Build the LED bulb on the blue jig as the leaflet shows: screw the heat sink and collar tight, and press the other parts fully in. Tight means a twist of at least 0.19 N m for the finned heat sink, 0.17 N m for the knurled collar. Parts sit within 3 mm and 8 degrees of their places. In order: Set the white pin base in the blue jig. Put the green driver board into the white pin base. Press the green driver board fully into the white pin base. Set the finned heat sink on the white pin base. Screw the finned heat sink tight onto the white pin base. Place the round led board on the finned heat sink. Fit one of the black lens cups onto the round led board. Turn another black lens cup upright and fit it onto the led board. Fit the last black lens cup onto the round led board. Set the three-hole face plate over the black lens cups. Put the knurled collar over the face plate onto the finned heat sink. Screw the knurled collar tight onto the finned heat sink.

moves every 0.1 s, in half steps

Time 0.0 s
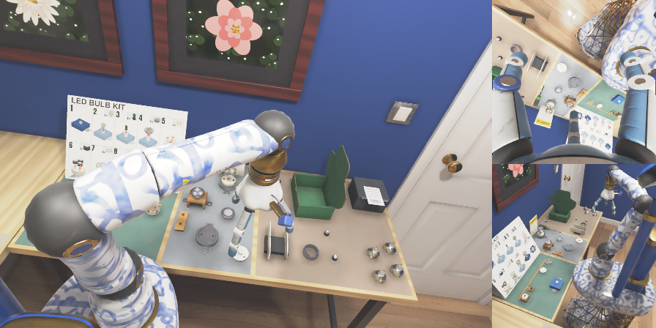C541 R521641358500600500400500501142t500418647i571541647m429541647e454588313

hold
R500494500
R500480500e500482500
R500464500e500464500
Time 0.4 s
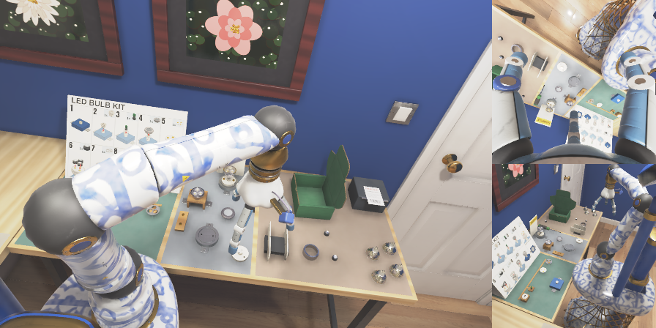C541 R521637358500600500400500501142t500418647i571541647m429541647e454586313

R500454500e501456502
R500450500e501458502
R500456500e500460500
R500462500e500460500
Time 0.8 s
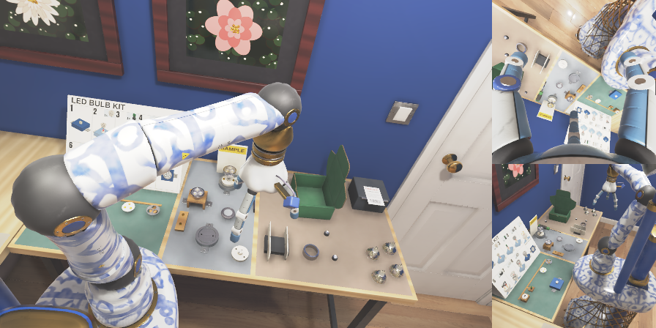C541 R521627358500600500400500501142t500418647i571541647m429541647e454577313

R500472500e499460498
Re499476498
hold
hold
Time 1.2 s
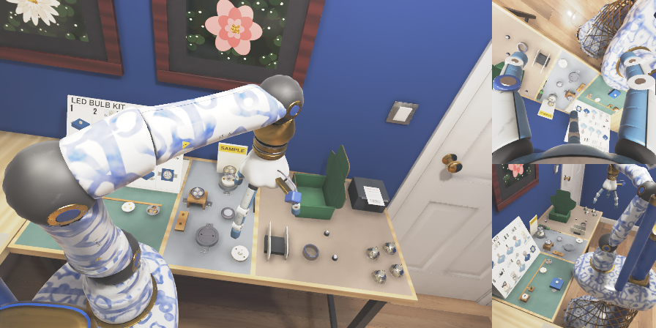C541 R521625358500600500400500501142t500418647i571541647m429541647e454571313

hold
hold
B501499500
B506491500
B515479500
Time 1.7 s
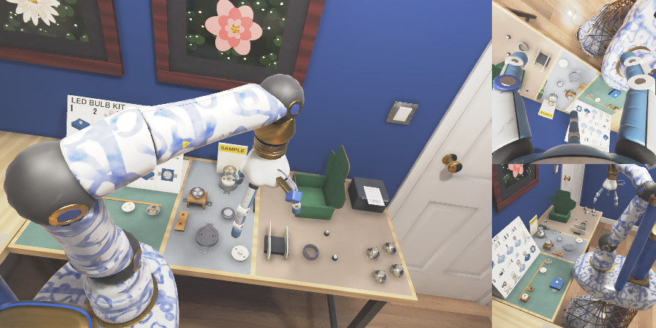C541 R521624358500600500400500501142t500418647i571541647m429541647e455571314

B523469500
B526465500
B524468500
B518476500
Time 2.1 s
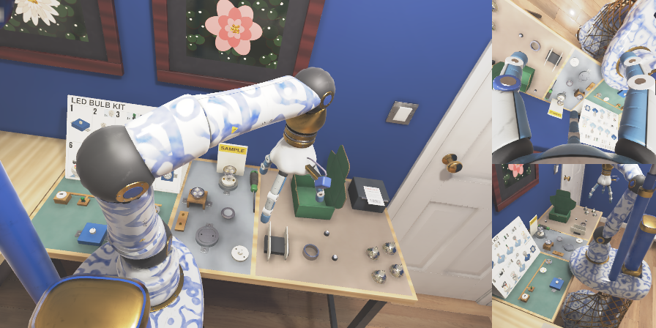C541 R537625369500600500400500501142t500418647i571541647m429541647e470571325

B509488500
hold
hold
hold
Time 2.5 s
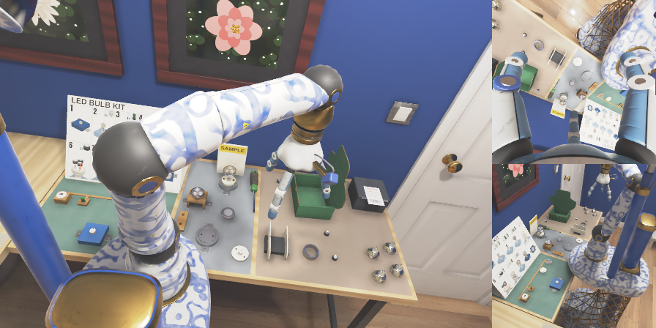C541 R539624371500600500400500501142t500418647i571541647m429541647e473571327

hold
hold
hold
hold
hold
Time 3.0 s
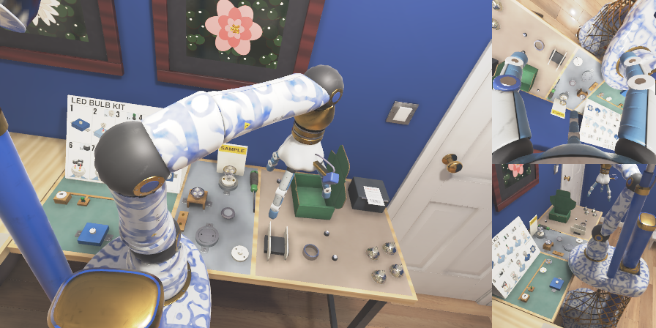C541 R539625371500600500400500501142t500418647i571541647m429541647e473571327

hold
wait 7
R475510509t500502500i498499500m502499500
R447522519t500508500i493496500m507496500
R421530526500502500500t500512500i490494500m510494500
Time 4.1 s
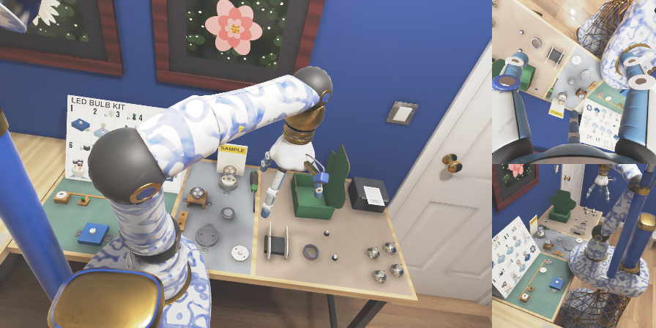C541 R534627373500600500400500501142t500421647i568539647m432539647e471573323

R404538533t500511500i491495500m509495500
R397542536t500508500i491495500m509495500
R394542535t500506500i491495500m509495500
R394542535502502504500t500505500i491495500m509495500
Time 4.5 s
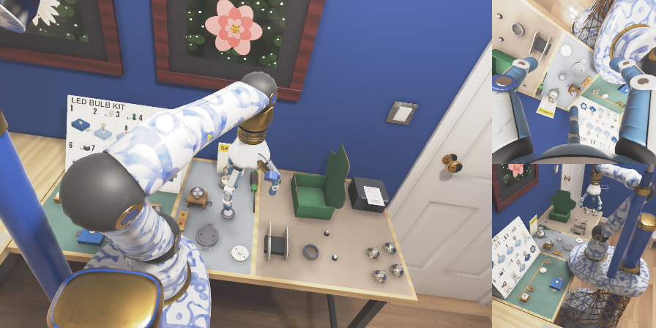C541 R512636381501600500400501502115t500434647i556533647m444533647e466576315

R394542535t500505500i491495500m509495500
R395542537t500507500i491495500m509495500
R395542537500502504500t500507500i491494500m509495500
R394542535t500508500i491494500m510494500e494494510
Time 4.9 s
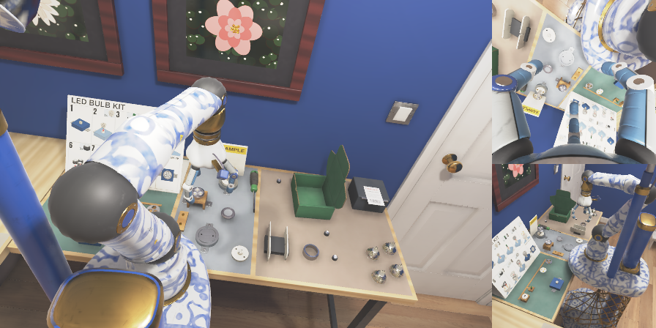C541 R489646389501600499400501504094t500441647i546526647m454527647e464577313

R395542537t500508500i490494497m510494497
R395542537502502504500t500508500i490494493m510494493
R395542537t500508500i489494489m510494489
R393540536t500509498i490494488m510494488
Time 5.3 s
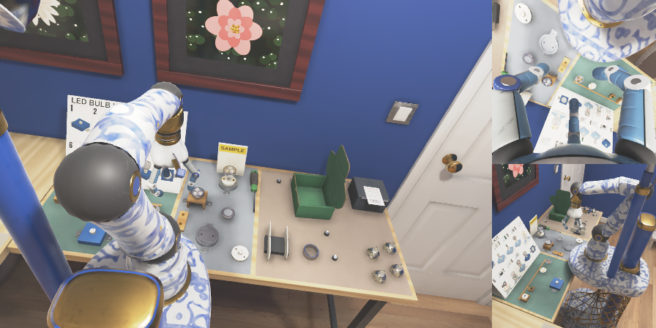C541 R466655398502600499400502505067t500451647i533519641m467519641e464574319

R393542536t500511493i490495492m509495492
R394542535502502504500t500512489i491495496m509495496
R394542535t500512488i492495499m509495499
R393542536t500511492i495497500m505497500
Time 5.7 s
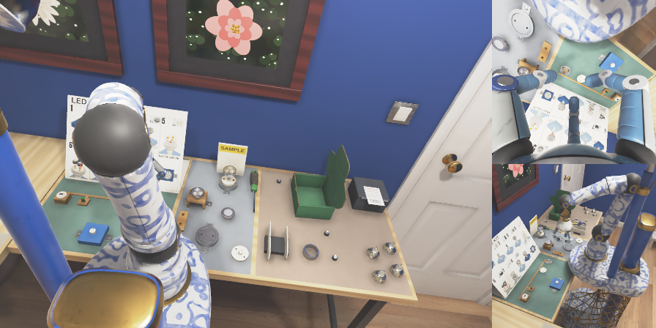C541 R443665406502600499400502506041t500466637i522513633m478513633e464569336

R393542536500502504500t500508496i495497500m505497500
R393542538t500506499i496498500m504498500
R393542538t500505500
R393542536t500505500
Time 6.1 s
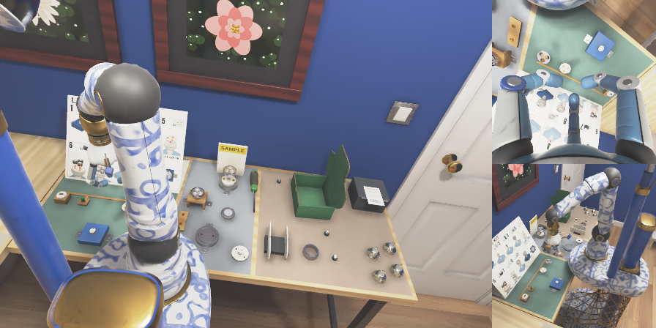C541 R420674414502600499400502507027t500474633i517510633m483510633e462568362

R392544535502502504500t500507500
R393544536t500505497i494497496m506496496
R393544536502502504500t500502500i499500500m500499500
R394544535t500502499i497498498m503498498
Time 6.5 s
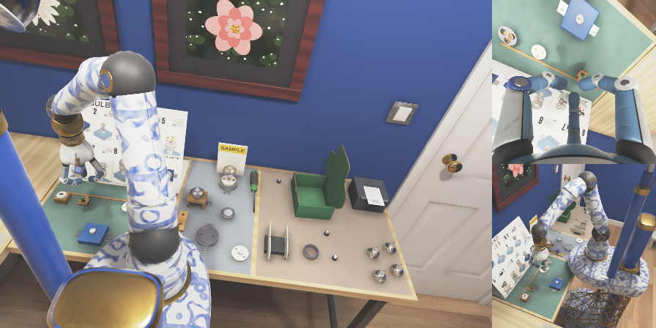C541 R396683422501600499400501508018t500481631i513508631m487508631e453576387

R395544537502502504500t500501501i503501501m497502501
R397550536i502501501
R405558534
R425566526501502502500
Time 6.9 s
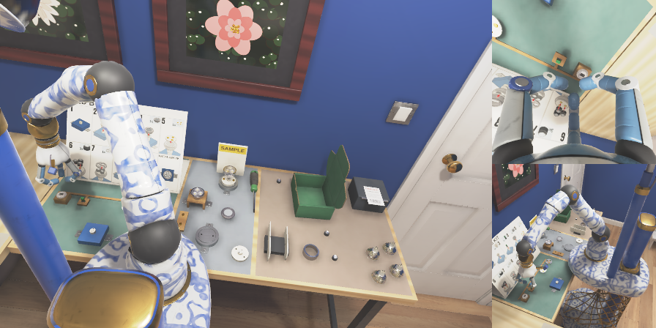C541 R374694430501600499400501509020t500482632i515509632m484509632e437590402

R450568517
R473554510
R489536506
R498518501
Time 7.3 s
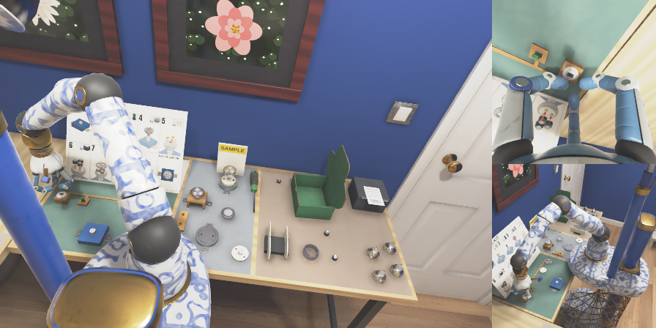C541 R367706433500600499400501510021t500482632i516509632m484509632e429599407

hold
R501500502
hold
hold
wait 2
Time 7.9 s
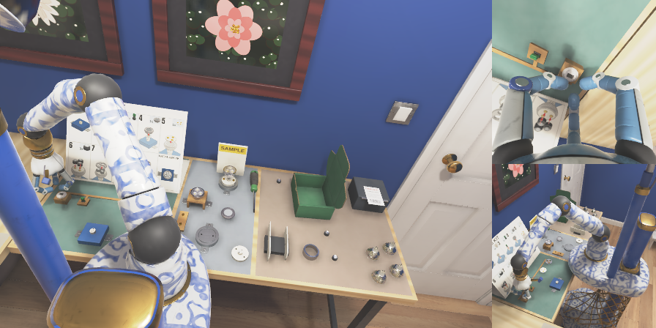C541 R367707433500600499400500510021t500482632i516509632m484509632e429599407

R505510502
R508522503
R509522504
R506518503
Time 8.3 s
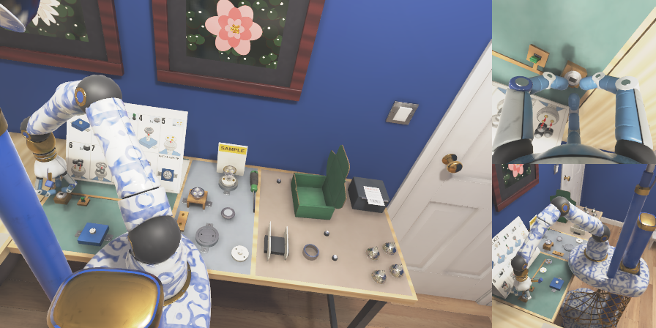C541 R368710433500600499400500510021t500482632i516509632m484509632e429600408

R503518501
R500520500
R500516500
R502510499
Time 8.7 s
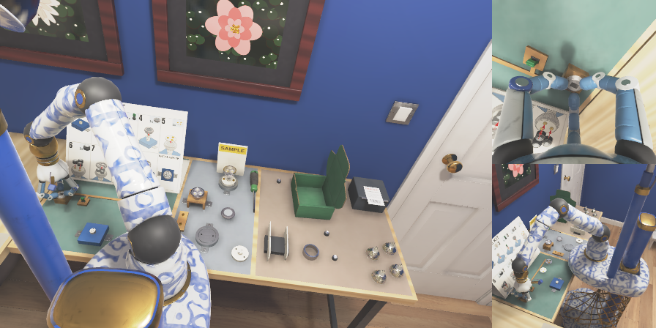C541 R369714434500600499400500510021t500482632i516509632m484509632e428602409

R502506499
hold
hold
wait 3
Rt500505500i496498500m504498500
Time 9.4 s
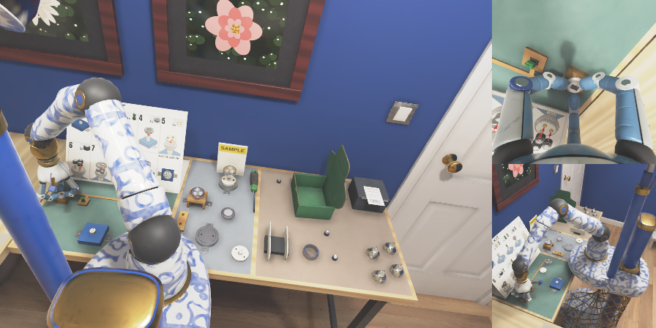C541 R369715434500600499400500510021t500482632i516509632m484509632e427602409

hold
Rt500505500i496498500
Rt500500499i499499499m500500499
Rt500502498i496497497m503498498
Ri495497496m504497497
Rt500503498
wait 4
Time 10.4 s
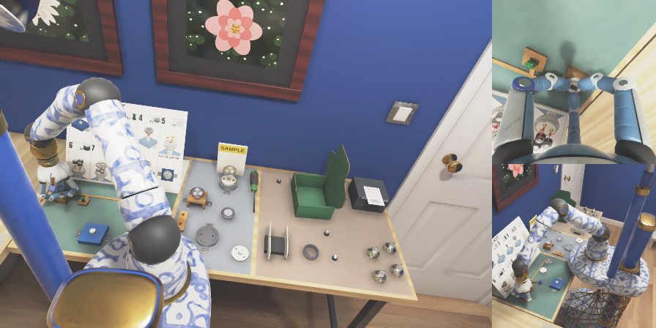C541 R369715433500600499400500510015t500485632i513508632m486508632e427602409

R500496500
R500490500
R500480500
R500472500t500504498i495497497m505497497e512488498
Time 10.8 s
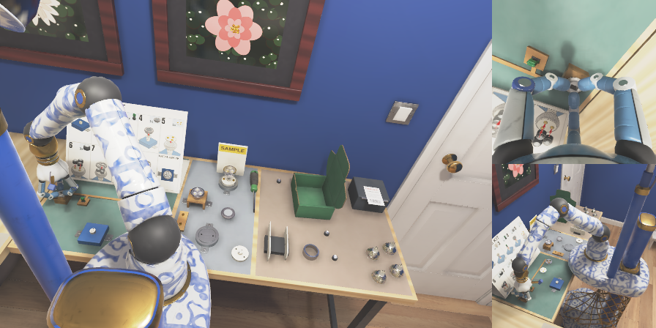C541 R369713434500600499400500510015t500485632i513508632m486508632e428601408

R500466500e514486497
R504460498
R518456483t500503498
R539460466i497498498m504498498
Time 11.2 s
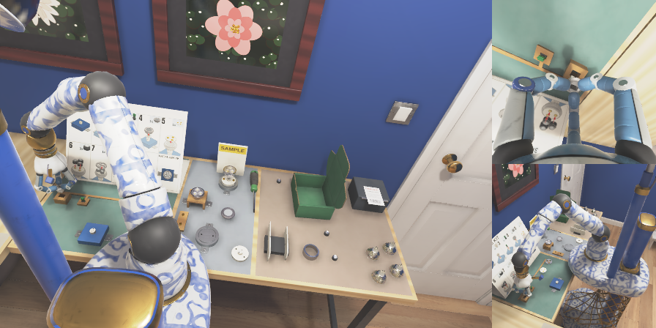C541 R370704432500600500400500510015t500485632i513508632m486508632e432596406

R558472451i496498498
R570484440m505497497
R575494436t500504498i495497497
R576498435499502498500
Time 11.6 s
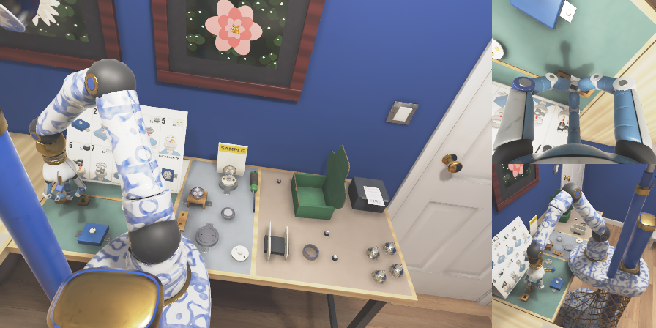C541 R385700420499600500400499510015t500485632i513508632m486508632e442584397

R575500436
R573502437
R565508443
R554512453
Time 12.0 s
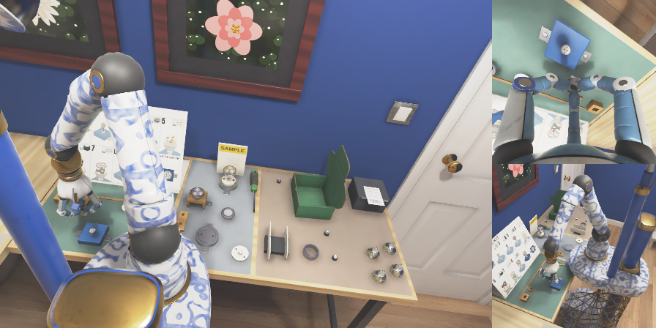C541 R401701406500600500401499510015t500485632i513508632m486508632e449576387

R534516471t500503498i496497497
R519516485m504497497
R506510494i497498498
Rm503497498
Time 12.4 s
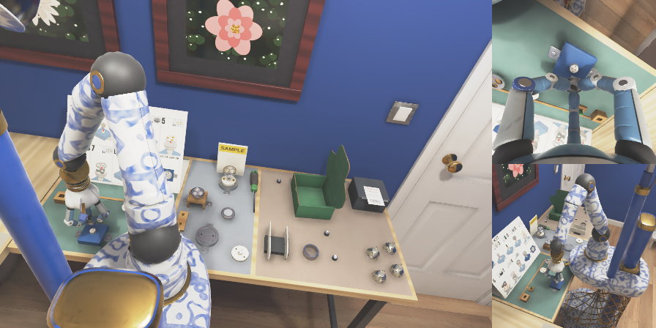C541 R406704401500600500401500511015t500485632i513508632m486508632e450575385

R500500500
hold
hold
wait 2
R502500499
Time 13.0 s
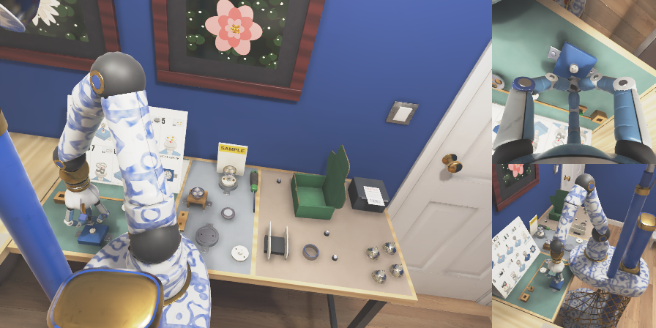C541 R406704401500600500401500511015t500485632i513508632m486508632e449575385

R503504496
R503506494
R503506494
R503506494
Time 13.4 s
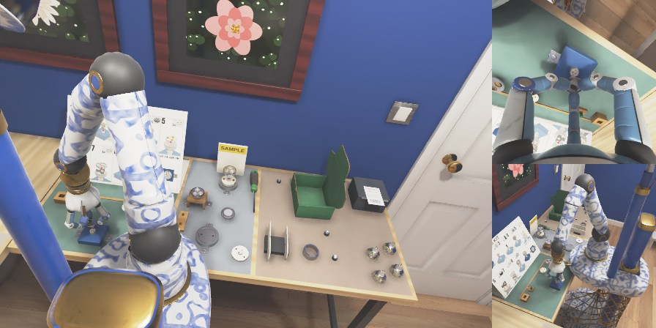C541 R406706400500600500401500510015t500485632i513508632m486508632e449576385

R503506494
R502508495
R501508497
R502506499
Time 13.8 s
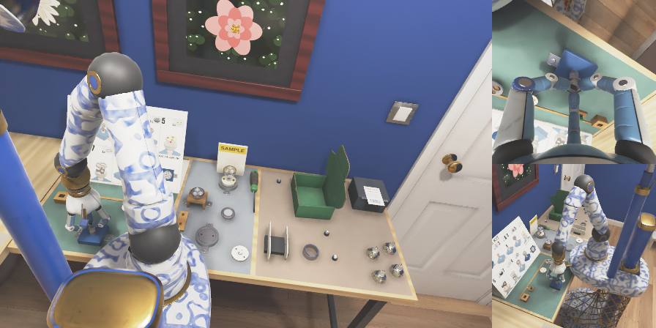C541 R407707399500600500401500511015t500485632i513508632m486508632e448576386

R502506499
R500504500
R500504500
R500504500
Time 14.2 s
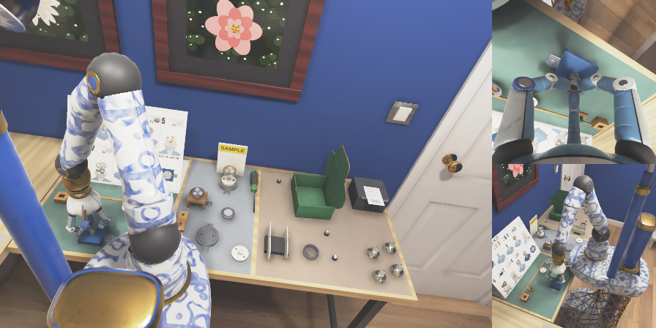C541 R407709399500600500401500510015t500485632i513508632m486508632e447577387

R500506500
hold
hold
hold
R500504500
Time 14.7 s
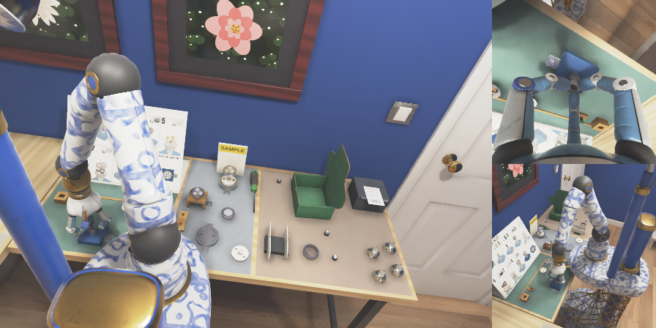C541 R407709399500600500401500510015t500485632i513508632m486508632e447577387

R500508500
R500510500
R500514500m504497497
R500518500i496497499m505496498
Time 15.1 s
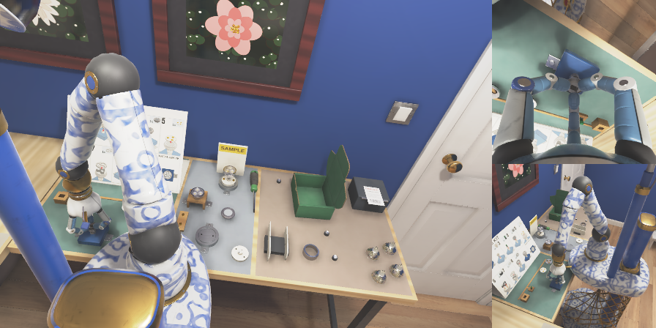C541 R407710399500600500401500511015t500485631i513508631m486508631e446578388

R502520499t500504499i494496497m505497498
R500500500
hold
R500502500
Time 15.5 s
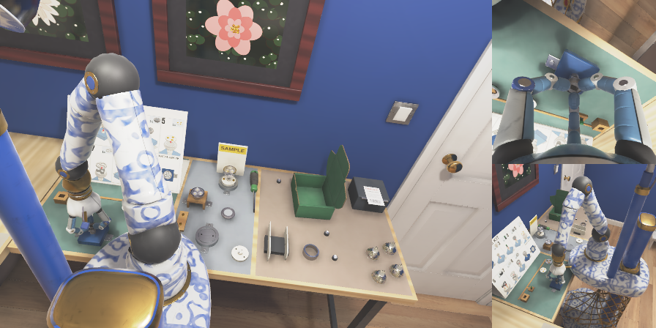C541 R406710399500600500401500511015t500485632i513508632m486508632e446578388

hold
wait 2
R503500501t500502499i496498498m503498498
R503496501t500501500i499500500m501500500
R502488499t500499500i501500500m499500500
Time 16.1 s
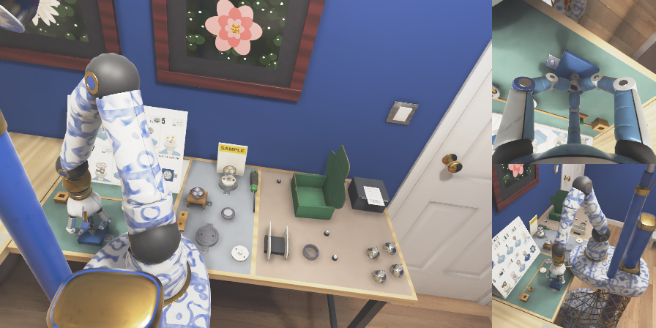C541 R407710399500600500401500511015t500485632i513508632m486509632e446577387

R497478504t500498500i502501500m498501500
R483474527t500495500i503502500m497501500
R467476554500498500500i503502500
R456486571
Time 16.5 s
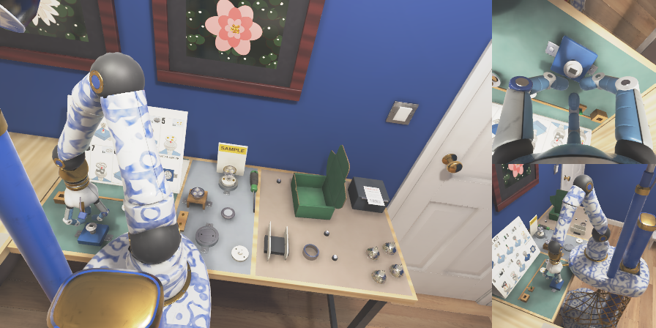C541 R403705405500600500400500510021t500481632i516510632m484509632e448577388

R449494579500498500500
R449500583t500499501m499500501
R451506583501498502500
R456514571i501500500
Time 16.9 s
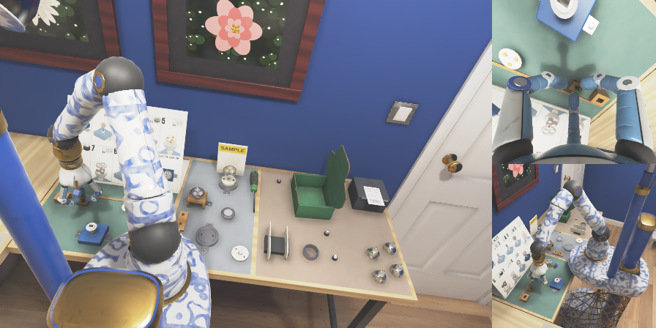C541 R392704423500600499400500509024t500480633i517510632m483510633e444585400

R463520558503498501500
R476522535
R490522515503498501500
R498512505
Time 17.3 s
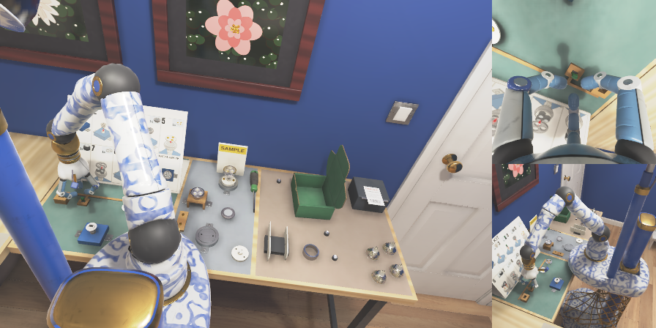C541 R387709432500600499400501507024t500480633i517510632m482510633e440592406

hold
R500500500
hold
hold
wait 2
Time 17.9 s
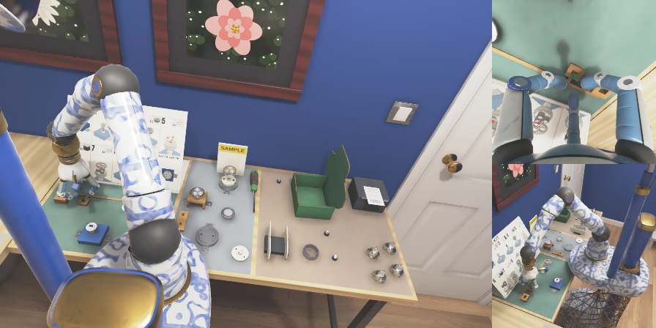C541 R386709432500600500400500507024t500480633i517510632m482510633e440592406

R500512500500498500500
R500526500
R500532500500498500500
R499530498
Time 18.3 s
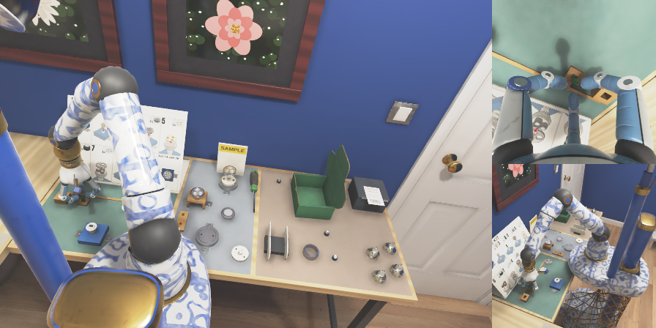C541 R386714432500600500400500506024t500480633i517510632m482510633e438594408

R499524498
R500516500
R501508502
hold
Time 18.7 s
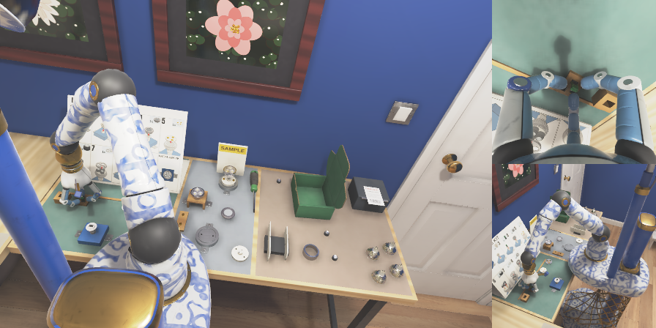C541 R386718432500600500400500506024t500480633i517510632m482510633e436596409

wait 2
Rt500506500i496498500m505498500
hold
Ri496498500m505498500
Rt500504500i496497500m505497500
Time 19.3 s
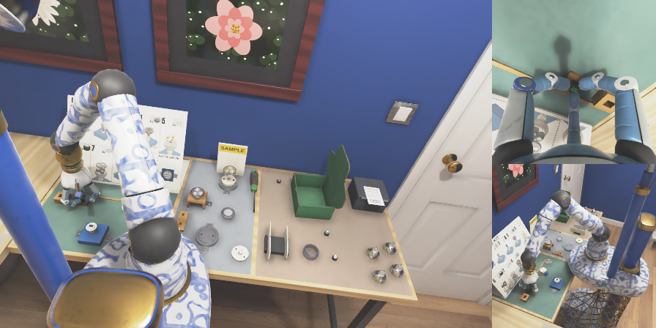C541 R386718432500600500400500506015t500485633i514508632m487508633e436596409

Rt500504500i496497500m505497500
Rt500504500i496497500m505497500
Rt500505500i496498500m505497500
Rt500501499i498499499m503499498
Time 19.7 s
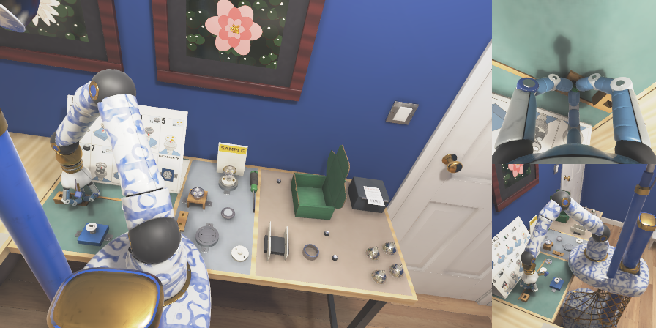C541 R386718432500600500400500506007t500489633i511506633m491505634e436596409

Rt500503496i494497495m506497494
Rt500506494i491495492m509495491
R500498500i490495492m510495492
R500496500i491496494m509496494
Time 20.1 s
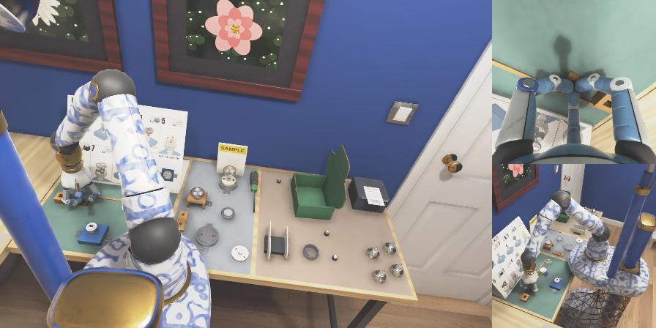C541 R386718432500600500400500506004t500490631i510505631m492504632e437596409

R500490500t500505497
R500484500
R508472489
R519456472
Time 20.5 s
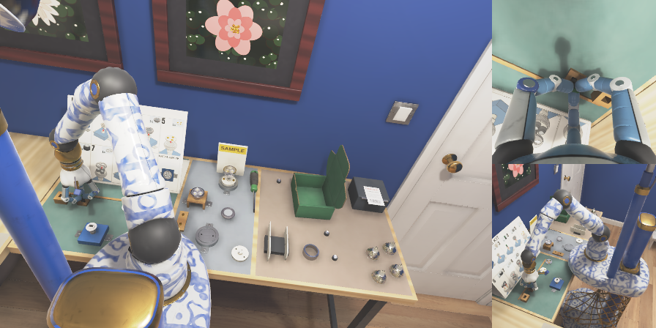C541 R387714431500600500400500505004t500490631i510505631m492504632e438594407

R531448452
R542454435
R548464425
R550470419
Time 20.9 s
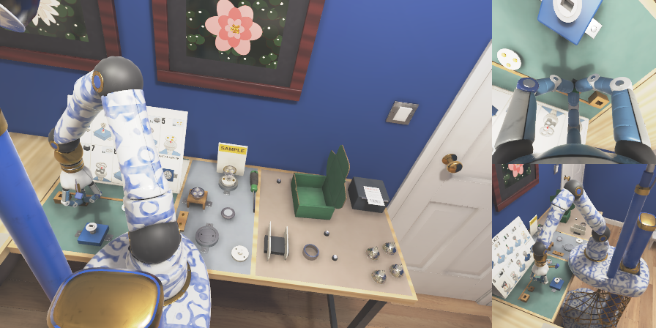C541 R395704418500600501400499506004t500490631i510505631m492504632e446582396

R548474423
R544482434
R534494448
R521504466
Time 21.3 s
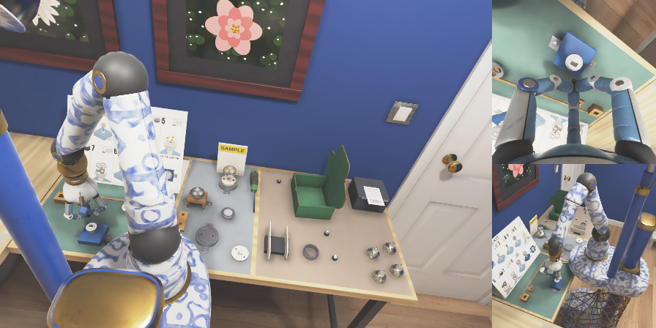C541 R405701403500600501400499506004t500490631i510505631m492504632e451574383

R511506483
hold
hold
hold
hold
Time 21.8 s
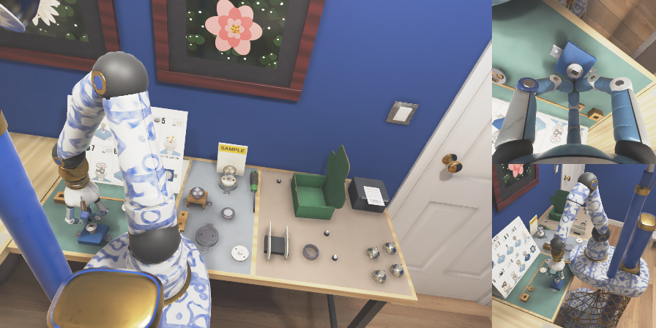C541 R406701401500600500400500505004t500490631i510505631m492504632e451574383

hold
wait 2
R500502500
R501506497
R503508496
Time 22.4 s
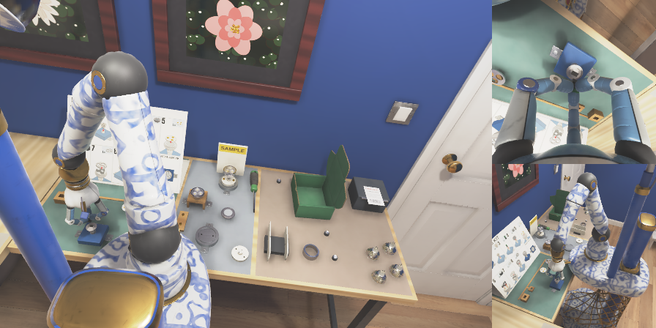C541 R406702401500600500400500506004t500490631i510505631m492504632e451574383

R504508495
R504508495500498500500
R503508496
R501508497
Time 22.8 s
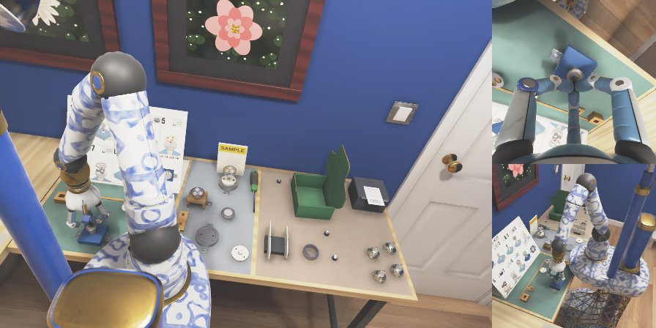C541 R407704400500600500400500505004t500490631i510505631m492504632e450575384

R501508497t500504498i491496494m510497494
R502508499
R500506500
R500504500
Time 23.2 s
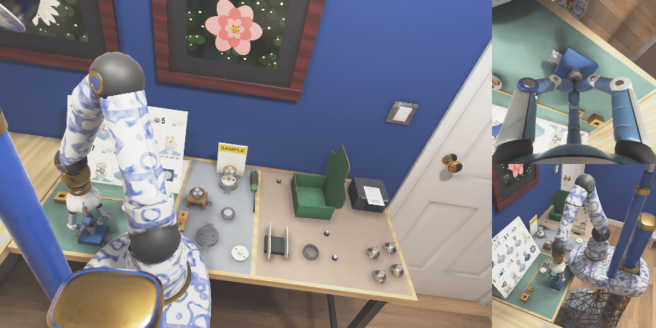C541 R407706400500600500400500505004t500490631i510505631m492504632e449576385

R500504500
R500506500
R500508500
R502508499
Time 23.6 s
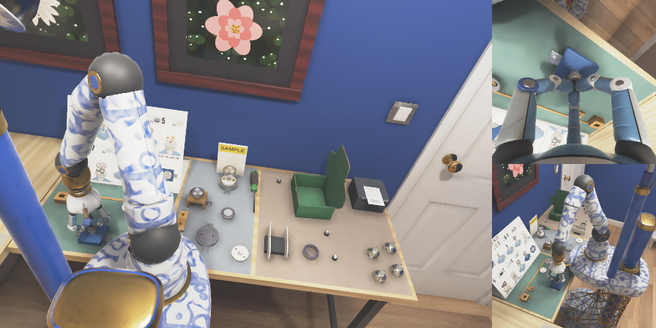C541 R407707400500600500400500505004t500490631i510505631m492504632e448576386

R502510499
R500508500
hold
hold
hold
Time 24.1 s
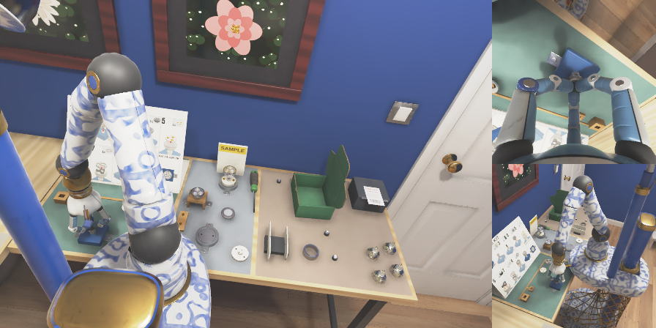C541 R407709400500600500400500505004t500490631i510505631m492504632e447577387

Rt500502499i495498497m505498497
R500498500t500501500i499500500m501500500
Rt500499500i501500500m499500500
Rt500498500i501501500m499501500
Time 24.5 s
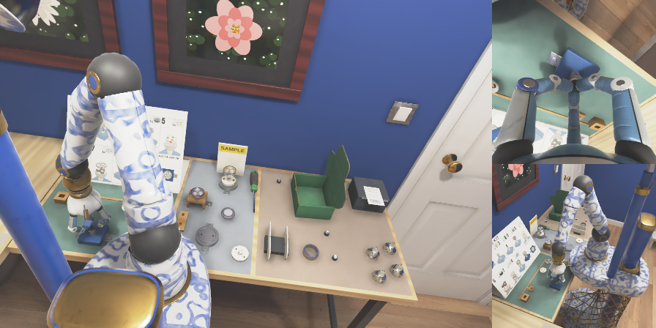C541 R407709400500600500400500505007t500489632i512506632m491505633e447577387

Rt500497499i502501499m498501499
Rt500497499i502501499
Rt500495500i504503500m494504499
Rt500496501m495503500
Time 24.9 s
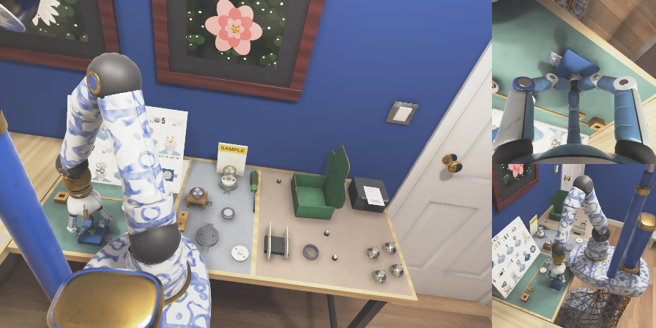C541 R407709400500600500400500505015t500485632i514507631m487507632e447577387

Ri501502501
Rm499501501
R500498500
R500496500
R500490500
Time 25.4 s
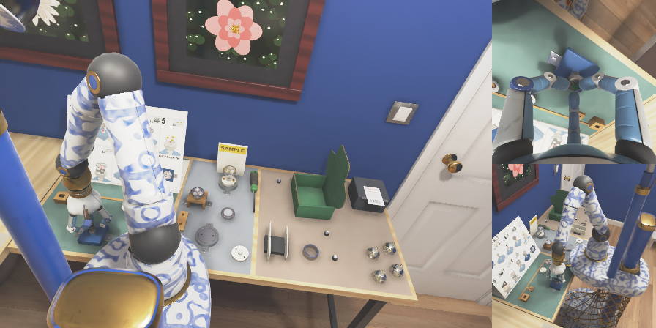C541 R407708400500600500400500505019t500483632i515509632m485509633e447577387

R499482498
R499482498
hold
R500498500
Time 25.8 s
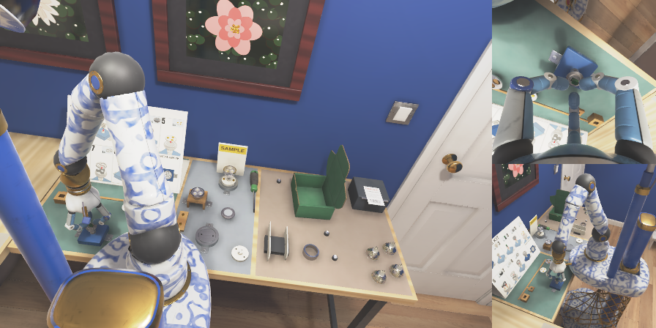C541 R407705400500600500400500505019t500483632i515509632m485509633e449575385

hold
hold
Rt500505500i496498500m504497500
hold
Ri496497500m504497500
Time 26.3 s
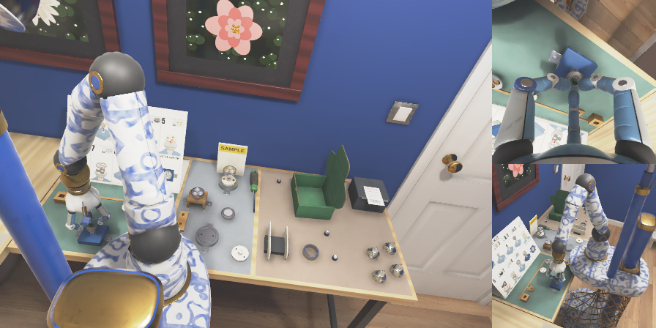C541 R407705399500600500400500505011t500487632i512507632m488507633e449575385

Rt500504500i496497500m505498500
Rt500504500i496497500m505498500
Rt500504500i496498500m505498500
Rt500504500i496498500m505497500
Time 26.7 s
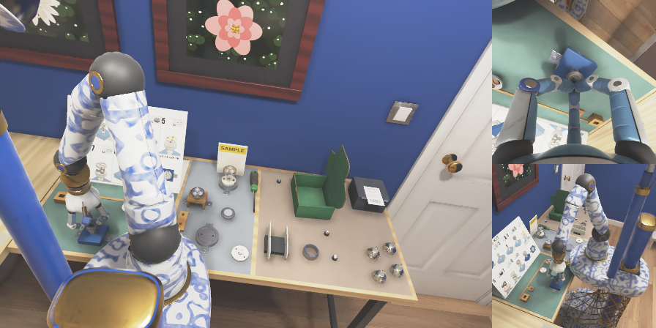C541 R407705399500600500400500505001t500491632i508504633m493505633e449575385

Rt500504500i496498500m504497500
R500502500t500501499i498499499m502498498
R500506500t500503498i496498497m504497496
R500508500m505497496
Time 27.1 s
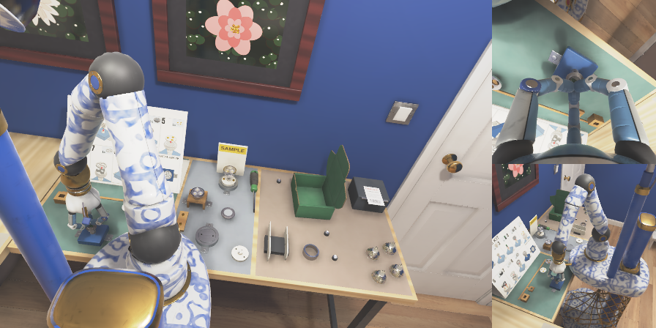C541 R407706399500600500400500505000t500492633i507504633m494504633e449576385

R500508500
R500508500
R502508499
R502510499i496498498
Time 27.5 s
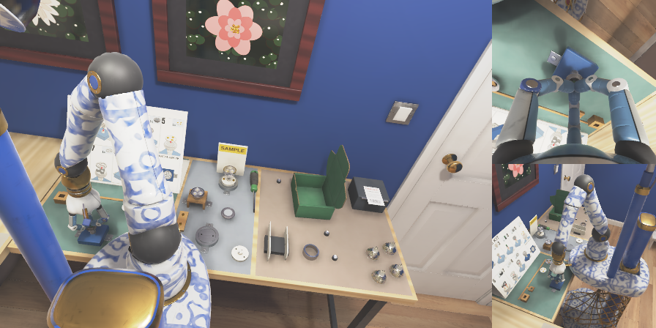C541 R407707399500600500400500505000t500493632i507504632m494504633e448576386

R502514499t500504498i494497497m505496497
R500500500t500507496i491495494m509494494
Rt500508496i489493493m511493493
Rt500508495m511493491
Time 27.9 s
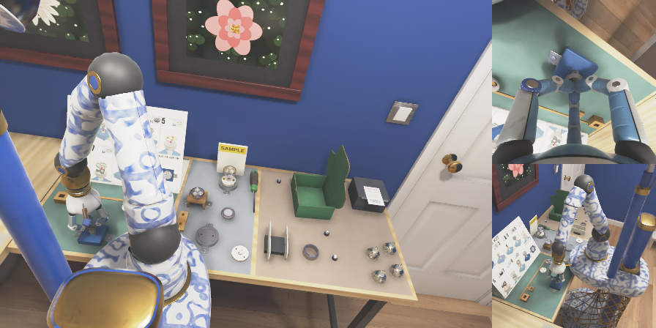C541 R406707400500600500400500505000t500493632i507504633m495503633e448576386

hold
hold
hold
R502498499
R502494499t500502498i494497495m506496495
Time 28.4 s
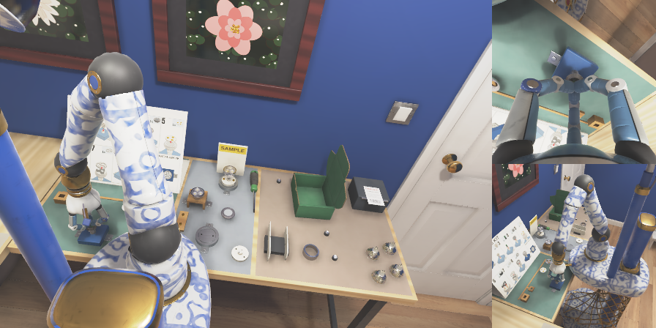C541 R407707399500600500400500505000t500494632i506503632m495503633e448576386

R500484500t500488503i509505502m491505502
R506474503t500477504i523513505m477514505
R528460515500498500500t500472505i525515505m474516505
R556454529500496500500i519511504
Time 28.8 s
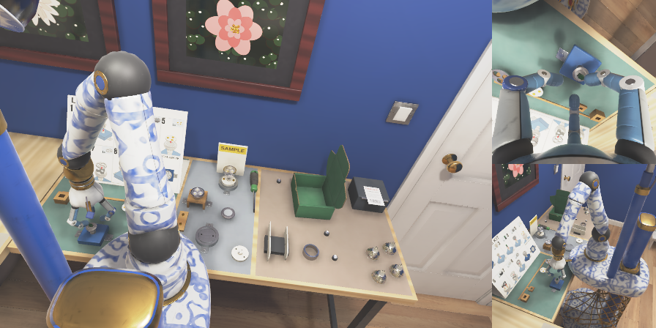C541 R411700402500600500400500504044t500469637i526515637m474516637e453573381

R583468542500494500500t500490502m490506501
R601486551500494500500m496502500
R609494553500494500500i501501500m499500500
R614498548499494498500
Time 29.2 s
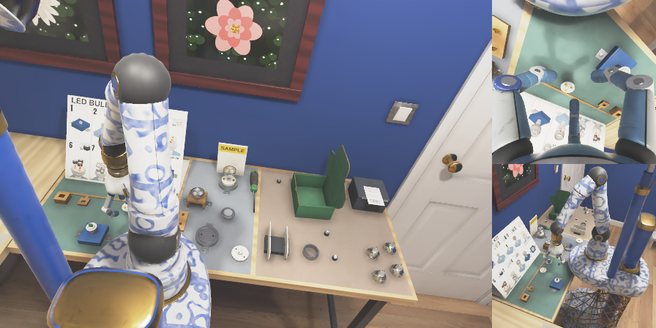C541 R434697412499600500400499499057t500464638i532518638m468519638e463570374

R615500543501494497500
R619500537501494497500
R621500531501494497500
R622500530501494497500
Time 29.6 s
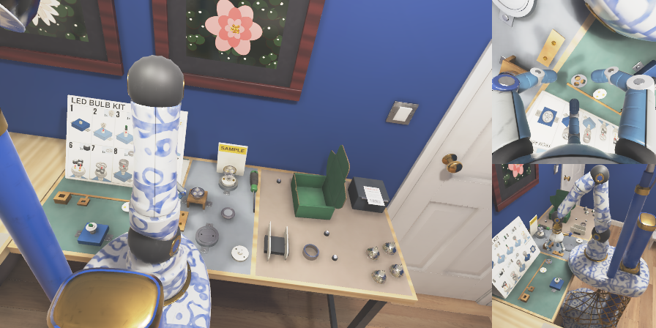C541 R460697420499600500400499494057t500464638i532518638m468519638e470569372

R621498529501494497500
R622498526501494497500
R623500528501494497500
R623502528501494497500
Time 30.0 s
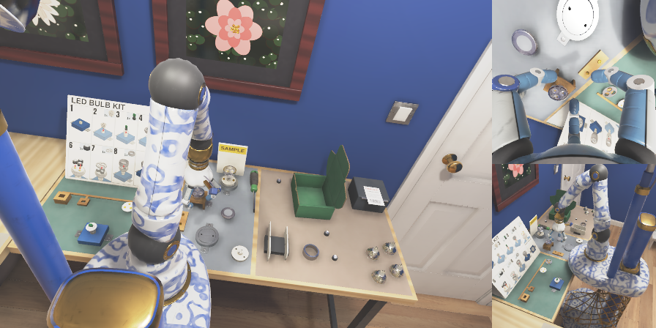C541 R486697425498600499401498489057t500464638i532518638m468519638e479571375

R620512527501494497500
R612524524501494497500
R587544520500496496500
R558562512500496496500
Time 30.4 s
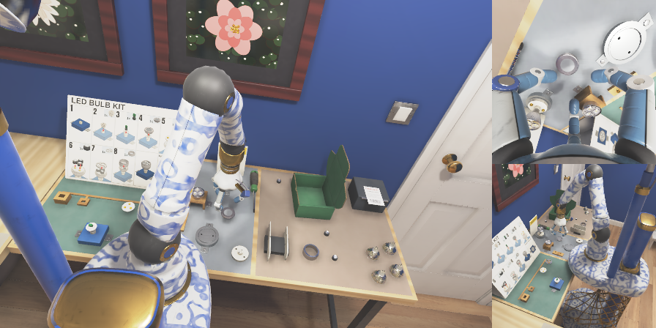C541 R508704430499600499401499485057t500464638i532518638m468519638e492576382

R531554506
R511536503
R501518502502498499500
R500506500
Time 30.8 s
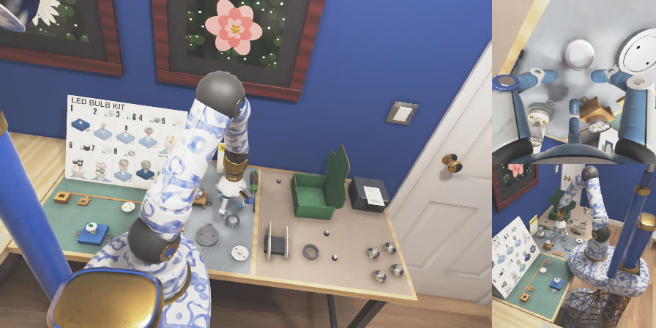C541 R511711430499600500401499483057t500464638i532518638m468519638e497580388

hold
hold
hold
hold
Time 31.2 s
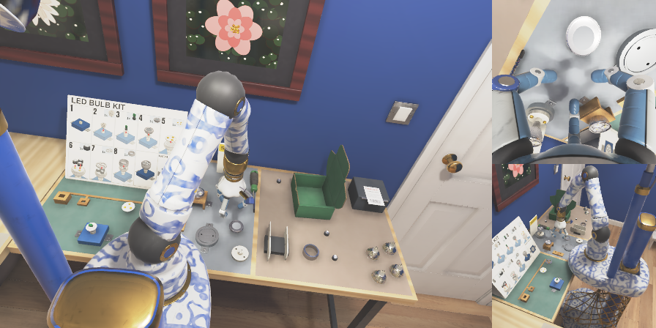C541 R511711430500600500401500483057t500464638i532518638m468519638e497580388

hold
R515492472
R530486446
R533496442
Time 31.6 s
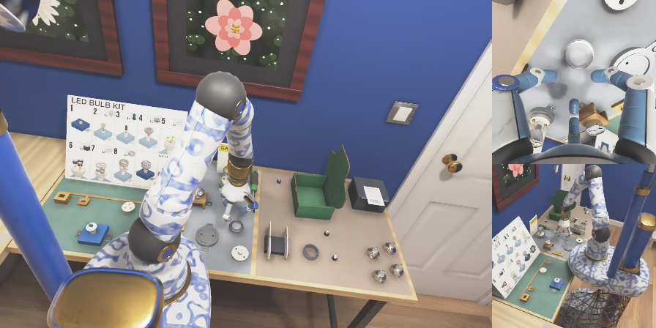C541 R515709423500600500401500483057t500464638i532518638m468519638e498578384

R528510451
R515510472
hold
R502500499
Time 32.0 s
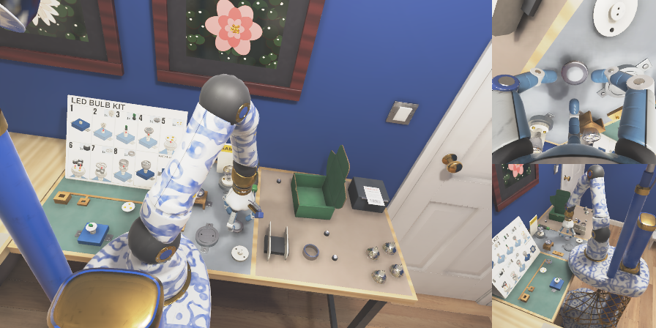C541 R517711417499600500401499483057t500464638i532518638m468519638e499578381

hold
R500500500
hold
hold
hold
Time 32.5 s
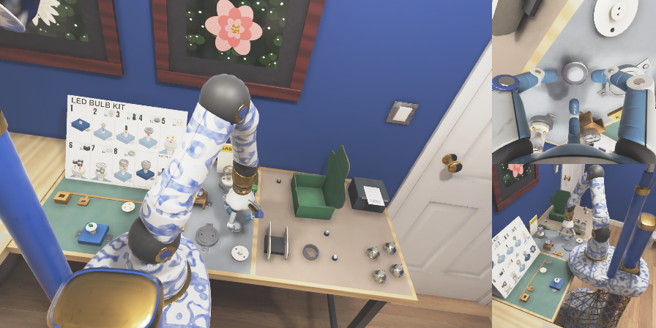C541 R517711418500600500401500483057t500464638i532518638m468519638e499578381

R501508497
R502516495
R502518495
R500516496
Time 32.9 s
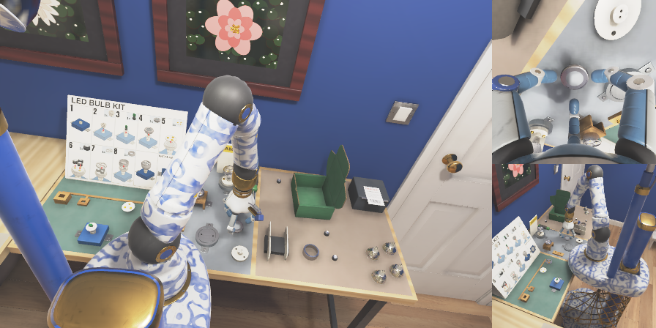C541 R518714417499600500401499484057t500464638i532518638m468519638e501580383

R501520497
R499524498
R500522500
R500516500
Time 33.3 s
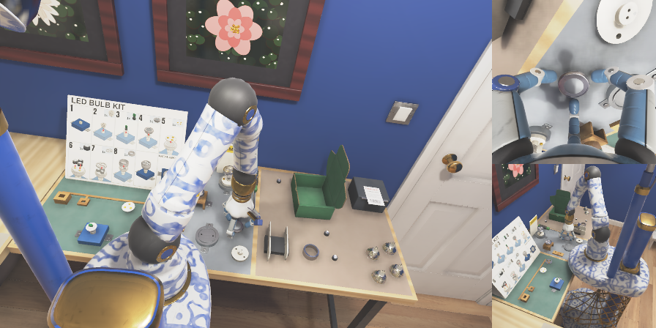C541 R518719416499600500401499483057t500464638i532518638m468519638e504582386

hold
R500502500
hold
hold
Rt500502498i497498497m503498497
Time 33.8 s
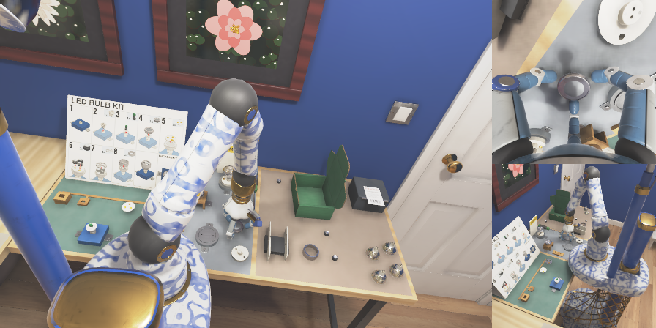C541 R518720416499600500401499483057t500464638i532518638m468519638e504583387

Rt500506495i496497495m505497495
Rt500505495i496497495
Ri496498497m504497497
Rt500500499i499500500m504498499
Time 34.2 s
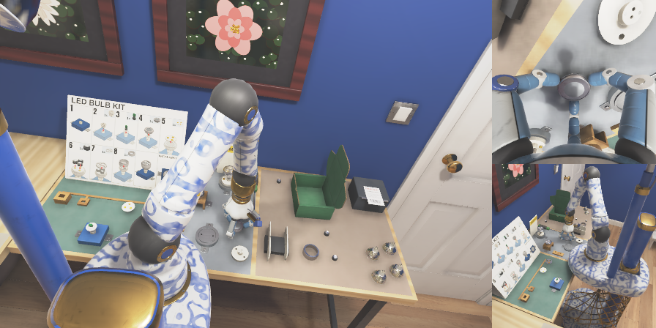C541 R518720416500600500401499483047t500468633i527516633m473516633e504583387

Rt500498504i498499500m502499500
Rt500501503i495497498m504498498
Rt500504501i492495496m506497497
Ri493496497m506496497
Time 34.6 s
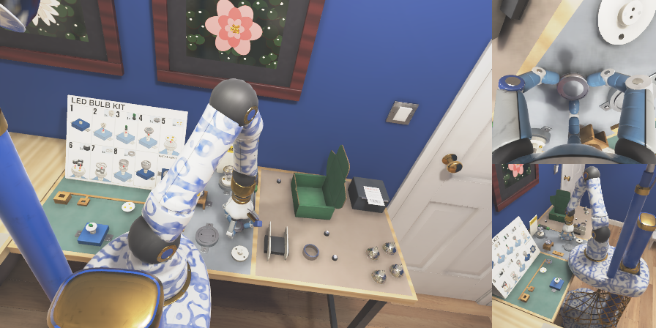C541 R518719416499600500401499483044t500468636i525514632m475515632e504583387

R500498500t500506496i492496496m508495496
R500496500t500506495i493497498m507496498
R500490500t500504496i497498499m503498499
R501484502i496497499m504498499
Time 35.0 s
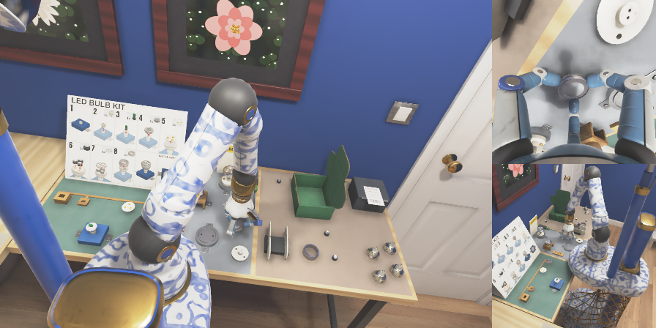C541 R518718416500600500401500483041t500470633i524514632m476514632e503582386

R500476500i496497498m505497498
R498466501500496500500t500503498i495496497m505497497
R490440503500476500500t500504499i494496497m506496497
R475420504500454500500
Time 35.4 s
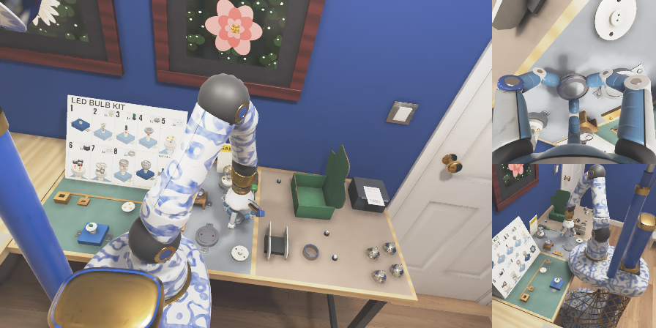C541 R516707417500600500404500471041t500469633i524513632m476514632e499577379

R442424510500440500500
R409442516500432500500
R390468519501430502500
R380490521499430503500
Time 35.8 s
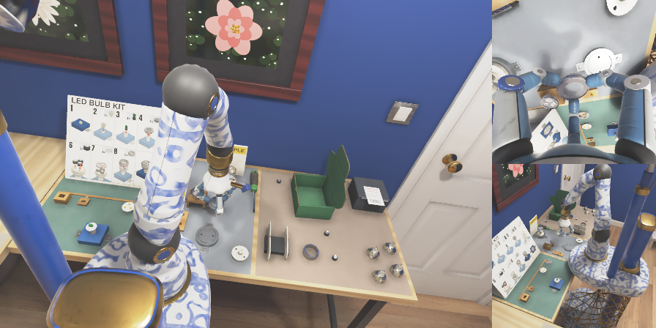C541 R496697420501600500431501428041t500469633i524513632m476513632e485571371

R378498521499430503500
R377500520499428503500
R374500510499428503500
R376502500499430503500
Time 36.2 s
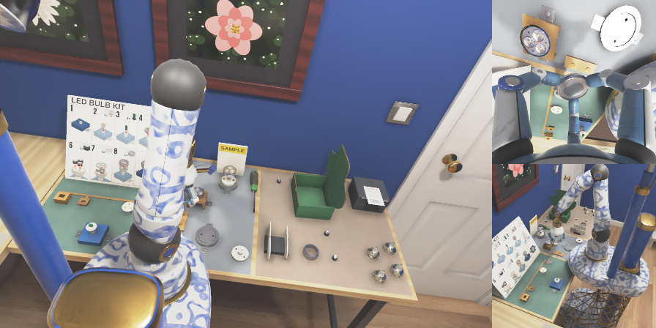C541 R469696424501600500478500402041t500469633i524513632m476513632e479570374

R378502483499430503500
R379500469500430504500
R383500453500430504500
R387500444499430503500
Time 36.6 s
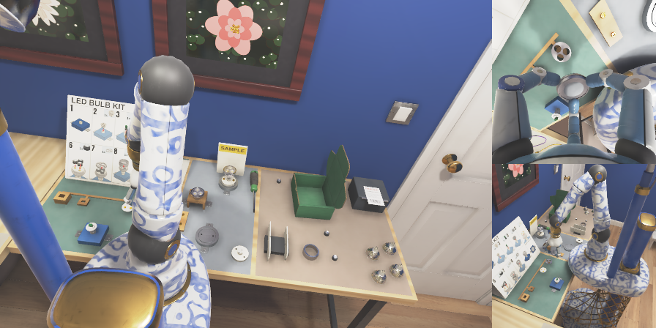C541 R443696416501600500531500405041t500469633i524513632m476513632e474570376

R390502441499428503500
R394502441499430503500
R404502447499438503500
R418502455497448504500
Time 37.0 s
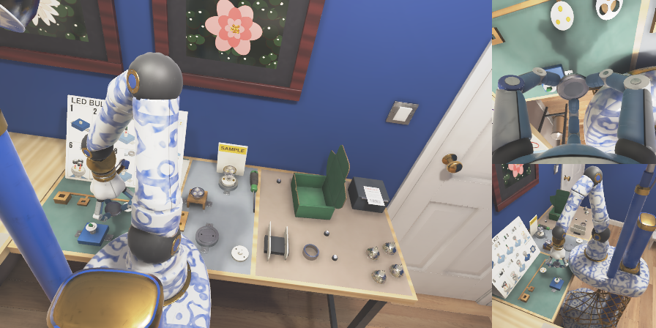C541 R421697405501600501573499431041t500469633i524513632m476513632e468571380

R437504466497460504500
R452506473499470503500
R461508478499474503500
R466510479498478501500
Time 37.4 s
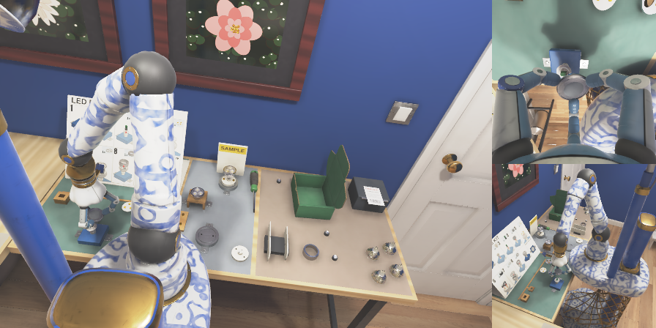C541 R411698399500600500587500450041t500469633i524513632m476513632e464574387

R474514484500480500500
R480516488501484502500
R487514493499488503500t500503499i493496496m506496496
R496510497498492501500
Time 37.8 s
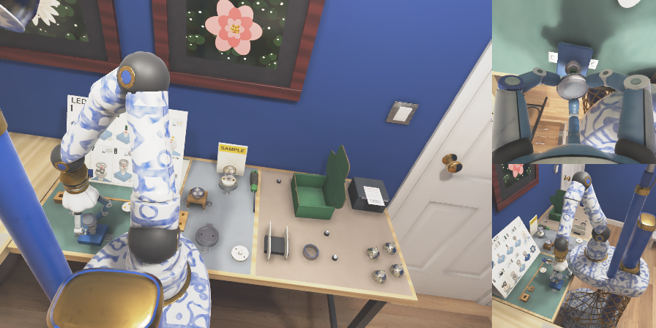C541 R407701397500600500592500460041t500469633i524513632m476513632e460577392

hold
hold
R500500500
hold
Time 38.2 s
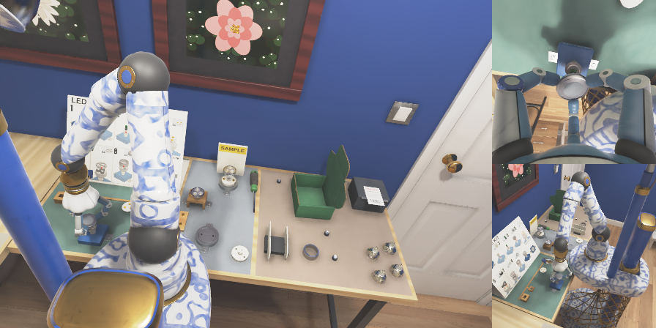C541 R407702397500600500592500461041t500469633i524513632m476513632e459577393

hold
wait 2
R500500500499500494500
R500500500496500488500
R503502501495500487500
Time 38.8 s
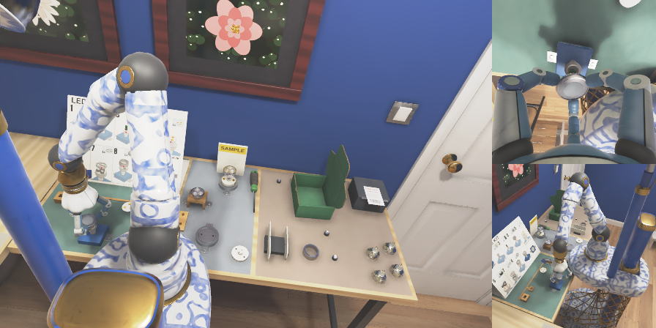C541 R407702397504600498592495461041t500469633i524513632m476513632e458578395

R503502501495500487500
R502500499496500488500
R500500500496500488500
R501502502495500487500
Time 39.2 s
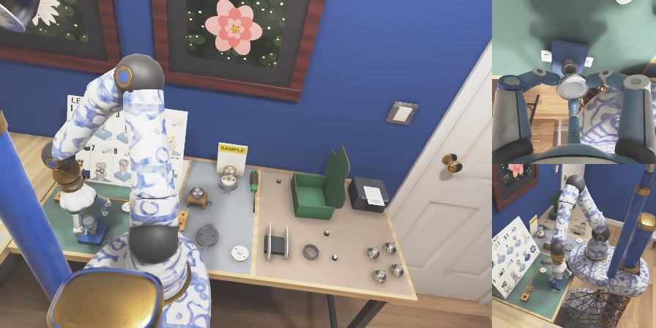C541 R408702397514599495591485461041t500469633i524513632m476513632e455581399

R501502502495500487500
R500500500498500492500
hold
hold
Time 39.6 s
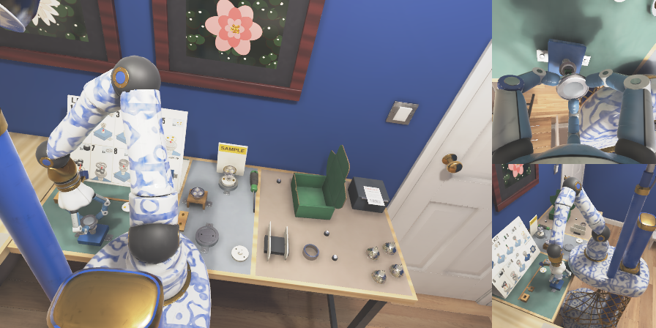C541 R408702397520598493590479462041t500469634i524513632m476513632e453584401

hold
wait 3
R501502502
R500504504
R497504506
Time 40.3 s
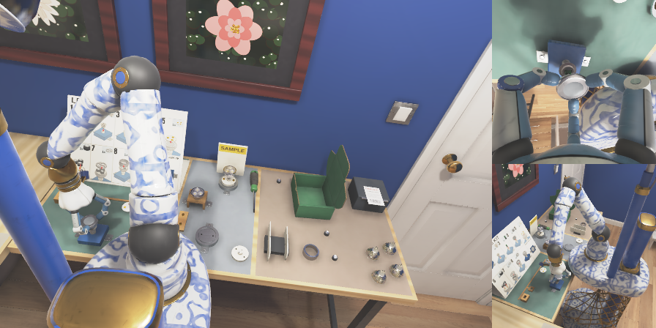C541 R408703397520598493590479462041t500469634i524513632m476513632e453584402

R497506506
R497506506
R497506506
R498506505
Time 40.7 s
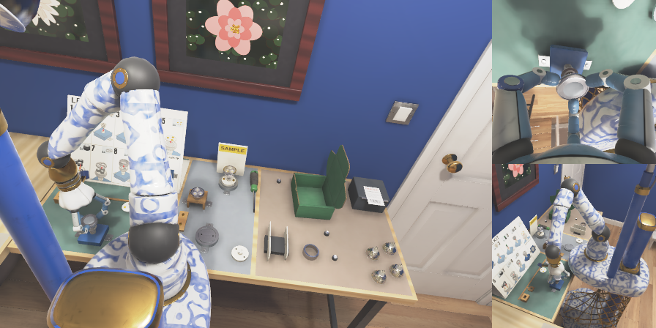C541 R407704399520598493590479462041t500469634i524513632m476513632e452585403

R499508503i493495495m507497496
R500508500
R500508500
R502510499
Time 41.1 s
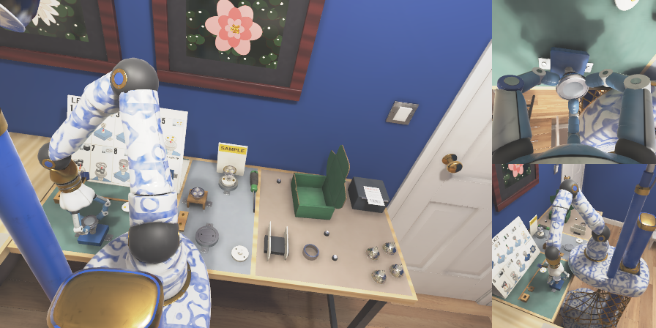C541 R407706399520598493590479462041t500468634i524513632m476513632e451586404

R502510499
R500506500
R500498500
hold
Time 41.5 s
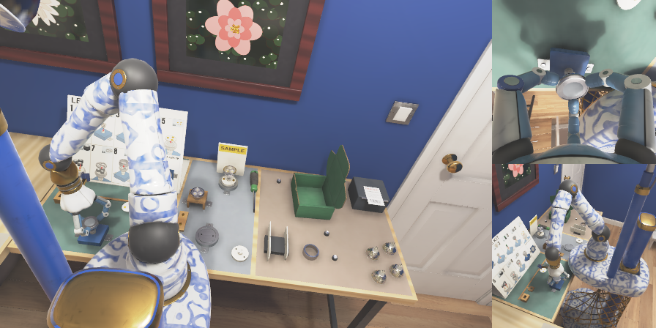C541 R407707399520598493590479462041t500468634i524513631m476513631e450587405

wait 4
R500500500
R500500500500502500500
R500500500500516500500
R500500500500530500500
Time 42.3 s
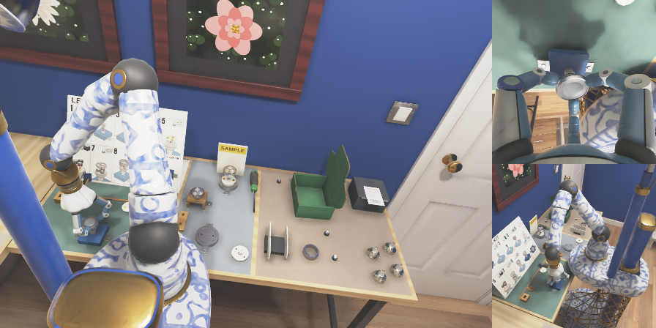C541 R407707399519598491586479454042t500468634i525512631m476513631e451587405

R500500500500536500500
R498500501500536500500
R499500503500536500500
R501500502500538500500
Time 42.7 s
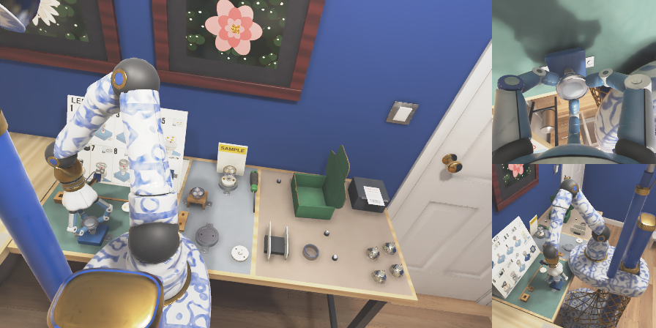C541 R407707399516598486570479432042t500469634i525512631m476514631e451586404

R500500500500538500500i492497496m506495496
R500500500500536500500
R501500502500536500500
R501500502500538500500
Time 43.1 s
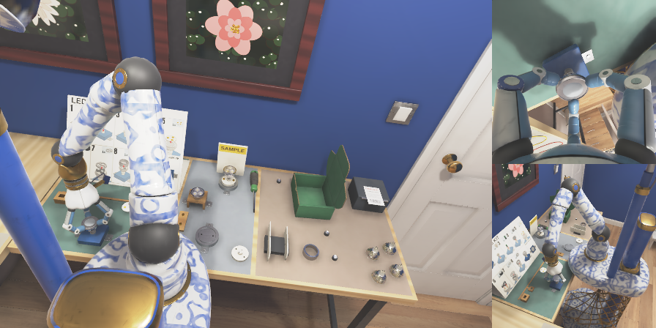C541 R407707399511598482548479415042t500469634i524513631m476513631e453585403

R498500501500536500500
R498500501500536500500
R501500502500538500500
R501500502500536500500
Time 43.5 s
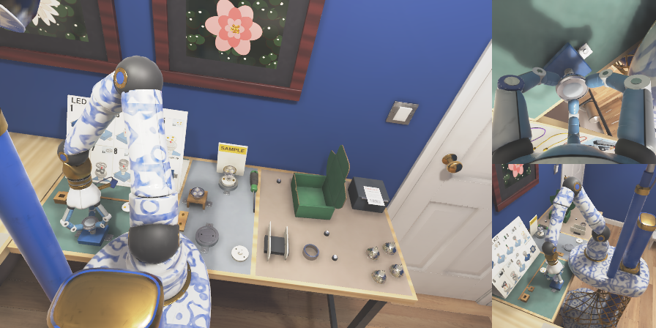C541 R407707399505598480522479405042t500469634i524513631m476513631e454584402

R499500503500536500500
R499500503499538498500
R498500501499536498500i493496496
R501498502500536500500
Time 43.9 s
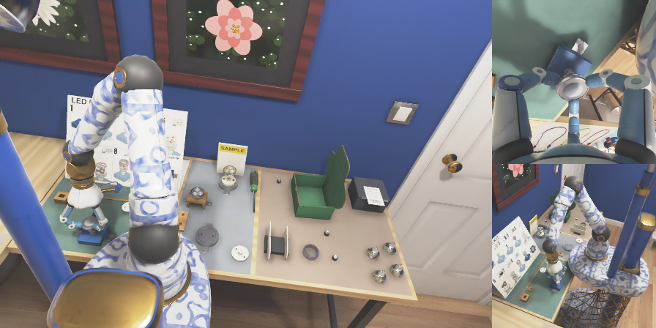C541 R406707399500598479495479402041t500469634i524513631m476513631e454582400

R501498502500536500500
R501500502500538500500
R499500503500538500500
R499498503500534500500
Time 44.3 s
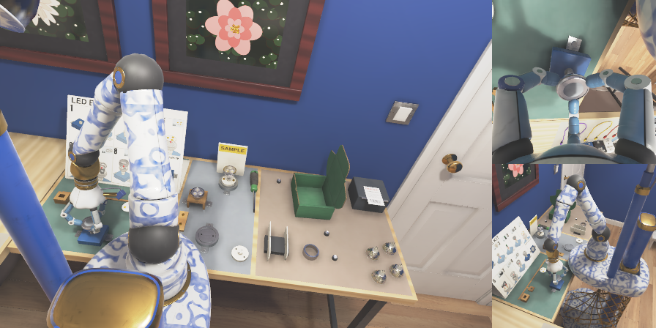C541 R406707399494598480467479408042t500469634i524513631m476513631e455580397

R501498502500520500500
hold
hold
R501500502500498500500t500503500i495497497m505496498
R500500500500496500500t500501500i498499499m502499499
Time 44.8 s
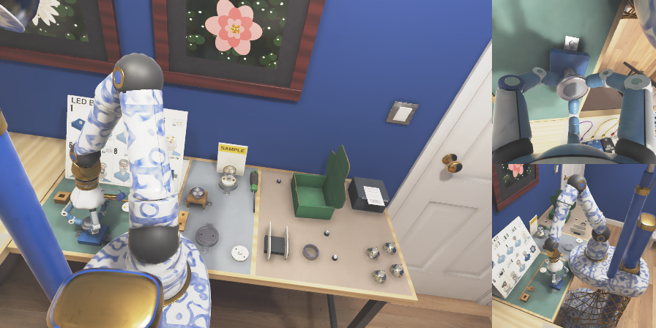C541 R406707399493598481462479410042t500469634i524513631m476514631e455580396

R500498500501490502500t500499501i501500500m499500500
R500500500502478504500t500498502i501501500m499501500
R500500500506452508500i502501500m498501501
R500500500513426511500t500498503i503501501m497502502
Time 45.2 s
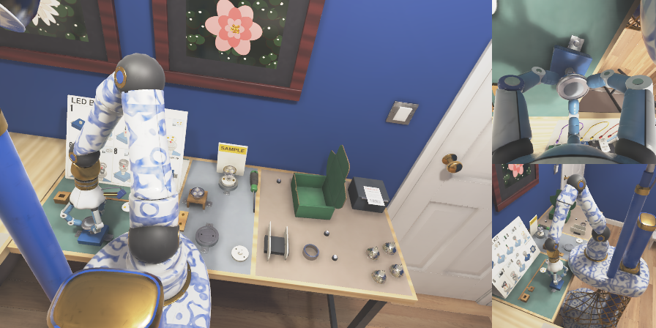C541 R406707399494598482482481404045t500467636i525515631m475514631e456580397

R502502499515416510500t500496505i508502508m494504508
R500502500515412508500t500492509i510504513m492505511e497500499
R500500500515412508500t500493506i512506513m492505510
R500500500513414507500t500495504i505504507
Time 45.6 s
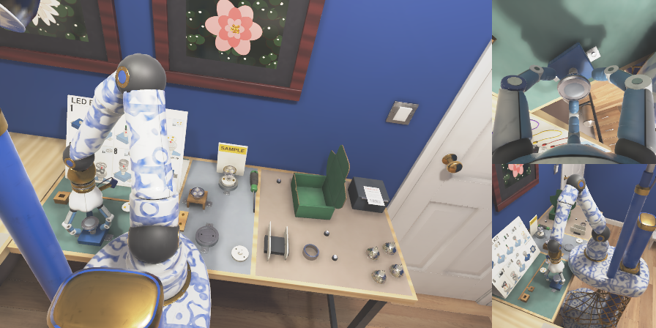C541 R406707399497599490547493412064t500460644i536520643m466519642e457580398

R501502502512414505500t500496502i501501502
R500502500513418502500t500499500i498500499m499501501
R499500498512438501500t500501499
R500500500510460497500t500501499
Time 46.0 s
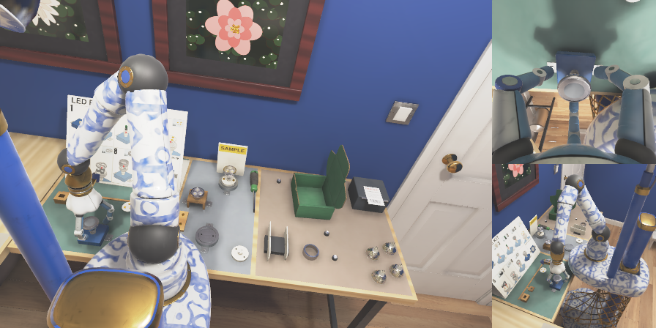C541 R406708399499600497588500453068t500458645i536521644m464521644e457581399

R501500502505480497500
R500500500502496499500
hold
hold
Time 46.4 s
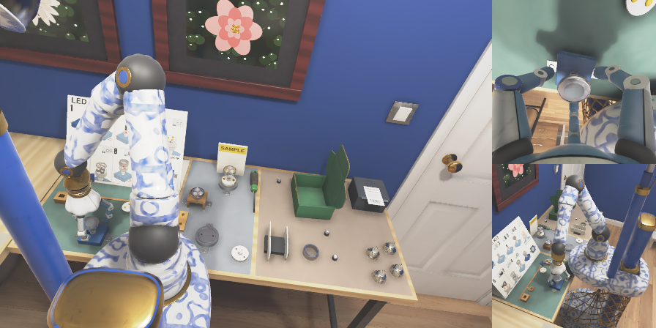C541 R406708400500600500592500461068t500458644i536521644m464521644e456581399

Rt500502497i498498497m503498497
Rt500505494i496497494m504497494
Rm504498494
Rt500505494i496498494m504498494
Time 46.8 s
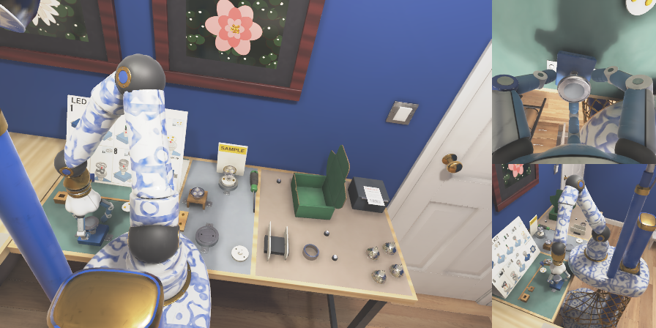C541 R406708400500600500592500461058t500463639i532518639m468518639e456581398

Ri496498494m504498494
Ri496498495m504498495
Rt500501499i496498497m504498497
Rt500502498i496498499m504498499
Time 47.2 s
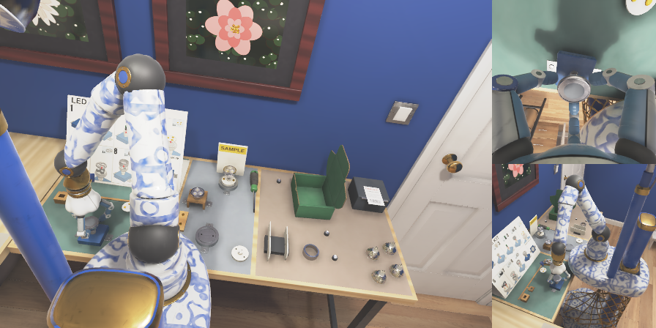C541 R406708400500600500592500461050t500466636i528516633m472516633e456581398

Rt500503497i496498499m499500500
Rt500504498i501500500m499500500
Rt500504499i501501500
Rt500499501m501500500
Rt500502499i494497497m506497497
Rt500506498i489494495m511494495
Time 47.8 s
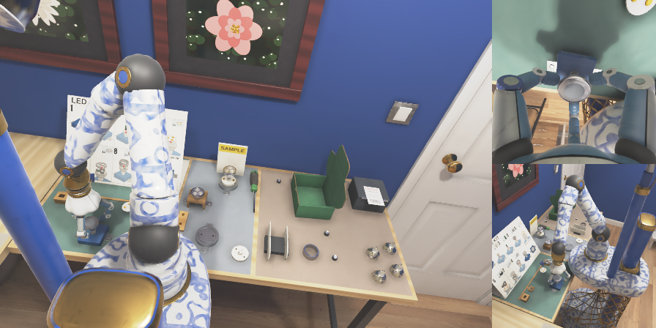C541 R406708400500600500592500461048t500468634i528516633m472516633e456581399

R500498500500508500500t500510496i486492493m514492493
R500498500500544500500i488493494m512493494
R500498500500584500500
R500498500502602499500
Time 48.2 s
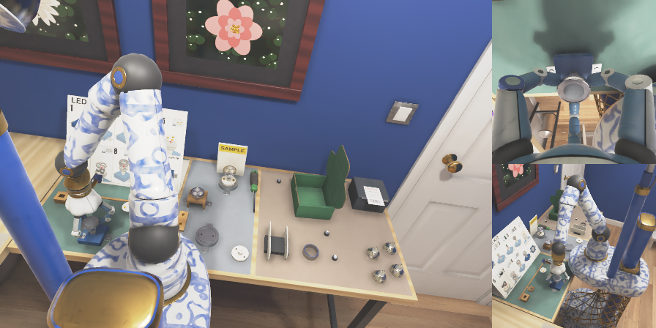C541 R406708399500600500574500433044t500470634i526515633m474515632e454580396

R500498500502606499500
R500496500500604500500
R501494502500604500500
R501496502499606498500
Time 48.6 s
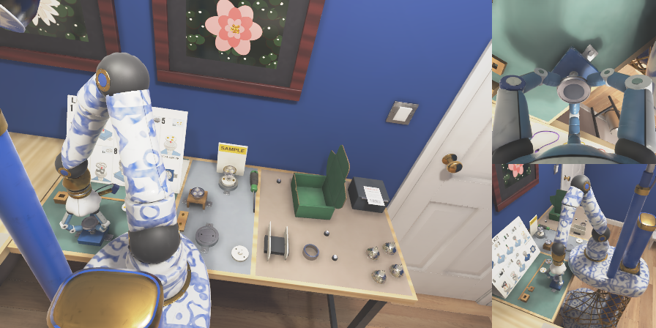C541 R406708399500600500502500400043t500471634i526514633m474515633e449578390

R500496500499606498500
R501494502500604500500
R501494502500604500500
R501496502499604498500
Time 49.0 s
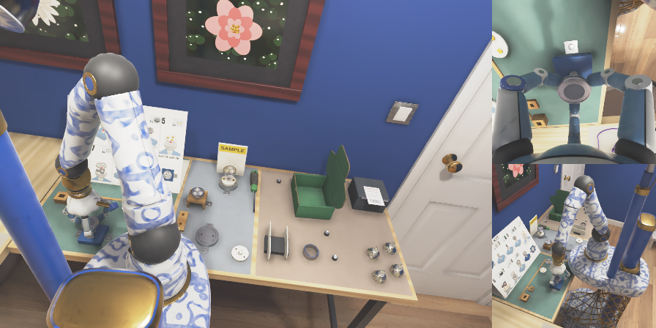C541 R406708399500600500429500430043t500471633i526514633m475516633e446576385

R501496502499604498500
R501494502502604499500
R500494500502604499500t500507497i487495494m510492495
R500494500500606500500
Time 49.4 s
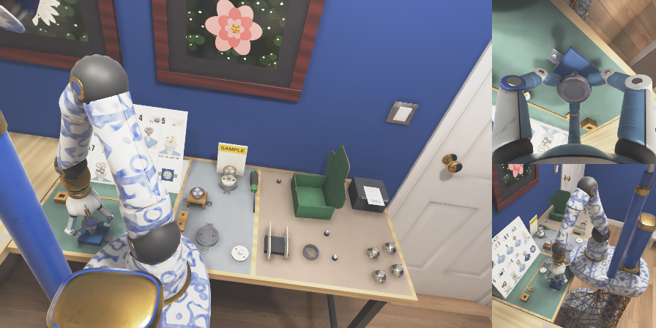C541 R406708399500600500400500503043t500471634i526514633m475515632e442576380

R501494502500604500500
R503494501500604500500
R503496501500604500500
R501496502500604500500
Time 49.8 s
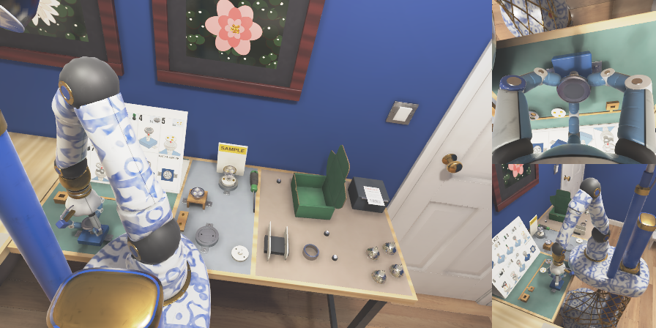C541 R406708399500600500434500575043t500471634i526515633m475515633e439575376

R501494502500606500500
R503494501500606500500
R503494501500604500500
R503494501500604500500
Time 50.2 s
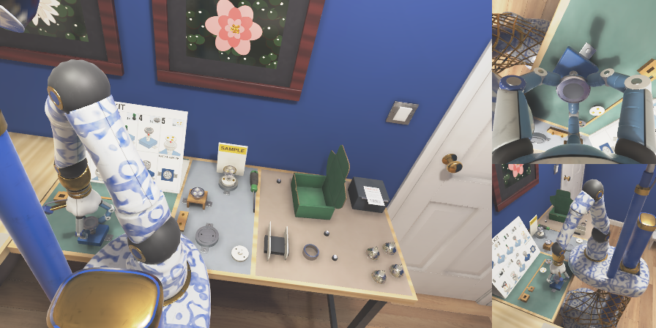C541 R406708399500600500509500600043t500470634i525514633m475514633e437575373

R501494502501604502500e486500473
R501496502501604502500
R500496500500604500500
R500494500500604500500
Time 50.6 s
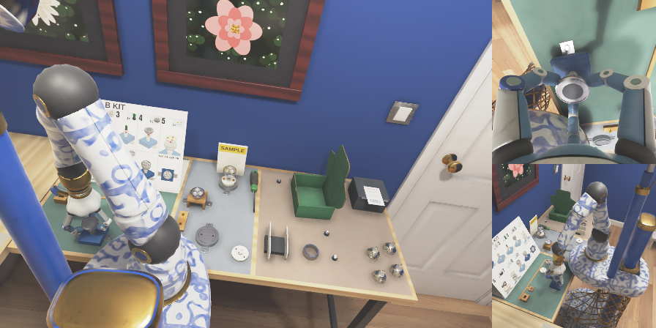C541 R406709399500600500578500562043t500470634i524514633m474514633e433576368

R501494502500604500500t500509495i490495495m511495494
R501494502500604500500
R501494502500606500500
R501494502500606500500
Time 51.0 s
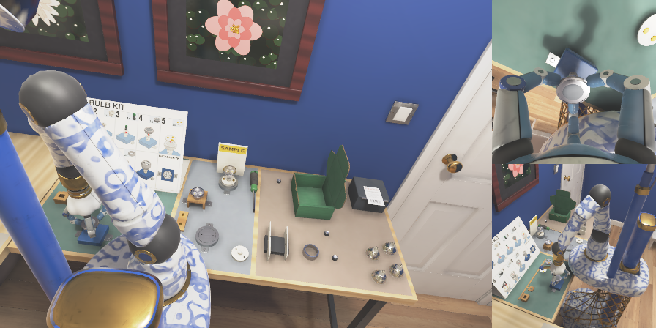C541 R406709399500600500599500486043t500470634i524515633m473514634e429577363

R501494502502596499500
R501494502502558499500
R501494502500520500500m512493493
hold
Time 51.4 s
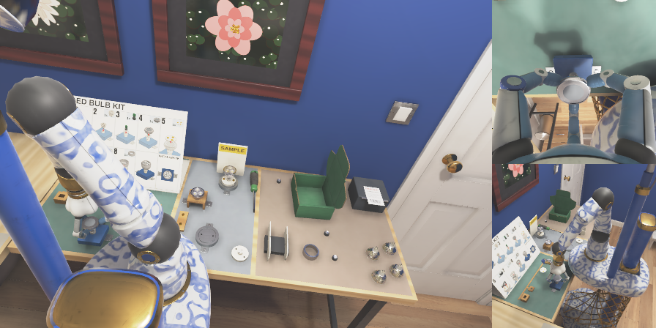C541 R406709399500600500581500442043t500471634i524515633m474515634e427578360

hold
R500492500500496500500t500504498i495497498m507496497
R500492500500492500500t500499500i499500500m501500500
R500494500500486500500i501500500m499501500
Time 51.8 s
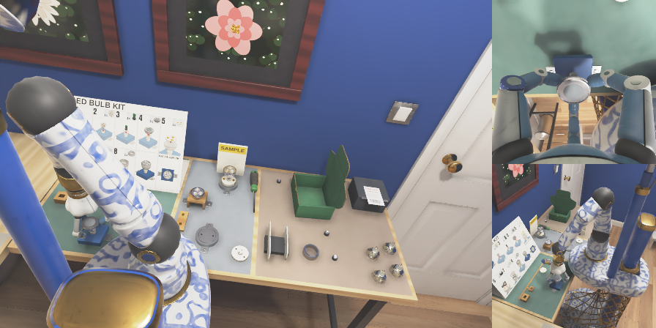C541 R406708399501600500582500443045t500470634i525516634m473515634e427578360

R500496500500476500500t500499499i501500499m499501499
R502498499498444501500t500498499i501500499m499501499
R502500499498408501500t500497499i502501499m499501500
R502500499500394500500t500494505i508503507m494504508
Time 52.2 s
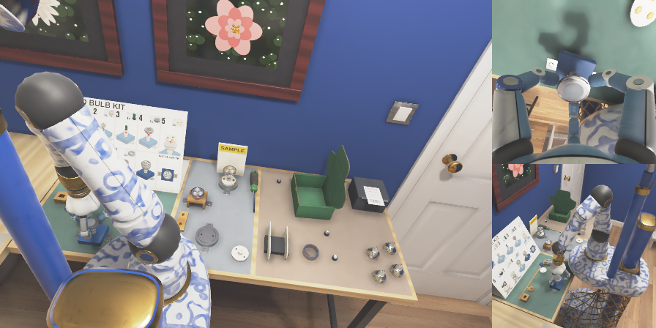C541 R406708399500600500599500483049t500467634i527517633m471517634e430577363

R500500500500392500500t500488510i510505511m492505511
R500500500500392500500t500491510i508504510m494504509
R500500500499392498500t500496506
R500498500499392498500t500499502
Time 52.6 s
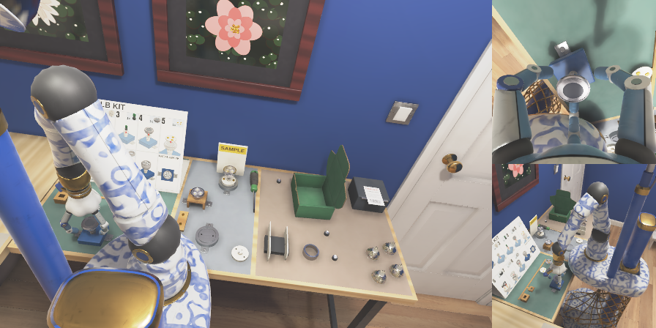C541 R406708399500600500578500562070t500457644i536522644m463522644e433576368

R500498500498392501500t500500501i500499500
R502500499498392501500t500500499
R500500500500394500500t500501499
R500500500500394500500
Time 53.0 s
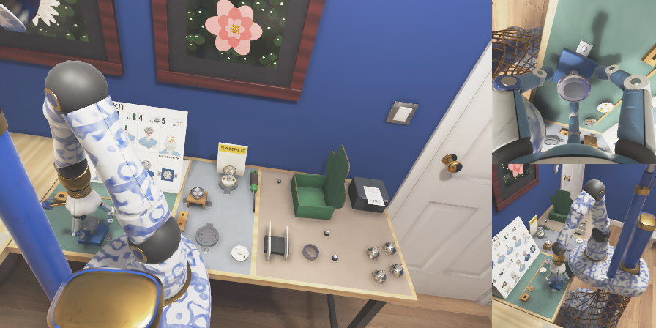C541 R406708399500600500506500600069t500458644i536521644m463521645e437575372

R500500500498392501500
R500500500498392501500
R500500500500394500500
R500500500500392500500
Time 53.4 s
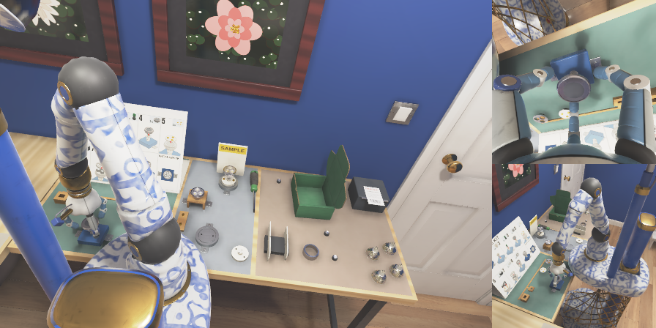C541 R406708399500600500430500572068t500458644i536521644m463521645e440575376

R500500500500392500500
R500498500500392500500
R500498500500392500500e509502513
R500500500500394500500
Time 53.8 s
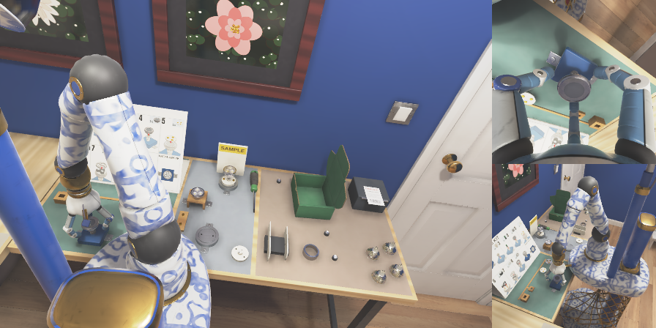C541 R406708399500600500400500496068t500458644i536521644m463521645e443575380

R500500500500394500500
R500500500500392500500
R502500499500392500500
R502500499500392500500
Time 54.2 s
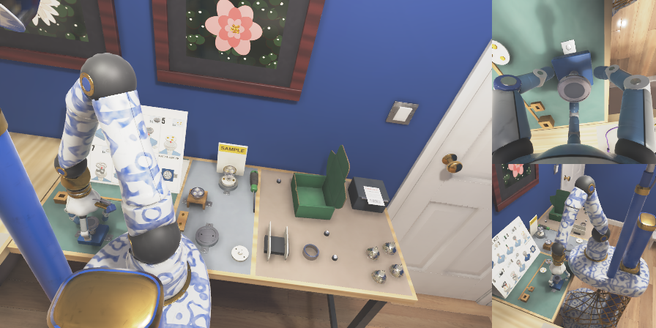C541 R406708399500600500436500423068t500458644i536521644m463521645e446576385

R500500500500392500500
R500500500500392500500
R500500500500394500500
R500500500499392503500
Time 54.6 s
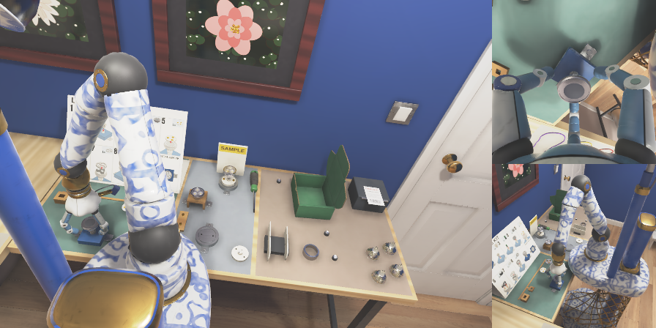C541 R406708400501600500514500401068t500458644i536521644m463521645e450578390

R500500500499392503500
R500498500500392500500e517510523
R499500498500398500500
R500500500501426502500
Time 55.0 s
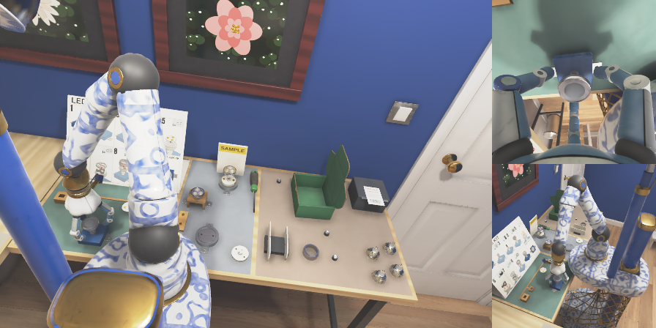C541 R406708399501600500582500443068t500458644i536521644m463521645e454580396

R501500502501456502500
R502498499500480500500
hold
R500500500
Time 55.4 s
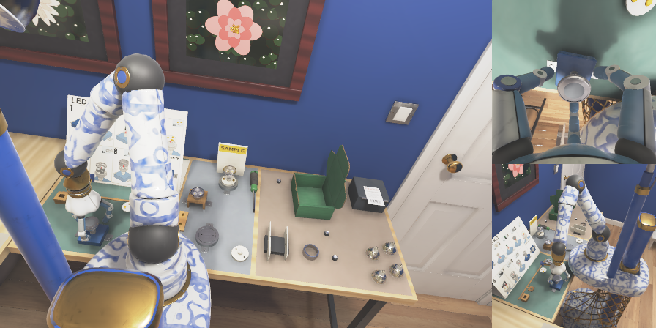C541 R406708400500600500592500461068t500458644i536521644m463521645e456581398

hold
Rt500503497i497499497m503498497
Rt500505494i495498494m505497494
Rt500505494i496498494
Rt500505494i496498494m504498494
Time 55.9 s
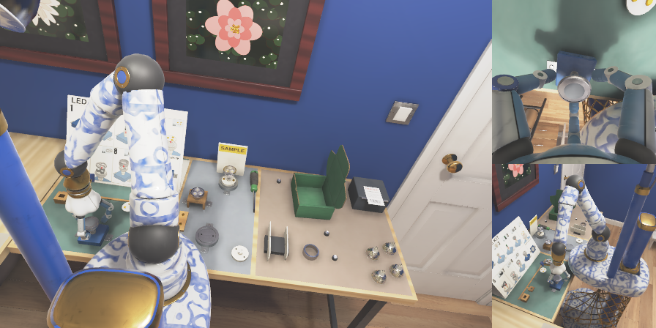C541 R406708400500600500592500461058t500463639i532519639m468519640e455581398

Ri496498494m503498494
Ri496497495m504498494
Rt500501499i496497497m504498496
Rt500501498i496497499m504497498
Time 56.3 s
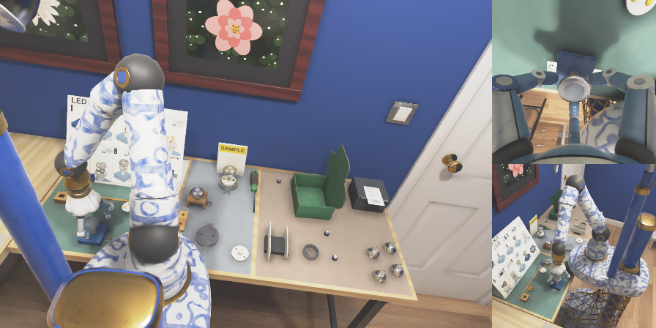C541 R406708400500600500592500461049t500466635i528516633m472516633e455581398

Rt500503497i501500500m500499500
Rt500504498i501501500m499500500
Rt500504499
Rt500499502i499500500m501500500
Rt500502500i494497498m507496498
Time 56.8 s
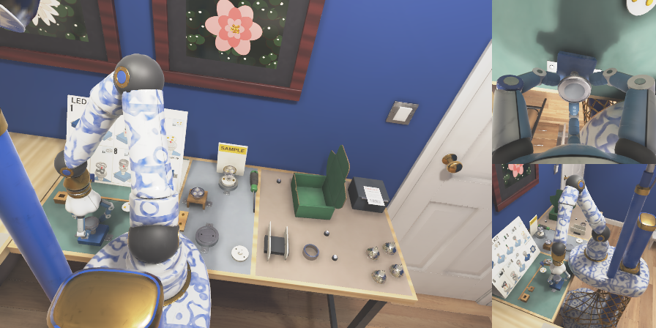C541 R406708400500600500592500461049t500468634i528516634m472516633e455581398

Rt500506498i489493495m512493495
R500500500500506500500t500510496i486492493m514492493
R500500500500544500500t500509496
R500498500500586500500i488494494
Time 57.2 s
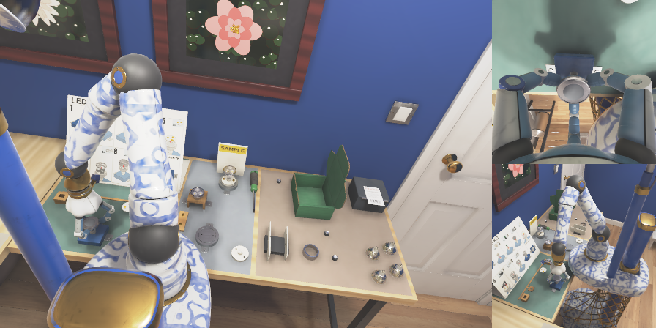C541 R406709399500600500580500440042t500471633i525514633m475515633e454581397

R498496501500602500500
R500494500500604500500m511493494
R500494500499604498500
R500494500499606498500
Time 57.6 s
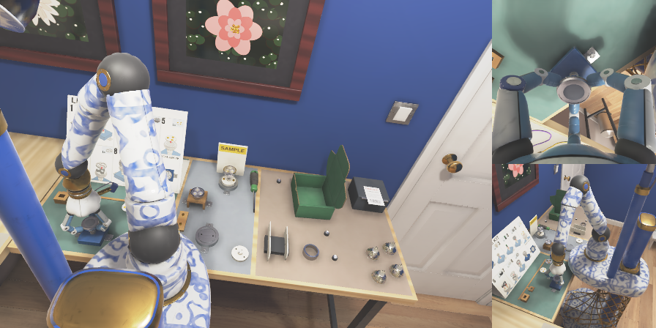C541 R406709399500600500512500401042t500471633i525514633m475515633e450578391

R500494500500606500500
R501494502502604499500
R501494502499604498500
R500494500500604500500
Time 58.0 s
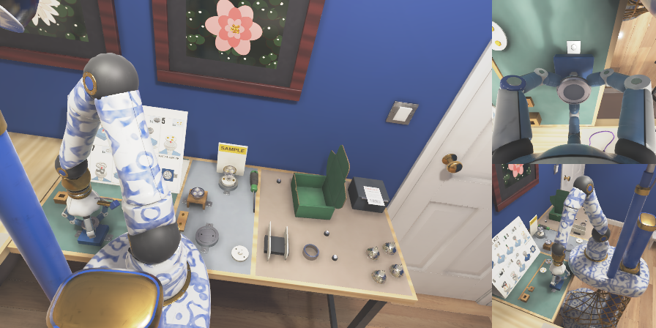C541 R406709399500600500436500423042t500471633i525514633m475515633e446577386

R501494502500604500500
R501494502500604500500
R501494502499606498500
R501494502499606498500
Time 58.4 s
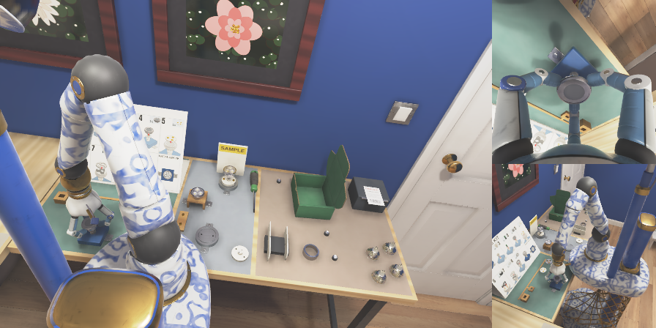C541 R406709399500600500400500494042t500471633i526514633m476515633e443576382

R501494502500604500500
R501494502500604500500
R501494502500604500500i488496494m509492494
R501492502500604500500
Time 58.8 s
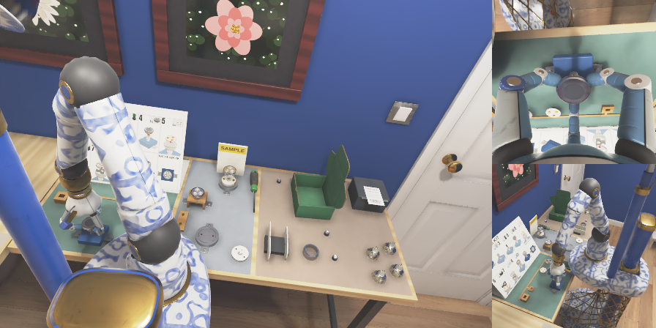C541 R406709399500600500427500568042t500471634i526513633m475514633e440576378

R503492501500606500500
R503494501500604500500
R501494502500604500500
R501492502500604500500
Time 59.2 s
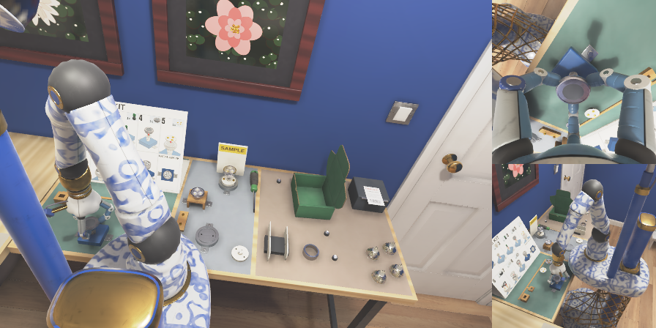C541 R406709399500600500499500600042t500470634i525514633m475513633e437576374

R503492501500604500500
R503494501500604500500
R500494500500606500500
R501492502500604500500
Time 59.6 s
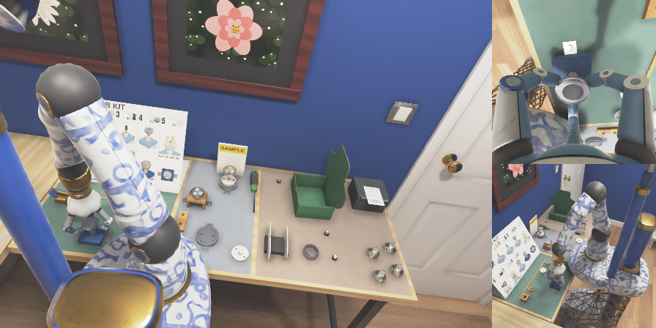C541 R406709399500600500572500570042t500470634i524514633m474513633e434576370

R501492502502604499500
R501492502502606499500m512495494
R500492500500604500500
R501492502500604500500
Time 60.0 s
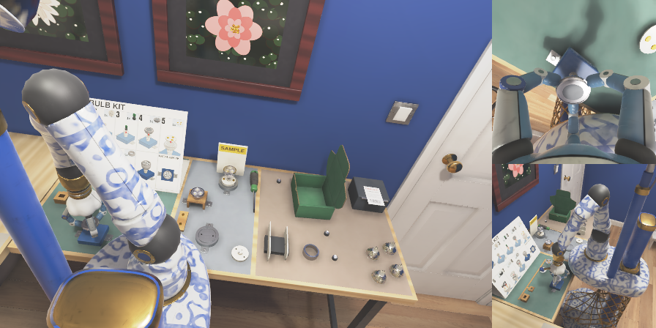C541 R406709399500600500600500496042t500470634i524515633m474514633e430577365

R501492502500604500500
R499492503503598501500e483504468
R499492503502560499500e490504476
R501492502500518500500e500500491
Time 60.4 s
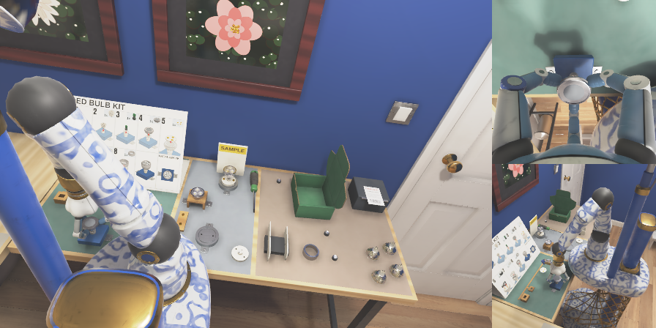C541 R406709399500600500582500443042t500471634i524515633m474515633e427578360

R502492504500502500500
hold
Ri490494494m512492492
Rt500505497i493495495m509494494
R500492500500496500500t500502499i497498498m503498498
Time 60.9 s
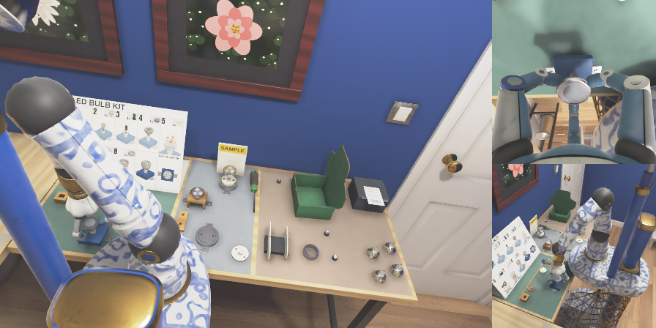C541 R406709399500600500582500442042t500471634i524515633m474515633e426578360

R499492498500494500500t500499500i500501500m500501500
R500494500500488500500t500499500i501501500m499501500
R500496500500476500500t500498500i501500500m499500500
R502498499500442500500t500498499i501500499m499500499
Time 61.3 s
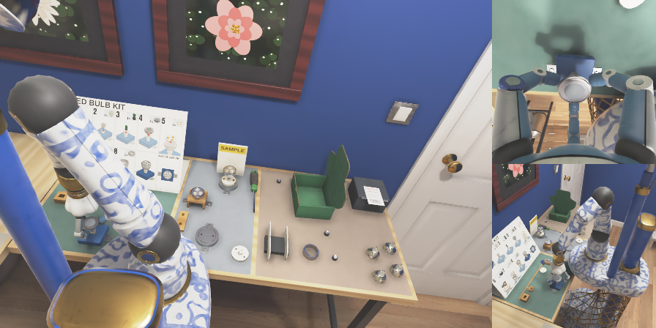C541 R406708399500600501590500456048t500469634i527517634m471516634e427577360

R502498499499408498500t500496502i504502503m496502504
R500500500499394498500t500491507i510505510m491506511
R500500500500392500500t500489510i510505511m492505511
R502500499498392501500t500493507i506502507m496503506
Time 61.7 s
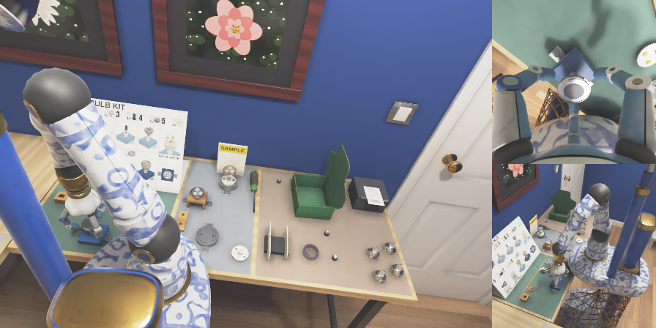C541 R406708399500600501594500535069t500459642i537522643m463521644e431576365

R502500499497394499500t500498503i501500502
R500500500500394500500t500501501
R500498500500392500500t500501500
R500498500500392500500t500499500
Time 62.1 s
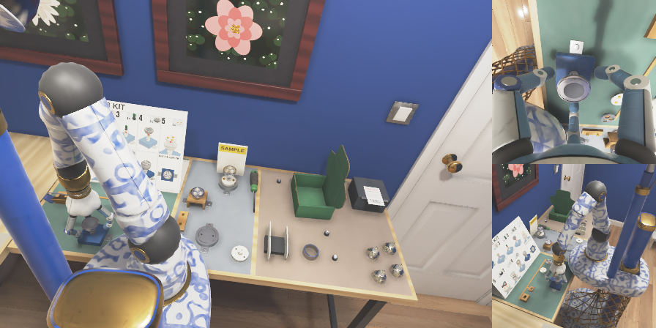C541 R406708399500600501537499593068t500459644i537521644m463521644e435575370

R500500500498394501500
R500500500497394499500
R501500502500392500500
R500500500500392500500
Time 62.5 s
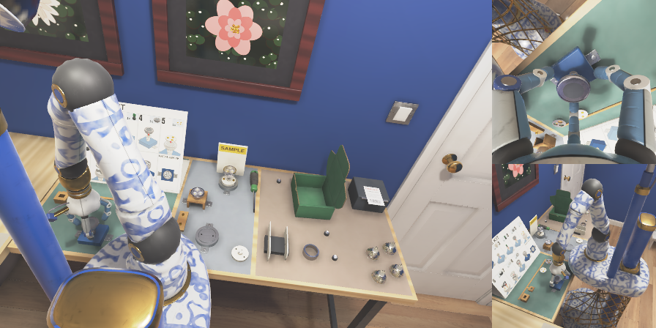C541 R406708399500600500456500590069t500458644i537521644m463522644e438575374

R500498500500392500500
R500500500500392500500
R502500499498392501500
R500500500498394501500
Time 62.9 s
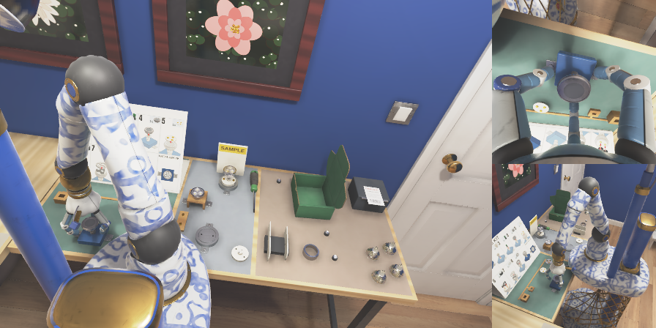C541 R406708399500600500404500527069t500458644i537521644m463521644e441575379

R501500502500394500500e509502513
R500500500500392500500
R499498498500392500500
R500498500500392500500
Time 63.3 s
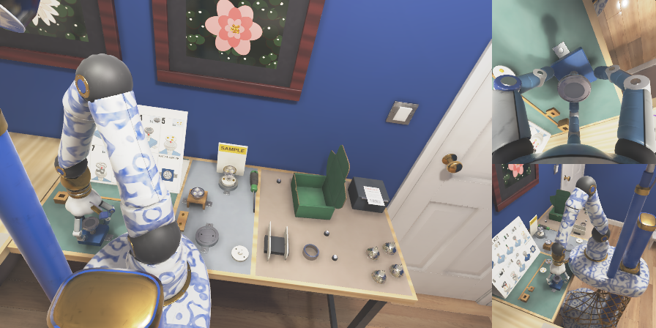C541 R406708399500600500415500447069t500458644i537521644m463522644e444576383

R500500500500398500500
R500500500500424500500
R500500500500456500500
R500500500500482500500
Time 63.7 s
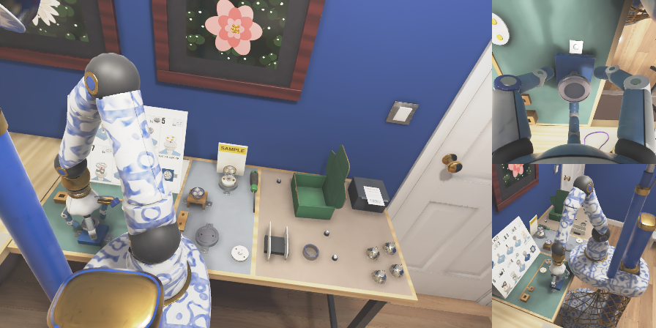C541 R406708400500600500451500413069t500458644i537521644m463522644e446577386

R500500500500496500500
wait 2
Rt500505495i495497494m505497494
hold
Rt500505494i496497494m504497494
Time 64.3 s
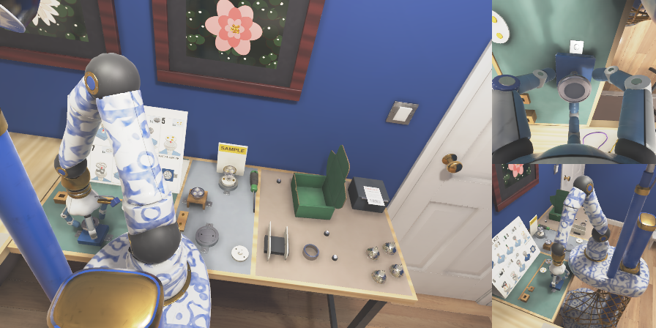C541 R406708400501600500452500413060t500462641i532519640m467519640e446577386

Rt500504495i497498494m504498494
Ri496498494m504498494
Ri496498496m504498496
Rt500502498i496498498m504498498
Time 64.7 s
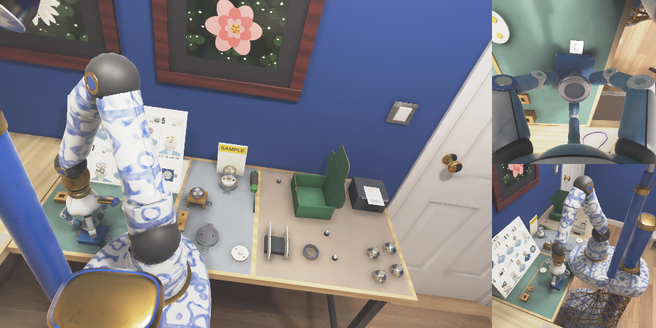C541 R406708400501600500451500413050t500466636i528516634m472516634e446577386

Rt500502497i501500500m504498499
Rt500503497i501500500
Rt500503498m499501500
Rt500504500
Rt500500501i497499499m503498498
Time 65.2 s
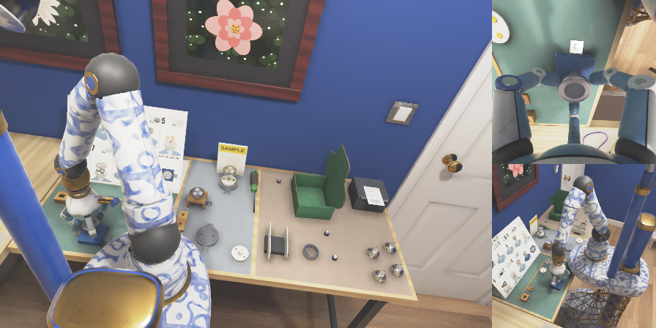C541 R406709400501600500451500413048t500469633i529516634m473516633e446577386

Rt500503500i492496497m509494496
Rt500507497i487493494m514492493
R502498499500522500500t500509496i487492494m514492493
R503498501500562500500t500509496
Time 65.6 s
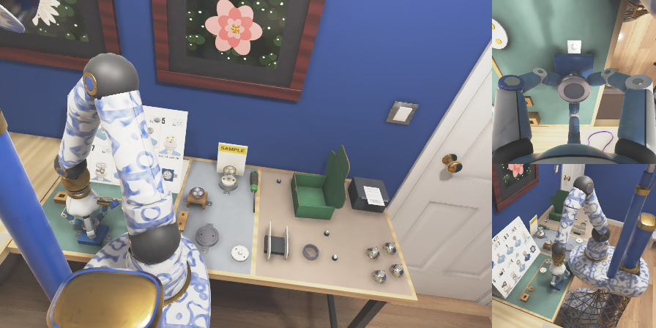C541 R406709399500600500440500420043t500470633i526515633m475515632e446577386

R503496501500590500500
R503496501500598500500
R503494501500600500500
R502494499500600500500m511492494
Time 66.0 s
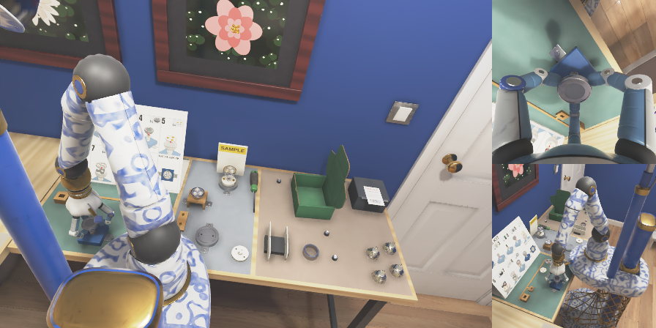C541 R406709400500600500402500483042t500471633i526514633m476515632e443576382

R502494499500598500500
R502494499500598500500
R500494500500598500500
R500494500500598500500
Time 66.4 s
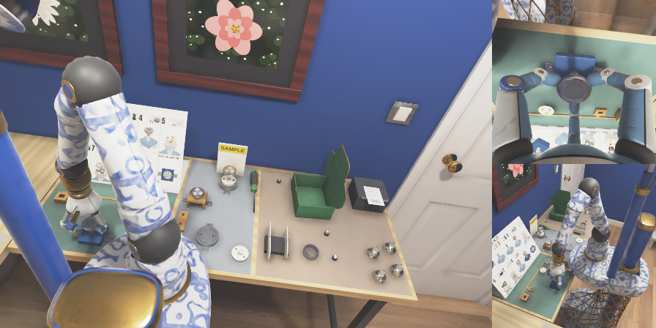C541 R406709400500600500417500555042t500471633i526514633m476515632e440576378

R500494500500598500500
R500494500500598500500
R500494500500598500500
R500494500500598500500
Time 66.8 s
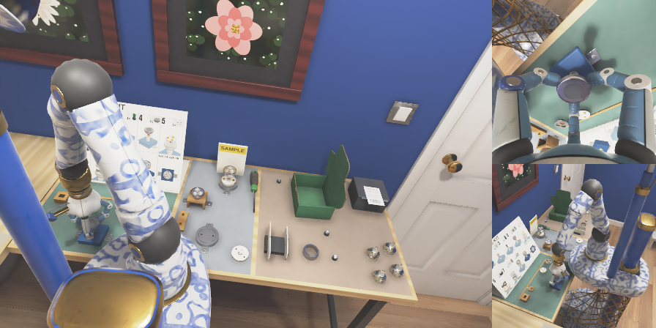C541 R406709399500600500478500598042t500470634i526513633m476514632e437576375

R500494500500598500500
R500494500500598500500
R501494502500598500500t500509495i489495494m510492494
R499494503500598500500
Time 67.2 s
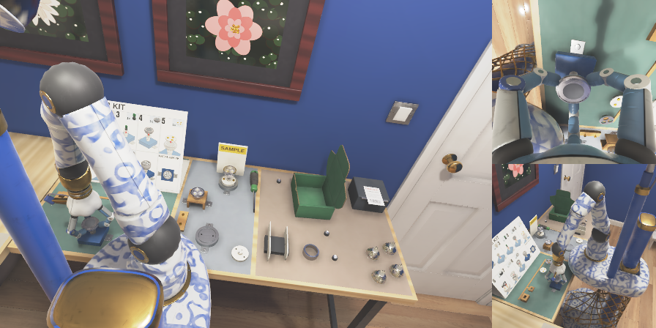C541 R406709399500600499551500586042t500470634i526513633m475513632e435576371

R499494503502598499500
R499494503503598501500
R499494503501584502500
R499492503500562500500
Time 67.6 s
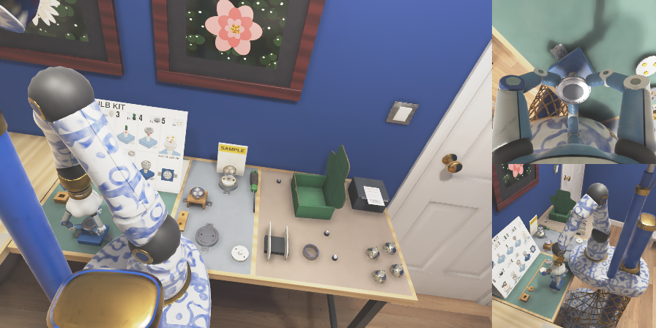C541 R406709399500600500594500534042t500470633i525514633m475513633e432576367

R499492503500546500500
R499494503500540500500
R500492504502540499500
R500492504503542501500
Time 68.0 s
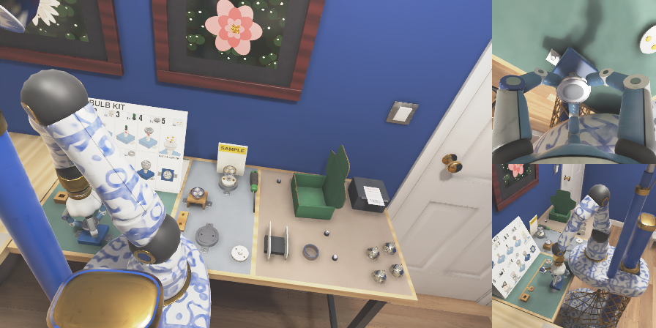C541 R406709399500600500600500503042t500471633i525513633m475515633e430577365

R500492504501536502500
R500492504500524500500
R499492503500516500500m510490494
R499492503500514500500
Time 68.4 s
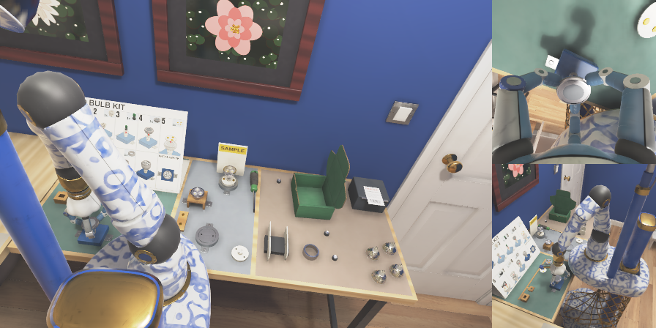C541 R406709399500600500599500485042t500471633i526512633m476516633e429577364

R502492504500514500500i489498495m510488494
R500500500500498500500
hold
hold
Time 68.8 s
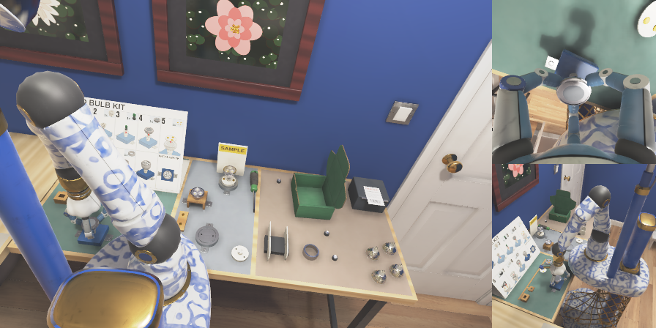C541 R406710399500600500599500485041t500472633i525513633m475514633e429577364

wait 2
Rt500506497i493498497m508492495
Rt500502499i497499499m503497499
Rt500499500i501500500m499500500
Rt500499500i501501500m499501500
Rt500498500i501501500m499501500
Rt500498500i502501500m498501500
Rt500496503i505503503m495503503
Rt500492508i510507510m490506510
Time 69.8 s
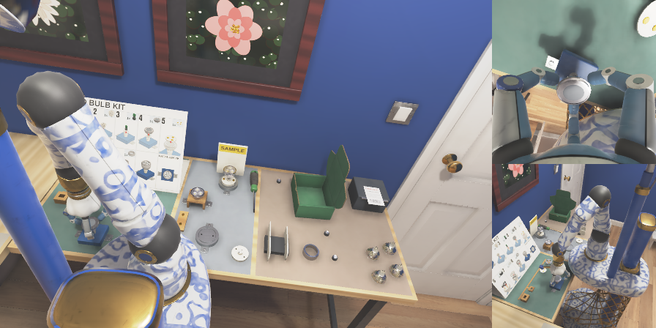C541 R406709399500600500599500485051t500467635i529515635m470517636e429577364

Rt500492509i508506510m492505509
Rm496503505
Rt500497504i500501502m500500501
Rt500499501
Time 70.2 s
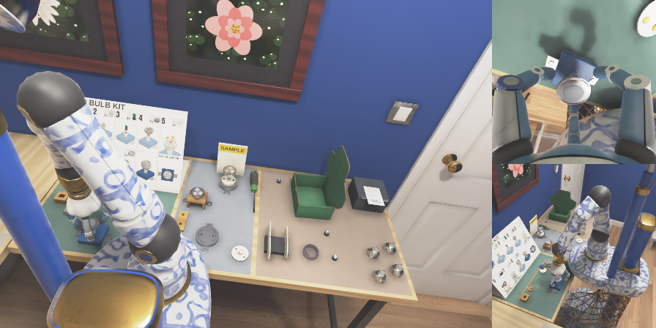C541 R406709399500600500599500485066t500460644i536520643m464521643e429577364

Rt500500499
Rt500499499
hold
R500494500
R500486500
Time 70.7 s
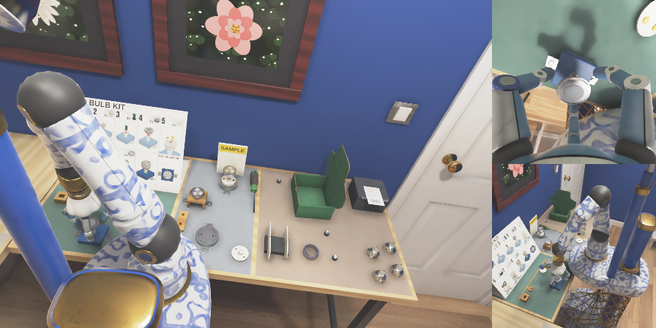C541 R406709399500600500599500485066t500459643i536520643m464520643e429577363

R500466500
R501448502
R504452503
R506468508
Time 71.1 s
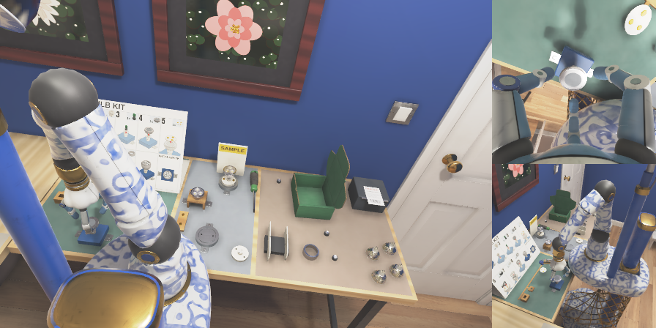C541 R407700399500600500599500485066t500459643i536520643m464520643e437573360

R509478518500498500500
R514480527
R522484538
R532488551499498498500
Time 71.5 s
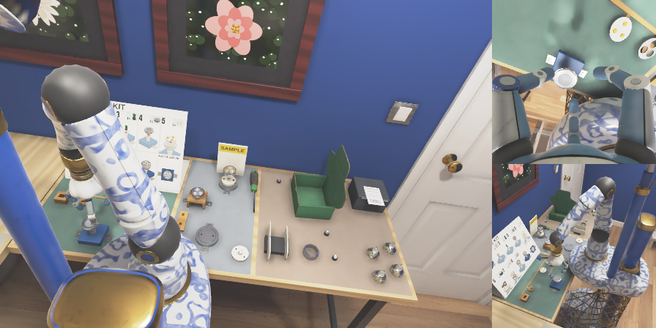C541 R410695405500600500599500485066t500459643i536520643m464520643e441572361

R542494571
R550502582500496500500
R550526582
R545548573502498499500
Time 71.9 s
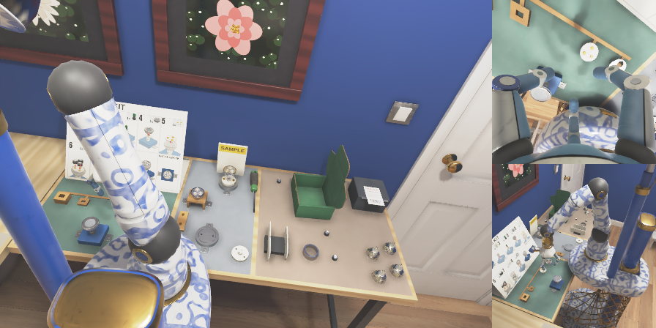C541 R420697422500600499599500488066t500459643i536520643m464520643e438574370

R532562551502498499500
R518566526
R508552511503498501500
R502534504
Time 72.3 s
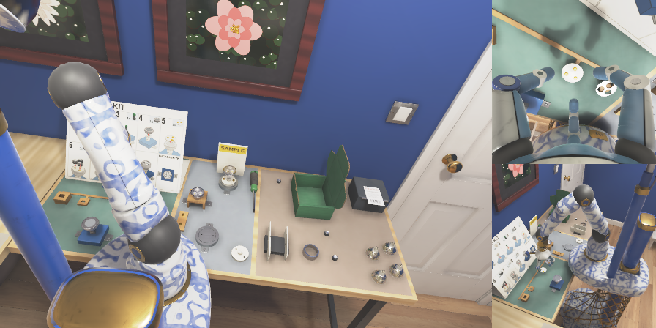C541 R425710430500600499599500489066t500459643i536520643m464520643e431582383

R501516497
hold
R500498500500500500500
hold
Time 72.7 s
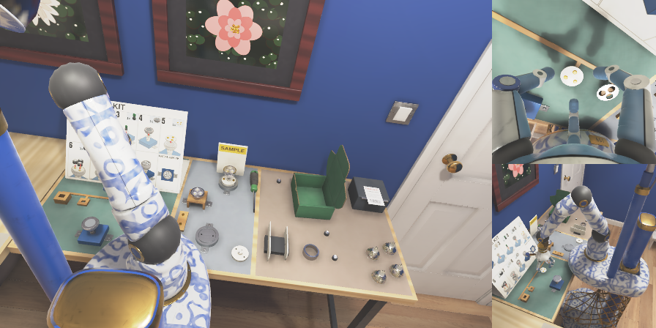C541 R425712429500600500599500490066t500459643i536520643m464520643e430582384

R500500500
hold
hold
R497510499t500503498i498499497m503499497
R496518497t500505494i496498494m505498494
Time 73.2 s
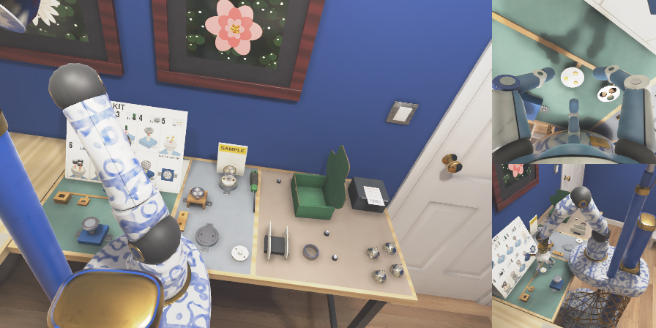C541 R425714429500600500599500490063t500460642i534519642m466520642e430583385

R496518497t500506493i496498494m504498494
R498516496i496498494m504498494
R498516496i496498494m504498494
R500516500t500501499i496498496m503498496
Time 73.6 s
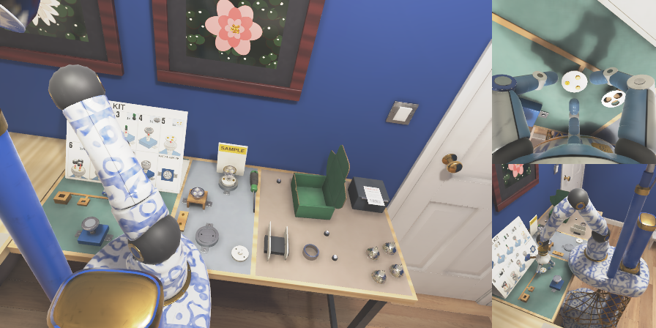C541 R424718429500600500599500490051t500465636i529516634m472517634e428585387

R501514502t500501499
R500510500t500502497
Rt500503499m501499500
Rt500502501i496497498m505497498
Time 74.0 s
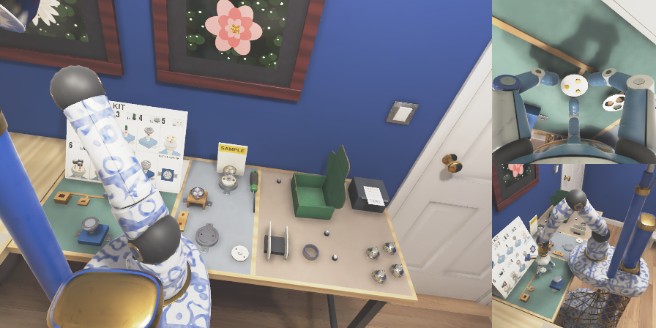C541 R424719429500600500599500490047t500468634i527516633m473516633e428586389

R500500500t500499502i500500499m500499500
Rt500500498m499500500
Rt500502498i498499501m502499501
Rt500505498i496498501m504498501
Rm504498500
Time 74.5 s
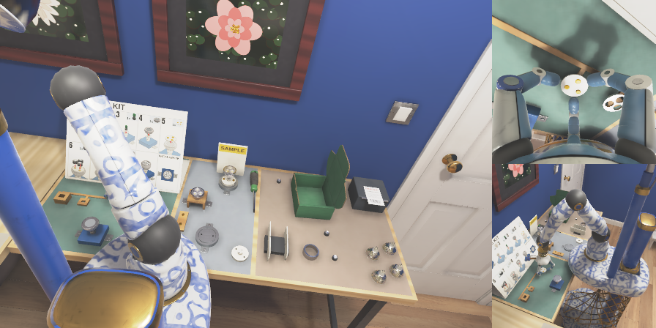C541 R424720429500600500599500490042t500470633i525514633m475514633e428586389

Ri495497500m505497500
Rt500506500i495497500m505497500
Ri499500500m501500500
Rt500500499i498500499m501500499
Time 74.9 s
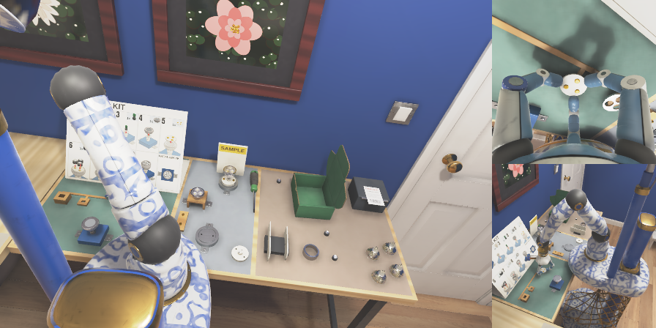C541 R424719429500600500599500490035t500474634i522512634m478512634e428586389

Rt500501498i496498497m504497497
Rt500502497i494496496m506496496
R500498500
R500494500t500504498i493496497m507497497
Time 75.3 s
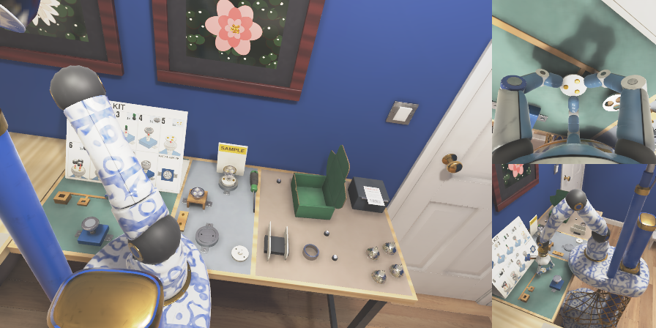C541 R424719429500600500599500490035t500473632i522512633m478512633e428586389

R500488500
R499478498i493497497
R493454488
R487432475500498500500
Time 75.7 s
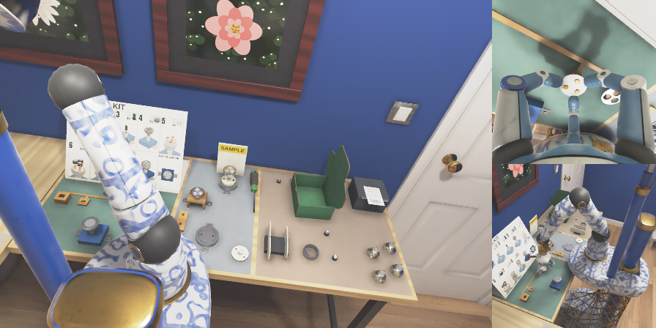C541 R424713428500600500599500490035t500473632i522512633m478512633e430583384

R477436453
R470452439
R472470442
R477482453
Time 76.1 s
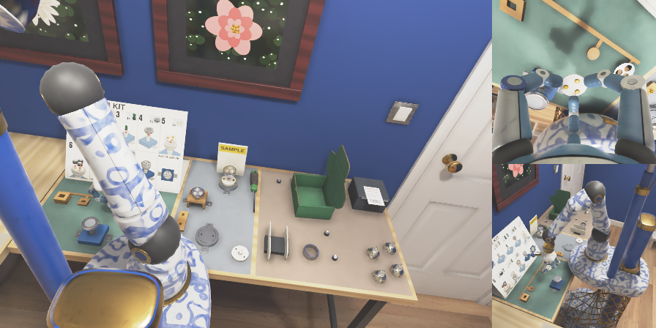C541 R418702416500600501600500491035t500473632i522512633m478512633e435575370

R480490463
R482492466500498500500
R485492467
R486492469
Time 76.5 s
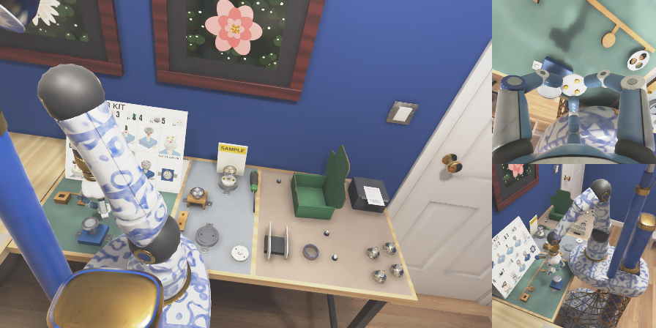C541 R414700409500600501600500491035t500473632i522512633m478512633e438573364

R484494470
R483496468
R485496467498498501500
R485498467
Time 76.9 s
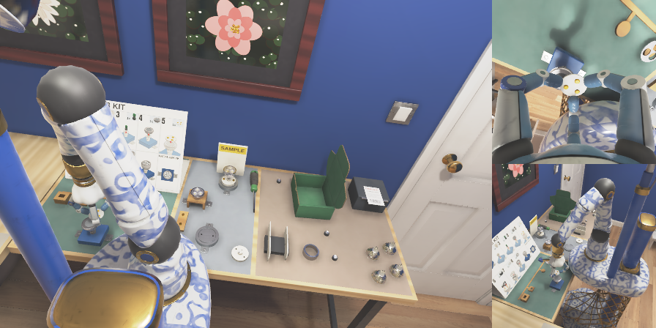C541 R410699401500600500600500492035t500473632i522512633m478512633e439572361

R485502472
R489504479
R495506487
R498506492
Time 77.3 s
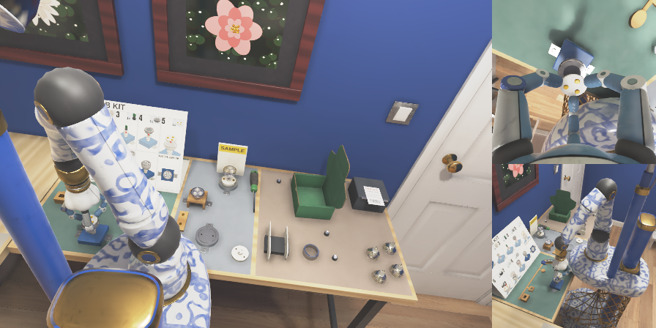C541 R408700397500600500600500492035t500473632i522512633m478512633e439572359

hold
hold
R500500500
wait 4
R499500503
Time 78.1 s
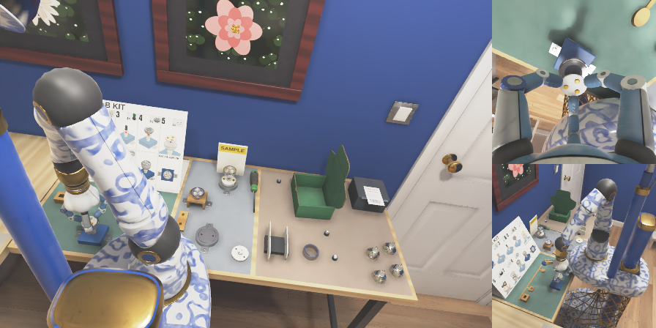C541 R408701396500600500600500492035t500473632i522512633m478512633e439573359

R497502506501500497500
R495504507
R495504507501500497500
R497504508
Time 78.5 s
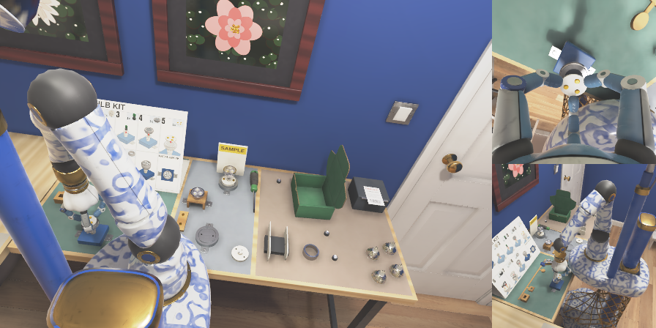C541 R407702398501600500600499492035t500473632i522512633m478512633e436574360

R496506509501498497500
R497506506
R499508503
R500508500
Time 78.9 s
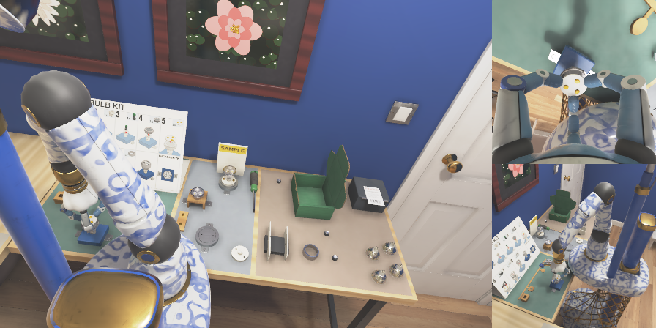C541 R406703399503600501600497493035t500473632i522512633m478512633e433575360

R500508500
R500510500
R500510500
R500510500
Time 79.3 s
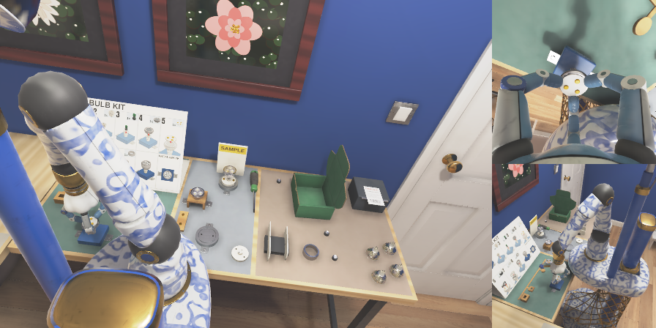C541 R406705399503600501600497493035t500473632i522512633m478512633e431576361

R500512500
R500516500
R500518500
R500500500
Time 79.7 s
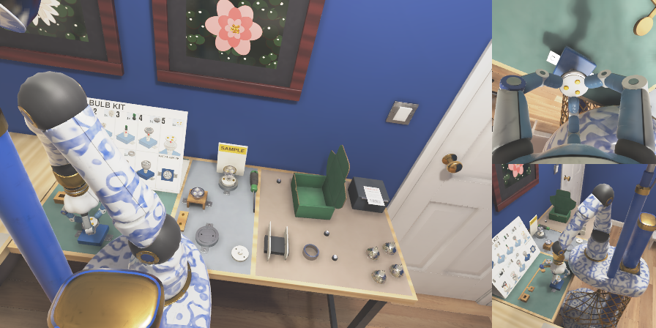C541 R406706399502600501600498493036t500473631i522513631m478512631e431576361

hold
hold
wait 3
R500500500t500503499i495497498m505497498
R500496500t500501500i498499500m502499500
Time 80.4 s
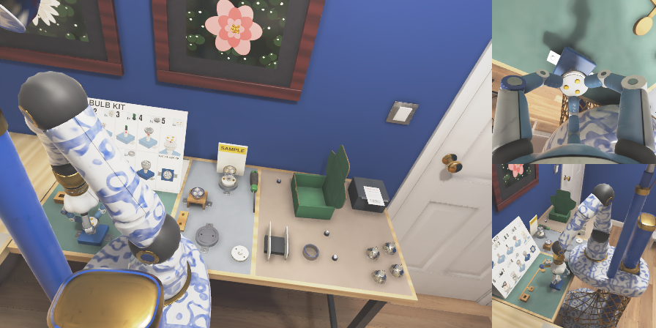C541 R406705399503600501600497493035t500473632i522512633m478512632e431576361

R500486500t500499500i501500500m499500500
R505476504t500498500i501501500m498501500
R529466516500494500500t500496500i505503500m496503500
R560462532502488499500t500496500i505503500m495503500
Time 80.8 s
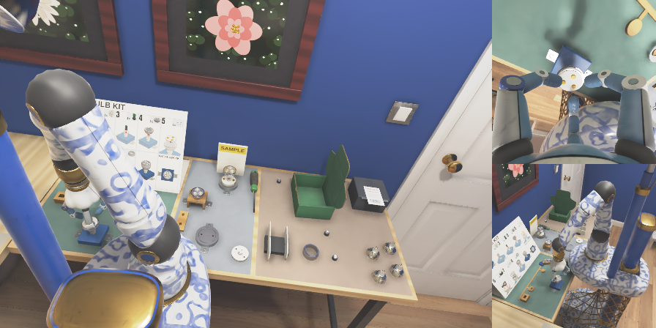C541 R409700401502600501600498495039t500472632i523513633m477513633e437573360

R586474547504486498500
R601490555503484496500
R606498559502482495500m499501500
R608500558503484496500
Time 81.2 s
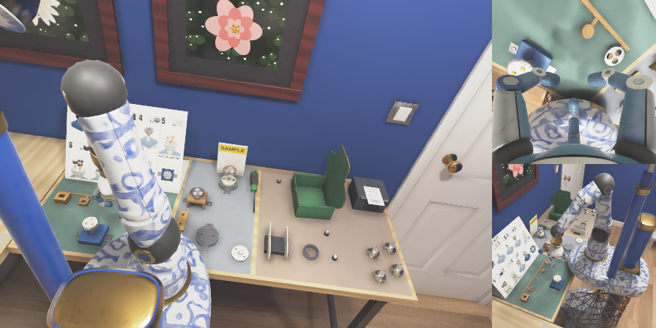C541 R430697412503600503600497507046t500469632i527515633m473515633e448570364

R610500558503484496500
R610500558503482496500
R613500551504482495500
R617502542503484494500
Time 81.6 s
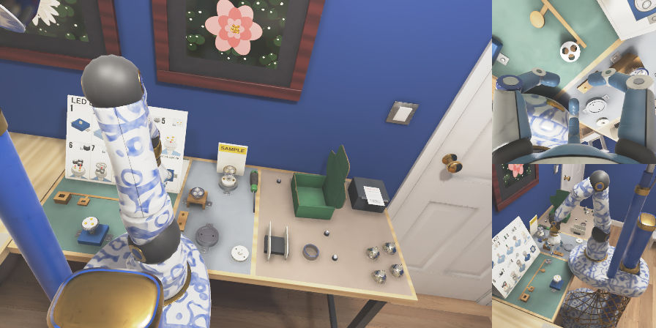C541 R454697424503600505598496520046t500469632i527515633m473516633e454570370

R620502527502484495500
R623500514502484495500
R625500502504484495500
R623502494504482495500
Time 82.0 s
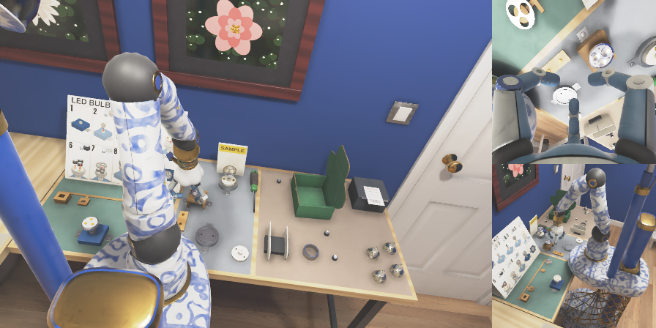C541 R481697427505600508594493532046t500469632i527515633m473516633e461570375

R622502487502482495500
R622502487501484493500
R625502488502484495500
R625500488502482495500
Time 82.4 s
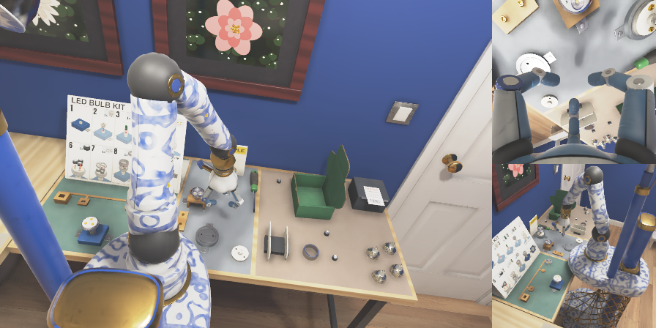C541 R508697424506599510589490544046t500469632i527515633m473516633e470571380

R624500487502484495500e545516537
R621502488502484495500
R621502490502484495500
R622500487500484496500
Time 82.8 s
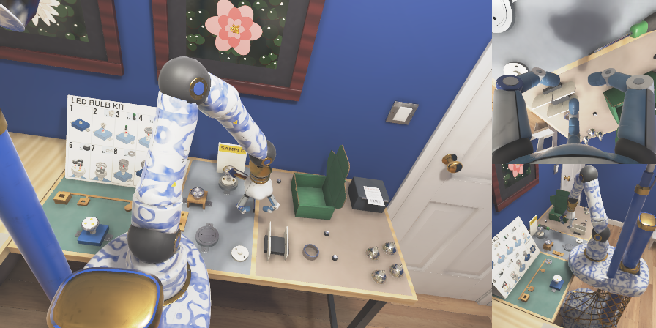C541 R535697422507599512582487555046t500469632i527515633m473516633e482576388

R621500486502484495500
R621502488502484495500
R621500488502484495500
R621500488502482495500
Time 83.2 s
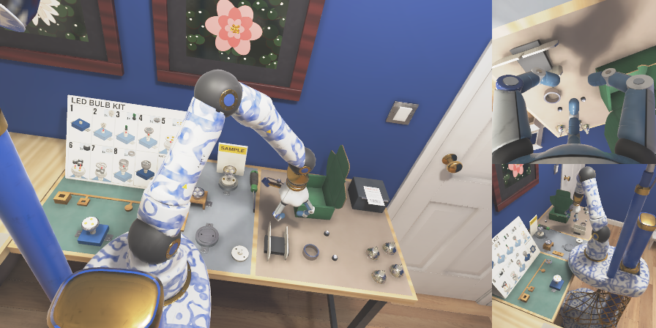C541 R562697419508599514574485565046t500469632i527515633m473516633e498583392

R621502488502484495500
R617506490503484494500
R598518493503486494500
R576530498502488495500
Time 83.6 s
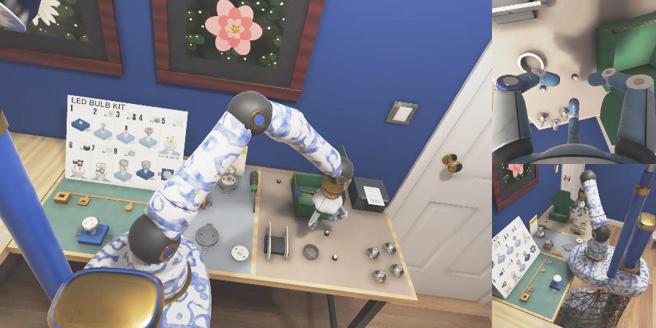C541 R587699416509598516565482574046t500469632i527515633m473516633e515593393

R552534504503492496500
R532534506503494496500
R519534506501496497500e519528510
R513536507501496497500
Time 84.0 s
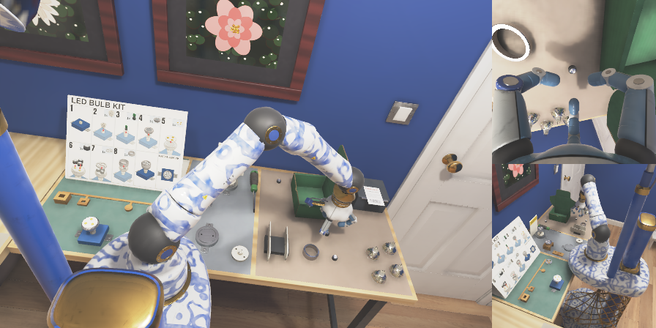C541 R596706417510598517561481577046t500469632i527515633m473516633e523601394

R510534506501496497500
R507526505501496497500
R504518503
R499512503
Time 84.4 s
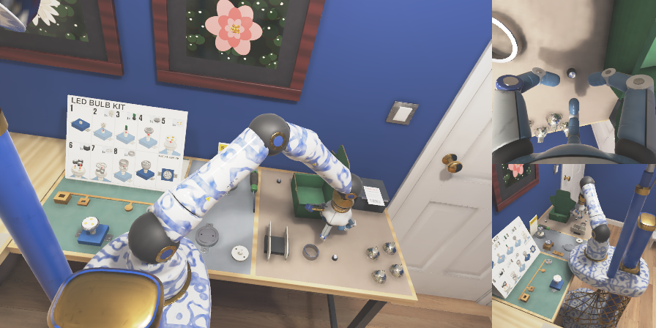C541 R598712418511598518558480579046t500469632i527515633m473516633e525605395

R499506503500498500500
hold
hold
hold
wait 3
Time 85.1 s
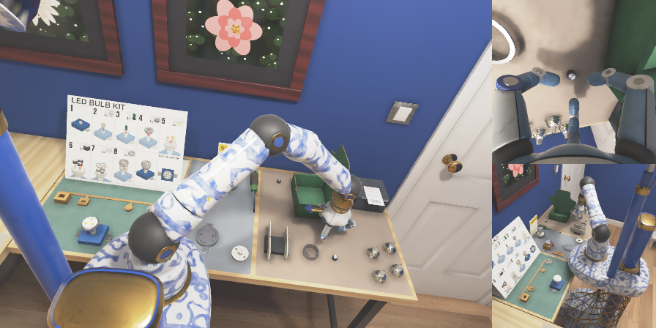C541 R598713418510598518557480579046t500469632i527515633m473516633e526606395

R500508500t500504501i495497500m505497500
R500516500t500510501i490495500m510494500
R500516500t500510500i493496500
R500514500t500505500i495497500m505497500
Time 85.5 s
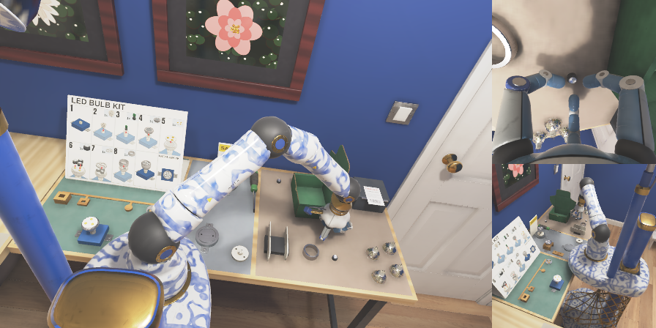C541 R598716418510598518557480579028t500478633i520511633m481511633e527607395

R499516498t500503500i497498500m502499500
R499518498t500499500i497499499m502499499
R500516500t500501498i495497497m505497497
R500512500t500499500i499500500m501500500
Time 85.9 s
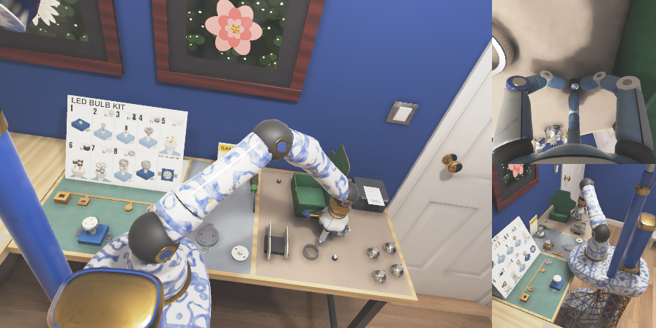C541 R598720418510598518557480579023t500479632i516509632m484509631e528609395

R500506500t500502499i498498499m502499499
Rt500501501i502501501m498501501
Rm498501501
hold
Rt500503500i498499501m502499501
Rt500505500i496498500m504498500
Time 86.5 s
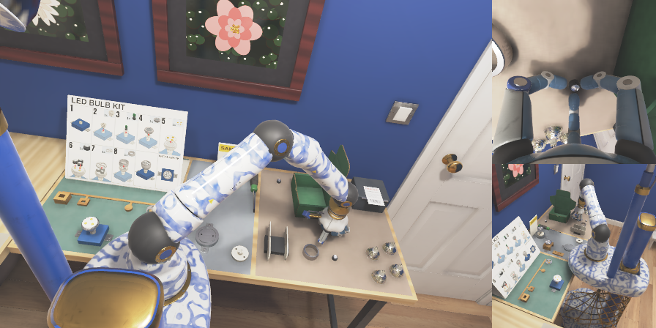C541 R598721418510598518557480579023t500480633i517510633m483510633e528610395

Rt500505500
Rt500504500i495497500m504497500
Rt500504500i496498500m504497500
Rt500504500i496498500m504497500
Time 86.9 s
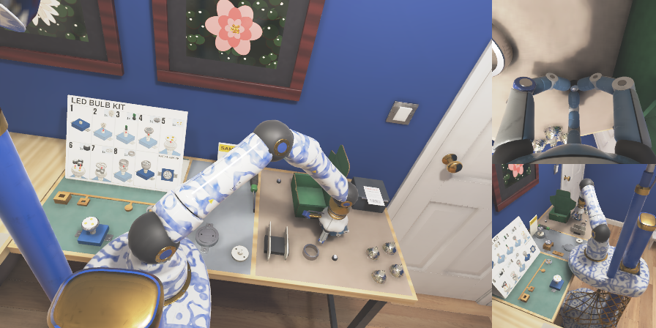C541 R598721418510598518557480579013t500486633i512507633m487507633e528609395

Rt500500499i499499499m501500499
Rt500501498i496498497m504498497
Rt500503497i494496495m506496495
Rm506497496
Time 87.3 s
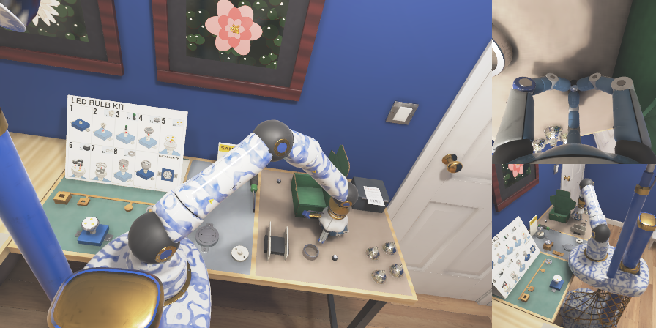C541 R598721418510598518557480579012t500486632i512507633m488507633e528609395

Ri494497496
R500496500
R500490500
R500482500
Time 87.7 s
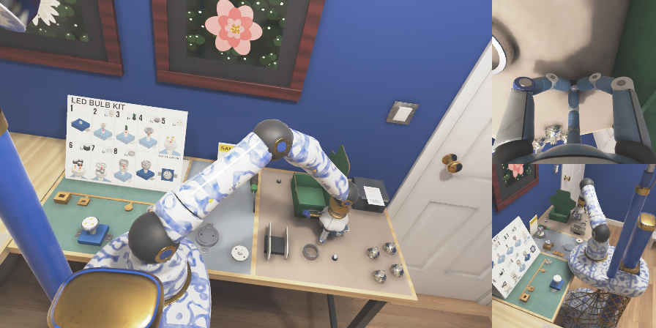C541 R598719418510598518557480579012t500486632i512507633m488507633e528609395

R500476500
R499472498500498500500
R497468495500496500500
R494464494500496500500
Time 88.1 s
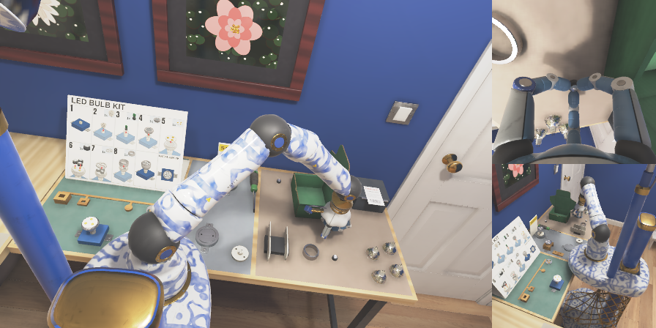C541 R597712417510598518556479580012t500486632i512507633m488507633e526605394

R492462493498496501500
R490462494498494501500
R484464495500494500500
R478464496500494500500
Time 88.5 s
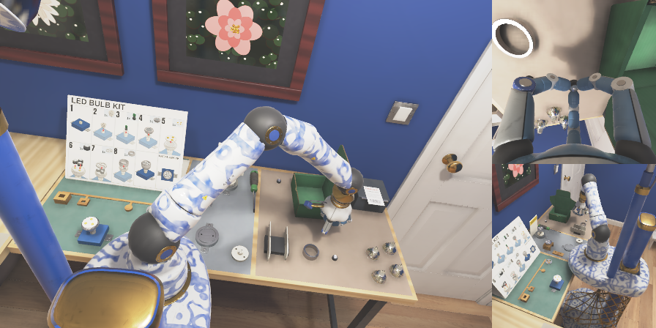C541 R594704416510598518552479583012t500486632i512507633m488507633e522599392

R468464499498494501500
R446466504498490501500
R422468507498488501500
R401478514498486501500
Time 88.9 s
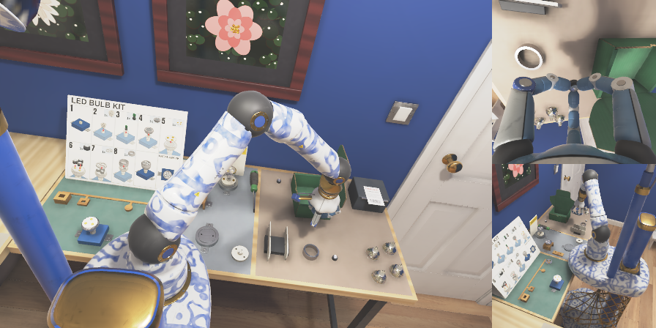C541 R580697417509598518546480587012t500486632i512507633m488507633e513590390

R383492519498484501500e431454493
R378498521499482503500e433460493
R378498521497482504500
R379500519496482502500
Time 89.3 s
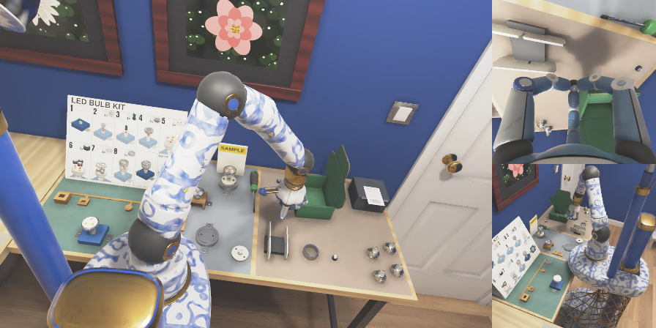C541 R553697422506598518534481592012t500486632i512507633m488507633e498580387

R380500521498484501500
R380500521499484503500
R380500521499482503500
R380500521499482503500
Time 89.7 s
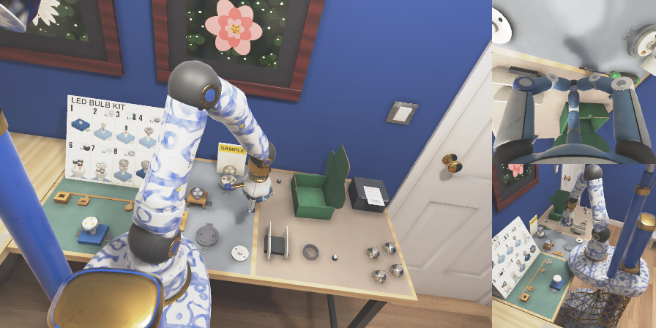C541 R526697427504598518522481596012t500486632i512507633m488507633e485574382

R380498521499484503500
R380498521499484503500
R380500521499482503500
R380500521501482502500
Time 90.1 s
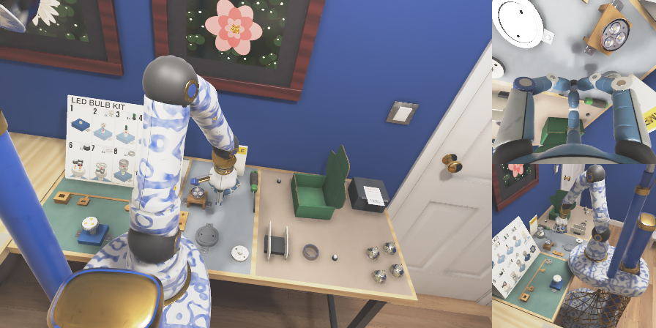C541 R499697431501598518509482598012t500486632i512507633m488507633e475571378

R380498521501484502500
R380498521499484503500
R380500521499482503500
R378500521501482502500
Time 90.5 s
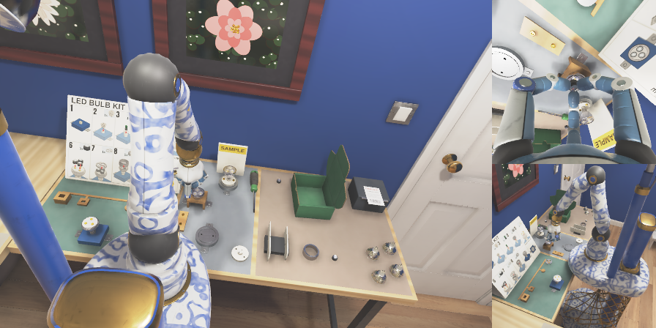C541 R473697436499598518496482598012t500486632i512507633m488507633e467570376

R377498520501484502500
R377498511501484502500
R381498497502482504500
R385498475502482504500
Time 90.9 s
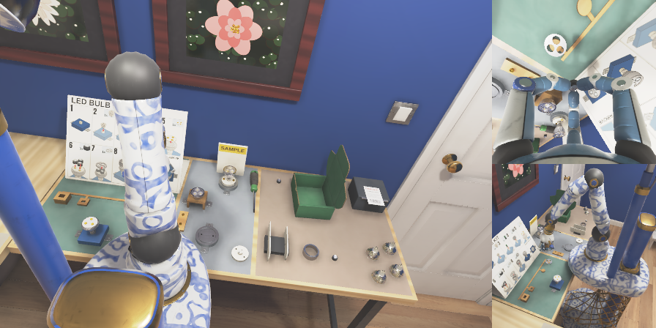C541 R446697437496598518484481597012t500486632i512507633m488507633e459571377

R391498451501484502500
R400498431501482502500
R413498417499482503500
R418500410499484503500t500503499i493498495m507497495
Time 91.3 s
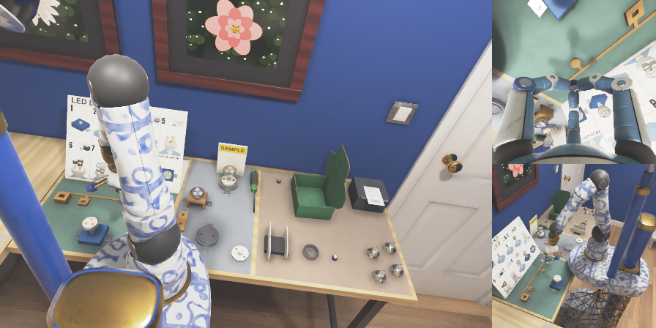C541 R424696421493598518471481594012t500486632i512507633m488507633e455570370

R419500411501484502500
R428504420501484502500
R440508434499488503500
R457514457498492501500
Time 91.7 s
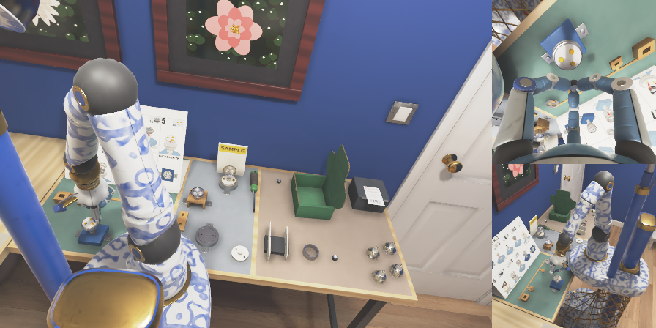C541 R409698405491598519462479590012t500486633i512507633m487507633e452569365

R474516477498494501500
R491512491
R499504498
R500500500
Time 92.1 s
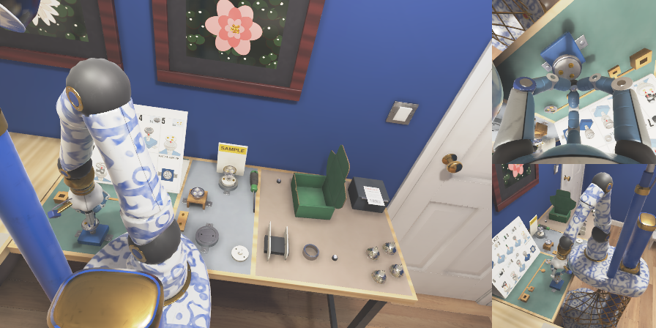C541 R407700403490598518460480590012t500486633i512507633m487507633e449570366

hold
hold
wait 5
R499500498499500498500
R498502496495500496500
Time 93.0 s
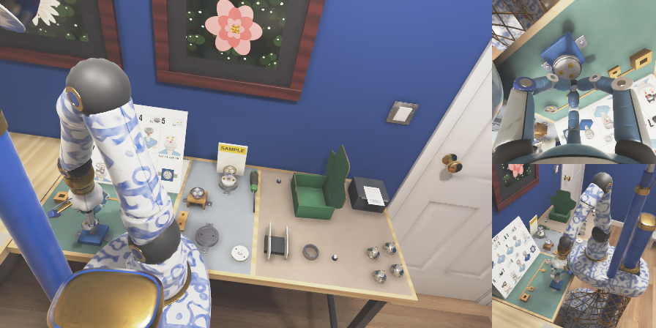C541 R407700403491598518460480590012t500486633i512507633m487507633e448570366

R495502496493500495500
R495502496493500495500
R497504495494500497500
R499508498
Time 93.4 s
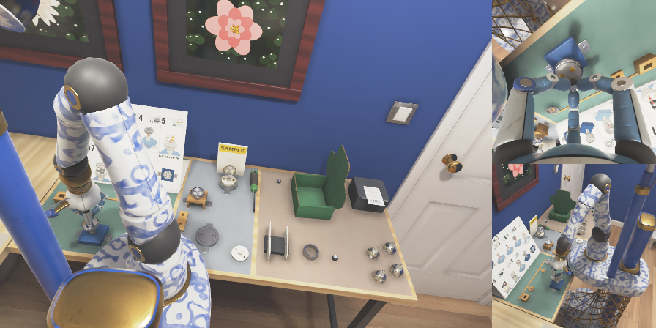C541 R406700402494599513460486590012t500486633i512507633m487507633e447571368

R500510500
R500510500
R500508500
R500508500
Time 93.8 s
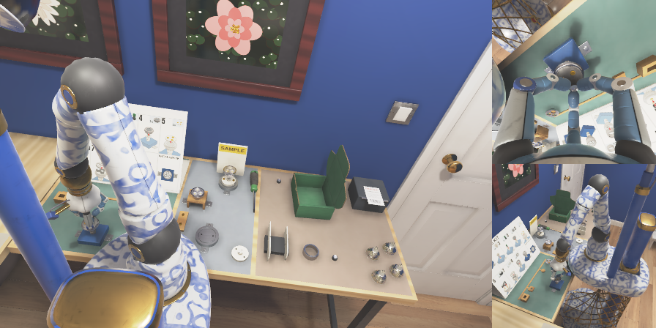C541 R406703402494599512460487590012t500486633i512507633m487507633e445572369

R500508500
R500510500
R500514500
R500516500t500502499i494497497
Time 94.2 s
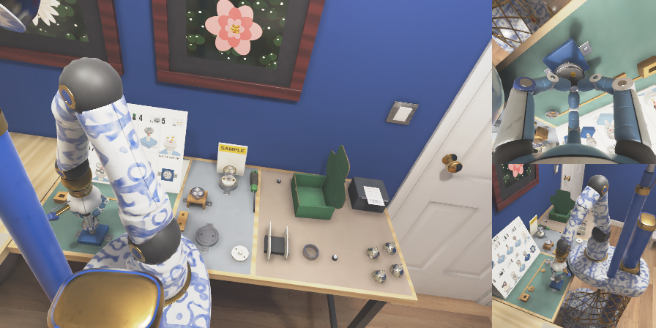C541 R406704402494599512460486590013t500486632i512508632m487507632e443572370

R500514500
R500500500t500503499i494496498m506496498
hold
hold
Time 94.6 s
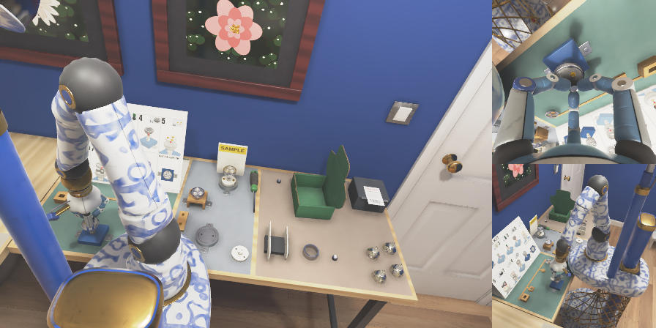C541 R406704402494599512460486590012t500486632i512507632m487507632e444572369

hold
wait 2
R500500500t500502499i497498498m504498498
R500496500t500501500i499500500m501500500
R500488500t500499500i501501500m499500500
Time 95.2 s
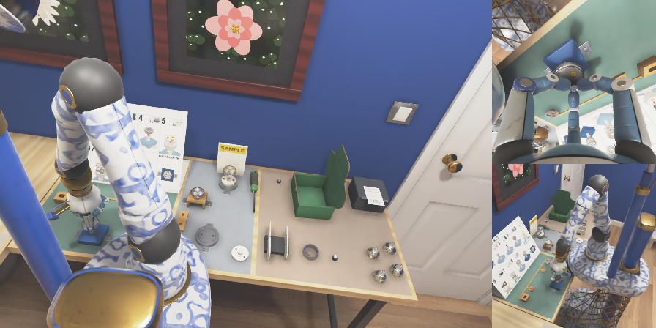C541 R406703402494599512460487590012t500486632i512507633m487507633e444572369

R502476499t500498500i502501500m498501500
R504470498t500497500i503502500m497502500
R507470501500502500500t500495500i505502500m496503500
R516468505499504498500i504502500
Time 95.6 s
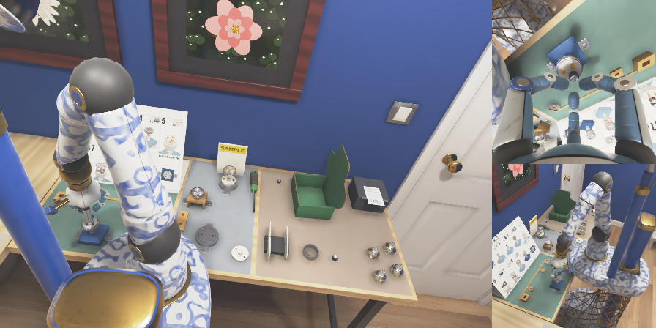C541 R408697402494599512460486591020t500482632i515509633m484509633e450570366

R529468512499504498500
R549472524497506499500
R570478538497508499500
R588488551497508499500
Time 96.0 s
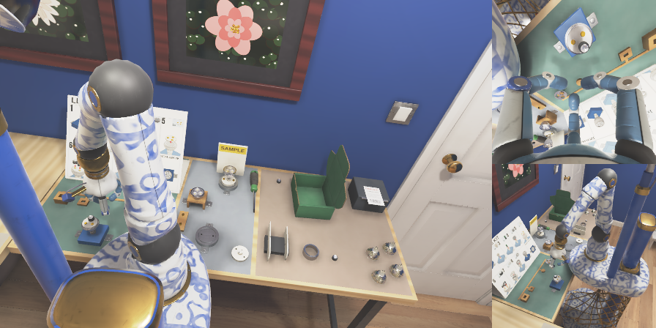C541 R420691408495599511465488593023t500481632i517510633m483510633e459568362

R601496558497510499500
R606498564499510498500
R606500564499510498500
R606500564498512496500
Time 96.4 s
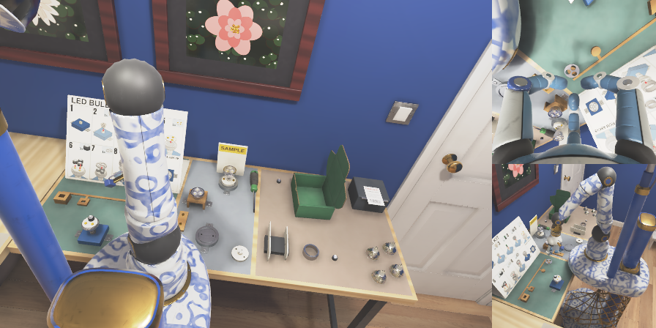C541 R443691422495599509472490596024t500480632i517510633m483510633e463568364

R608500563498512496500
R609502560498510496500
R609502560498510496500
R610502558498510496500
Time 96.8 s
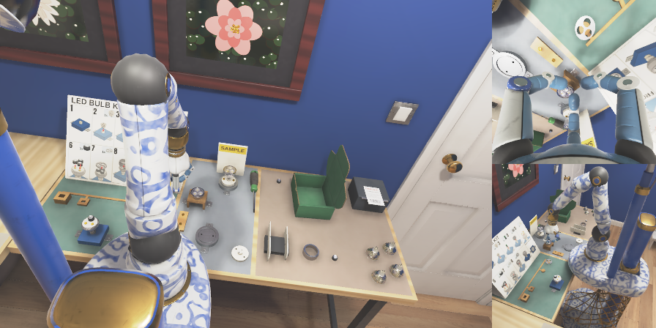C541 R467690435496600507480492598024t500480632i517510633m483510633e464569373

R611502557498510496500
R614500553498512496500
R615500550499512498500e513522563
R614502548499510498500
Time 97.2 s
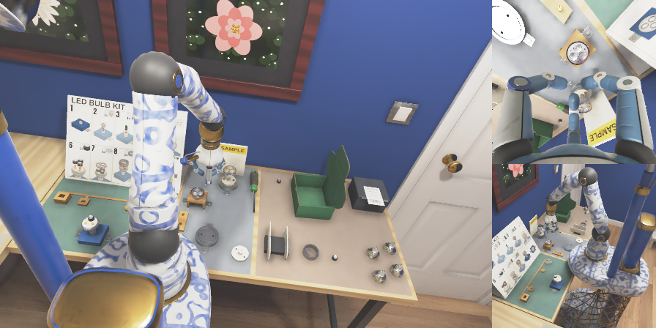C541 R492690446496600505488495599024t500480632i517510633m483510633e467574386

R614502548498510496500
R614502548498510496500
R612502549498510496500
R612502549499510498500
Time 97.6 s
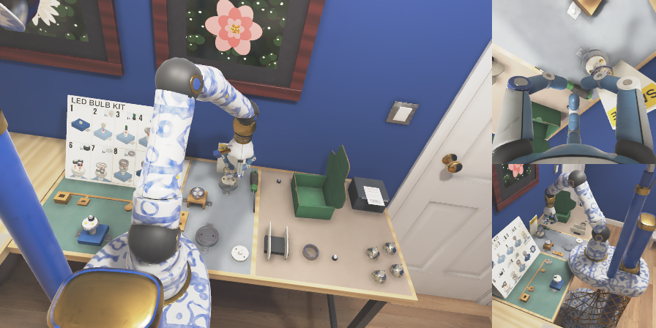C541 R518691456498600503495497600024t500480632i517510633m483510633e475582400

R611502548499510498500
R613504547498512496500
R611510548498512496500
R597538542499510498500
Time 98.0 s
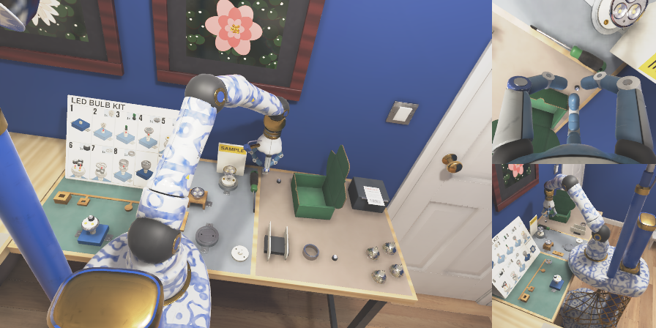C541 R542692466499600500504500600024t500480632i517510633m483510633e488595413

R579564533501510497500
R545578521501508497500
R515580512501508497500e513552529
R510558515
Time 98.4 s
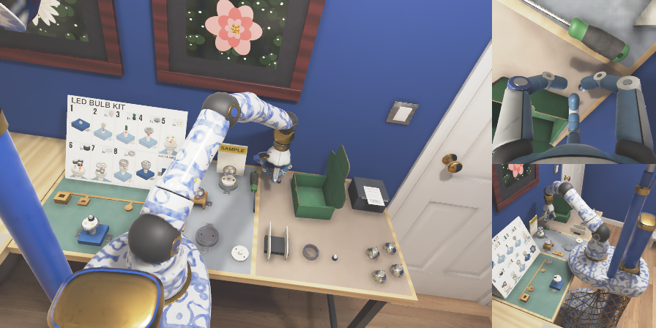C541 R551709470499600500510501599024t500480632i517510633m483510633e497610421

R517532523
R523518526
R523512526
R522508525
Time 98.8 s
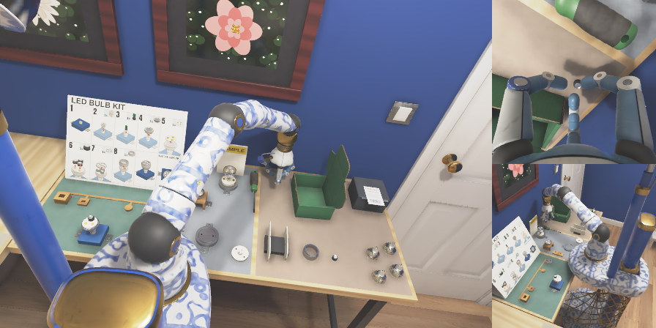C541 R556712476500600500510500599024t500480632i517510633m483510633e501619424

R522506520
R515506512
R510504506
hold
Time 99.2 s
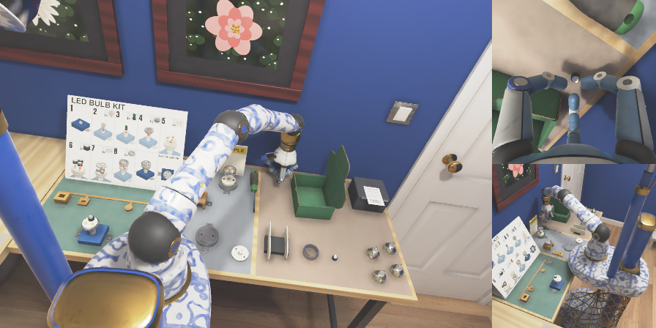C541 R560713478500600500510500599024t500480632i517510633m483510633e505624424

R501500502
hold
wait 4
R501512502
R505526504
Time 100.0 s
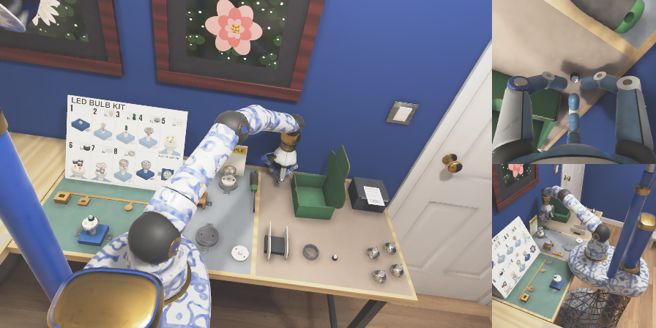C541 R560714478500600500510500599024t500480632i517510633m483510633e505625425

R504526503
R501518502
R500514500
R500510500
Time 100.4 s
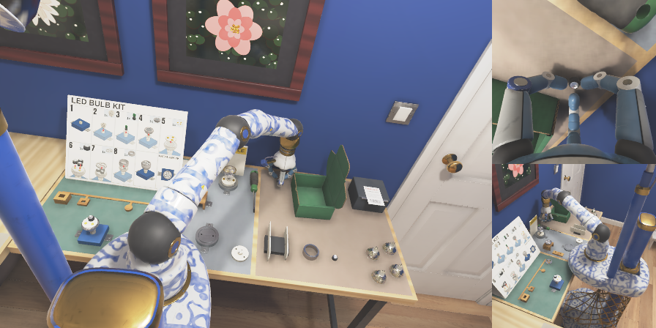C541 R560719479500600500510500599024t500480632i517510633m483510633e506628425

R500506500
hold
hold
hold
Rt500505500i496497500m504497500
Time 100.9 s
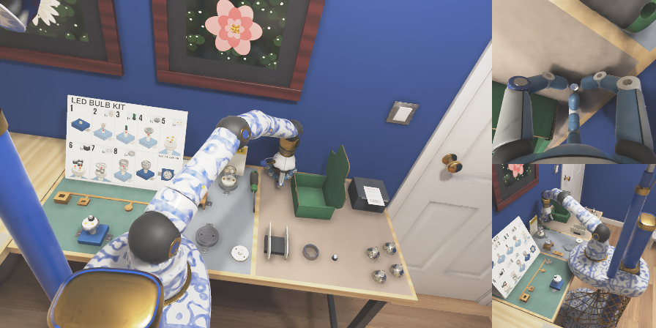C541 R560720479500600500510500599024t500481632i517510633m483510633e506629425

hold
Rt500505500i496497500m504497500
Rt500504500i495498500m505498500
Rt500504500i495498500m505498500
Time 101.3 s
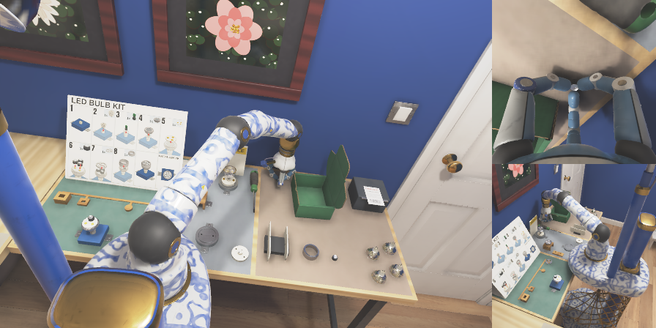C541 R560720479500600500510500599012t500486633i512507633m487507633e506629425

Rt500504500i495498500m505498500
Rt500500499i497499498m503499498
Rt500502497i494497495m506497495
R500500500t500503496i494496494m506496494
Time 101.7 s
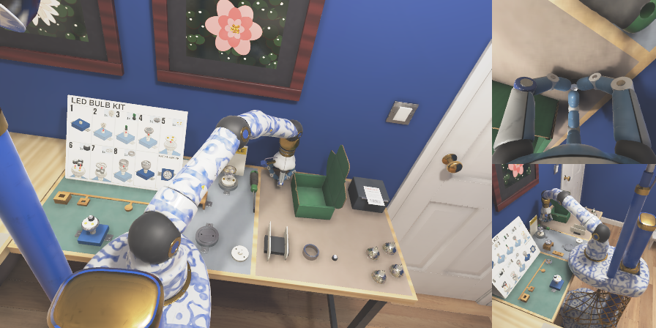C541 R560720479500600500510500599012t500486633i512507633m488507633e506629425

R499494498i494497495m506497495
R502486499
R500478500
R484472491
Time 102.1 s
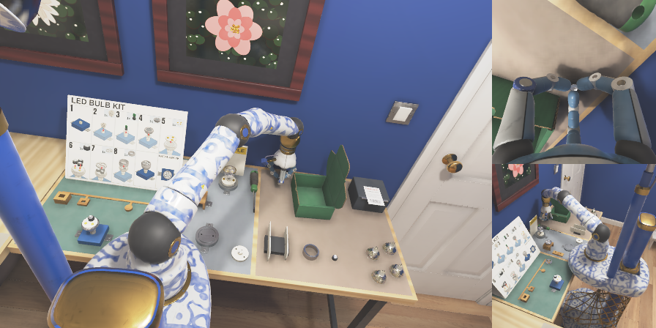C541 R560716479500600500510500599012t500486632i512507633m488507633e506627425

R453468471
R427464452
R415462438
R413464429
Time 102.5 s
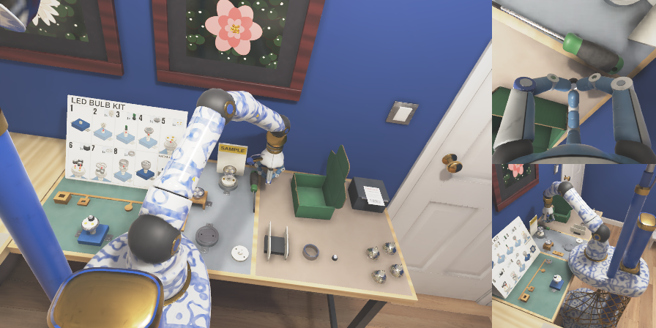C541 R543709468501600501510499599006t500488631i509505631m491505631e494607421

R414468423e436418459
R412474424496498502500t500501500i498499499m502499499
R412480431496496502500t500499503i501501503m499501503
R445488459496496502500t500502503i499500503m501500503
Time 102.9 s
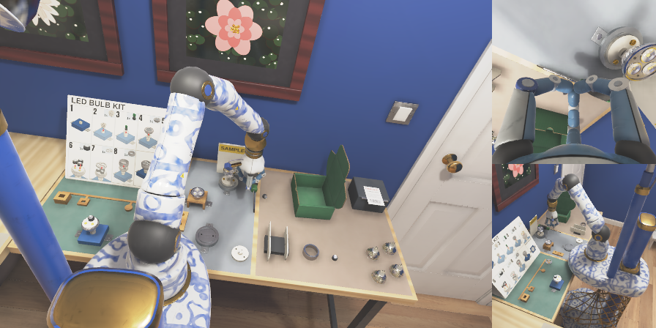C541 R525704452501600501508499600003t500489631i508504631m492504631e480590410

R482496487t500503502
Rt500504500i497498501m503498501
R500500500t500505500i496498500m504498500
R499498498500500500500t500502498i497498498m503499498
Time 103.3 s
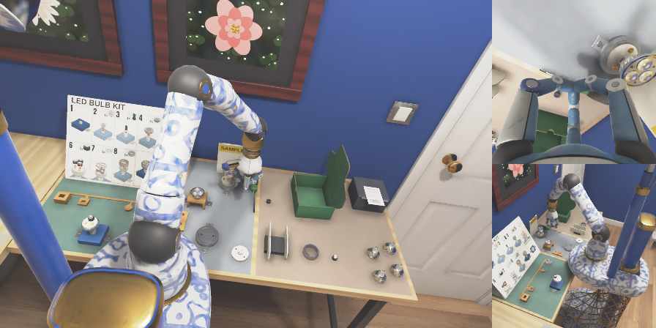C541 R524704452500600500508500600000t500492634i507504634m493504634e479589409

R500500500t500503498i498499500m502499500
Ri504502503m497502503
Ri503502502m497502502
Ri504502502m497502502
Ri502501502m497501502
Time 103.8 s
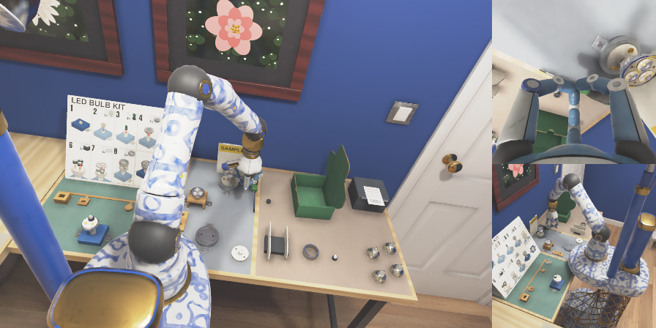C541 R524704452500600500508500600003t500494632i510506636m490506636e479589409

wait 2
Ri501500502m499501502
hold
Ri501501502
Ri502501502m499500502
hold
Rm499501502
Ri502501502m498501502
R506500499500518500500
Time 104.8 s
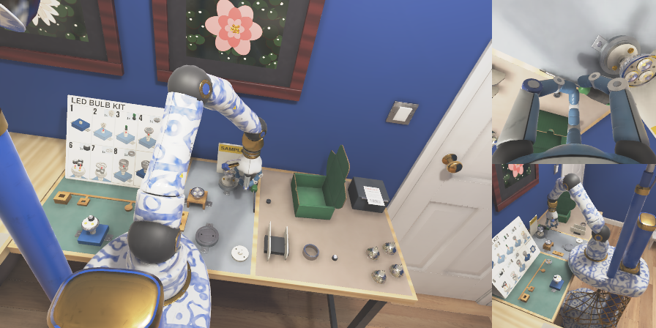C541 R524704452500600500508500600008t500495631i513508641m487508641e479589409

R513498495500544500500
R523498492500570500500i501501501m498501501
R530500493498590501500i502501501m498501501
R531500495496596502500
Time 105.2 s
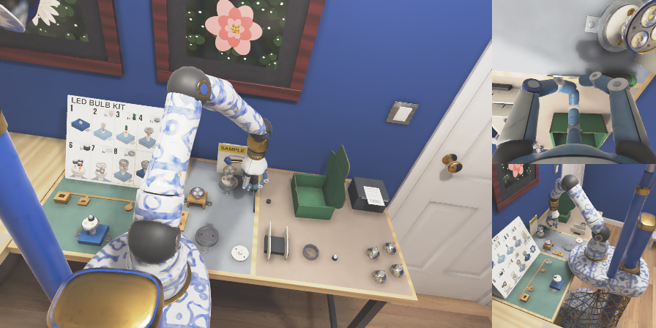C541 R529704451499600500555501583011t500495631i515509642m485509642e479591411

R531498495497596504500i501501501m499501501
R530498498497594506500
R531500499497588506500i501500501e507530526
R530500500497584508500i501500501m499500501e509528522
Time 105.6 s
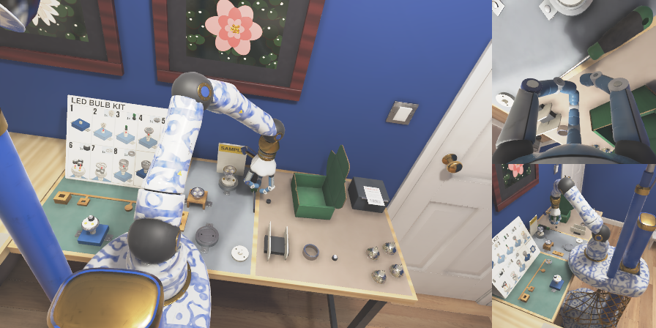C541 R536703450494600498596506526012t500495631i516510643m484510643e480597417

R527498499500580509500
R526500498501576511500i501501501m499500501
R525500500504572512500m499501501
R521498500507568512500i501501501
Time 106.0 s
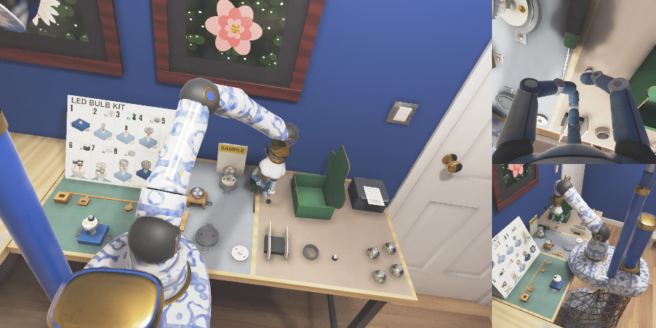C541 R541703450486599505594514468014t500495631i518510644m483510644e485601419

R518498500507566514500m499501501
R518500500510562515500
R516502501516560517500i501500501
R512506498525558521500m499500501e534494482
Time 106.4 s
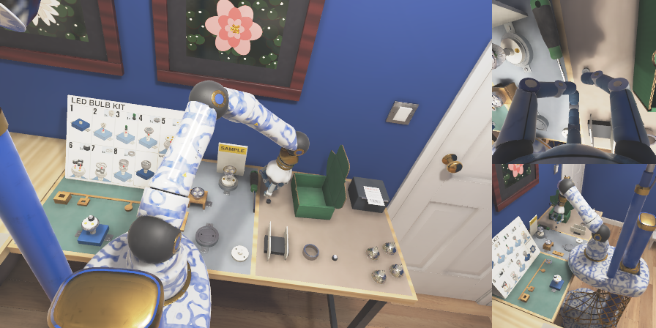C541 R545703451481596521565528429016t500495631i518511645m482511645e490601417

R512512496535554524500i501500501e546492476
R510516497540540524500i501501501m499501501e556496473
R506516494541526521500e560504473
R503518494538516516500e559514478
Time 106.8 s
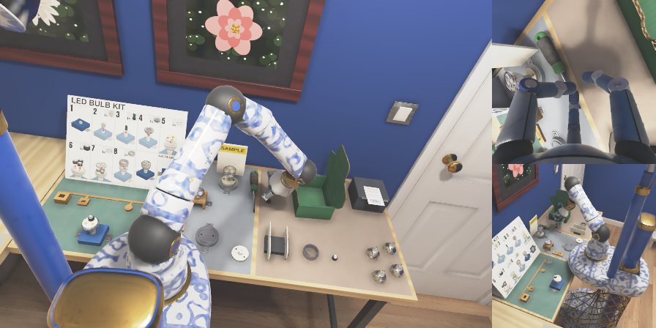C541 R547706451476582553533558425017t500495631i520511646m481511646e501601412

R502518495534508514500
R502518495529504512500
R502518495523502510500
R500514496517500507500
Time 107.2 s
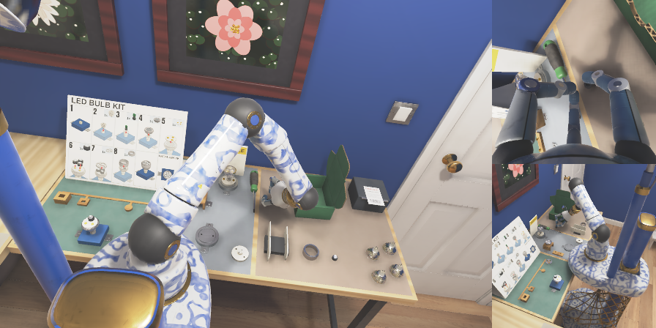C541 R547709451472566570524575439018t500495631i520512647m481511646e512606409

R499508498511500503500
R499504498
hold
hold
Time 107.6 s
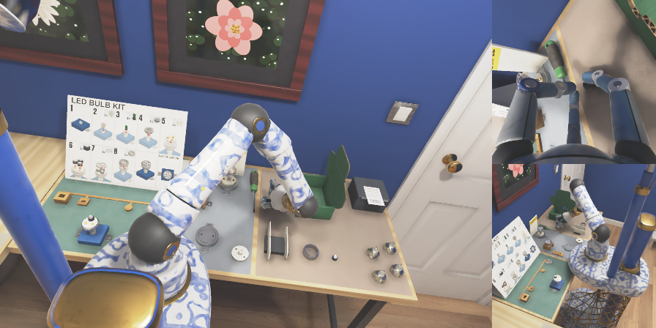C541 R547711450472562573523579442018t500495631i520512647m481511646e515608408

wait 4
R501502502
R501506502
R499508503
R499510503
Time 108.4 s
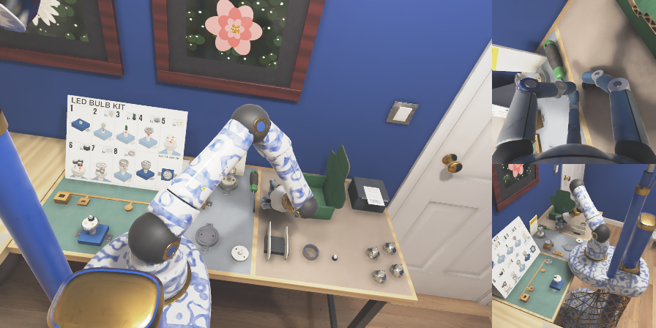C541 R547712451472562573523579442018t500495631i520512647m481511646e515609409

R501510502
R501510502
R500512500
R500512500
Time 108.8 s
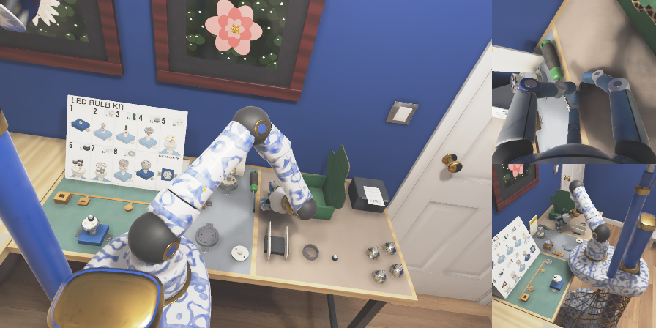C541 R547714451472562573523579442018t500495631i520512647m481511646e516611409

R500510500
R500506500
R500504500
R500504500
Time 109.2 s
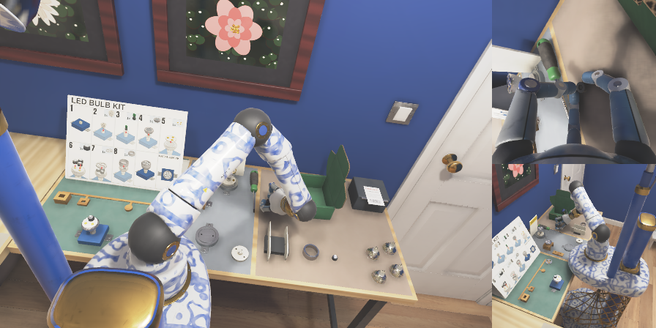C541 R547716451472562573523579442018t500495631i520512647m481511646e517612410

R500504500
R499504498
R500500500
Rm499501501
Ri500502501
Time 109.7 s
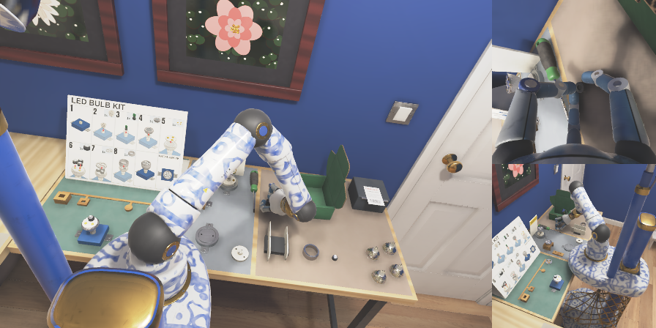C541 R547716451472562573523579442017t500495631i520511647m481511647e517612410

hold
Ri500502501
Ri500503500m499501501
Ri498502500m501500501
Ri497501499m502499500
Ri496500500m503499500
Ri497499500m503499499
Rm501500499
Ri500499500
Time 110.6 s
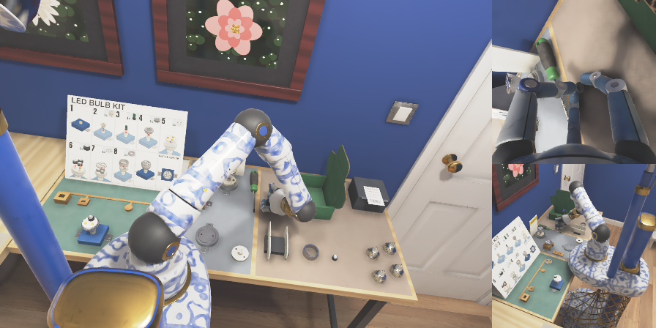C541 R547716451472562573523579442013t500495631i516511647m483510647e517612410

Ri502500500m499500500
hold
hold
hold
R501498497
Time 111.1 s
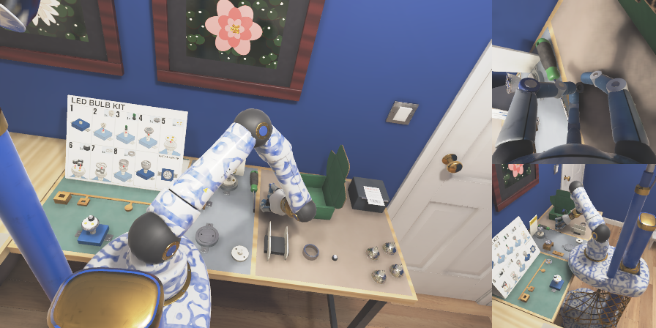C541 R547716451472562573523579442015t500495631i518511647m482510646e517612410

R502498495
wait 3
Ri498499500m502499500
hold
hold
Ri498499500m502499500
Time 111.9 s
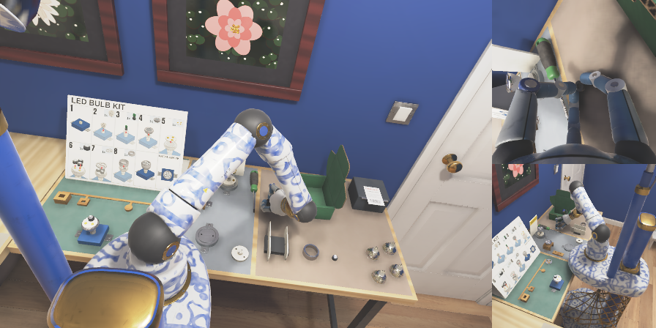C541 R547716451472562573523579442013t500495631i516510647m484509647e517612409

Ri498499500m502499500
hold
Ri498499500m502499500
hold
Ri498499500
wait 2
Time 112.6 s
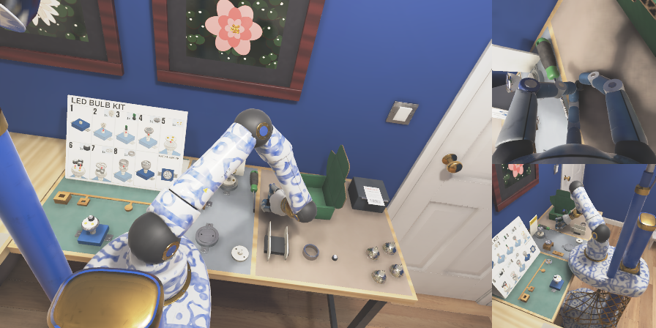C541 R547716451472562573523579442011t500495631i516509648m485508647e517612409

R500502500
hold
R500502500
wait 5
R500498500
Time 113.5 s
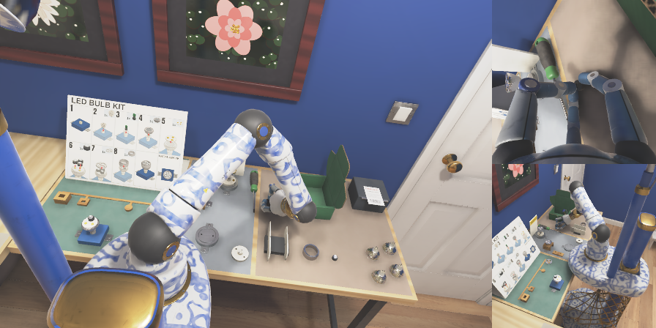C541 R547717451472562573523579442010t500495631i515508647m485508647e518612409

R500496500
R498494501
R498492501
R500490500
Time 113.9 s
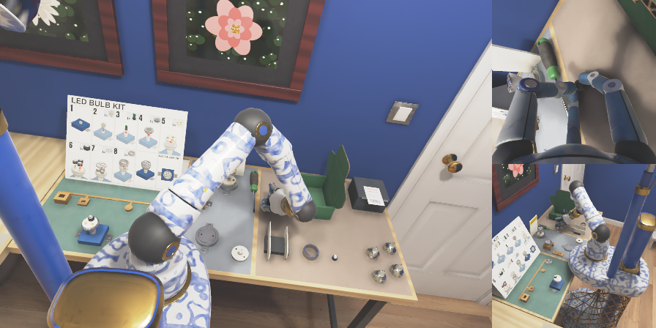C541 R547715451472562573523579442010t500495631i515508648m485508647e517611409

R502490499
hold
hold
hold
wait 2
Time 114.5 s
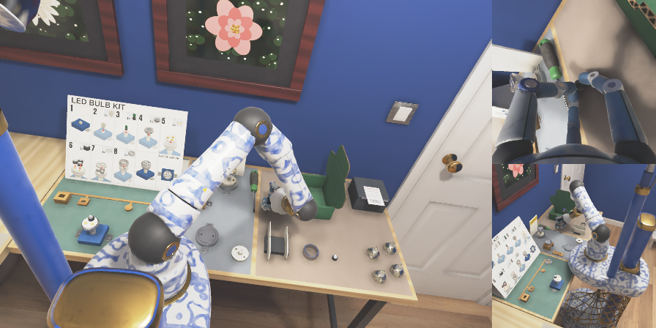C541 R547714451472562573523579442010t500495631i515508648m485508647e517611409

R499498503495500498500
R499498503486502494500
R499498503477502492500
R500498504472502490500
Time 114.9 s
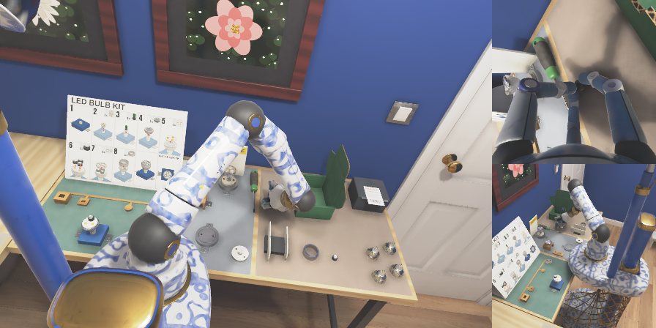C541 R547714451475572565525570433010t500495631i515508648m485508647e512608410

R501498506471502488500
R498498505468502487500
R499498507468502487500
R499498507471502488500
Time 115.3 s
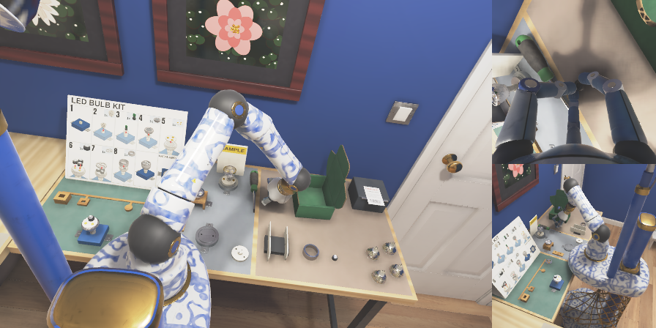C541 R548715452483587547529550419010t500495631i515508648m485508647e502604415

R500498504469502489500
R498500505469502489500
R499500507469504489500
R499500507469504489500
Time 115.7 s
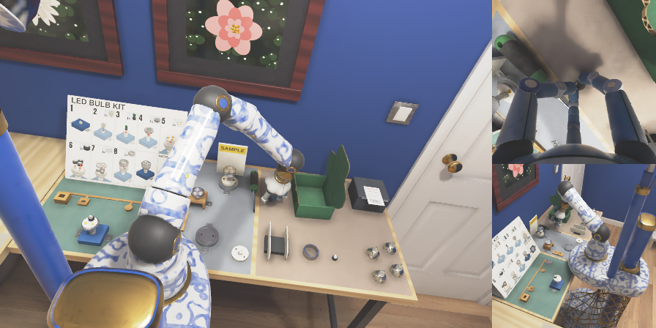C541 R548715452491596526530528409010t500495631i515508648m485508647e492605420

R499502507469502489500
R498502505469502489500e454536533
R498502505469502489500
R499502507469502489500
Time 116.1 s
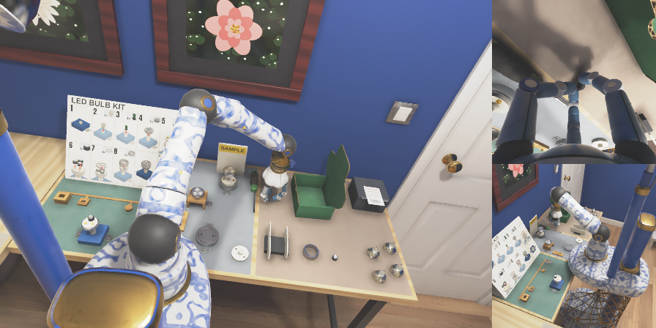C541 R548715453499600503530503405010t500495631i515508648m485508647e482612427

R501502506469502489500
R500504504469502489500
R500504504469502489500
R500504504470502491500
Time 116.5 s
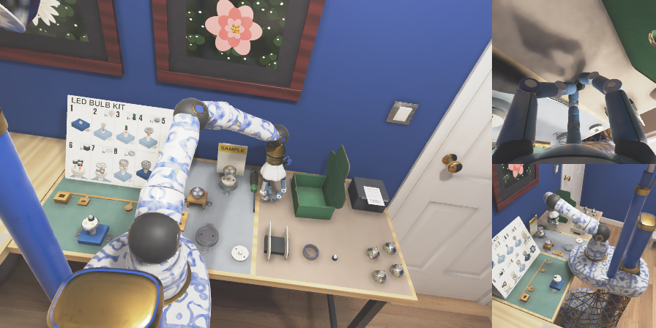C541 R548716453506598479527479406010t500495631i515508648m485508647e477623432

R500504504470502491500
R500506504470502491500
R500506504473502492500
R501504502478500493500
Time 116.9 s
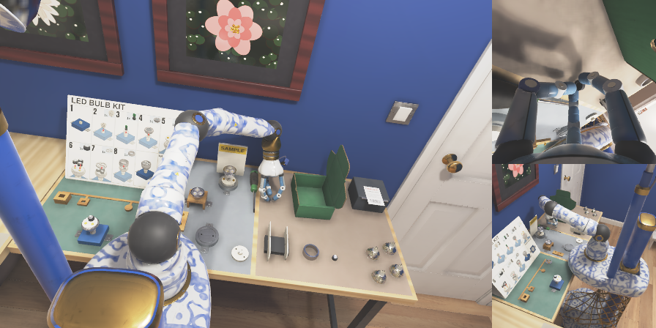C541 R549717453512590459524457413010t500495631i515508648m485508647e477634436

R500502500485500497500
R500502500490500498500
R500502500495500498500
R500500500
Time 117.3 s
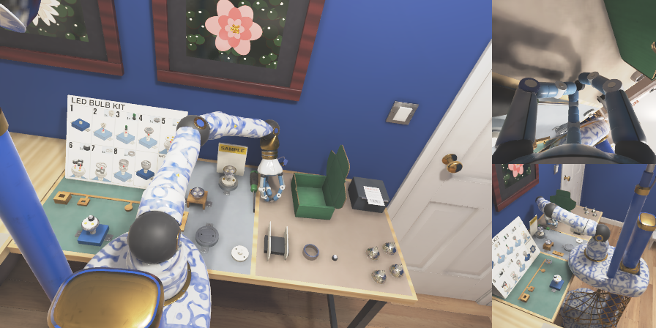C541 R549717453513587453523451416010t500495631i515508648m485508647e478639436

hold
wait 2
R500502500
R500504500
R500506500
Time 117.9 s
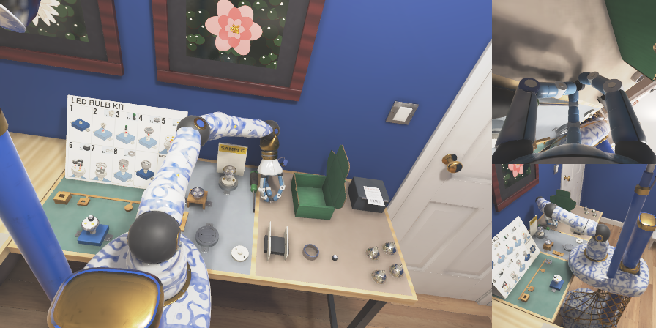C541 R549718453513587453523451416010t500495631i515508648m485508647e478639436

R500506500
hold
R500502500
R500502500
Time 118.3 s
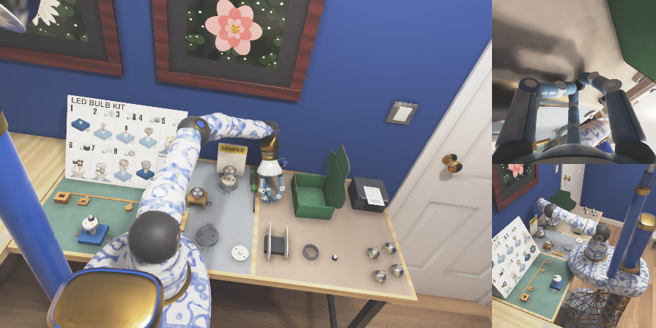C541 R549718453513587453523451416010t500495631i515508648m485508647e478640436

R500504500
hold
R500502500
R500500500
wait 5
Ri502501500m498501500
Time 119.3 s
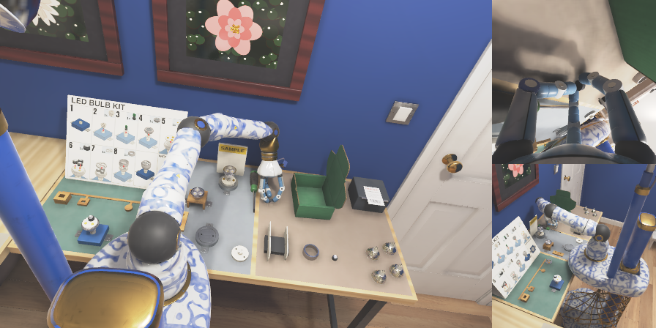C541 R549719453513587453523451416011t500495631i515508648m485508647e478640436

hold
hold
Ri502501500m498501500
Ri502501500m498501500
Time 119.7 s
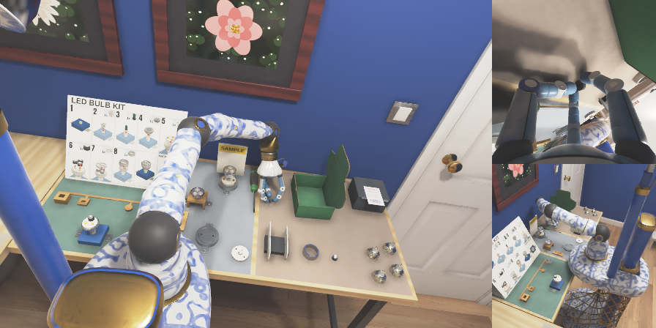C541 R549719453513587453523451416014t500495631i517510648m483509647e478640436

Ri502501500m498502500
Ri502501500
Ri502501500m498502500
Ri502501500
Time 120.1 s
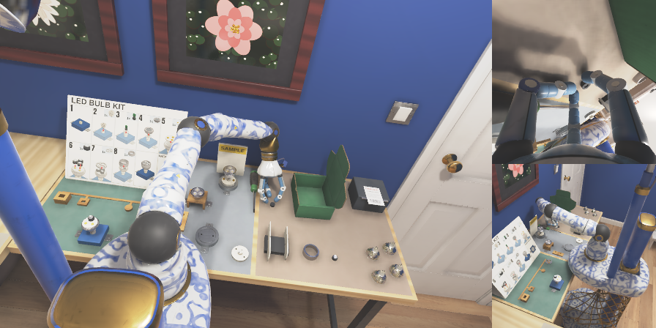C541 R549719453513587453523451416017t500495631i520511648m481511647e478640436

Ri502502500m498501500
hold
hold
R501500497i501500499m499500499
R502500495497500499500
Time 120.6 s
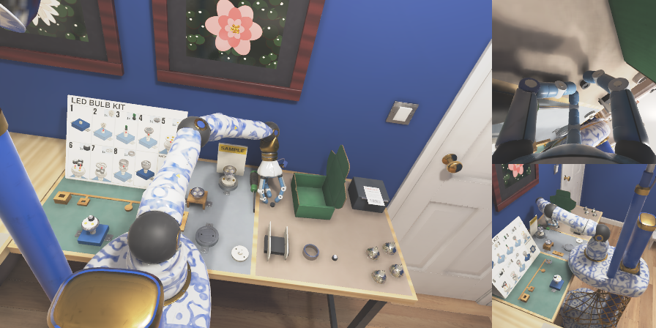C541 R549719453513587453523451416020t500495631i521512647m479512647e478640436

R503500492495500498500i500500499
R503500492495500498500
R504500491495500498500
R503500489492500497500
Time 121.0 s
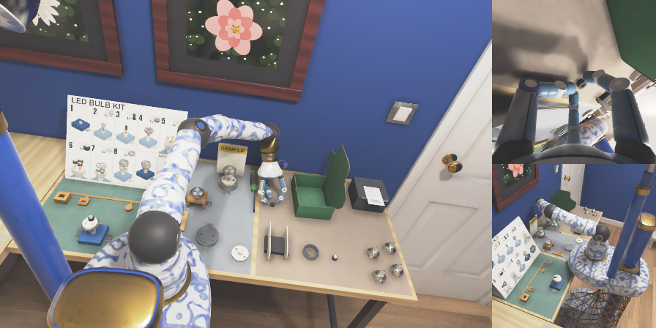C541 R550719451514585449522447418020t500495631i521512646m479512646e478641437

R504502491492500497500
R502502495
R502500495497500499500
hold
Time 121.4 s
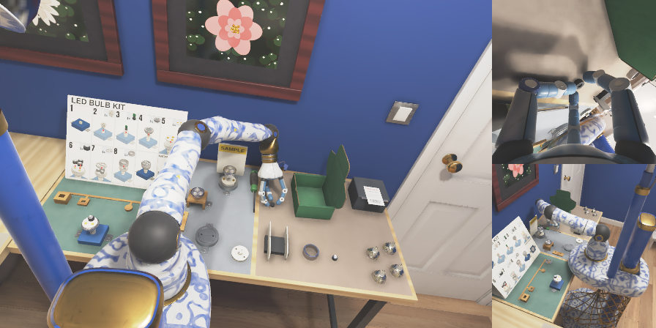C541 R550719449515583446522444420020t500495631i521512646m479512646e478643437

hold
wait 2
R499502498
hold
R500502500
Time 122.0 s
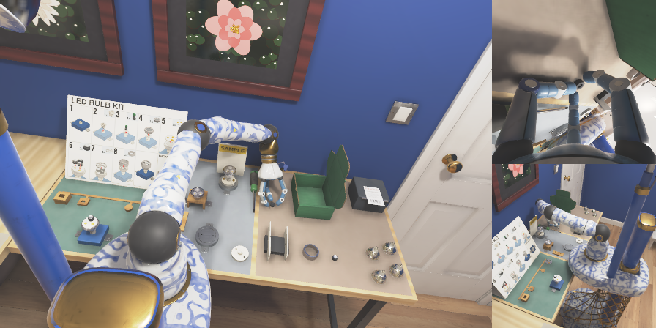C541 R550720449515583446522444420020t500495631i521512646m479512646e478643437

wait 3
Ri498499500m502499500
hold
hold
Ri498499500m502499500
hold
Ri498499500m502499500
hold
Ri498499500m502499500
hold
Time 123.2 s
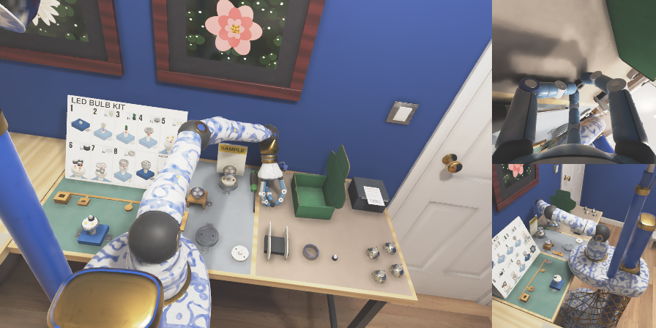C541 R550720449515583446522444420015t500495631i517510647m482511647e478643437

Ri498498500
hold
hold
Ri499498500
hold
R499500498
hold
R500500500
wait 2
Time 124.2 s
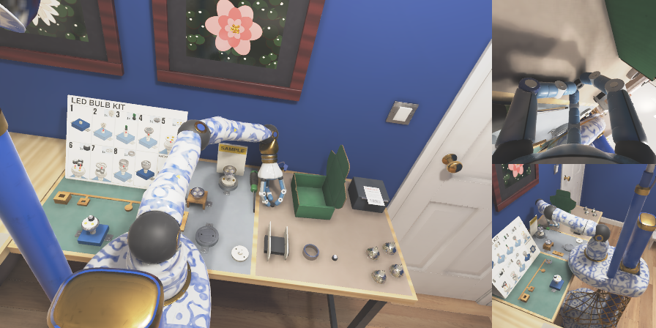C541 R550719449515583446522444420013t500495631i516509647m483510646e478643437

R500498500
hold
R500498500
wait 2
Ri498499500m502499500
hold
Ri498499500
Ri498500500m502498500
Ri497500500
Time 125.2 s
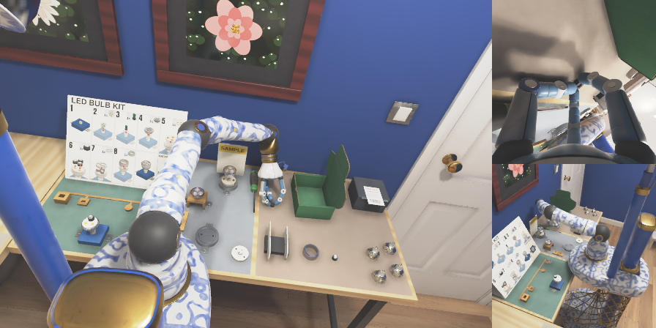C541 R550719449515583446522444420011t500495631i515508647m484509647e478643437

hold
hold
Rm502500500
hold
hold
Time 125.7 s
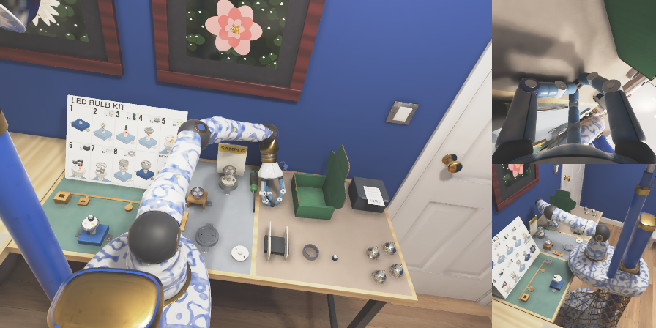C541 R550719449515583446522444420011t500495631i514508648m484509647e478643437

R499500498501500497500
R499500498503500492500
R500500500503500492500
hold
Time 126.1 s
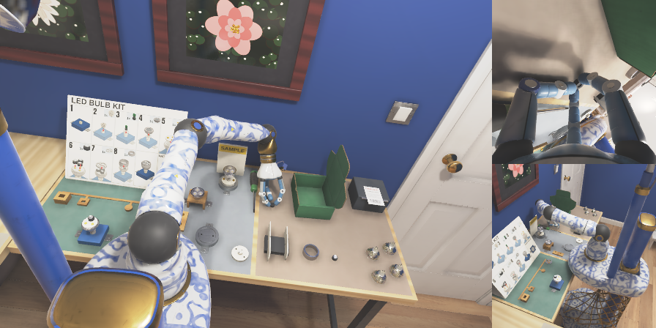C541 R550719449518583447520444419011t500495631i514508648m484509648e476642437

hold
hold
hold
R500498500
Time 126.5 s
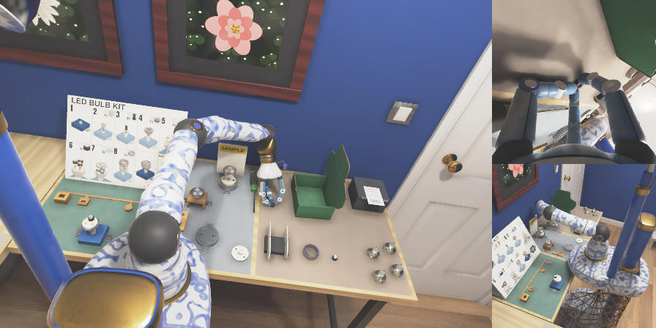C541 R550719449519583447519444420011t500495631i514508648m484510648e476642437

R500494500
R500490500
R500490500
R500492500
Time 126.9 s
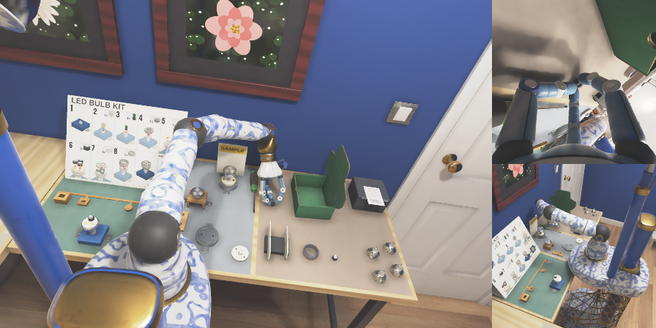C541 R550717449519583447519444419011t500495631i514508648m484509648e475641437

hold
R499498498
hold
hold
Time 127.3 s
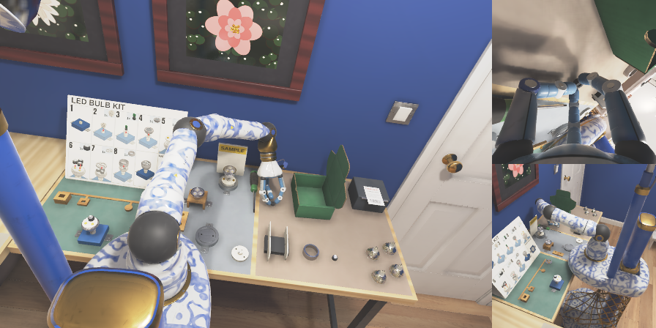C541 R550717449519583447519444419011t500495631i514508648m484509648e475641437

hold
R501498502506500508500
R501496502514500513500
R501494502521500514500
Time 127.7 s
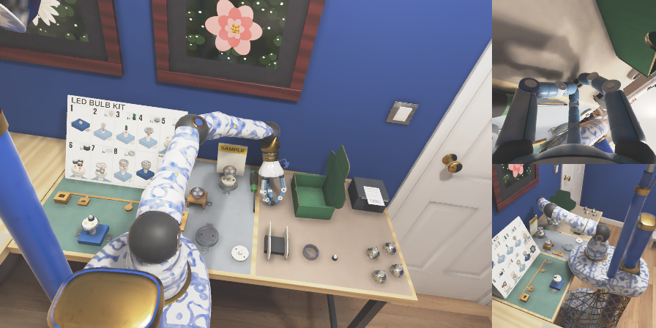C541 R550717450513587453523451416011t500495631i514508648m484509648e477638436

R500494504528500510500
R501494502531500508500
R501494502531500508500
R501494502531500508500
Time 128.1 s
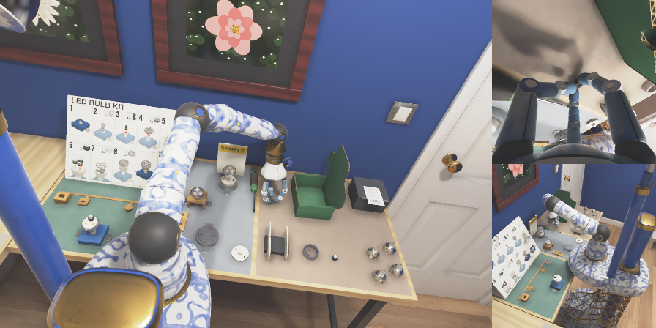C541 R550716451507596475525474407011t500495631i514508648m484509648e477627434

R501496502532500510500
R501496502532500510500
R501494502531500508500
R500496500530500509500
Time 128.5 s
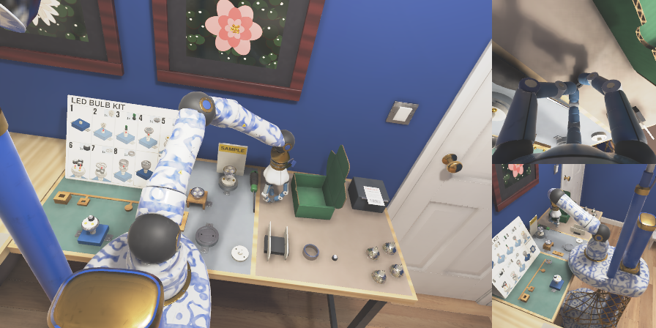C541 R550715452501600499526499404011t500495631i514508648m484509648e481615428

R500498500531500511500e530464475
R503498501532500510500
R502496499531500508500
R502498499531500508500
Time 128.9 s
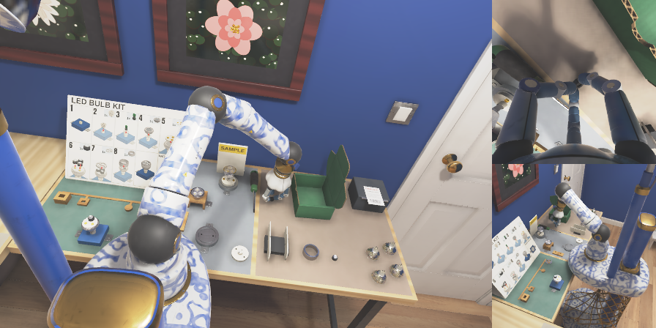C541 R550715453494597523526523406011t500495631i514508648m484509648e488607422

R500498500531500511500
R500498500531500511500
R500500500532500510500
R500500500532500510500
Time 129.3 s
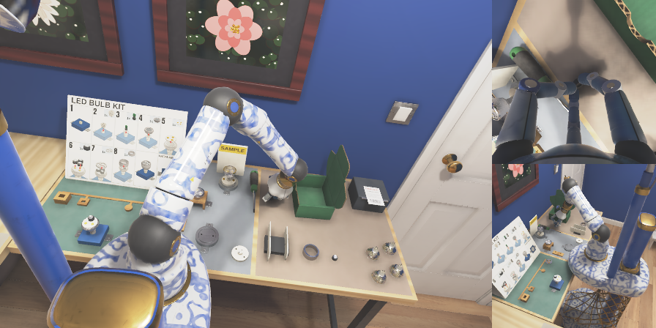C541 R549714454488588545523547415011t500495631i514508648m484509648e498603416

R502500499532500510500
R502502499532500510500
R500502500532500510500
R500502500531500511500
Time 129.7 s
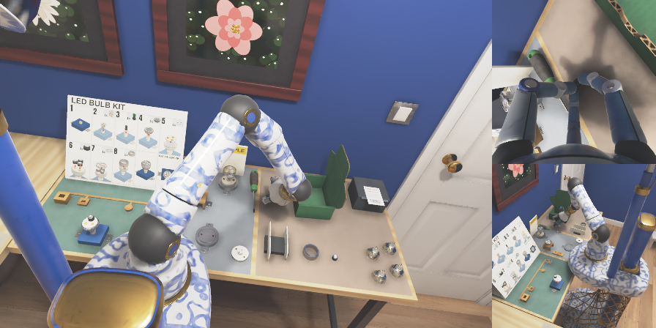C541 R549714455482574565519567429011t500495631i514508648m484509648e509604410

R500502500530500509500e542526489
R500502500529500507500
R501502502524500508500
R500502500517500507500
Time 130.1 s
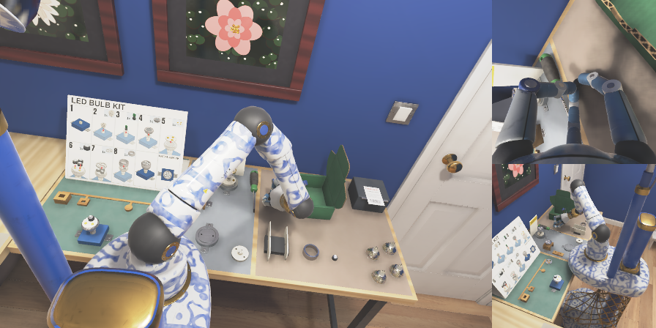C541 R550714455478559578515581443011t500495631i514508648m484509648e517609408

R500502500511500503500
hold
R500500500503500501500
hold
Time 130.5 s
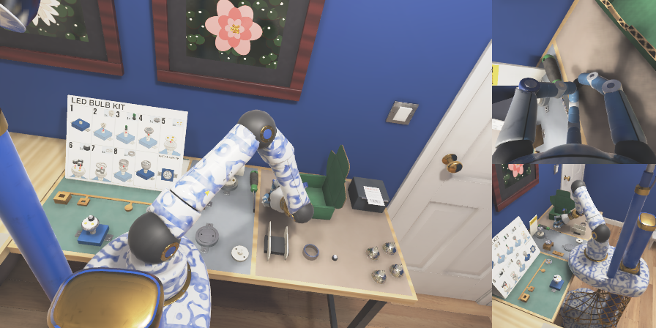C541 R550714456478556580514583446011t500495631i514508648m484509648e519611407

hold
R500500500
R500504500
R500506500
R500504500
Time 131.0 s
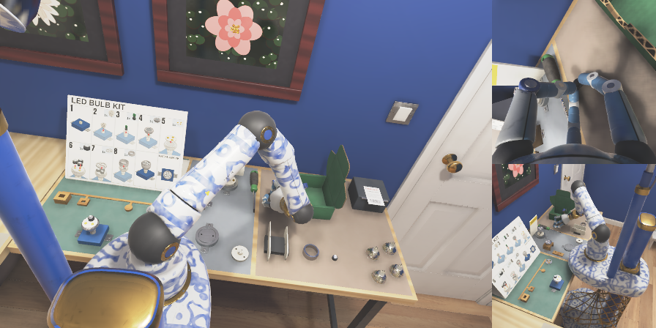C541 R550715456478556580514583446011t500495631i514508648m484509648e520612407

R500504500
hold
R500502500
R499502498
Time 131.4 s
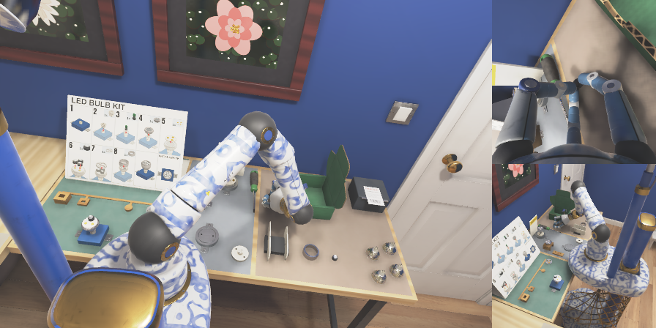C541 R550716456478556580514583446011t500495631i514508648m484509648e520612407

R499502498
R500502500
hold
hold
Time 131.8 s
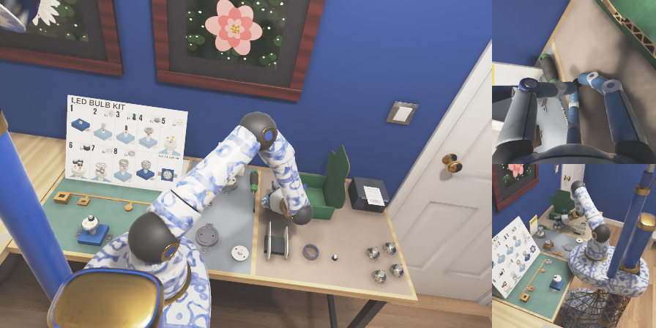C541 R550716455478556580514583446010t500495631i514508648m484509648e520613407

hold
hold
hold
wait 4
R501500497
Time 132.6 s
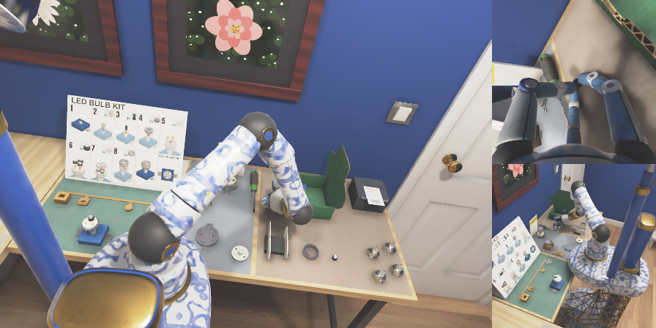C541 R550716455478556580514583446010t500495631i514508648m484509648e520613407

hold
R501498497
hold
hold
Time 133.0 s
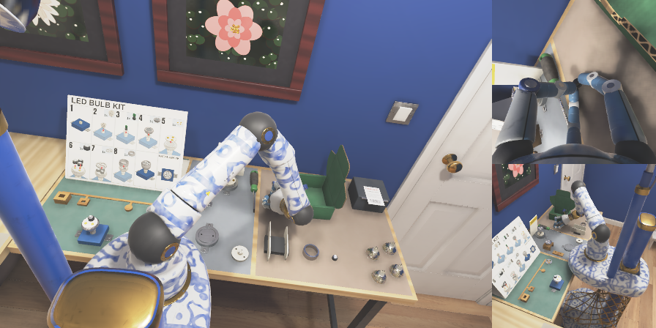C541 R550716455478556580514583446010t500495631i514508648m484509648e520612407

hold
R500500500
hold
hold
Ri502501500m498501500
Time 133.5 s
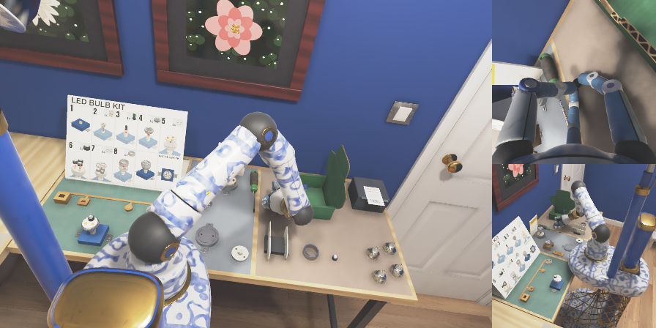C541 R550716455478556580514583446010t500495631i514508648m484509648e520612407

hold
hold
Ri502501500m498501500
Ri502501500m498501500
Ri502501500m498501500
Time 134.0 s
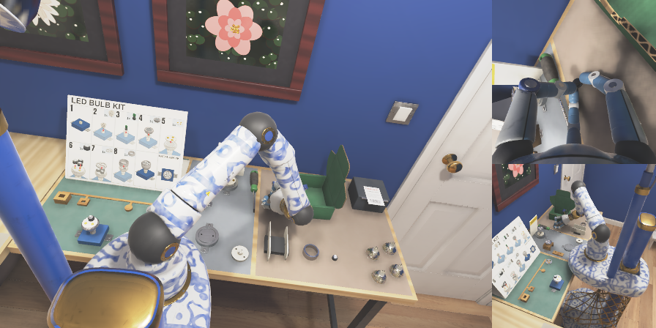C541 R550716455478556580514583446015t500495631i517509648m481510648e520612407

Ri502501500m498501500
Ri502501500m498502500
Ri502501500
Ri502501500m498501500
Ri502501499m499501499
Ri502501499
R500500500497500499500i502501499m500500499
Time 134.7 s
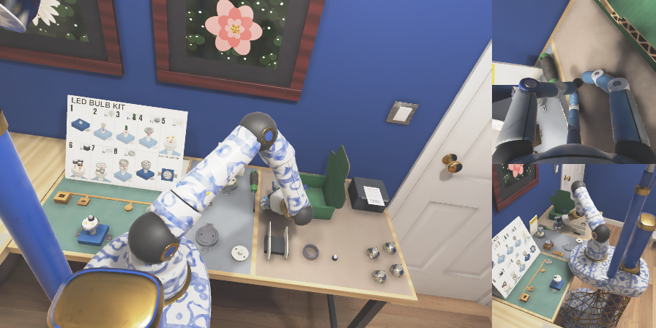C541 R550716455478556580514583446019t500495631i520511647m479512647e520612407

R498498501492500497500
R498496501486500496500
R499494503478500493500
R498494505473500492500
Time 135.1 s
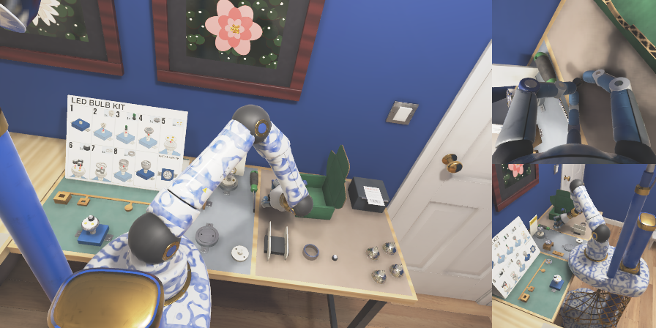C541 R550716455480566572517575436020t500495631i522512647m479512647e516609408

R497496508470500491500
R499498507468500490500
R499498507466500491500
R496498509466500491500
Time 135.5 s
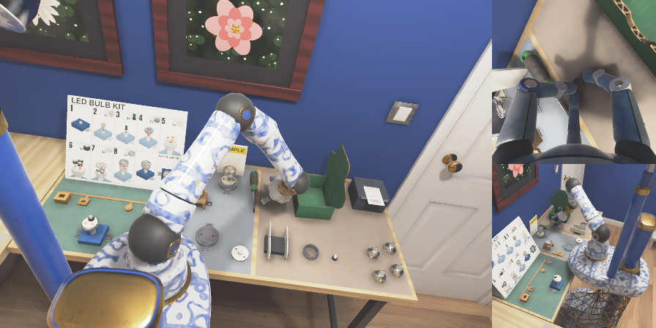C541 R549716456485583554522556420020t500495631i522512647m479512647e506605413

R495498512465500489500
R497498511465500489500
R497500511465500489500
R497502511465500489500
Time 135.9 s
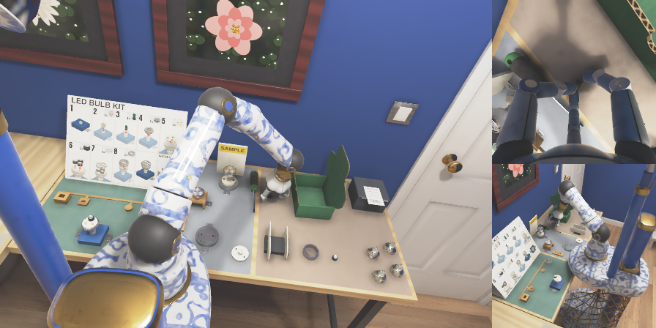C541 R549716458492595530525531408020t500495631i522512647m479512647e495605419

R495502512466500491500
R496502509466500491500
R497502508467500488500
R497504506467500488500
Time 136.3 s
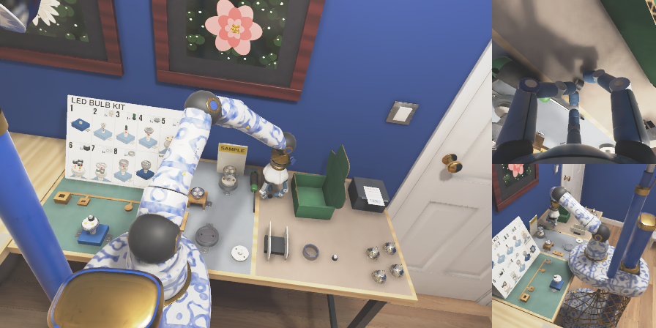C541 R549716459499600504526505404020t500495631i522512647m479512647e485613426

R498504505468500490500
R500504504469500492500
R497506504471500493500
R497506504476500492500
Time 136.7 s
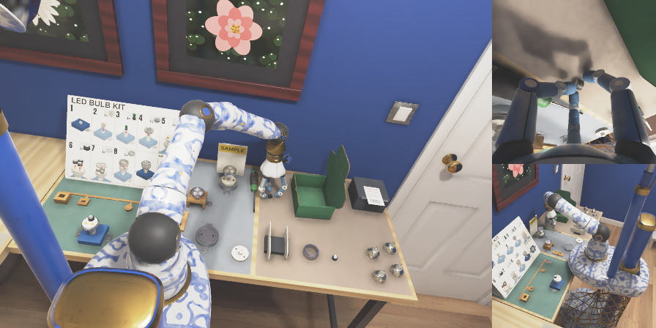C541 R548717459505598481525481405020t500495631i522512647m479512647e481624432

R499504503484500495500
R500502500490500498500
R500500500495500498500
R500500500
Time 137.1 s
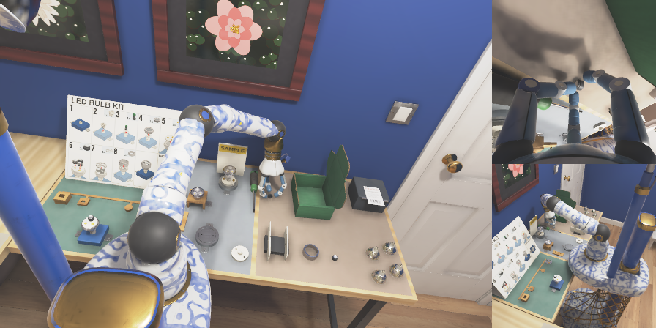C541 R548718459507596475525474407020t500495631i522512647m479512647e480628434

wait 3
Ri498499500m502499500
hold
hold
Ri498499500m502499500
Ri498499500
Rm502499500
Ri498499500m502499500
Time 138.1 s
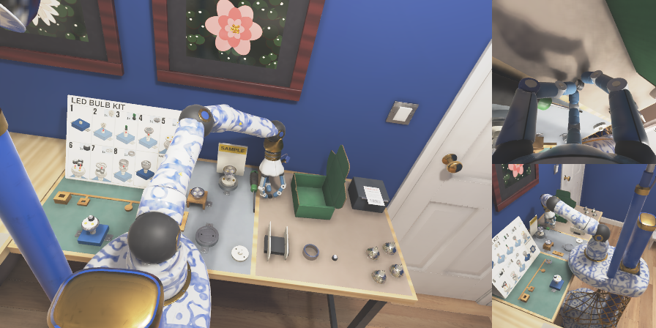C541 R548718459507597475525474407015t500495631i518510647m482510647e480628434

Ri498499500
Ri498499500m502499500
Ri498499500m502499500
Ri498499500
Ri498499500m502499500
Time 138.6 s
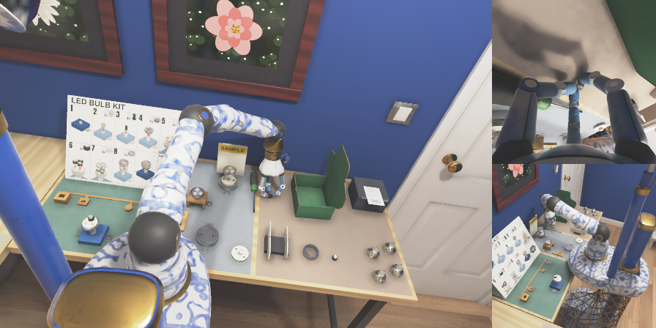C541 R548718459507597475525474407012t500495631i516509647m484509647e480628434

Ri498499500
Ri498499500m502499500
Ri497500500
Rm502499500
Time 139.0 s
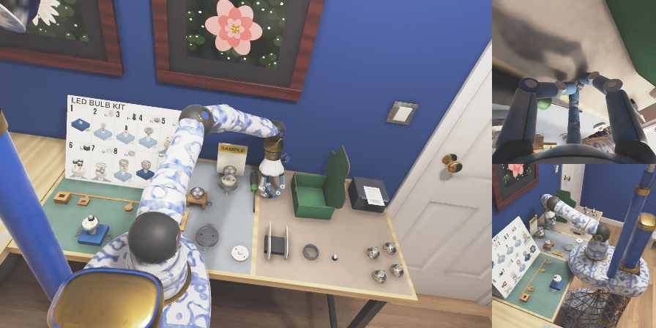C541 R548718459507597475525474407011t500495631i515509647m484509647e480628434

R500498500
R500496500i497500500
R500494500
R500492500
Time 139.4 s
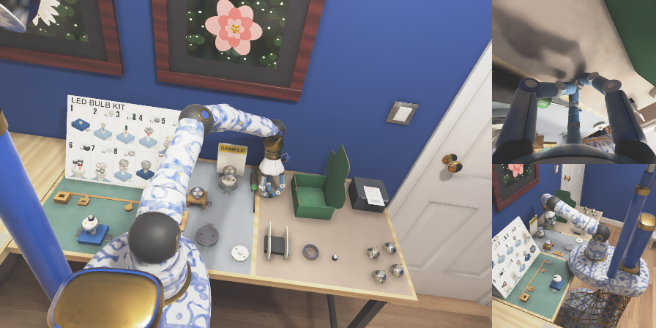C541 R548717459507597475525474407011t500495631i515509648m484508648e480628434

R500492500
R500492500
hold
hold
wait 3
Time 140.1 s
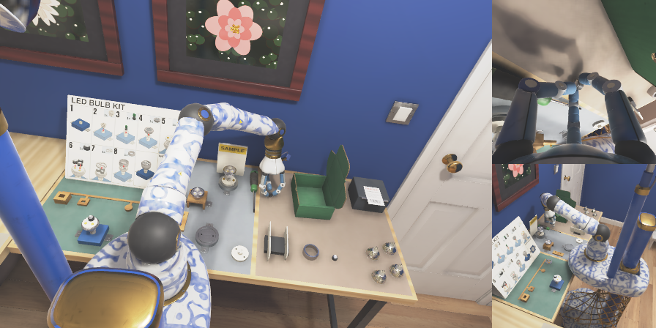C541 R548716459507597475525474407011t500495631i515509648m484508648e480627433

R501498497508500503500
R501498497516500505500e498476492
R502496495523500506500
R503496494529500507500
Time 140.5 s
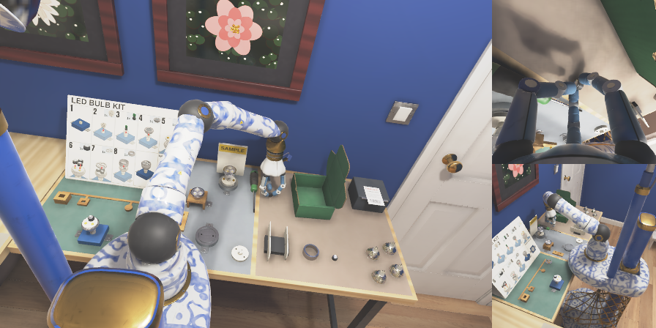C541 R548716459504599486526485405011t500495631i515509648m484508648e480622432

R503496492531500508500
R503496492532500510500
R503498492531500511500
R503498494531500511500
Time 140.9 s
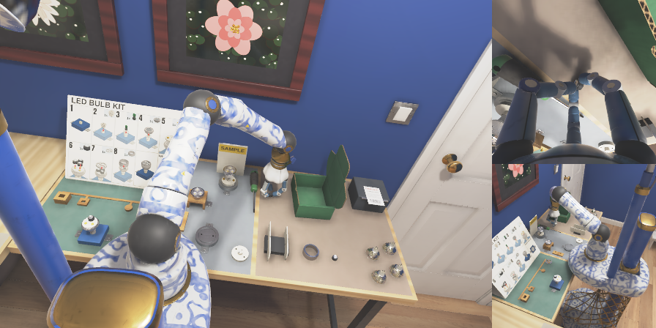C541 R549715458497599510526510404011t500495631i515509648m484508648e486611426

R502498495532500510500
R503498492531500508500
R502498490531500508500
R502500490532500510500
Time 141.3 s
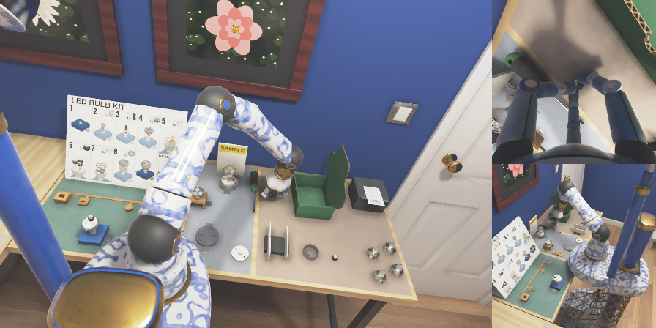C541 R549715457491594533525535409011t500495631i515509648m484508648e495604418

R503502492532500510500e546492471
R503500492531500511500
R501502493531500511500
R503502492532500510500
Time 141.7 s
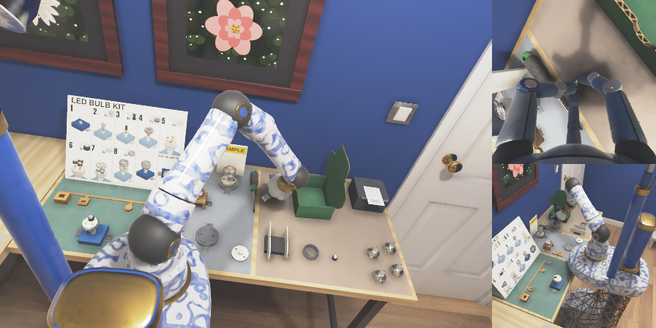C541 R549715456485582555521557420011t500495631i515509648m484508648e505603412

R503502492532500510500
R503502492532500510500
R503502494529500507500
R502502495523500506500
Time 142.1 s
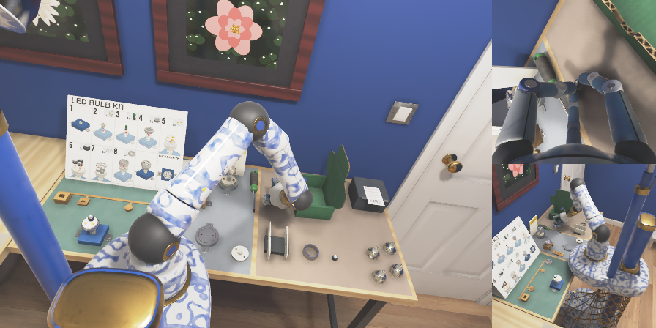C541 R550715455481566572517575436011t500495631i515509648m484508648e515607407

R501502497516500505500
R501502497511500503500
hold
R499500498503500501500
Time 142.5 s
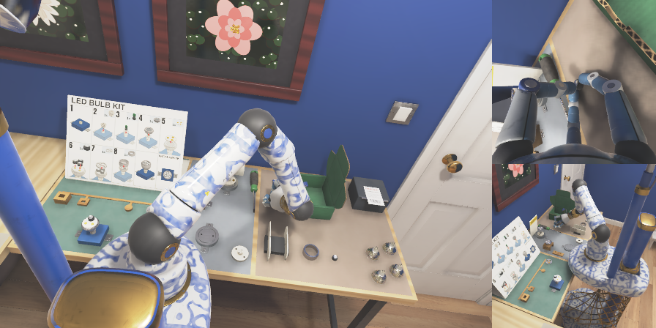C541 R550715455479559578516581443011t500495631i515509648m484508648e519609405

hold
R500500500
hold
R500502500
R500504500
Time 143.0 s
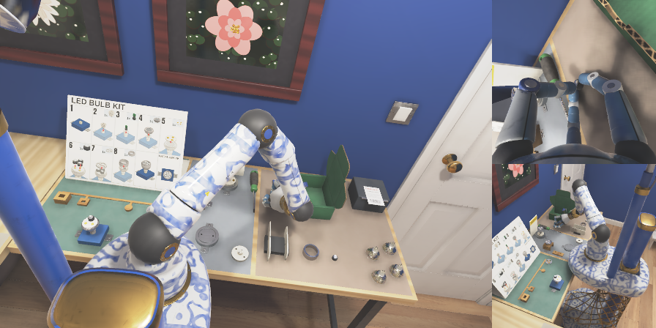C541 R550715455479559578515581443011t500495631i515509648m484508648e520610405

R500506500
R500506500
hold
R500502500
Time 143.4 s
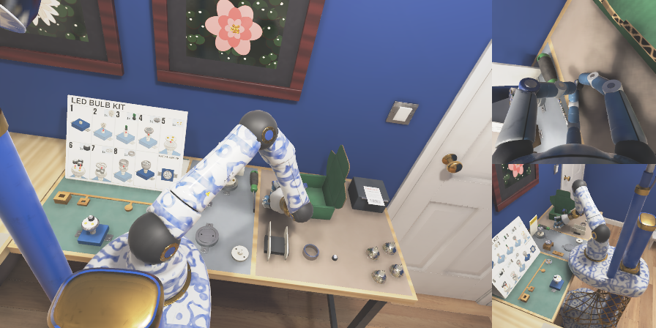C541 R550716455479559578515581443011t500495631i515509648m484508648e520610405

hold
R500502500
hold
R500502500
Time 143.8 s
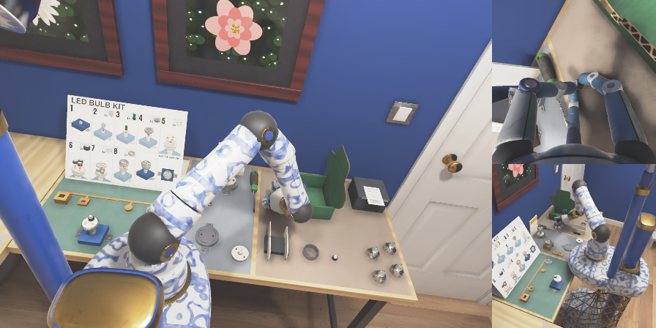C541 R550716455479559578515581443011t500495631i514509648m484508648e520611406

R500500500
hold
hold
hold
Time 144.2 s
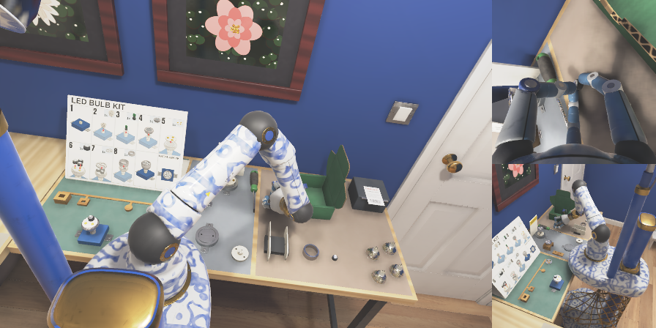C541 R550716455479559578515581443011t500495631i514509648m484508648e520611405

hold
hold
Ri502501500m498501500
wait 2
Ri502501500m498501500
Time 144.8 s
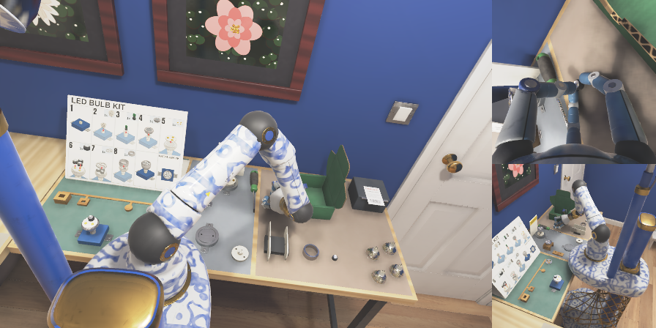C541 R550716455479559578515581443013t500495631i516509648m482509648e520611405

Rm498501500
Ri502502500m498501500
Rm498502500
hold
Ri502502500m498502500
Rm497502500
Ri502503500m497503501
Ri503504501
R498500501i504504501m498503501
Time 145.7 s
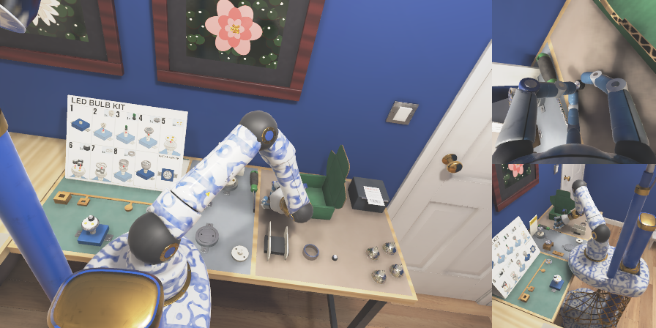C541 R550716455479559578515581443017t500495631i518511647m479511647e520611405

R498496501
R500492500i503503501m499503501
R500486500i499499501m501499500
R500480500497498499500i499498500
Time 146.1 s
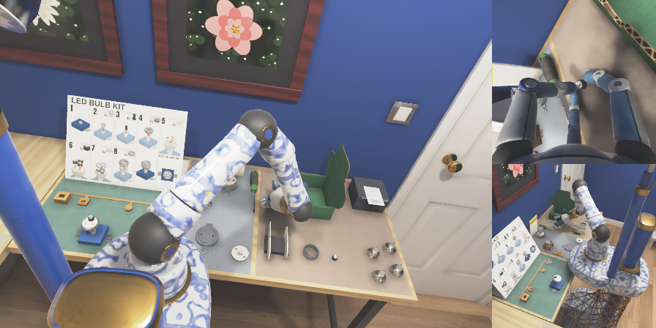C541 R550715455479559578515581443021t500495631i521514648m478513648e519609405

R498482501490498498500i500498499m501499499
Ri502500499m500500499
hold
Ri501501499
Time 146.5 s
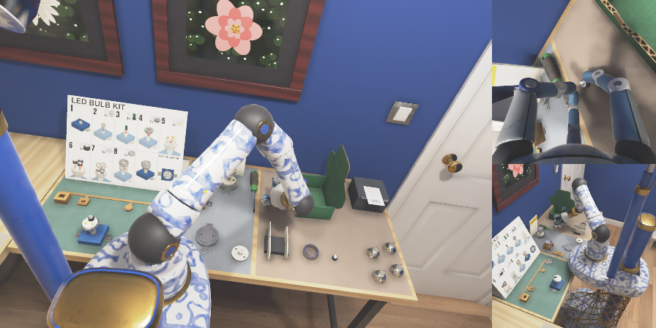C541 R550712455479562575516578440020t500495631i521512647m479512647e517607405

Rt500492507i507504502m493504502
Rt500463519i523514504m476514504
Rt500434517i542524502m460523503
Rt500435508i540523499m459524499
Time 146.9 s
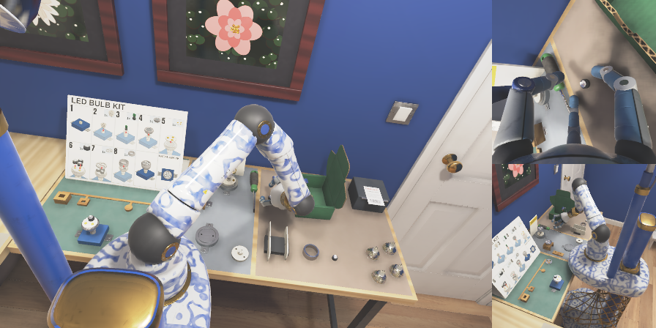C541 R550712455479562575516578440073t500462650i541524652m459524652e517607405

Rt500457497i529517495m470517495
Ri520515493m480515493
Ri516515493m484514493
Rt500498499i515514492m486514492
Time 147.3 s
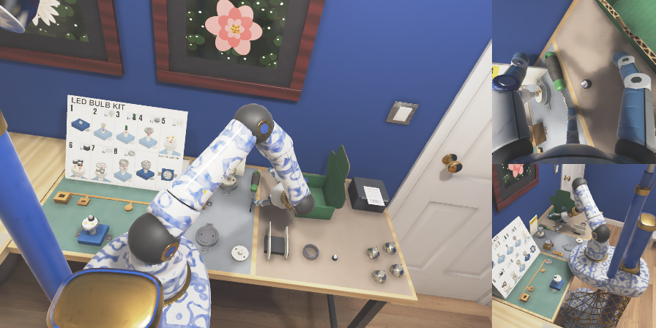C541 R550711455479562576517579440139t500419647i568533649m432534649e517606405

Ri513514493m488513493
Rt500499500i510513493m491512493
Rm493512494
Ri505512495
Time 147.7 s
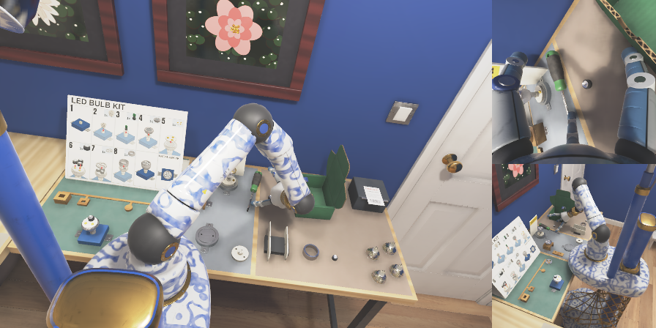C541 R550711455479562576517578440142t500418647i576537646m425538645e517606405

Rt500507500i494504499m506504500
Rt500512500i487499501m513499501
Rt500511500i485498501m516497502
Rt500509500i484497502m516497502
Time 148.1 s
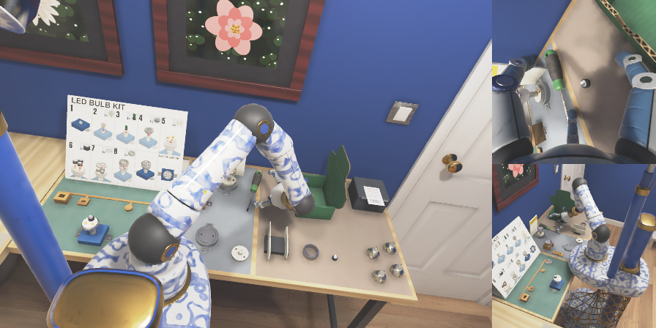C541 R550712455479562575517578440130t500430647i566533646m434534646e517606405

Rt500506500i486497501m514496501
Ri487497500m513496500
Rt500503499i488497500m512496500
Rt500504499i488496500m511495500
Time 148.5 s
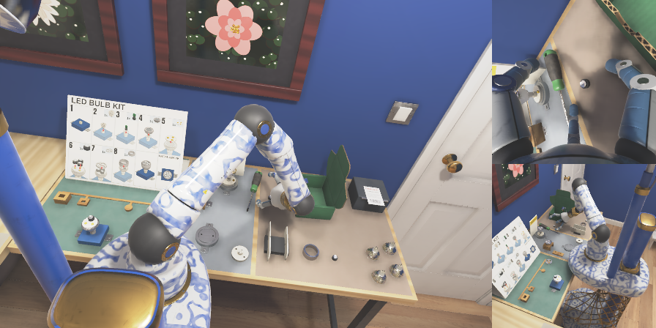C541 R550712455479562575517578440106t500435647i552529646m449529646e517607405

Rt500507499i488495500m511494500
Rt500508500i489494500m511494500
Rt500509501i489494498m511494497
Rt500509500i490494493m511494492
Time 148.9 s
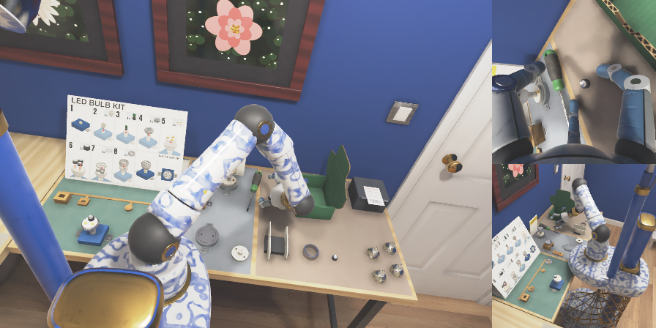C541 R550712455479562575516578440079t500445647i538522645m462522645e517607405

Rt500509500i490494489m510494488
Rt500509500i489494488m510494489
Rt500511495i490494492m510494493
Rt500512491i490494496m510494497
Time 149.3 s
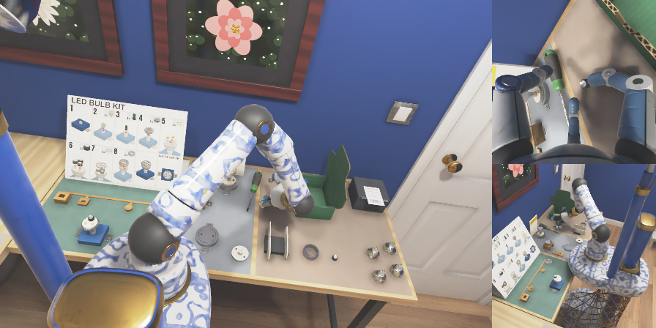C541 R550712455479562575516578440051t500458644i525515633m475514633e517607405

Rt500511488i491495499m506497499
Rt500512491i495497500m505497500
Rt500510494i496498500m504498500
Rt500508498
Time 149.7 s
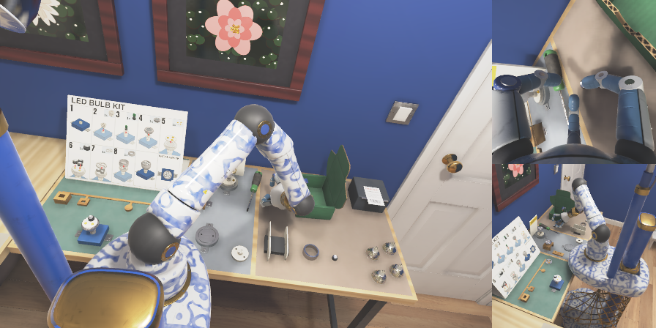C541 R550712455479562575516578440031t500472633i519511633m481511633e517607405

Rt500506499
Rt500505500i499499500
Rt500502500
Rt500503499i497498498m503498498
Rt500502500i500499500m501500500
Rt500501499i499499499m501499499
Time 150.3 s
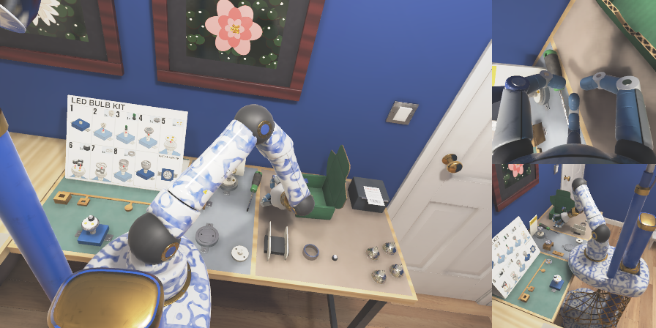C541 R550712455479562575516578440023t500479632i516509632m484509632e517607405

Rt500502500i501501501m499501501
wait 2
R500500500495500498500
R500498500487502498500
R499496503482502496500
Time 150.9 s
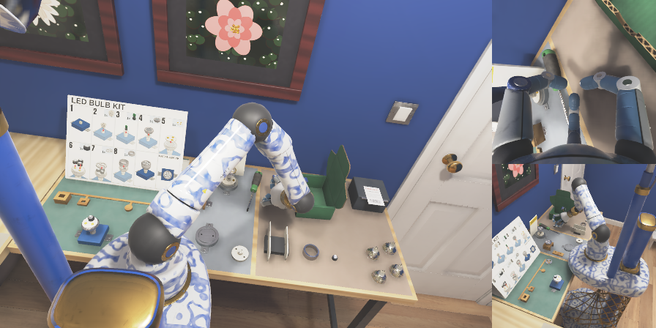C541 R550712455480566573517575437023t500480632i517510633m483510633e515605406

R499498503478502496500
R499498503475502495500
R499498503475502495500
R499498503477502494500
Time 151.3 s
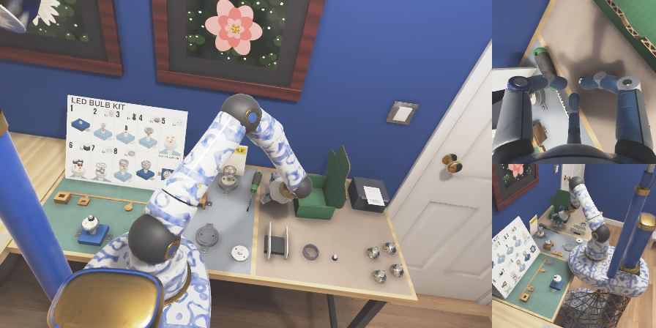C541 R550713455483578560518562424023t500480632i517510633m483510633e508602409

R499498503477502494500
R499498503477502494500
R499500503476502492500
R499500503475502495500
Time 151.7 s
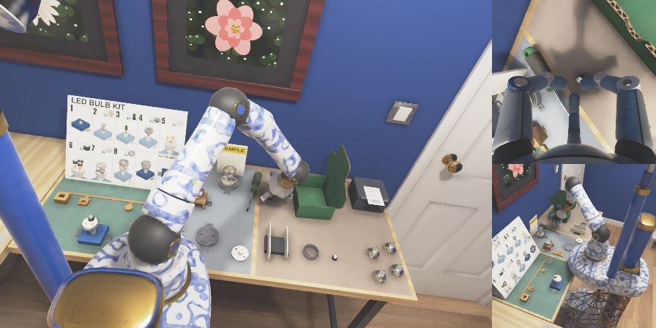C541 R550713455487588545519547414023t500480632i517510633m483510633e501601412

R499498503475504495500
R499498503476504492500
R500498504476502492500
R499500503476502492500
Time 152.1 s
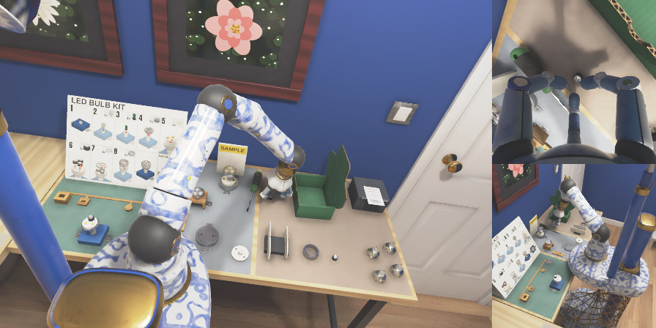C541 R550713455492596528518529406023t500480632i517510633m483510633e494603418

R497500504477504494500
R497500504477504494500
R497500504476502492500
R499500503478502493500
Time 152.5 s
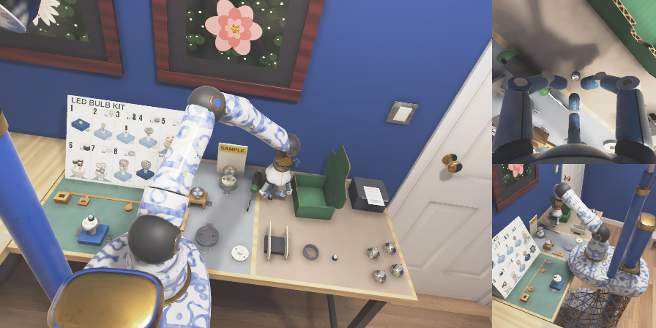C541 R549713455497599510517511402023t500480632i517510633m483510633e487608423

R499500503484502495500
R501500502489500497500
R498500501492500497500
hold
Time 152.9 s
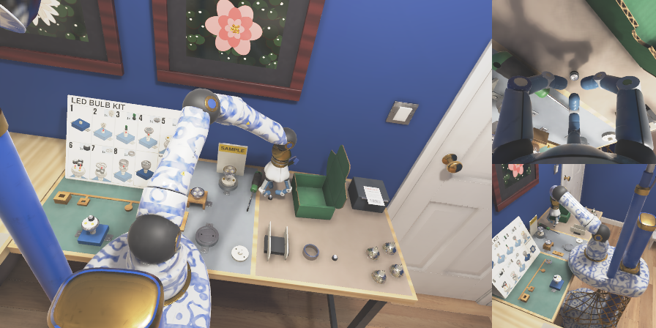C541 R549713455500600501516501401023t500480632i517510633m483510633e484612426

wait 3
R500500500
hold
hold
R500514500
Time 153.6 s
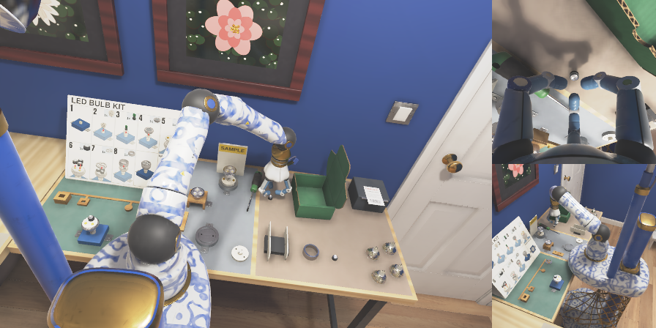C541 R549713455500600500516500401023t500480632i517510633m483510633e484612426

R500528500
R500528500
R500522500
R499514498
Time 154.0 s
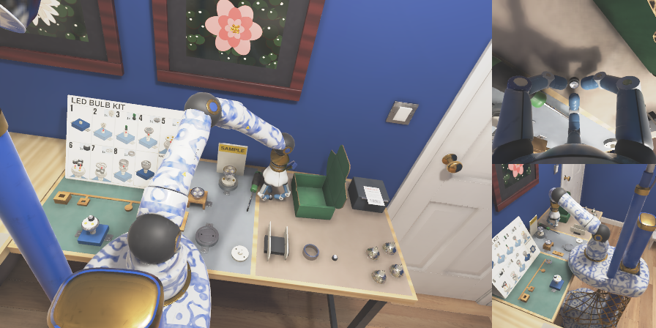C541 R549719455500600500516500401023t500480632i517510633m483510633e485615427

R500510500
hold
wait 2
Rt500505500i496497500m504497500
hold
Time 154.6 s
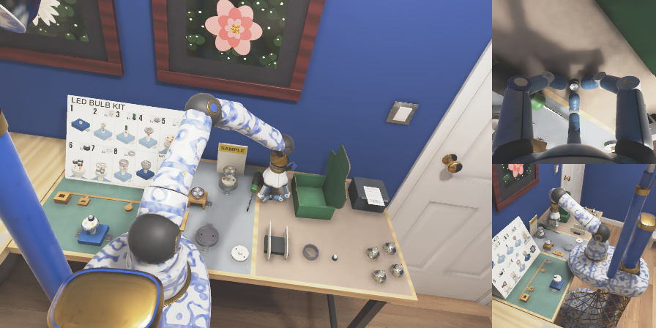C541 R549720456500600500516500401022t500481632i516510633m484510633e485615428

Ri496497500m504497500
Rt500504500i495498500m504497500
Ri496498500m504498500
Rt500504500i495498500m505498500
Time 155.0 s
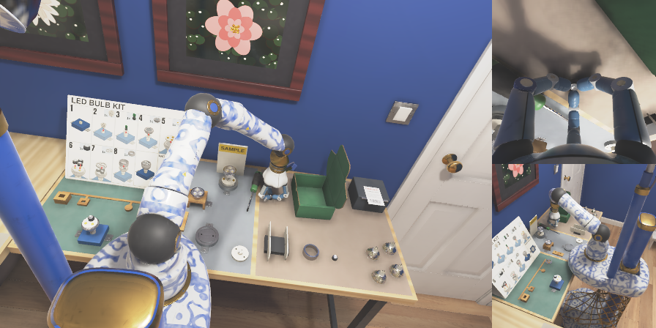C541 R549720456500600500516500401010t500487632i511507633m489506633e485615428

Rt500504500i496497500m505498500
Rt500501499i497498498m503499498
Rt500503497i495497495m505497495
Ri494496494m506497494
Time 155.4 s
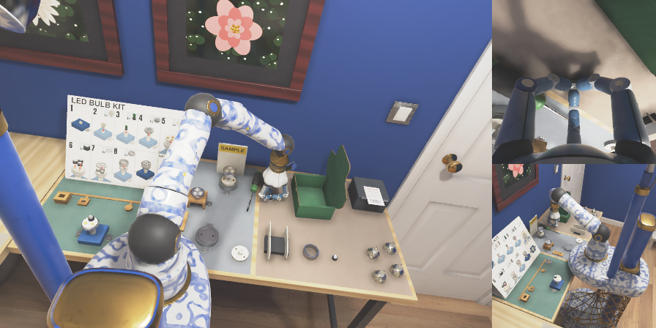C541 R549720455500600500516500401009t500487633i511506634m489506633e485615428

R500500500i494497495
R500494500
R500486500m506497496
R499480498
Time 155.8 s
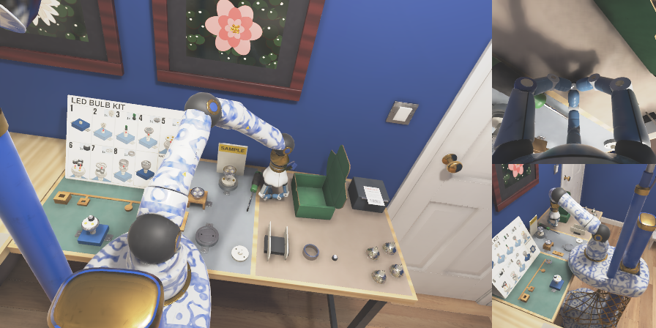C541 R549718455500600500516500401009t500487633i511506633m489506633e485615427

R497458499500494500500
R492428497500486500500e480462483
R470414491498478501500
R441418482498472501500
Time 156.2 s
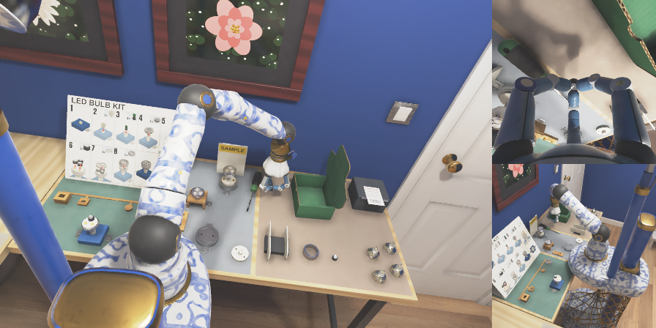C541 R546705454500600500526500403009t500487633i511506633m489506633e480606423

R414438471498472501500
R395468465498472501500
R387488462498470501500
R385496461498470501500
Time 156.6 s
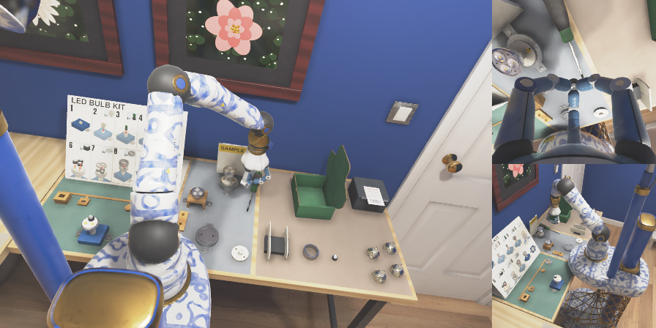C541 R525696447500600501547501412009t500487633i511506633m489506633e465590411

R385498461498472501500
R385498461498472501500
R384498460498470501500
R384498460498470501500
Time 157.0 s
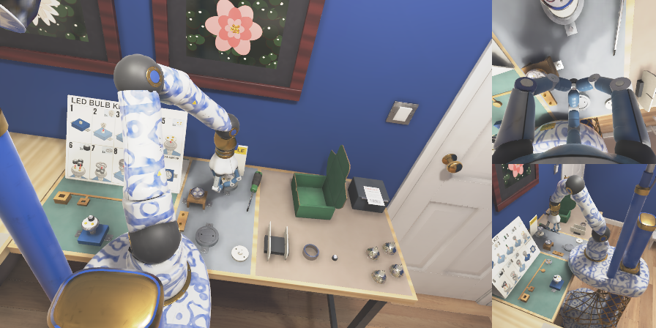C541 R499696439501600501565500424009t500487633i511506633m489506633e454580396

R385498461498472501500
R385500461498472501500
R384498460498472501500
R387498458498472501500
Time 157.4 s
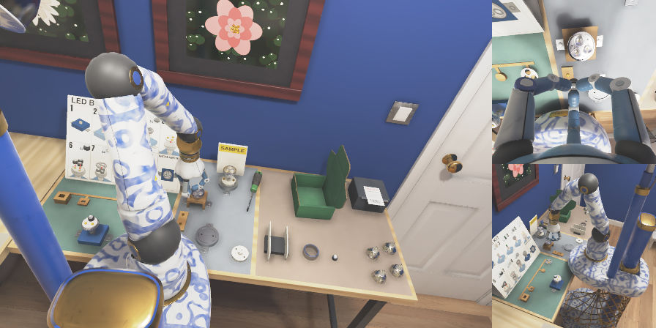C541 R473696430501600501580500440009t500487633i511506633m489506633e449574380

R389498452498470501500
R389498448497470504500
R391496444499472503500
R396496440498472501500
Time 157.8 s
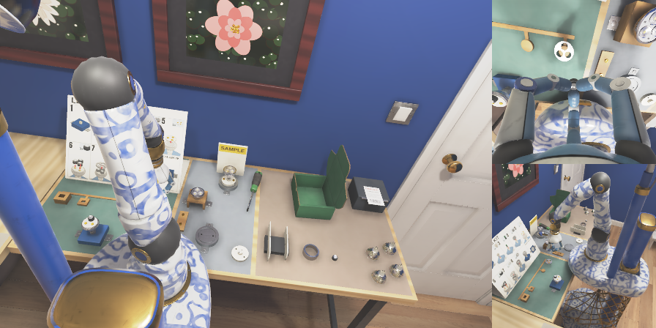C541 R449695419501600501592500460009t500487633i511506633m489506633e450570367

R397496437498472501500
R397496437499472503500
R400498440499472503500e490500473
R409498444499474503500e476504476
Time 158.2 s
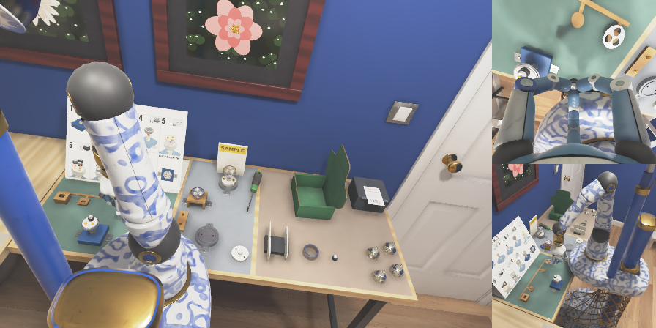C541 R426695406501600501598499481009t500487633i511506633m489506633e450569360

R423500453497480504500e477504483
R446504465497486504500
R461506478498490501500
R470508482498492501500
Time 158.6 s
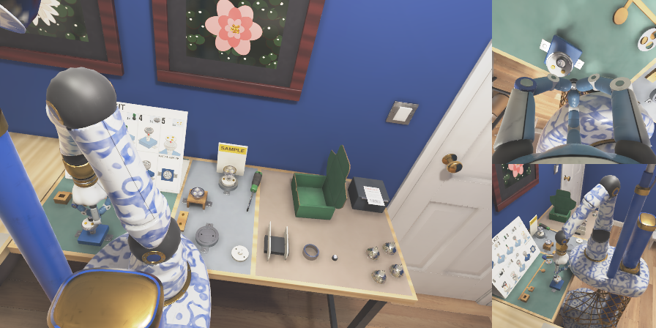C541 R413696398501600500600499493009t500487633i511506633m489506633e445571356

R480510488499494503500
R491508496499496503500
R497506499
hold
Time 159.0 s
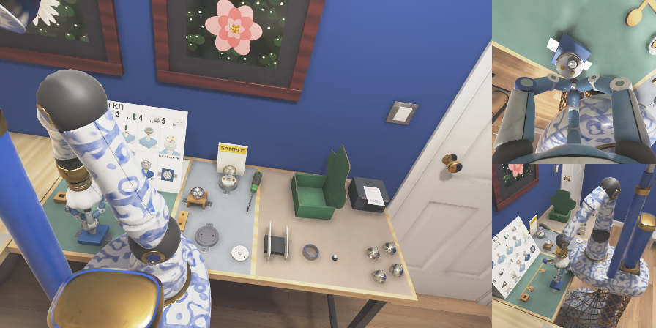C541 R410698396500600500600500496009t500487633i511506633m489506633e442571356

R500500500
hold
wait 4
R498502501
R497504504501498502500
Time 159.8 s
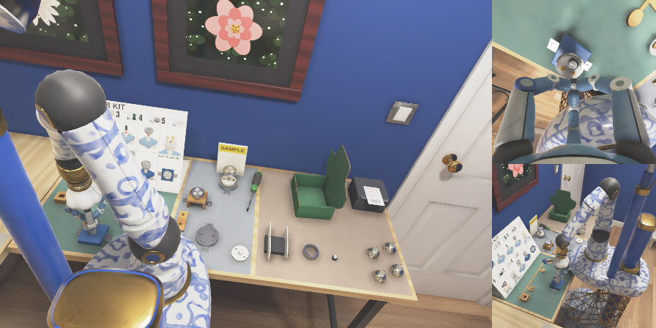C541 R410698396499600500600501497009t500487633i511506633m489506633e441572356

R496506505
R496508505502500504500
R497508506
R499508503501500502500
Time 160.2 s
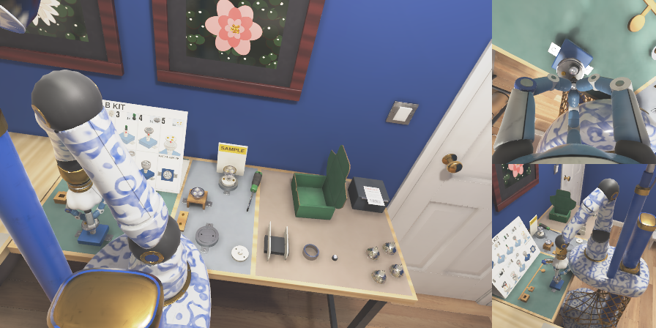C541 R409700397498600501600502497009t500487633i511506633m489506633e439572357

R500510500501500502500
R500510500
R500508500
R500508500
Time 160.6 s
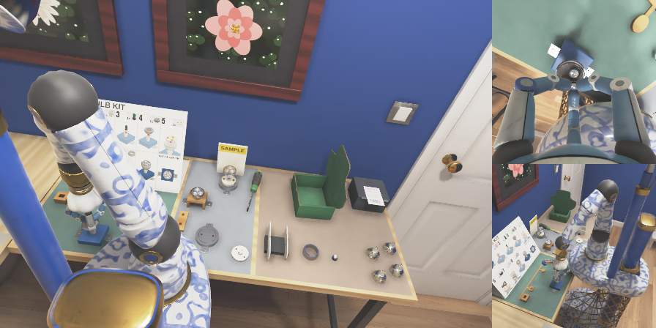C541 R409702397497600501600503497009t500487633i511506633m489506633e437573358

R500510500
R500510500
R500510500
R500514500t500504497m505497497
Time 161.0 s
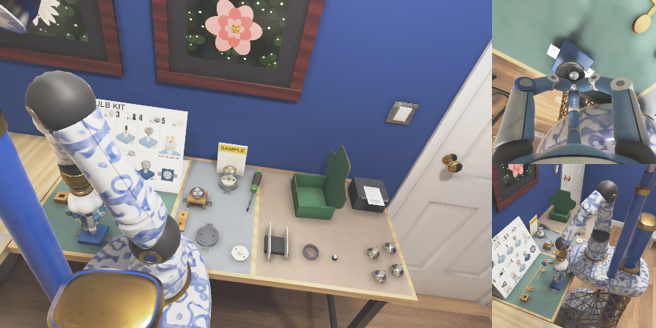C541 R409703397497600501600503497010t500487632i511506632m489506632e436573358

R500516500
R500514500
R500498500
hold
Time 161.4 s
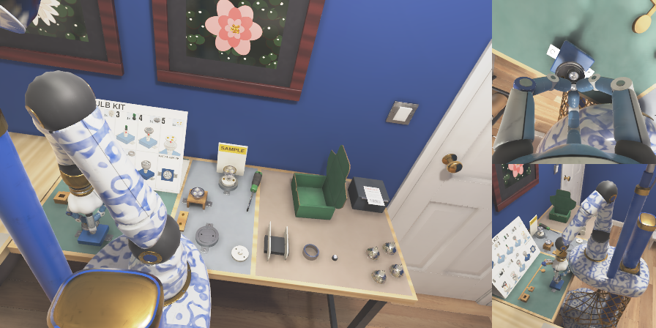C541 R409703397497600501600503497010t500487632i511506632m489506632e436574358

R500502500
Rt500504498m506497496
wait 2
R500500500t500502499i497498498m503498498
R500496500t500500499i499500500m501500500
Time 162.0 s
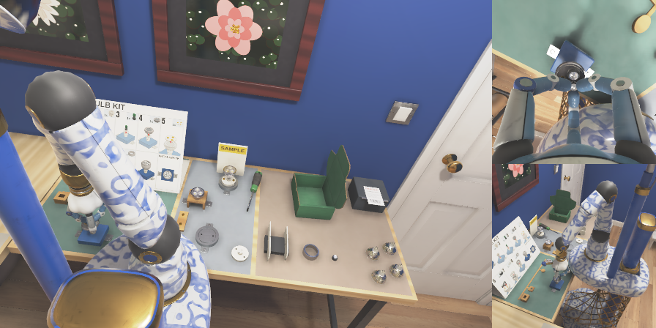C541 R409703397497600501600503497010t500487632i511506632m489506632e436574358

R499486498t500499500i501501500m499500500
R505476502500502500500t500498500i502501500m498501500
R531474524500510500500t500495501i505502500m496502500
R559476548499518498500t500494500i506503500m495504500
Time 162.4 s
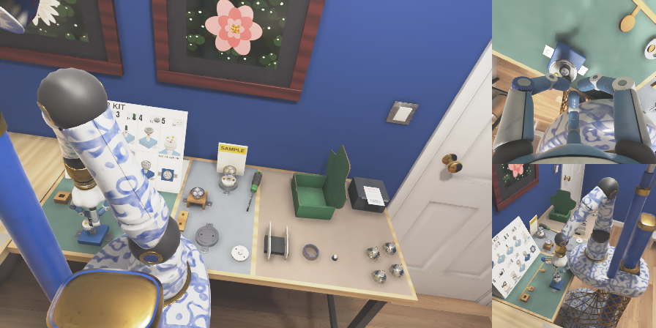C541 R413698401497600501600503492015t500483632i513508632m487507632e441572358

R578484567499524498500t500496500
R591494574499528498500t500498500
R597500576499528498500m498501501
R601500571499528498500
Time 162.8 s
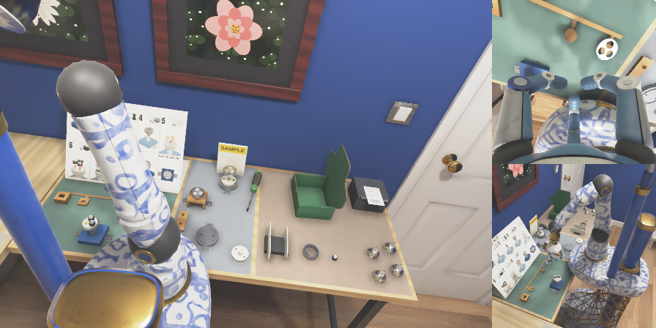C541 R433697416497600500596503472023t500480632i517510632m483510632e445571365

R608500558501530497500
R616502540501528497500
R620500518501528497500
R621500497501528497500
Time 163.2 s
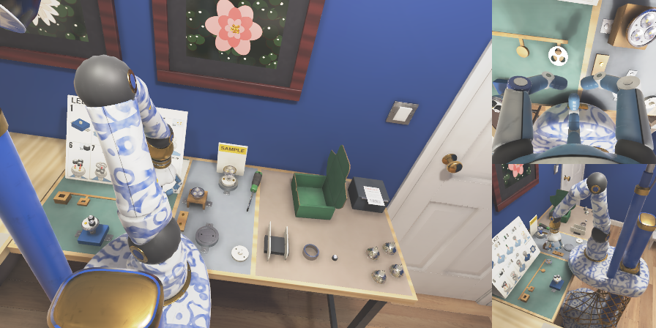C541 R459697423497600500587503451024t500480632i517510632m483510633e449571372

R622500483501528497500
R622500478498528496500e523500517
R621502477498528496500e516504526
R619502478500530496500
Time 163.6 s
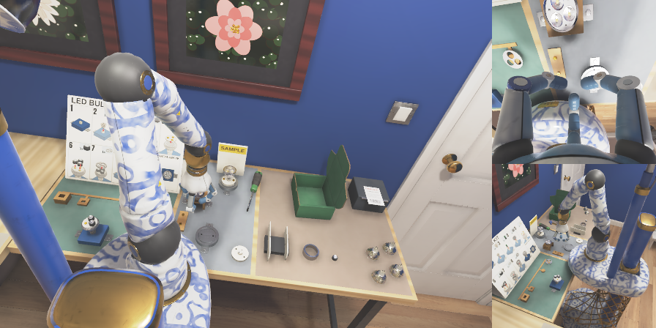C541 R485697418498600501575502434024t500480632i517510632m483510633e456571375

R621500477498530496500
R623500476498528496500
R623502476498528496500
R621502477498528496500
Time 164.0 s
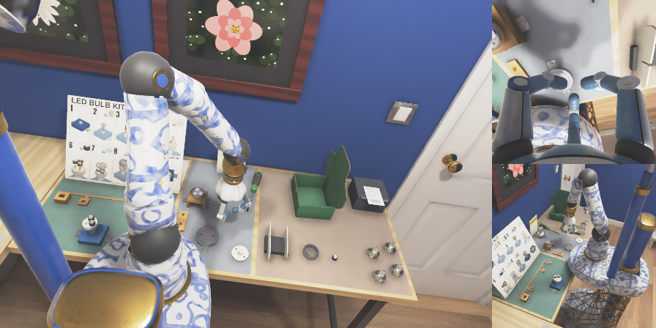C541 R512697412498600500558501419024t500480632i517510632m483510633e463574385

R621500477499528498500
R622500474499528498500
R622502474500528496500
R618502476500526496500
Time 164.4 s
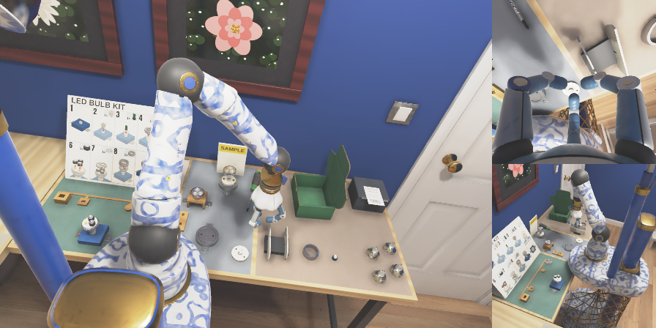C541 R539697407499600500540500408024t500480632i517510632m483510633e476580398

R618500476499518498500
R619500478499510498500
R621500477
R618500476
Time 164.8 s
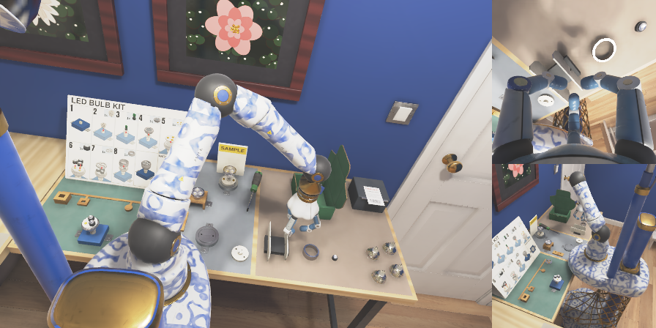C541 R565697401499600499533500406024t500480632i517510632m483510633e494590404

R618502476e587552506
R619504478e589558501
R616518480e590562491
R607534480e587568486
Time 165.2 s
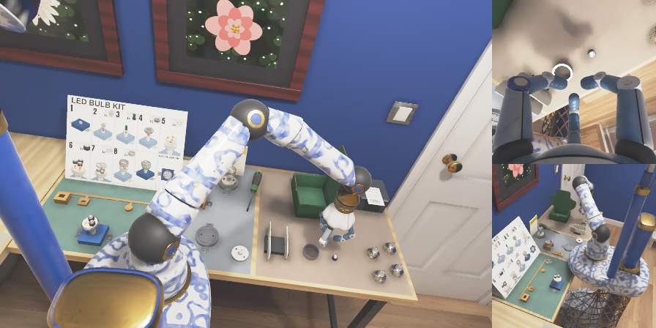C541 R591700396499600499533499406024t500480632i517510632m483510633e515603404

R576556485
R545568492
R521556498
R507538501
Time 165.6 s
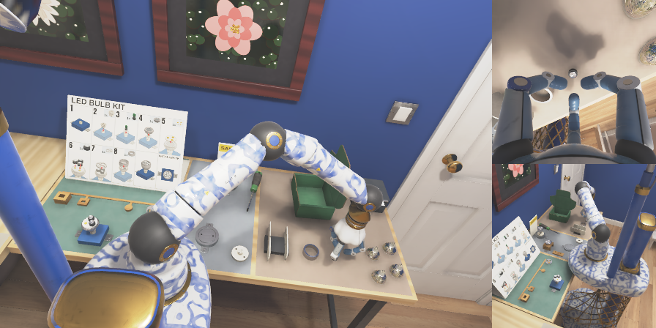C541 R600712394499600499533500406024t500480632i517510632m483510633e527615402

R501518502502500499500
hold
hold
hold
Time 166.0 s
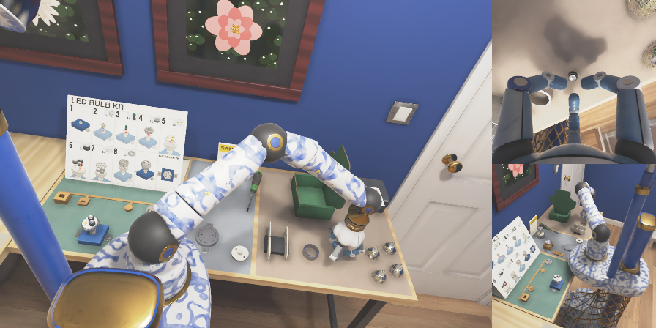C541 R600713394499600500533500406024t500480632i517510632m483510633e527616402

hold
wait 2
R498512501
R496524502
R496526502
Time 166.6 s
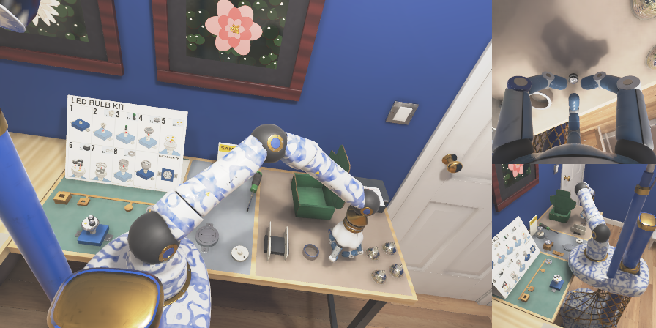C541 R600716394500600500533500406024t500480632i517510632m483510633e528617402

R497520499
R499514498
R500510500
R500506500
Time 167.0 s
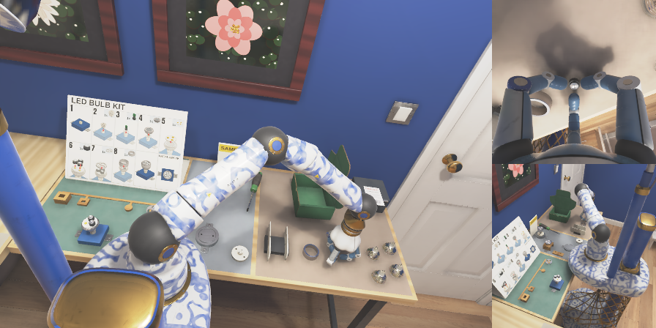C541 R600720394499600500533500406024t500480632i517510632m483510633e528619403

hold
hold
hold
Rt500505501i496498501m504497500
hold
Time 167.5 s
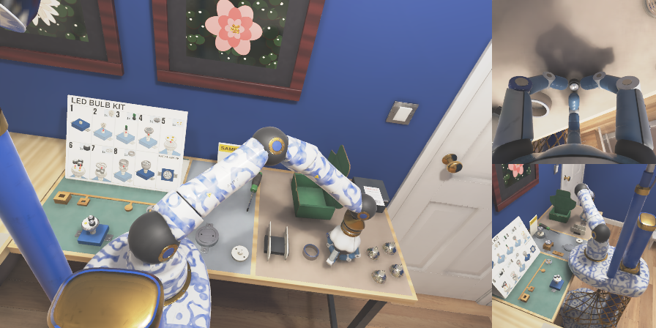C541 R600720394500600500533500406020t500483633i516509633m484509633e529619403

Rt500505500i496498500m505497500
Rt500505500i495497500m505498500
Rt500504500i495497500m505498500
Rt500504500i495497500m505497500
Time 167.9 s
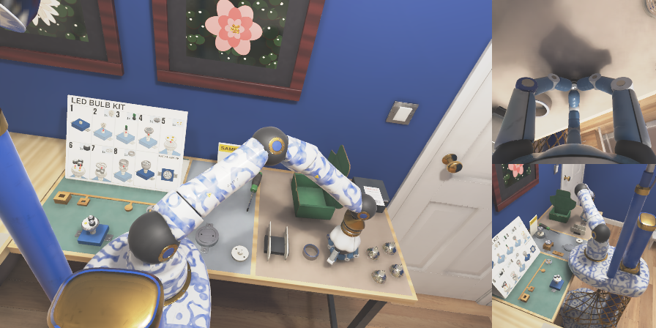C541 R600720394500600500533500406010t500488633i512507634m489507634e529619403

Rt500500499i498499498m502499499
Rt500502497i495497495m504498496
Rt500504496i493496494m506497494
Rt500503498i495498496m504498497
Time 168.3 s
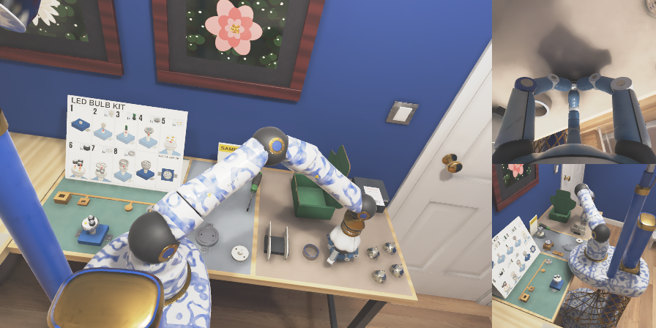C541 R600720394500600500533500406010t500487633i512506633m489506633e529619403

R500498500
R500494500
R500486500
R500478500
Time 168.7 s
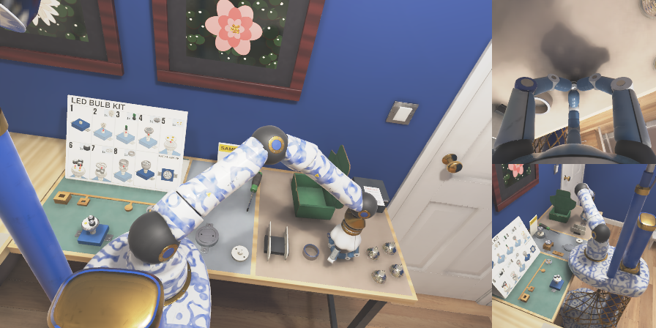C541 R600718394500600500533500406010t500487633i512507633m489506633e528618402

R500458500500496500500
R500428500500486500500
R486404503500478500500
R464396510500474500500
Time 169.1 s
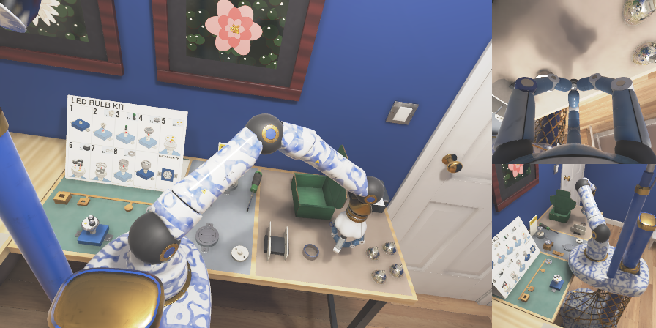C541 R597701395500600500544500410010t500487633i512507633m489506633e524609401

R436412516500474500500i495497496m505498497e429428503
R406444523498474501500t500504498i494496496
R388474528498474501500i494496495m506497496
R382490529499472503500
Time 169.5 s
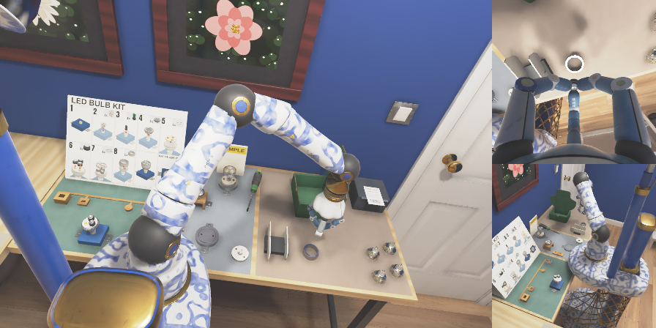C541 R576690400501600501562500421010t500487633i512507633m489506633e505593401

R379498528499472503500
R378500530499472503500
R378500530497474504500
R379500528496474502500
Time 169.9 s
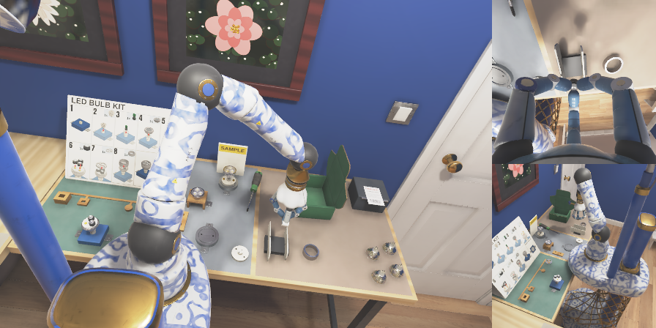C541 R550690407501600500577499436010t500487633i512506633m489506633e486581396

R379500528498472501500
R377500529499472503500
R378500530499474503500
R378500530499474503500
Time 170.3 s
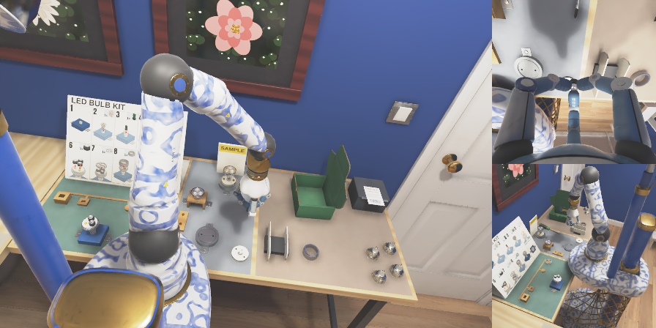C541 R523690414501600500588499453010t500487633i512506633m489506633e472573385

R378500530501472502500
R379500528501472502500
R379500528499474503500
R380500529499474503500
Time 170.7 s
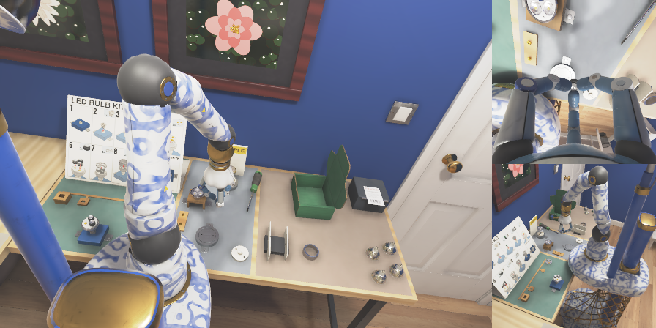C541 R496691420501600500596499473010t500487633i512506633m489506633e466570373

R376500522499472503500
R376498513501472502500
R376498500501472502500
R376500484499472503500
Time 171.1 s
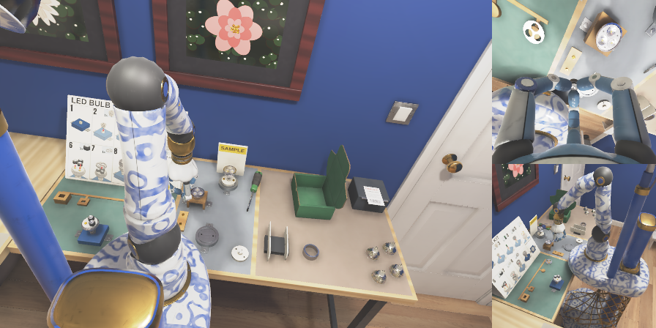C541 R469690422501600500600499494010t500487633i512506633m489506633e464568367

R378500470499474503500
R383498458499474503500
R385498450499472503500
R384500448499472503500
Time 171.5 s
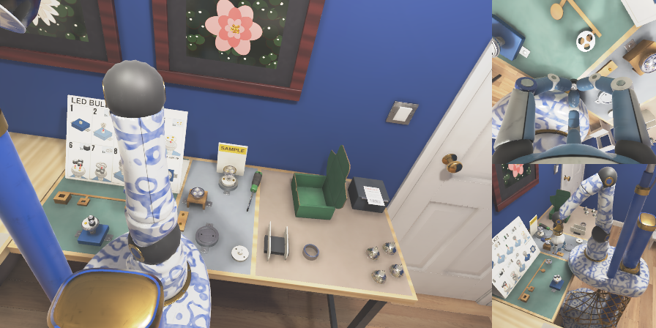C541 R443690413502600500599498515010t500487633i512506633m489506633e464568363

R385500450499474503500
R385500450499474503500
R390502450499474503500
R399506454497476504500
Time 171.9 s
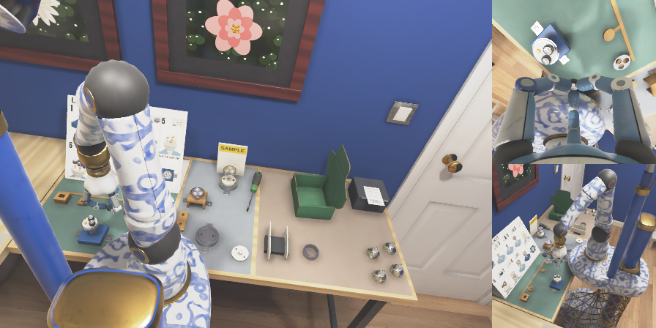C541 R419691402502600501594498535010t500487633i512506633m489506633e457568362

R416512461497480504500
R440518473499484503500
R461522482499488503500e460508501
R477524490499492503500
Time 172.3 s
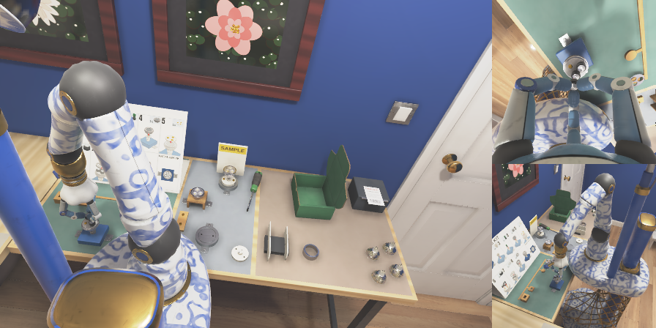C541 R407695397501600500589499545010t500487633i512506633m489506633e447570363

R486520494i494497496m505498497
R495514498499498503500t500503498i495497497m504499498
R498508501
R500504500500498500500
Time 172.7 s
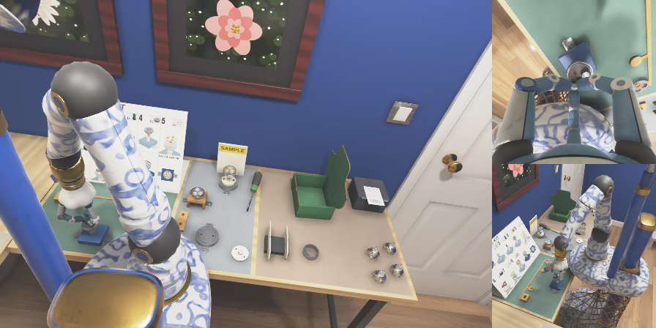C541 R405698396500600500588500547010t500487633i512506633m489506633e443571364

hold
hold
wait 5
R498500501
R496502502
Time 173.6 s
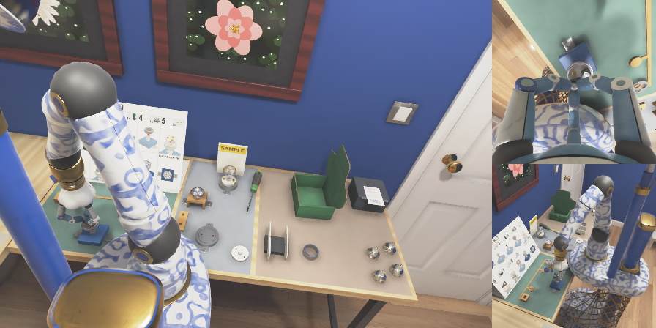C541 R405698397500600500588500547010t500487633i512506633m489506633e443571364

R495504503
R494504506
R494504506
R493504504
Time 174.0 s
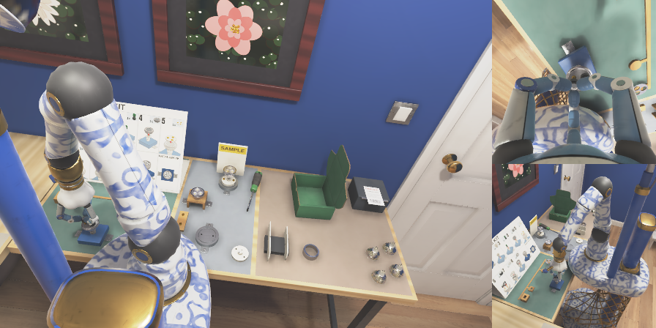C541 R404699398500600500588500547010t500487633i512506633m489506633e441572364

R495506503
R498508501
R500508500
R502508499
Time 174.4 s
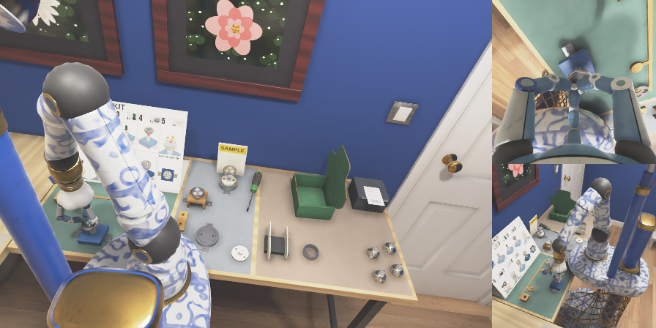C541 R403701398500600500588500547010t500487633i512506633m489506633e439573365

R502508499
R501510502
R501508502
R500502500
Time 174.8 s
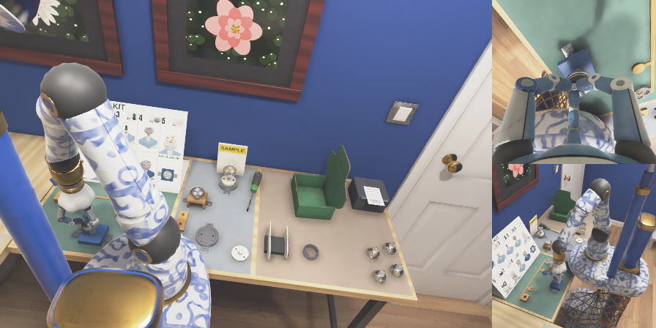C541 R404702398500600500588500547009t500488633i511506633m489506633e438574366

R500498500t500503498m504498498
hold
R500500500
hold
hold
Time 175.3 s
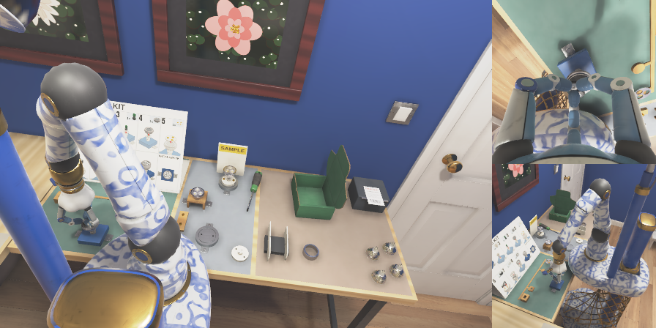C541 R403702398500600500588500547009t500488633i511506633m489506633e438573366

hold
Rt500502499i498499499m502499499
Rt500500501i499500500m501500500
R500498500t500499500i501501500m499501500
Rt500498500i502501500m498501500
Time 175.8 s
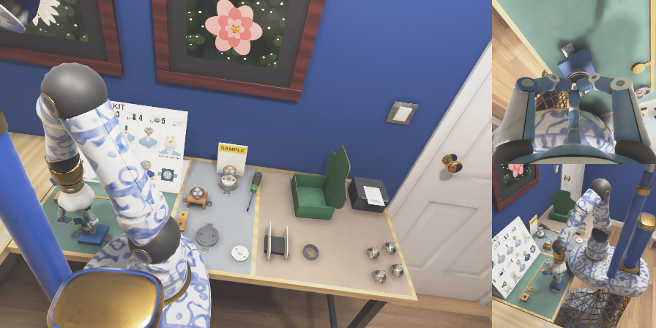C541 R403702398500600500588500547010t500487633i511506633m489507633e438573366

Rt500497500i503501500m497501500
Rt500496500i503502500m497502500
hold
hold
Rm499500500
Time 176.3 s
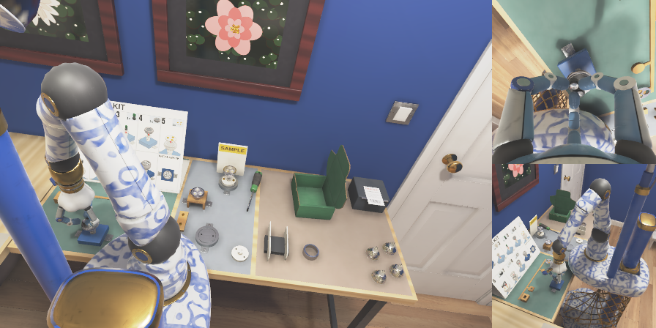C541 R403702398500600500588500547018t500483633i515508633m485509633e438573366

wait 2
R500496500
R500494500
R504492498
R504492498
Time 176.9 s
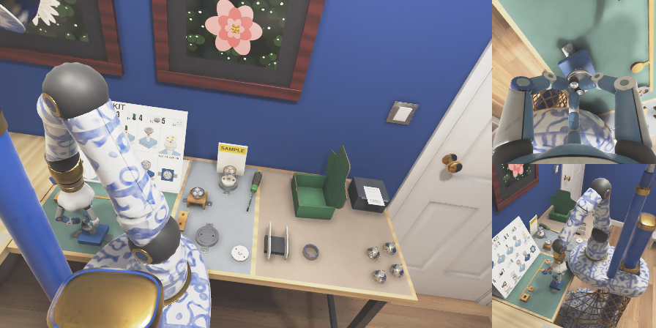C541 R404701398500600500588500547018t500483633i515508633m485508633e439573365

hold
hold
hold
Rt500505500i495497500m505497500
hold
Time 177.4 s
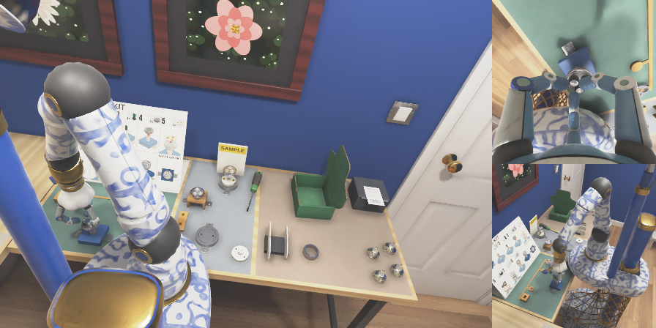C541 R404700398500600500588500547017t500484633i514508633m486508633e440573365

Rt500505500
Rt500505500i495497500m505497500
Rt500505500i495497500m505497500
Rt500505500i495497500m505497500
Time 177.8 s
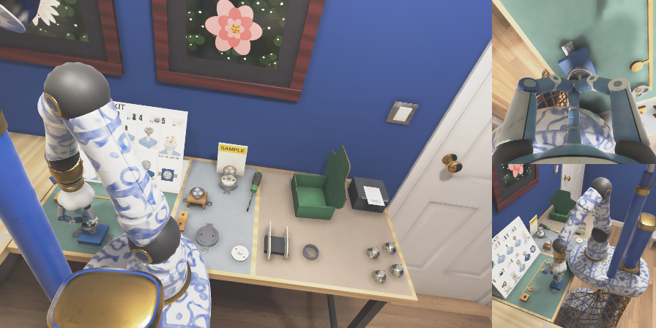C541 R404700398500600500588500547003t500491633i508504633m492505633e440573365

Rt500505499i495498499m505497499
Rt500502498i496498497m504498497
R500502500t500503497i495497496m505497496
R500504500
R500508500t500504498
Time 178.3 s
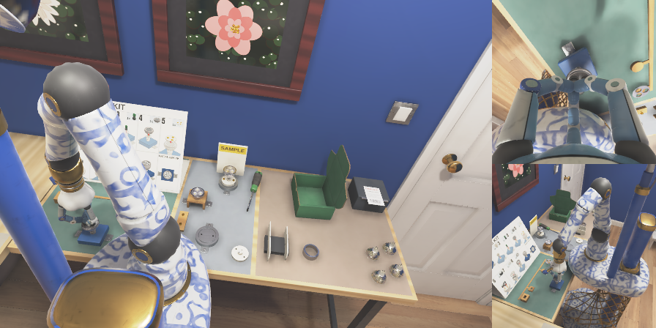C541 R404701398500600500588500547000t500492633i507503633m493503634e439573365

R502508499m505498497
R500508500
R500510500
R500514500t500504498i494497496m506497496
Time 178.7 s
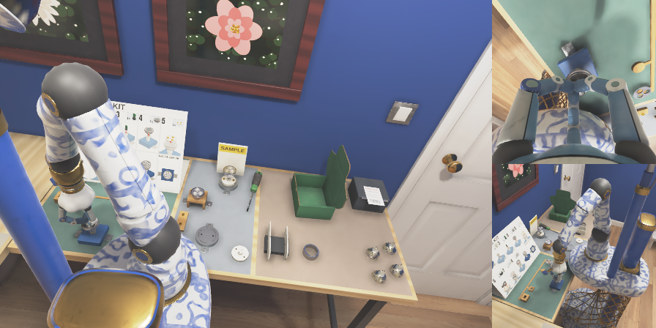C541 R404702397500600500588500547000t500493632i507503633m493503633e438573366

R500516500t500507496i490495493m510495493
R500500500t500508495i488493492m512494492
hold
hold
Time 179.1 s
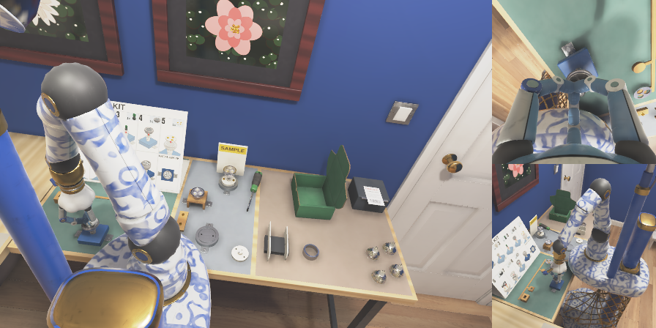C541 R404702397500600500588500547000t500494632i506503632m494503633e438573366

hold
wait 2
R500500500i489494492
R500496500t500503497i494496494m507496494
R500486500t500490500i507504498m493505498
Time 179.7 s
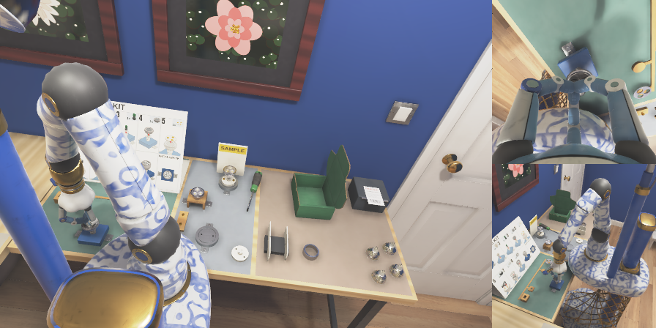C541 R404701397500600500588500547000t500493632i506503632m494503633e439573366

R505476504t500478502i520512500m481512500
R525470518t500478502i522513501m478513501
R546472535t500482501
R565482550
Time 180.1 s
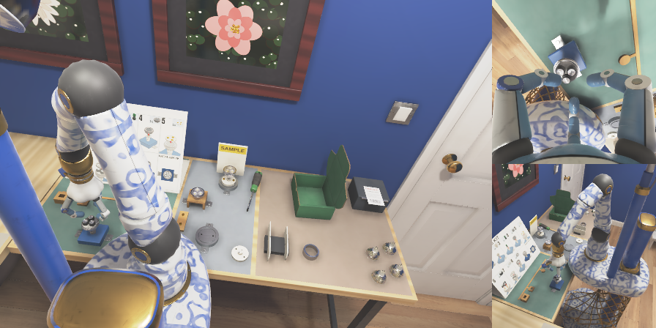C541 R411696403500600500588500547045t500469633i526515633m474515633e446571365

R576492557t500497500i503501500m497501500
R581496559t500500499
R583500558
R581504559501498497500
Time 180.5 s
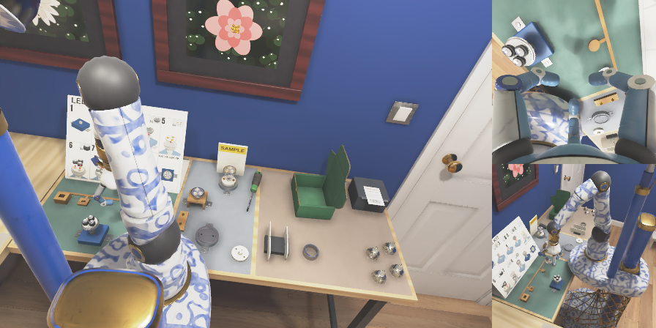C541 R429695415499600500588501547048t500468632i528516633m472516633e452570368

R579510560
R574530554
R563552546
R542564532502498499500
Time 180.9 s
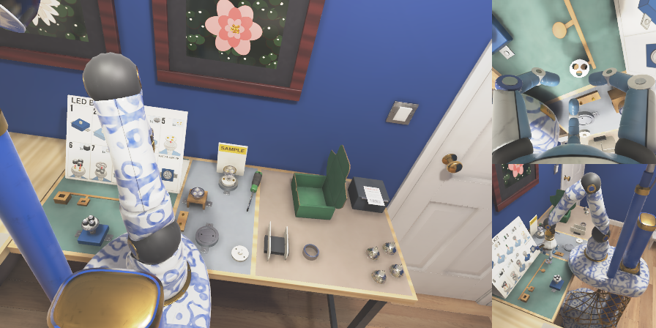C541 R444703426500600499588500548048t500468632i528516633m472516633e449573379

R523564517
R510548506
R503532501
R502516499
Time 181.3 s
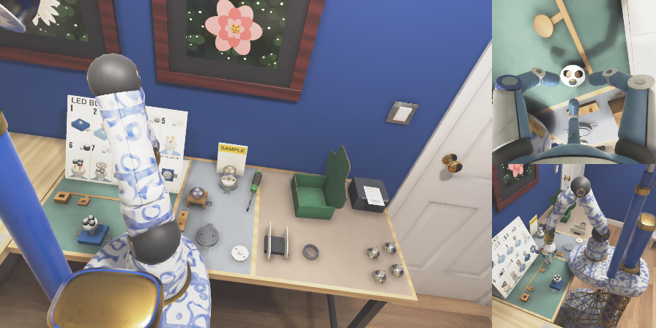C541 R446713428500600500587500549048t500468632i528516633m472516633e446578389

hold
hold
hold
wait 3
R499512498
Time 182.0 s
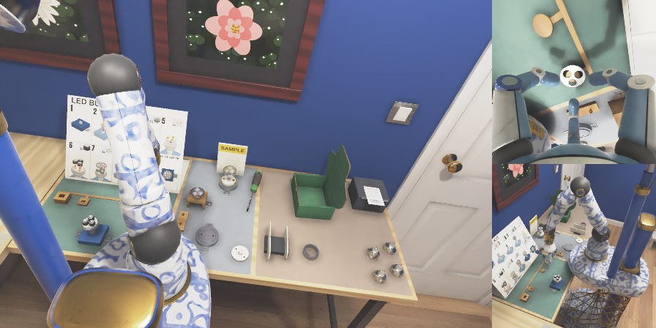C541 R446713428500600500587500549048t500468632i528516633m472516633e446579390

R498524496
R496526497
R499520498
R500512500
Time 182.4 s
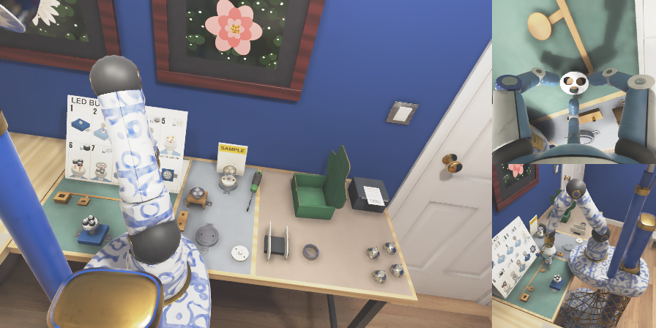C541 R446718427500600500587500549048t500468632i528516633m472516633e445581394

R500508500
R500506500
hold
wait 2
Rt500504501i495498500m504498500
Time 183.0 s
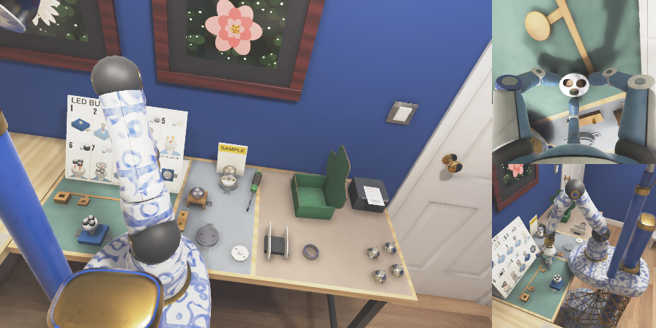C541 R446720427500600500587500549048t500468632i528516633m472516633e445582396

hold
Rt500503500
Rt500503500i496497500m505497500
Rt500506500i496497500m505497500
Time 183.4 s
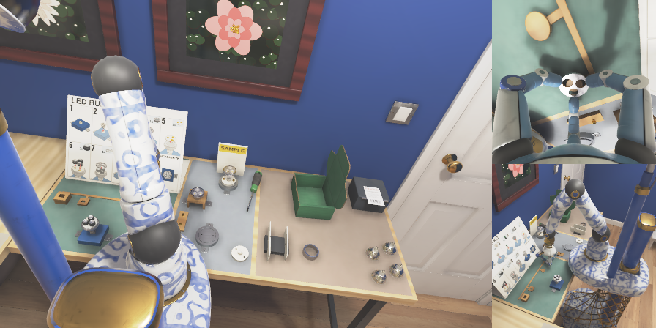C541 R446719427500600500587500549039t500472633i523514633m476514633e445582396

Rt500503500i498499500m505497500
Rt500502498i497498498m503499498
Rt500504497i494496496m505497496
R500500500
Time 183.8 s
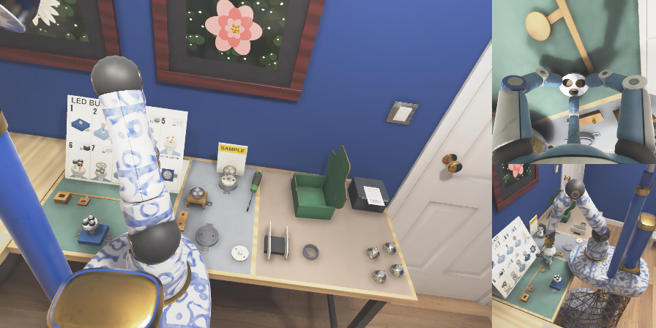C541 R446719427500600500587500549038t500473633i523513633m477513633e445582396

R500496500
R500490500m506497497
R500486500
R491474491
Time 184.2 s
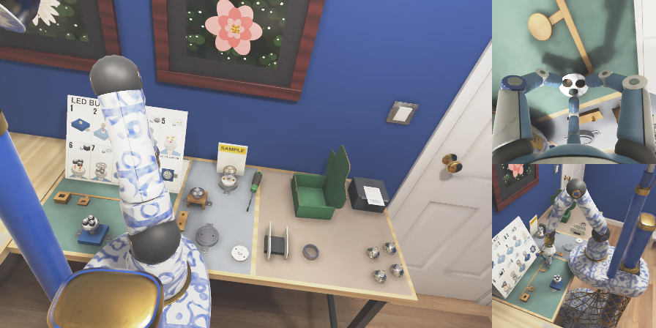C541 R445718427500600500587500549038t500473633i523513633m477513633e445581394

R475454479
R457446462500498500500
R442452449
R434462444
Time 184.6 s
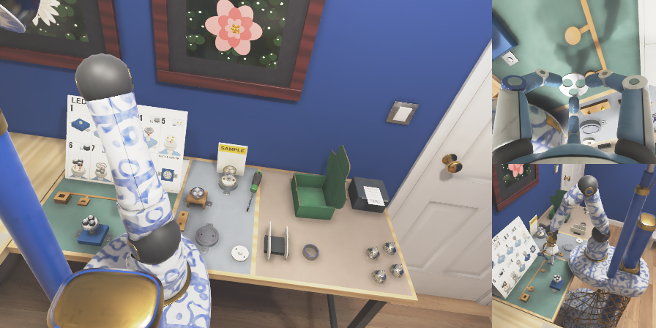C541 R436707420500600501587500550038t500473633i523513633m477513633e445574379

R435468446
R446474454497498499500
R459480465
R467486472
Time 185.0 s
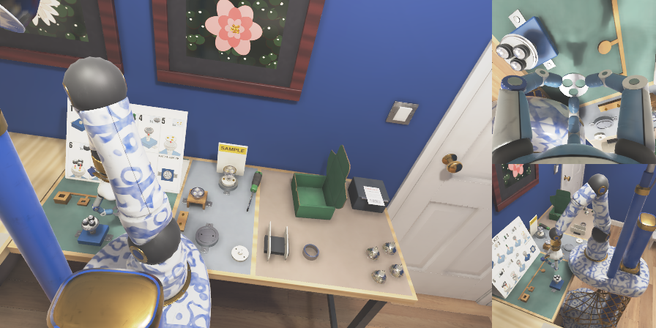C541 R424701410501600500586499550038t500473633i523513633m477513633e446572369

R472488476
R475488479
R476490481
R475490479
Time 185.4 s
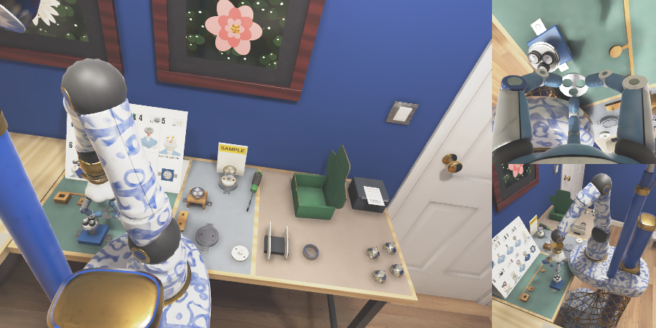C541 R419699405501600500586499550038t500473633i523513633m477513633e446571366

R475490479499498503500
R475490479
R475492479
R476496481
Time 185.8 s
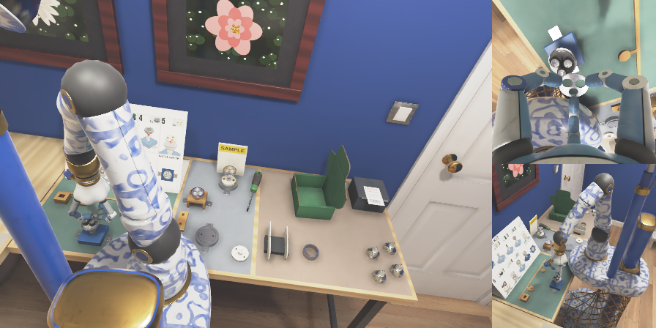C541 R413697400500600500586500551038t500473633i523513633m477513633e447570364

R479500482
R486504487
R493506495
R497504499
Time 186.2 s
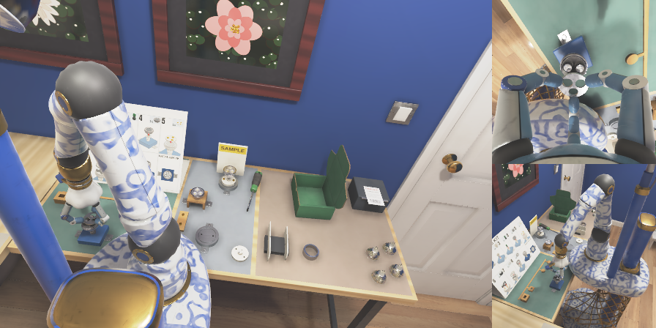C541 R410698397500600500586500551038t500473633i523513633m477513633e445571363

hold
hold
R500500500
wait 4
R498500501
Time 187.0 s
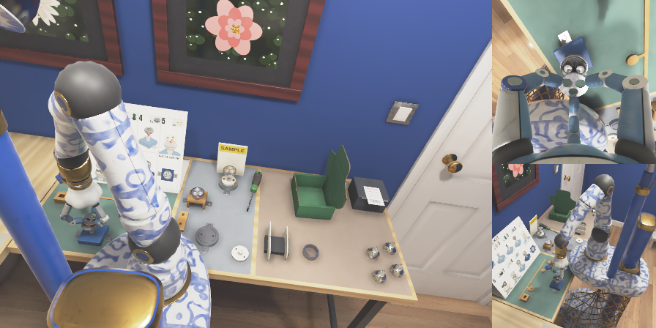C541 R409698397500600500586501551038t500473633i523513633m477513633e445571363

R495502503
R491504505
R491506505
R491504505
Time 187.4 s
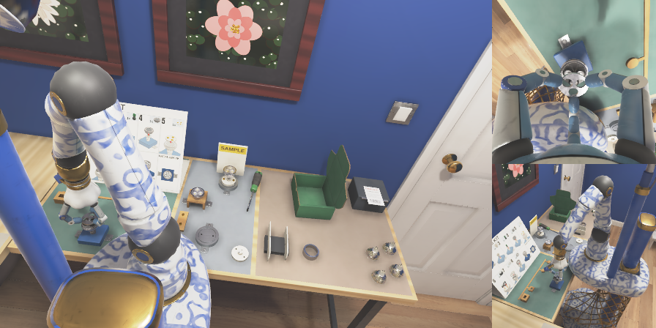C541 R408699398500600500586500551038t500473633i523513633m477513633e443571364

R491504505
R493506504
R496508502
R499508503
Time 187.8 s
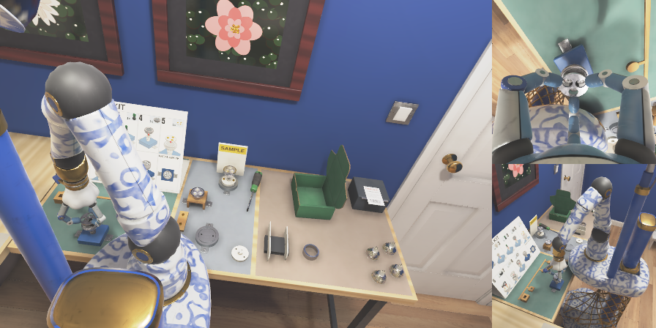C541 R406700399500600500586500551038t500473633i523513633m477513633e441572365

R501508502
R500510500
R500512500
R500510500
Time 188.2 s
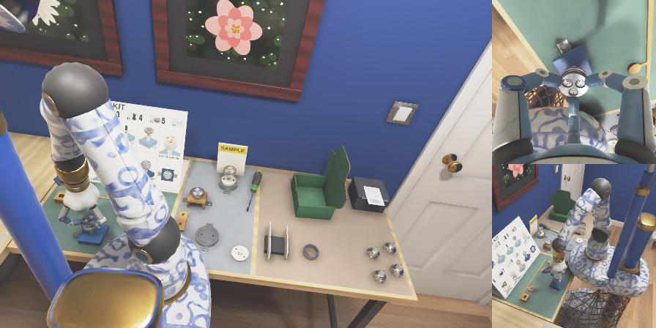C541 R406702399500600500586500551038t500472633i523513633m477513633e439573366

R500512500
R500516500
R502518499
R500500500
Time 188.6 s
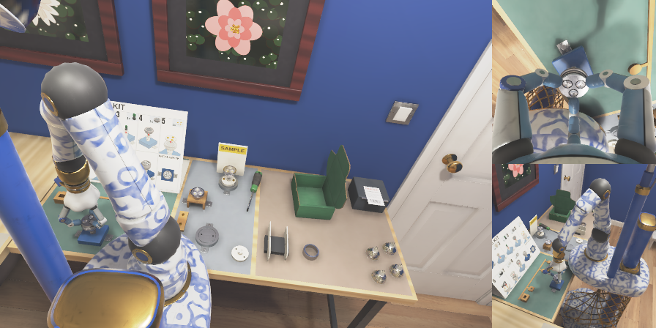C541 R406703399499600500586501551039t500472632i523514632m476513632e438573366

hold
hold
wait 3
R500500500i495497498m505497498
R500496500t500501499i498499499m502499499
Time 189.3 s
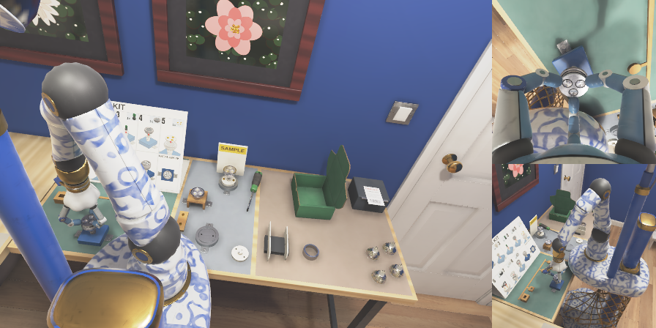C541 R406702399500600500586500551038t500473633i523514632m476513632e439573366

R500486500t500499500i501500500m499500500
R502476499t500498500i501501500m499501500
R511478503502498499500t500496500i504502500m496502500
R521484509t500493504i509505506m492505506
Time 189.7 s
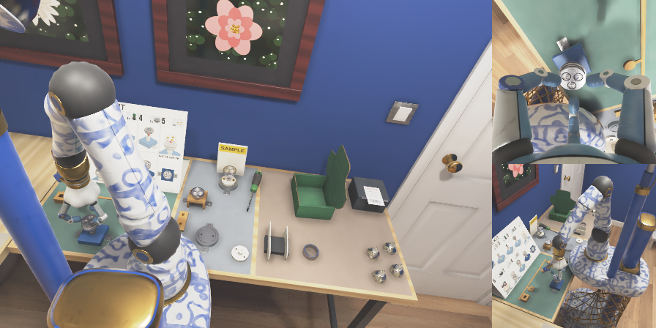C541 R408698400500600500585500552043t500470633i525515632m475514632e442572364

R530490514499496498500t500492507i508505507m492505507
R538494516t500494506
R544496520500496500500
R553496524500494500500t500498501
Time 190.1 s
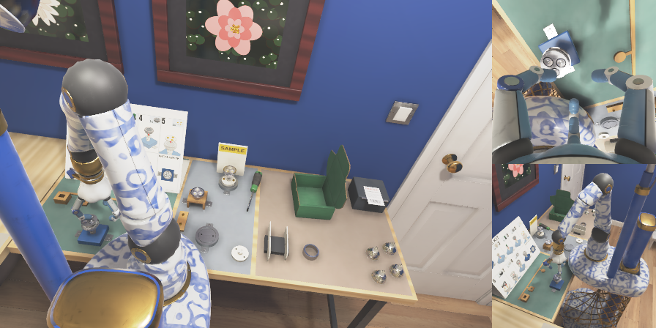C541 R417697403500600500584500555059t500463639i532519639m468519639e447570365

R572498534500492500500
R592500542500492500500t500500499
R607500548501490497500
R612500549501490497500
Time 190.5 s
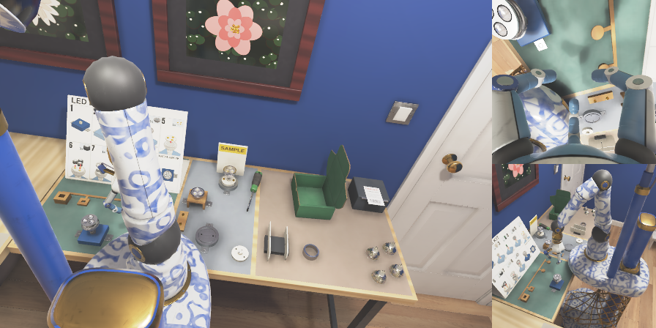C541 R438697413499600500580501561059t500463639i532519639m468519639e455569367

R613500551501490497500
R615500550501490497500t500500501
R616500548501488497500
R619500541501488497500
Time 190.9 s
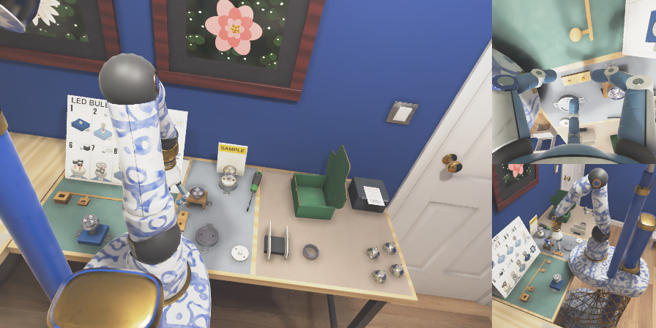C541 R463697423499600500574501567059t500463639i532519639m468519639e459570373

R620500525501490497500
R624502507501490497500
R624500491501490497500
R622500479501490497500
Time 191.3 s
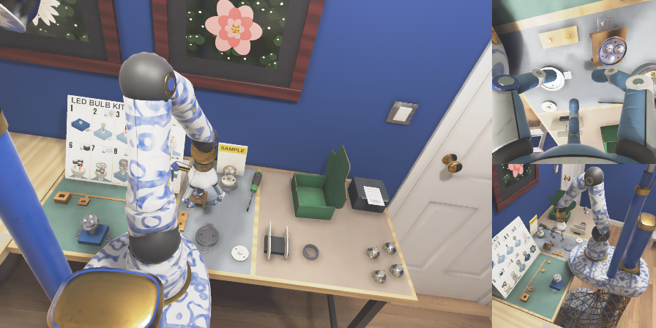C541 R490697423499600500569501573059t500463639i532519639m468519639e465571378

R620500471499488498500e527506522
R621500468499490498500
R621502468500490496500
R620502466498490496500
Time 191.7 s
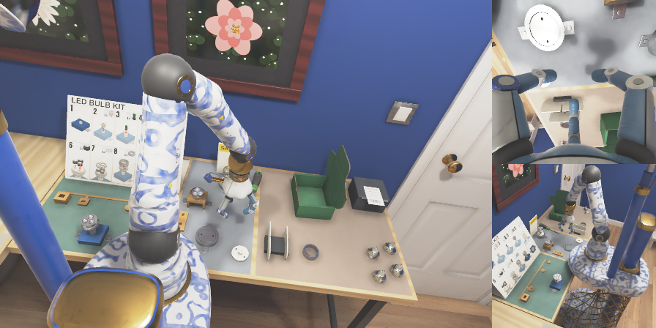C541 R517697415499600500562500578059t500463639i532519639m468519639e473572383

R620500466499490498500
R621500468499488498500
R621500468499488498500
R618502467499490498500
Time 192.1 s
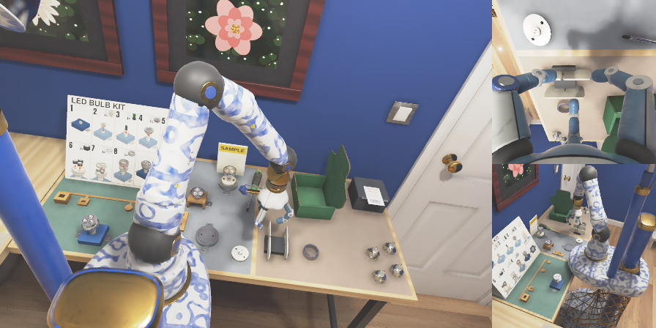C541 R543697408499600500555501583059t500463639i532519639m468519639e486577389

R618502467501490497500
R618502467501490497500
R616510468499490498500
R610524469499490498500e578550515
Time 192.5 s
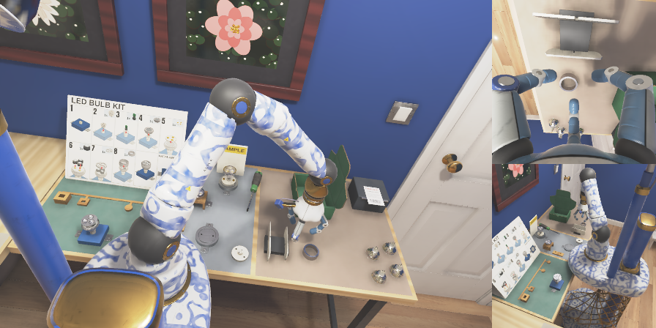C541 R569699400499600499549501587059t500463639i532519639m468519639e503585392

R584546476501490497500e570552513
R553562485501492497500
R527552495501494497500
R510536502
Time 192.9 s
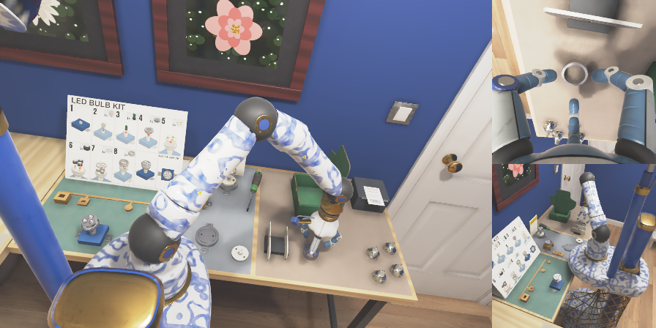C541 R580710397499600500544501590059t500463639i532519639m467519639e516596394

R501518502
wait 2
R500500500
R500500500
hold
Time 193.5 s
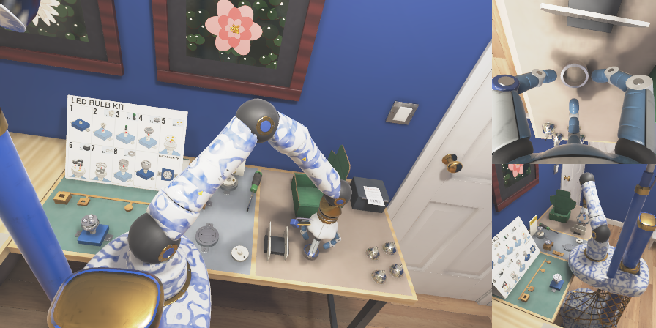C541 R580711397500600500544500590059t500463639i532519639m467519639e517597394

hold
R500514500
R500528500
R500530500
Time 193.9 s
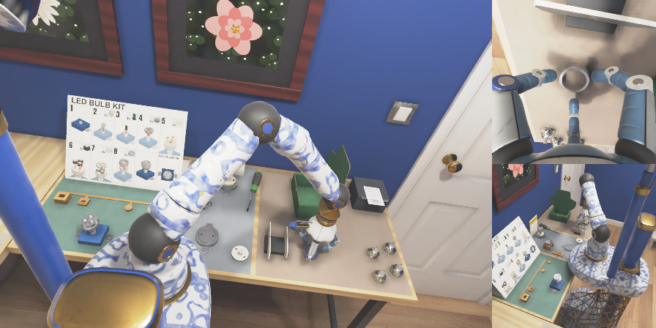C541 R580715397500600500544500590059t500463639i532519639m467519639e519598395

R499524498
R499520498
R500514500
R500508500
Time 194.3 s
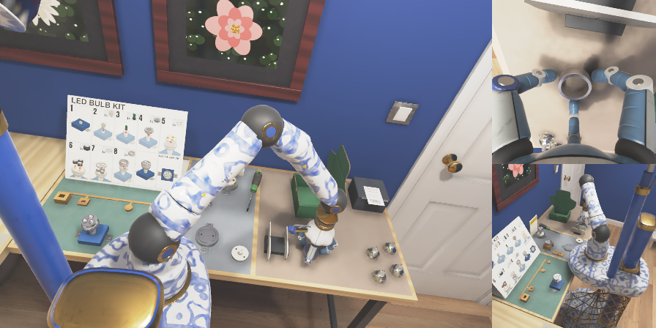C541 R580719397500600500544500590059t500463639i532519639m467519639e521601395

hold
R500500500
hold
Rt500502498i498498497m502499497
Rt500505493i496497494m504497494
Rt500504494
Ri496498496m504498496
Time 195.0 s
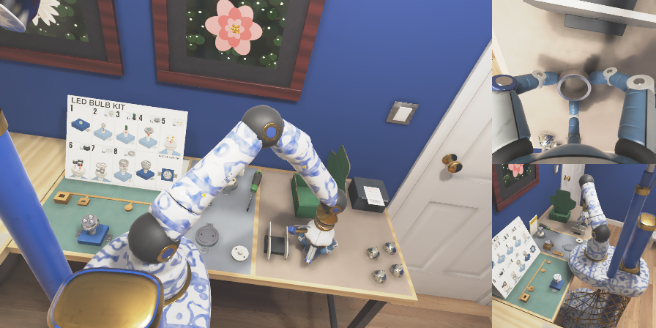C541 R580719397500600500544500590050t500467634i529516634m471516634e521601395

Rt500501499i496498498m504498498
Rt500501502i499499500m501499500
Rt500501504i496497499m505498499
Rt500504502i492496497m508496497
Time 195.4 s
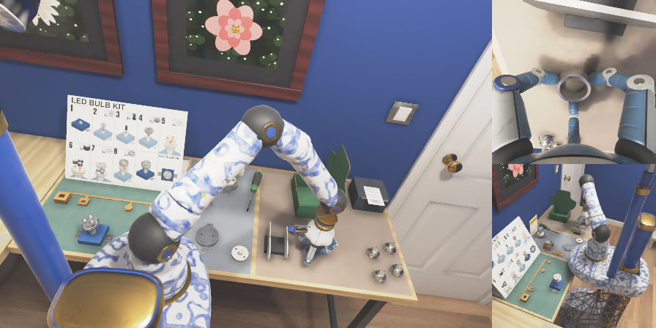C541 R580719397500600500544500590049t500467636i528516634m472516634e521601395

Rt500506500i491495496m510495496
R500496500t500507498i489494495m511494495
R500492500t500509493
R500486500
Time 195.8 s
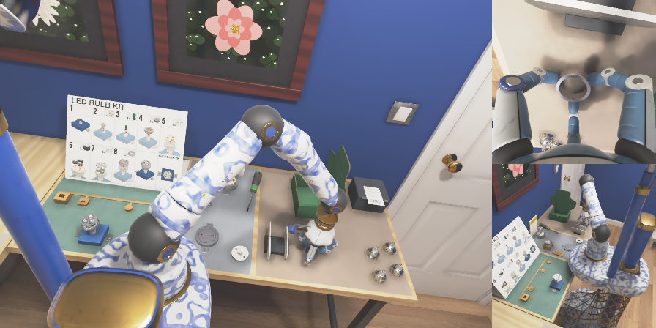C541 R580719397500600500544500590046t500468637i527514633m474514633e521600395

R498476501500494500500
R498446501500472500500
R496416502500448500500
R480402506500432500500
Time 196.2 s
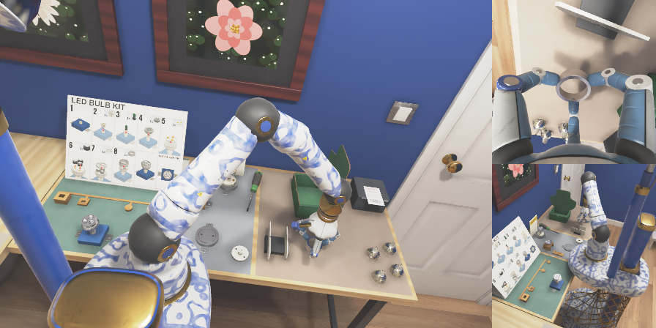C541 R579707397501600500524500597046t500468634i527515633m474515633e516593391

R456402512498422501500
R424428520499420503500
R399458524499420503500
R388480528498420501500
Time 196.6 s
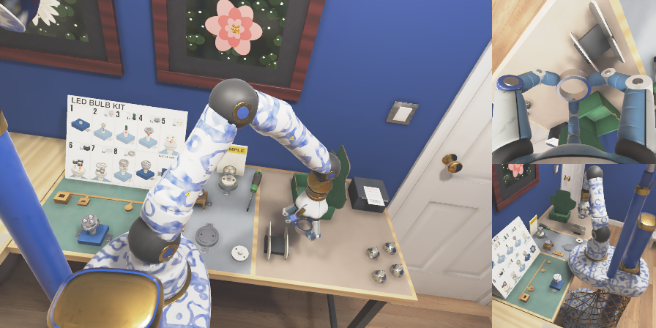C541 R564691401501600500464500593046t500468634i527515633m474515633e502580382

R384494529498420501500
R384500529499420503500
R382500529499420503500
R382500529499420503500
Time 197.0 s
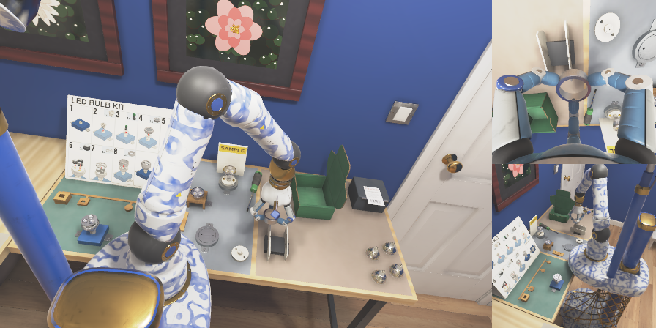C541 R539690408501600500417501555046t500468633i527515633m474515633e488572375

R382500529499420503500
R383500528499422503500
R384500529499422503500
R382500529499420503500t500507497m509494496
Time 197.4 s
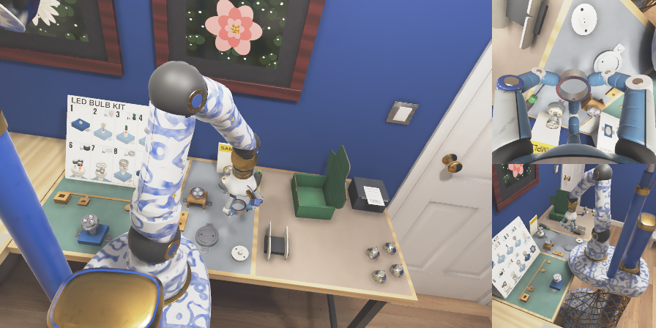C541 R513690414501600500400501497046t500468633i527515633m474515633e479569369

R382500529499420503500
R383500528500422504500
R382500529500420504500
R382500526501420502500
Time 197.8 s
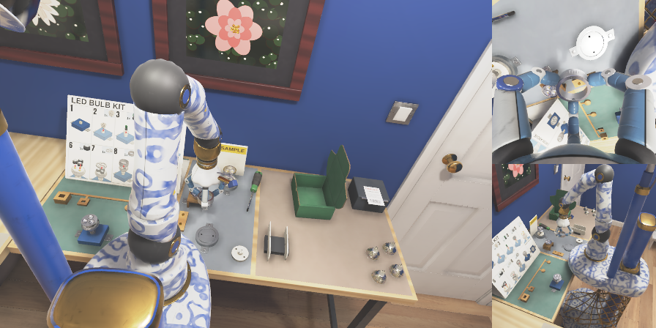C541 R487690420501600499421500439046t500468634i526515633m474514633e472568367

R381500522502420504500
R380500509500422504500
R381500493499422503500
R384500473499420503500
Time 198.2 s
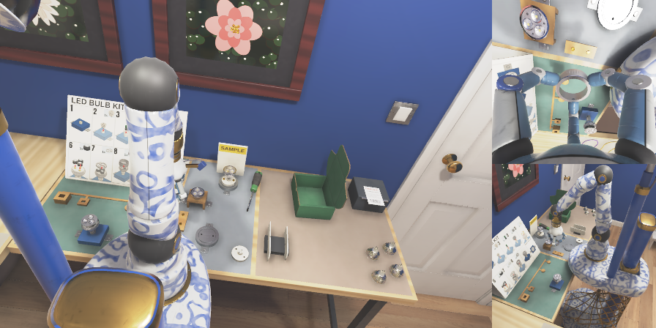C541 R461690422501600500470500405046t500468634i526515633m474514633e468568368

R387500458500420504500t500508496i491493496
R392500449500422504500
R397500446499424503500
R418500455499438503500
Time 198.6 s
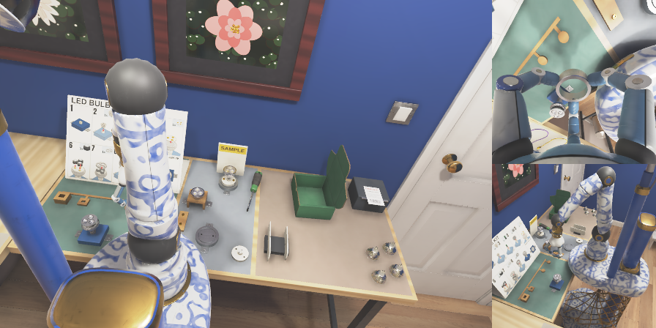C541 R437690412501600501530500405046t500468633i527515633m474514633e464568364

R439500466497456504500
R448500471497464504500
R449500472499464503500e501502515
R444502471499460503500e504504525
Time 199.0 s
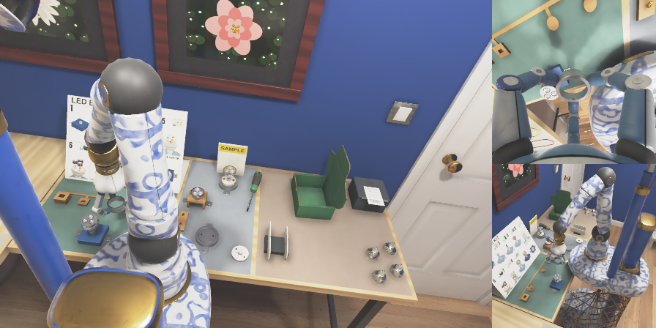C541 R425690405501600500559500419046t500468633i527514633m474514633e462568365

R438502469499454503500e501506531
R443504469499458503500
R456506476498468501500
R465510480498472501500
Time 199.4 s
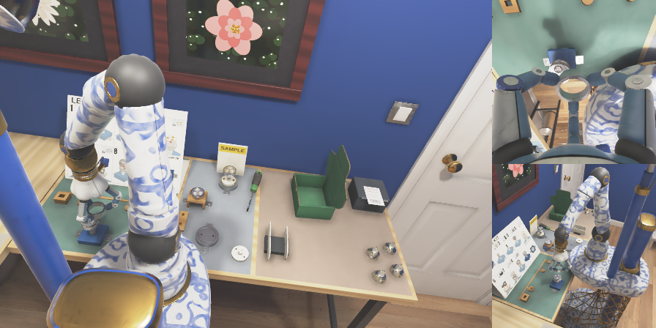C541 R413691399501600500581500441046t500468633i527514633m474514633e462569372

R467514481499474503500e496512543
R474516484499476503500e497514549
R481520490498480501500e497516549
R490518494500486500500e498516539
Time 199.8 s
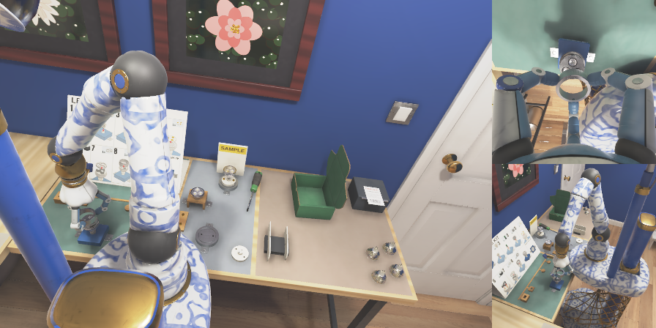C541 R407695396500600500590500457046t500468633i527514633m474514633e460573383

R496512497501490502500e501510527
R499506498e501504515
Re500502504
hold
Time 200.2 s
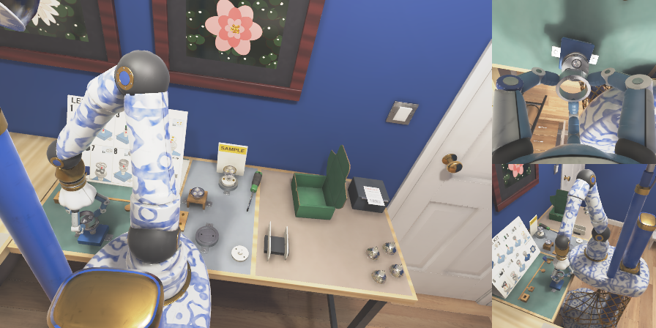C541 R406697395500600500592500462046t500468633i527514633m474514633e460574386

hold
hold
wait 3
R501500502499500498500
R501502506m508494496
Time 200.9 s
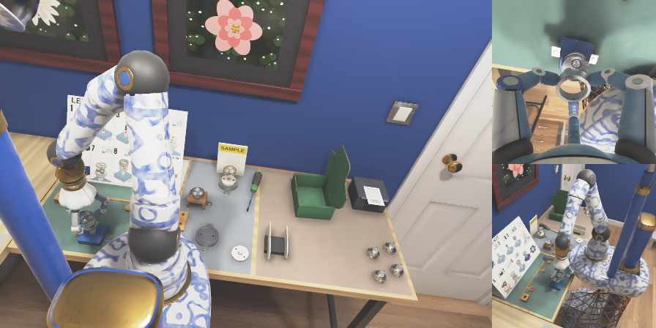C541 R407697395500600500592500461046t500468633i527514633m474514633e460574387

R501506511499500498500e501510520
R500506509498500496500e502512526
R500504509e500512522
R498504510501500497500e500508518
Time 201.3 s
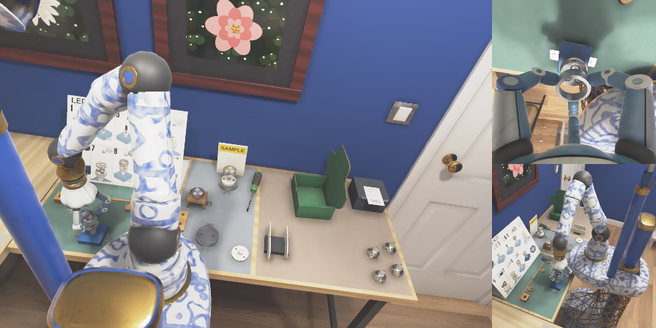C541 R407698397502600499592498461046t500468633i527514633m473514633e461576391

R501504511501500497500e499508514
R500506509e497506511
R500508504499500498500e495506507
R500508500e494504506
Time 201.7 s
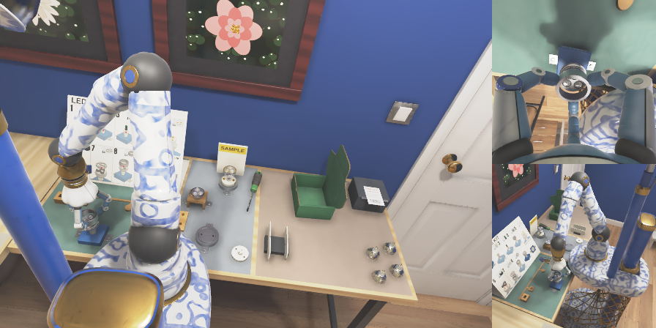C541 R407700399504600498592496462046t500468633i527514633m473514633e460578394

R500508500
R500510500
R500510500
R502510499
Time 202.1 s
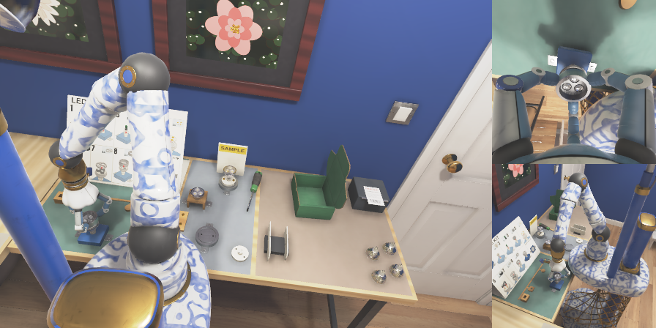C541 R407702399504600498592496462046t500468633i527514633m473514633e459579396

R502510499
R500510500
R500510500
R500508500
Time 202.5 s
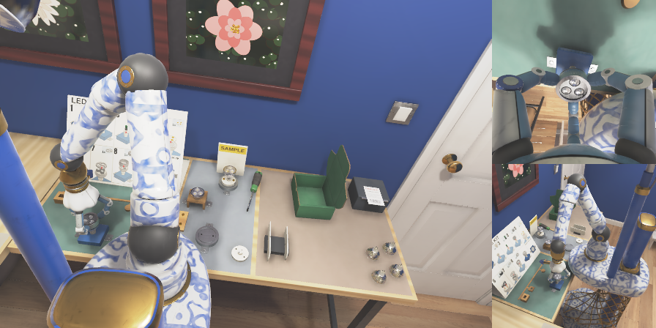C541 R407704399504600498592496461046t500468633i527514633m474514633e457580397

R500498500
hold
hold
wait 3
R500500500
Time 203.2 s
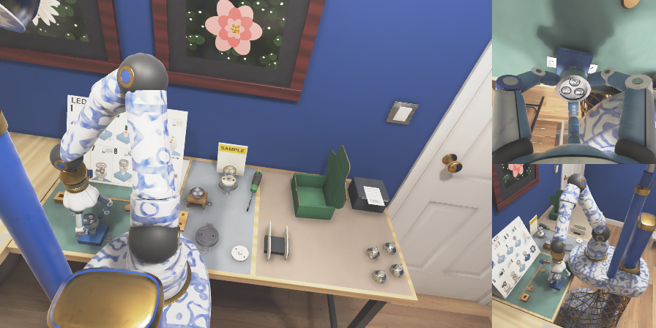C541 R407704399504600498592496461046t500468633i527514633m473514633e458580397

R500500500500506500500
R500502500500544500500
R500502500500586500500
R501500502500602500500
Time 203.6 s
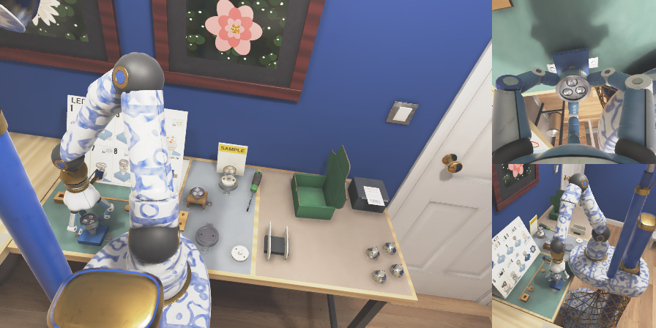C541 R407704399502600497567496426046t500468633i527514633m473514633e456579394

R503500501500606500500
R503500501500606500500
R501500502499606498500
R503500501499604498500
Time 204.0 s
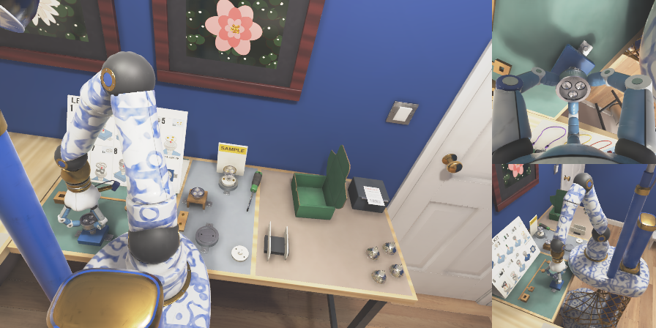C541 R407704399500600496492496400046t500468633i526515633m473514633e453576388

R503500501500604500500
R503500501500604500500
R503500501500604500500
R503500501499606498500
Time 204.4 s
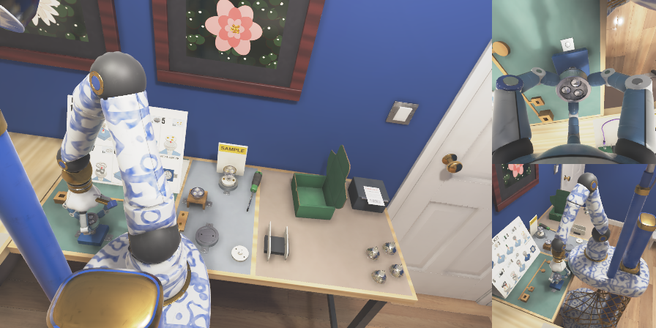C541 R406704399497600498423496437046t500468633i526515633m473515633e451574383

R504500500499606498500
R504500500500604500500
R504500500500604500500
R504500500500606500500
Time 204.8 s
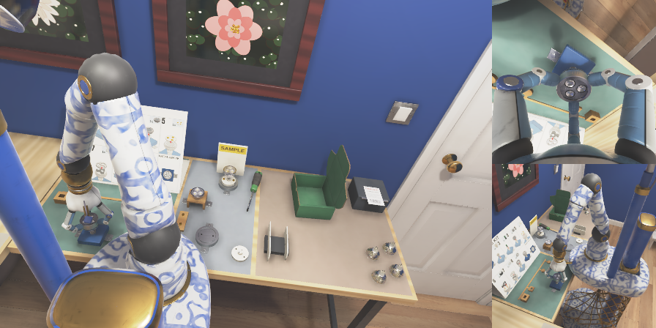C541 R406704399496600501401496513046t500469633i527515633m473515633e448573378

R504500500499606498500
R504500500499606498500t500508496i491492495m508493497
R504500500500604500500
R504500498500604500500
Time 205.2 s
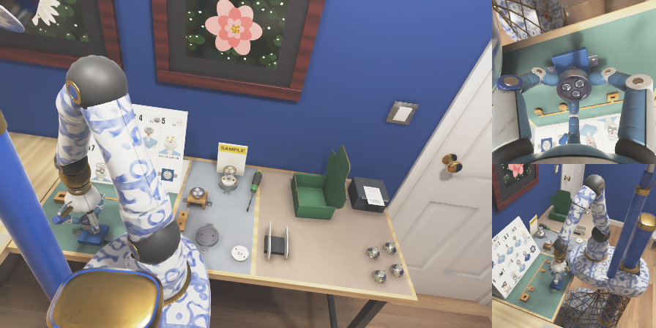C541 R406704399497600503441496581046t500469633i528515633m474515633e445573374

R504500498500606500500
R504500498499604498500
R504500498499604498500
R502500499500606500500
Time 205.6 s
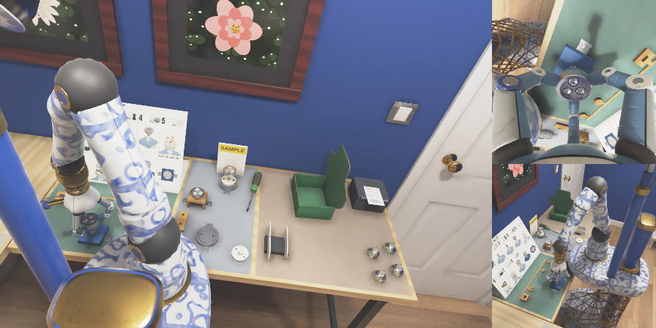C541 R407704399501600503518496598046t500468633i528514633m474515633e441573370

R502500499500606500500
R502500499500604500500
R503500501502604499500
R503500501500604500500m506493497
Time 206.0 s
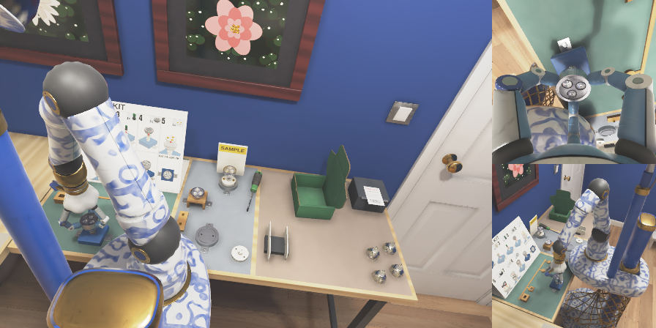C541 R407704399503600502584496554046t500468633i528514633m474514633e438574367

R501500502500604500500
R501500502500604500500
R501500502500604500500
R501500502500604500500
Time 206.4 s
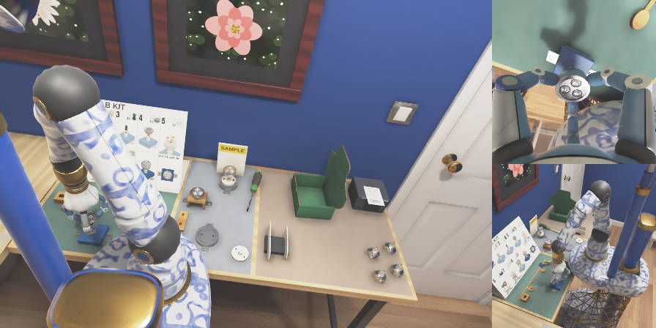C541 R407704399503600499597496477046t500467633i526514633m473513633e435574365

R501500502500598500500
R501500502502560499500
R501500502502520499500
hold
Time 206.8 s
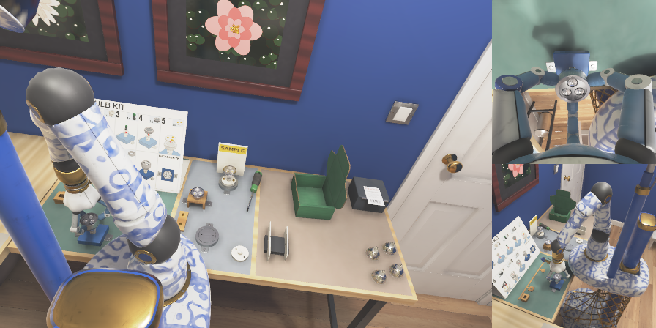C541 R407704399503600498582496443046t500467633i526514633m472513633e434575363

hold
R501500502500496500500t500507498i494495497m507496498
R502500499500494500500t500502499i498498499m502499499
R502500499500488500500t500500501i501500500m499500500
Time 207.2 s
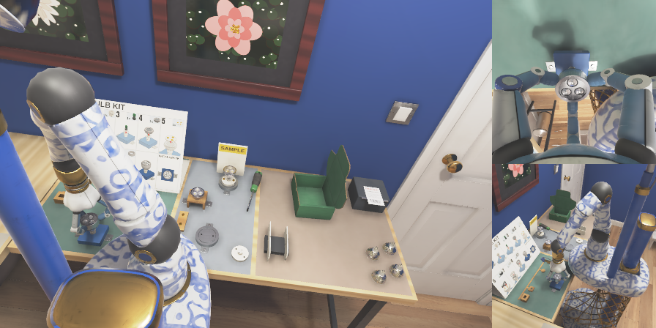C541 R407704399503600498583496445047t500467633i526514633m472513633e434575363

R500500500498476501500t500499502i501500500m499501500
R500500500498442501500t500499502i502501500m499501500
R500500500498408501500t500498503i502501500m498502501
R500500500496394502500t500495505i506504506m494504507
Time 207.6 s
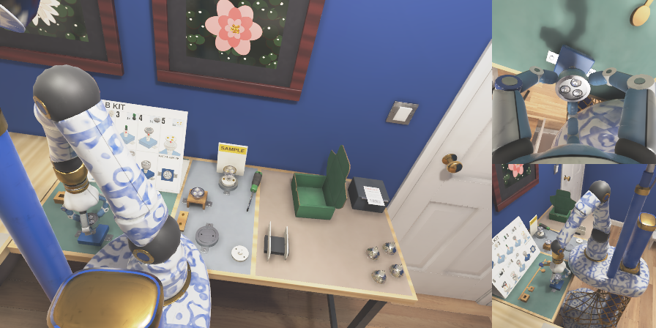C541 R407704399503600498600496494052t500464636i529516634m470515634e435575365

R500500500495392503500t500490510i509505511m492506511
R500498500497392504500t500494508i507505510
R499498498497392504500t500498504m498503505
R502498499496392502500t500500501
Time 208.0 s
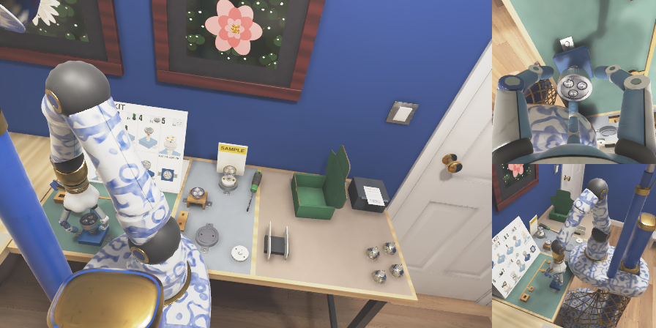C541 R407704399503600498571499571069t500458645i537521644m463520644e438574369

R501500502496394502500t500501499
R500500500496394502500t500501499
R500500500497392504500
R500498500497392504500t500499500
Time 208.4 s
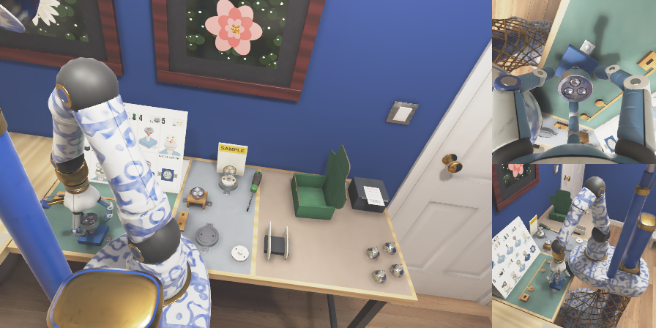C541 R407704399502600499495501600068t500459644i537521644m463521645e441574372

R500498500496392502500t500499501e506500508
R498500501498392501500
R498500501499392503500
R500498500496392502500
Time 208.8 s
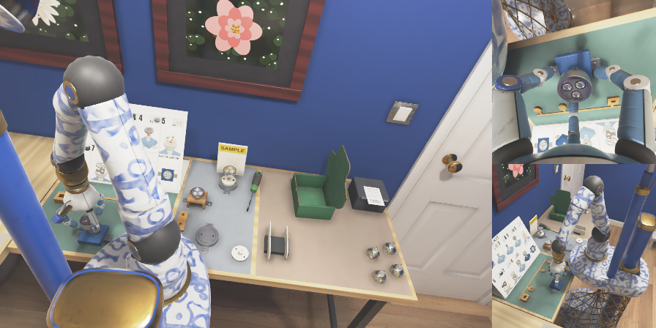C541 R407704399502600499423502563069t500458645i537521644m463521645e443574375

R500498500498392501500
R500500500499392503500
R500500500499394503500
R500500500498394501500
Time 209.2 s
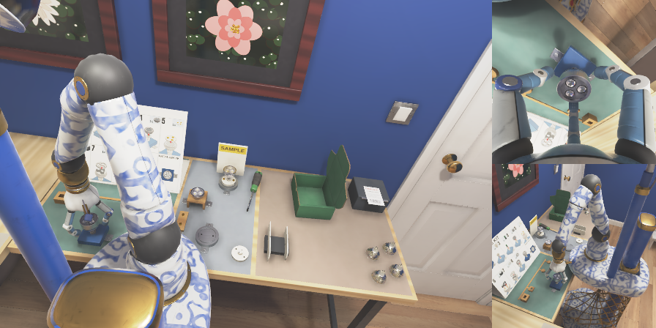C541 R407703399501600500401501485069t500458645i537521644m463521645e446574378

R500500500498392501500
R500498500499392503500
R500498500499392503500
R500498500501392502500
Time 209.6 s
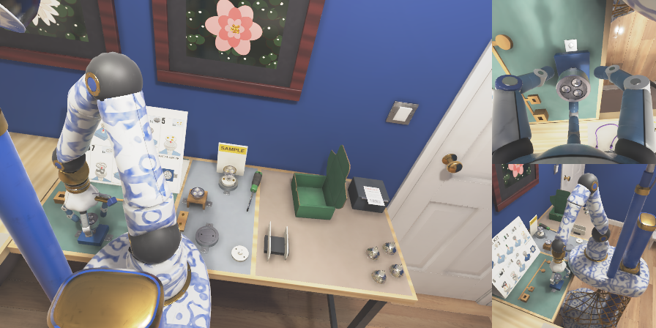C541 R406703399501600499445500416069t500458645i537521644m463521645e449574382

R500500500501392502500
R500500500501392502500
R500500500500392500500e513504516
R500498500500392500500
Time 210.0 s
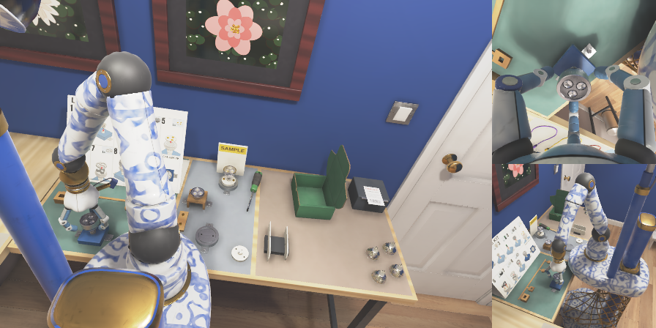C541 R406703399501600500526500403069t500458645i537521644m463521645e452575386

R500498500499392503500
R500500500499392503500
R500500500501398502500
R500500500500426500500
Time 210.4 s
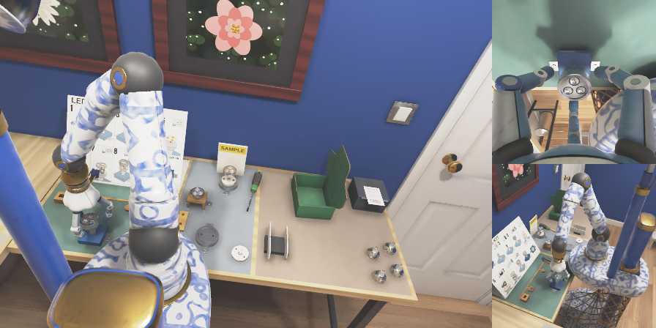C541 R406703399500600500586500450069t500458645i537521644m463521645e456577391

R502500499500458500500
R502500499500480500500
hold
hold
Rt500502497i497498497m503499497
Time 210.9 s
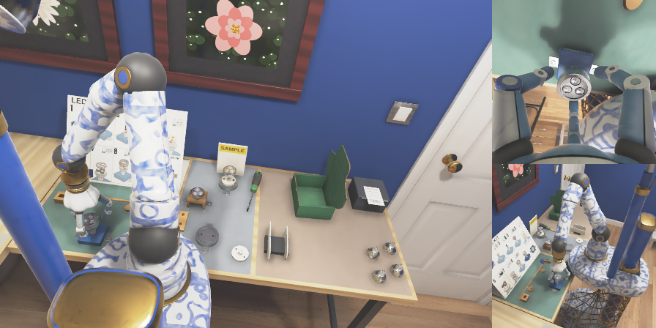C541 R406703399500600500593500462069t500458645i537521644m463521645e458578393

Rt500505494i495497494m505498494
hold
Rt500505494i496498494m504498494
Ri497498494m503498494
Rt500502497i496498494m504498494
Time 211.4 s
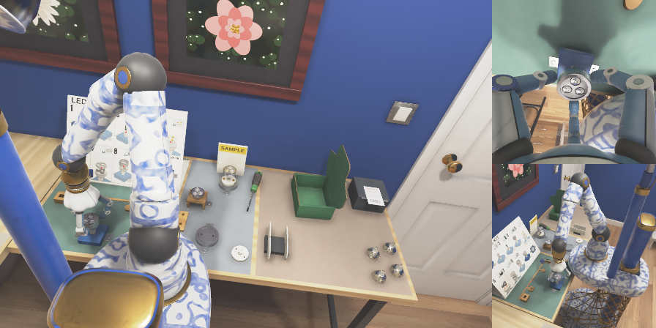C541 R406703399500600500592500462054t500465637i530517636m470517636e458578393

Rt500501498i496498496m504498496
Rt500502497i496497498m504498498
Rt500503497i500500501m500500499
Rt500504498m499500500
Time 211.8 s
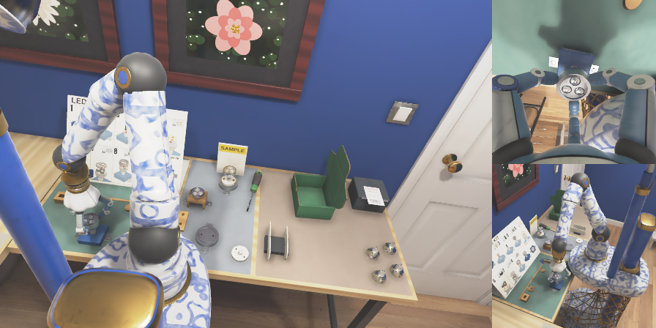C541 R407703399500600500592500462049t500467634i528516633m473516633e458578393

Rt500502501i499500500m500500499
Ri495497497m505497498
Rt500504499i491495495m509495496
Rt500506498i489494495m510494496
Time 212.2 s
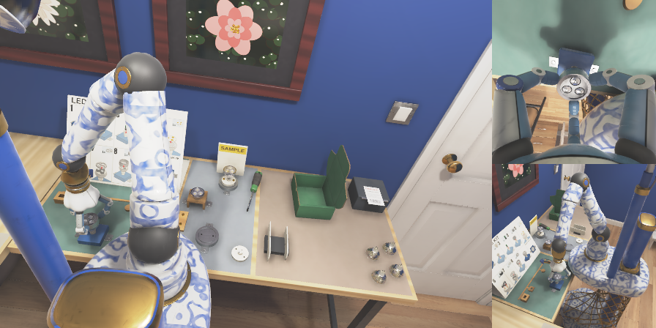C541 R406703399500600500592500462047t500468635i528516633m473515632e458578393

R500500500500508500500m509495496
R500498500500546500500t500506498m509496497
R500498500500584500500
R500500500500600500500
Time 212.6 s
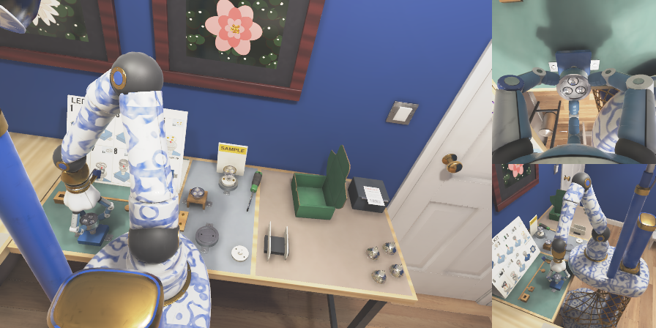C541 R406703399500600500574500433046t500468634i527515633m474515632e456577390

R501500502499604498500
R501498502499606498500
R500498500500606500500
R500500500500604500500
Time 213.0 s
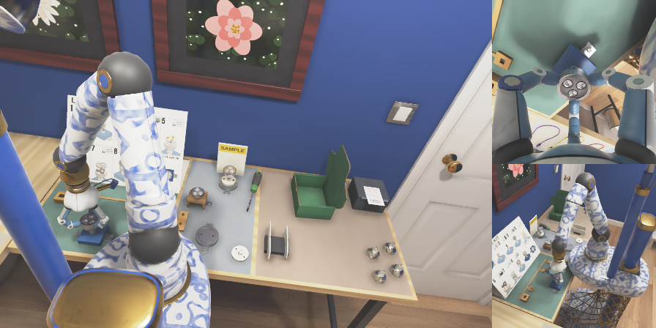C541 R406703399499600500502500400046t500469634i527515633m474515632e452575385

R501500502499604498500
R503500501499604498500
R502498499499604498500
R502498499499604498500
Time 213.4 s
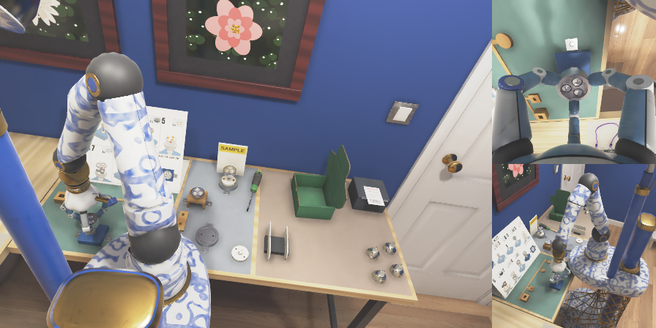C541 R406703399499600500429500429046t500469634i527516633m474515633e449574381

R502500499499604498500
R503500501499604498500
R502498499500606500500
R502498499500606500500
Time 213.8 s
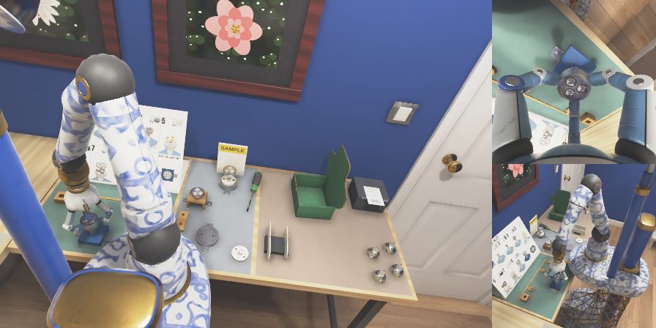C541 R406703399500600500400500503046t500469634i527516633m474516633e446574377

R502500499500604500500
R500500500500604500500
R500498500500604500500
R500498500500604500500
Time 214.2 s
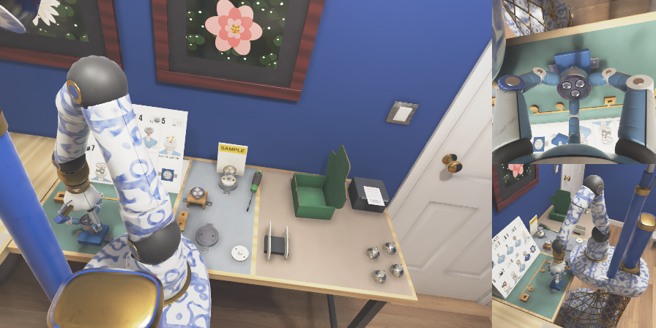C541 R406703399500600500433500574046t500469634i527515633m474516633e444573374

R500500500500604500500
R500498500500604500500
R500498500500606500500
R500500500500606500500
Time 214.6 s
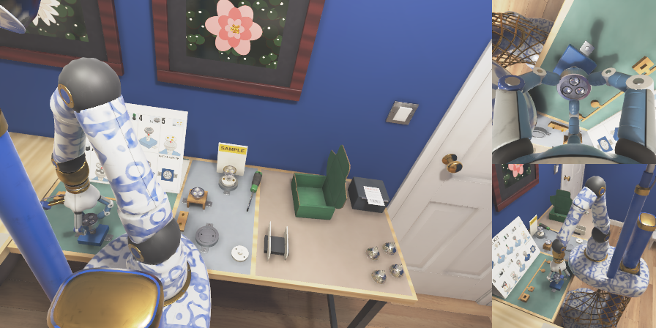C541 R406703399501600500508500600046t500469635i527515633m474515633e442573371

R501498502500604500500
R501498502501604502500
R500498500501604502500
R501498502500604500500t500506497i489497495m508497497
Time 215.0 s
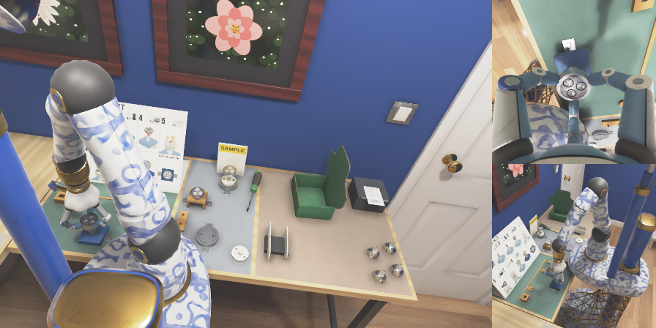C541 R406703399500600500578500563046t500468635i527515633m474515633e440573369

R501498502502604499500e483500480
R501498502502604499500
R501498502500604500500
R501498502500606500500
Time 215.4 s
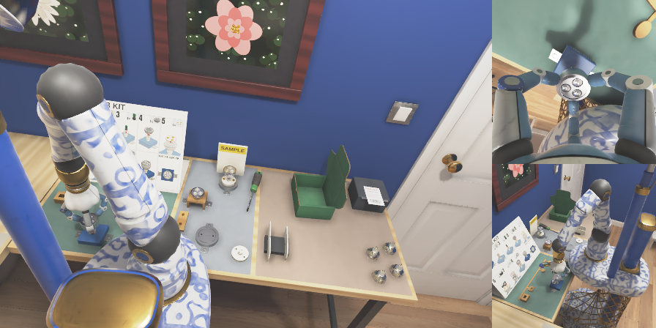C541 R406703399500600499599500487046t500468634i526516633m473515633e437574365

R501498502502598499500
R501498502502560499500
Ri491495495m510497496
hold
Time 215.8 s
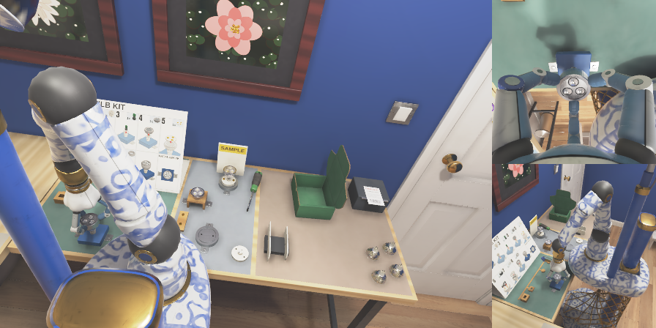C541 R406703399500600500582500443046t500469634i526516633m473516633e435574363

hold
Rt500503499i495498498m505498499
R500498500500494500500t500500501i499500500m500499500
R500498500500488500500t500499500i501501500m499500500
R500500500500476500500t500498502i501501500m499501501
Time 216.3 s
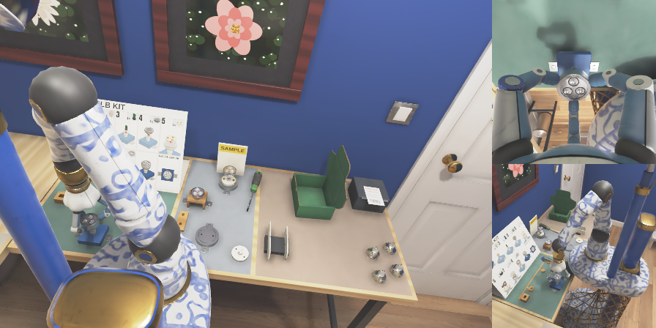C541 R406703399500600500584500446048t500468635i527517634m471516633e435574363

R500500500500442500500t500497503i502501500m499502502
R502500499500410500500i503501502m498502503
R502500499500396500500t500493509i509504511m493504510
R500500500500394500500t500494506
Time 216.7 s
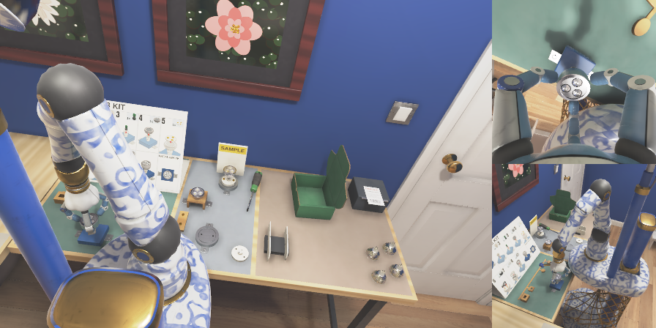C541 R406703399500600500600500504057t500464639i531519637m468518638e437573366

R500500500498394501500
R500500500498394501500t500498501i501500502
R500500500500394500500
R500500500500394500500
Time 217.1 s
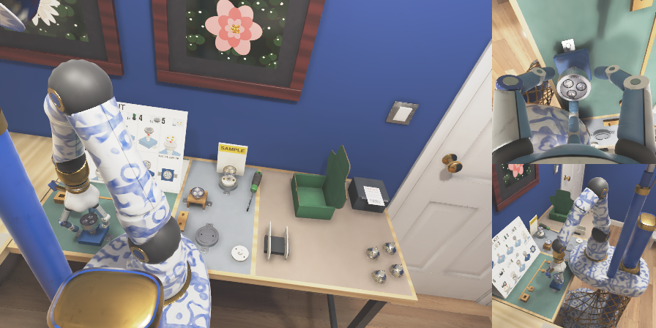C541 R406703399500600500565500576068t500459644i536521644m463521644e440573369

R500500500500394500500t500499500
R500498500500394500500
R502498499500394500500
R502500499500394500500
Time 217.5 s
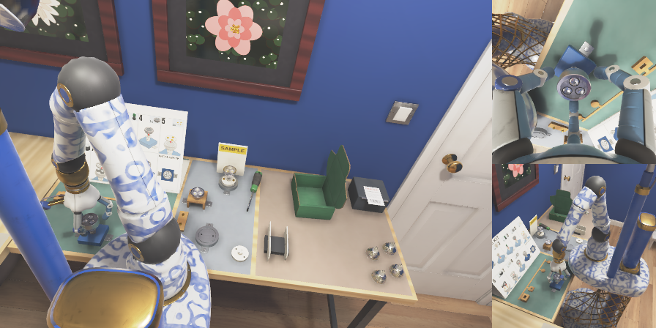C541 R406703399500600501488499599068t500458644i536521644m463521644e442573372

R500500500499394498500
R500500500499394498500
R500500500498396501500
R500500500498394501500e507502510
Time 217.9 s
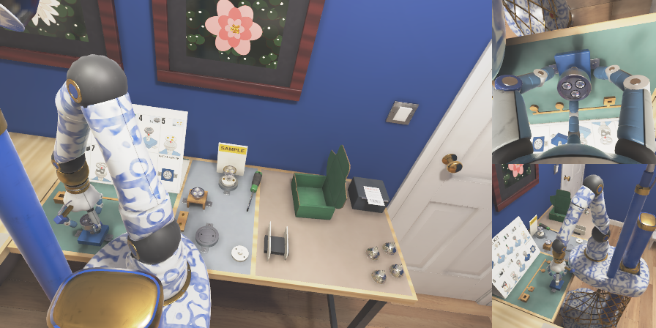C541 R406703399500600500419500559068t500458644i536521644m463521644e445573375

R500500500500394500500
R500500500500394500500
R501500502500394500500
R500500500500394500500
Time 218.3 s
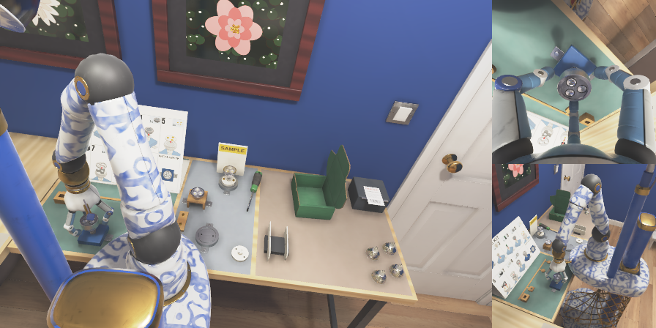C541 R406703399500600500402500481068t500458644i536521644m463521644e447574378

R500500500500394500500
R502500499500394500500
R502500499500394500500
R500500500500394500500
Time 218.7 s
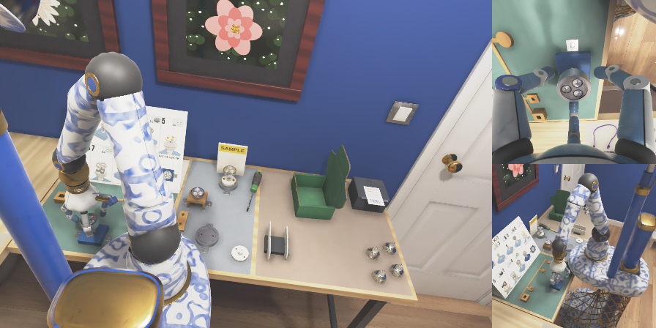C541 R407704399500600500448500415068t500458644i536521644m463521644e449574382

R500500500501396502500
R500500500499394503500
R500500500500394500500
R500500500500396500500
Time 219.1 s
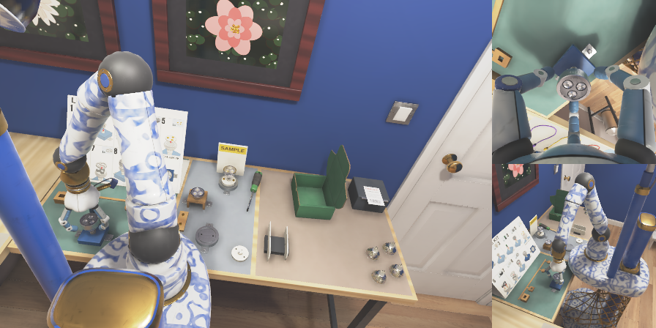C541 R406704399500600500526500404068t500458644i536521644m463521644e453575387

R502500499500394500500e516506521
R501498502501398502500
R500498500500426500500
R500500500500458500500
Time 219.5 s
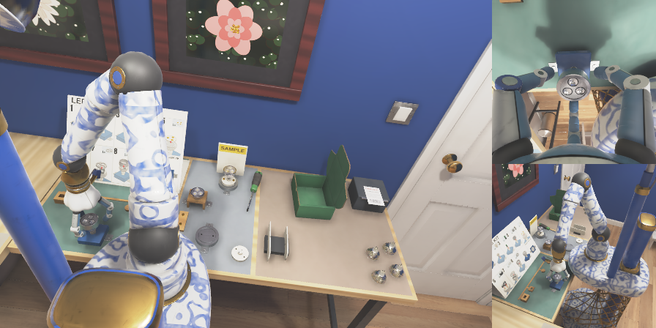C541 R407703399500600500583500445068t500458644i536521644m463521644e456577392

R500500500498480501500
hold
hold
hold
Rt500504495i496497494m505498494
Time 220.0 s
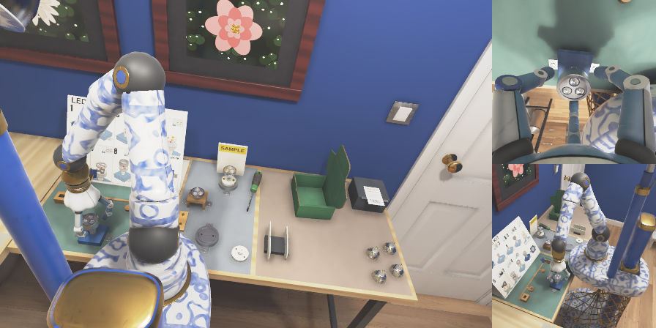C541 R407703399500600499588500453068t500458644i536521644m463521644e457578393

R500500500
Rt500504494i496498494m504498494
Rt500504495i496498494m504498494
Ri496498494m504497494
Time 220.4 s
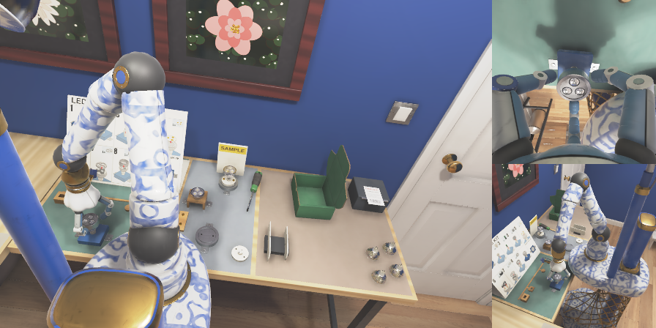C541 R407704399500600499588500452056t500464638i531518637m469518637e457578393

Ri496498495m504497495
Rt500502498i496498498m504497498
Rt500502497i496497499m499500500
Rt500503497i500500499m499500501
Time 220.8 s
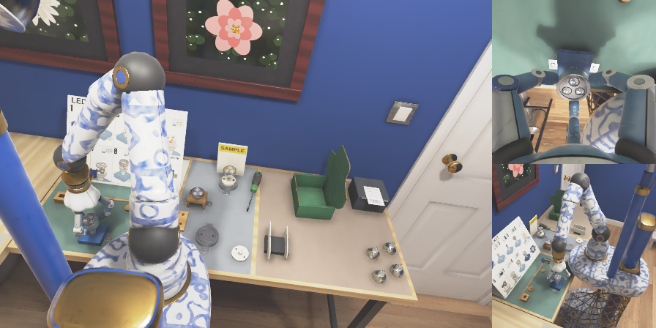C541 R407704399500600499588500452049t500466635i527516633m472516633e457578393

Rt500502500m501500500
Rt500502502i497498499m506497498
Rt500504501i492495497m510495496
Rt500506499i490494496m511494495
hold
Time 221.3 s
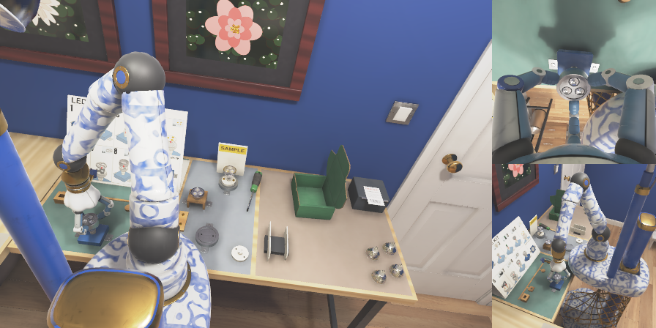C541 R407703399500600499588500452046t500468635i526515632m473516633e457578393

R500500500500524500500i491496496
R500500500500568500500
R500500500500598500500m509494495
R500500500499606498500
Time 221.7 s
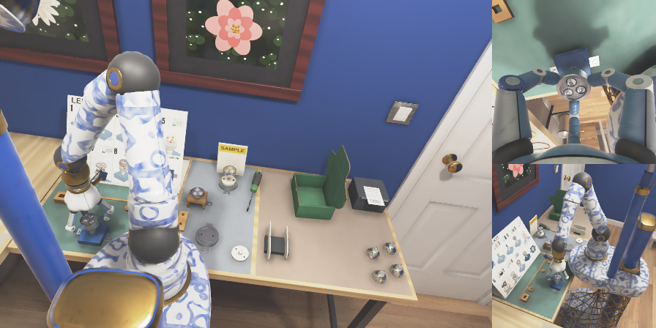C541 R407704399499600500558500419046t500468635i526515632m474516633e455576389

R500500500499606498500
R501500502499606498500
R501500502499608498500
R501500502499608498500
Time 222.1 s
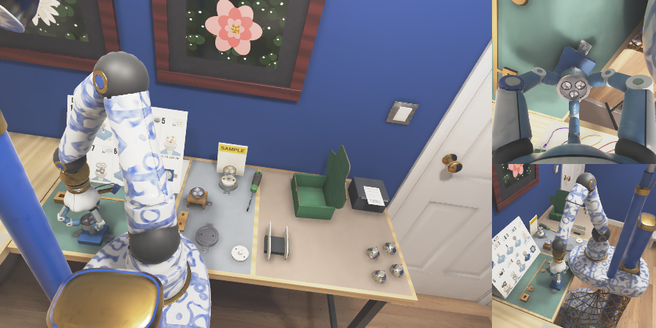C541 R406704399500600500479500402046t500468635i526515632m473516633e451575384

R501500502500606500500
R501500502500606500500
R503500501499606498500
R503500501499606498500
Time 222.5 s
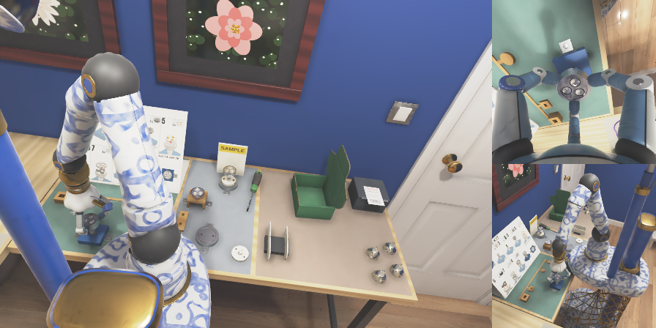C541 R406704399500600500414500449046t500469635i526515632m473516633e448574380

R503500501500606500500
R503500501500606500500
R503500501500606500500
R503500501500608500500
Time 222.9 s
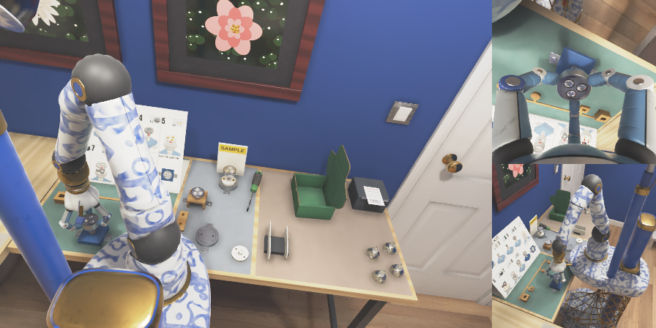C541 R406704399500600501404500528046t500469635i527515632m474516633e445573376

R503500501500608500500
R503500501500606500500
R503500501500606500500
R503498501500606500500t500506498i490497497m508494496
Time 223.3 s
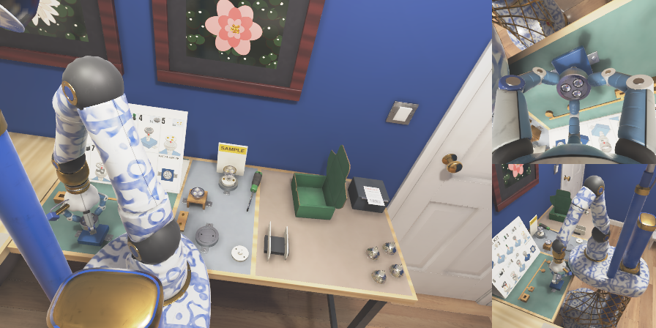C541 R406704399500600500456500590046t500468635i527515632m474516633e443573373

R503498501500608500500
R503500501500606500500
R503500501500606500500
R503500501500606500500
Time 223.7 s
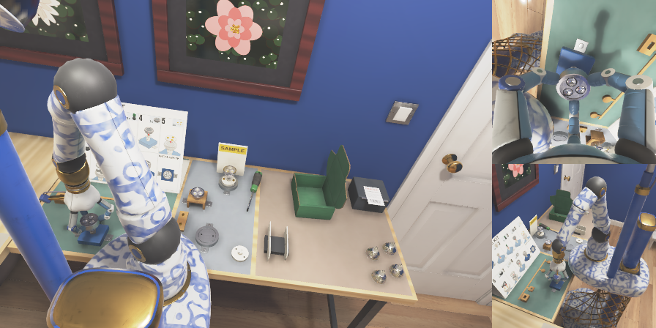C541 R406704399500600500536500593046t500468635i526515633m474515633e441573370

R503500501500608500500
R503500501500608500500
R503500501502590499500
R502498499502564499500
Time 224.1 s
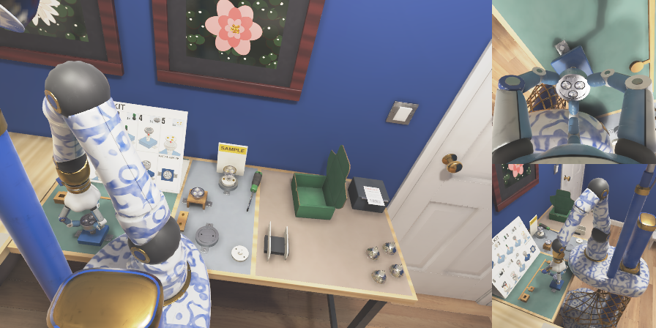C541 R406704399500600500591500541046t500468636i526515633m473515633e439574368

R500498500500546500500
R501500502500542500500
R501500502500542500500
R501500502500542500500
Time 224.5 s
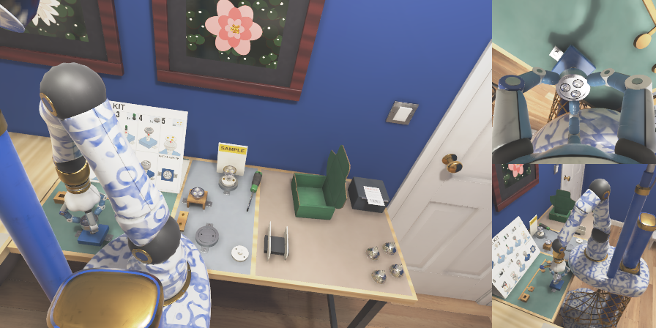C541 R406704399500600500600500507046t500468636i526514633m474516633e438574366

R501500502500540500500
R501498502500540500500t500507497i491500497m508492496
R500498500500536500500
R500500500500526500500
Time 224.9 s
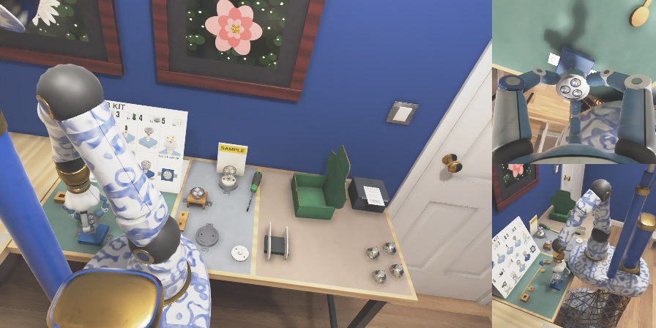C541 R407703399500600500598500478046t500468636i526514633m474518633e437574365

R500500500500494500500m507490495
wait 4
Rt500505497i495500498m505494497
Rt500501499i498500499m502498499
Rt500499501i501500500m500500501
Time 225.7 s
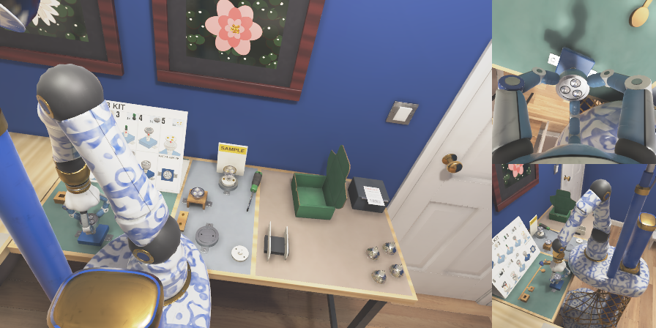C541 R407704399500600500598500481048t500467635i526515633m472518633e437574365

Ri501501500m499500502
Rt500498503i502501500m498501503
Rt500497504i502502501m498501504
Rt500494506i507505508m494503508
Rt500490509i512507514m490505511
Rt500492506m492503508
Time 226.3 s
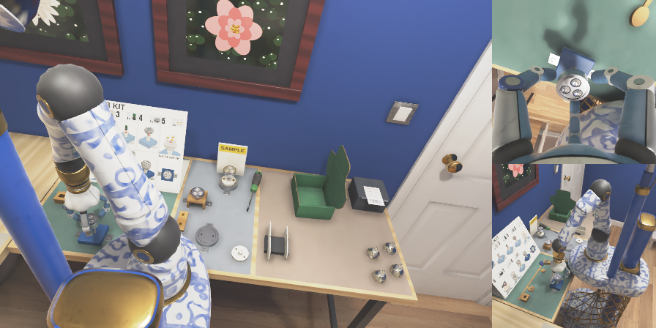C541 R406704399500600500598500481064t500460643i533520640m465521643e437574365

hold
hold
hold
hold
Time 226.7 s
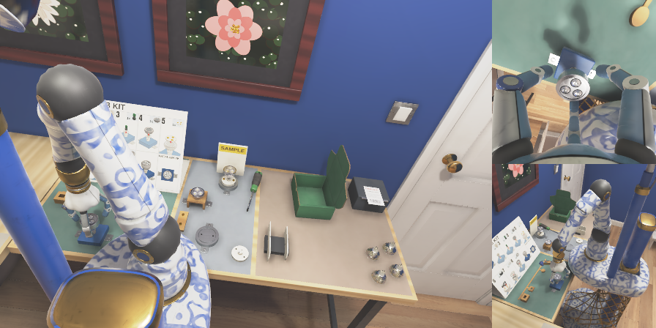C541 R406704399500600500598500481074t500455646i539523647m461523646e437574365

Rt500499500
R500498500
R500494500
R500488500
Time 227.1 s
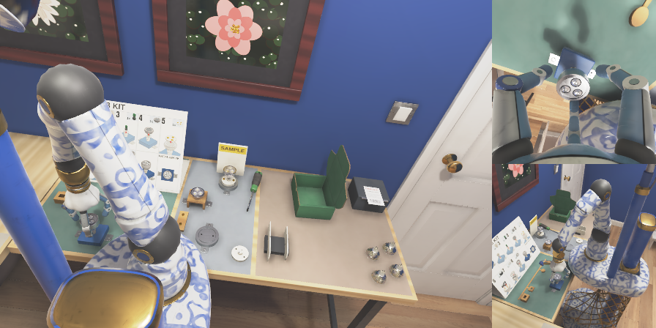C541 R406703399500600500598500481075t500455646i539523647m461523646e437574365

R500470500
R502448499
R505422497
R505406497
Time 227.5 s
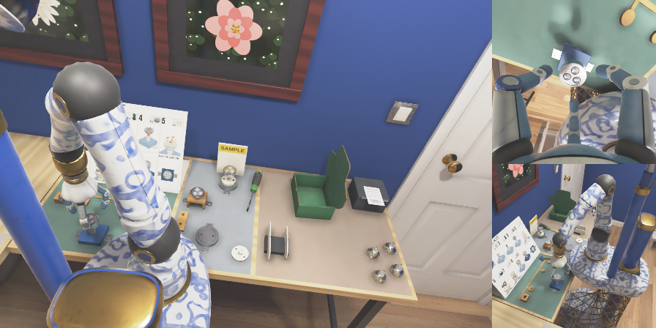C541 R407692399499600500598501481075t500455646i539523647m461523646e448570361

R505416497
R505438497
R501468497
R499490498
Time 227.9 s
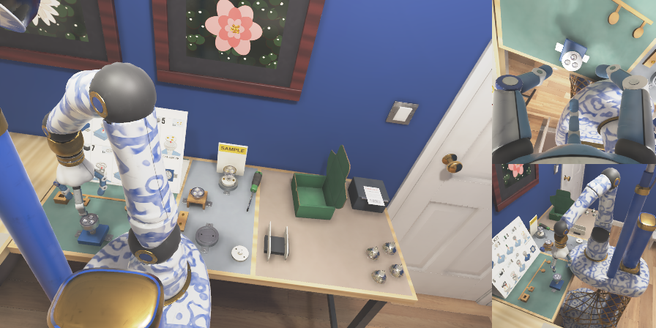C541 R408678398499600500598501481075t500455646i539523647m461523646e461567359

hold
hold
hold
hold
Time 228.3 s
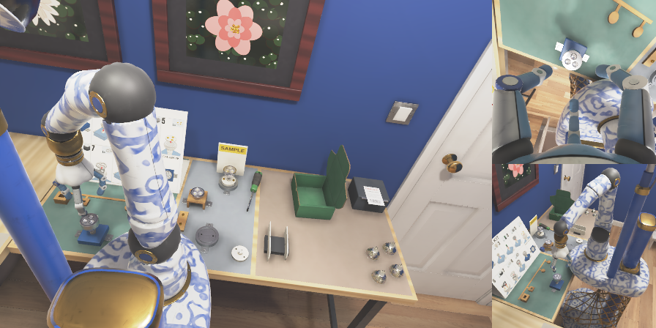C541 R408678398500600500598500481075t500455646i539523647m461523646e460568359

hold
hold
hold
hold
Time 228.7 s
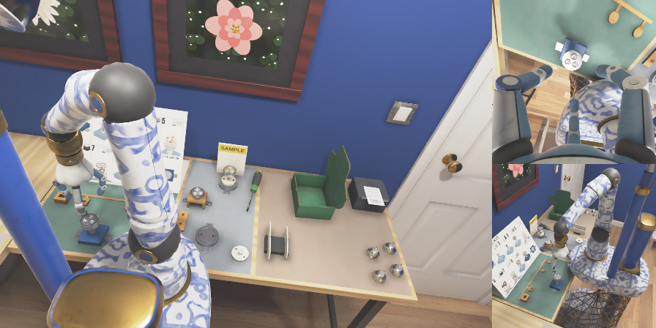C541 R408678398500600500598500481075t500455646i539523647m461523646e460568359

done
